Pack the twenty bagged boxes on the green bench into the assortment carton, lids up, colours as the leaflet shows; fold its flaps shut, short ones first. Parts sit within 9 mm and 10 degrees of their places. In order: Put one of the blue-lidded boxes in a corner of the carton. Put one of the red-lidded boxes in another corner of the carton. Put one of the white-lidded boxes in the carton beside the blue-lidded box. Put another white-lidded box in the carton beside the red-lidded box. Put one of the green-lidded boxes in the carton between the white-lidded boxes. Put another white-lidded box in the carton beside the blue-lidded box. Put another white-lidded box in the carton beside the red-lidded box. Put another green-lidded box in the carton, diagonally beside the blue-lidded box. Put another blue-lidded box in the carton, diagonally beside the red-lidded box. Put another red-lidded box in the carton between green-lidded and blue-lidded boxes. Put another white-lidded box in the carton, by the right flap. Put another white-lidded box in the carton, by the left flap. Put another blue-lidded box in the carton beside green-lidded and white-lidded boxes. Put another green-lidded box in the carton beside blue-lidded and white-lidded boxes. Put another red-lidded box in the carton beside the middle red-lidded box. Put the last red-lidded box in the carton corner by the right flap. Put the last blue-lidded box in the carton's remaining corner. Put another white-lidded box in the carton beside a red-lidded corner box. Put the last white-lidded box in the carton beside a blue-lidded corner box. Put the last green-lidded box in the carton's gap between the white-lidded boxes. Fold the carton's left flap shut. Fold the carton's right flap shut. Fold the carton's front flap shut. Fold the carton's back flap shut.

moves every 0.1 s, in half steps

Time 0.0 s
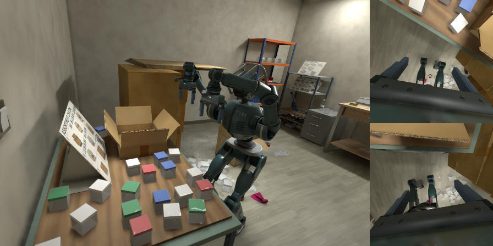C521 R508580553499600500435500576110e519546625 L538581475500600500435500576110e609546487

hold
R500498500 L500498500
R500490500e500490500 L500490500e500490500
R500480500e500478500 L500480500e500478500
R500470500e500468500 L500470500e502468499
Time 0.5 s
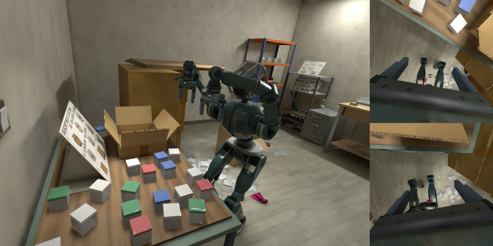C521 R508577553499600500435500576110e519543625 L538578475500600500435500576110e609544488

R500462500e500462500 L500462500e500462500
R500454500e502458499 L500454500e498458501
R502446499e502456496 L500448500e495458504
R500452500e500458497 L500452500e497460502
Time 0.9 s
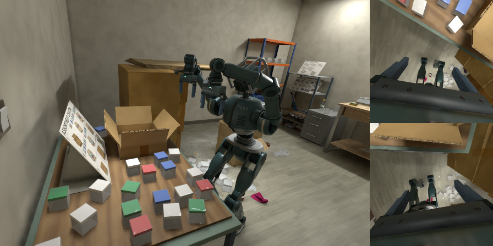C521 R508567553499600500435500576110e519534625 L538568475500600500435500576110e609535488

R500460500e500460500 L500458500e500460500
R498462501e500460500 L500462500e500460500
R500460500e500460500 L500460500e500460500
R500462500e500460500 L500462500e500460500
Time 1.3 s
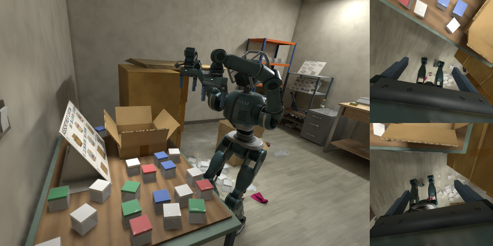C521 R508559553499600500435500576110e519525625 L538560475500600500435500576110e608526488

R500460500e500460500 L500460500e500460500
R500460500e498460501 L500462500e500460500
R500460500e500460500 L500460500e500460500
R500462500e500460500 L500460500e500460500
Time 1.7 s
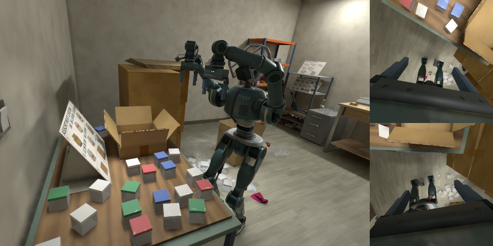C521 R508549553499600500435500576110e519516625 L538550475500600500435500576110e608517488

R500460500e500460500 L500460500e500460500
R500462500e498460501 L500462500e502460499
R500462500e498460501 L500462500e502460499
R500458500e500458500 L500458500e500460500
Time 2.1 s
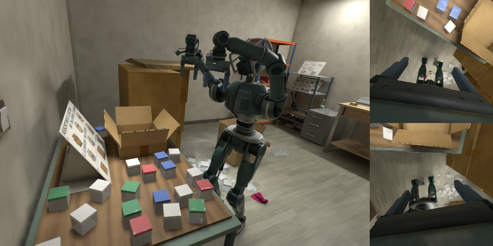C521 R508540553499600500435500576110e519508625 L538541475500600500435500576110e609508488

R500458500e500460500 L500458500e500460500
R500458500e500460500 L498460501e498460501
R500460500e500460500 L498460501e500460500
R500462500e500460500 L500460500e500460500
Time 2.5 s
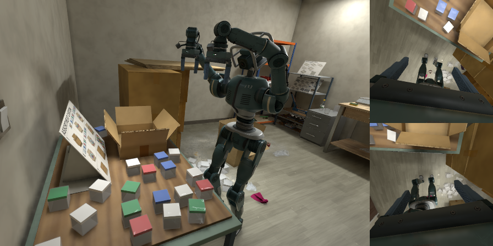C521 R508531553499600500435500576110e519498625 L538532475500600500435500576110e608499488

R500462500e500460500 L502462499e502460499
R500462500e498460501 L500464500e502460499
R500468500e498462504 L500468500e503458498
R500480500e498470504 L500478500e505466496
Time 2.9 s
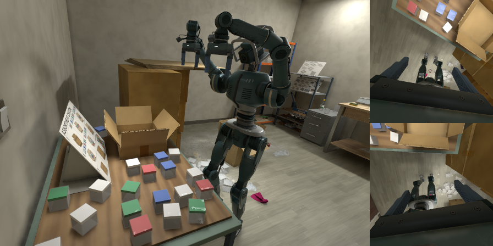C521 R508523553499600500435500576110e519490625 L538524475500600500435500576110e609490488

R500490500e498484501 L500488500e503484498
hold
hold
hold
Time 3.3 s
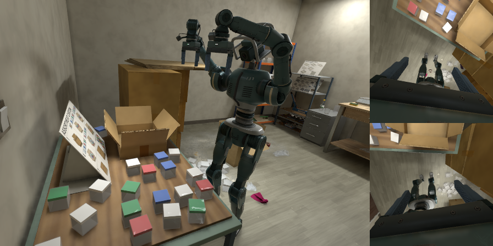C521 R508522553499600500435500576110e519488625 L538523475500600500435500576110e609488487

B503501494
B508504483
B513507470
B518509459
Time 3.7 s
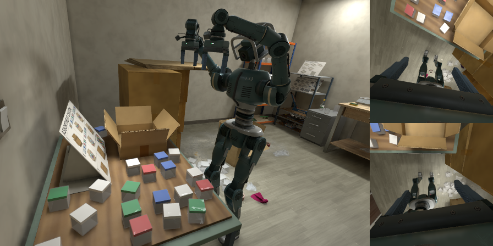C521 R505522556499600500438500579110e520488627 L532522476500600500439500579110e603488485

B523510449
B527512441
B530513434
B533514429
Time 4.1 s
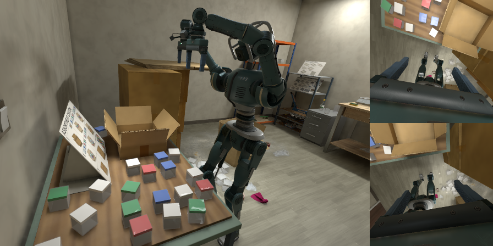C521 R497522564499600500454500589110e524488632 L509523481500600500454500589110e581488477

B534514426
B534515425
B533514425
B532514429
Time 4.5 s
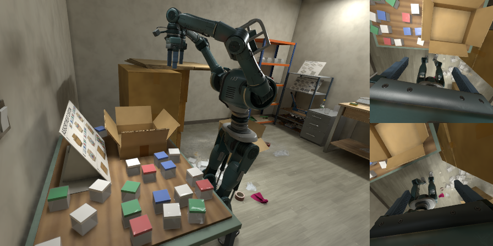C521 R490522575499600500472500596110e531488637 L485523492500600500472500596110e551488473

B530513434
B527512440
B523510449
B519508459
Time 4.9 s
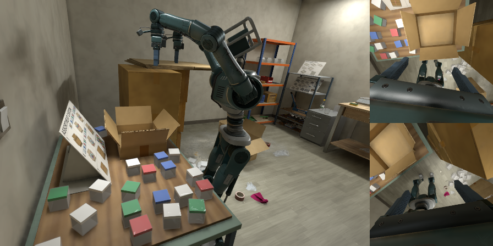C521 R485522589499600500493500600110e537488640 L462523508500600500494500600110e527488475

B513506470
B508504481
hold
hold
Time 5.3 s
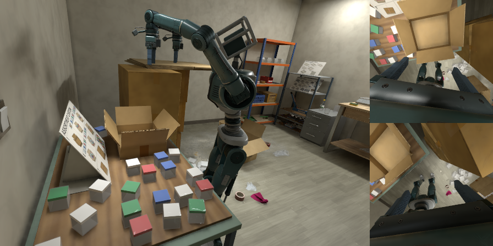C521 R484522593499600500500500600110e540488641 L456523514500600500500500600110e519488477

hold
hold
hold
L508530481500496500462
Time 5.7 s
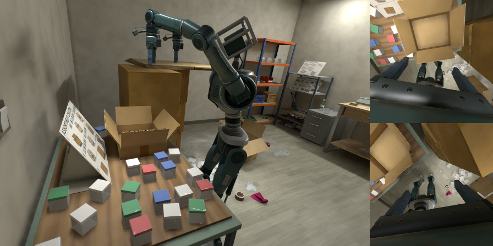C521 R485522593499600500500500600110e540488641 L457523514500600500500500600110e519488477

L521560464500494500500e510506427
L527576452500492500500
L527584447500490500500e512518413
L531586444500488500500e512526413
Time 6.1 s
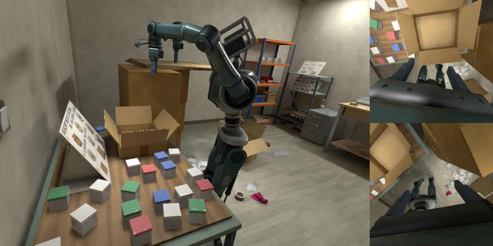C521 R485522593499600500500500600110e540488640 L461536506500600500494500600083e522490460

L532586443500486500500e511538414
L532582436500486500500e515544416
L531576432500486500500e519548418
L531572429500486500500e524552422
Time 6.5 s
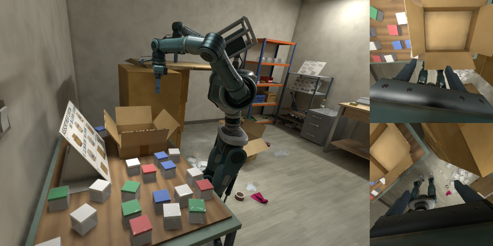C521 R485522593499600500500500600110e540488641 L469557491499600500483500599072e525500441

L532568423499484498500e528558421
L533564418500484497500e535562424
L533560418502484499500e541566429
L533560418500484500500e546570435
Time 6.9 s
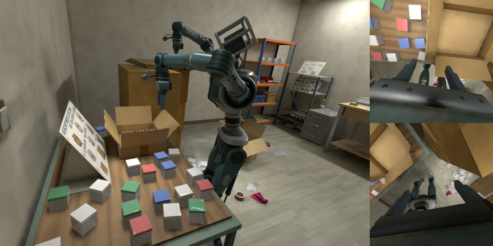C521 R485522593499600500500500600110e540488641 L476570476500600501473499596072e533513424

L531560419497486500500e549570443
L531564419499486498500e554570449
L531568424500486500500e556566458
L530576430500486500500e552570466
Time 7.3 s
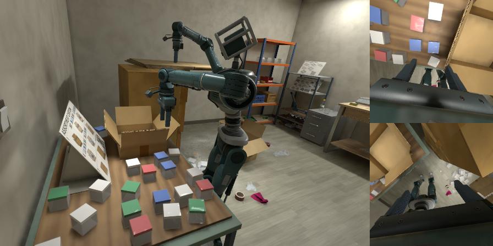C521 R485522593499600500500500600110e540488641 L484586456500600501461499592072e545529412

L528580434499486498500
L525582441499488498500
L521584449498490501500
L515580466498492501500
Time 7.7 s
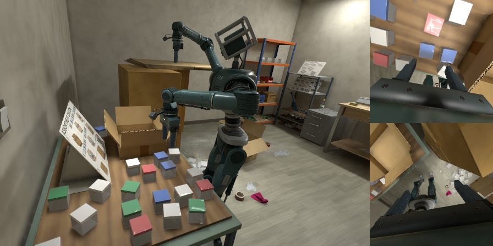C521 R485522593499600500500500600110e540488641 L490604443500600500452500588072e556540408

L508574481500494500500
L502564493500496500500
L502552499e492512499
L500530500e497510500
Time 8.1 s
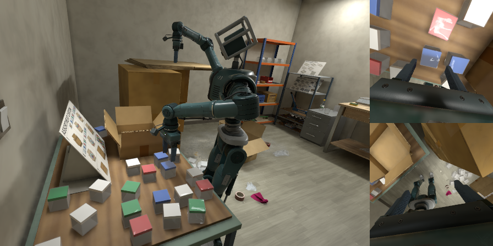C521 R485522593499600500500500600110e540488641 L491619440500600500449500586072e555543408

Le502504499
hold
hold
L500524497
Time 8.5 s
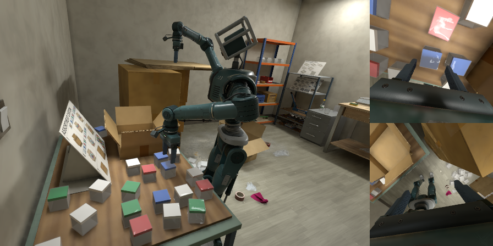C521 R485522593499600500500500600110e540488640 L491620440500600500449500586072e555544408

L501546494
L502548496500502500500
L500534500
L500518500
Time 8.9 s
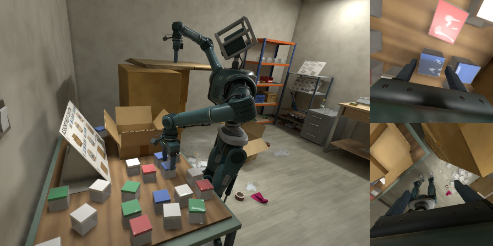C521 R485522593499600500500500600110e540488640 L491629439500600500450500587072e553545408

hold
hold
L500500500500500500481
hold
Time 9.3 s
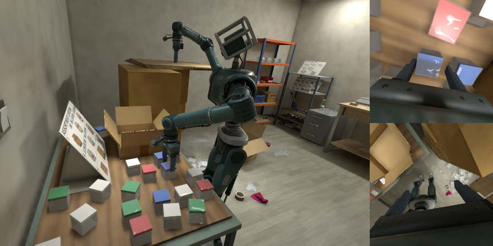C521 R485522593499600500500500600110e540488640 L491630439500600500450500587071e553545408

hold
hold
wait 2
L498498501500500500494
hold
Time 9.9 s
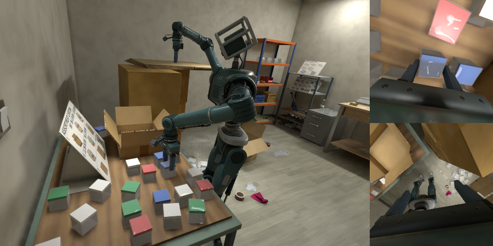C521 R485522593499600500500500600110e540488640 L491630439500600500450500587059e552545409

L500500500
hold
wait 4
L500464500
L500428500
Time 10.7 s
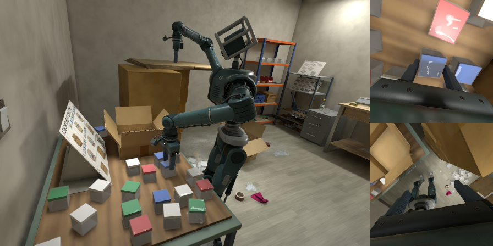C521 R485522593499600500500500600110e540488640 L491627439500600500450500587059e554545408

L500408503
L497402510
L491400522
L488402537500502500500
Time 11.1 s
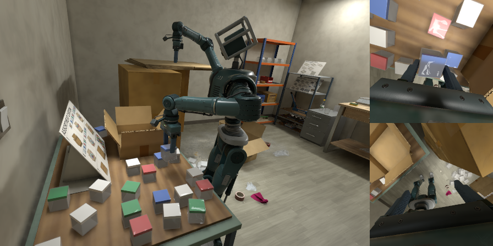C521 R485522593499600500500500600110e540488640 L490605442500600500450500587059e557543408

L483404548
L481408554502502499500
L477420565502502499500
L472434576500502500500e436452528
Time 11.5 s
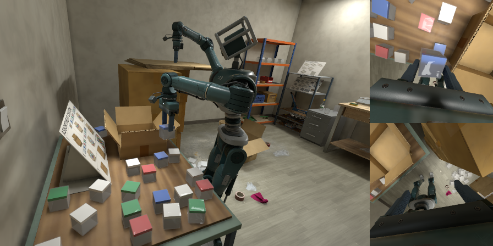C521 R485522593499600500500500600110e540488640 L486585454500600500452500587059e547536411

L466454588500504500500e428452537
L463472598e422458546
L463490600502502499500e421464555
L461502602503504500500
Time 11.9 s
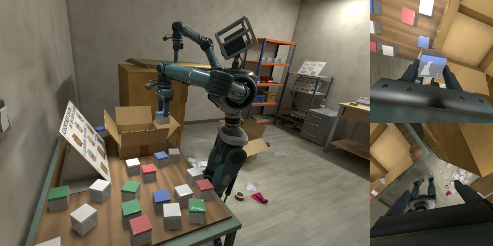C521 R485522593499600500500500600110e540488640 L478578475500600500453500588059e530526421

L462514599
L460520600501502502500
L460526600501504502500
L462528599e438498577
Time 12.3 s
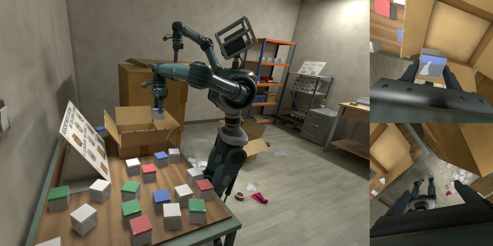C521 R485522593499600500500500600110e540488640 L470581494500600500455500589059e513524436

L462530596503502500500e443502581
L462532596503504500500e447508585
L462536596
L461540594501502502500
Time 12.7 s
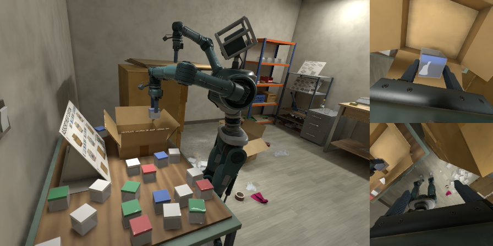C521 R485522593499600500500500600110e540488640 L461589518501600501458499591059e501526455

L462546589501502502500
L464554582
L468556567501502502500
L474554552
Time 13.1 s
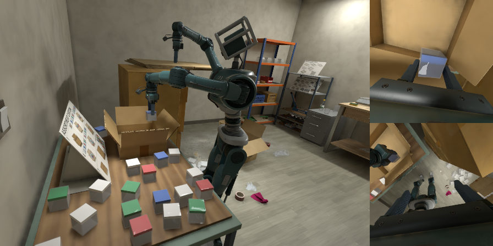C521 R485522593499600500500500600110e540488640 L453600536501600502459499591059e494534474

L483548530
L490540513
L495524504
hold
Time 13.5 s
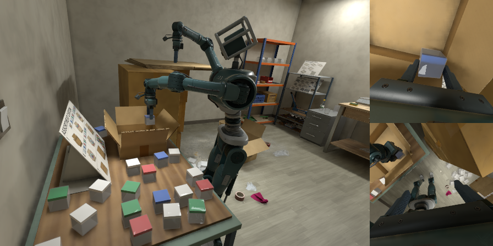C521 R485522593499600500500500600110e540488640 L451609541500600502459498591059e493539480

hold
hold
L499528496503502500500
L499558496505502504500
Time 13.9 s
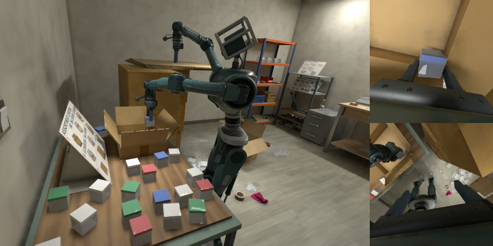C521 R485522593499600500500500600110e540488640 L451611541500600503460497592059e493540480

L499572496504500502500
L500570500
L501556504
L502536506
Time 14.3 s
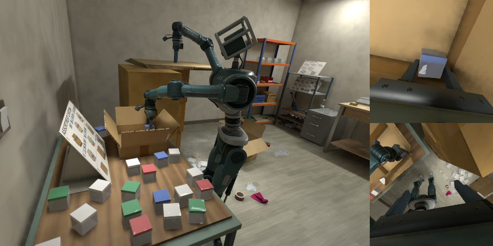C521 R485522593499600500500500600110e540488640 L451627541499600504460496591059e493549480

L502518506
L504508509
L506504511
L504502509500500500510
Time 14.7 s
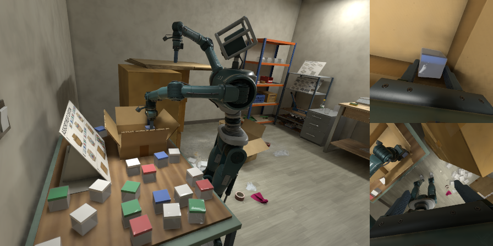C521 R485522593499600500500500600110e540488640 L451628542499600504460496591059e493550482

L502502506500500500507
hold
hold
hold
hold
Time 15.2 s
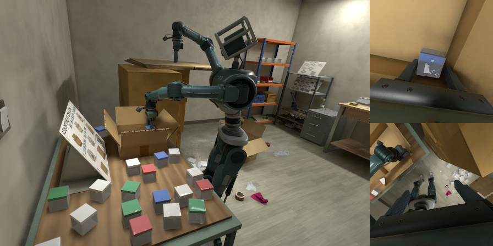C521 R485522593499600500500500600110e540488640 L452629543499600504460496591066e493550482

L500474500
L500448497500500500506
L507444490e502460479
L520454480e503460468
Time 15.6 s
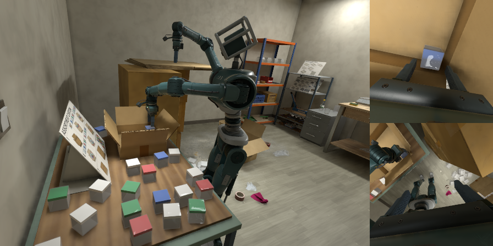C521 R485522593499600500500500600110e540488640 L453619542499600504460495591072e493545480

L537456460
L553454440
L563454430500502500500
L565458426499502498500
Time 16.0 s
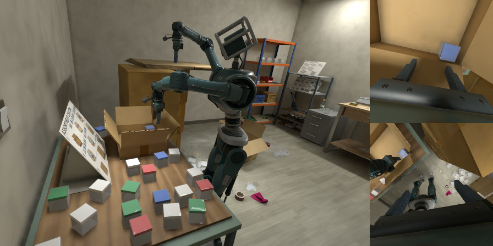C521 R485522593499600500500500600110e540488640 L465609529498600505460495592072e496535463

L562464423
L561470419
L559476413499502498500
L557482409e558486414
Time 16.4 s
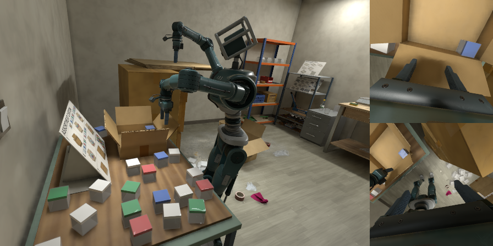C521 R485522593499600500500500600110e540488640 L479603510499600504461495592072e506531443

L553486407e564488419
L551490404496500498500
L551494401496502498500
L549496403
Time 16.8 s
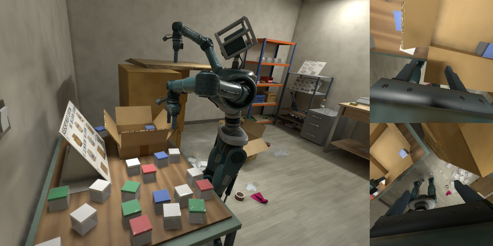C521 R485522593499600500500500600110e540488641 L490600490499600503462497592072e522530425

L547498402
L545500401
L545500401497502500500
L544502399
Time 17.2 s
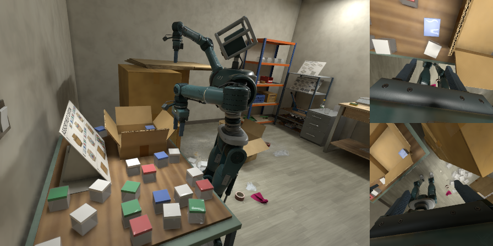C521 R485522593499600500500500600110e540488641 L500600469499600503463497593072e546538411

L544504399496502498500
L543504400
L543506400
L544508399e608552504
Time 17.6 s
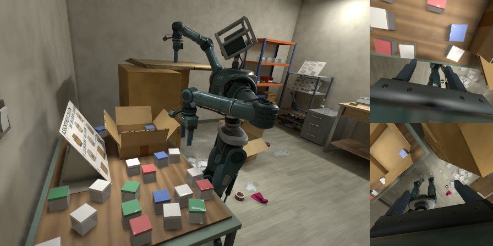C521 R485522593499600500500500600110e540488641 L510601447499600502464498593072e571548406

L545510401e600552513
L545512401497502500500e590546520
L545516401e581540524
L545522403e569530525
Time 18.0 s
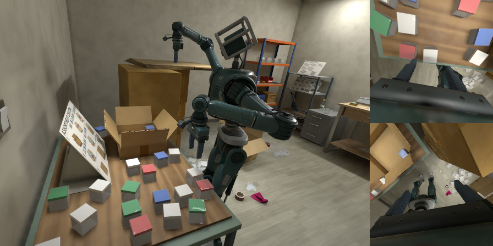C521 R485522593499600500500500600110e540488641 L519604429499600501465498593072e592559411

L544532412e558518524
L539540426496500498500e546514521
L534550442e536512518
L527554457e526508515
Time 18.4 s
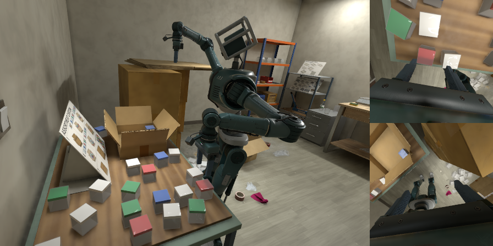C521 R485522593499600500500500600110e540488640 L529614412500600500465500594072e603562415

L520550473e517504510
L509540486e508500504
L502522496e500498500
L500506500500502500500
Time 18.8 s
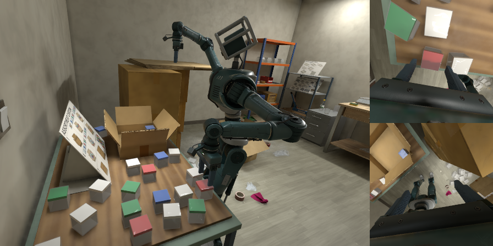C521 R485522593499600500500500600110e540488640 L531621409500600500465500594072e605563417

hold
hold
L500520500500498500500
L500540500500496500500e497504500
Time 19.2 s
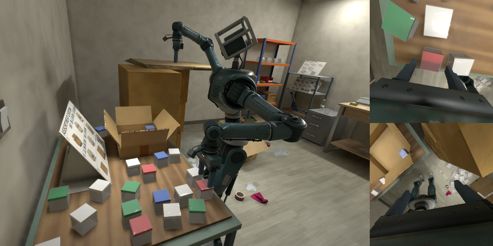C521 R485522593499600500500500600110e540488640 L531624409500600500464500593072e605563417

L500540500
L498530501
L500518500e498492497
Le498490497
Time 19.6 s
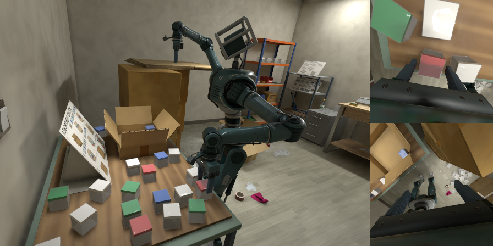C521 R485522593499600500500500600110e540488640 L530630409500600500464500593072e604562416

hold
L500498500500500500482
hold
hold
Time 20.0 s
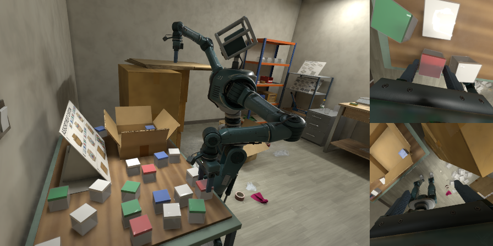C521 R485522593499600500500500600110e540488640 L531629409500600500464500593062e604562416

hold
hold
hold
L500500500500500500495
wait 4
L500468500
L498434501e508502504
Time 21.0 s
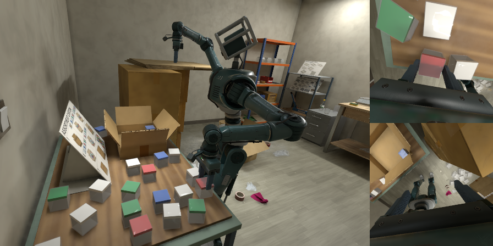C521 R485522593499600500500500600110e540488640 L530624409500600500464500593058e604561416

L496424508
L489426516
L475424534e476490485
L461422552e456492478
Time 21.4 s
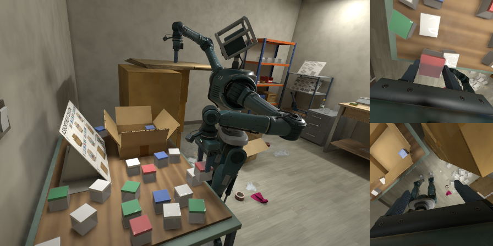C521 R485522593499600500500500600110e540488641 L526607414500600500464500593058e602560415

L454426562e442484473
L451432567e434476472
L448438574500498500500e421472475
L446444578
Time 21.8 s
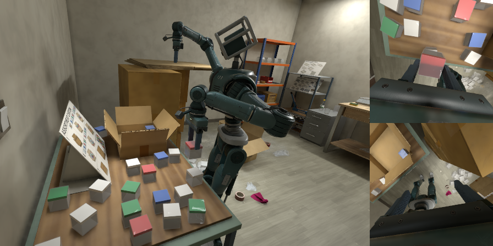C521 R485522593499600500500500600110e540488641 L515593430500600499463501593058e587556409

L446450581
L445454584
L445460587
L445464587
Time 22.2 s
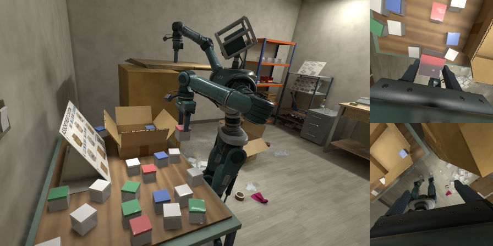C521 R485522593499600500500500600110e540488641 L505584446500600499463501593058e566544407

L445466587503498500500
L445470589
L443478591
L441486592e405450547
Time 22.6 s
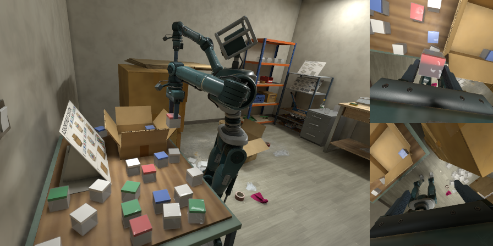C521 R485522593499600500500500600110e540488641 L490577468501600500462500593058e543533412

L439500591
L439516586
L442540576
L445560567501498502500
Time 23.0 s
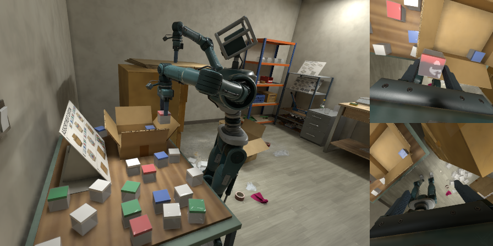C521 R485522593499600500500500600110e540488641 L477582486501600500462500592058e524527425

L452574556
L458580547e451518545
L470574533
L480566517
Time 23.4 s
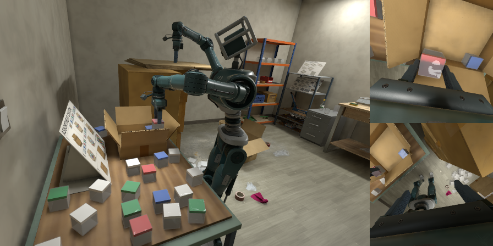C521 R485522593499600500500500600110e540488640 L469599496501600500461500592058e512531435

L491560504
L497552500
L500530500
L500510500
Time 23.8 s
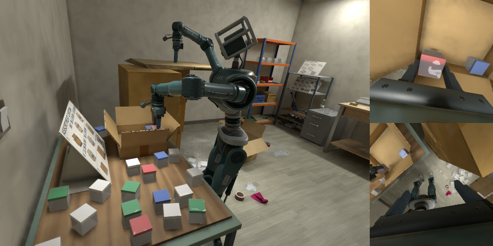C521 R485522593499600500500500600110e540488640 L469607496500600500461500592058e510536436

hold
hold
L502530499
L502560499
L502572499
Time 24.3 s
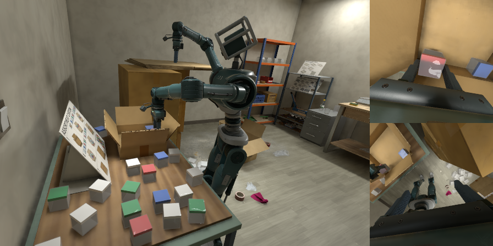C521 R485522593499600500500500600110e540488641 L469614496500600500461500592058e509539436

L500570500
L502554499
L504536499
L508520497
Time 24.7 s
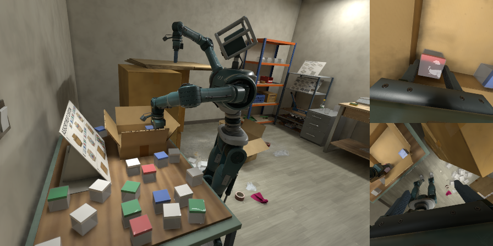C521 R485522593499600500500500600110e540488641 L469626496500600500461500592058e508545437

L511510494
L511502494
L508500497500500500510
L503500498500500500509
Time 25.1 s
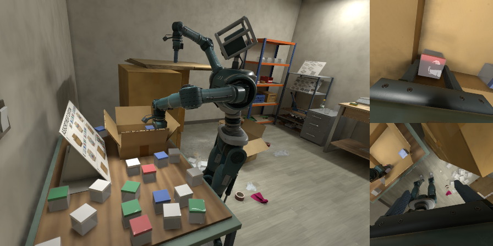C521 R485522593499600500500500600110e540488641 L471628495500600500461500592058e509546436

hold
hold
hold
hold
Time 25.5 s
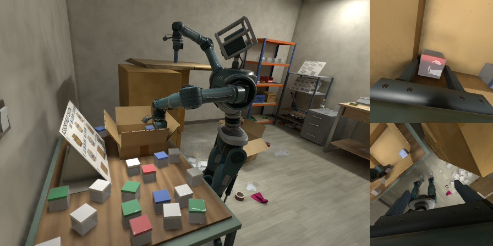C521 R485522593499600500500500600110e540488641 L472628495500600500461500592067e509546436

hold
hold
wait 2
L500462500e503474498
L500424500500500500506
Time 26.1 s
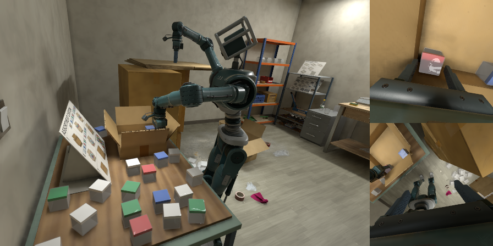C521 R485522593499600500500500600110e540488640 L471622495500600500461500592067e510543436

L500402500500498500500
L504398495499494498500
L511400474500486497500
L518408454502480496500
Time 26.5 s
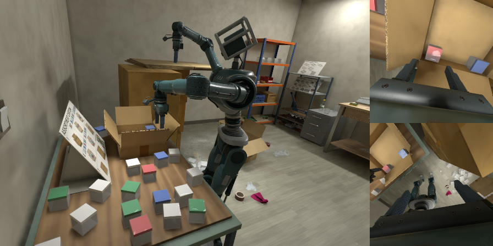C521 R485522593499600500500500600110e540488640 L473600491501600501454500589073e514534432

L524422432502476496500
L530438417502474496500e567484447
L531458404502472496500e575494446
L527478397502470496500
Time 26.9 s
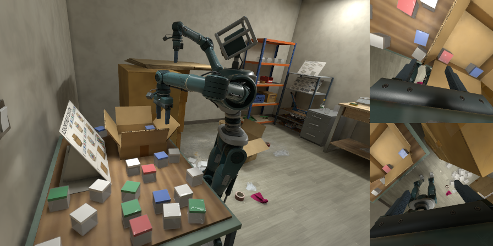C521 R485522593499600500500500600110e540488640 L480588472503600503437499578073e529531420

L525490394502468496500
L524498392504468495500
L523502390504466495500
L524506392502466496500
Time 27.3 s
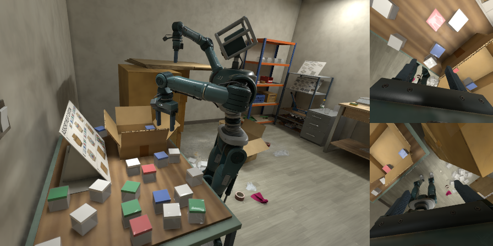C521 R485522593499600500500500600110e540488641 L485587448505600507420499559073e547537411

L522510393502466496500
L521512392503464498500
L519514393503464498500
L521516394503466498500
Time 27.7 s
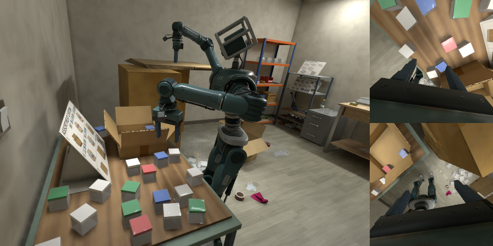C521 R485522593499600500500500600110e540488641 L490589428504599511408500538073e560543407

L521520394504466499500
L519522396504466499500
L519528396504468499500
L519534398504470499500
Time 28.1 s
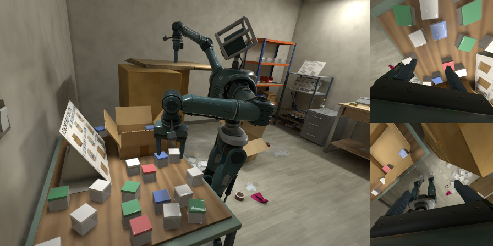C521 R485522593499600500500500600110e540488640 L495596401501599517401500511073e567546406

L515542401504470499500
L515550406503472500500
L512560413503476500500
L511562424502480499500
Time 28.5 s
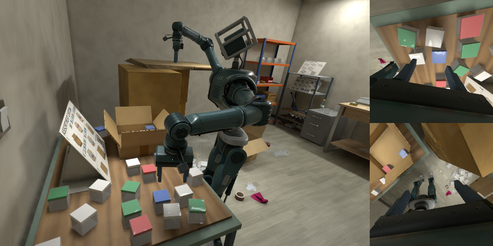C521 R485522593499600500500500600110e540488640 L499607381498598520400500490073e565546407

L506556445500484500500
L504550465501488502500
L501548482
Re501500502 L499546496498498501500e484498502
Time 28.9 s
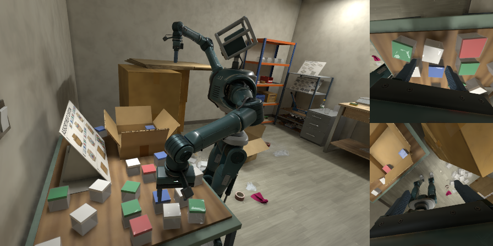C521 R485522593499600500500500600110e540488640 L500619374497598521401500483073e560547407

L500530500
hold
L500502500
hold
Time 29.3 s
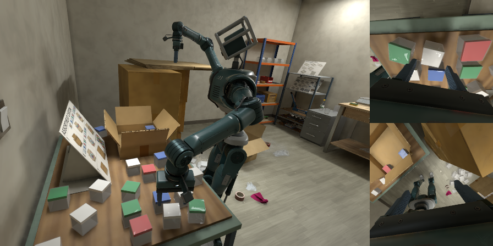C521 R485522593499600500500500600110e540488641 L500621374496598520401500483073e559546407

L498504501
L500518500
L502536499
L502538499
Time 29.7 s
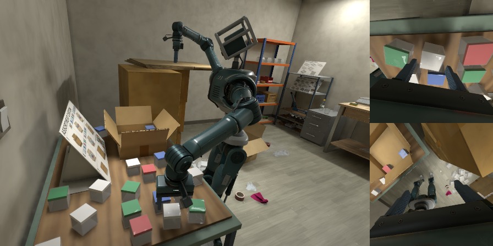C521 R485522593499600500500500600110e540488641 L500625374496598520401500483073e557547408

L500532500
L500518500
hold
hold
L500500500500500500481
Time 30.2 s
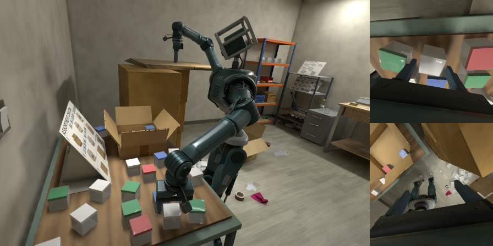C521 R485522593499600500500500600110e540488641 L500629374496598520401500483073e555548408

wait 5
L500500500500500500495
hold
hold
hold
hold
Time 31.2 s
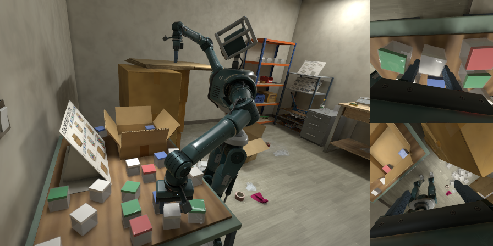C521 R485522593499600500500500600110e540488641 L500630374496598520401500483058e555548408

L500464500
L500428500
L501418502500502500500
L499422508502504499500
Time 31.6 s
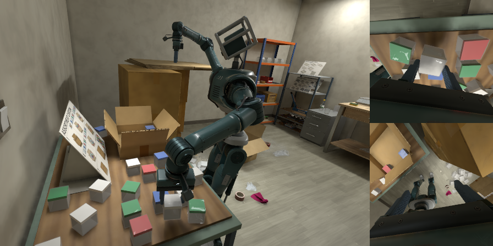C521 R485522593499600500500500600110e540488641 L500617374496598520401499484058e560546407

L488426534500508497500
L480432560499514498500
L473440578500518500500
L471446587502518499500
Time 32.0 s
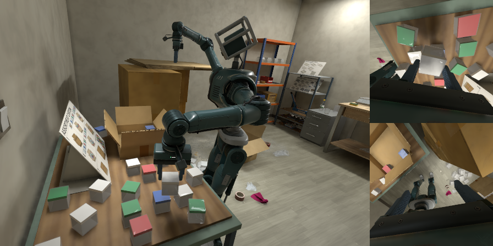C521 R485522593499600500500500600110e540488640 L496602386498598520400500493058e564546407

L467452592502520499500
L468458597501522502500
L469462598501524502500
L472466599502524499500
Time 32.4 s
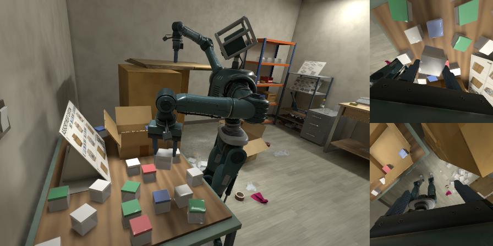C521 R485522593499600500500500600110e540488640 L489592407501598520400500510058e562544407

L472468599502524499500
L470470600502526499500
L471470602502528499500e450474513
L471472602500528500500e449468516
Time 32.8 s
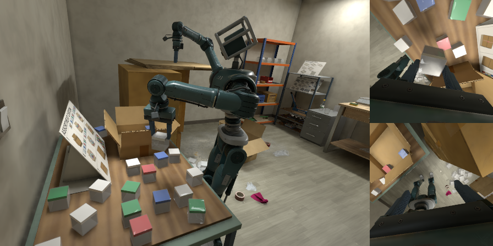C521 R485522593499600500500500600110e540488641 L482586429507598520404501529058e552540409

L471472602501526502500
L471474602502528499500
L473476600502528499500
L474480602501528502500
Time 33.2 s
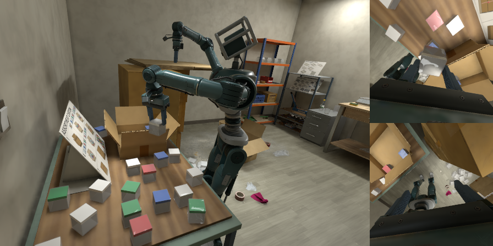C521 R485522593499600500500500600110e540488640 L476580451511598518413501549058e539534414

L473482603501528502500
L473486603500526500500e433470548
L473492603500526500500
L473498603500526500500
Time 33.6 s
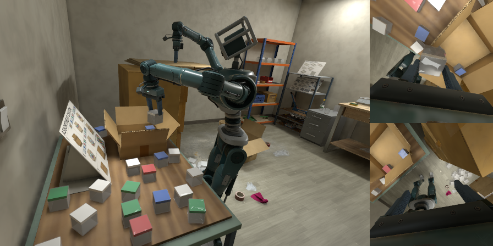C521 R485522593499600500500500600110e540488640 L470577472514598515423501564058e524528425

L474508602503526500500
L475516604503526500500
L477530600500524500500e441500572
L478540597501524502500e447504573
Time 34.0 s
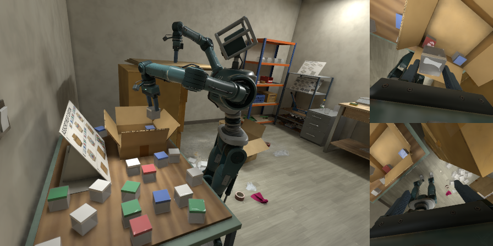C521 R485522593499600500500500600110e540488640 L464580497517598512439501580058e509527440

L480552590501522502500
L481562584500520500500
L483566580500520500500
L484564575501518502500
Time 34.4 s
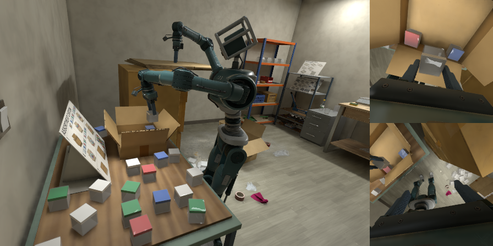C521 R485522593499600500500500600110e540488640 L459593517520598509454501589058e499533456

L487558562501512502500
L491550544501508502500
L495544524501506502500
L499540508
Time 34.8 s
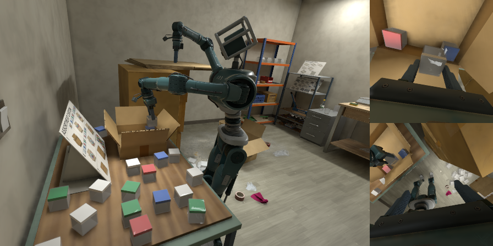C521 R485522593499600500500500600110e540488640 L457605527520598508461500592058e495540466

L500524500
L500506500
L500500500
hold
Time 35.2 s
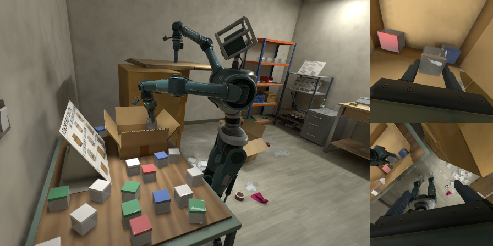C521 R485522593499600500500500600110e540488640 L457608527519598509461500592058e495541467

L500504500
L499526498500502500500
L498550497
L499558498
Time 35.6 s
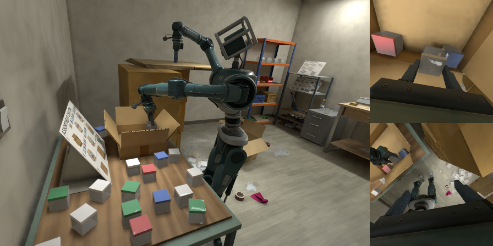C521 R485522593499600500500500600110e540488641 L457615527520598508462500592058e494544467

L500552500
L499542506
L498532511
L495520524
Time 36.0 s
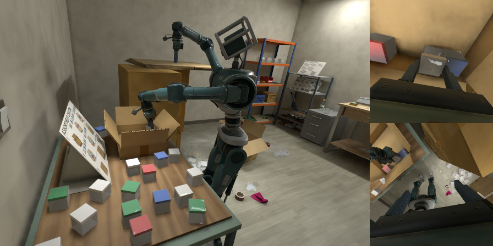C521 R485522593499600500500500600110e540488641 L457624528519598508461500592058e494550470

L491508532
L492502526
L496500515
L500500507e497494510
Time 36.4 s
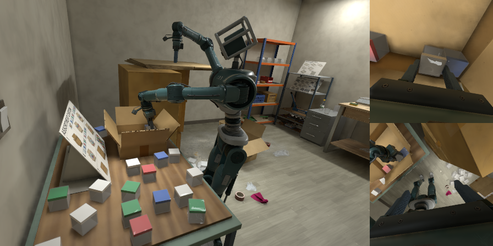C521 R485522593499600500500500600110e540488641 L455625533519598508461500592058e493551475

L504500505500500500510
L502500503500500500509
hold
hold
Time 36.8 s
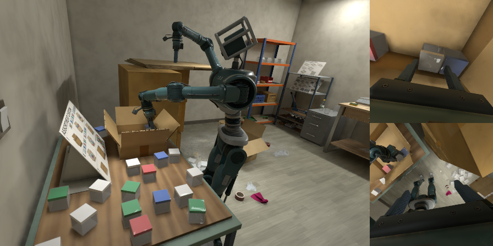C521 R485522593499600500500500600110e540488640 L456625534519598508461500592067e493550476

L502500499
hold
hold
hold
L500466500
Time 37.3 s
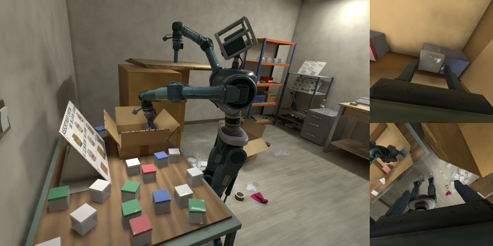C521 R485522593499600500500500600110e540488640 L456625534519598508461500592067e493550475

L502432499500500500506
L509410496
L516402491
L523398488
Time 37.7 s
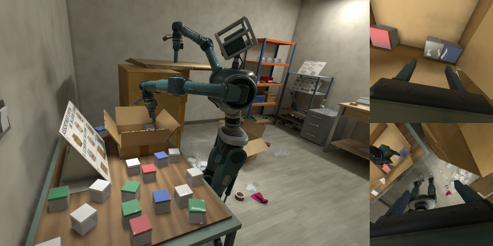C521 R485522593499600500500500600110e540488640 L458606533519598508461500592073e494541471

L532402486
L544418482
L554438479e519458456
L555470476e519470456
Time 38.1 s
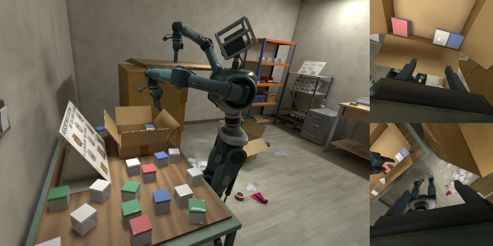C521 R485522593499600500500500600110e540488640 L467588529519598508461500592073e498530462

L546498478
L528522487499500498500
L514532495
L506522498
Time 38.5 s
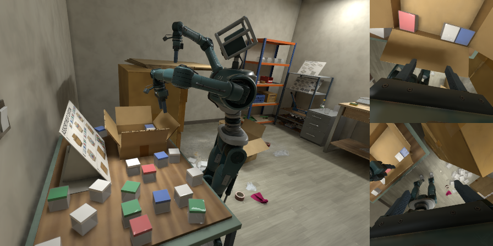C521 R485522593499600500500500600110e540488641 L474591526519598508461500592073e499530456

L502506499
hold
hold
B500500501
B500500509
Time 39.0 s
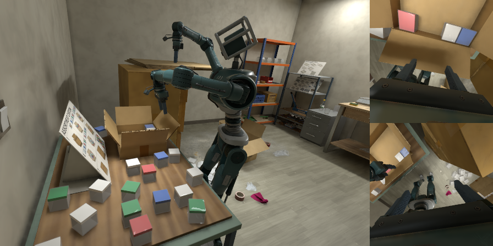C521 R485522593499600500499500600110e540488640 L474592526519598508461500592073e500530456

B500500522
B499500538
B499500551
B500500561
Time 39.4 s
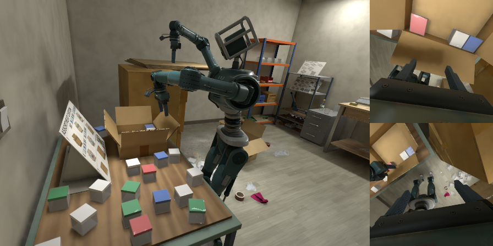C521 R480522582499600500489500599110e530488635 L477592514519598510452500587073e509530448

B500500567
B500500568
B499500565
B499500560
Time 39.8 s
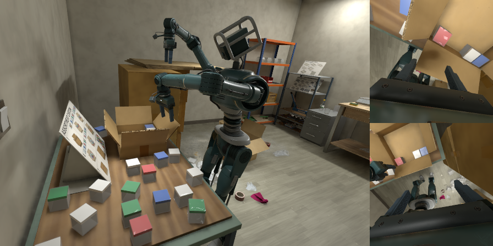C521 R474522560499600500469500595110e512488622 L485592493516598514435500576073e530530435

B500500551
B500500537
B500500522
hold
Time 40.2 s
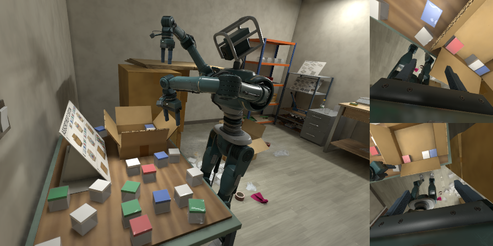C521 R472522547499600500457500591110e502488613 L491592482514598516426500567073e544530429

hold
hold
hold
hold
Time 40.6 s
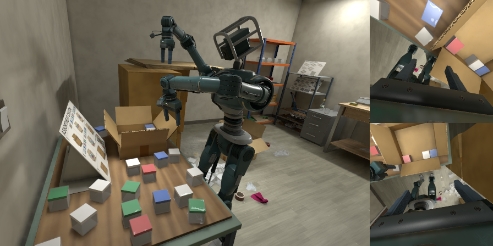C521 R472522547499600500458500591110e502488613 L491592482514598515426500567073e543530429

L502482499500498500500
L506466495502496499500
L525466484503486498500
L541478471503476498500
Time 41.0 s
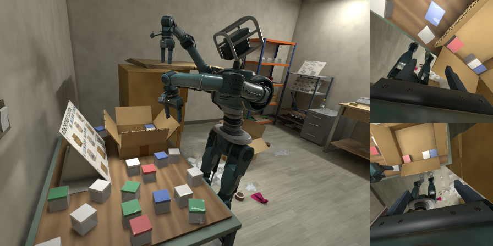C521 R472522547499600500458500591110e502488613 L494586480514597517423500563073e547528427

L545500463505470496500
L541522464506466495500
L533536468506464495500
L524542472508466497500
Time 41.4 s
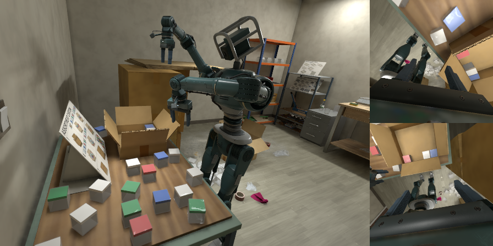C521 R472522547499600500458500591110e502488613 L503590473512596525409500542073e559531418

L518548477508466497500e541520474
L513550480508464497500
L503552488509464498500
L494554495507466500500
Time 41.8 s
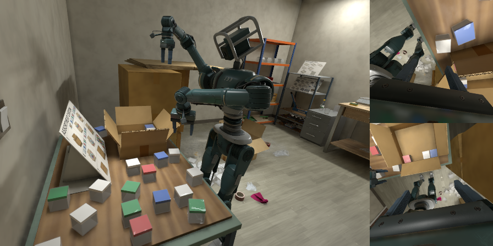C521 R472522547499600500458500591110e502488613 L505601468505594533401500516073e566536413

L481554504507466500500
L471554512507464500500
L464554519507466502500
L464552519507472502500
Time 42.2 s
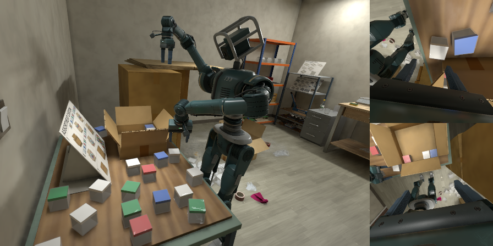C521 R472522547499600500458500591110e502488613 L500613471496592538401500489073e564543413

L475546514506480501500
L488538507503488500500e486514505
L496520501e494502502
L497506500
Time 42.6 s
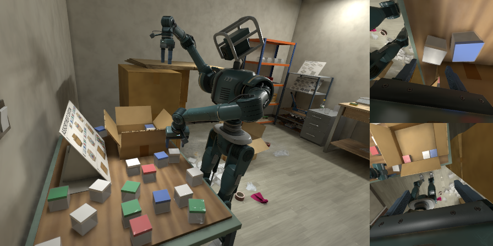C521 R472522547499600500458500591110e502488613 L496621473492591540402500479073e562546415

L500500500
hold
L500502500
L500518500
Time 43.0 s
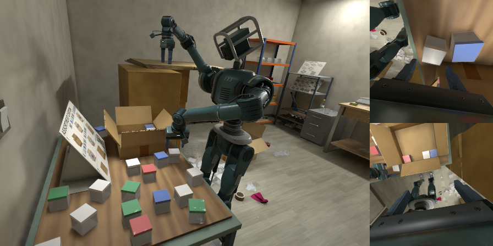C521 R472522547499600500458500591110e502488613 L496622473491591540402500479073e562546415

L500534500500502500500
L500538500
L500532500
L500518500
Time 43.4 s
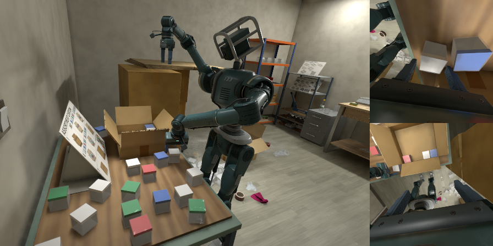C521 R472522547499600500458500591110e502488613 L496629473492591540402500480073e560550415

hold
hold
L500500500500500500481
hold
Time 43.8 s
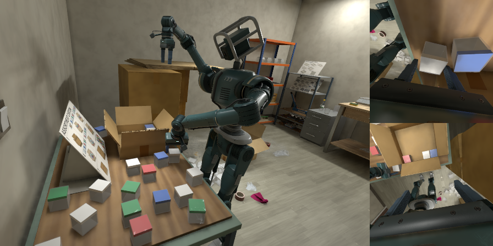C521 R472522547499600500458500591110e502488613 L496629473492591540402500480062e560550416

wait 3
L500500500500500500495
hold
hold
L500470500500502500500
L503440498500506500500
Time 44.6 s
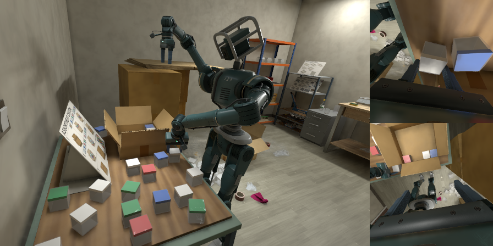C521 R472522547499600500458500591110e502488613 L496627473492591540402500481058e561549415

L516422495500516500500
L530420493500526500500
L534426492500532500500e521466492
L534432495499534498500e516466495
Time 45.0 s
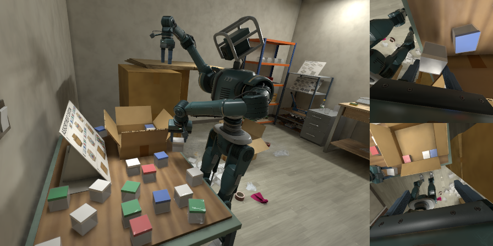C521 R472522547499600500458500591110e502488613 L501610471498591541400499498058e566542413

L529434496499534498500e509472498
L523434498500534497500
L518434497502534499500
L516434498500534500500
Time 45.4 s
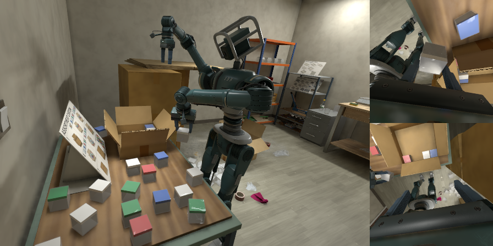C521 R472522547499600500457500591110e502488613 L507595470509591540403500524058e567536413

L515428496500534500500
L515426496499532498500
L510436497499524498500e496468508
L509452498500516500500
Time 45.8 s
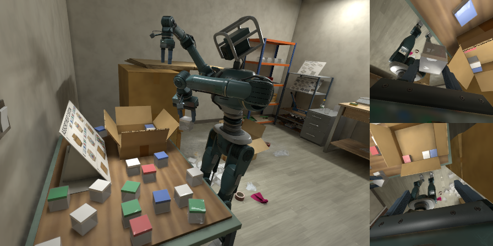C521 R472522547499600500458500591110e502488613 L510580470518592536411500545058e566530414

L504474499500508500500
hold
L500500500
L500500500
B500500499
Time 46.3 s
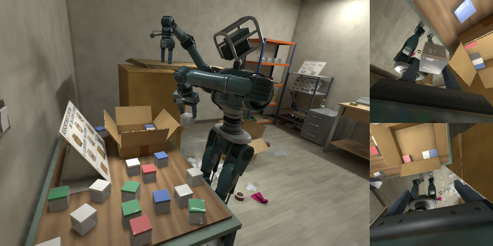C521 R472522547499600500458500591110e502488613 L510576470519592535412500548058e566529415

B500500491
B500500477
B500500462
B500500449
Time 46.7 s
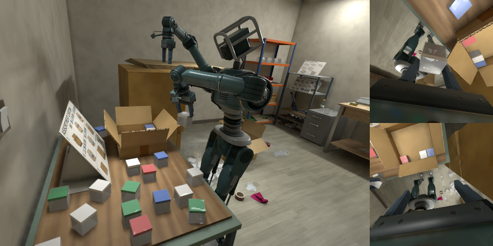C521 R473522554499600500464500593110e507488618 L506577474522591534416500554058e558529416

B500500440
B500500433
B500500431
B500500433
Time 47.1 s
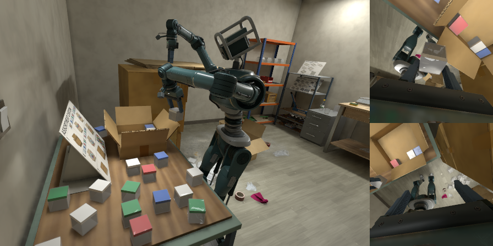C521 R478522576499600500483500598110e524488632 L494577491528592529428500570058e533529424

B500500440
B500500450
B500500462
B500500477
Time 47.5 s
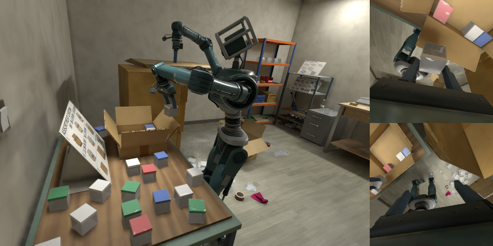C521 R485522592499600500498500600110e539488640 L487576506532592524440500580058e515529433

hold
hold
L490486500 B500500500
L480476503500502500500
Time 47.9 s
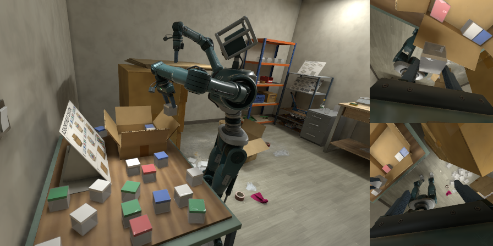C521 R485522593499600500500500600110e540488641 L486575507533591524441500581058e513528435

L461488512500506500500
L445514517500510500500
L438544517500514500500
L441568515500516500500
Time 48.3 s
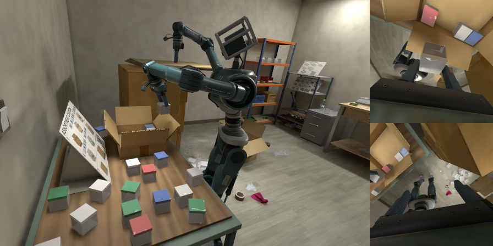C521 R485522594499600500500500600110e541488641 L475578510535591521447500585058e506530443

L452584506500516500500
L462594496501516502500e477538530
L471590492501514502500
L480578493498512501500
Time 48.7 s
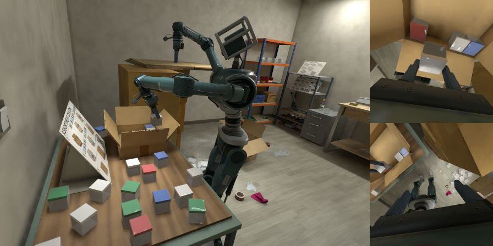C521 R485522594499600500500500600110e541488641 L466597510537591518458500591058e501539450

L489564496498508501500
L496548498
L499526498
L500508500
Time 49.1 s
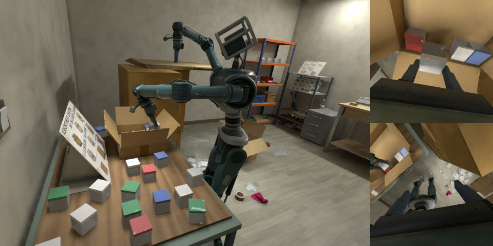C521 R485522594499600500500500600110e541488641 L465607509538591515461500592058e500544452

hold
hold
L500530500
L502558499
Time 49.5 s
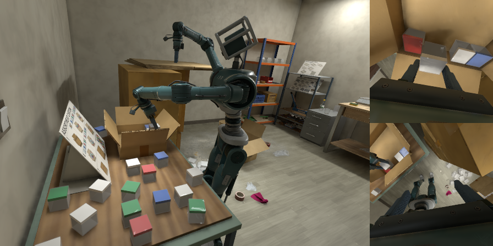C521 R485522594499600500500500600110e541488641 L465612509538591515461500592058e499545453

L502560499
L500550500
L503540498
L507532492
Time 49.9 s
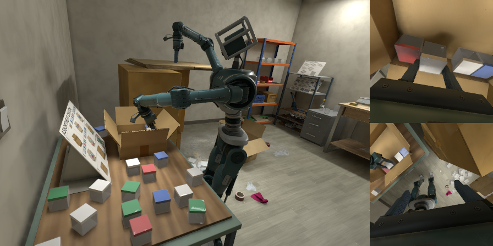C521 R485522594499600500500500600110e541488641 L465623509537591515461500592058e499551454

L513520480
L515508476
L512502479
L508502487
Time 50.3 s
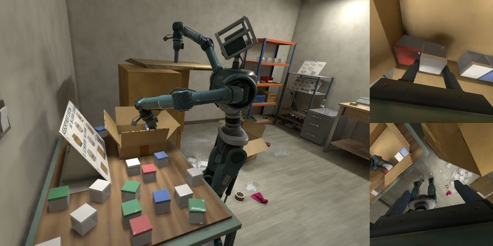C521 R485522594499600500500500600110e541488641 L468624505537592516461500592058e501552449

L506502495
L508502497499500498510e502492496
L506502498500500497509
hold
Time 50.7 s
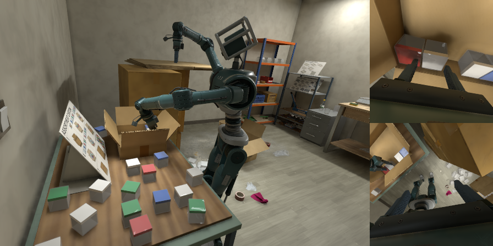C521 R485522594499600500500500600110e541488641 L469624504538591516461500592066e502551448

L503502500500500500500
hold
hold
hold
L500470500
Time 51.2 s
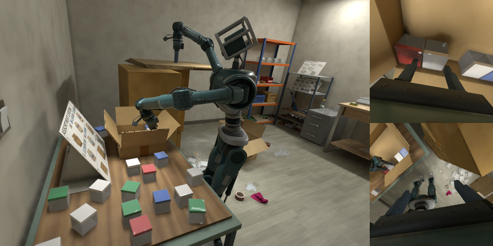C521 R485522594499600500500500600110e541488641 L469624504538591516461500592066e502551448

L502438499500498500506
L504426489500496503500
L513432478500492503500
L523428460500486503500
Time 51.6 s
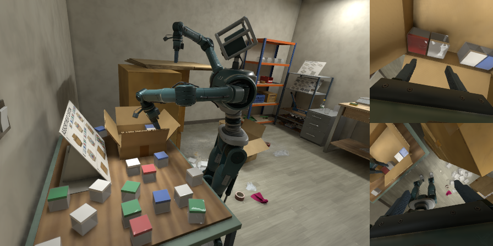C521 R485522594499600500500500600110e541488641 L470610502536592517458500591072e505544443

L534424442498482504500
L541426431496480505500e565460426
L542434426495478506500e575468426
L543450417495474506500e583484427
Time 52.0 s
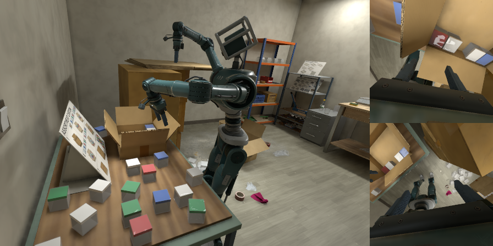C521 R485522594499600500500500600110e541488641 L479594488528594519445499583072e519537427

L544468409494474505500e591494431
L545482401494472505500
L547492399492472506500
L544500399492472506500
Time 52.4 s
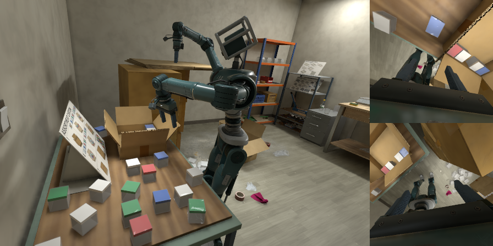C521 R485522594499600500500500600110e541488641 L489589467519596520428500570072e540538413

L543510400492470506500
L541516399491470504500
L543520397491470504500
L540522397489470506500
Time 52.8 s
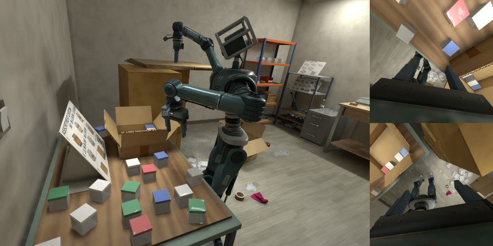C521 R485522594499600500500500600110e541488641 L499592444510598518414500551072e563544407

L541524399489470506500
L541526399490470503500e578528504
L540528400490470503500e568528507
L537530400490472503500e562522509
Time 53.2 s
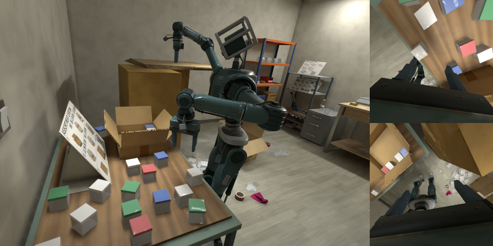C521 R485522594499600500500500600110e541488641 L508598422503599512405500530072e580550407

L536532398491474502500e550518510
L534534399491474502500
L533540400490474500500
L529546403490476500500
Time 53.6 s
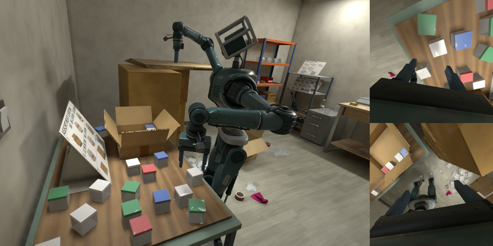C521 R485522594499600500500500600110e541487641 L515605402501600507401500512072e589553409

L524550409491480502500
L519548423493484500500e500504500
L515542441494488499500
L506538465496492501500
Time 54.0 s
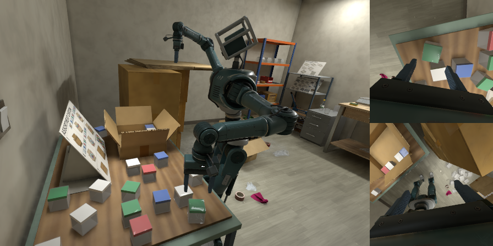C521 R485522594499600500500500600110e541488641 L521615384500600502400500498072e590553410

L502538486
L499524496
hold
hold
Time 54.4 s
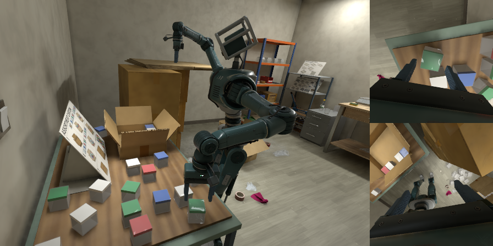C521 R485522594499600500500500600110e541488641 L522622381500600500400500496072e589553409

hold
hold
L501518502
L501536502
L500538500
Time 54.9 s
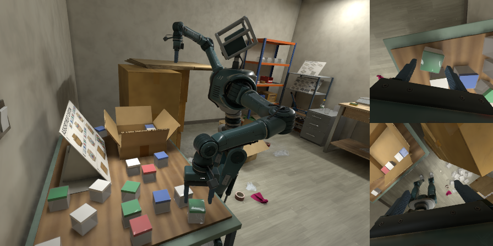C521 R485522594499600500500500600110e541488641 L522626381500600500400500496072e589553409

L500530500
L500518500e494506499
hold
hold
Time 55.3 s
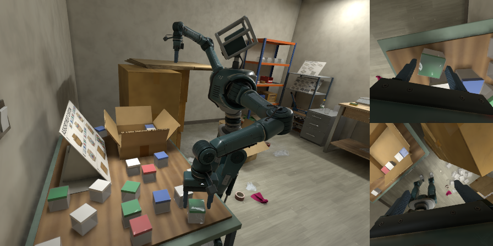C521 R485522594499600500500500600110e541487641 L522630381500600500400500496072e587553409

L501500502500498500481
hold
hold
hold
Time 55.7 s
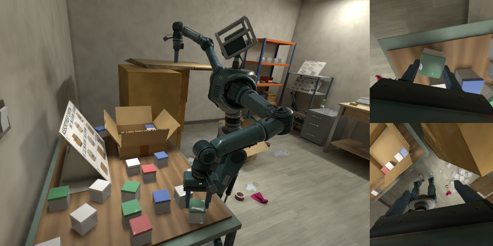C521 R485522594499600500500500600110e541487641 L522630381500600500400500495058e588553409

hold
hold
L500464500
L500428500
L500420503500502500500
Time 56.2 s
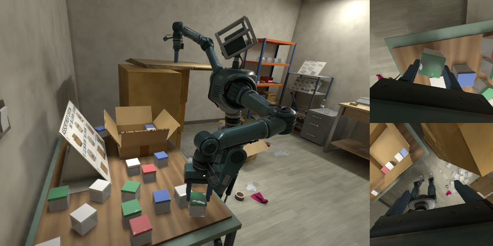C521 R485522594499600500500500600110e540487641 L522622381500600500400500495058e590553409

L496426508499504498500e507506502
L484430532499508498500
L469432558500514500500
L461438574502518499500
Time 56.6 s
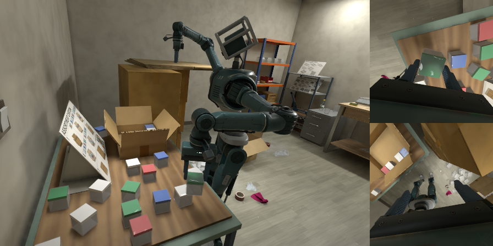C521 R485522594499600500500500600110e540488641 L517604390500600499400500503058e590553409

L458446584502518499500
L455452589502520499500
L455456589500522500500
L454460592500524500500
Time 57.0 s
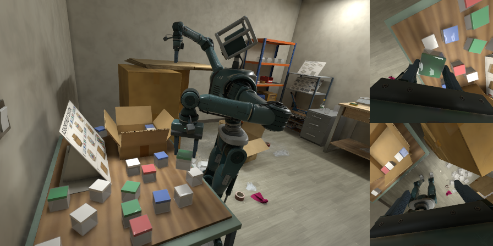C521 R485522594499600500500500600110e541488641 L508595407500600499401500517058e582550408

L454462595502524499500
L455464597503524500500
L455468597501526502500
L453470598500528500500
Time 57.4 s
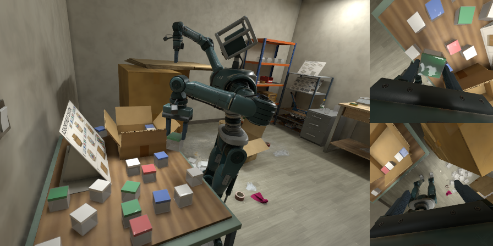C521 R485522594499600500500500600110e541488641 L496586431500600499408500538058e568545407

L453472598500528500500
L453474598503526500500e419468516
L456476598503526500500e417462523
L455476599500528500500
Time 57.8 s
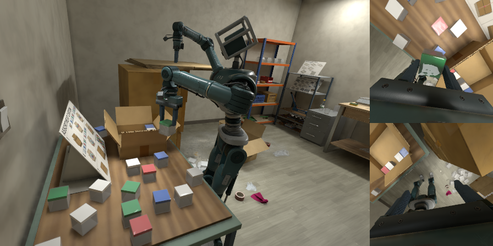C521 R485522594499600500500500600110e541487641 L486580453500600500417500556058e549538410

L457482600500528500500
L456488601501528502500
L456494601501526502500
L457500603501526502500e419476559
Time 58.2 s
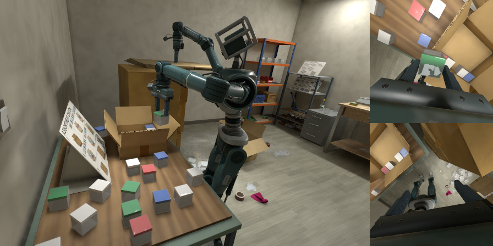C521 R485522594499600500500500600110e541487641 L476578475500600500431500572058e530532419

L457508603500526500500e423480563
L460520600500524500500e426492568
L463534598503522500500e433502568
L466550591501522502500
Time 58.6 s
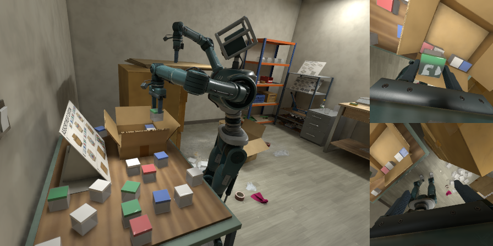C521 R485522594499600500500500600110e541488641 L467583497501600500445500584058e513530435

L471562584501522502500
L473568580501520502500
L475566574501516502500
L482558556500512500500
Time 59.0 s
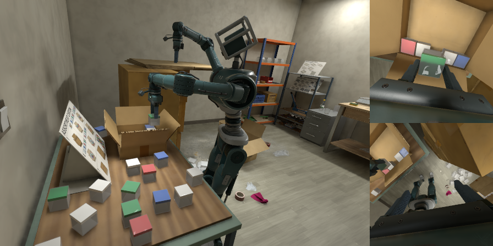C521 R485522594499600500500500600110e541488641 L462596513500600500457500590058e502536449

L486550538500510500500
L492548519501506502500
L498544504501502502500
L502526499
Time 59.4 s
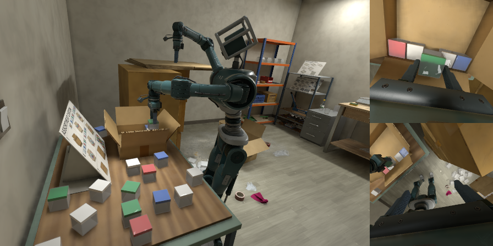C521 R485522594499600500500500600110e541488641 L460608518500600500461500592058e499541455

L500508500
hold
hold
L500516500
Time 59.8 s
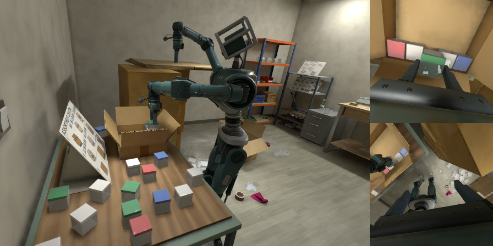C521 R485522594499600500500500600110e541488641 L460608518500600500461500592058e499542455

L500534500
L500540500
L500540500
L501544502
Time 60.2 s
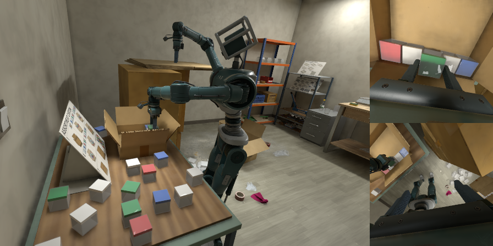C521 R485522594499600500500500600110e541488641 L460617518500600500461500592058e498546455

L501546502e498518507
L500540500e498512507
L499530498
L500516500
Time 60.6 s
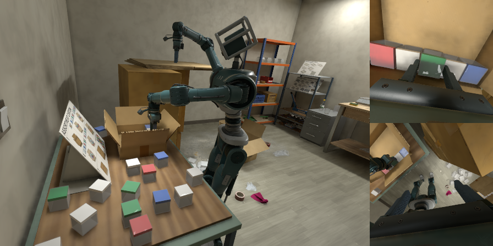C521 R485522594499600500500500600110e541488641 L460625518500600500461500592058e498549457

hold
hold
hold
L507498502
L512498503500500500510
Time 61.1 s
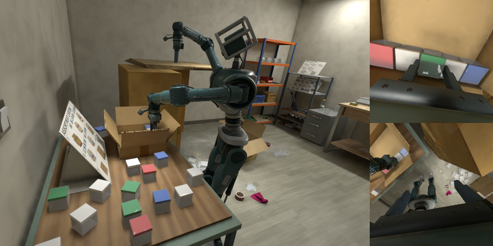C521 R485522594499600500500500600110e541488641 L461625518500600500461500592058e498550457

L510500503500500500509
hold
hold
hold
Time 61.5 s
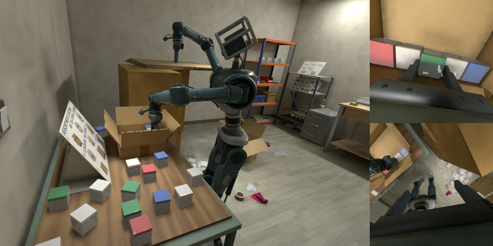C521 R485522594499600500500500600110e541488641 L462625519500600500461500592060e498549456

hold
hold
hold
L500474500
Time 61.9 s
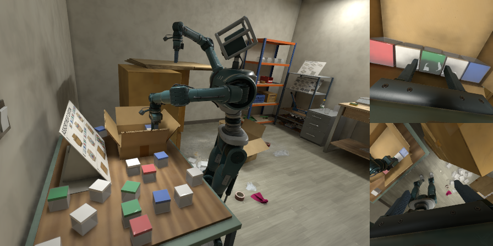C521 R485522594499600500500500600110e541488641 L462625519500600500461500592067e498550456

L500448497500500500506
L506438485
L518438471498500501500
L528430454
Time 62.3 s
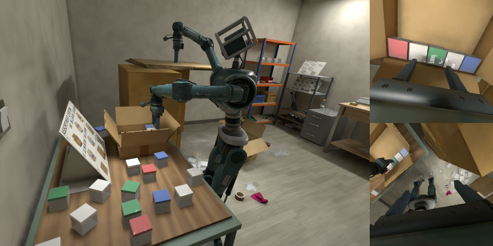C521 R485522594499600500500500600110e541488641 L465611514499600500461500592073e500543451

L535424441500500503500
L538426431498498504500
L539434423
L541448414497500502500
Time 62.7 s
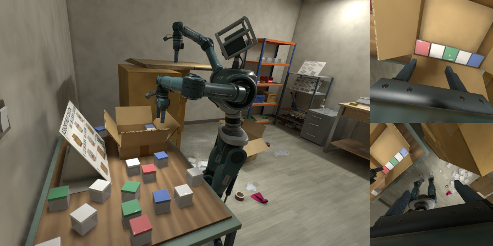C521 R485522594499600500500500600110e541488641 L474595499496600499461500592073e510536436

L542460406498500504500e575484423
L541472401498498504500
L540482397497498502500
L537492397497498502500
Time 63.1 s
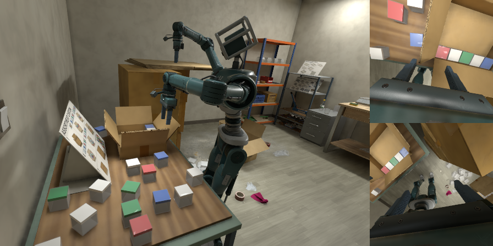C521 R485522594499600500500500600110e541488641 L483590477493600497460500592073e528535420

L536498395498498504500
L536502395496498505500
L536506395
L535510396497498502500
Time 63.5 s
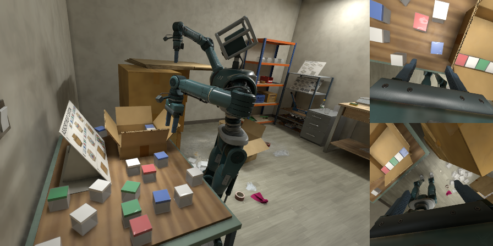C521 R485522594499600500500500600110e541488641 L491591454490599496459500591073e551541409

L535514396496498505500
L533516398
L533518398498498504500
L533524398496498505500e585530506
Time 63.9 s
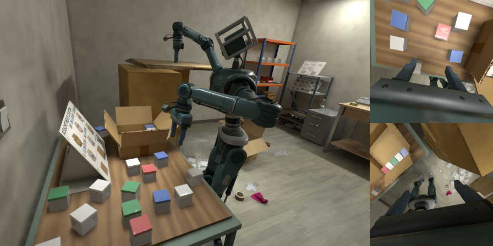C521 R485522594499600500500500600110e541488641 L499594431486599494458499591073e573547407

L531528399
L529538403497498502500
L530548407498498504500
L526560415498500504500e544514512
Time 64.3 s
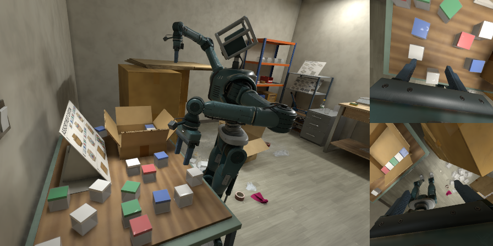C521 R485522594499600500500500600110e541488641 L506604410483598493457499590073e588552409

L522566426497500502500
L517560442497498502500
L513554458497498502500
L508546477
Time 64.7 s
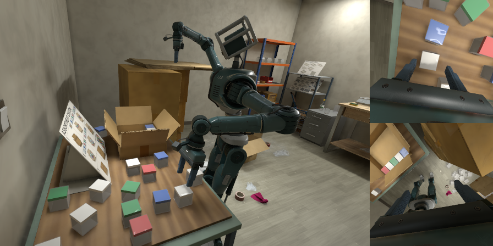C521 R485522594499600500500500600110e541487641 L509617399482598491456500590073e593553410

L503540490
L499524498e497508500
L500508500e500506500
hold
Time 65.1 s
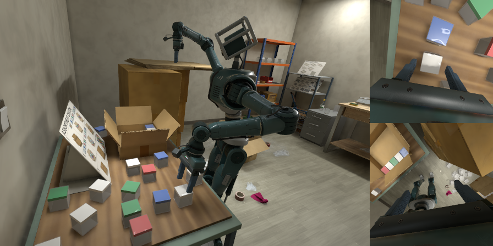C521 R485522594499600500500500600110e541488641 L509621398482598491456500590073e592553410

hold
hold
hold
L498518501
L497536500501498502500
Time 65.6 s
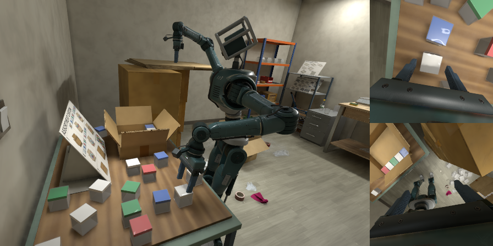C521 R485522594499600500500500600110e541488641 L509623398482598491456500590073e592553410

L499540498
L500532500
L501518502
hold
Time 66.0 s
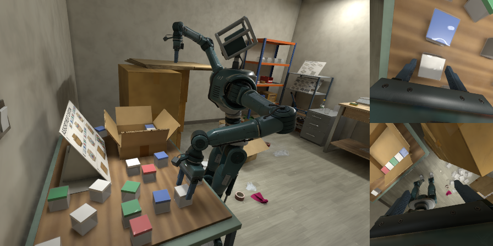C521 R485522594499600500500500600110e541488641 L509629398481598491455500589073e590552409

L500500500
L500500500500500500481
hold
hold
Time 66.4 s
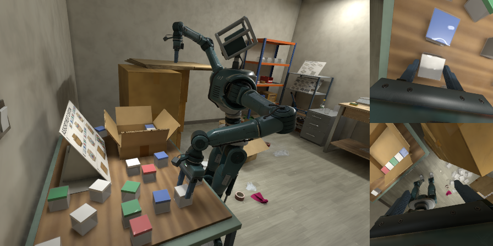C521 R485522594499600500500500600110e541488641 L509630398481598491455500590058e590552409

hold
hold
hold
L500500500500500500495
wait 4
L500478500
L500456503e511510504
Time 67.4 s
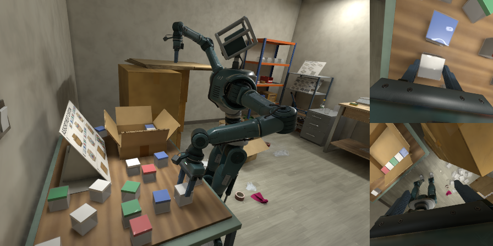C521 R485522594499600500500500600110e541488641 L509626398481598491455500589058e591552410

L495444516
L488440534
L483432550
L480424563
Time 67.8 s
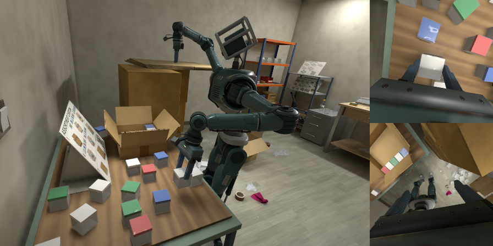C521 R485522594499600500500500600110e541488641 L506612407481598491455500589058e592553410

L478420567499502498500
L476422568e466498491
L473428570e454494489
L469434576e440486490
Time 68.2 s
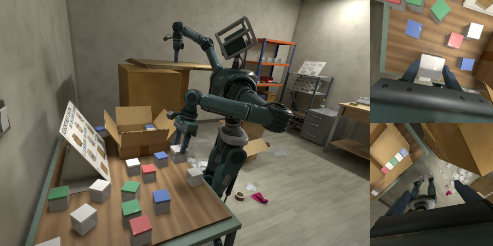C521 R485522594499600500500500600110e541488641 L501595422481598490456501590058e584551408

L464444582502502499500
L458450584
L457460585
L453464588501502502500
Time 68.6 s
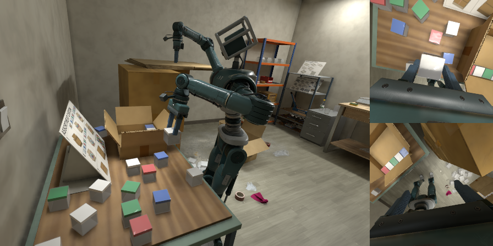C521 R485522594499600500500500600110e541488641 L491584441482598491457500590058e566545407

L450470590
L449476591
L446480591500502500500
L446484591e404462539
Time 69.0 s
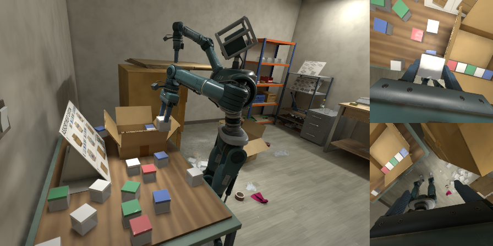C521 R485522594499600500500500600110e541488641 L479579461482598491458501591058e544537412

L447488590e411462547
L446490591501502502500e414468555
L446494591e417474563
L445498589
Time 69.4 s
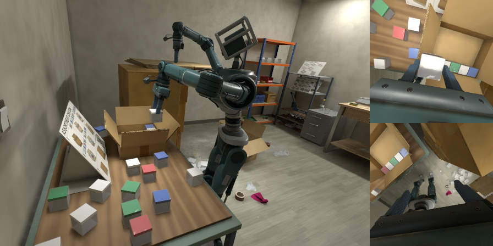C521 R485522594499600500500500600110e541488641 L467578481481598491459500591058e524530424

L444502592500502500500
L446506591
L447512590501502502500
L447518590
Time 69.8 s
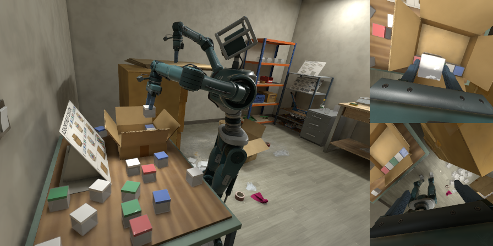C521 R485522594499600500500500600110e541488641 L457579498482598491459501591058e508528441

L449526589501502502500
L451536585
L454548582
L459558576501502502500
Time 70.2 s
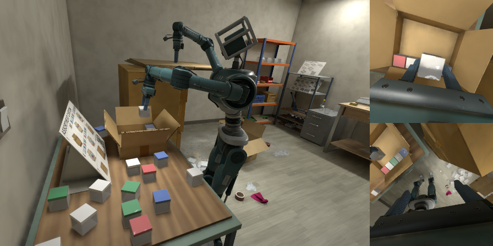C521 R485522594499600500500500600110e541488641 L445588520482598491460500592058e498532460

L460562570
L464562562
L473554550
L481546534
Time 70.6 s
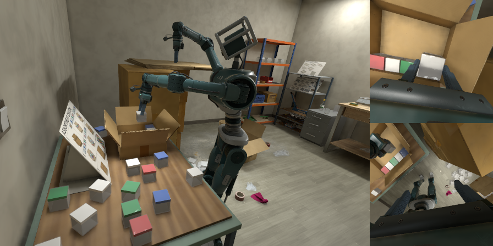C521 R485522594499600500500500600110e541488641 L438601533481598492461500592058e493539477

L489544516
L495542504
L499526498
hold
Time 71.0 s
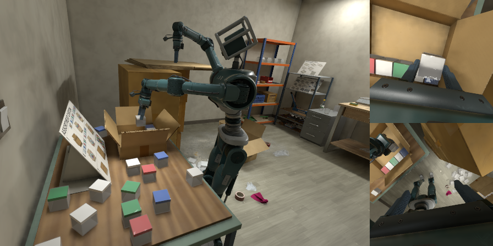C521 R485522594499600500500500600110e541488641 L437608534481598492461500592058e493544480

hold
hold
L500528497500502500500
L500556497500504500500
L500570497
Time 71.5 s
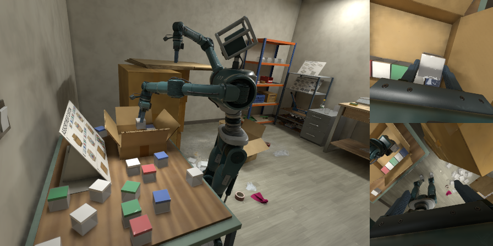C521 R485522594499600500500500600110e541488641 L437612533481598492462500592058e493547480

L501570502
L502556503
L501536504
L503518508
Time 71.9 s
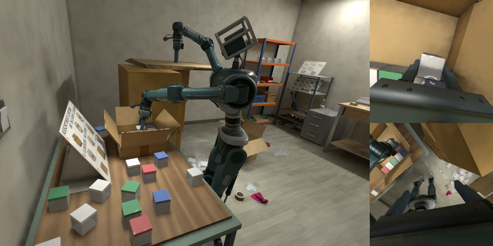C521 R485522594499600500500500600110e541488641 L437626534481598492462500593058e493553482

L506508511
L504504509
L502502506500500500510
L501500504499500498509
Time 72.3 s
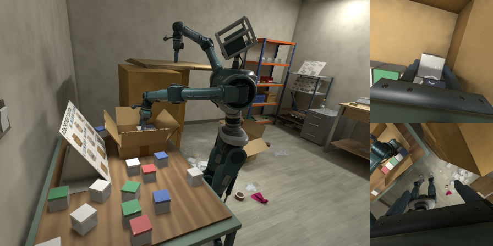C521 R485522594499600500500500600110e541488641 L438628536480598492463500593064e493554483

hold
hold
hold
hold
L500472500
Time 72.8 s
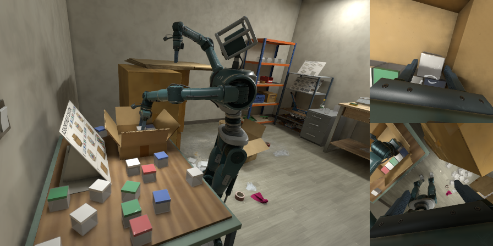C521 R485522594499600500500500600110e541488641 L438627536481598492463501593067e493554484

L500444497501500502506
L506436485500500503500e498454471
L513440470498498507500
L521438449496498508500
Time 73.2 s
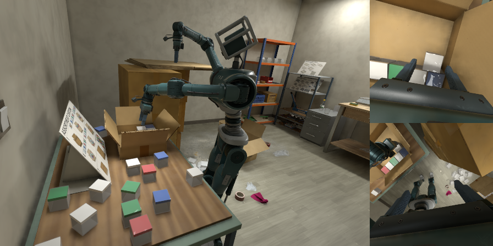C521 R485522594499600500500500600110e541487641 L439615533478597491462500593073e493545478

L530436430496498508500
L537442420496498508500
L545450416496498508500
L551458414496496508500
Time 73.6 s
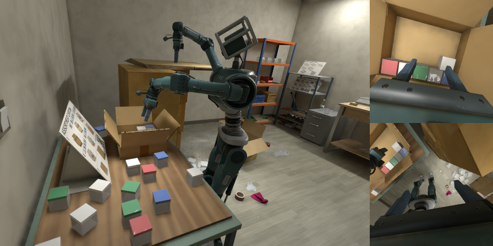C521 R485522594499600500500500600110e541488641 L446603519472595488461500592073e498536458

L554466412495496506500
L555470411496496505500
L558472411498496504500
L559476413
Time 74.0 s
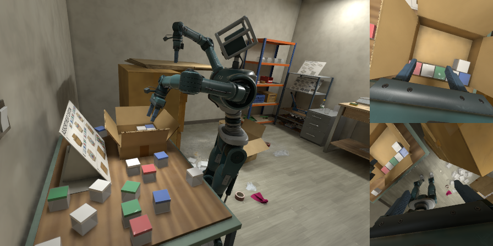C521 R485522594499600500500500600110e541488641 L458595500467593486459499591073e509532438

L559478413497498500500
L561480411499496498500
L562482413500496497500
L565486413501496494500e595510433
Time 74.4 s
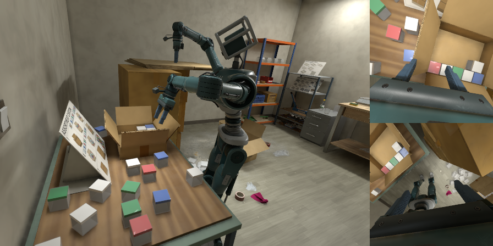C521 R485522594499600500500500600110e541488641 L472590481467593485457499590073e527533421

L567490412501496492500
L568496414503496490500
L568502414504496489500
L570512417505496486500
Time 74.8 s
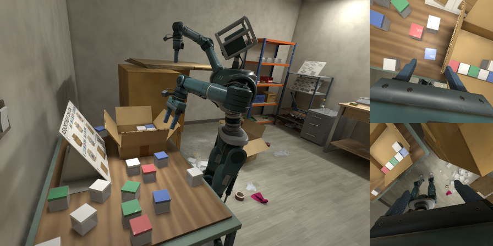C521 R485522594499600500500500600110e541488641 L489589460473595487454499589073e551539409

L571520419506496485500
L572532423506496485500
L569544428506498485500
L567558437508498484500
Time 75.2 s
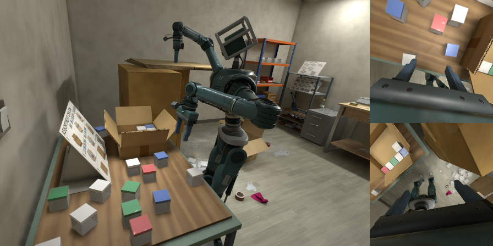C521 R485522594499600500500500600110e541488641 L505595443483598492452499588073e576549407

L564566442508496484500e585534513
L559568448506498485500e568528517
L552566456506498485500e554518515
L542556466505498486500
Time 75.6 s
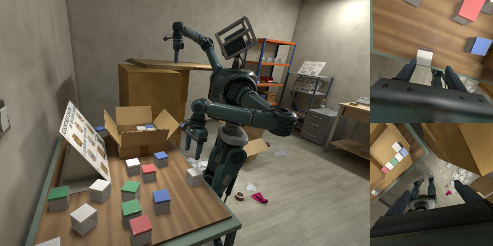C521 R485522594499600500500500600110e541488641 L518610432495600498451500587073e592555410

L527546480504498492500
L514546489504500495500
L505542496502500496500
L500526500
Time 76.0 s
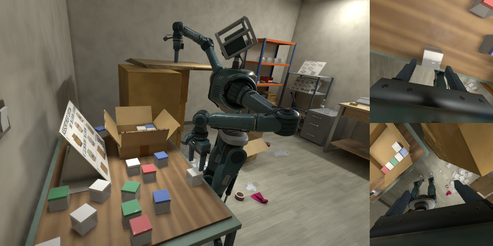C521 R485522594499600500500500600110e541488641 L522620429500600500450500587073e594554411

hold
hold
L500500500
L500504500
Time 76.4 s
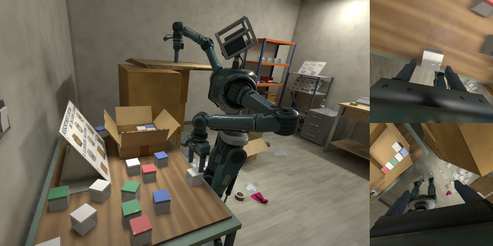C521 R485522594499600500500500600110e541488641 L522622429500600500450500587073e593554410

L498520501
L498534501500502500500e490500497
L500536500e492506499
L500530500
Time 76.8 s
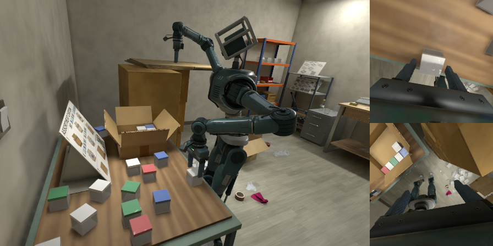C521 R485522594499600500500500600110e541488641 L522628429500600500451500587073e592554410

L501518502
hold
L500500500
L500500500500500500481
hold
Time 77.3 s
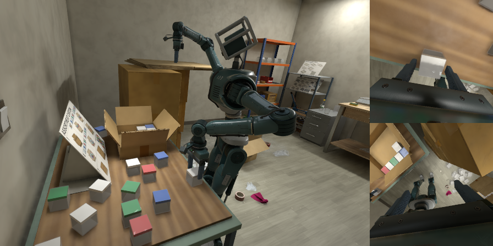C521 R485522594499600500500500600110e541488641 L522630430500600500451500587073e591554410

hold
hold
hold
hold
L499500498498500501495
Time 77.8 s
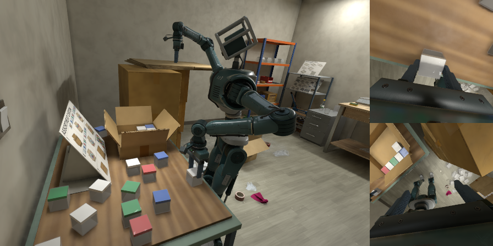C521 R485522594499600500500500600110e541488641 L522630430500600500451500587058e591554410

hold
L500500500500500500500
hold
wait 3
L500478500
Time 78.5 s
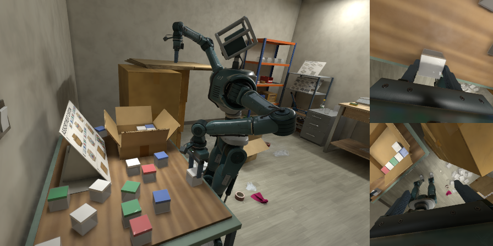C521 R485522594499600500500500600110e541488641 L522629429500600500451500587058e591554410

L497456502
L488442514
L476434525
L465426536499502498500
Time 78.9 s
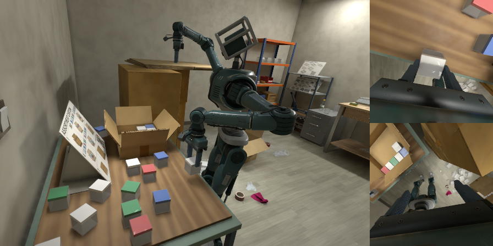C521 R485522594499600500500500600110e541488641 L518616433500600500451500587058e590553409

L459420541500504500500
L455414544500504500500
L456416548
L451420552502502499500
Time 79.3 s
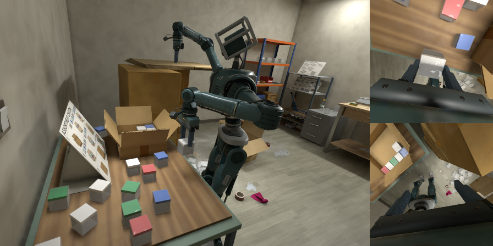C521 R485522594499600500500500600110e541488641 L508597443500600499453501588058e575549407

L447424553502504499500
L445432557500504500500
L440440560500504500500e408448517
L435448567500504500500e405440527
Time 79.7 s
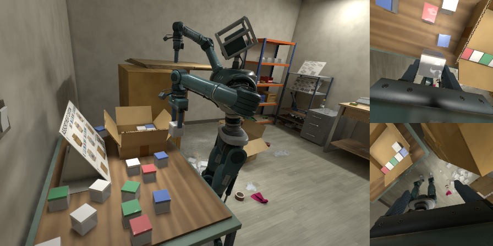C521 R485522594499600500500500600110e541488641 L495582456501600500456501590058e555539408

L430458570501504502500
L428474574501504502500
L425488574
L424506572500504500500
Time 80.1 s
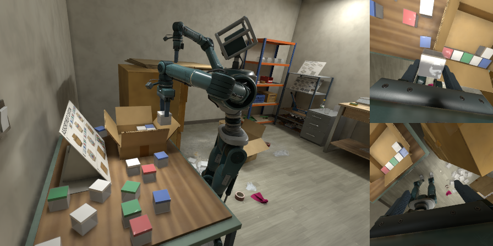C521 R485522594499600500500500600110e541488641 L479577472501600500458501591058e533529418

L425522569
L429542561501504502500e431498555
L433562551501504502500e442510549
L440576537501504502500e450524543
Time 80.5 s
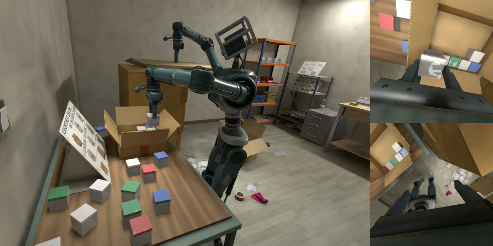C521 R485522594499600500500500600110e541488641 L465586484501600500461501592058e517528431

L449582529e459532536
L460576520e469532528
L472564513501502502500e477526522
L486554505
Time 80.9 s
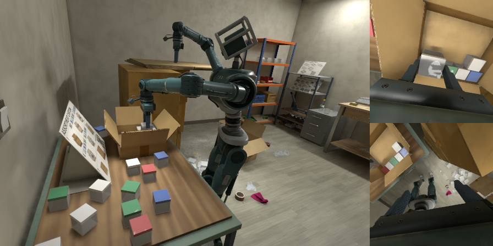C521 R485522594499600500500500600110e541488641 L456602489501600500462500593058e509535438

L497546500
L500528497
hold
hold
hold
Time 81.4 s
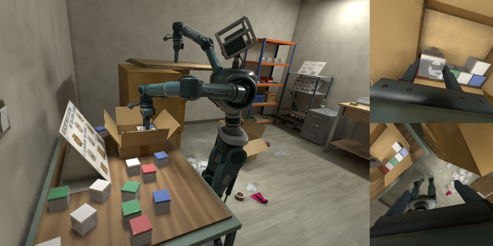C521 R485522594499600500500500600110e541488641 L455608489500600500462500593058e508537438

L502530503500498500500
L504560505500496500500
L502574503
L501570502
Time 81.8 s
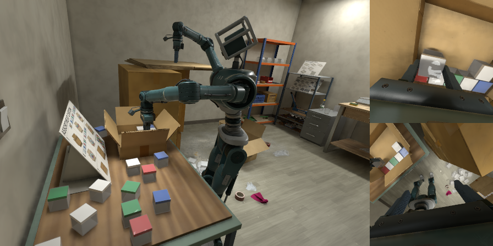C521 R485522594499600500500500600110e541488641 L456617490501600500461500592058e507542440

L502556499
L503536498
L508520497
L512508496
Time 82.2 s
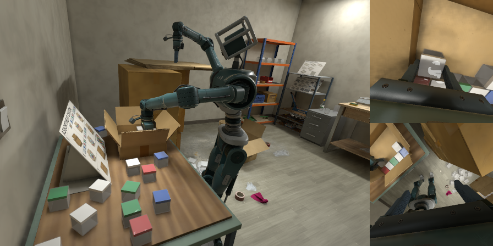C521 R485522594499600500500500600110e541488641 L457628489500600500461500592058e507547440

L510502497
L508500497500500500510
L503500498500500500509
hold
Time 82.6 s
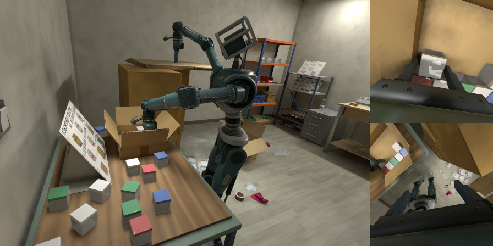C521 R485522594499600500500500600110e541488641 L458628489500600500461500592067e507547439

hold
hold
hold
L500466500
L500432500500500500506e507460492
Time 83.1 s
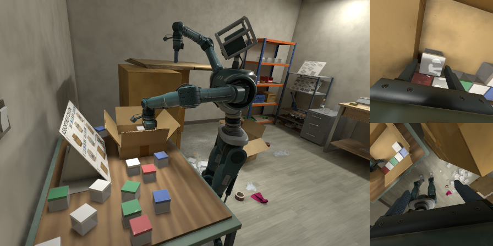C521 R485522594499600500500500600110e541488641 L458623489500600501461500592067e508545438

L499416496498496501500e510454490
L497414490498494501500
L492412473498488501500
L489412456498480501500
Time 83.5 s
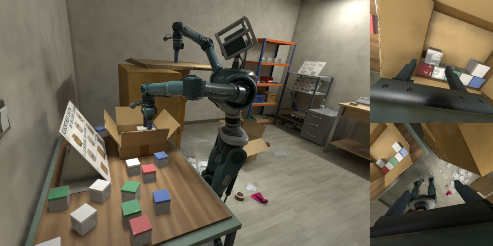C521 R485522594499600500500500600110e541488641 L457604485499600499454500589073e511536435

L484416442498476504500
L483424435496474505500
L485440421495472504500
L489460408495470504500e534484472
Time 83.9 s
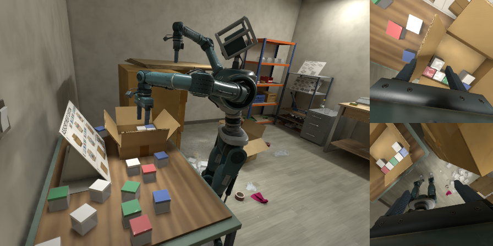C521 R485522594499600500500500600110e541488641 L454589469496600496437500577073e517531430

L491484399496470505500
L495502396496468505500
L497518397495468504500
L499528398492468503500
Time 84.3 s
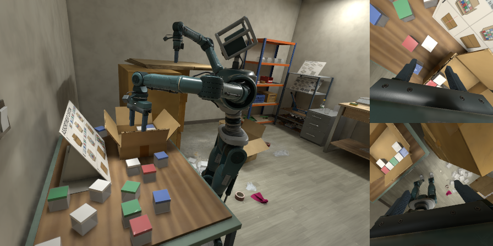C521 R485522594499600500500500600110e541488641 L453590446494600492420500560073e525532423

L500532400492468503500
L503536400494468505500
L505540404494468505500e521510484
L508542404494470502500
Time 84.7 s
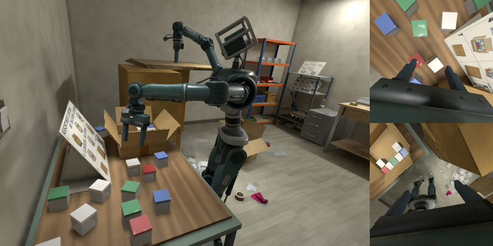C521 R485522594499600500500500600110e541488641 L454598424494599486408500538073e530535419

L510544407494472502500
L513550410494474502500
L513552418494476502500
L513554428496478501500
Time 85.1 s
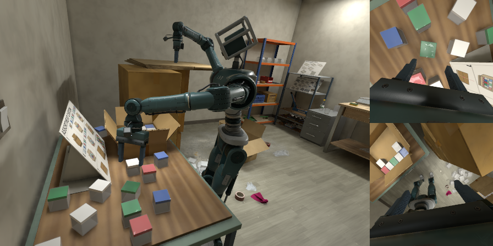C521 R485522594499600500500500600110e541488641 L457609405497598481402500520073e533540417

L512548446497484502500
L506542465497490502500
L504542482
L502540496500498500500
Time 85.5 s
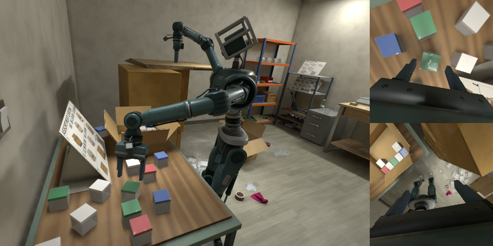C521 R485522594499600500500500600110e541488641 L459618398497598479401500513073e532544417

L500526500
hold
hold
hold
hold
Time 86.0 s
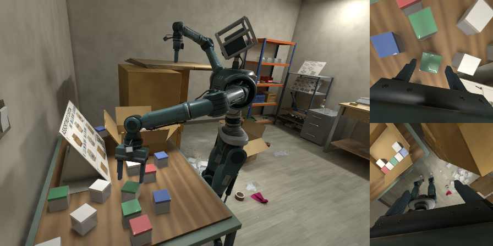C521 R485522594499600500500500600110e541488641 L459621398497598480401500513073e531545417

L500518500
L502534499
L502538499
L502532499
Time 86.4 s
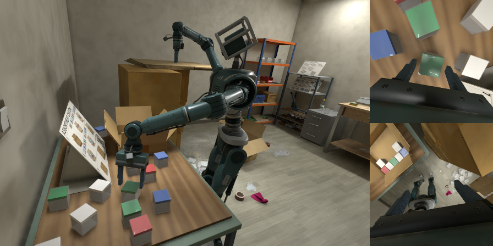C521 R485522594499600500500500600110e541488641 L459628398497598480401500513073e530547418

L500518500
hold
hold
L500500500500500500481
hold
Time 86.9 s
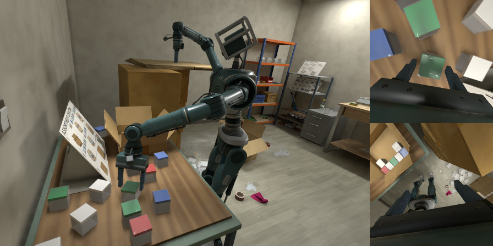C521 R485522594499600500500500600110e541488641 L459629398497598480401500513070e530548418

hold
hold
hold
hold
L500500500500500500495
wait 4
L500470500
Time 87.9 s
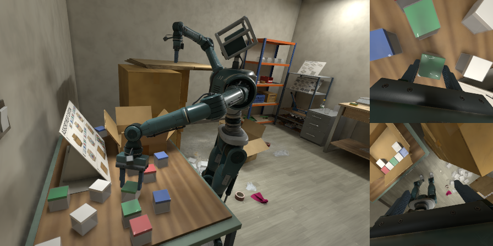C521 R485522594499600500500500600110e541488641 L459630398497598480401500513058e530548418

L500440503
L498432511500504500500
L496434525499508498500e512470496
L491428544499512498500e509466498
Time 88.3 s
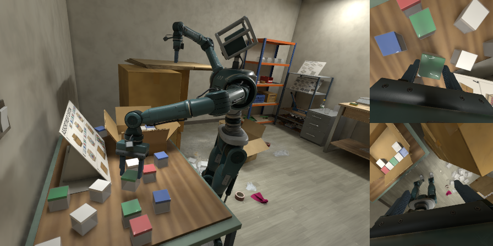C521 R485522594499600500500500600110e541488641 L459616401497598479401500516058e533542416

L487420562500516500500
L487416572500518500500
L487418575500520500500
L485424579502522499500
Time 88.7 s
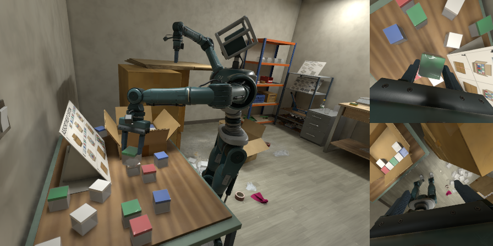C521 R485522594499600500500500600110e541487641 L456598416493598480404500529058e533536417

L484428582502522499500
L486434588499524498500
L488442594499526498500e475468524
L489454601500526500500e470472527
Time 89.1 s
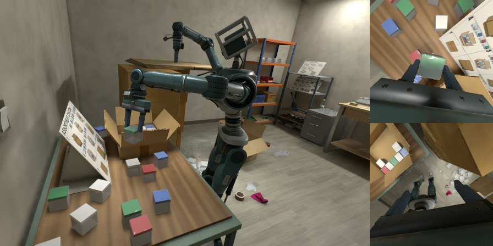C521 R485522594499600500500500600110e541488641 L452583435490598481411500546058e528530421

L489468606500526500500e470474530
L492482609502526499500
L493494610502526499500
L496506611500526500500
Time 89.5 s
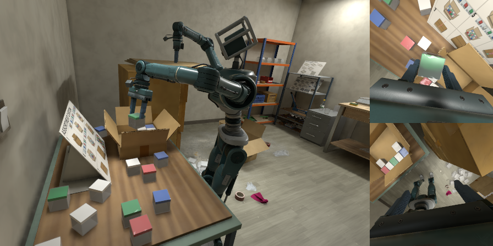C521 R485522594499600500500500600110e541488641 L450578459487598483422501563058e520525428

L496514611500526500500
L495518609503526500500
L493522610503526500500
L490528610500526500500e456498561
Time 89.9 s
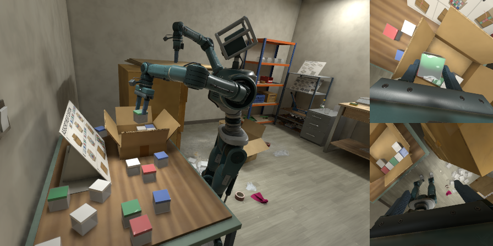C521 R485522594499600500500500600110e541488641 L449582484484598487437500577058e511525439

L488532607500524500500
L487538602500522500500
L485546599501520502500
L484550592501518502500
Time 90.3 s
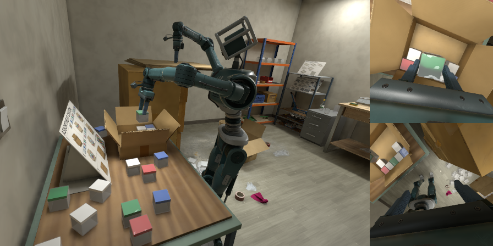C521 R485522594499600500500500600110e541488641 L446590507482598489451501587058e501528454

L484550582500516500500
L489548556500512500500
L494546532501508502500
L497548512
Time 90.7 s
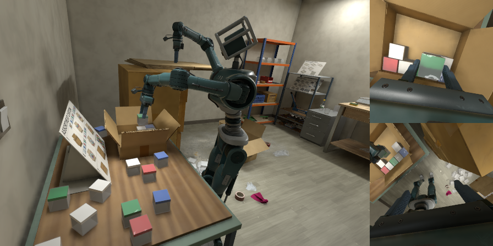C521 R485522594499600500500500600110e541488641 L443601520481598491459501591058e496534465

L500550503501502502500
L499532498500502500500
hold
hold
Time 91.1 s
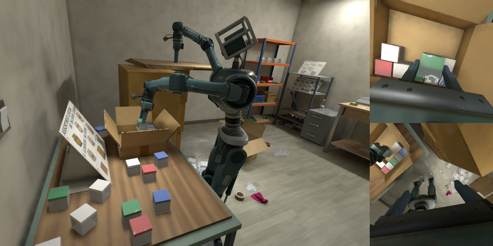C521 R485522594499600500500500600110e541488641 L443608520481598491461500592058e495538466

hold
L500526497
L501554494502502499500
L500560497
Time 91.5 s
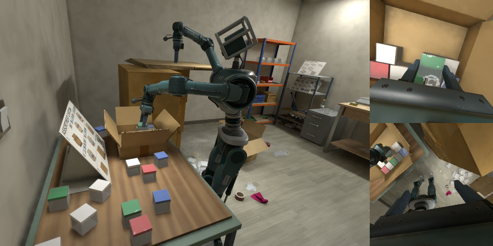C521 R485522594499600500500500600110e541488641 L443616520481598492461500592058e495541466

L500552500
L500542507
L500532513e498510517
L495520524
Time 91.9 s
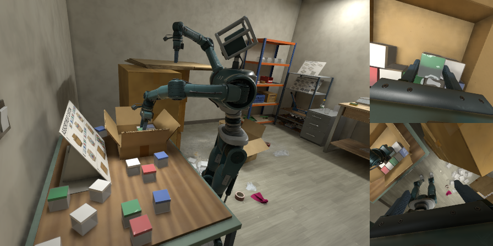C521 R485522594499600500500500600110e541488641 L443624522481598492461500592058e494545468

L491508532
L493502528
L496500515
L500500507
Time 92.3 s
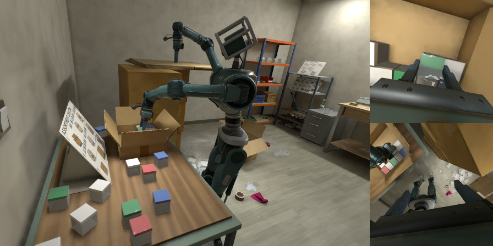C521 R485522594499600500500500600110e541488641 L441625526481598492461500592058e493547474

L506500505500500500510
L505500504500500500509
hold
hold
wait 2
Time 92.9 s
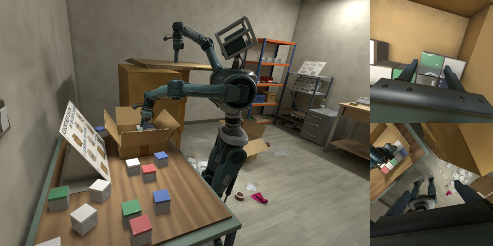C521 R485522594499600500500500600110e541488641 L442625527481598492461500592067e493547474

L500478500
L502454496
L507444480500498500500
L516446461500496500500
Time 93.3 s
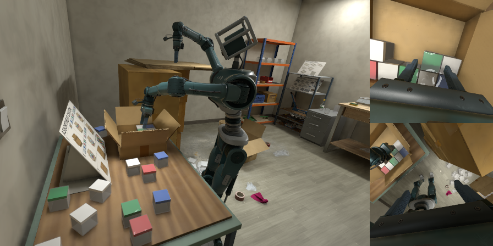C521 R485522594499600500500500600110e541488641 L443617525481598492461500592067e494542470

L524440442500492497500
L529436426502490496500
L532440416502490496500
L537450412502490496500
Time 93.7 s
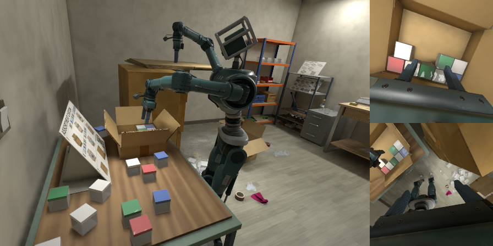C521 R485522594499600500500500600110e541488641 L449604510483598492455499589067e500534454

L537456407501488494500
L537460407501488494500
L539462406502488496500e558482424
L538462404502486496500
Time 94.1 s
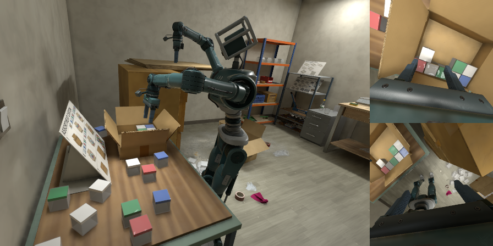C521 R485522594499600500500500600110e541488641 L458594490486599493447499585067e512530436

L539466403501486494500
L539468403501486494500
L538468404502486496500
L538470404502488496500
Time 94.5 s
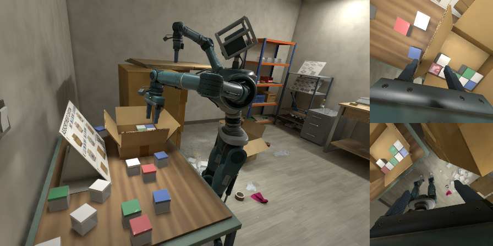C521 R485522594499600500500500600110e541488641 L466587469490599493438499579067e527530422

L539470403501488494500
L539472403501488494500
L538474404502488496500
L538478404502488496500
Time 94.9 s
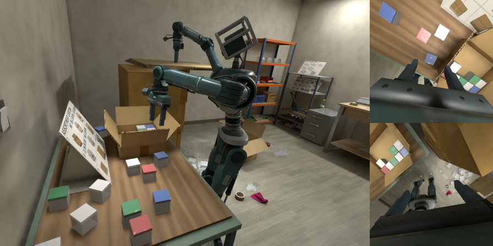C521 R485522594499600500500500600110e541488641 L475580447494600494431500573067e543534413

L536482405502488496500
L533490410500490497500
L523506428502494499500
L515522444502494499500
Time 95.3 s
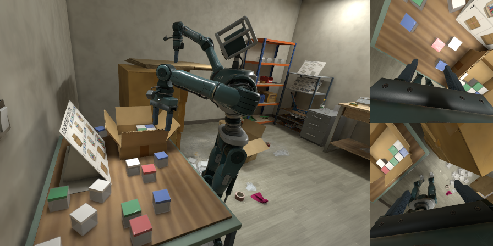C521 R485522594499600500500500600110e541488641 L483579428496600496427499568067e555539408

L507532460
L504534472499498498500
L502520486
L502506496
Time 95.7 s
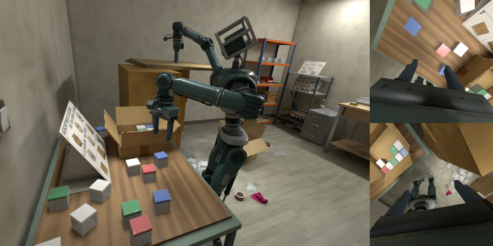C521 R485522594499600500500500600110e541488641 L484585422497600496425500566067e558541408

hold
hold
B501500499
B505498490
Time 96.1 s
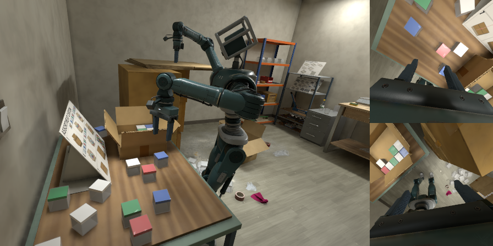C521 R485522594499600500500500600110e540488641 L483585422497600496425500567067e558541408

B512495473
B519491456
B524489445
B527488441
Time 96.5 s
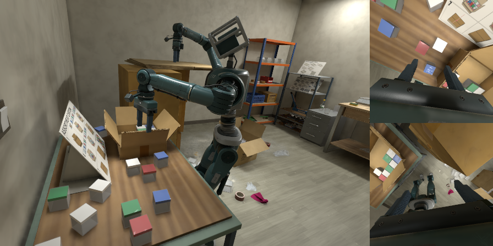C521 R485522612499600500514500599110e545488649 L459585442496600496436500576067e535541415

L500500500 B525488443
B521490453
B514494469
B505498488
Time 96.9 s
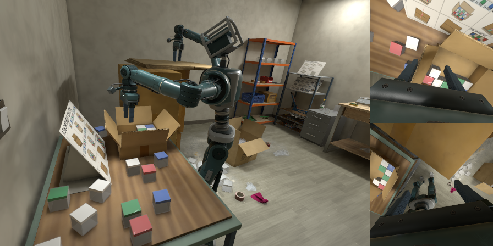C521 R486522628500600500527500596110e552488658 L439585462496600496446501584067e507541428

B500500498
B500500499
B501499497
B502499495
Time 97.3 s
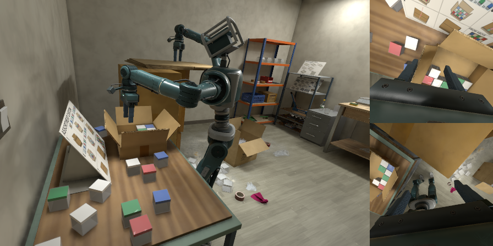C521 R487522627499600500527500596110e552488658 L439585462496600497446500584067e506541429

B503499493
B504499492
B505498491
B505498489
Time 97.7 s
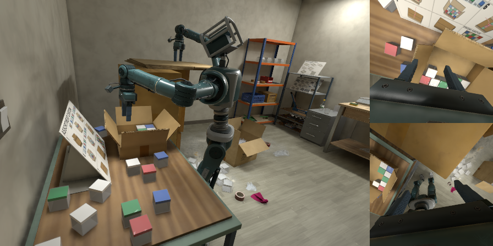C521 R487522631499600500530500595110e554488659 L435585467496600497448500586067e502541431

B505498488
B506497487
B507497486
B507497485
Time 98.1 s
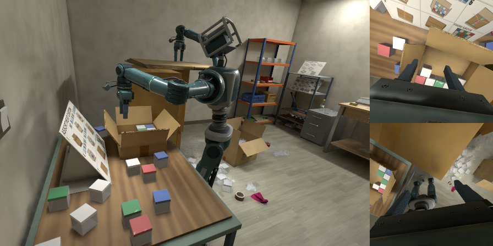C521 R488522636499600500534500594110e556488662 L429585475496600497452500588067e495541436

B507497485
B507497484
B507497484
B507497483
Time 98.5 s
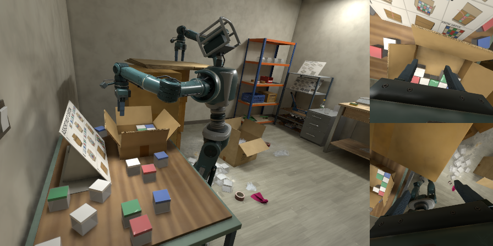C521 R490522642499600500538500592110e559488664 L423585484495600497456500590067e487541442

B508497483
B508497482
B508497483
B508497483
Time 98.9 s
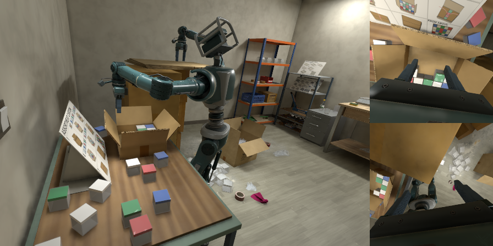C521 R492522648499600500543500590110e562488667 L417585494495600498461500592067e478541448

B507497483
B507497483
B507497484
B507497485
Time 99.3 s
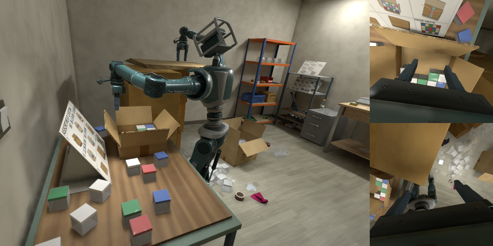C521 R494522653499600500547500588110e565488669 L412585502495600498465500594067e470541455

B507497486
B506497487
B506497487
B505498488
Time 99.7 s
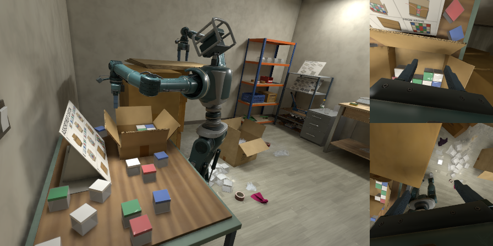C521 R496522659499600501551500586110e568488671 L407585512495600498470500595067e464541461

B504498490
B504499491
B504499492
B503499494
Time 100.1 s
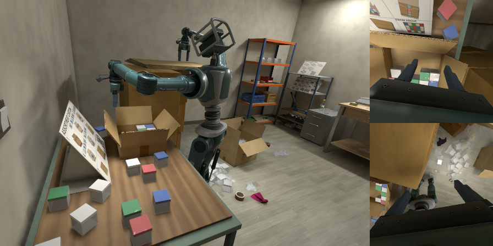C521 R498522662500600501554500584110e569488672 L405585517495600498472500596067e460541465

B502499496
B501499497
hold
hold
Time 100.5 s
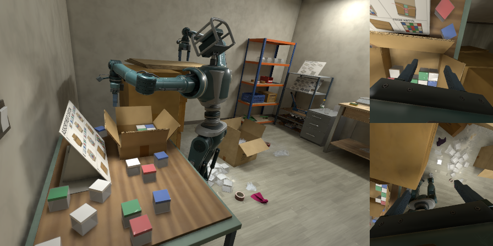C521 R498522663500600501554500584110e570488672 L404585519495600498473500596067e459541467

hold
hold
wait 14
L499484496
L497470490
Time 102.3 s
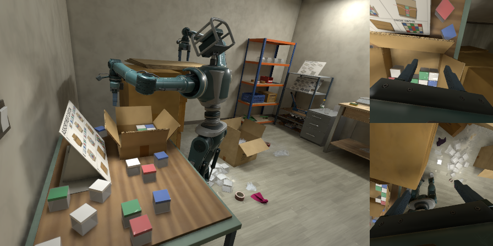C521 R498522662500600501554500584110e570488672 L404583518495600498473500596067e459541467

L491466474502496499500
L481470454500494497500
L471488434500494497500
L465506424500492497500
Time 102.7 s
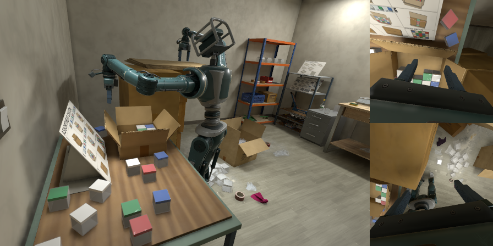C521 R498522663500600501554500584110e570488672 L399578507497600499469500595067e460541466

L465522421502490496500
L466530425502490496500
L477538440500492497500
L487542457
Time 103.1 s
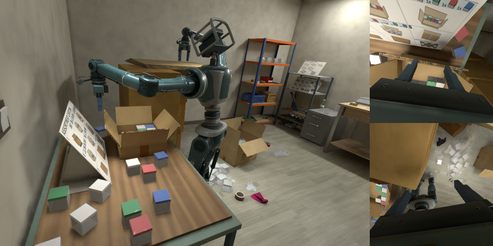C521 R498522662500600501554500584110e570488672 L393585492500600500463500593067e462543464

L495542474500496500500
L498536487
L499522496
hold
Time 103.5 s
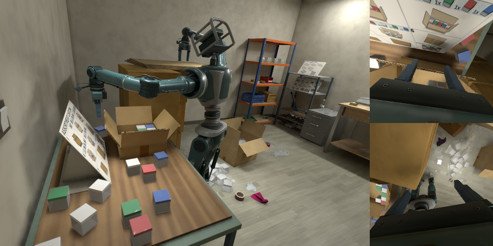C521 R498522662500600501554500584110e570488672 L393592489500600500461500592067e463544463

L501500502
hold
L500504500
L502528499
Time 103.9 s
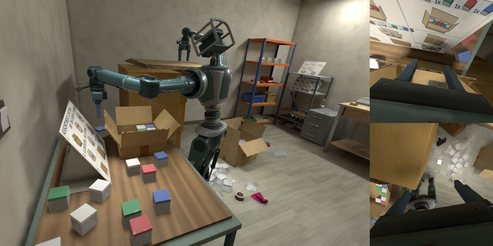C521 R498522662500600501554500584110e570488672 L393593489500600500461499592067e463544463

L504552499
L511550502
L520532507500498500500
L535506514
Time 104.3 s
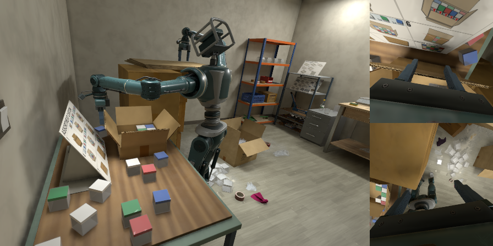C521 R498522662500600501554500584110e570488672 L397602490500600500461500592067e465546462

L549486518
L550480520
L540486517
L523494510
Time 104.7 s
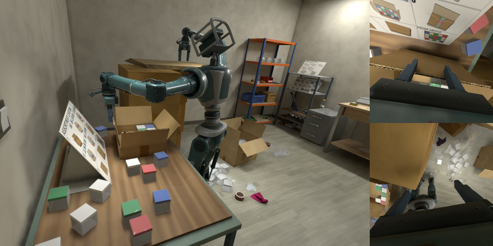C521 R498522662500600501554500584110e570488672 L406598494500600500461500592067e471547458

L507496502
L493486498
L486470495
L490450497
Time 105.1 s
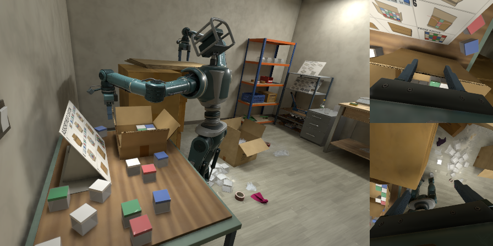C521 R498522662500600501554500584110e570488672 L405594494500600500461500592067e470547458

L497440500
L500460500
hold
L499500498
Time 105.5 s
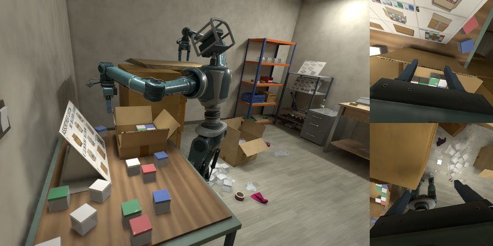C521 R498522662500600501554500584110e570488672 L405586494500600500461500592067e469546459

hold
L498500501500500500506
L493492510499498498500
L482486523500494497500
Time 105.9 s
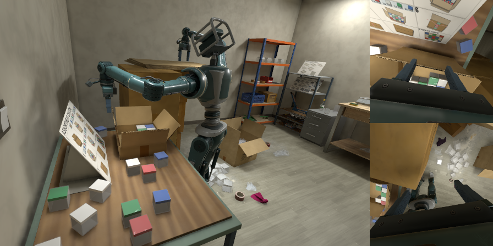C521 R498522662500600501554500584110e570488672 L404586494500600500460500592073e468546459

L463498540502488496500
L446516558504482495500
L436528568504474492500
L434536572506470491500
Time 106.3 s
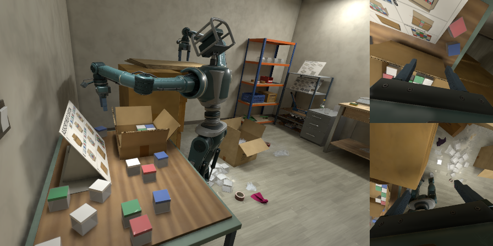C521 R498522662500600501554500584110e570488672 L391589508506600503445501584073e456542469

L439552571508468491500
L447566565508466491500
L458580557508466491500
L467588550508468494500e467522552
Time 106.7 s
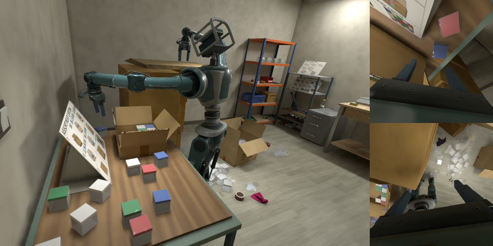C521 R498522663499600501554500584110e570488672 L380605522512599512426501567073e444544485

L476584541508474497500e477522542
L481572532506482498500
L489560518503488498500
L494544509502494499500
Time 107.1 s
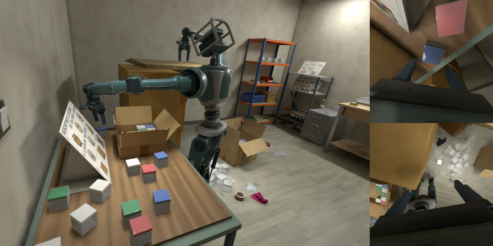C521 R498522663500600501554500584110e570487673 L377619527512598516418501557073e439549494

L498524501503498500500
hold
hold
hold
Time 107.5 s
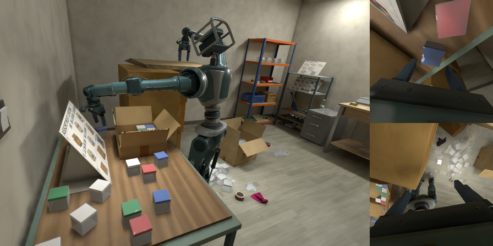C521 R498522662500600501554500584110e570487673 L377621527512598517418500557073e439551494

L498516497500498500500
L496534495
L498538497500498500500
L500532500
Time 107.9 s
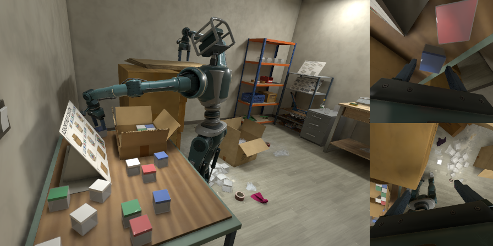C521 R498522662500600501554500584110e570487673 L376628527512598517417500556073e439553496

L501518502
hold
hold
L499500498500500500481
hold
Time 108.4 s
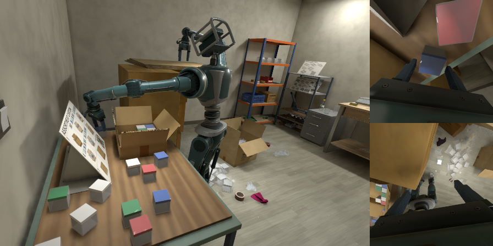C521 R498522662500600501554500584110e570487672 L376629527512598518417500556069e439555497

hold
hold
hold
hold
L500500500500500500495
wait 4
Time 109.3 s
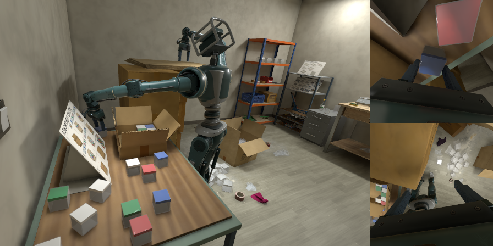C521 R498522662500600501554500584110e570487672 L376629527512598518417500556058e439555497

L500464500
L500426500
L502402499500502500500
L502394499499504498500
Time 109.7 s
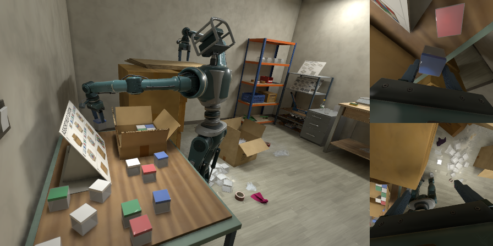C521 R498522662500600501554500584110e570487672 L376613527511598517418500557058e440549493

L503392498499506498500
L508392494500510500500
L515394486500512500500
L523396478500514500500
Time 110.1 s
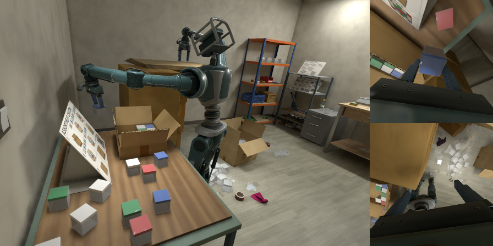C521 R498522663500600501554500584110e570487672 L379589524513598516422500563058e441541490

L534404472499514498500e521466472
L544414469499516498500
L564436465500516500500
L585462463500516500500
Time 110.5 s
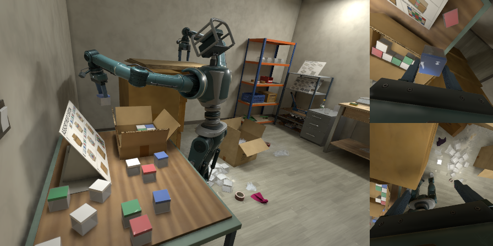C521 R498522663500600500554500584110e570488672 L391572517514598514430499571058e447536481

L598488464500516497500
L602506469500518497500
L605520473500518497500
L606530475500518497500
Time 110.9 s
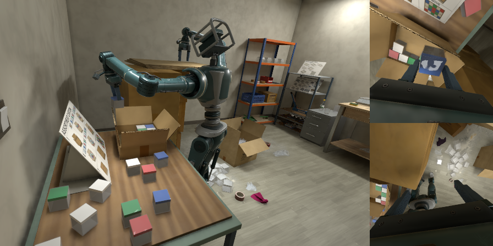C521 R498522663500600500554500584110e570488672 L413574511516598512440500580058e461543465

L602536476500518497500
L600540477499516498500
L599546478500516500500
L594554482502516499500
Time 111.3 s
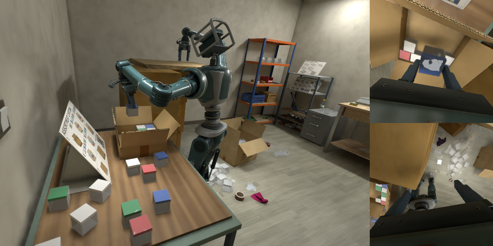C521 R498522662500600500554500584110e570488672 L435583506517598510451500587058e477550454

L585566483500514497500e580512470
L570572487500512497500e574494475
L551574491502510499500e556496485
L532572496500508500500
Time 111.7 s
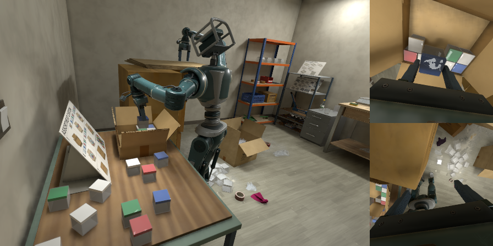C521 R498522662499600501554500584110e570488672 L449599504519598509459500591058e493551449

L517562500500506500500
L509546498
L504524499
hold
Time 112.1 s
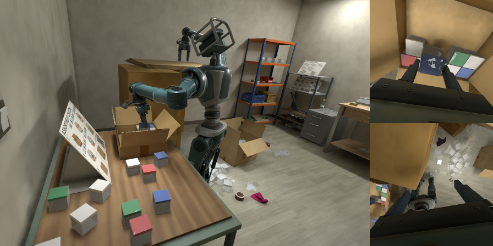C521 R498522662500600501554500584110e570487672 L451608503519598508460500592058e496551448

hold
hold
L500530503500502500500
L498558504
L500562503e485498504
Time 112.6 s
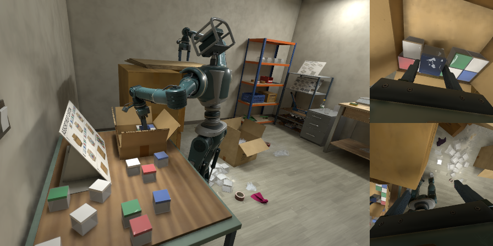C521 R498522662499600501554500584110e570487672 L451612504519598508461500592058e494550449

L500552500e492506503
L502542496
L507532492
L514520482
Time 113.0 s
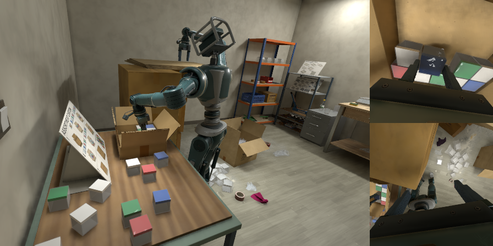C521 R498522662499600501554500584110e570487673 L452624503519598508461500592058e493550449

L515508474
L513502478
L509500486
L506500495
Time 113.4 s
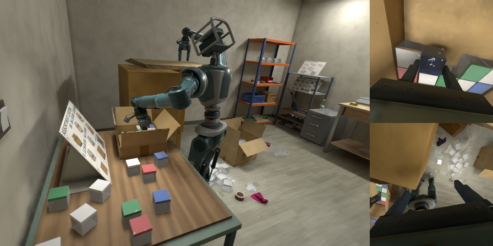C521 R498522662499600501554500584110e570487673 L454625499519598508461500592058e499550448

L507500500500500500510
L506500498499500498509
hold
hold
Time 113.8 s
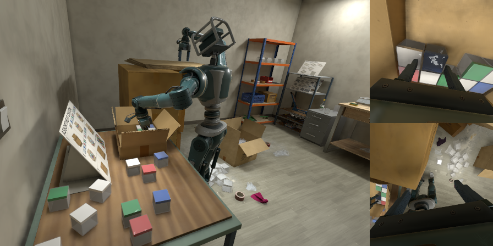C521 R498522662500600501554500584110e570487673 L455625499519598508461500592067e499550448

hold
hold
hold
L500468500
L498434501501498502506e519504498
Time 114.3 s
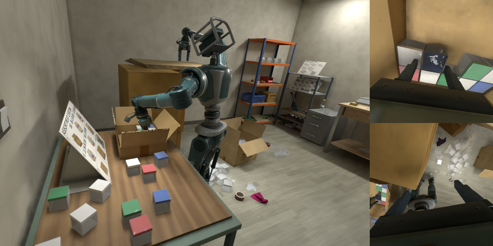C521 R498522662500600501554500584110e570487673 L455622499519598508461500592067e500549448

L492426496498486504500e525508496
L483432488496474508500e522508499
L474444482494468509500e516506498
L469456478494466509500e507506500
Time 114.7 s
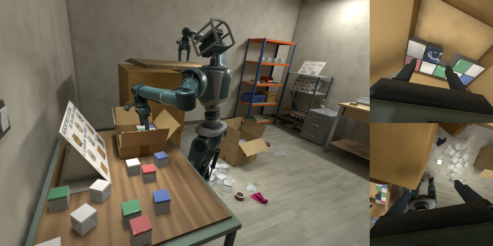C521 R498522662500600501554500584110e570488672 L452607496513599508446500584073e505551447

L462466479493466510500
L457476480492464509500
L450494483492464509500
L445510487492466509500
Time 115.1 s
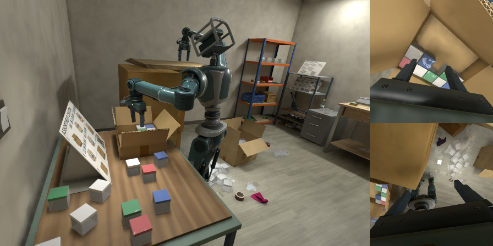C521 R498522662500600501554500584110e570488672 L442602492504600504426500567073e502550447

L454522489492474506500
L471528492494482505500
L486520495
L496508498498498501500
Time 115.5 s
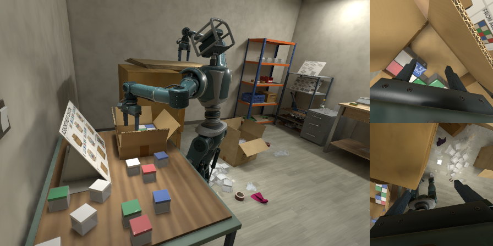C521 R498522662500600501554500584110e570488672 L435607490500600500417500555073e497549448

L500500500
hold
B500500499
B501500489
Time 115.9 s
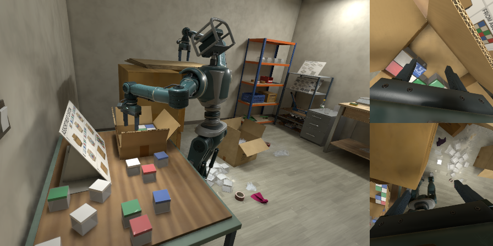C521 R499522663500600501555500584110e570488672 L435607490500600500417500555073e497549448

B502499472
B503499456
B503499446
B503499443
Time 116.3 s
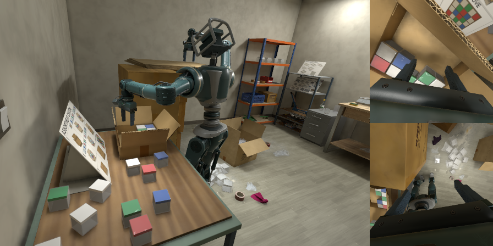C521 R510522669500600501564500577110e582488670 L426607506500600500424500565073e482549456

B503498448
B502499460
B501500479
hold
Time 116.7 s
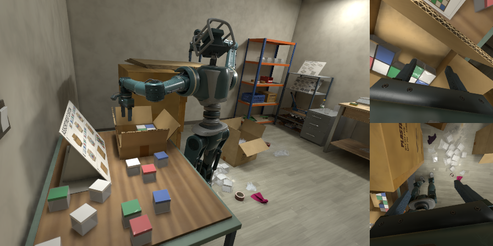C521 R522522675499600500573500568110e594488667 L419607523500600499433500574073e469549467

hold
hold
hold
hold
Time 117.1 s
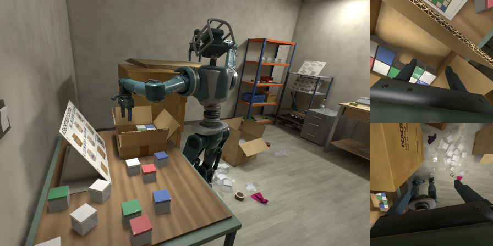C521 R522522674500600501573500569110e594488667 L419607522500600500432500574073e469549466

hold
L500472500
L497442500
L488434501498496501500
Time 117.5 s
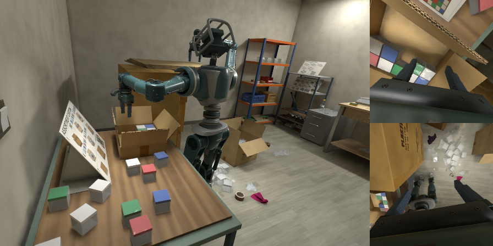C521 R522522674500600501573500569110e594488667 L419599522500600500432500573073e469549466

L474440502498492501500
L448442501497488502500
L426444501495482504500
L410462497494478505500
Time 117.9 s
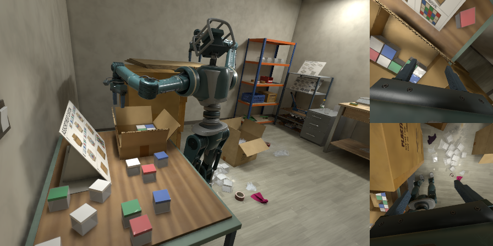C521 R522522674500600501573500569110e594488667 L406586522498600497424500565073e461547471

L401484492494476505500
L399506486492476506500
L398522481492474506500
L403534478492474506500
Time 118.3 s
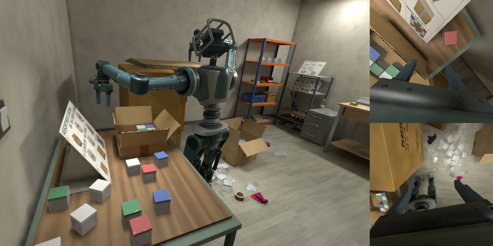C521 R522522674500600501573500569110e594488667 L384588518496599491413501549073e448545480

L406542475490474507500
L412548473490476507500
L417556470492476506500
L428564471494480505500
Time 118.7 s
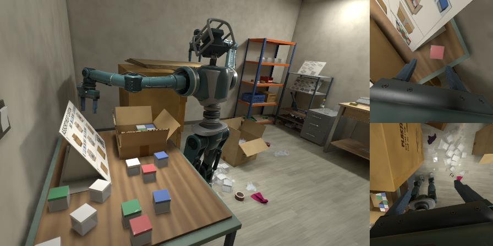C521 R522522674500600501573500569110e594488667 L365599512495599484405501532073e438546491

L445572477492484503500
L469578486492488503500e480510533
L488580494495492504500e489508518
L498570497500496503500
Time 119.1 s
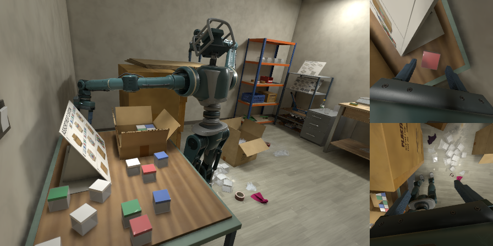C521 R522522674500600501573500569110e594488667 L359614510496598480403501524073e433548500

L500554497
L500530497
hold
hold
hold
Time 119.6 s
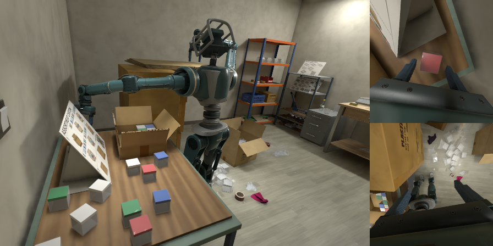C521 R522522674500600501573500569110e594488667 L359621510495598480403500524073e432550501

L500518500500496500500
L502536499
L502538499
L501530502500498500500
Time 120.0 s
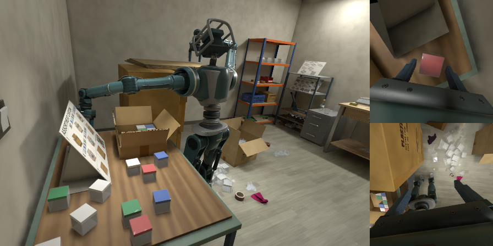C521 R522522674500600501573500569110e594488667 L360627509496598480402500522073e432552502

L501518502
hold
hold
L500500500500500500481
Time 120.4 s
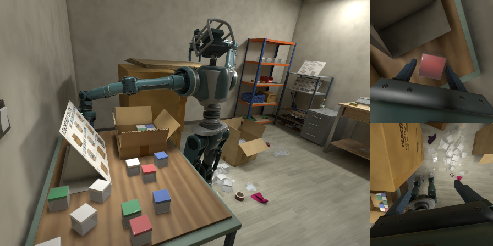C521 R522522674500600501573500569110e594488667 L360629510496598480402500521073e431552503

hold
hold
hold
hold
hold
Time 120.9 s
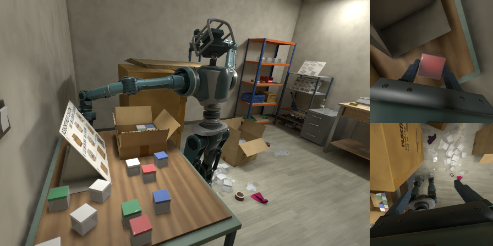C521 R522522674500600501573500569110e594488667 L360629510496598480402500521058e431552503

L500478500498502501495
L501454502496502501500
L511440514487504502500
L522434529478510504500
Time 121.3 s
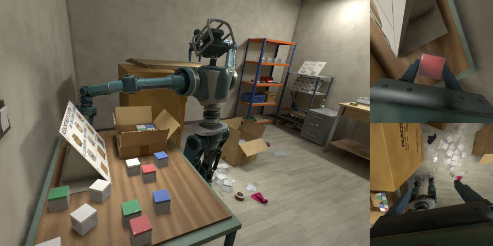C521 R522522674500600501573500569110e594488667 L361621511494597476403500523058e433550500

L529426541472514509500
L533418550470516510500
L537416555472520509500
L540418560474522509500
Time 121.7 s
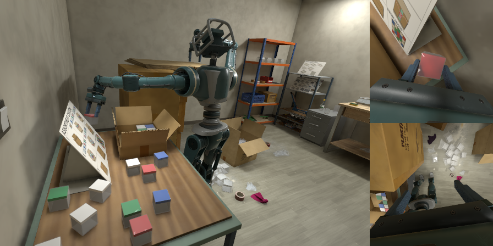C521 R522522674500600501573500569110e594488667 L368604522483589457407499536058e434547497

L545422559479522508500
L543428557485522506500
L528456537491514502500
hold
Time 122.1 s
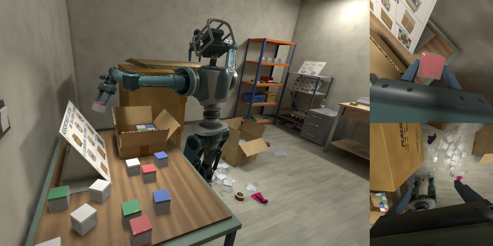C521 R522522674500600501573500569110e594488667 L376589533471582450413500549058e434545498

L500502500
L499502498500500500500
hold
hold
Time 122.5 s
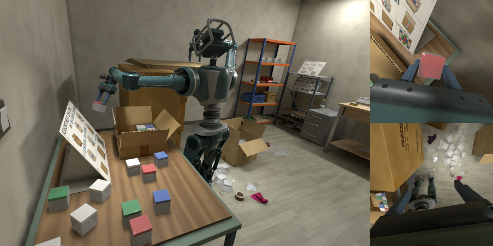C521 R522522674500600501573500569110e594488667 L376589533472582450413500549058e434545498

Le503492500
hold
Re501500502 Le500482500
hold
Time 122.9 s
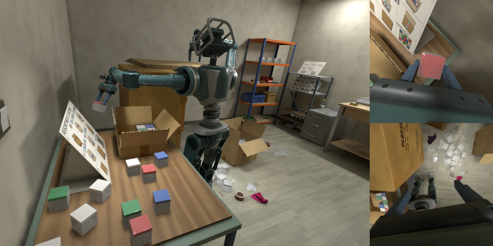C521 R522522674500600501573500569110e594487667 L376590533472582450413500549058e434543498

Re500502500 Le501482502
hold
Le501484502
Le503480500
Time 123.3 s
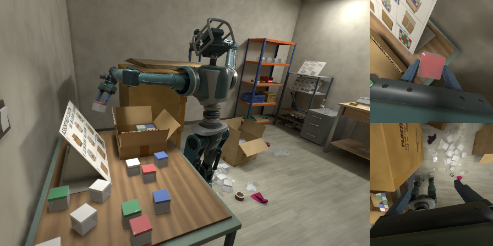C521 R522522674500600501573500569110e594487667 L376590533472582450413500549058e434540499

Le503478500
L500498500e499482506
Le499482506
hold
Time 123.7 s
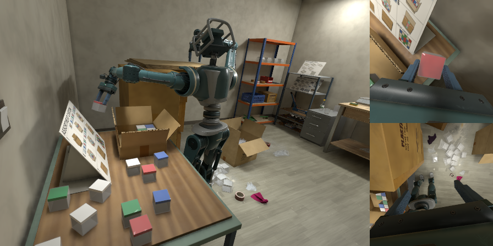C521 R522522674500600501573500569110e594488667 L376589533472582450413500549058e434535499

hold
L505496504500502500500
L525470526500510500500e500506497
L549444551502520499500e500508497
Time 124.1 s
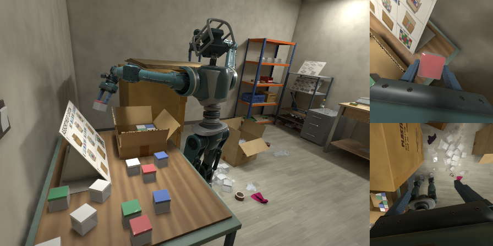C521 R522522674500600501573500569110e594488667 L378587535470582452415500552058e434536499

L564436562505524496500
L570438563510524490500
L573442563516524485500
L575448563518522481500e500476507
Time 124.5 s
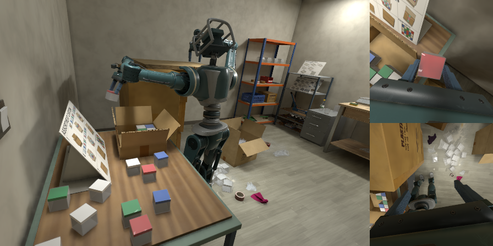C521 R522522674500600501573500569110e594488667 L391574548467586462425500566058e434534499

L576454561519520478500e500472510
L575460559519518478500e500474510
L565480546516512481500
L551500534512508483500
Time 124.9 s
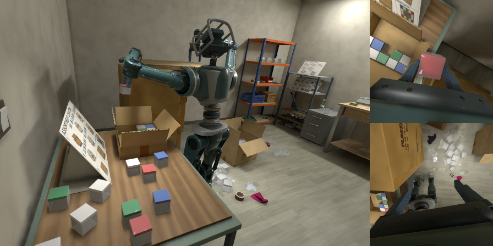C521 R522522674500600501573500569110e594488667 L407565561475594479435500576058e434529501

L536520525512506486500
L525528516509504488500
L513520508505502494500
L504508502
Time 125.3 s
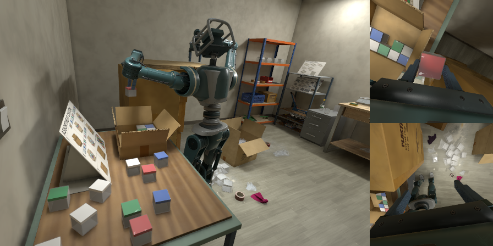C521 R522522674500600501573500569110e594488667 L414569566483598487438500579058e434531500

hold
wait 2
B499501501
B497501503
B495502505
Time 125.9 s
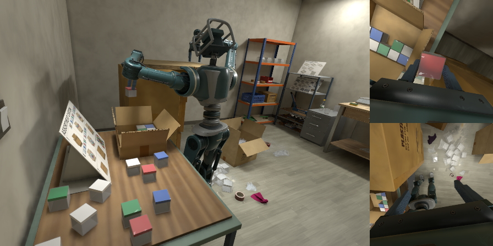C521 R522522674500600501573500569110e594488666 L414570565484598487438500578058e435531499

B493503506
B492504507
B491505508
B491505508
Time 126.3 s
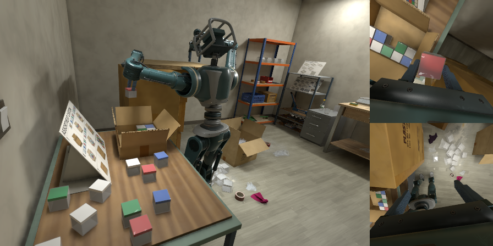C521 R521522671500600501571500570110e593488664 L416569560484598487436500577058e438531494

B492505508
B493505507
B501499499
B510496492
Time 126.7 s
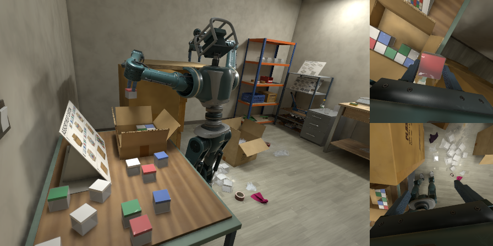C521 R521522667500600501570500571110e593488662 L417569554484598487435500576058e440531490

B514495488
hold
hold
hold
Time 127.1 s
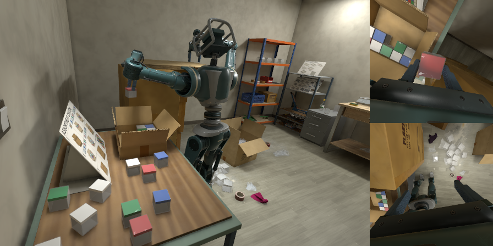C521 R521522672500600500571500570110e593488665 L416570561484598487437500577058e437531495

hold
hold
hold
hold
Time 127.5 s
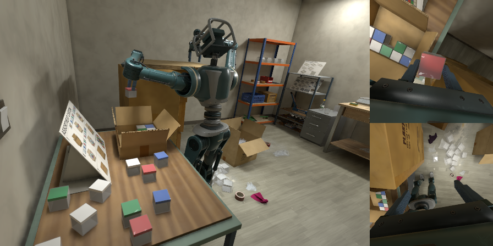C521 R521522672500600501572500570110e593488665 L415570561484598487437500578058e437531496

hold
hold
hold
hold
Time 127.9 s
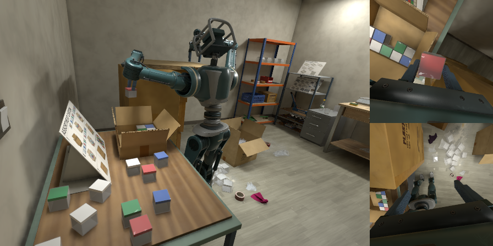C521 R521522671500600501572500570110e593488665 L416570561484598487437500578058e436531496

hold
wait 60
B495502505
B483507515
B467513528
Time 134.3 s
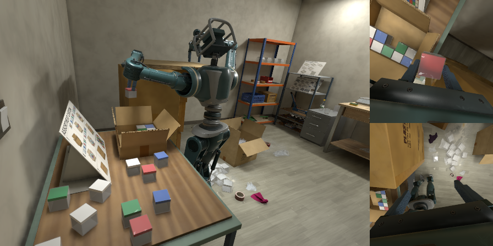C521 R521522671500600500571500570110e593488663 L416570559484598486436500577058e439531491

B455517539
B449520544
B449520544
B455517539
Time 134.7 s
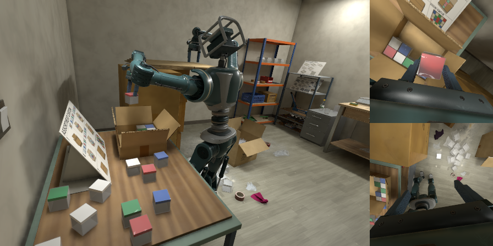C521 R517522643500600501561500579110e590488647 L428570518486598485426499568058e459531457

B466512529
B480505516
B493500505
B499499501
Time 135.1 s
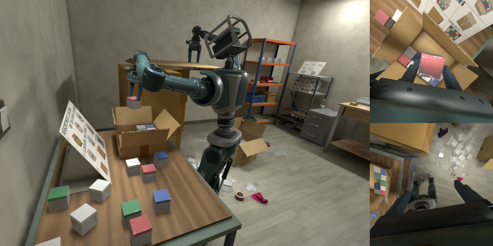C521 R518521630499600501556500583110e589488639 L437569500486598484422499563058e470531441

B498501502
B496502504
hold
hold
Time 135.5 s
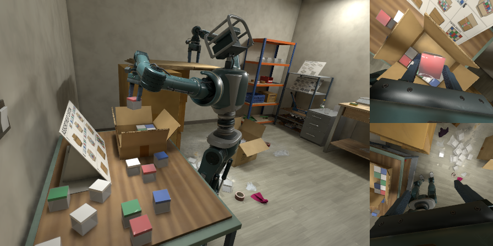C521 R517521629499600501555500583110e589488638 L437570499487598484422500562058e471531440

hold
B499501501
hold
B498501501
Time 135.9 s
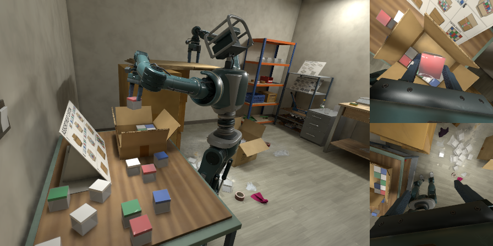C521 R517522629500600501555500583110e589488638 L437569499487598484422500562058e471531439

B498501501
B498501502
B498502502
B498502503
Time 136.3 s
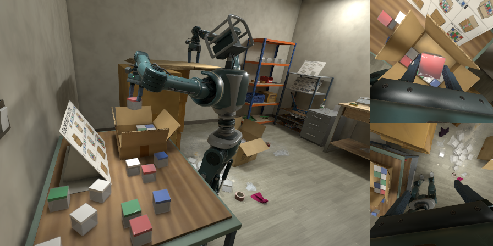C521 R517522628500600500555500584110e589488637 L438569497487598484422500562058e472531438

B497502503
B497502503
B497502503
B497502503
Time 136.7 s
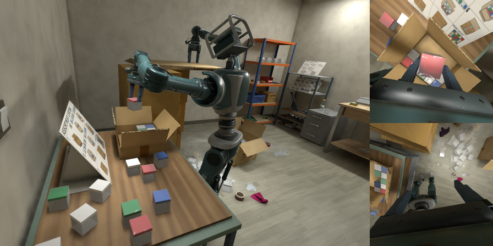C521 R517522626500600501554500584110e588488636 L439569494487598484421500561058e474531436

B496502503
B496502503
B496503504
B496503504
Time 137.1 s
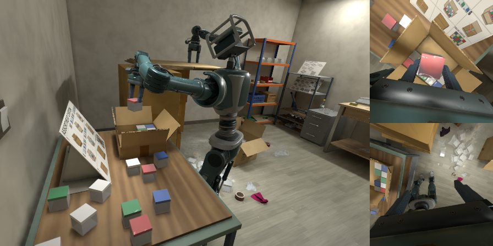C521 R517522624499600501553500585110e588488634 L440569491487598483420500560058e475531433

B496503504
B496503504
B496503504
B496502504
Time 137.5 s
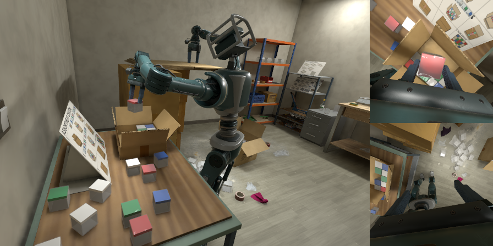C521 R516522621500600501552500585110e588488632 L441569487487598483420500559058e477531429

B495503505
B495503505
B495503504
B496503504
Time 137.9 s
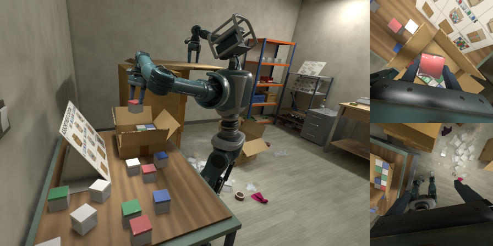C521 R516522618500600501551500586110e587488630 L443570483488598483419500558058e480531426

B496503504
B496503504
B496503504
B496503504
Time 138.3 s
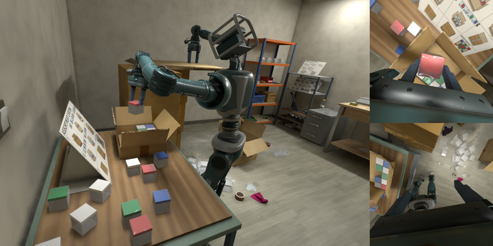C521 R516522615500600501550500587110e587488628 L444570480488598483418500557058e482531423

B496502504
B496502504
B496502504
B496503503
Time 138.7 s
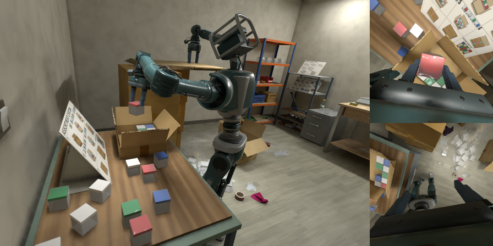C521 R515522613500600500549500587110e586488627 L446569476488598483417500556058e484531420

B496503503
B497502503
B497502503
B497502503
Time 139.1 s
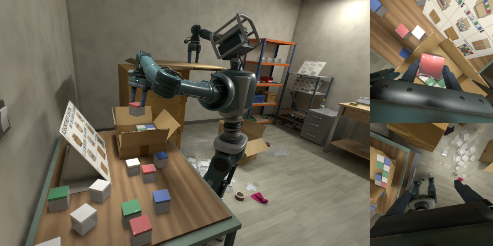C521 R515522610499600501548500588110e586488625 L447570474488598483417500556058e486531417

hold
B498501502
B498501502
B498501502
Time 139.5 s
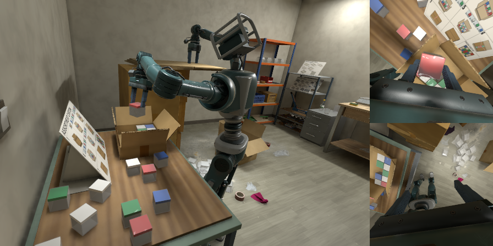C521 R515522609500600500547500588110e586488624 L448570472488598483416500555058e487531416

hold
B499501501
hold
hold
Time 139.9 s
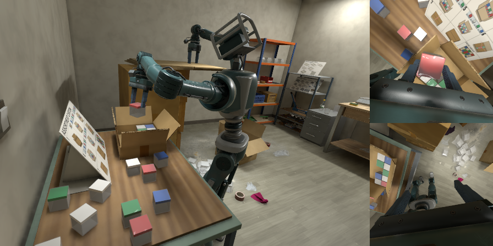C521 R515522608500600500547500588110e586488624 L448570471488598483416500555058e488531415

B499501501
B492505508
B480513519
B470519528
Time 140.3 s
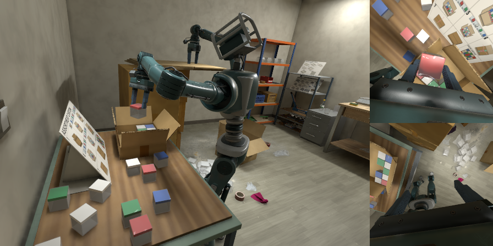C521 R515522606500600500546500589110e585488620 L450570467489598482415500553058e493531409

B468520530
B474516524
B487508512
hold
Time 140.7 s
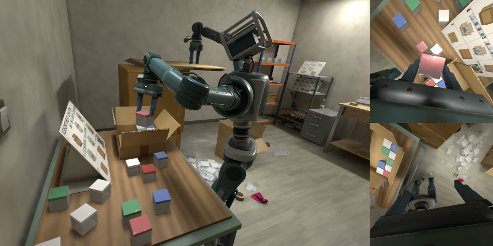C521 R516521585499600501538499592110e585488609 L463569442490598482411499546058e508531392

hold
hold
hold
hold
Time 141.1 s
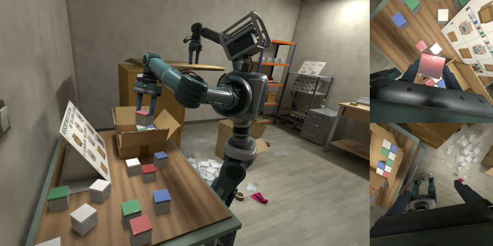C521 R516522587499600500538500592110e585488610 L462569444490598482411500546058e507531393

hold
hold
hold
hold
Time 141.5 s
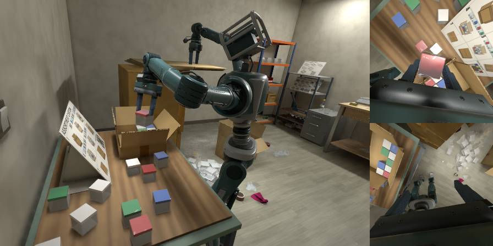C521 R516522587499600500538500592110e585488610 L462570444490598482411500546058e507531393

L501484504
L500468513500502500500
L498466531500506500500
L497478550500510500500
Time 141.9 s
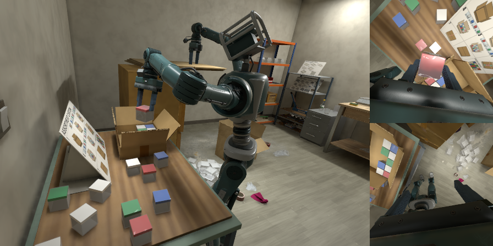C521 R516522587499600500538500592110e585488610 L462564448490598482412500548058e505528395

L491500567500514500500
L487522582500518500500
L485536589500522500500e459470559
L481544592500526500500
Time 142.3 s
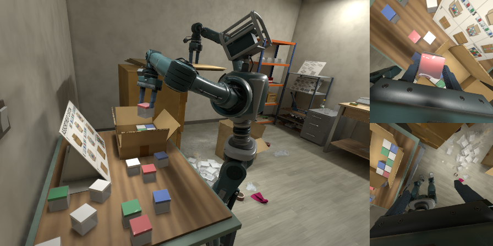C521 R516522587499600501538500592110e585488610 L460567462488598482418500558058e496521406

L481550592502528499500
L483552590503528500500
L482554589503528500500
L481554587501530502500
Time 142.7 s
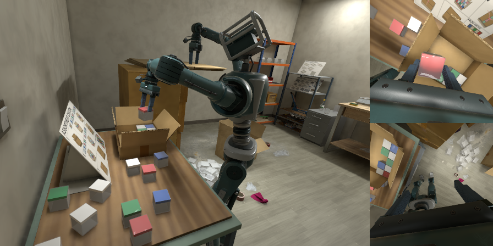C521 R516522587499600501538500592110e585488610 L455579484485598486434501575058e487520421

L481556587501530502500
L481558584503528500500e471514574
L479562581501524502500
L477566572500522500500
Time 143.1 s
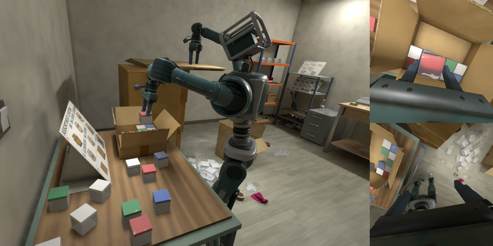C521 R516522587499600501538500592110e585488610 L451592503482598489451500587058e480523438

L479566556500520500500
L482560539501514502500
L488550521501508502500
L494540509501506502500
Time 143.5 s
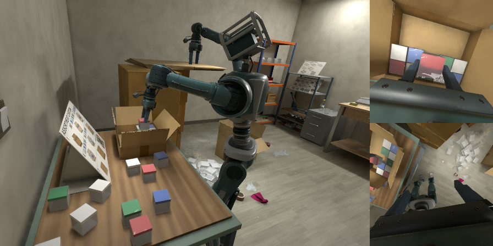C521 R516522587499600500538500592110e585488610 L447605512481598491460501592058e476530448

L497522502
hold
hold
L500506497
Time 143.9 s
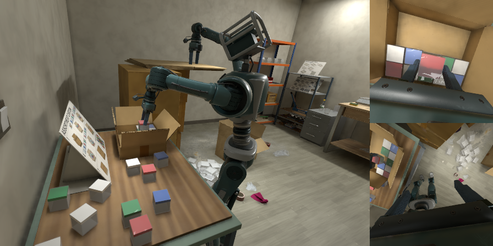C521 R516522587499600500538500592110e585488610 L447608513480598492462500592058e476532448

L498512497
L498520497
L499524498
L500532500
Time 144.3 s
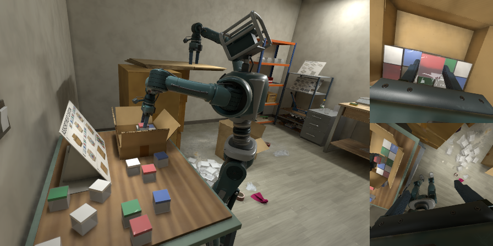C521 R516522587499600500538500592110e585488610 L446613512480598492462500592058e476534448

L500538500
L500542500502500499500
L500542500
L500536500
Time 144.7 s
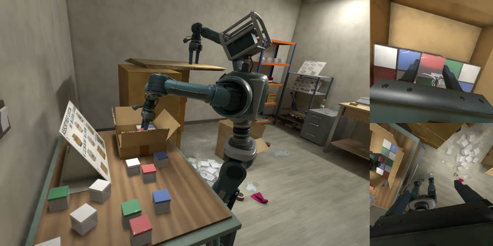C521 R516522587499600500538500592110e585488610 L446622512481598492462500592058e475539449

L500528500e498508511
L500516500
hold
hold
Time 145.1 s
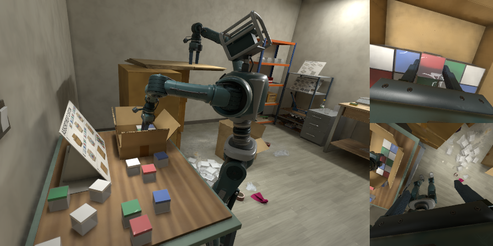C521 R516522587499600500538500592110e585488610 L446625512481598493462500592058e475540451

L507500502
L512500506500500500510
L508498504500500500509
hold
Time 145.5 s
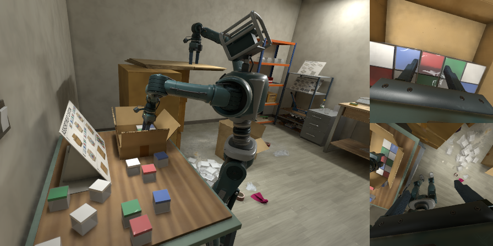C521 R516522587499600500538500592110e585488610 L448625513481598493462499592066e475539451

L502500499
hold
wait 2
L500480497
L501458492498500501506
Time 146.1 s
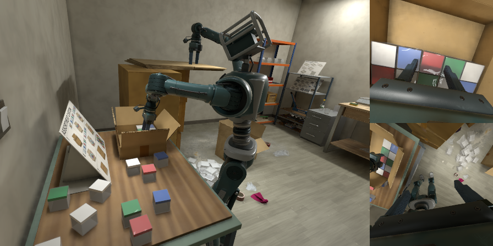C521 R516522587499600500538500592110e585488610 L448623513481598493462500592067e475539450

L504440475498498501500
L509428456500498503500
L509424436498498504500
L508426424498498504500
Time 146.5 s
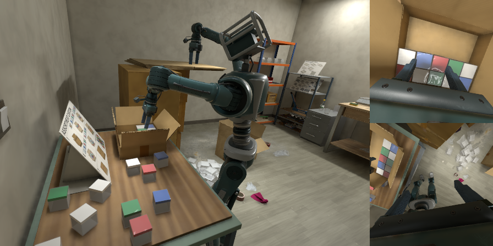C521 R516522587499600500538500592110e585488610 L450606501478597491460499592073e478530439

L505434414498496504500
L503442408495496504500
L499450403495496504500e541484414
L499456398496496505500e548492411
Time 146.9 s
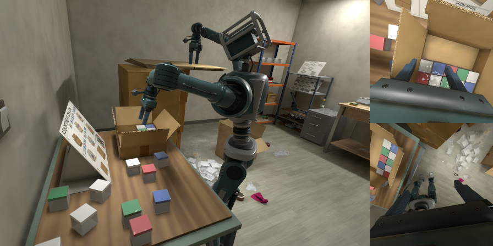C521 R516522587499600500538500592110e585488610 L450593481475596489458499591073e486526420

L496462395496496505500e552506413
L497468392496496505500e556518415
L497480392495496506500
L498496391495496506500
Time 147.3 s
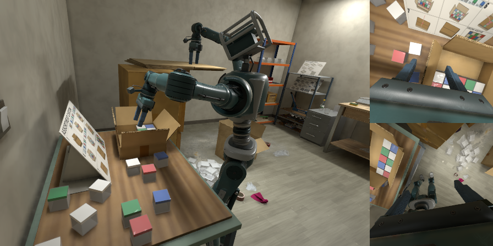C521 R516522587499600500538500592110e585488610 L450588457471595486456499590073e498529400

L500524400495496504500
L499550413497496502500
L500572430498498504500
L500586450496498505500
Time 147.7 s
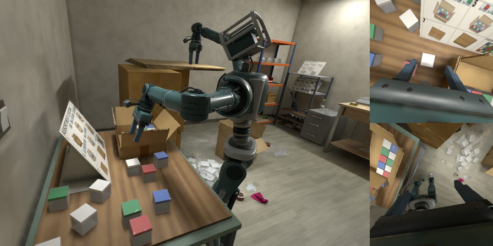C521 R516522587499600500538500592110e585488610 L450600440468594484454499589073e510541388

L501594474
L500594493498498501500
Re502500499 L500578500e486514508
L501558502e488514507
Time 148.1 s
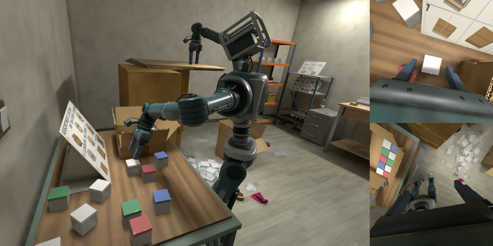C521 R516522587499600500538500592110e585488610 L451619438468593482453500588073e510544389

L502532499e492508503
Le500504500
hold
hold
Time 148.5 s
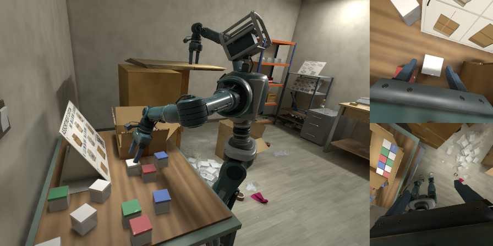C521 R516522587499600500538500592110e585488610 L451621437467593482453500588073e509546389

L498518501
L496536501
L496540501
L499532498501502502500
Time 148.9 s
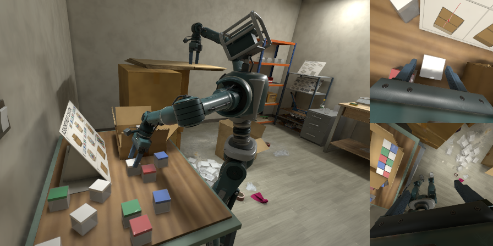C521 R516522587499600500538500592110e585488610 L450628438467593483453500588073e507546391

L502516499
L500504500500500500500
hold
L500500500500500500481
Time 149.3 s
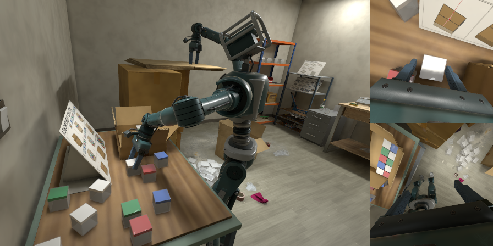C521 R516522587499600500538500592110e585488610 L450629437467593483453500588073e506546391

hold
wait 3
L500500500500500500495
hold
hold
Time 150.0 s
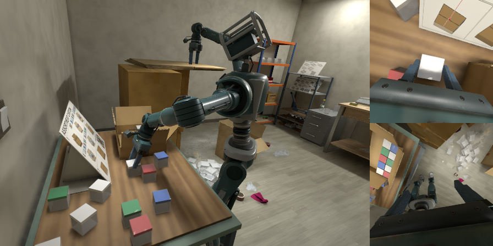C521 R516522587499600500538500592110e585488610 L450629437467593483453500588058e507546391

L500466500
L500430500
L500408500
L500398500
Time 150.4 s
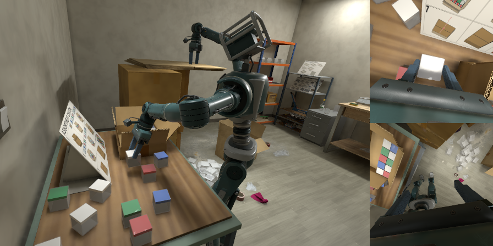C521 R516522587499600500538500592110e585488610 L450613437467593483454499589058e511546388

L500394500
L498394501
L496394508497502500500
L493400518
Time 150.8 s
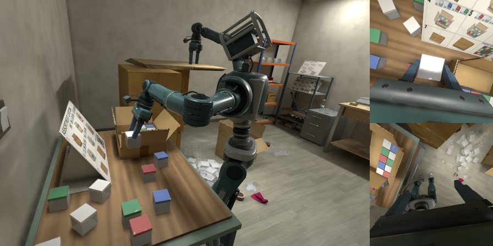C521 R516522587499600500538500592110e585488610 L450590439467593483454500589058e512544387

L483414540500502500500e462462529
L474434562
L469456581500502500500
L465480594
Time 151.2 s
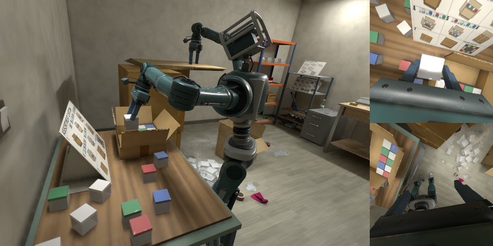C521 R516522587499600501538500592110e585488610 L445578451467593484455500590058e501535396

L466496601500502500500
L467506602e441470582
L469514601501504502500e448476584
L470518600
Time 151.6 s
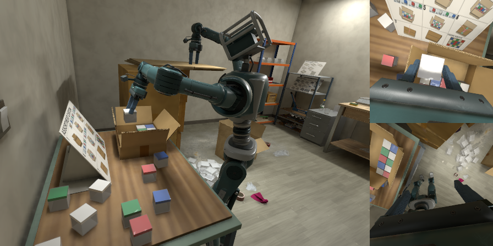C521 R516522587499600501538500592110e585488610 L436579476467593484457500590058e488528414

L470522600
L470522600501502502500
L472526599500504500500
L473530598
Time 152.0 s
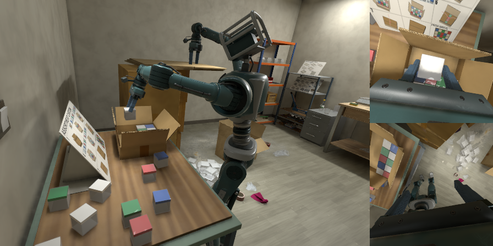C521 R516522587499600501538500592110e585488610 L430584498467593484458501591058e479528435

L472534596501504502500
L474540595
L479550588
L484558582501502502500
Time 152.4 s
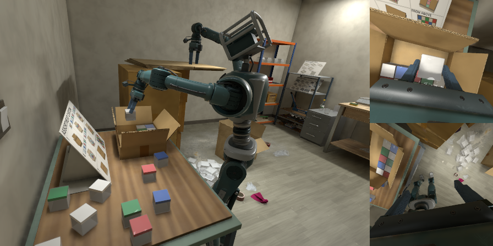C521 R516522587499600501538500592110e585488610 L425594518466593485460500591058e476533457

L488560567
L493558550
L494550529
L497540512
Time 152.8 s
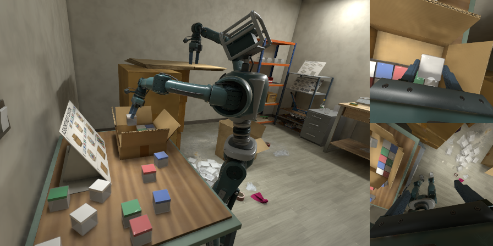C521 R516522587499600500538500592110e585488610 L423606528466593485460500592058e477541471

L498522504500502500500
hold
hold
hold
L500526497
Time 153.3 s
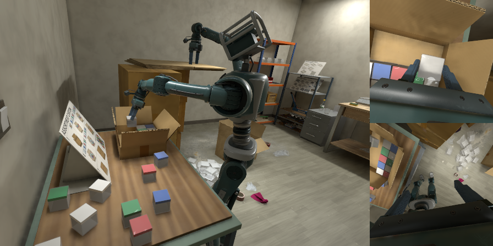C521 R516522587499600500538500592110e585488610 L423608528466593485461500592058e477543471

L500554497
L499570498
L498568501
L501556502
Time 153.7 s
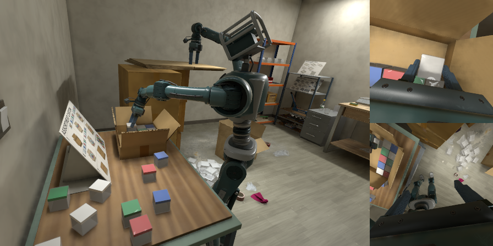C521 R516522587499600500538500592110e585488610 L423621528466593485461500592058e477550473

L502538503
L503520508
L504508512
L503502510
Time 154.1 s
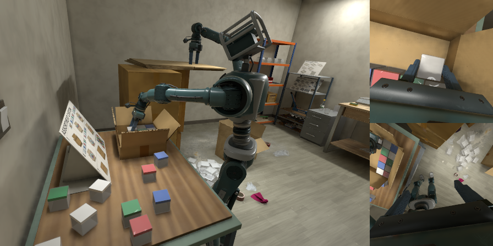C521 R516522587499600500538500592110e585488610 L424627530466593485461500592058e478553476

L503500508500500500510
L502500503500500500509
hold
hold
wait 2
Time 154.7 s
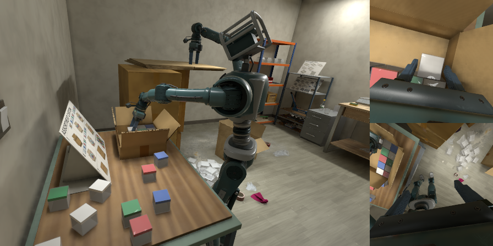C521 R516522587499600500538500592110e585488610 L424627531466593485461500592067e478553476

L500472500
L500444497500500500506
L502434486502496499500
L503436468502494496500
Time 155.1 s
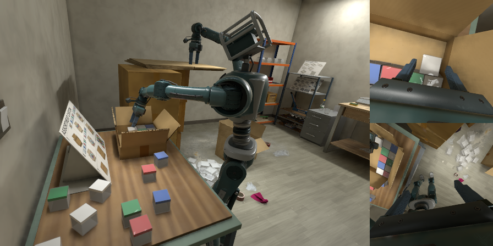C521 R516522587499600500538500592110e585488610 L424617529466593485460500592073e477548473

L507430447502490493500
L510424430503486490500
L510424420503482490500e497450420
L511428414506482491500
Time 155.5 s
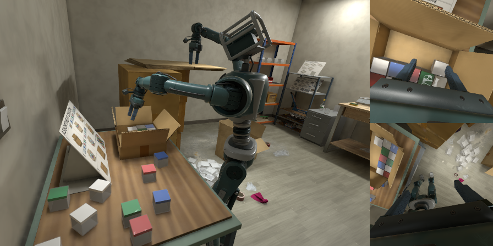C521 R516522587499600500538500592110e585488610 L426601515473595485451500587073e475538458

L511438409506480488500
L509448403506480488500
L507460397506478488500
L507470392507478490500
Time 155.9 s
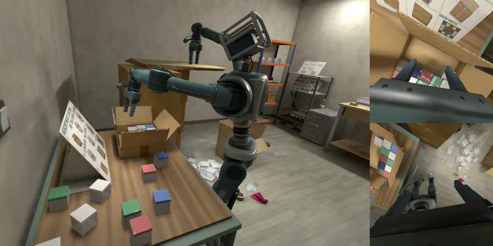C521 R516522587499600500538500592110e585488610 L429590497481597487440499580073e478532438

L507478392509478488500
L507486390509476488500
L505494391509476488500
L505498391510478490500
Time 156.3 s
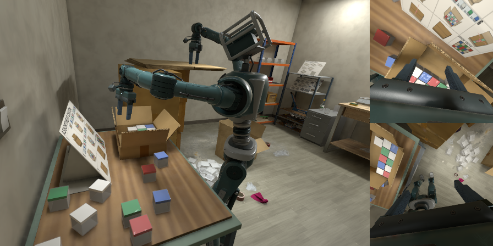C521 R516522587499600500538500592110e585488610 L430586473491599491427500568073e484534418

L503502390510478490500e541510429
L503504390510476490500e541506439
L502508393511476492500
L501512394512478493500
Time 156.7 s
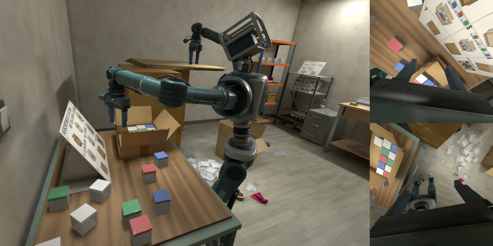C521 R516522587499600500538500592110e585488609 L431587446500600500415500553073e493536404

L499516393512478493500
L499522393510478493500
L497528397509480496500
L496534398509480496500
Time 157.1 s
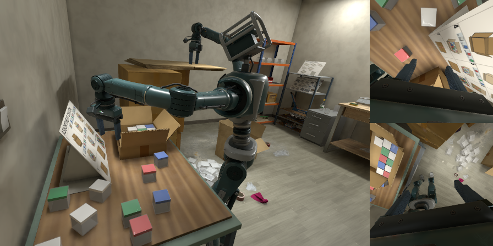C521 R516522587499600500538500592110e585488609 L431590425504600508408500540073e501541396

L495540401509482496500
L495548404510484497500
L494554419509486498500
L496558438506488498500
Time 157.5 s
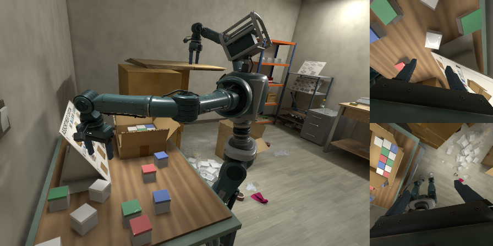C521 R516522587499600500538500592110e585488609 L431602402505598518403500526073e503544394

L499568468504490499500
L498576491503494500500e492512506
L500570500
L500558500
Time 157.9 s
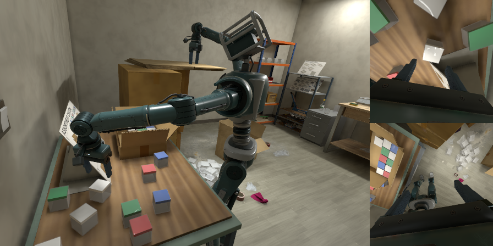C521 R516522587499600500538500592110e585488610 L430617398504598521402500521073e501547396

L500534500
hold
hold
hold
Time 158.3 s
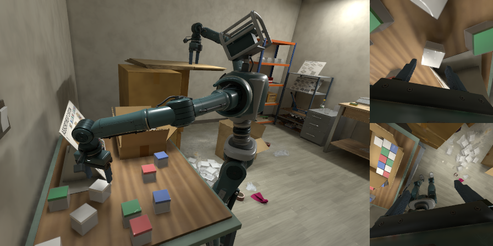C521 R516522587499600500538500592110e585488610 L430621398504598520402500521073e500549396

L500518500
L500536500
L501540502
L500532500
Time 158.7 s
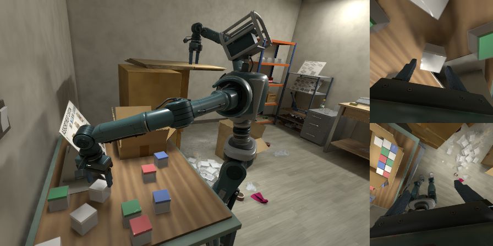C521 R516522587499600500538500592110e585488610 L430627398504598520402500521073e499551397

L500518500
hold
hold
L500498500500500500481
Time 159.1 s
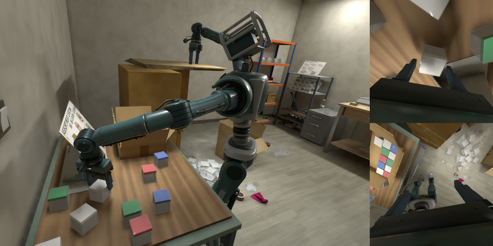C521 R516522587499600500538500592110e585488610 L430629398504598520402500521072e498552398

hold
hold
hold
hold
hold
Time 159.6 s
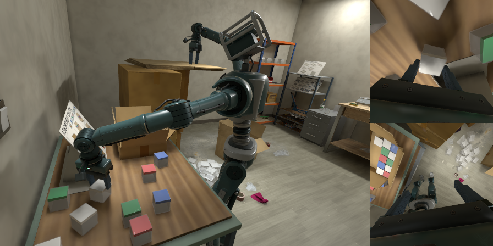C521 R516522587499600500538500592110e585488610 L430629398504598520402500521058e498552398

L500466500500500500495
L500428500
L500406500500502500500
L502396503500506497500
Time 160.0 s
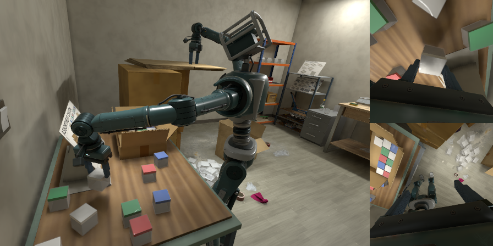C521 R516522587499600500538500592110e585488610 L430613398504598520403499522058e501548395

L508398517500512497500
L514402535500516500500
L520412553500520500500
L523422568499524498500
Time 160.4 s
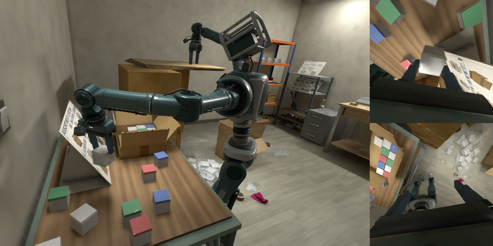C521 R516522587499600500538500592110e585488610 L433595405506598520406500533058e504543393

L523434580499526498500
L520446590502528499500e490478510
L515458596502528499500e480482517
L513466600502528499500e475484524
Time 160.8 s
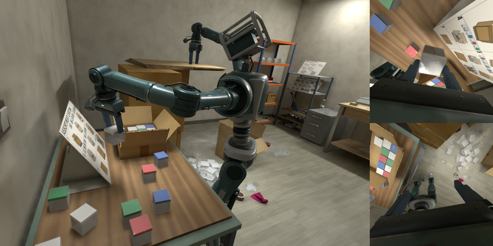C521 R516522587499600500538500592110e585488610 L438581427511598517416500554058e503539394

L513476603502530499500
L509478606502530499500
L508484604500530500500
L508488607500530500500
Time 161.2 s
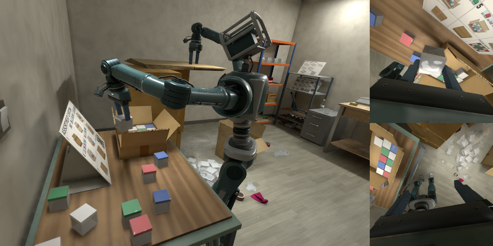C521 R516522587499600500538500592110e585488610 L439577447515598514429500570058e495536402

L508500604500528500500
L508512604502528499500
L509532598503526500500e464494555
L508552587501524502500
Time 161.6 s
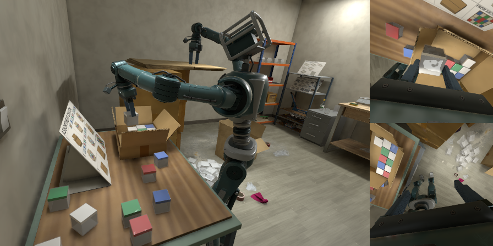C521 R516522587499600501538500592110e585488610 L441582472518598511447500585058e487534414

L508568574500524500500
L507578560500520500500
L504578539501516502500
L503572520503512500500
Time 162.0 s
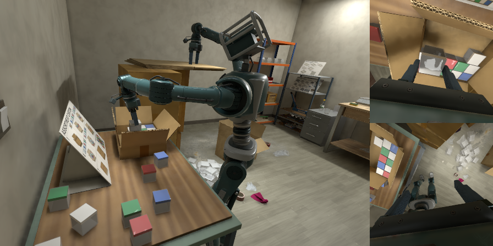C521 R516522587499600500538500592110e585488610 L443598484519598508460500592058e481539423

L500562507
L500552500
L500530500
hold
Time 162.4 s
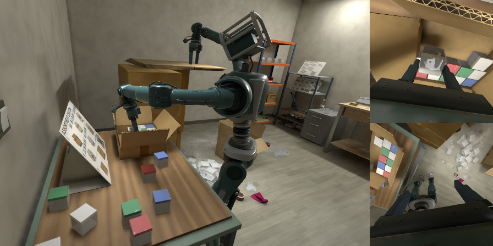C521 R516522587499600500538500592110e585488610 L443607484520598508461500592058e481544424

L500500500
hold
L500504500
L501528502
L502554503
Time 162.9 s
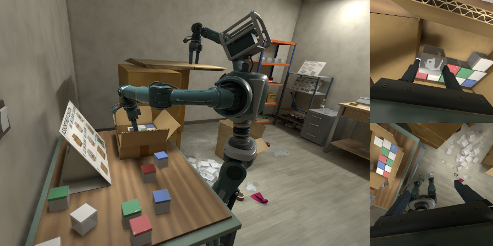C521 R516522587499600500538500592110e585488610 L443610484519598508461500592058e481545424

L502568503
L501570502e497520510
L502556499
L504536499
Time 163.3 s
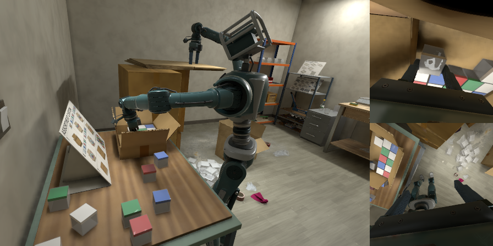C521 R516522587499600500538500592110e585487610 L443623485520598508461500592058e480550426

L508520497
L512510496
L509502496
L508500497500500500510
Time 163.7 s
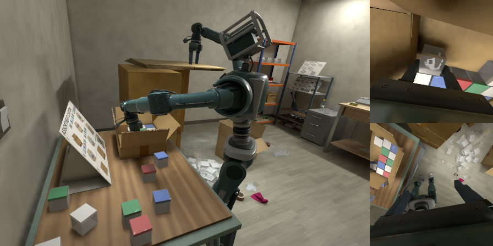C521 R516522587499600500538500592110e585488610 L445627484519598508461500592058e480551425

L503498498500500500509
hold
L500500500
hold
hold
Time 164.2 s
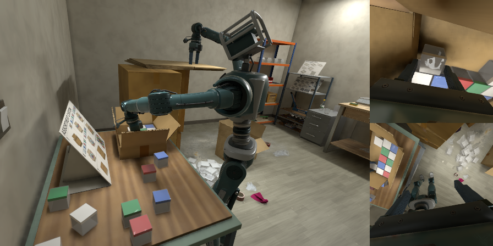C521 R516522587499600500538500592110e585488610 L446627484519598508461500592067e481551424

L500464500
L500428500500498500506
L500406500498494501500
L502404499498488501500
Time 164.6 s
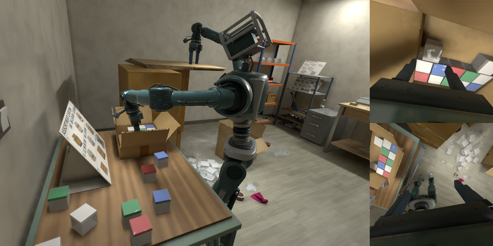C521 R516522587499600500538500592110e585488610 L446611484518598508458500591073e481546422

L508416497498478501500
L517432492497468502500
L524446489497464502500
L529456488498462504500
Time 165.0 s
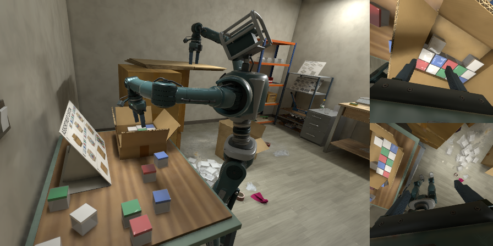C521 R516522587499600500538500592110e585488610 L450597482514598511437500578073e485540416

L534466485498462504500
L534472482497464502500e525486464
L534478479496464501500e525488466
L536482478496462501500e526492465
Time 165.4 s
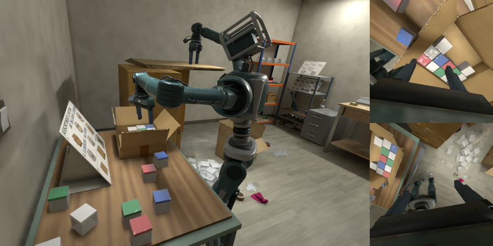C521 R516522587500600500538500592110e585488610 L456591479508599512420500560073e490537408

L536488475497462502500
L536492475497464502500
L535494474496464501500
L535496474494462499500
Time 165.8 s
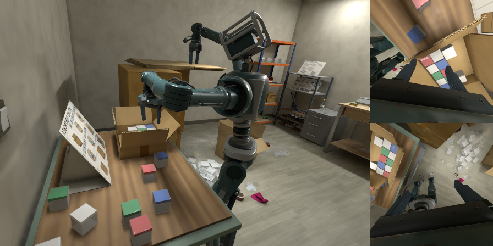C521 R516522587499600500538500592110e585488610 L465589472503599510405500531073e496537401

L535498474496462501500
L535500474496464501500
L534506472494464499500
L534512472494462499500
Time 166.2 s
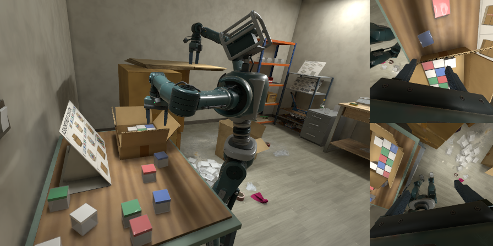C521 R516522587499600500538500592110e585488610 L473590466500600507400500503073e502539395

L531522474494462499500
L526530475494464499500
L520538477496464498500
L516546481497464500500
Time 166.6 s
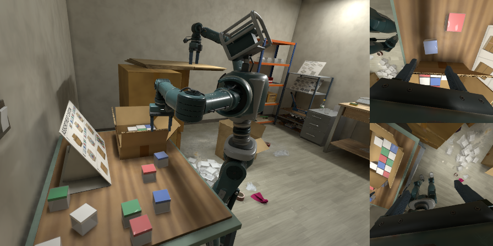C521 R516522587499600500538500592110e585488610 L479597461499600503403500475073e507542390

L512554486496462498500
L507560490496464498500
L504570495497470500500
L502576499497476500500
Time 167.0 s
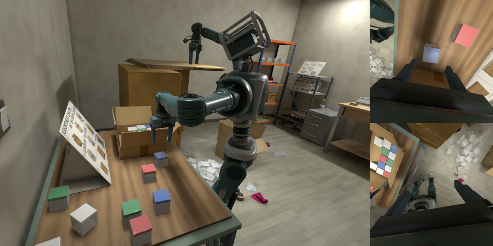C521 R516522587499600500538500592110e585488610 L480611459500600501413500451073e508545390

L500570500
L500556500e486504508
L500530500500500500500e492500503
L500508500e497500500
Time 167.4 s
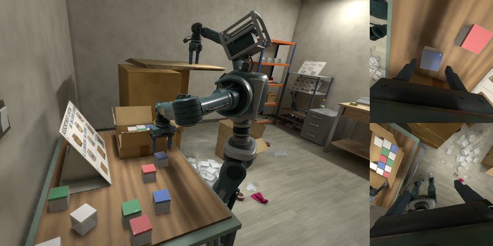C521 R516522587499600500538500592110e585488610 L480621459500600500415500448073e505546392

Le500500497
hold
L500496500500500500460
L500476500500506500460
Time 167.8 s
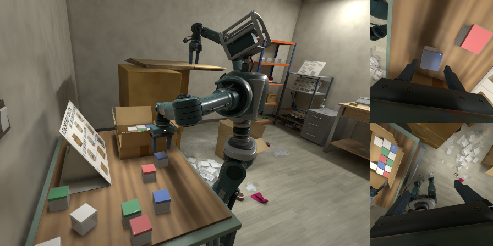C521 R516522587499600500538500592110e585488610 L480620459500600500414500449063e505546392

L499456498500514500460
L498452497500522500462
L498460497500532500500
L498468497500536500500
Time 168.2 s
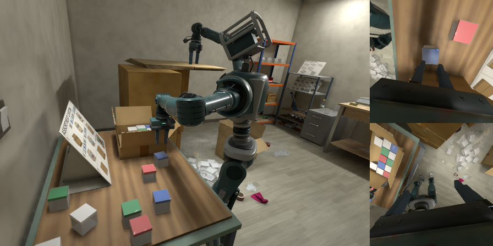C521 R516522587499600500538500592110e585488610 L480611459500600500406500467027e508545390

L496472495500536500500
L496472495500536500500
L498472497500536500500
L498474497500536500500
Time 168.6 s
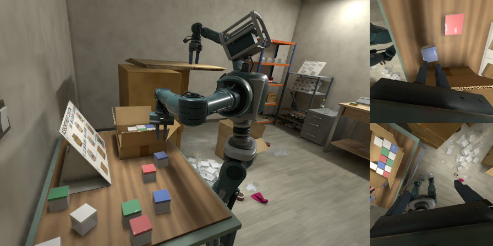C521 R516522587499600500538500592110e585488610 L479605458500600500400500490020e509544389

L498476497500536500500
L496476495500536500500
L496476495499536498500
L495478496499536498500
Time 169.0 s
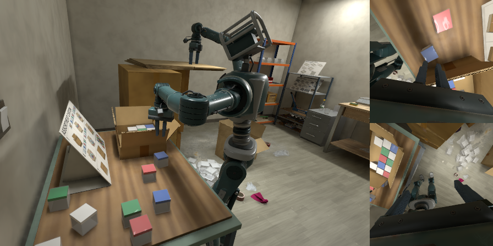C521 R516522587499600500538500592110e585488610 L479599457500600500402500522020e510544389

L493478498500536500500
L495476496500536500500
L493476498500536500500
L490478497500536500500
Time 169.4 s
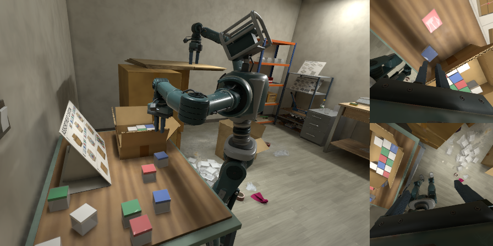C521 R516522587499600500538500592110e585488610 L477594456500600500412500548020e510543389

L488480497500536500500
L485482496500536500500
L480482497500536500500e495488506
L479486498500536500500
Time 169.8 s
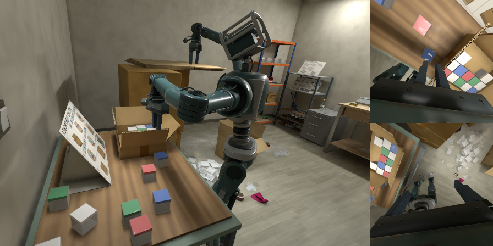C521 R516522587499600500538500592110e585488610 L473590455500600500429500571020e509542389

L474490499498536501500
L472494499498536501500
L469498498500536500500
L472510499500532500500
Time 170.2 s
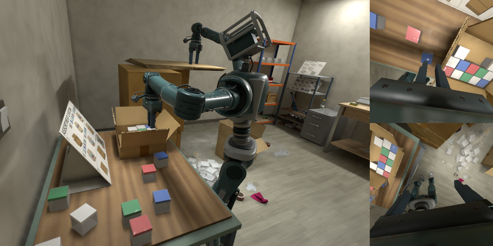C521 R516522587499600500538500592110e585488610 L467589455500600500451500587020e506540391

L477520500500528500500
L487516500500518500500
hold
L500500500
hold
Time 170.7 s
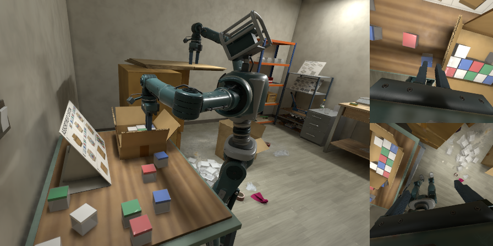C521 R516522587499600500538500592110e585488610 L465592455500600500461500592020e505541392

L500504500
L500528500
L500552503
L499554506
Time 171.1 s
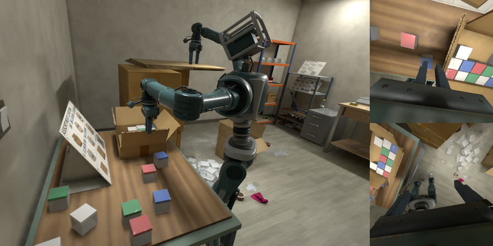C521 R516522587499600500538500592110e585488610 L465598455500600500460500592020e505542392

L497540512
L490514527
L483494540e467486530
L483488543e467480532
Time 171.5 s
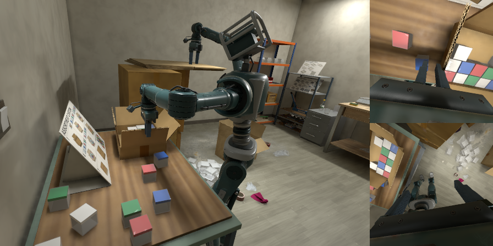C521 R516522587499600500538500592110e585488610 L462602461500600500460500592020e500541396

L483490538
L491494522
L498494507
L502486493
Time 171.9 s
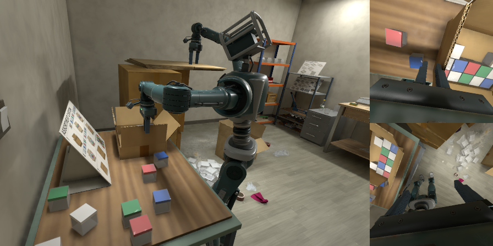C521 R516522587499600500538500592110e585488610 L460600466500600500460500592020e496539401

L505470486
L504450489
L502442496
L500462500
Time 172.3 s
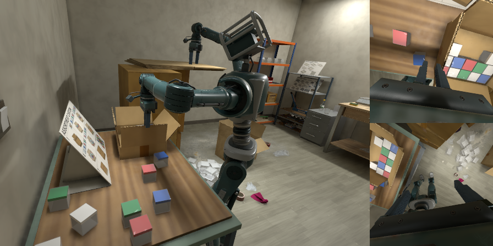C521 R516522587499600500538500592110e585488610 L461591464500600500461500592020e498537399

L500486500
L500498500
hold
L500498500500500500540
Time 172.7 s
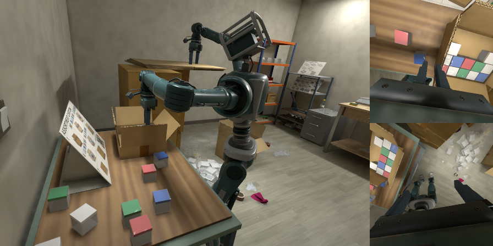C521 R516522587499600500538500592110e585488610 L461589464500600500461500592020e498537399

L505486496500500500540
L512474493500500500540
L535482486500496500540
L557504482500494500500
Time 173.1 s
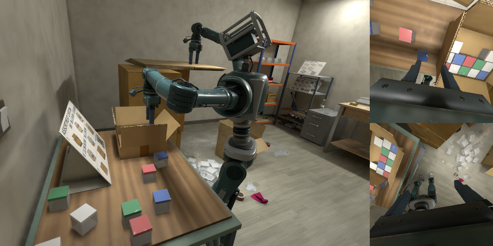C521 R516522587499600500538500592110e585488610 L467585462500600500459500591055e500537397

L565536483500492500500
L563562487500488500500
L548582491500488500500
L535596494500488500500
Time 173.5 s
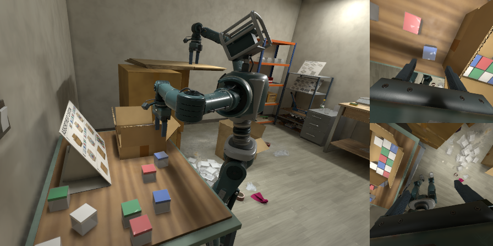C521 R516522587499600500538500592110e585488610 L479600460499600500452500587073e507542391

L518598497500490500500
L506594498502494499500
L500576500e489508508
L500556500e488504507
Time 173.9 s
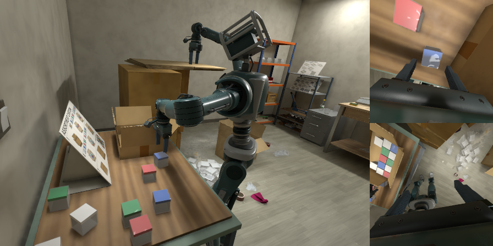C521 R516522587499600500538500592110e585488610 L480619459500600500448500585073e506546391

L500530500e492502503
Le497502500
L500500500
hold
L500502500
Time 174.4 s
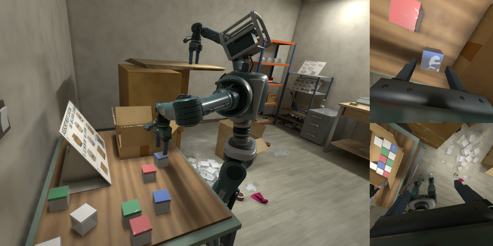C521 R516522587499600500538500592110e585488610 L480621459500600500448500585073e506546391

L500518500500498500500
L501534502
L501536502
L500532500
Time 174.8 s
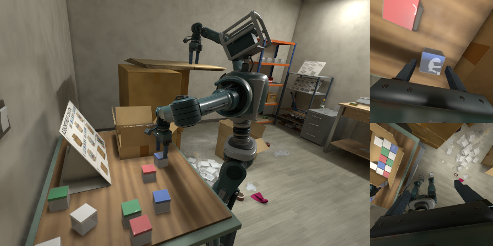C521 R516522587499600500538500592110e585488610 L480627459500600500447500585073e504547393

L500518500
hold
hold
L500500500500500500481
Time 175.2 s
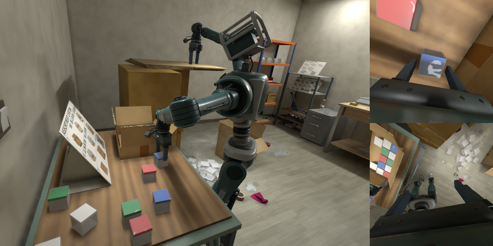C521 R516522587499600500538500592110e585488610 L481630459500600500447500585073e504548393

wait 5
L500500500500500500495
hold
hold
hold
hold
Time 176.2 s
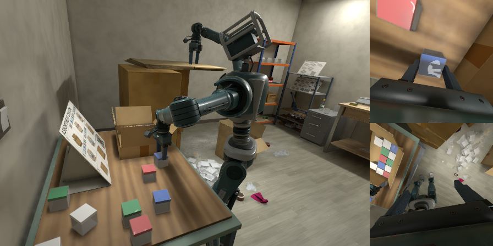C521 R516522587499600500538500592110e585488610 L480630459500600500447500585058e504548393

L500466500
L500430500
L500408500
L500400500
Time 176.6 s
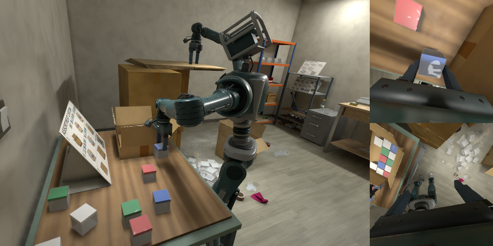C521 R516522587499600500538500592110e585488610 L480614459500600501447499585058e507546391

L498396501499502498500
L498396504
L493396510499502498500e488472511
L488400517498504501500e480462517
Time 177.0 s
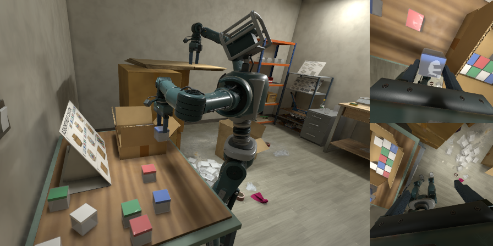C521 R516522587499600500538500592110e585488610 L479591461500600500449500586058e507541391

L481408524498504501500e470462527
L474420532499504498500
L460446550500504497500
L445470567500504500500
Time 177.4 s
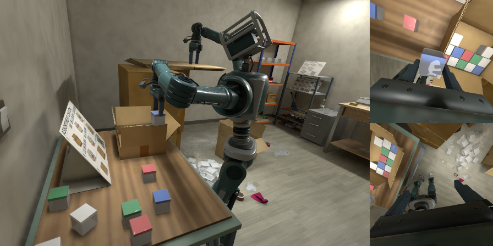C521 R516522587499600501538500592110e585488610 L472576470501600500452501587058e499533399

L437492575500504500500
L435508579501506502500
L433522578501506502500e453488578
L433530578501504502500e457494580
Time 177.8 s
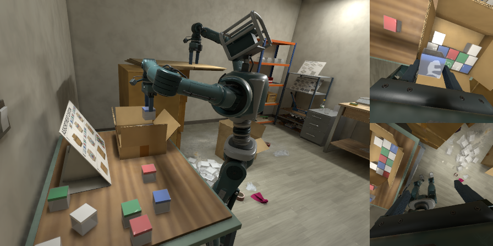C521 R516522587499600501538500592110e585488610 L459577485501600499455501589058e487529416

L434536575501504502500e461502582
L435540574501506502500
L436546571
L436552568501504502500
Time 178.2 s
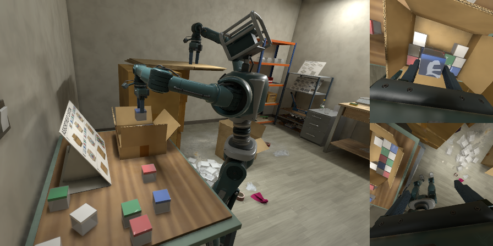C521 R516522587499600501538500592110e585488610 L445586501501600500458501591058e479531435

L441564562500504503500
L447572553500504503500
L456568541
L466560531501502502500
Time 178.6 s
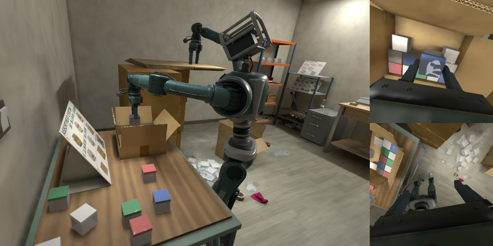C521 R516522587499600501538500592110e585488610 L433601514501600499460501592058e475538452

L479552518
L488542507
L494522502
L499508498
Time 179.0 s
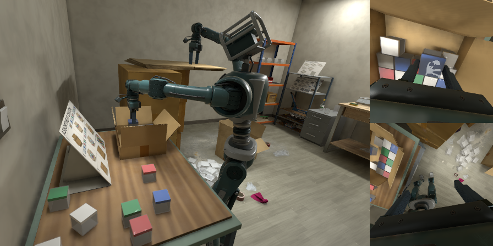C521 R516522587499600500538500592110e585488610 L430608516500600500461500592058e475543456

hold
hold
L495504496
L491512494503502500500
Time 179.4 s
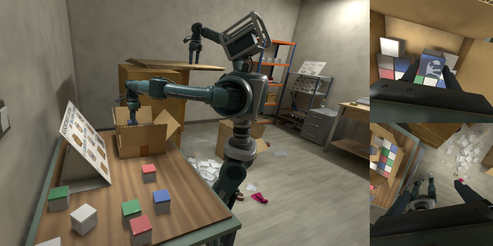C521 R516522587499600500538500592110e585488610 L430609515500600500461500592058e475544456

L494528495
L498542497500500500500
L500552500
L500552503
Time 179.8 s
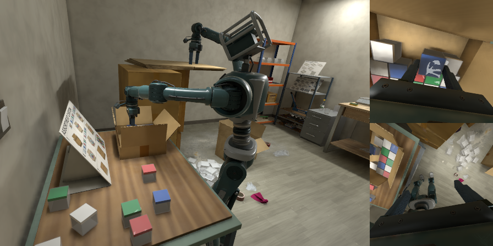C521 R516522587499600500538500592110e585488610 L429619515500600500461500592058e475548457

L500544507
L500532513
L497520522
L493510530
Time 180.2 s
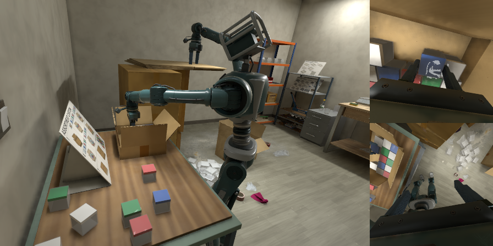C521 R516522587499600500538500592110e585488610 L429625518500600500461500592058e475553461

L492502526
L495500514
L502500506
L508500507500500500510
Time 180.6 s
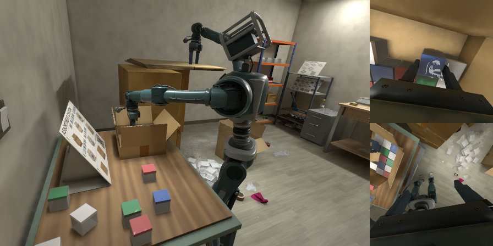C521 R516522587499600500538500592110e585488610 L428625521500600500461500592058e476553466

L506498505500500500509
hold
hold
hold
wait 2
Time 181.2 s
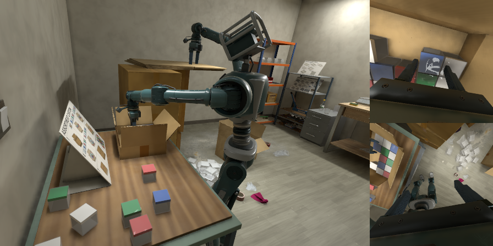C521 R516522587499600500538500592110e585488610 L429625522500600500461500592067e476553466

L500480500
L501458494500500500506
L503446478
L506442458e492458443
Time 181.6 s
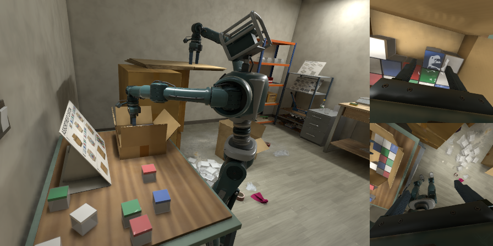C521 R516522587499600500538500592110e585488610 L429616518500600500461500592073e475549462

L508434441
L511428429500498500500
L513428420
L513430418
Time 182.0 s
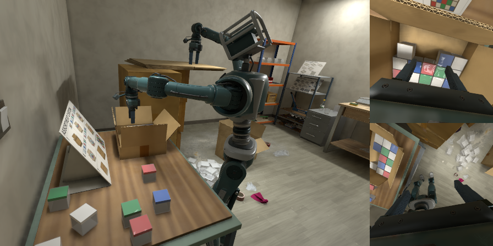C521 R516522587499600500538500592110e585488610 L432600502499600501460499592073e475539444

L516438415499498498500
L517446410
L521458404
L524468399500498500500
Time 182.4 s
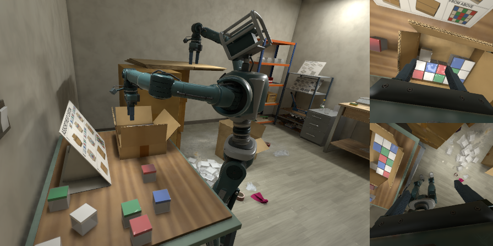C521 R516522587499600500538500592110e585488610 L436589482499600500459499591073e481535425

L527480397
L529488396499498498500
L530494397
L530500397499498498500
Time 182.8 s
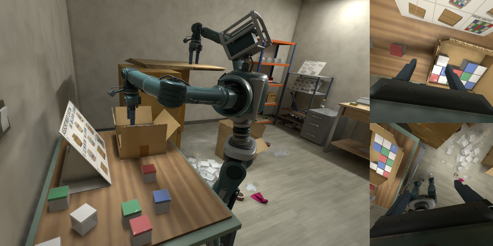C521 R516522587499600500538500592110e585488610 L443587459499600500458499591073e492536406

L532506396
L533510398499498498500
L533514398
L531516399500498500500
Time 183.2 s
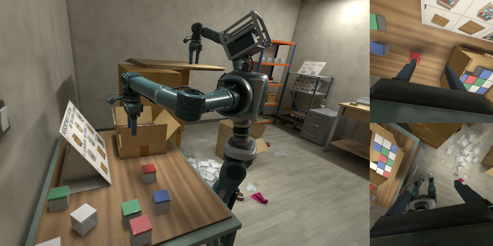C521 R516522587499600500538500592110e585488610 L451590437500600500457500590073e506541391

L533520398
L531522399499498498500
L530524400499498498500e569528468
L528526401e566528475
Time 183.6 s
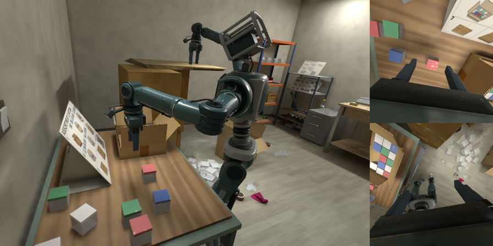C521 R516522587500600500538500592110e585488610 L458595414500600500456500590073e523547382

L527530400500498500500e564528479
L524534402
L521542404498498501500
L517548407497496500500
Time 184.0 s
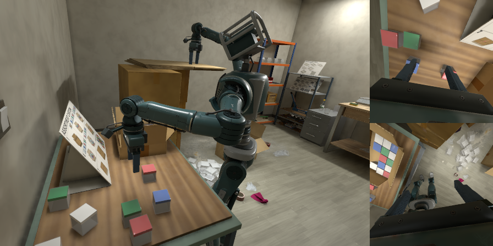C521 R516522587499600500538500592110e585488610 L463603393499600501454499589073e535552378

L514554412
L509556418e516512498
L506550435e512508499
L503544455e507502500
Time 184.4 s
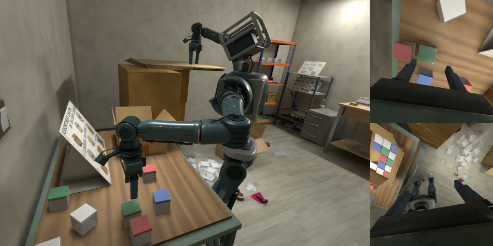C521 R516522587499600500538500592110e585488610 L465615376500600500454500589073e540553377

L502542476
L500540493
L500526500
hold
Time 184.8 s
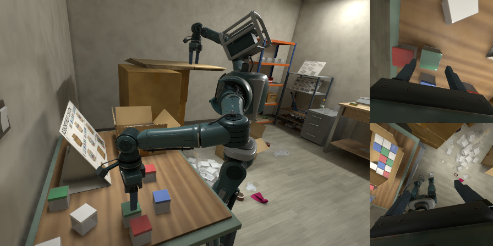C521 R516522587499600500538500592110e585488610 L465622375500600500454500589073e539553377

hold
hold
L500518500
L498536501
L498540501
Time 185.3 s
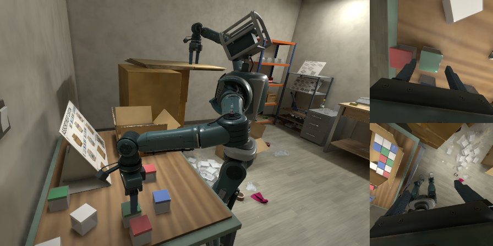C521 R516522587499600500538500592110e585488610 L465625375500600500454500589073e538553378

L500532500
L502518499
hold
hold
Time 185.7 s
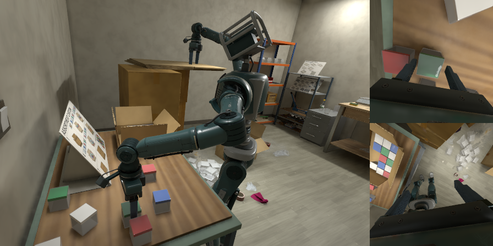C521 R516522587499600500538500592110e585488610 L465630375500600500453500589073e537552378

L498498501500500500481
hold
L500500500
hold
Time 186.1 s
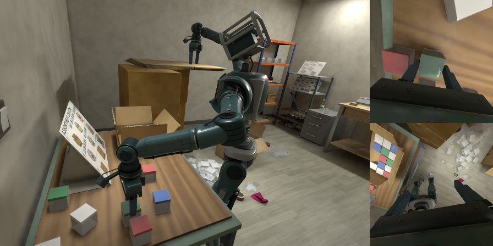C521 R516522587499600500538500592110e585488610 L465630375500600500453500589058e537552378

hold
L500500500500500500495
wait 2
L500474500
L500448503e516510498
L498444511
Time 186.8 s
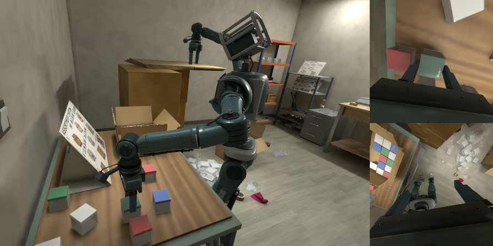C521 R516522587499600500538500592110e585488610 L465624375500600500454500589058e539553378

L496450525
L490450550500502500500
L485446574
L483446588
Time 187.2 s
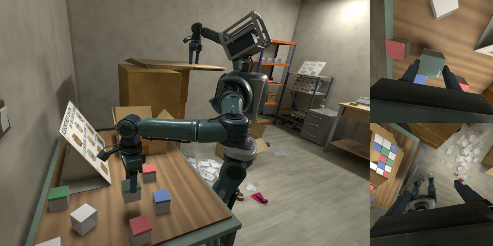C521 R516522587499600501538500592110e585488610 L464614383499600500454500589058e538552378

L481448592502502499500
L481448592
L480450590
L479452591500502500500
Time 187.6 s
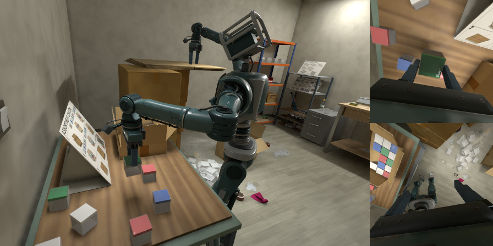C521 R516522587499600500538500592110e585488610 L459602403500600500455500589058e529549380

L477452592
L478452594500502500500
L477452592502502499500
L476452591502502499500
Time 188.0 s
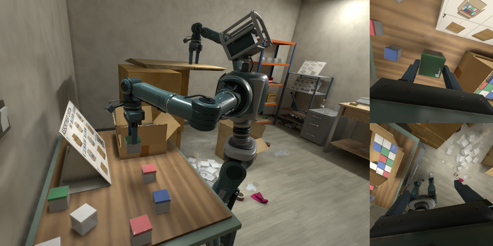C521 R516522587499600501538500592110e585488610 L454590426500600500456500590058e516544385

L474452592500502500500
L474454592e439464546
L474456592501502502500e443460551
L474460595501504502500e443462558
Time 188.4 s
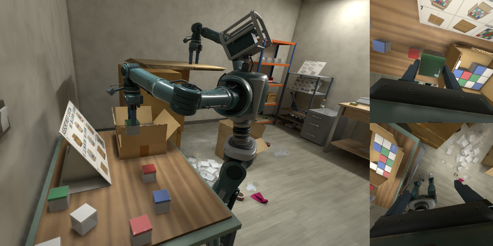C521 R516522587499600501538500592110e585488610 L448580446500600500457500591058e502537396

L473468598e442466566
L473480598500502500500e446470571
L474492602
L477514600501502502500
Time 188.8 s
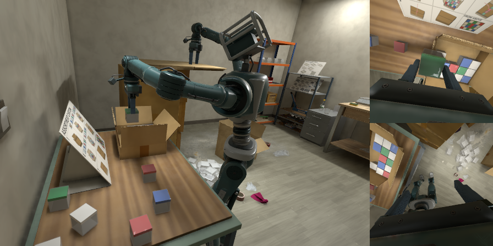C521 R516522587499600501538500592110e585488610 L442575468500600499459501591058e489530412

L481534594
L483556583502502499500
L486572571502502499500
L488582564501502502500
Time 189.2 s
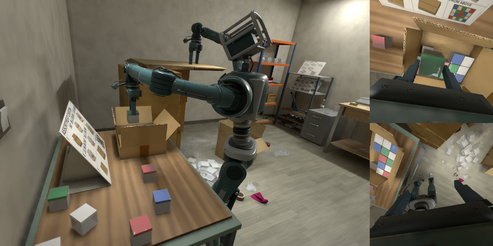C521 R516522587499600501538500592110e585488610 L438586487501600500460501592058e481532426

L491580557
L494566542e486518538
L496556528
L497548512
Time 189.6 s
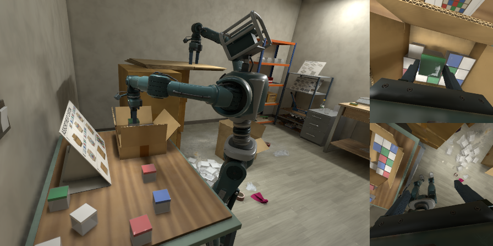C521 R516522587499600500538500592110e585488610 L436601497500600500461500592058e477537435

L500546503500502500500
L499528498
hold
hold
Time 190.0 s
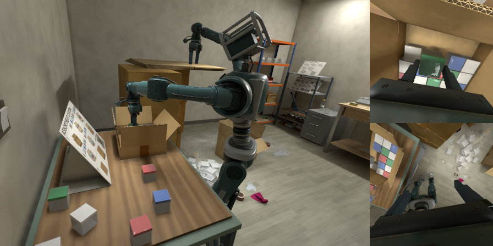C521 R516522587499600500538500592110e585488610 L436608497500600500462500592058e477540436

hold
L501526502
L501554502
L502562499
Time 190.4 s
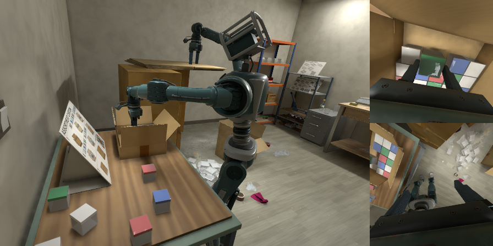C521 R516522587499600500538500592110e585488610 L436615498500600500462500592058e477543437

L502554499
L505544496
L508534491
L511520482
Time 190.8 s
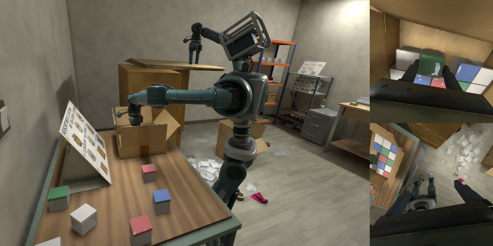C521 R516522587499600500538500592110e585488610 L438624496500600500462500592058e477548437

L515510474
L513502478
L508500487
L505498496
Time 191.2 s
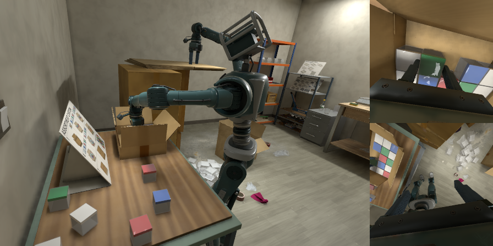C521 R516522587499600500538500592110e585488610 L440625492499600500462500592058e478548432

L507500500500498500510
L507500500500498500509
hold
hold
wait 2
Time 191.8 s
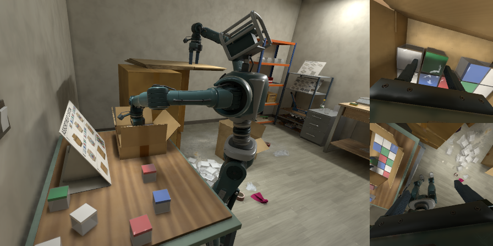C521 R516522587499600500538500592110e585488610 L441625492500600500461500592067e478548431

hold
L498482504500500500464
L494468515
L484476539
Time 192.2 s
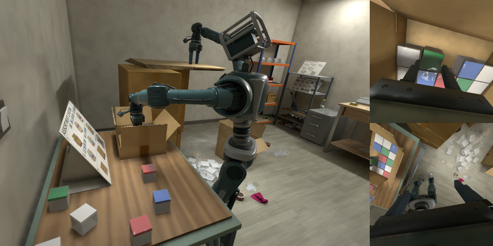C521 R516522587499600500538500592110e585488610 L440621495499600500461499592049e478546432

L476492561
L474500565
L480500553
L489500528500500500500
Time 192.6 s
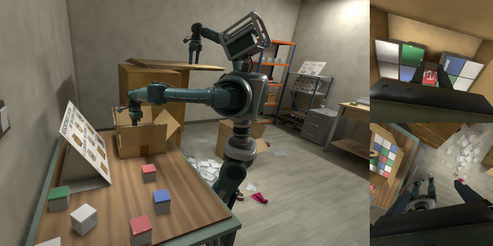C521 R516522587499600500538500592110e585488610 L435620506500600500461500592031e475547445

hold
hold
L500500500
hold
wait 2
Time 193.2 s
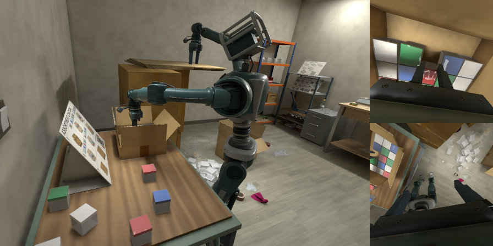C521 R516522587499600500538500592110e585488610 L435620507500600500461500592031e475548447

hold
L499522498
L498544501
L500548500
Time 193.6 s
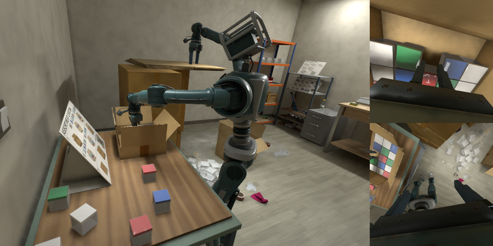C521 R516522587499600500538500592110e585488610 L434626508500600500461500592031e475550448

L500538500500500500517
L500524500
hold
hold
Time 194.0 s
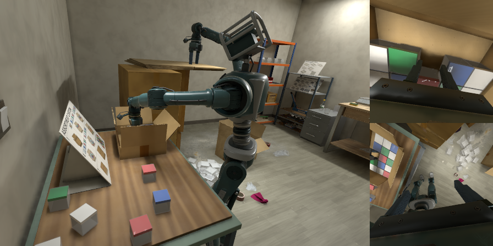C521 R516522587499600500538500592110e585488610 L434630507500600500461500592046e475553449

hold
hold
L500500503500500500490
hold
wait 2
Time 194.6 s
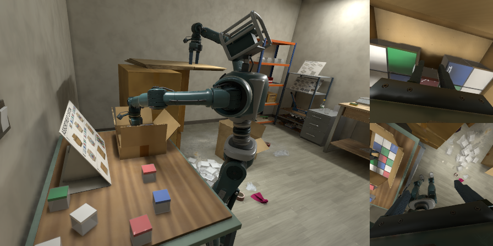C521 R516522587499600500538500592110e585488610 L434630508500600500461500592036e475553449

L502484499
L502456499e498472491
L499452498e500468490
L499474498
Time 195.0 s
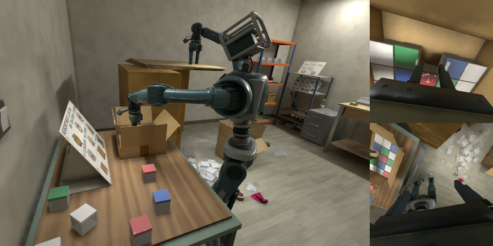C521 R516522587499600500538500592110e585488610 L434623507500600500461500592036e475548448

hold
hold
hold
L500476500500500500536
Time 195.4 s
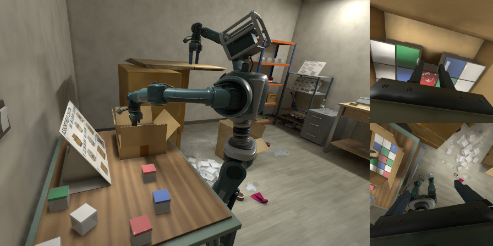C521 R516522587499600500538500592110e585488610 L434623507500600500461500592036e475548448

L502450499
L509434486
L517430470
L522422453
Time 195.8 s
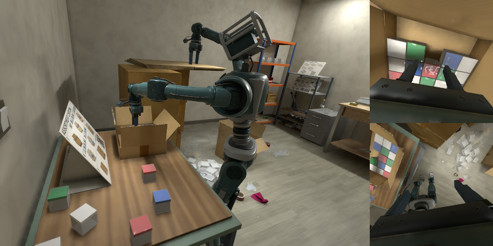C521 R516522587499600500538500592110e585488610 L436610504500600500461500592067e476542442

L528416444
L533418438
L535424431499498498500
L539438418
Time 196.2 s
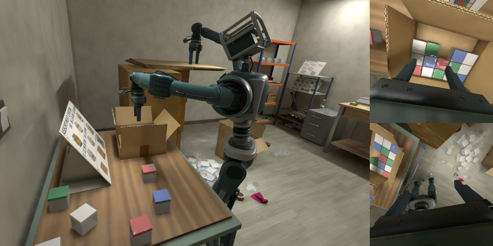C521 R516522587499600500538500592110e585488610 L443592491500600500460500592072e481534426

L541454411
L541474404e551498411
L541490399500498500500e558508411
L543508397e563522415
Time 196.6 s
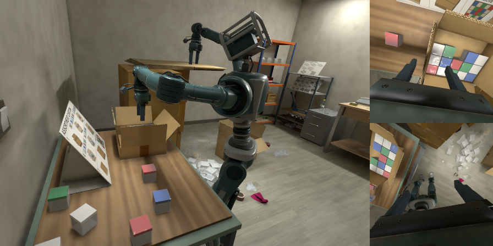C521 R516522587500600500538500592110e585488610 L451585473499600500460499591072e492534406

L541520399e567530422
L539532403e571534429
L539542406499498498500
L538554411
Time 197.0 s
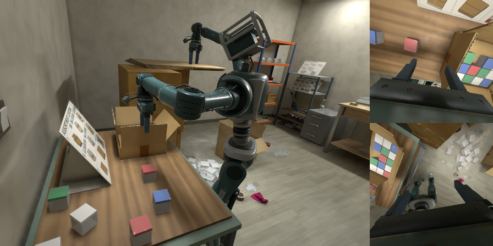C521 R516522587499600500538500592110e585488610 L462591449499600500459499591072e508541390

L536564418
L531570429
L528574441
L519572458
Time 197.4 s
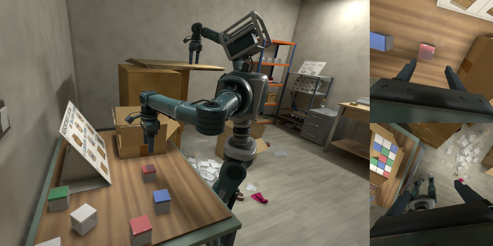C521 R516522587499600500538500592110e585488610 L469607433500600500458500591072e524548381

L510566477500498500500
L504560489
L502552496
L500530500
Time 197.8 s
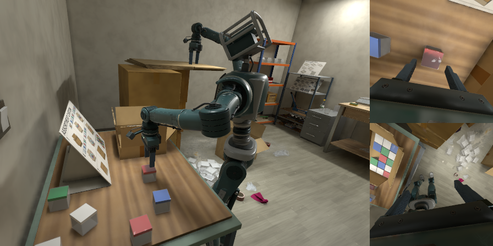C521 R516522587499600500538500592110e585488610 L471619429500600500458500591072e525548381

hold
hold
hold
L500500500
L500504500500502500500
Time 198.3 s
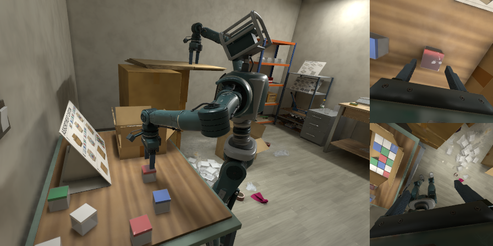C521 R516522587499600500538500592110e585488610 L471621430500600500458500591072e525548381

L498518501500504500500
L496534501500508500500
L497536500
L500532500
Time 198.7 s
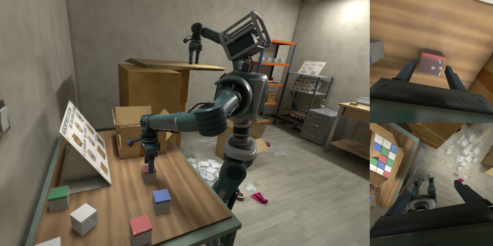C521 R516522587499600500538500592110e585488610 L470628430500600500461500592072e523548382

L500518500
hold
hold
L500500500500500500482
hold
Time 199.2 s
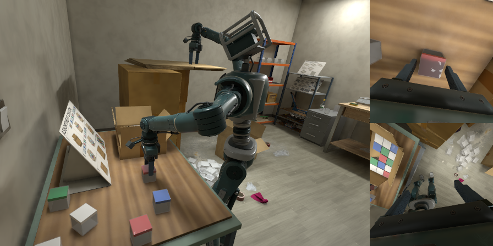C521 R516522587499600500538500592110e585488610 L470630430500600500461500592069e522548382

hold
hold
hold
hold
L500470500500500500495
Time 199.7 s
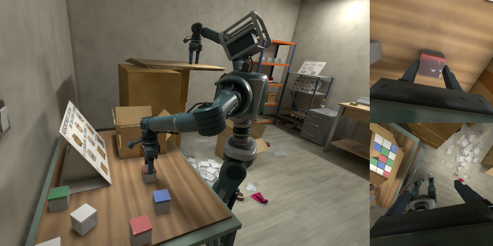C521 R516522587499600500538500592110e585488610 L470630430500600500461500592058e522548382

L501440502
L497424510
L493420520
L487414532
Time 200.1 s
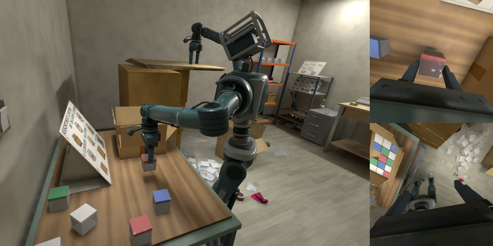C521 R516522587499600500538500592110e585488610 L470614432499600500461500592058e524548381

L483408540
L482406546
L482408549
Re502500499 L478412554e444468532
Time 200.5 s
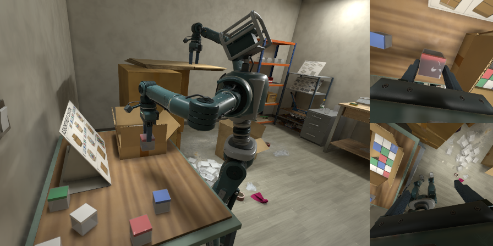C521 R516522587499600500538500592110e585488610 L466594441500600500461500592058e515545385

L474418562
L467430572
L464446582
L459462589
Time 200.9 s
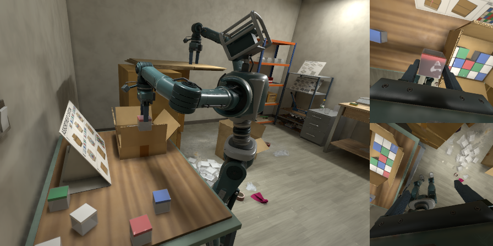C521 R516522587499600501538500592110e585488609 L459578457500600500461500592058e501535397

L454478592
L452496596
L452510596
L453524593
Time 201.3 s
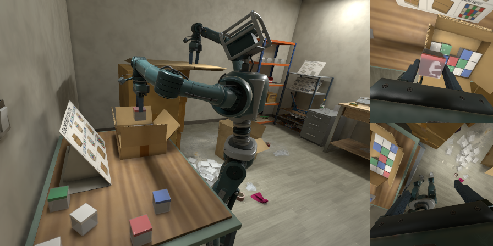C521 R516522587499600501538500592110e585488609 L448576478500600500461501592058e487530415

L453536588
L456552581e466506581
L460566573501498502500
L465576564
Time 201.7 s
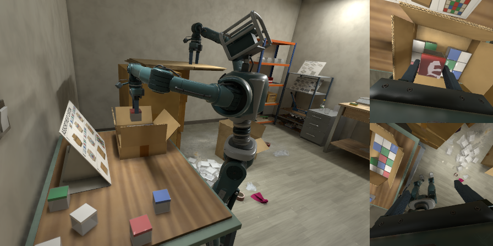C521 R516522587499600501538500592110e585488609 L439587496500600500461500592058e479531433

L470580553
L476572541
L483560528
L491552512
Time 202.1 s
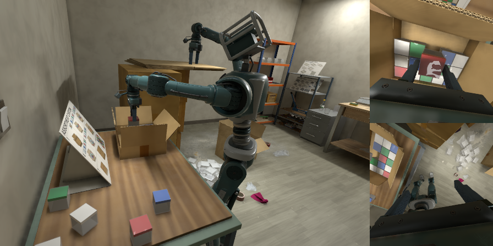C521 R516522587499600500538500592110e585488609 L433602506500600500460500592058e476539445

L497544502
L499526498
hold
hold
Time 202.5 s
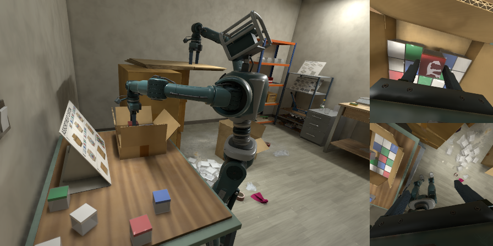C521 R516522587499600500538500592110e585488609 L433608506500600500460500592058e475542445

hold
L498514501
L497530502
L498540501
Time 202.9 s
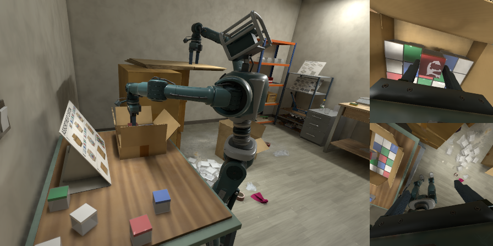C521 R516522587499600500538500592110e585488609 L433612507500600500460500592058e475543446

L499542498
L500544500
L500546500
L500540500
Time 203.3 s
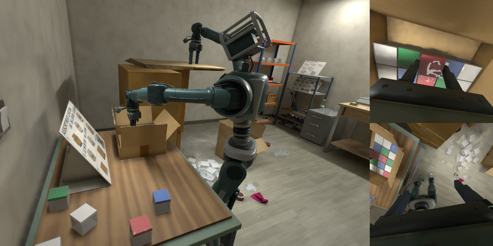C521 R516522587499600500538500592110e585488609 L432622506500600500460500592058e475548447

L500528500502500499500
L500514500
L500504500
hold
hold
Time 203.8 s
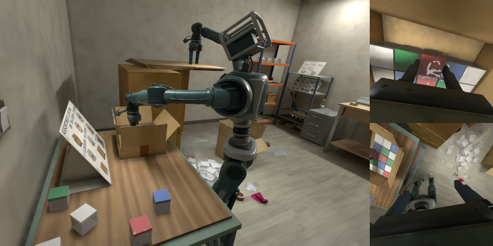C521 R516522587499600500538500592110e585488609 L433625506500600501460500592058e475550448

L508500504
L515500506500500500510
L511500504500500500509
hold
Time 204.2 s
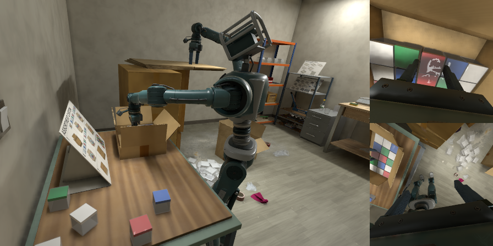C521 R516522587499600500538500592110e585488609 L435625507500600501460500592066e475550447

hold
hold
hold
L502478499
L502456493498500501506
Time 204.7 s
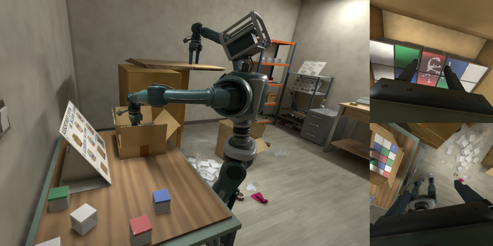C521 R516522587499600500538500592110e585488609 L435623507500600501460500592067e475549447

L505438476498500504500e504458469
L507428457498500504500
L509418443498500504500
L512416436496498505500
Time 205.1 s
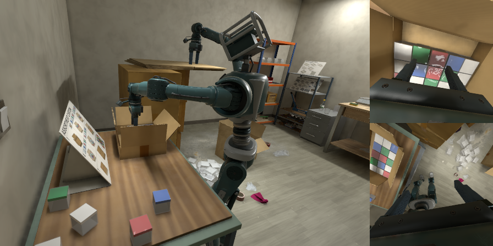C521 R516522587499600500538500592110e585488609 L436608499497600499461500592073e477540437

L514414432496498508500
L516418428496498508500
L519434418495498506500
L522448406493498508500
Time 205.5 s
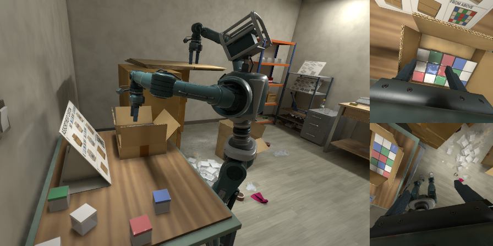C521 R516522587499600500538500592110e585488609 L440590483491600496459499591073e483533420

L527464400494498509500
L531478394494498509500
L532488393494498509500
L533496395494498509500
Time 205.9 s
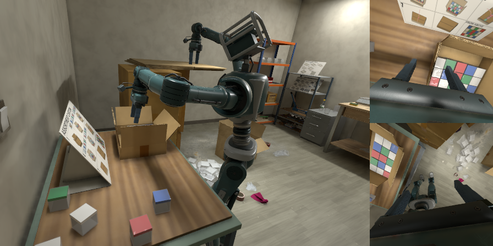C521 R516522587499600500538500592110e585488609 L447584460483598493458500591073e496535401

L533504395494498509500
L533510395494498509500
L533512395494498509500
L532516396494498509500
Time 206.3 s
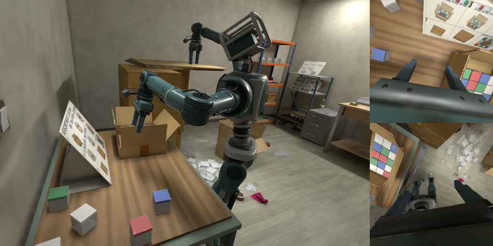C521 R516522587499600500538500592110e585488609 L454586437476596489457499590073e515544386

L533520398493498510500
L534522399493498510500
L534522399494498509500e602552476
L535524396494498509500e605554486
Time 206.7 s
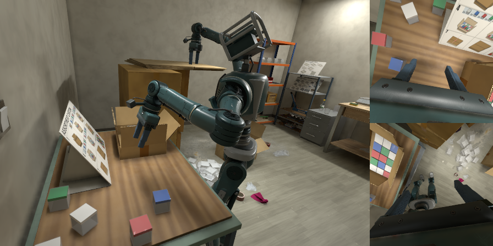C521 R516522587499600500538500592110e585488609 L462591414468594484456500590073e537555378

L533526398494498509500e604544495
L531528399494498509500e601534501
L531530399494498509500e592528509
L530530400494498509500e581526514
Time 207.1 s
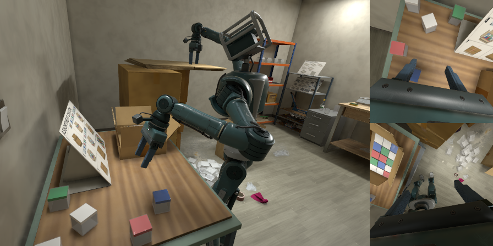C521 R516522587499600500538500592110e585488609 L470597392462590481455500589073e560563378

L527534400496498508500e570524517
L525540401496498508500e562520519
L519550406496498508500
L511558414496498508500e532488506
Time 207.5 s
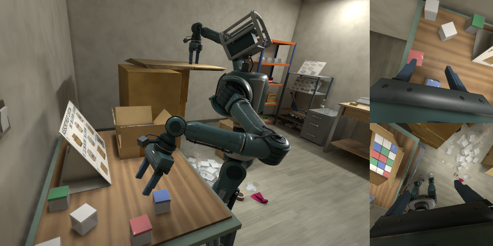C521 R516522587499600500538500592110e585488610 L475606370457587478454500589073e573567382

L504558429496498505500e516466495
L503554448498498504500e503458490
L500546470498500504500e496464491
L500538487e492476493
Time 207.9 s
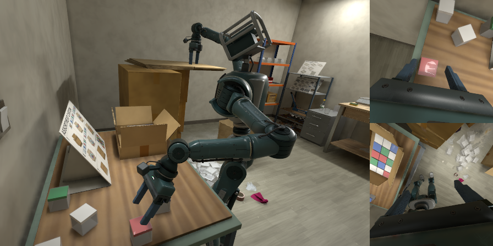C521 R516522587499600500538500592110e585488609 L476618358454585476453500588073e575560381

L500522497e495488496
L500508500
hold
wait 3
L498500501
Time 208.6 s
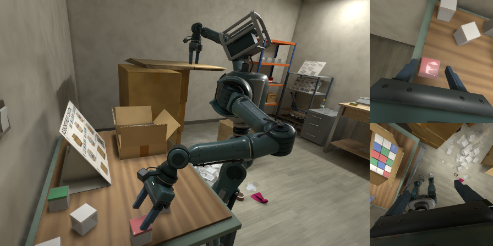C521 R516522587499600500538500592110e585488609 L476621357454585475453500588073e574558380

hold
L498500501
hold
hold
hold
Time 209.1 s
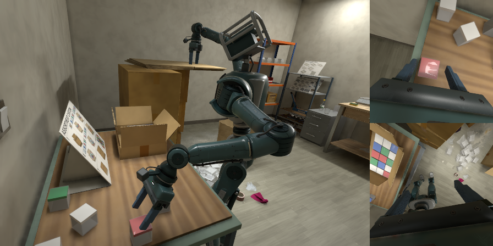C521 R516522587499600500538500592110e585488609 L476621358454585475453500588073e574558380

L502518499
L502536499500498500500e490498497
L500538500e485484494
L502532499
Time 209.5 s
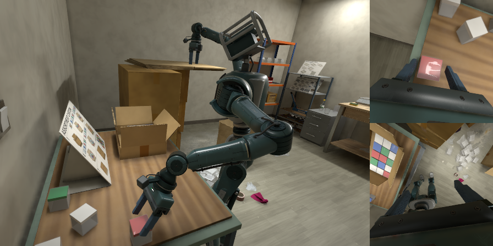C521 R516522587499600500538500592110e585488609 L476628357454585475452500588073e572557379

L501518502
L500506500
hold
L500500500500500500481
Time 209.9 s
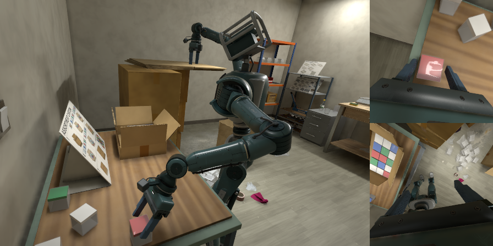C521 R516522587499600500538500592110e585488609 L476629357454585475452500588073e571557379

hold
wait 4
L500500500500500500495
hold
hold
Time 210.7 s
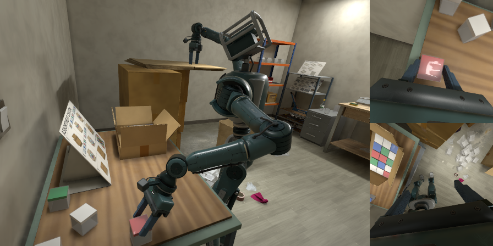C521 R516522587499600500538500592110e585488609 L476629358454585475452500588058e571557379

L500476500
L500452503
L496438521e511488502
L487434540e506492501
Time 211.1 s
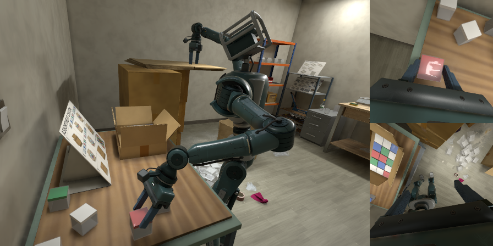C521 R516522587499600500538500592110e585488609 L476620359454585475452500588058e573554379

L481426554500502500500e496488498
L478422567e491482494
L476426578e477486492
L473436588e466492491
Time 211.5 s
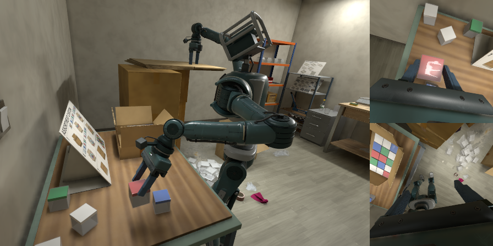C521 R516522587500600500538500592110e585488609 L472606371453585475453500588058e571551378

L470446593500502500500e450494490
L468454594e440498490
L469458598e428496491
L467460600500502500500e416492495
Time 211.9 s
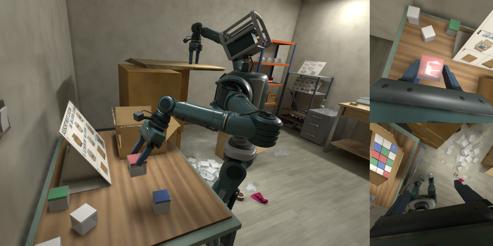C521 R516522587499600501538500592110e585488609 L464593395453585476454500589058e558550376

L469464601e406492501
L469464601
L469468601500502500500
L467468602
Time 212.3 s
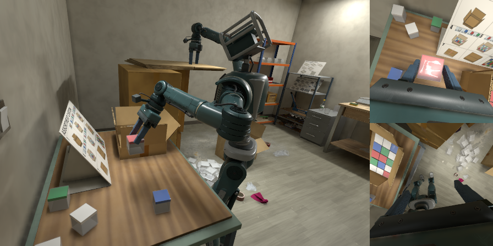C521 R516522587499600500538500592110e585488609 L457585417453585476455500589058e536548378

L467470602500502500500
L467472602
L467474602501502502500
L465474604501504502500e404478565
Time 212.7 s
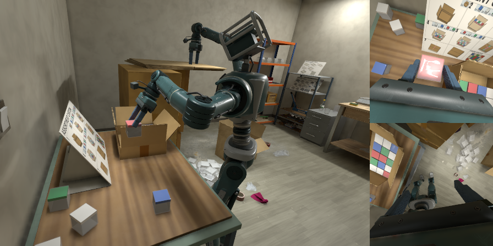C521 R516522587499600501538500592110e585488609 L449578440452585476456500590058e511544388

L465478604e410474570
L465480604500502500500
L464486605
L462490606
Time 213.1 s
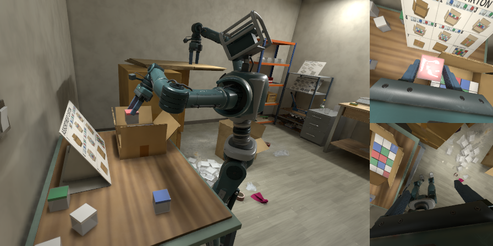C521 R516522587499600501538500592110e585488609 L441574463452585477457501590058e492539406

L464496605501502502500
L461502604501504502500
L460512603
L459522601
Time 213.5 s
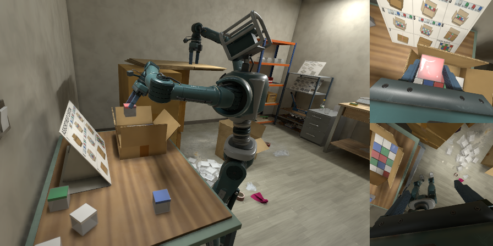C521 R516522587499600501538500592110e585488609 L433575486452585477458501591058e480538427

L457534595500502500500
L455546589
L455558584501504502500
L456566578
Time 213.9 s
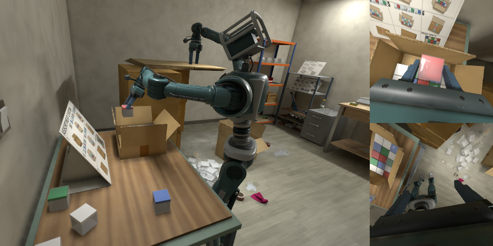C521 R516522587499600501538500592110e585488609 L423584506452585478459501591058e475541448

L457568573
L459568569
L465560556
L473552540501502502500
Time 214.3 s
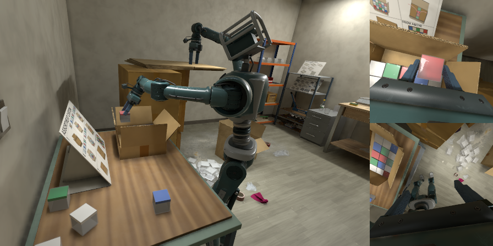C521 R516522587499600501538500592110e585488609 L414599521452585478459501591058e476548467

L486546521
L494542505
L496526498
L499510498
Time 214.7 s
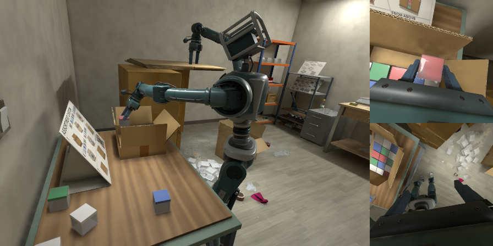C521 R516522587499600500538500592110e585488609 L413607524452585479460500592058e477552472

hold
hold
hold
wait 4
L491502494
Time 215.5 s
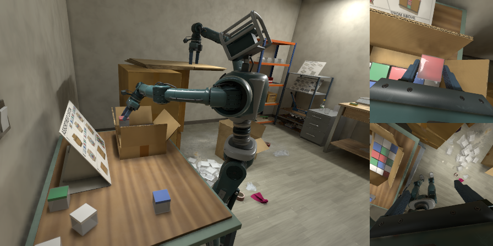C521 R516522587499600500538500592110e585488609 L412607524451585479460500592058e477552471

L483506490
L488518494
L497530500
L500538500
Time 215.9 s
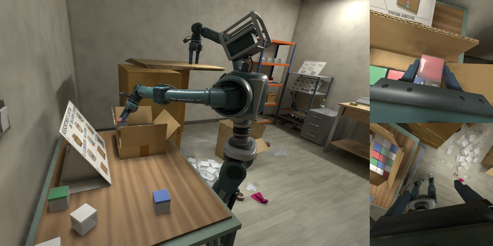C521 R516522587499600500538500592110e585488609 L410611523451585479460500592058e477554472

L500542500
L500554500
L500562500
L500552500
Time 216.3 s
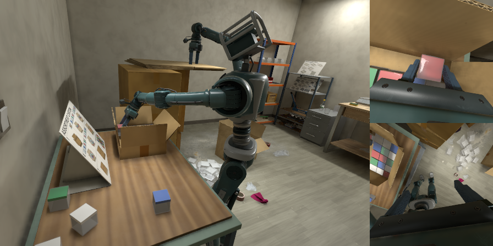C521 R516522587499600500538500592110e585488609 L410623523452585479460500592058e479560474

L500532500
L500514500
hold
hold
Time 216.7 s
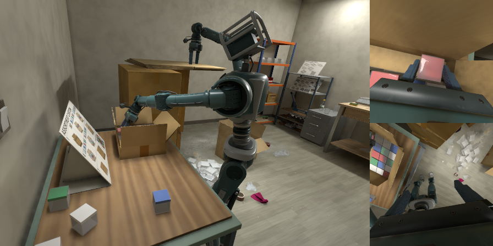C521 R516522587499600500538500592110e585488609 L410627523451585479460500592058e480562475

L498500507
L497500512500500500510
L498500511500500500509
hold
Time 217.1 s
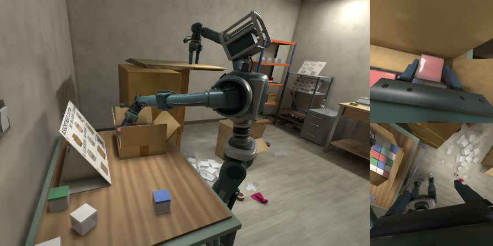C521 R516522587499600500538500592110e585488609 L410627524451585479460500592067e480562478

hold
hold
hold
L500472500
L500446497500500500506
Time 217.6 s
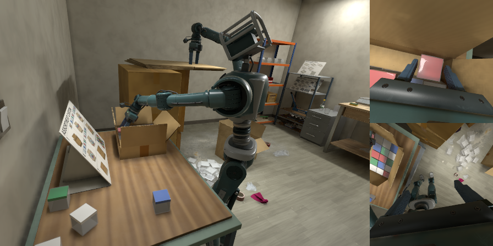C521 R516522587499600500538500592110e585488609 L410625524451585479460500592067e480561477

L508438487502500499500
L518446471500500497500
L531450449499500496500
L544456432501500494500
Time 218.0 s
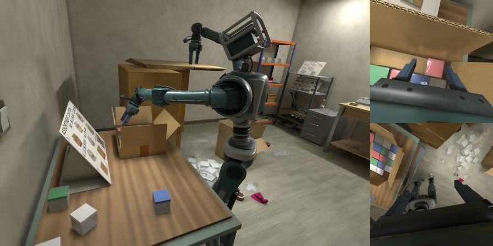C521 R516522587499600500538500592110e585488610 L412613520452585479460500592073e476554465

L550466417504500495500
L553478410502500493500
L553486407502502493500
L552488406502502493500
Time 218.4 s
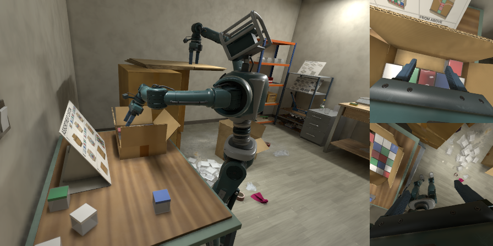C521 R516522587499600500538500592110e585488610 L425606499455588482462499592073e476550440

L552492406501500492500
L553494405501500492500
L552496406502500493500
L551496404502500493500
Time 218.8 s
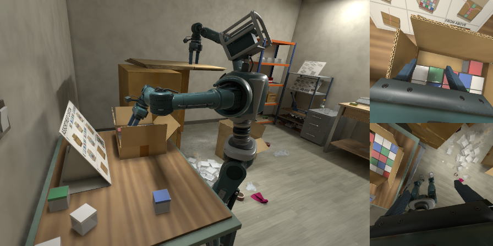C521 R516522587499600500538500592110e585488610 L435605482459590484462499593073e484549417

L551498404501500492500
L551498404501500492500
L552498406501502492500
L552498406503502490500
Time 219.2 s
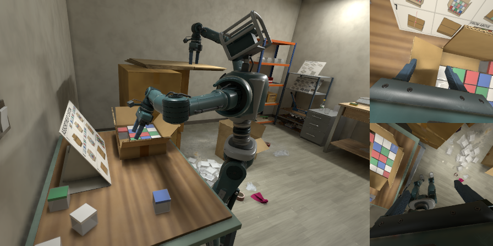C521 R516522587499600500538500592110e585488610 L447604461463592486463500593073e498548398

L552500406503500490500
L550500407501500492500
L550500407502502493500
L550500407502502493500
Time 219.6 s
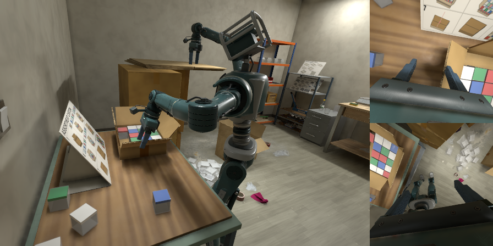C521 R516522587500600500538500592110e585488610 L460604438469595489464500593073e520546383

L550502407501500492500
L550502407501500492500e607496469
L550504407502500493500e609502478
L553508407502500493500
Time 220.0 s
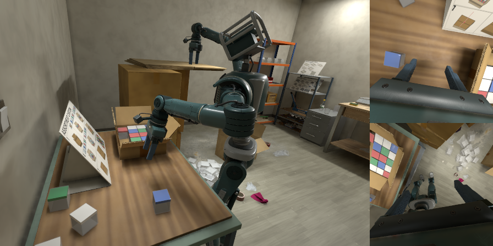C521 R516522587500600500538500592110e585488609 L471604417474596491465500594073e544545376

L553512407501500494500
L550516410501500494500
L545526421501502494500e575498506
L539536436e556500508
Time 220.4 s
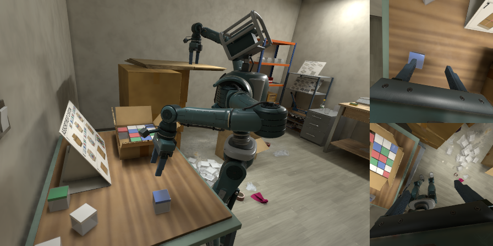C521 R516522587499600500538500592110e585488610 L483608398478597492465500594073e564544377

L531546449500500497500e538502507
L527550460502500496500
L518546477500500497500
L509538488
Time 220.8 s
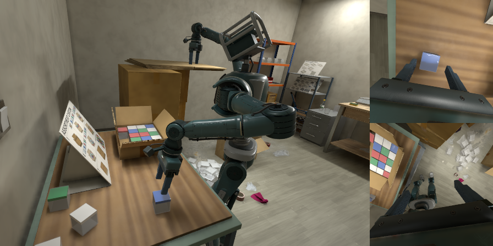C521 R516522587499600500538500592110e585488609 L489618389480598493466500594073e570544378

L502524496
hold
hold
hold
hold
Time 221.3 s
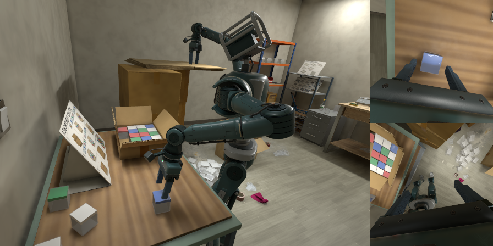C521 R516522587499600500538500592110e585488609 L489621389480598493466500594073e569544378

L498518501
L498534501e488510497
L498538501e488512497
L498532501
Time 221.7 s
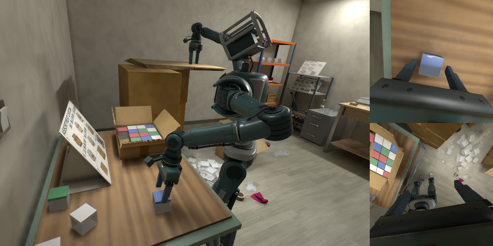C521 R516522587499600500538500592110e585488609 L489627389481598493466500594073e567545377

L500518500
hold
hold
L500500500500500500481
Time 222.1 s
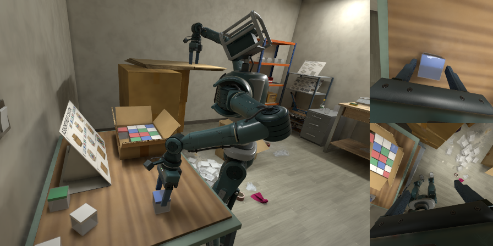C521 R516522587499600500538500592110e585488609 L489629389480598493465500594073e566545377

hold
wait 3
L500500500500500500495
hold
hold
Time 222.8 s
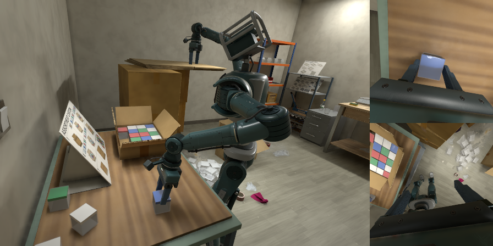C521 R516522587499600500538500592110e585488609 L489629389480598493465500594058e566545377

L500474500
L500448503
L492440513e507496502
L482438526e494500499
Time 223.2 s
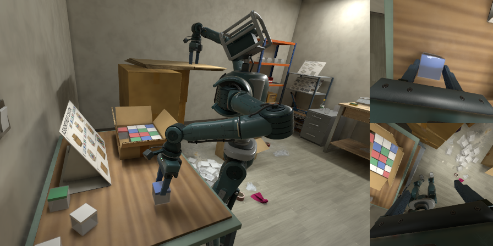C521 R516522587499600500538500592110e585488609 L487619391480598493465500594058e568544378

L471432542e475500496
L462428556e456502495
L457432565e440504493
L455438569e425506497
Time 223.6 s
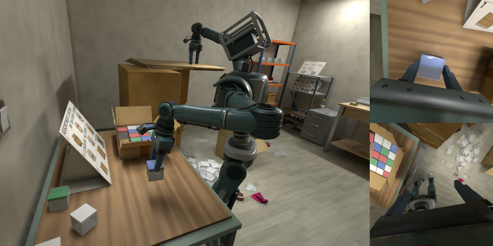C521 R516522587499600500538500592110e585488609 L479603403481598492465500594058e559544376

L451442572500498500500e417504500
L451448577
L449452579502498499500
L447454580
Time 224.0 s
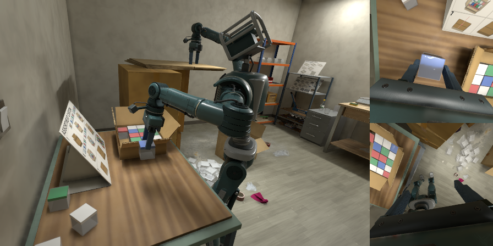C521 R516522587499600500538500592110e585488609 L467592420481598493464500593058e539545377

L449458579500498500500
L447458580
L447458583
L448460584
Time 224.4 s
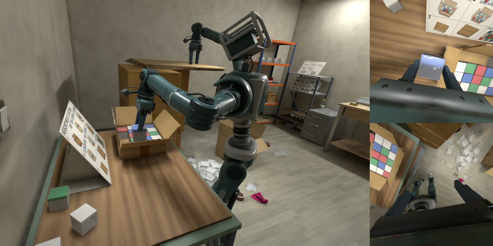C521 R516522587499600501538500592110e585488609 L457583436482598492463501593058e516545385

L447462583501498502500
Re498500501 L447466583e417486565
L447470585e423484571
L448476587e429486576
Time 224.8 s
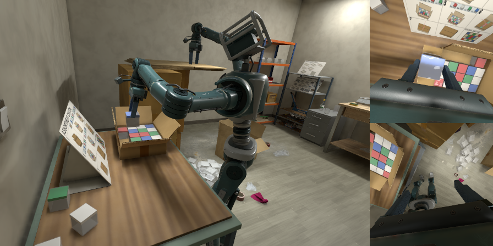C521 R516522587499600501538500592110e585488610 L444575457481598492462500593058e497543400

L449488586500498500500e438490577
L451502582e448492574
L460526573
L467552562
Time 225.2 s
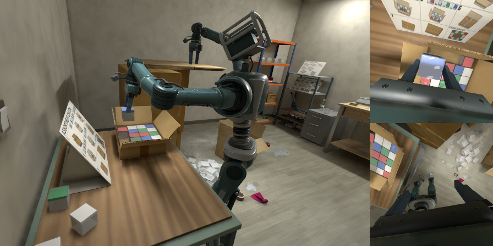C521 R516522587499600501538500592110e585488610 L434578474482598492461501592058e484541416

L475576544501498502500
L484592529
L492596513
L498592504
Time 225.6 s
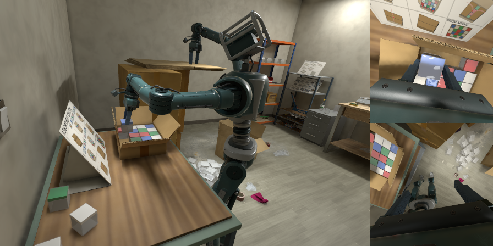C521 R516522587499600500538500592110e585488610 L431598480482598492460500592058e482548422

L500576500
L502556499
L502530499
hold
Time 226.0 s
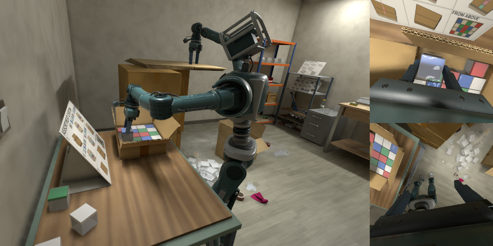C521 R516522587499600500538500592110e585488610 L431608479481598492460500592058e482553421

hold
hold
L493500498
L486502495500502500500
L489514498
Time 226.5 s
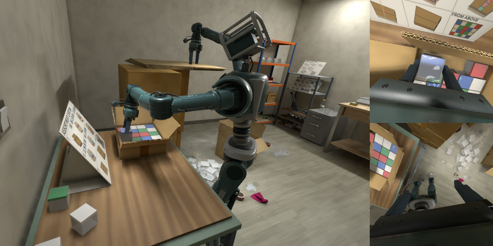C521 R516522587499600500538500592110e585488610 L430608479481598492461500592058e482553421

L497528500
L500538500
L500542500
L500554500
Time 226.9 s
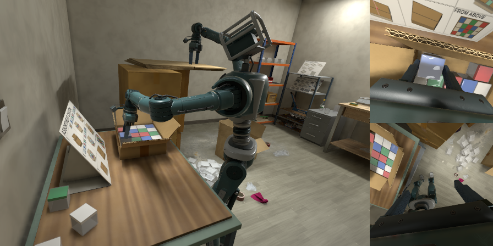C521 R516522587499600500538500592110e585488610 L429616479481598492461500592058e482556422

L500562500
L500550500
L500532500
L500514500
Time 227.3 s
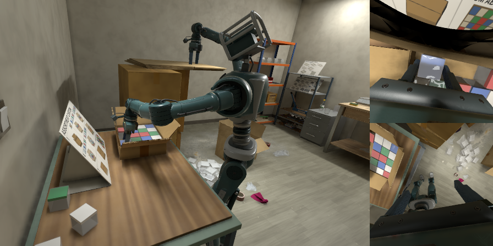C521 R516522587499600500538500592110e585488610 L429626479481598492461500592058e482560423

L501504502
hold
hold
L504500492
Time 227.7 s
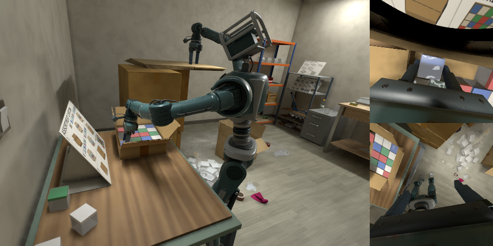C521 R516522587499600500538500592110e585488610 L429627479481598492461500592058e482560423

L505500486500500500510
L504500489500500500509
hold
hold
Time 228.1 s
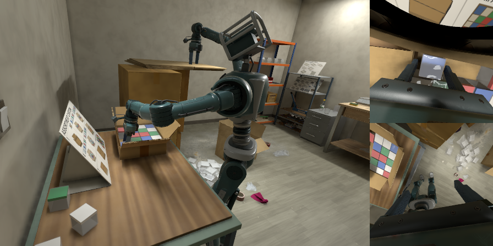C521 R516522587499600500538500592110e585488610 L430627477481598492461500592067e483560421

hold
hold
L500466500
L499430498500500500506
L497406500
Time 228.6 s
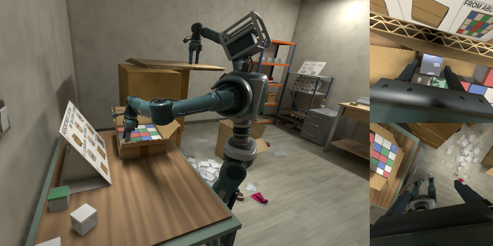C521 R516522587499600500538500592110e585488610 L430619477481598492461500592069e483557420

L500400500498498501500
L502398489498492501500
L502400476498490501500
L505412456500488503500
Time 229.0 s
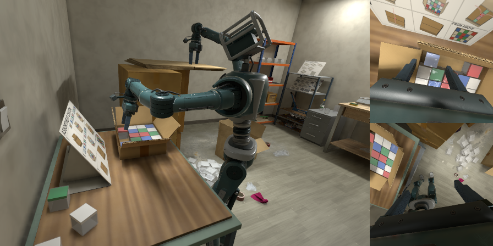C521 R516522587499600500538500592110e585488610 L430597474480598491457500590073e483549418

L506430438498488504500
L504456419497488502500
L502476406498486501500
L500496397497484502500
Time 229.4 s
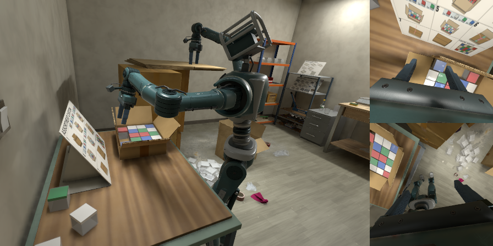C521 R516522587499600500538500592110e585488610 L431586457479597488448500586073e490546407

L496508395497484502500
L495516394498482504500
L493520395498482504500
L495522396495482504500
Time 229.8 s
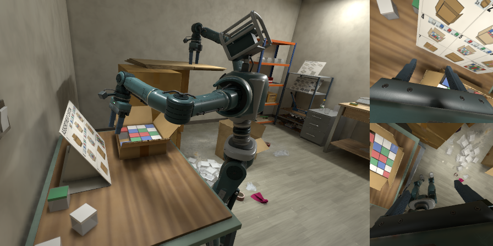C521 R516522587499600500538500592110e585488610 L431589434478596483438500578073e500547396

L495526396495482504500
L493528398495482504500
L493528398497482502500
L493530398498484504500
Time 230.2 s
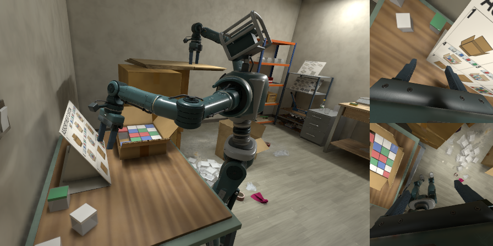C521 R516522587499600500538500592110e585488610 L429595411479595477427500569073e508547390

L495530396496484505500
L496532398495484504500
L496534398497484502500
L495534401497484502500
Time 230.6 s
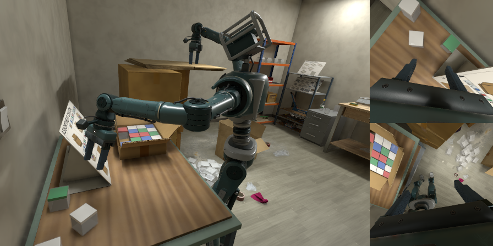C521 R516522587499600500538500592110e585488610 L429602388480594473419500559073e513547387

L496534405497486502500
L501536414497488502500
L503538428497490502500
L507542447498492501500
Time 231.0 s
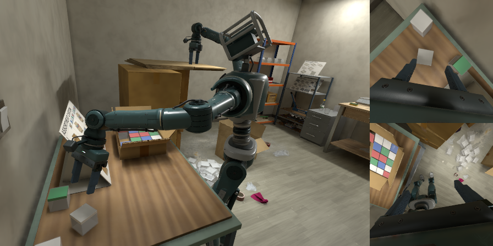C521 R516522587499600500538500592110e585488610 L429610369481593469414500551073e513548387

L510548467498494501500
L507548482
L504542492498498501500
L502524499
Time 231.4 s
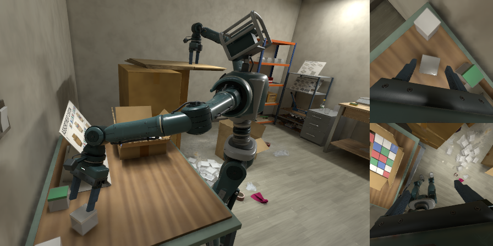C521 R516522587499600500538500592110e585488610 L430620364482593467413500549073e513550387

hold
hold
hold
L500516500
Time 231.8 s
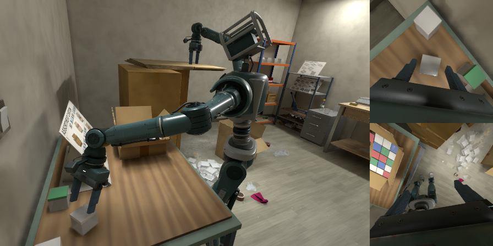C521 R516522587499600500538500592110e585488610 L430621364482593467413500548073e512550387

L500534497
L500538497
L500530500
L501518502
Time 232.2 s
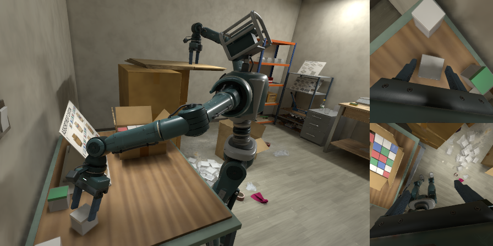C521 R516522587499600500538500592110e585488610 L431629364482593467413500549073e511552388

hold
hold
L500500500500500500481
hold
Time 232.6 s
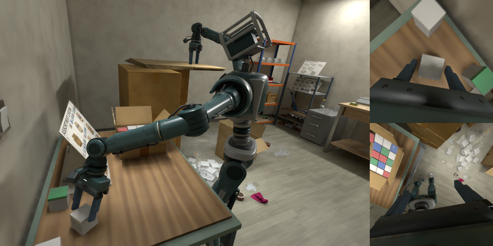C521 R516522587499600500538500592110e585488610 L431629364482593467413500549066e511552388

hold
hold
hold
hold
L500500500500500500495
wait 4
L500478500
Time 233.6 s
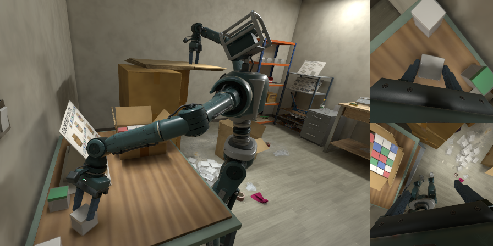C521 R516522587499600500538500592110e585488610 L431629364482593467413500549058e511552388

L500456503
L499444518500502500500
L502440536499506498500
L501432554500508500500
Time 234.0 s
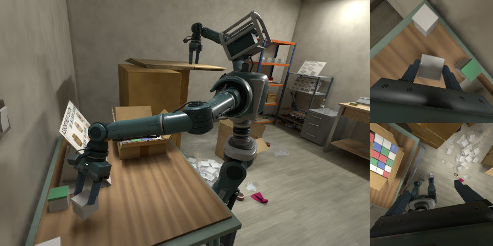C521 R516522587499600500538500592110e585488610 L431616370481593467414500551058e514549386

L502426566500508500500
L502428576502508499500
L503432580502510499500
L502438586500512500500
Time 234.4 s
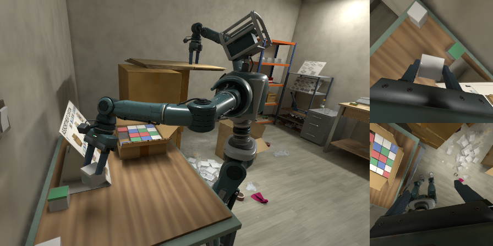C521 R516522587500600500538500592110e585488610 L431600387478593469418500557058e516547385

L503444590500512500500
L505450594499512498500
L505454596500512500500
L505458596502512499500
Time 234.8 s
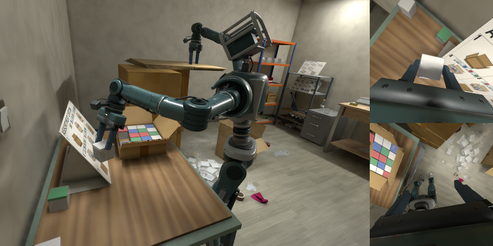C521 R516522587500600500538500592110e585488610 L432589407475592471424500565058e512547387

L506458598502514499500
L506460598500514500500
L506462598500514500500e455494534
L506466601502514499500e453492538
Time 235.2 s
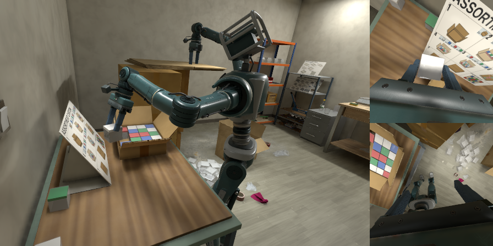C521 R516522587499600501538500592110e585487610 L433580429473593474431500572058e503547393

L505466604500514500500e448492544
L504470602500514500500
L501474602500514500500
L498480604500514500500
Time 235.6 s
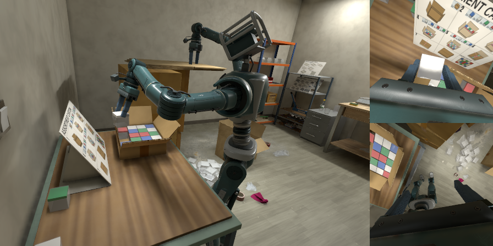C521 R516522587499600500538500592110e585488610 L434574452470593477439500580058e492546405

L494486605500512500500e455482567
L489494606502512499500e459470569
L487502605500514500500e465468569
L483514603500514500500
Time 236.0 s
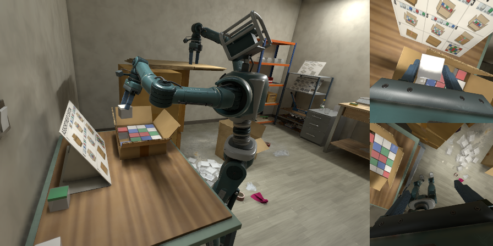C521 R516522587499600501538500592110e585488610 L431573473469593479446501584058e483540420

L476522601501512502500
L471536594501512502500
L467546590501512502500
L467552585502512499500
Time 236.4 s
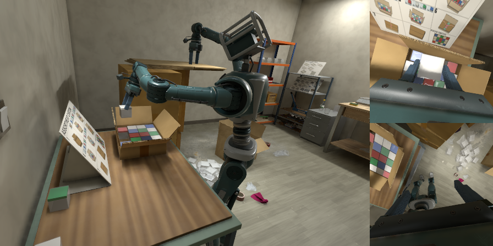C521 R516522587499600501538500592110e585488610 L424582496467593483455500589058e476542438

L467556582500510500500
L472558569501508502500
L479558551501508502500
L488562527
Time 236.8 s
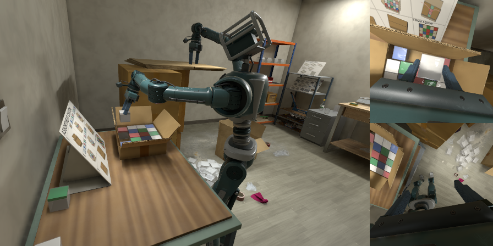C521 R516522587499600501538500592110e585488610 L419594510466593485460501592058e475547453

L493566508501504502500
L497564500
L502552499
L502530499
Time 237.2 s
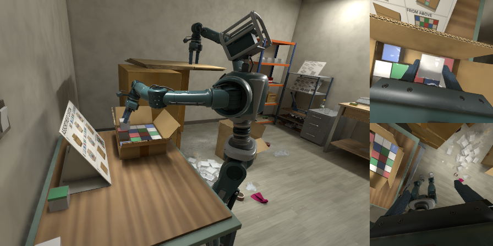C521 R516522587499600500538500592110e585488610 L418607510465593486462500592058e475553454

hold
hold
hold
L491502494
L483506490500498500500
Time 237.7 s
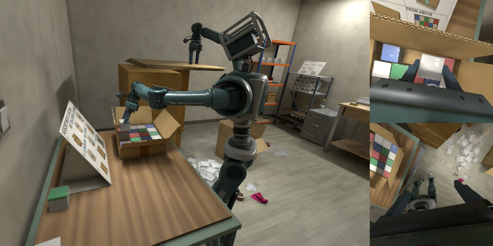C521 R516522587499600500538500592110e585488610 L418607510465593486462500592058e475553454

L488520494
L497532500
L500538500
L500540500
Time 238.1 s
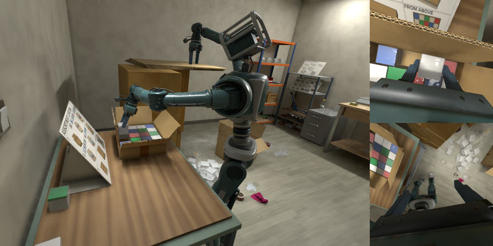C521 R516522587499600500538500592110e585488610 L416614509466593485461500592058e475556454

L500542500
L502542499
L501536502
L500528500
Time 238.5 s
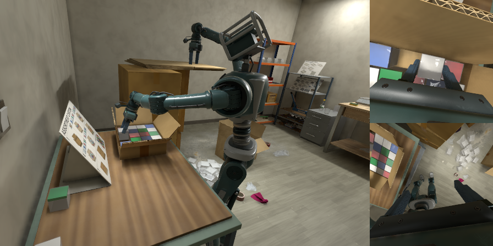C521 R516522587499600500538500592110e585488610 L416621509466593485461500592058e476560455

L500514500
L500504500
hold
hold
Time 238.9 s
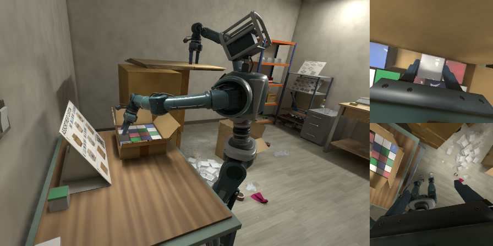C521 R516522587499600500538500592110e585488610 L416624509465593485461500592058e476561456

L493500520
L484500539
L488498534
L492498516500500500500
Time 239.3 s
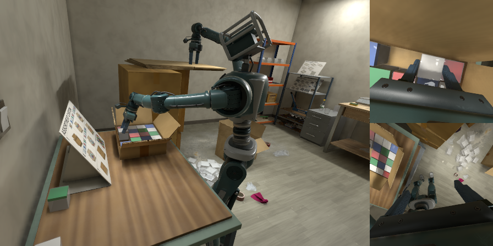C521 R516522588499600500538500592110e585488610 L414624515466593485461500592058e477561463

L495500504
L498500504500500500510
L500500503500500500509
hold
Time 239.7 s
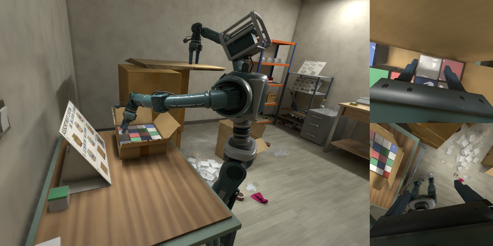C521 R516522587499600500538500592110e585488610 L413624516466593485461500592067e477561465

hold
hold
hold
hold
L500480497
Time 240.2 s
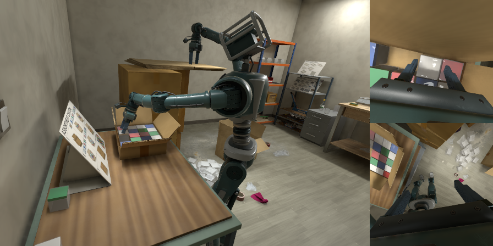C521 R516522587499600500538500592110e585488610 L413624516466593485461500592067e477561465

L501460492500500500506
L509442476500500503500
L515434456
L517424442500498503500
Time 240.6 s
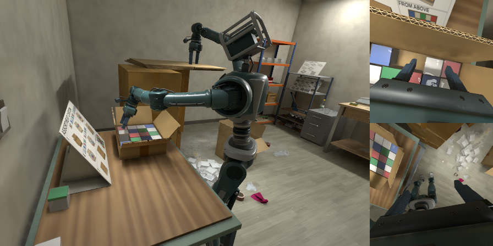C521 R516522587499600500538500592110e585488610 L415613510464592485461500592073e475555456

L521420434498498504500
L523422430497498502500
L522428423497496502500
L522440416498496504500
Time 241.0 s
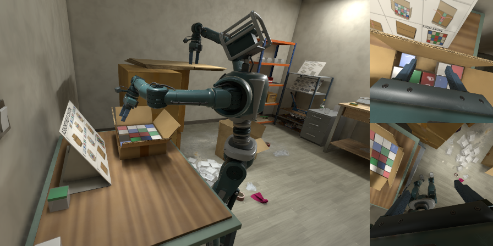C521 R516522587499600500538500592110e585488610 L420596495462591483459500591073e476548438

L520450407496498505500
L517462400496498505500
L517474397496496505500
L515484394
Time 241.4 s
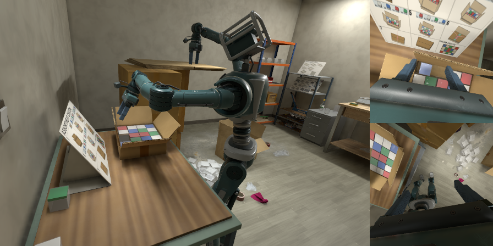C521 R516522587499600500538500592110e585488610 L425587474458589481457500590073e483545419

L515490394497498502500
L515498394496498505500
L512504393496496505500
L512510393496496505500
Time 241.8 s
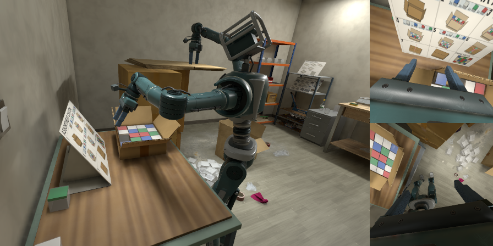C521 R516522587499600500538500592110e585488610 L428586450456587478456500590073e495545401

L513512395496498505500
L512518396498498504500
L512524396498496504500
L511532399496496505500
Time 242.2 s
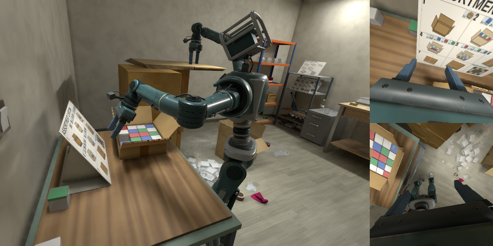C521 R516522587499600500538500592110e585488610 L431590427453585476454500589073e510546388

L511540402496498505500
L509552408498498504500
L507562417498498504500
L507564430498498504500
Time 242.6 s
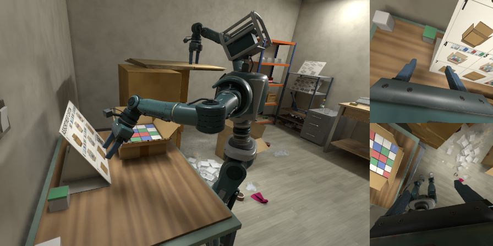C521 R516522587499600500538500592110e585488610 L433601407450583473453500588073e523546382

L505560441
L503548458498500501500
L502536476
L503522490
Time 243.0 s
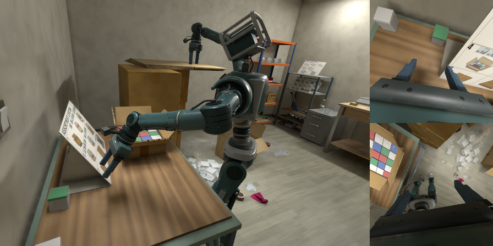C521 R516522587499600500538500592110e585488610 L434612397449582472453500588073e526545381

hold
hold
hold
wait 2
B495505500
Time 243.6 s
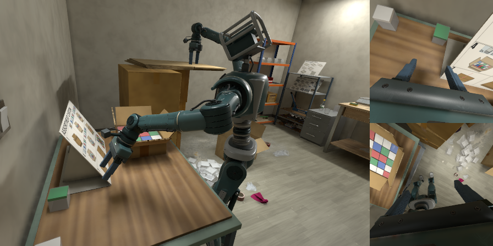C521 R516522587499600500538500592110e585488610 L434613397449582472452500588073e526545381

B486513500
B479519499
L502500493 B478520499
B484516500
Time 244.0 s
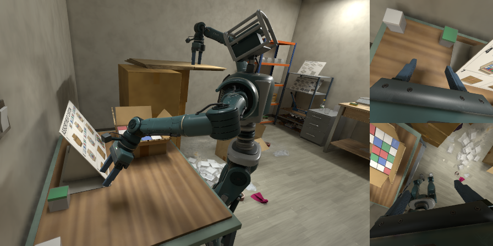C521 R520522579499600500539500592110e589488600 L438613389449582472453500588073e530545371

hold
hold
hold
hold
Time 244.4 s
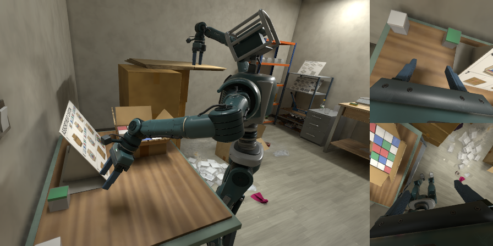C521 R521522576500600500539500592110e590488598 L439613386449582472453501588073e531545369

hold
hold
hold
hold
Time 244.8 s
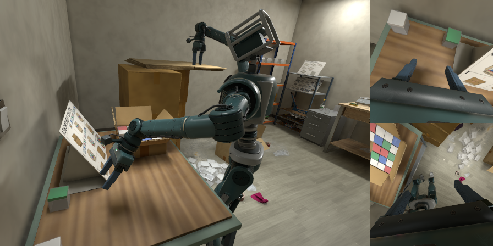C521 R521522576499600500539500592110e590488598 L439613385449582472453500588073e531545369

hold
hold
L498484497
L496466491
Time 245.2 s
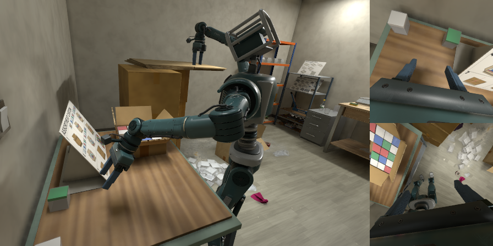C521 R521522576499600500539500592110e590488598 L439613385450582472453501588073e531545369

L488460474
L481464454500498503500
L474474432498498504500
L471488414
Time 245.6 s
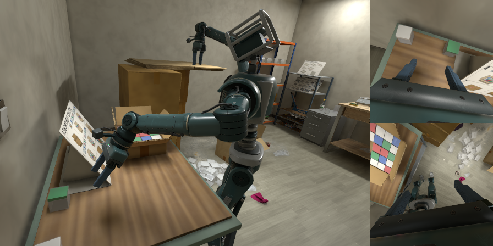C521 R521522576499600500539500592110e590488598 L436605378449581472452500588073e533545368

L473500408498498504500
L473508405
L473514405498498504500
L473518408496498505500
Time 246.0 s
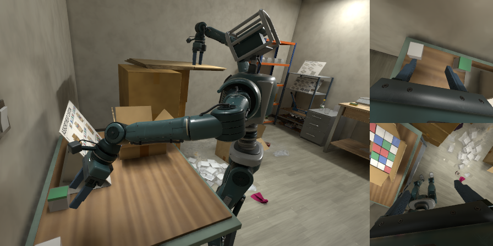C521 R521522576499600500539500592110e590488598 L429605354447579470451500587073e531545369

L472528413496498505500
L474536422498498504500
L478544441
L483550458
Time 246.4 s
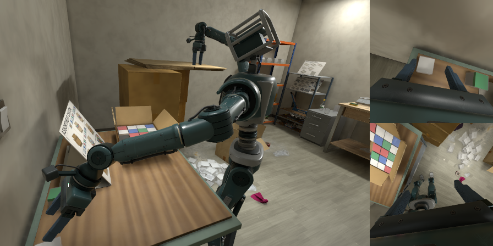C521 R521522576499600500539500592110e590488598 L424611338445577468450500586073e523548372

L489546476500500503500
L496536491
L499520498
hold
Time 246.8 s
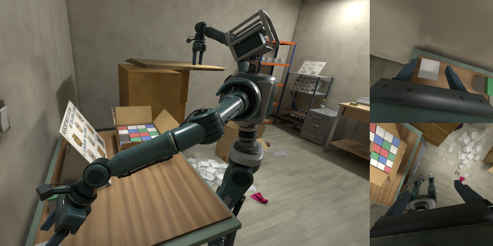C521 R521522576499600500539500592110e590488598 L422620334444577468450500586073e519551375

hold
hold
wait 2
L501502502
hold
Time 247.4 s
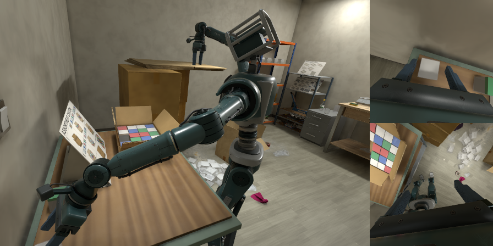C521 R521522576499600500539500592110e590488598 L422621334444577468450499586073e519551375

hold
hold
L499516498
L498534497499498498500
L499538498
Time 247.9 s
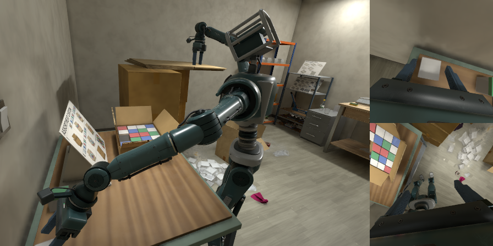C521 R521522576499600500539500592110e590488598 L422624334445577467449500586073e517552376

L499532498
L502518499
L500506500
hold
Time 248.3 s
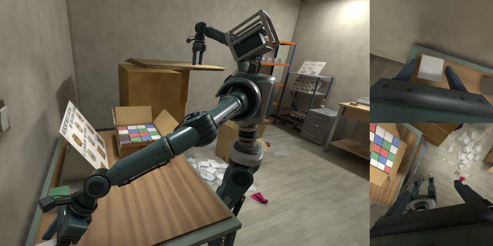C521 R521522576499600500539500592110e590488598 L422628333445577467449500586073e515554377

L500500500500500500481
hold
hold
hold
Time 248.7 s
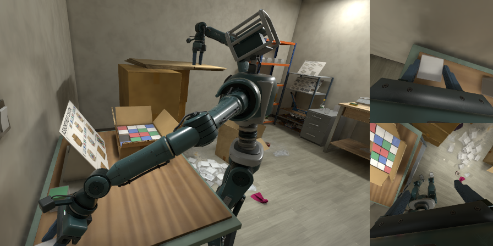C521 R521522576499600500539500592110e590488598 L422628333445577467449500586058e515554377

L500500500
hold
hold
L500478500
L501456504
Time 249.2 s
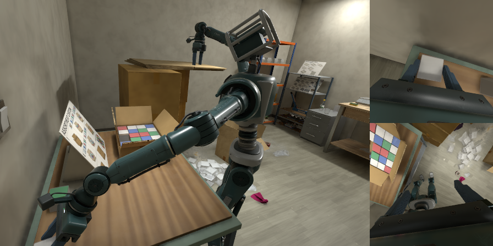C521 R521522576500600500539500592110e590488598 L422625333445577467449501586058e516554377

L506446525
L510446550500502500500
L515442569
L519438581500502500500
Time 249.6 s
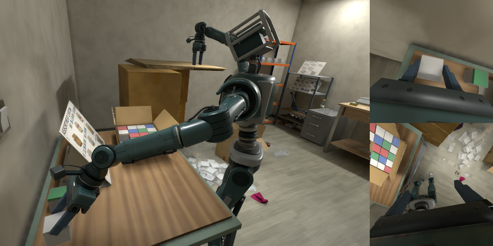C521 R521522576500600500539500592110e590488598 L424615343445577467450500586058e525548372

L520438590
L518442594501502502500e530494487
L518448597e518500491
L516452601502502499500e506500495
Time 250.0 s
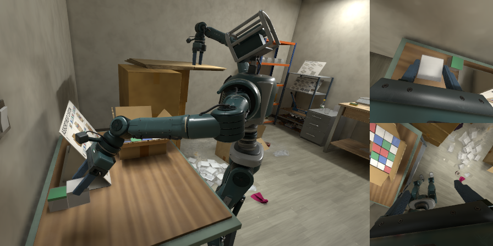C521 R521522576500600500538500592110e590489598 L429600366444576468451500587058e532545369

L513456600500504497500e494498499
L513462603e486502505
L514462605500502500500
L514462605500502500500
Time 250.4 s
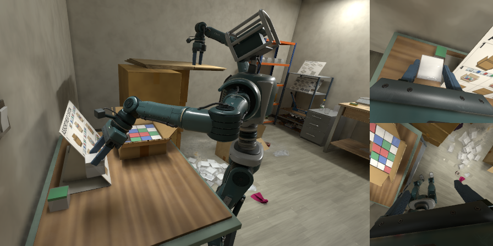C521 R521522576499600500539500592110e590488598 L432591389443576469452500588058e529546370

L512464606500504500500
L511466604
L511468604502502499500
L511468604502502499500
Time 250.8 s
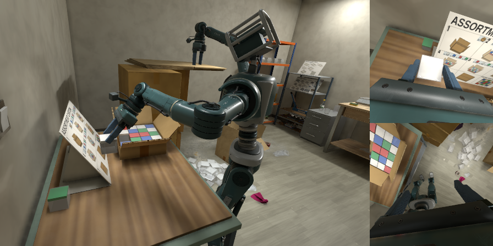C521 R521522576499600500539500592110e590488598 L434583412443577470454500589058e520547374

L512468606500504500500e437498540
Re501498502 L509470606e435492547
L508476607500502500500
L506478608500502500500
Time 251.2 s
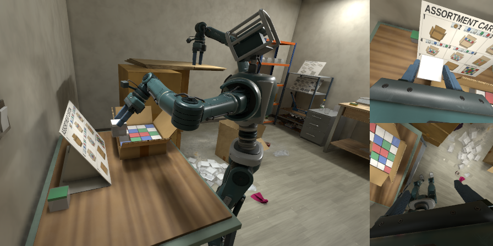C521 R521522576499600501539500592110e590488598 L436578433442576471456500590058e505546385

L503482608500504500500
L500488610
L496496611500502500500
L490504610500502500500
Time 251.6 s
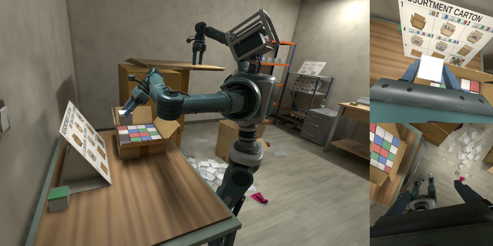C521 R521522576499600501539500592110e590488598 L436575460442576472457500590058e491545402

L485518606500504500500
L479532601
L471546594
L468558587502504499500
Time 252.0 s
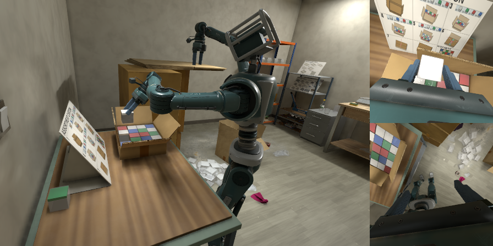C521 R521522576499600501539500592110e590488598 L431582480442576473458501591058e482548423

L470564573
L476566558
L486568535501502502500
L492570513
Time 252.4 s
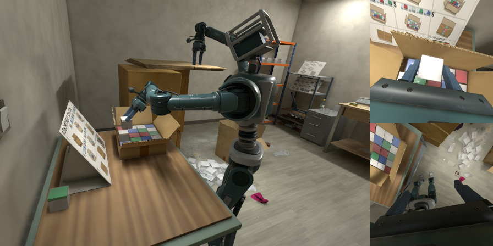C521 R521522576499600500539500592110e590488598 L426598493441577474460500592058e480554436

L496566501
L500556500
L502534499
hold
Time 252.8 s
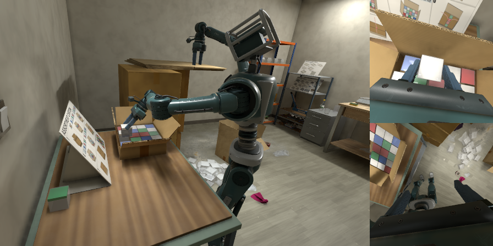C521 R521522576499600500539500592110e590488598 L425608493441577474460500592058e481559436

hold
hold
L490502497
L481504494
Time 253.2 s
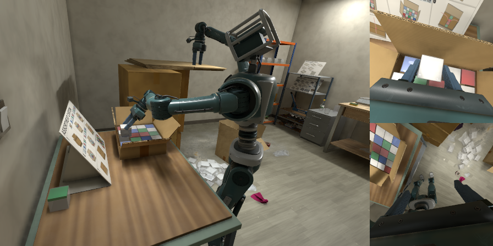C521 R521522576499600500539500592110e590488598 L425608493441577475460500592058e481559436

L485516496
L494530499500502500500
L500538500
L500540500
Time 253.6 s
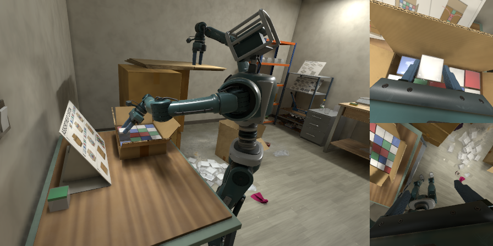C521 R521522576499600500539500592110e590488598 L423615492441577475461500592058e481561437

L500542500
L500540500
L500536500
L501528502
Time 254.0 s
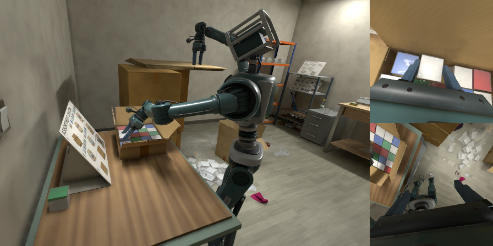C521 R521522576499600500539500592110e590488598 L423623492441577475461500592058e482565438

L501514502
L502504499
hold
hold
L507502480
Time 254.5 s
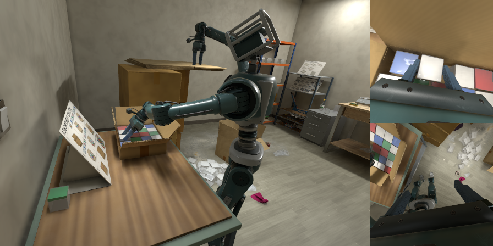C521 R521522576499600500539500592110e590488598 L423624492441577475461500592058e482566438

L514502462
L513502468
L507502482
L502502493
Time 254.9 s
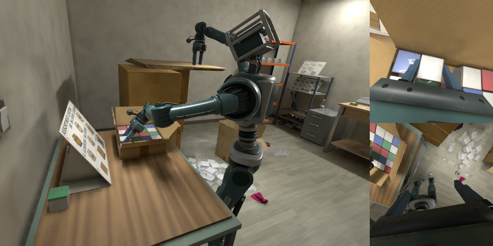C521 R521522576499600500539500592110e590488598 L425624487440577476462499592057e483565432

L502502493499498498510
L500502497500500500509
hold
hold
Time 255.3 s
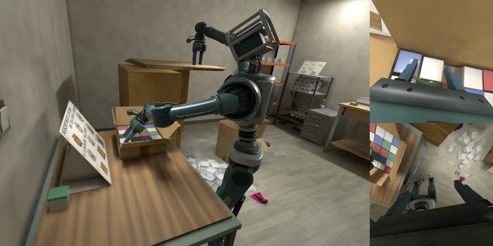C521 R521522576499600500539500592110e590488598 L426624486441576475461500592066e483565431

hold
hold
L499470498
L499438498500500500531
L500422493
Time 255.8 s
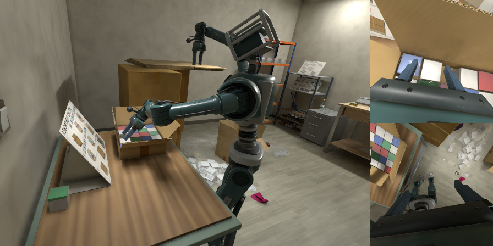C521 R521522576499600500538500592110e590488598 L426617486441577475461500592067e482562430

L504424482
L507420462
L506416445
L507420432
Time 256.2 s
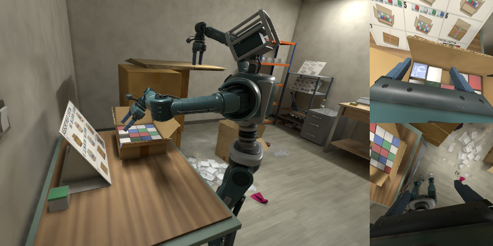C521 R521522576499600500539500592110e590488598 L427602480441576475461500592097e483554421

L505426426
L495434421
L485440414
L477448410
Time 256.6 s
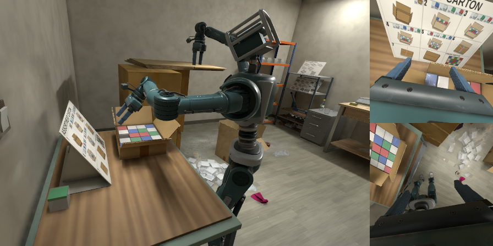C521 R521522576499600500539500592110e590488598 L426584460441577475461500592097e489548406

L471456409
L466462408500498500500
L462468406
L461470404
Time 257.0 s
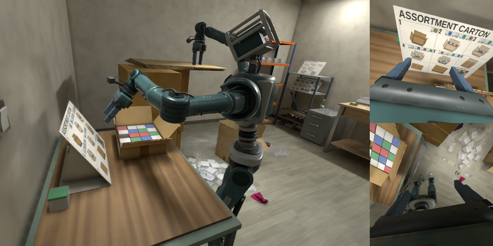C521 R521522576499600500539500592110e590488598 L419576440441577475461500592097e496545395

L462472406
L462474403
L462478403
L465482404
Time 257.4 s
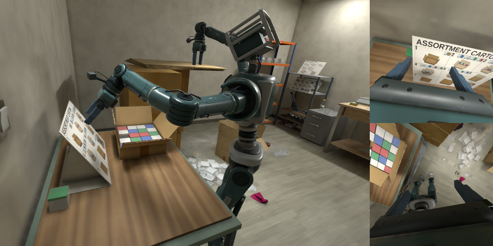C521 R521522576499600500539500592110e590488598 L411570418441577475461500592097e502544388

L467484400
L469488398
L471496399
L475512404
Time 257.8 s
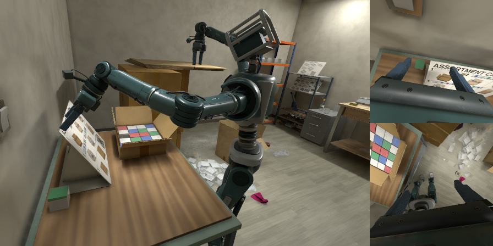C521 R521522576499600500539500592110e590488598 L404568396441577475461500592097e505544385

L477528412
L481552432
L488578454
L493596478
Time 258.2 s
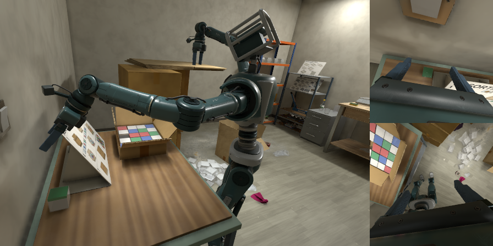C521 R521522576499600500539500592110e590488598 L400579380441577475461500592097e506546384

L498602494
L506634498
L508668497
L490628500e485522514
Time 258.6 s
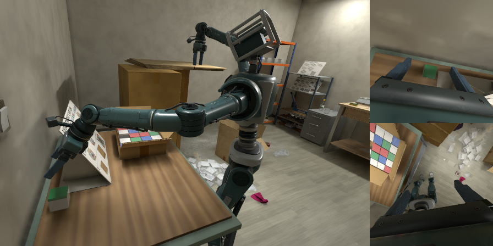C521 R522522576499600500539500592110e590488598 L401598380440577476460497591097e506552384

L504592502
L505566504
L501554502
L499534498
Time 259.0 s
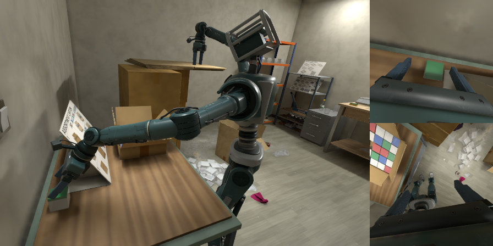C521 R521522576499600500539500592110e590488598 L400619380441576475460500592097e504556387

hold
hold
hold
hold
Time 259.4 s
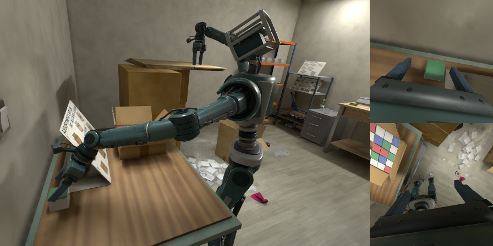C521 R521522576499600500539500592110e590488598 L400620380441576475461500592097e504556387

hold
hold
hold
L497500500
hold
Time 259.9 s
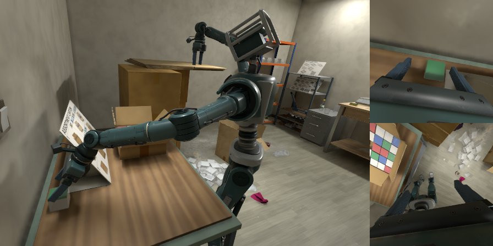C521 R521522576499600500539500592110e590488598 L400620379441577474460500592097e504556387

hold
hold
L500520500500498500500
L500538500500496500500
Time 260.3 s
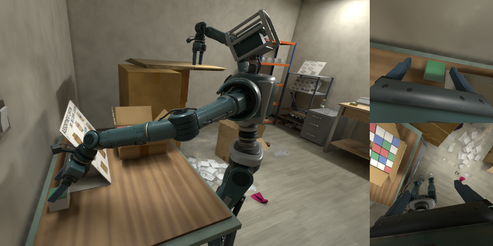C521 R521522576499600500539500592110e590488598 L400621379441576474460500592097e503557387

L500540500
L500532500
L500518500
hold
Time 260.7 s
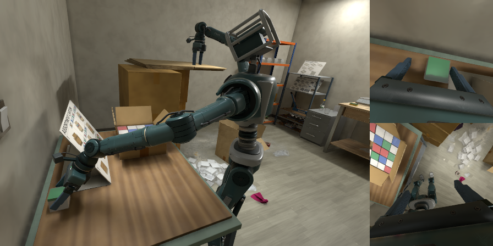C521 R521522576499600500539500592110e590488598 L400629379441576473459500591097e502559390

hold
L500500500500500500460
L500500500500500500460
L500500500500500500460
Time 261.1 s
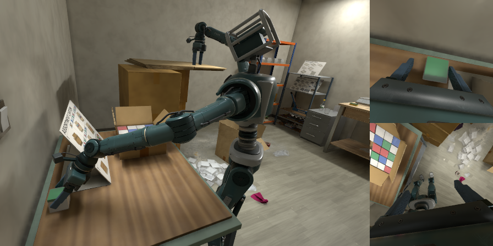C521 R521522576499600500539500592110e590488598 L400629379441576474459500591081e502559390

L500500500500500500468
hold
hold
hold
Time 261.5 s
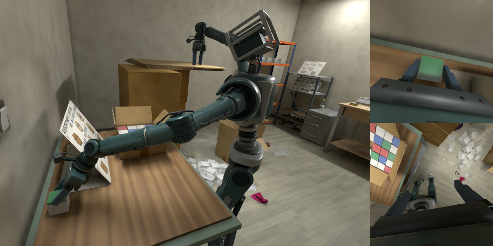C521 R521522576499600500539500592110e590488598 L400629379441576474459500591058e502559390

hold
hold
L500500500500500500496
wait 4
L500464500
L500426500
L500402500
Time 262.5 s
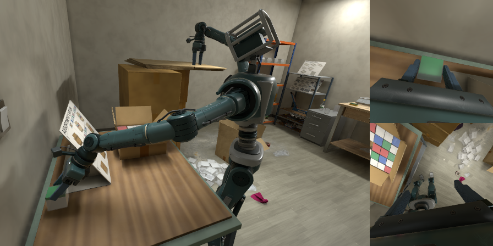C521 R521522576500600500539500592110e590488598 L400623379441576473459500591058e503556387

L500394500
L500390500
L500390500
L500390500
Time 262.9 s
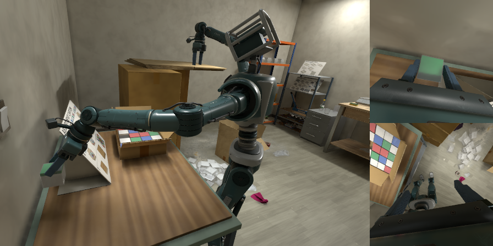C521 R521522576500600500539500592110e590488598 L400597379441577474459500591058e506550384

L500390500
L498392501
L499392506
L506396518
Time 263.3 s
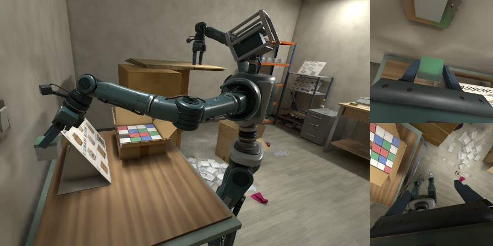C521 R521522576499600500539500592110e590488598 L400573380441577474459500591058e505545385

L512406536
L517430560
L523458580e493482508
L528486594500502500500
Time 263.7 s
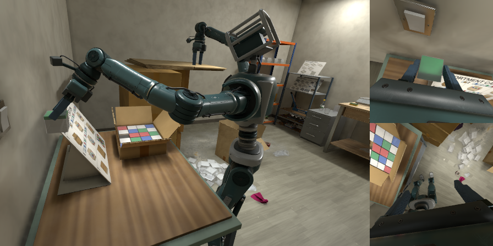C521 R521522576499600500539500592110e590488598 L403558390441576474459500591058e503541387

L533506600
L533518603
L533520603
L535520604
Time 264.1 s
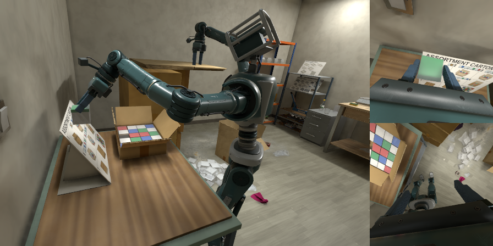C521 R521522576500600500539500592110e590488598 L411559415441576474460500591058e501541389

L535520604
L534518602
L536520601
L536520601
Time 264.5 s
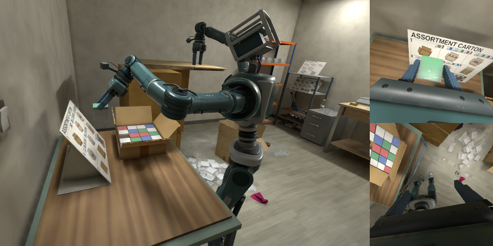C521 R521522576499600500539500592110e590488598 L418563435441576474460500591058e495542395

L536522601
L533524603e467498555
L530528603e465496566
L524530602
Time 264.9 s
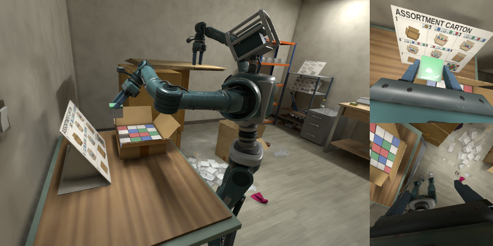C521 R521522576499600500539500592110e590488598 L426568461441576474460500591058e488541408

L519536601
L510544600500502500500
L501552594
L489560588
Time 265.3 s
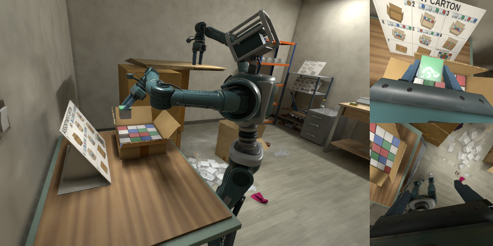C521 R521522576499600500539500592110e590488598 L428578483441576474460500592058e481544426

L479566581
L474570572
L474570562
L481566542
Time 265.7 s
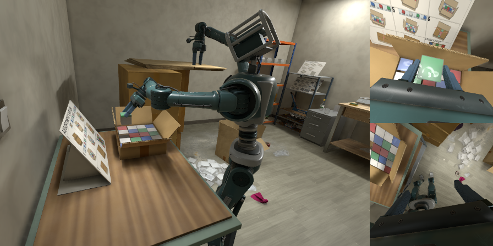C521 R521522576499600501539500592110e590488598 L423593499441576474460501592058e480551442

L491562522
L495558506
L498552501
L500532500
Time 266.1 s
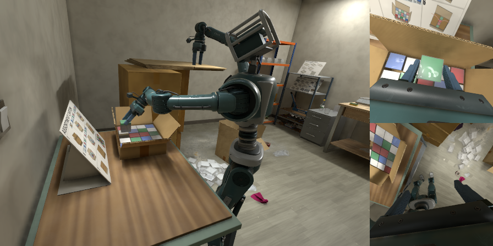C521 R521522576499600501538500592110e590488598 L421606502441576474460500592058e480556446

hold
hold
hold
hold
L492500496
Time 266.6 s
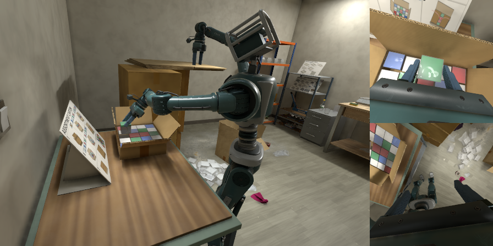C521 R521522576499600500539500592110e590488598 L421607502441576474460500592058e481557446

L487502492500502500500
L491516494
L497530500
L501536502
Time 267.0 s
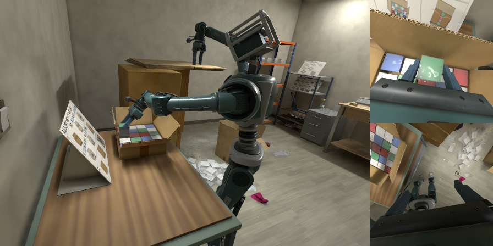C521 R521522576499600500539500592110e590488598 L419611501441576475461500592058e481558446

L501538502
L500540500
L500542500
L500536500
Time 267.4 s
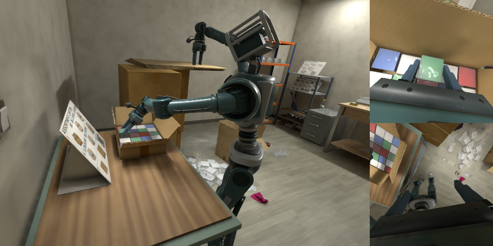C521 R521522576499600500539500592110e590488598 L419620501440576475461500592058e482562447

L501528502
L500514500
hold
hold
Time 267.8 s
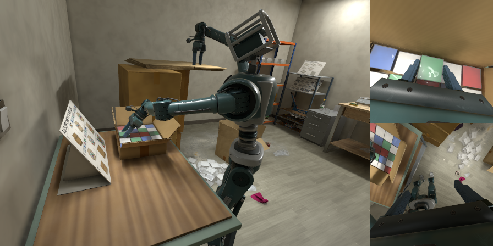C521 R521522576499600500539500592110e590488598 L419623501440576475461500592058e482564448

L500500500500500500510
L500500500500500500509
hold
hold
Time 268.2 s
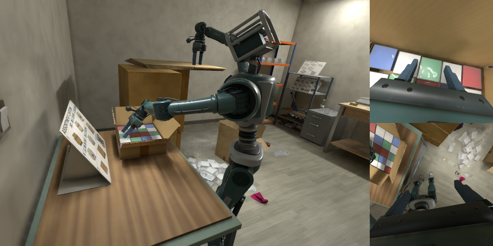C521 R521522576499600500539500592110e590488598 L420623501440576475461500592067e482564448

hold
hold
L502480499502500499500
L504458495502500496460
L510448480505500494460
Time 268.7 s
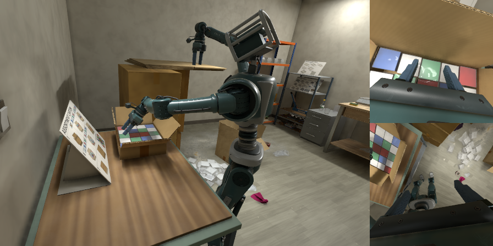C521 R521522576499600500539500592110e590488598 L420617500442578476461499592060e481562446

L521448464508500491460
L537452447510500487465
L551456434514500482500e508484404
L557460427517500480500e518490394
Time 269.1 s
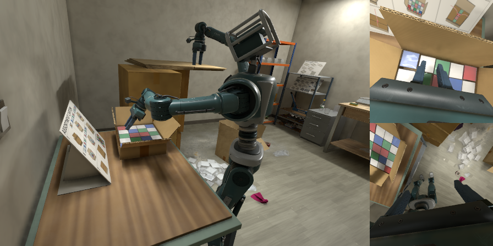C521 R521522576499600500538500592110e590488598 L428608490449584483461495592028e482557429

L561464424519502478500
L562466426519502478500
L562468426518502477500
L563470425519504476500
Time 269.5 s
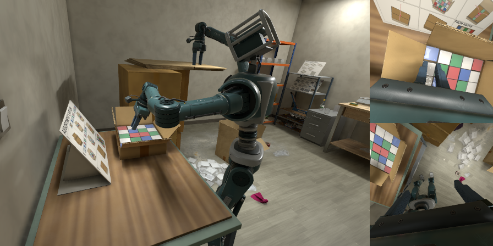C521 R521522576499600500539500592110e590488598 L443599471465594498462487592020e489554406

L566470425519504476500
L566474425519504476500
L568478424519504478500
L563488430516504481500
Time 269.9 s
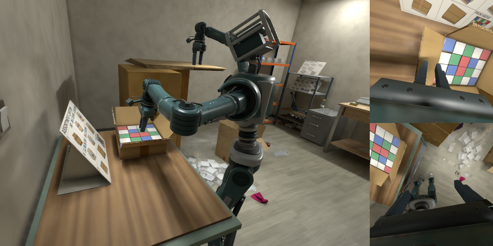C521 R521522576499600500539500592110e590488598 L458593455480597513462480590020e504550386

L557500437514504482500
L548520451512504486500
L538536464507502490500
L526542478504502492500
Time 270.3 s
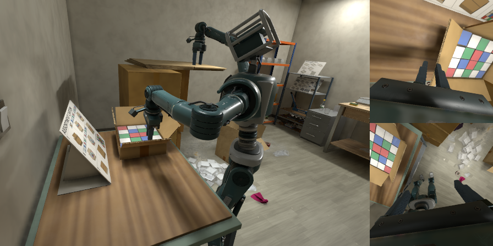C521 R521522576499600500539500592110e590488598 L468599445489597521462477590020e518548375

L513538488504500495500
L506522495503500498500
hold
L500500500
hold
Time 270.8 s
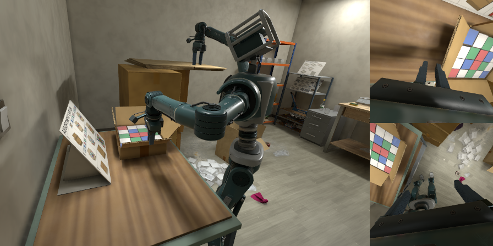C521 R521522576499600500539500592110e590488598 L469603444491597522462476589020e521547373

L498506501
L496530505500502500500
L492552509
L490550513
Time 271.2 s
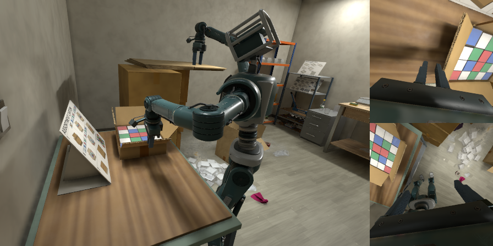C521 R521522576499600500539500592110e590488598 L468607445491597522463476590020e519548374

L487532520
L487498530
L486472538
L482458549500502500500
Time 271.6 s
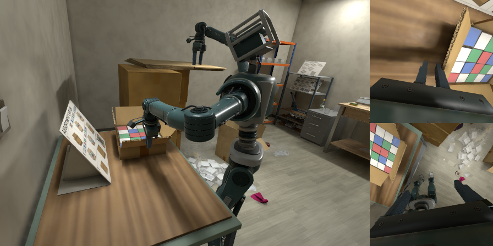C521 R521522576499600501539500592110e590488598 L465610451491597522463476590020e513551378

L478458557e450506540
L474464562e448502544
L474470565
L473476568
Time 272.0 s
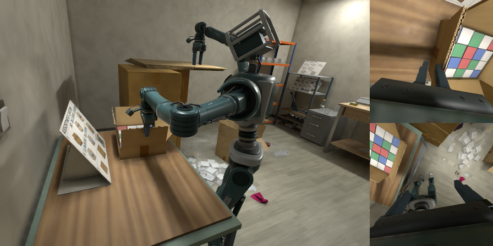C521 R521522576499600501539500592110e590488598 L460602465491597522464476590020e502552388

L473482568
L473494568
L473506568
L475522566
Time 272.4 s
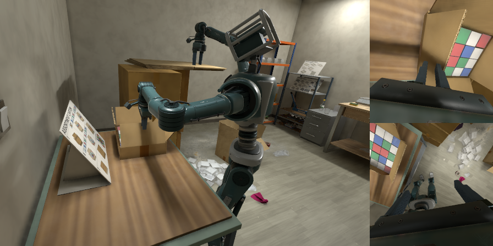C521 R521522576499600501539500592110e590488598 L454600480492597522464476590020e492554401

L475532564
L478544557
L482552549
L484560539
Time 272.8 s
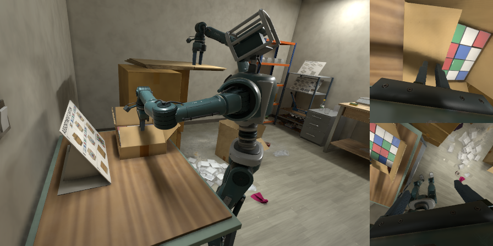C521 R521522576499600501539500592110e590488598 L448609492491597522464476590020e486559413

L487564530
L492558519
L496546511
L498524504
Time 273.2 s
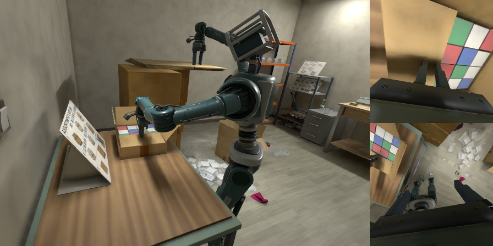C521 R521522576499600500539500592110e590488598 L446622497491597522464476590020e486564419

L501506502
L500502500
L500496500
L500466500
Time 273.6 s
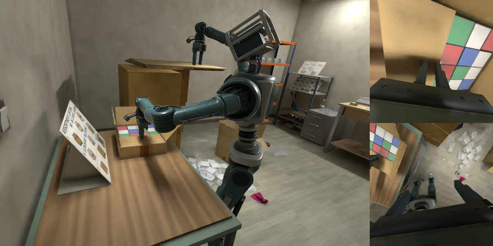C521 R521522576499600500539500592110e590488598 L447622497491597522464476590020e486564419

L500438500
L501452502
hold
hold
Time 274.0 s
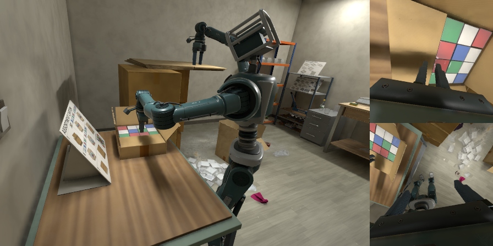C521 R521522576499600500539500592110e590488598 L447613497491597522464476590020e485561418

hold
L497474500500498500500
L493444498500496503500
L480424493496490508500
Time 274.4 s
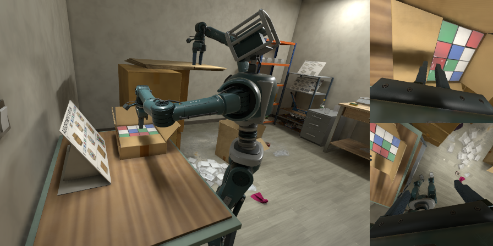C521 R521522576499600500539500592110e590488598 L445606497489597522462476589020e485559418

L463414488494482512500
L448410487494474515500e489450518
L435414487490470517500
L423424488489470516500
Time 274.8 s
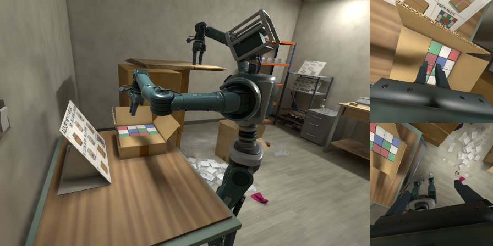C521 R521522576499600501539500592110e590488598 L433586494474596512448476582020e482549422

L418442491491474514500
L427468493491480512500
L441490495492486509500
L462514496495490506500
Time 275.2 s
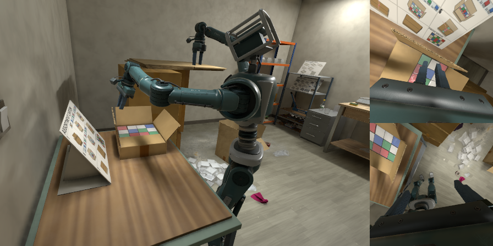C521 R521522576499600501539500592110e590488598 L418581492467594502438477575020e480543432

L479528498
L492522499500498503500
hold
hold
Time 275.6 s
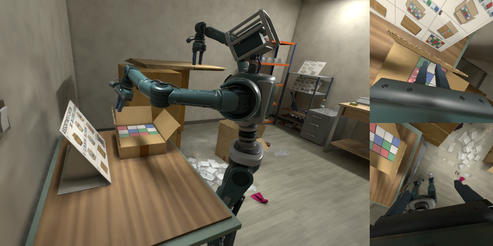C521 R521522576499600500539500592110e590488598 L417584492465594501437476574020e480545433

hold
B500500499
B500500491
B500500477
L501500502 B500500461
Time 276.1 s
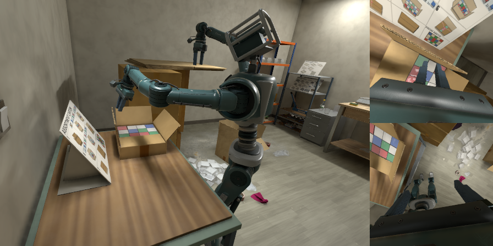C521 R524522578500600501541500591110e593488598 L417584498465594502440476576020e478545436

B500500448
B500500439
B500500433
B499500432
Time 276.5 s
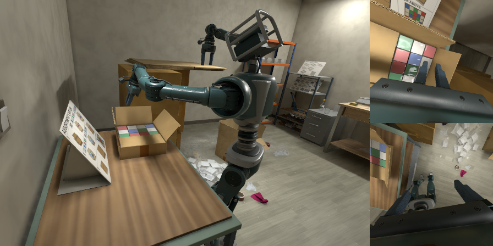C521 R541522589500600501557500582110e613488596 L421584529466594508454476586020e471545457

B499500436
B500500444
L499500498 B500500454
B500500468
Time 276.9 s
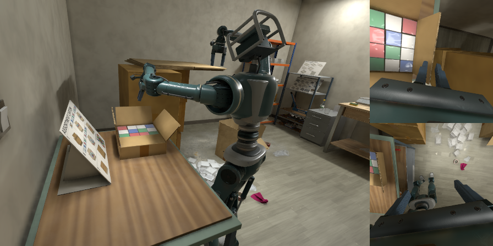C521 R559522596499600501571500571110e631488590 L431584558468594514470476592020e467545479

B500500485
hold
hold
hold
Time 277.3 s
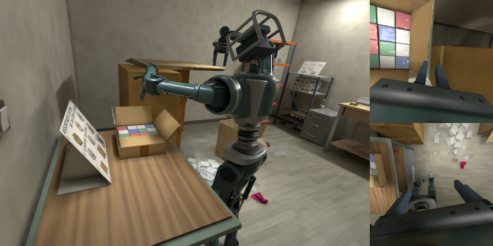C521 R562522597500600501572500569110e634488589 L432584562469594515473476593020e467545482

hold
L500474500
L497450500498498501500
L488450504500496503500
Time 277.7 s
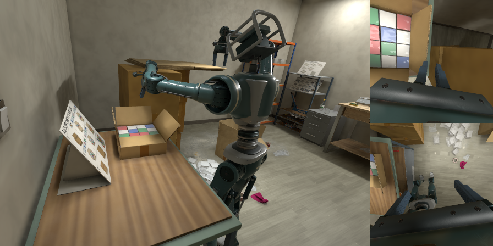C521 R562522597500600501572500569110e634488589 L432579562468594514472476593020e467542483

L479466508498494504500
L466490511498492507500
L462516513498490507500
L470544510498488507500
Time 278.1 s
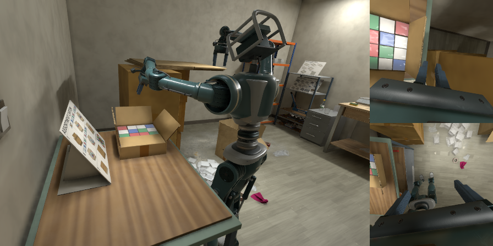C521 R562522597500600501573500569110e634488589 L426575564464593512468476592020e469540489

L484564505499490508500
L493566500499494506500
L497554500
L500532500
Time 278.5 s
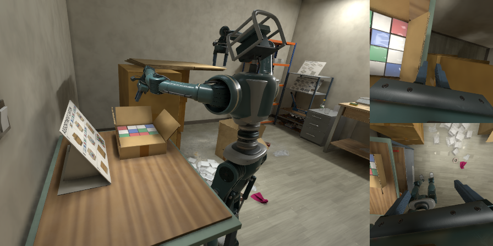C521 R562522597500600501572500569110e634488589 L423588565460591508463476590020e470546490

hold
hold
hold
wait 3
L500498500
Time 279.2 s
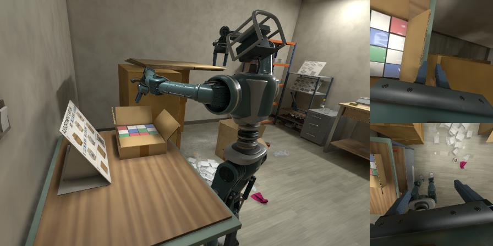C521 R562522597500600501573500569110e634488589 L423591565460591508464476590020e469546490

hold
hold
hold
L487524502500498500500
L474546505
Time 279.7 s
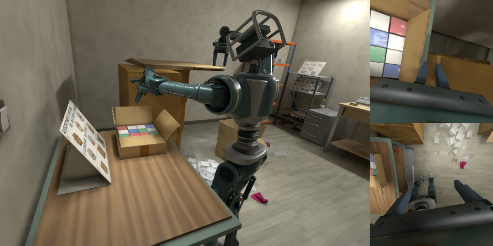C521 R562522597500600501573500569110e634488589 L422592565460591508463476590020e470547490

L474550502
L484536492
L501512474
L513494455500498500500
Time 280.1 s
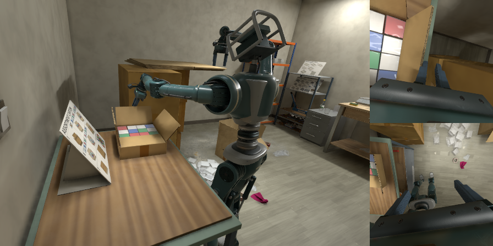C521 R562522597500600501573500569110e634488589 L419600564460591508463476590020e469550489

L521486442500498500500
L525490436
L527496432
L528502431
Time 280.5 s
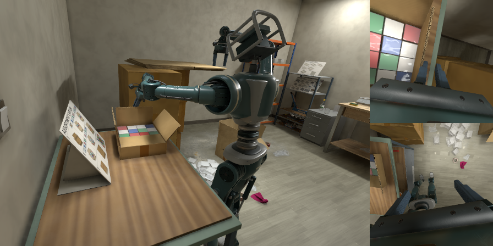C521 R562522597500600501572500569110e634488589 L424598549459591508462476589020e464550472

L528508434
L528512434
L526522438
L524532442
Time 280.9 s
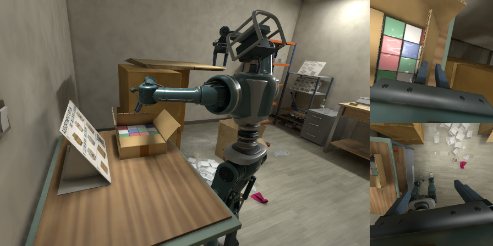C521 R562522597500600501573500569110e634488589 L430600535460591508462476589020e464551457

L522544446
L518552454
L515558464
L511562472
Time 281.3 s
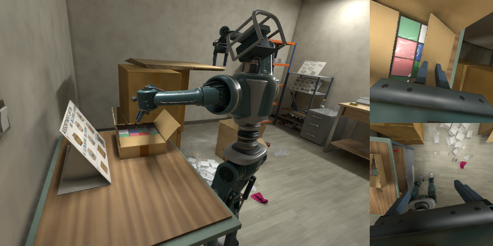C521 R562522597500600501573500569110e634488589 L434610526460591508462476589020e465554447

L508556481
L504544489
L502524496
L500508500
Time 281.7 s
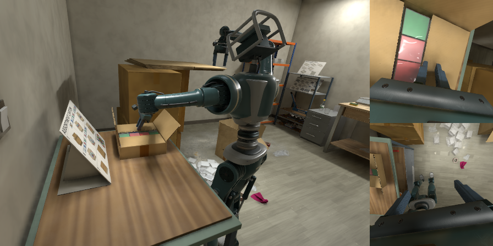C521 R562522597500600501573500569110e634488589 L436621522460591507462476589020e466557445

hold
L500494500
L500464500
L500436497
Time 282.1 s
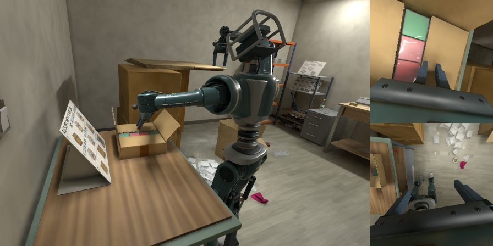C521 R562522597500600501573500569110e634488589 L436618522460591508462476589020e466556444

L500452497
L500484500
hold
hold
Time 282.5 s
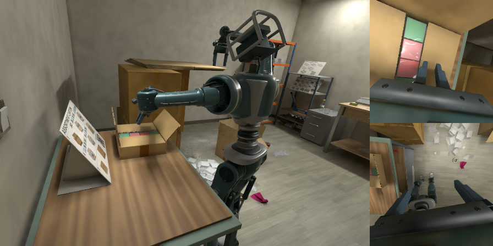C521 R562522597500600501573500569110e634488589 L436612522460591508462476589020e465554444

L506482501500500500540
L512464503499500498540
L528448504498502494540
L546440508498502487537
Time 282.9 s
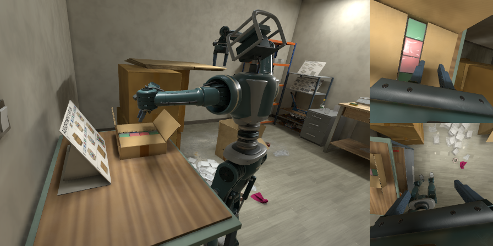C521 R562522597500600501573500569110e634488589 L439605522462592507462477590039e465552444

L567442512497502482500
L582452516496504481500
L590464517496504481500
L596472518494502479500e495488536
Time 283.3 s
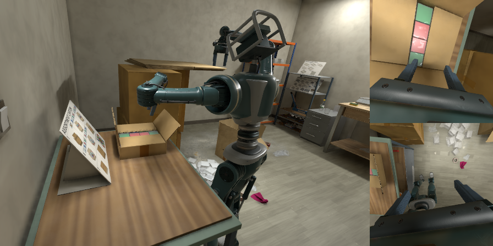C521 R562522597500600501573500569110e634488589 L456594526475597506462485591067e464549449

L599478518493502478500e495486544
L600482517493502478500
L598488517494500479500
L589490515497500482500
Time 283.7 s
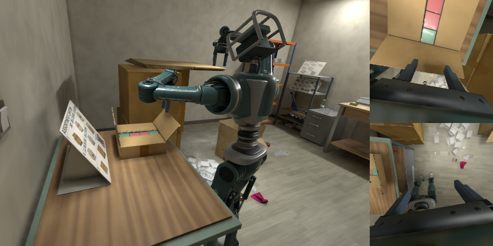C521 R562522597500600501573500569110e634488589 L478590530491600502461495592067e463548458

L574500509498500487500
L559508505497500490500
L540520503498500491500
L523526500
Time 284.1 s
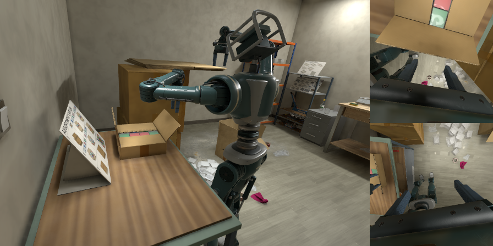C521 R562522597500600501573500569110e634488589 L491591531499600500461500592067e463549463

L512518499500500497500
hold
hold
hold
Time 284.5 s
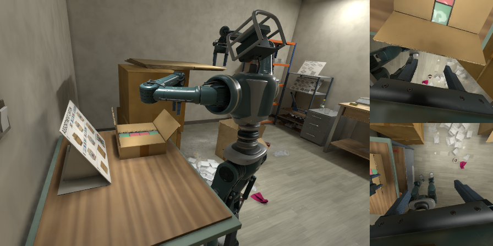C521 R562522597500600501573500569110e634488589 L493594531500600500461500592067e464550463

L498528501
L495556504500502500500
L487554500
L480530493
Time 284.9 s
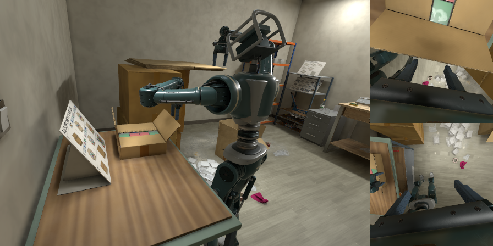C521 R562522597500600501573500569110e634488589 L491603531500600500462500592067e464554462

L466500485
L453476481
L440470477
L435476474
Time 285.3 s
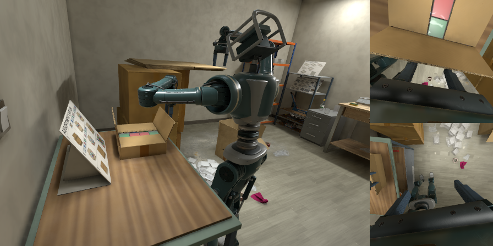C521 R562522597500600501573500569110e634488589 L480599527500600500462500592067e464552455

L431482472
L428490471
L430500473
L431510472
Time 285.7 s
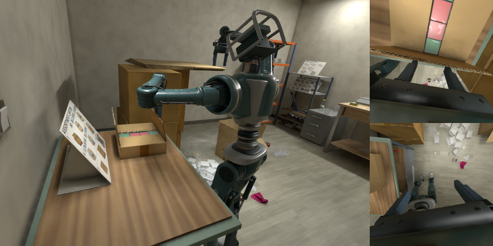C521 R562522597500600501573500569110e634488589 L466597521500600500462500592067e465551447

L434524472
L439534476e504500479
L444546479
L451554482
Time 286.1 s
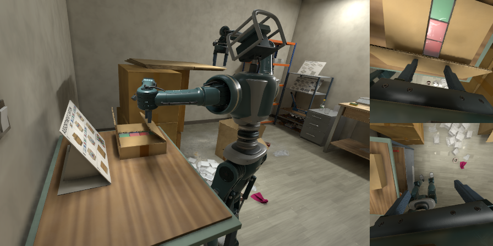C521 R562522597500600501572500569110e634488589 L452606515500600500462500592067e466552442

L464564485
L472566489
L482560493
L493548498
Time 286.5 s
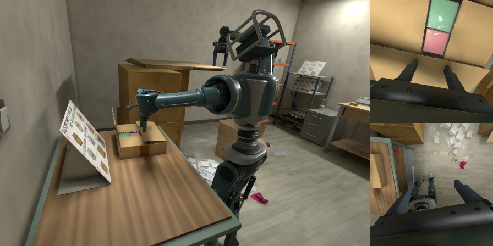C521 R562522597500600501573500569110e634488589 L446619513500600500462500592067e466556441

L500526500
L500508500
hold
L500494500
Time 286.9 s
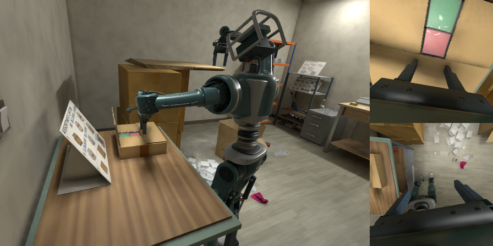C521 R562522597500600501573500569110e634488589 L446621513500600500462500592067e466557441

L500464500
L497436500
L499452498
L502484499
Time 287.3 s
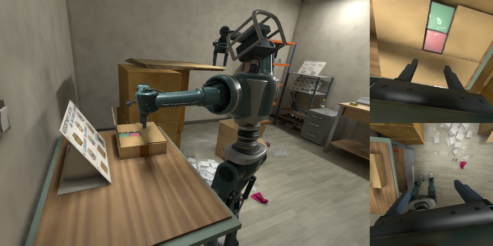C521 R562522597500600501573500569110e634488589 L446612513500600500462500592067e466554440

L500500500
hold
hold
hold
L496482498
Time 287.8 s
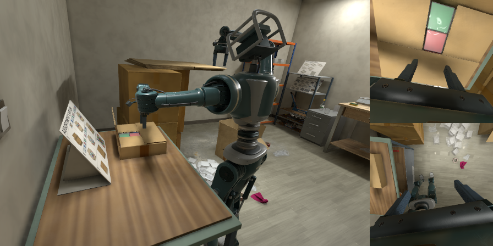C521 R562522597500600501573500569110e634488589 L446612513500600500462500592067e466554441

L490462493498500501500
L475442484498500507500
L461428474496500511500
L447424470494500515500
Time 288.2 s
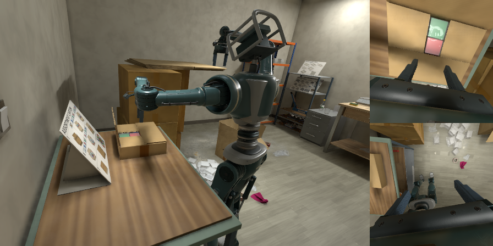C521 R562522597500600501573500569110e634488589 L442602510497600499462500592067e466551439

L435428467493500518500
L424440465493500518500
L415450467493500518500
L410462470492500516500
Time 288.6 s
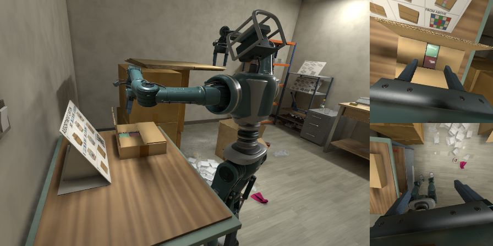C521 R562522597500600501573500569110e634488589 L424586501482598493462500592067e466546439

L411472472492500516500
L425482477495500514500
L441492482496500511500
L457508490
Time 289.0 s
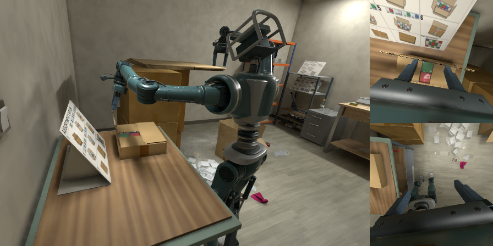C521 R562522597500600501573500569110e634488589 L408582496474596489462500592067e465545443

L474520495498500504500
Re500502500 L489516498e500498500
L497506500
L500500500501500502500
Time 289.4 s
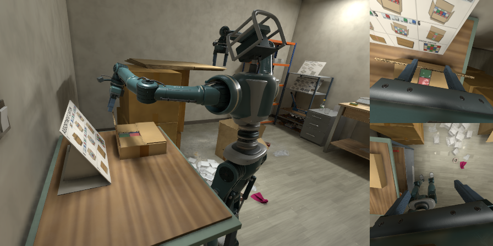C521 R562522597500600501573500569110e634488589 L404585495472595488462501592067e465545444

hold
hold
L494528495
L491554492
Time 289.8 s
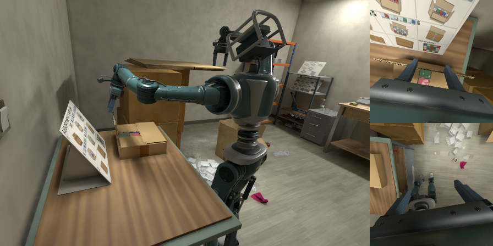C521 R562522597500600501573500569110e634488589 L404587495472595488462500592067e465546443

L499552496500498500500
L515536504
L539518516
L558506524
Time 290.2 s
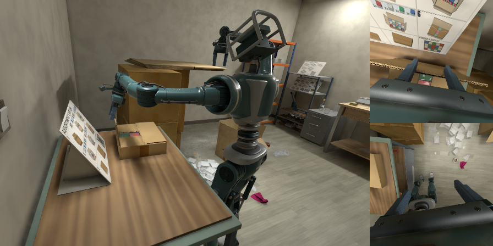C521 R562522597500600501572500569110e634488589 L407596496472595488461500592067e466548441

L568506527
L570514527
L568524527
L563534527
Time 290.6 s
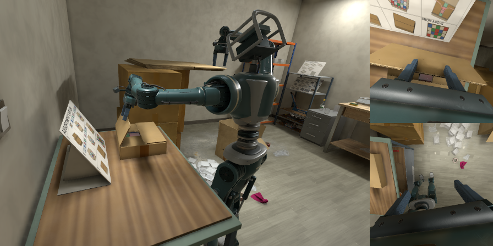C521 R562522597500600501573500569110e634488589 L422599502471595488461500592067e466550439

L558544524
L551554521
L540562517
L530566513
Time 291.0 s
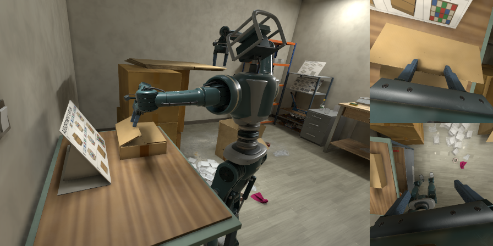C521 R562522597500600501573500569110e634488589 L433610507471595488461500592067e466553441

L518562507
L508548504
L504526502
hold
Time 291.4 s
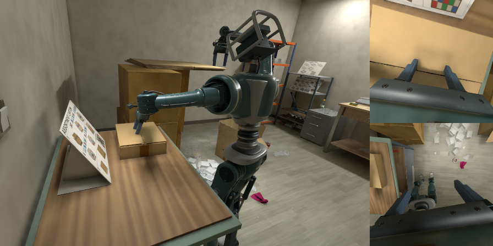C521 R562522597500600501573500569110e634488589 L436620508472595488461500592067e466557442

hold
L497494500
L498464501
L500438500e498474497
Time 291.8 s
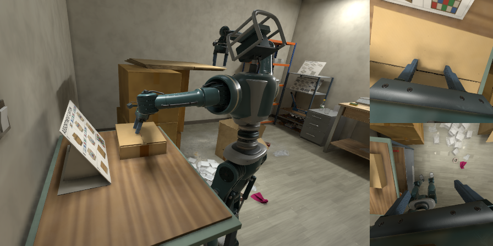C521 R562522597500600501573500569110e634488589 L436619508472595488461500592067e466556442

L503452500
hold
L500500500
hold
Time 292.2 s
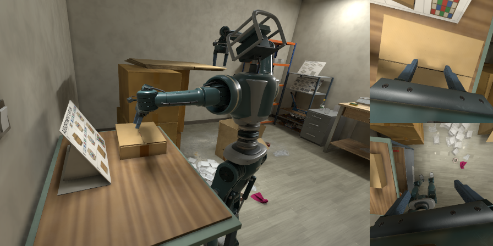C521 R562522597500600501573500569110e634488589 L436611508472595488461500592067e466553441

hold
hold
L502472499500500500514
L506440498
L517416492
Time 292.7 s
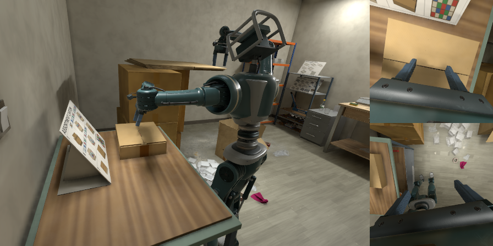C521 R562522597500600501573500569110e634488589 L437605508472595488461500592078e466551440

L531406484
L545412476
L554426472
L554450472
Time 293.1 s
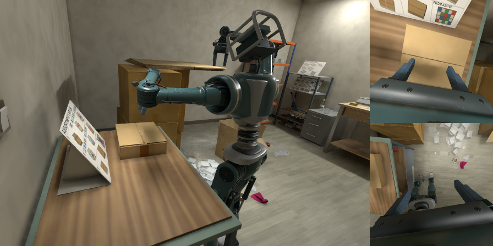C521 R562522597500600501573500569110e634488589 L446586503471595489461500592081e467546436

L546474475
L534504485
L521524492
L511522494
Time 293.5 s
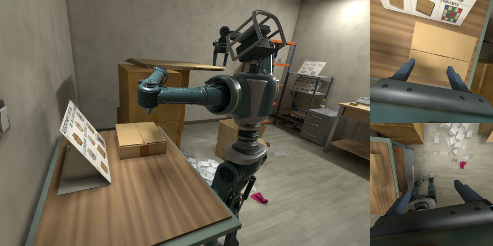C521 R562522597500600501573500569110e634488589 L454585499471595488461500592081e468546432

L503508498
hold
hold
hold
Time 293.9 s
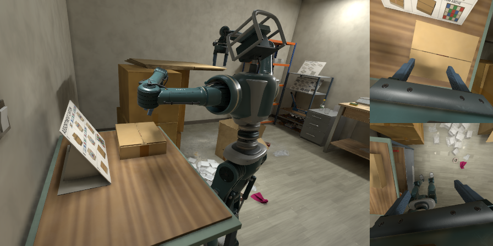C521 R562522597500600501573500569110e634488589 L454586499472595488461500592081e468546432

hold
hold
hold
hold
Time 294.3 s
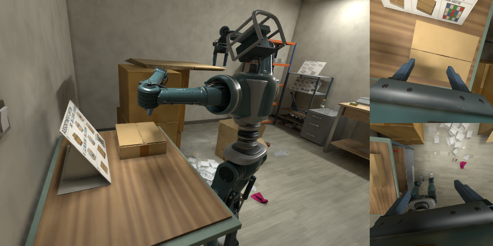C521 R562522597500600501573500569110e634488589 L454586499472595488461500592081e468546432

done
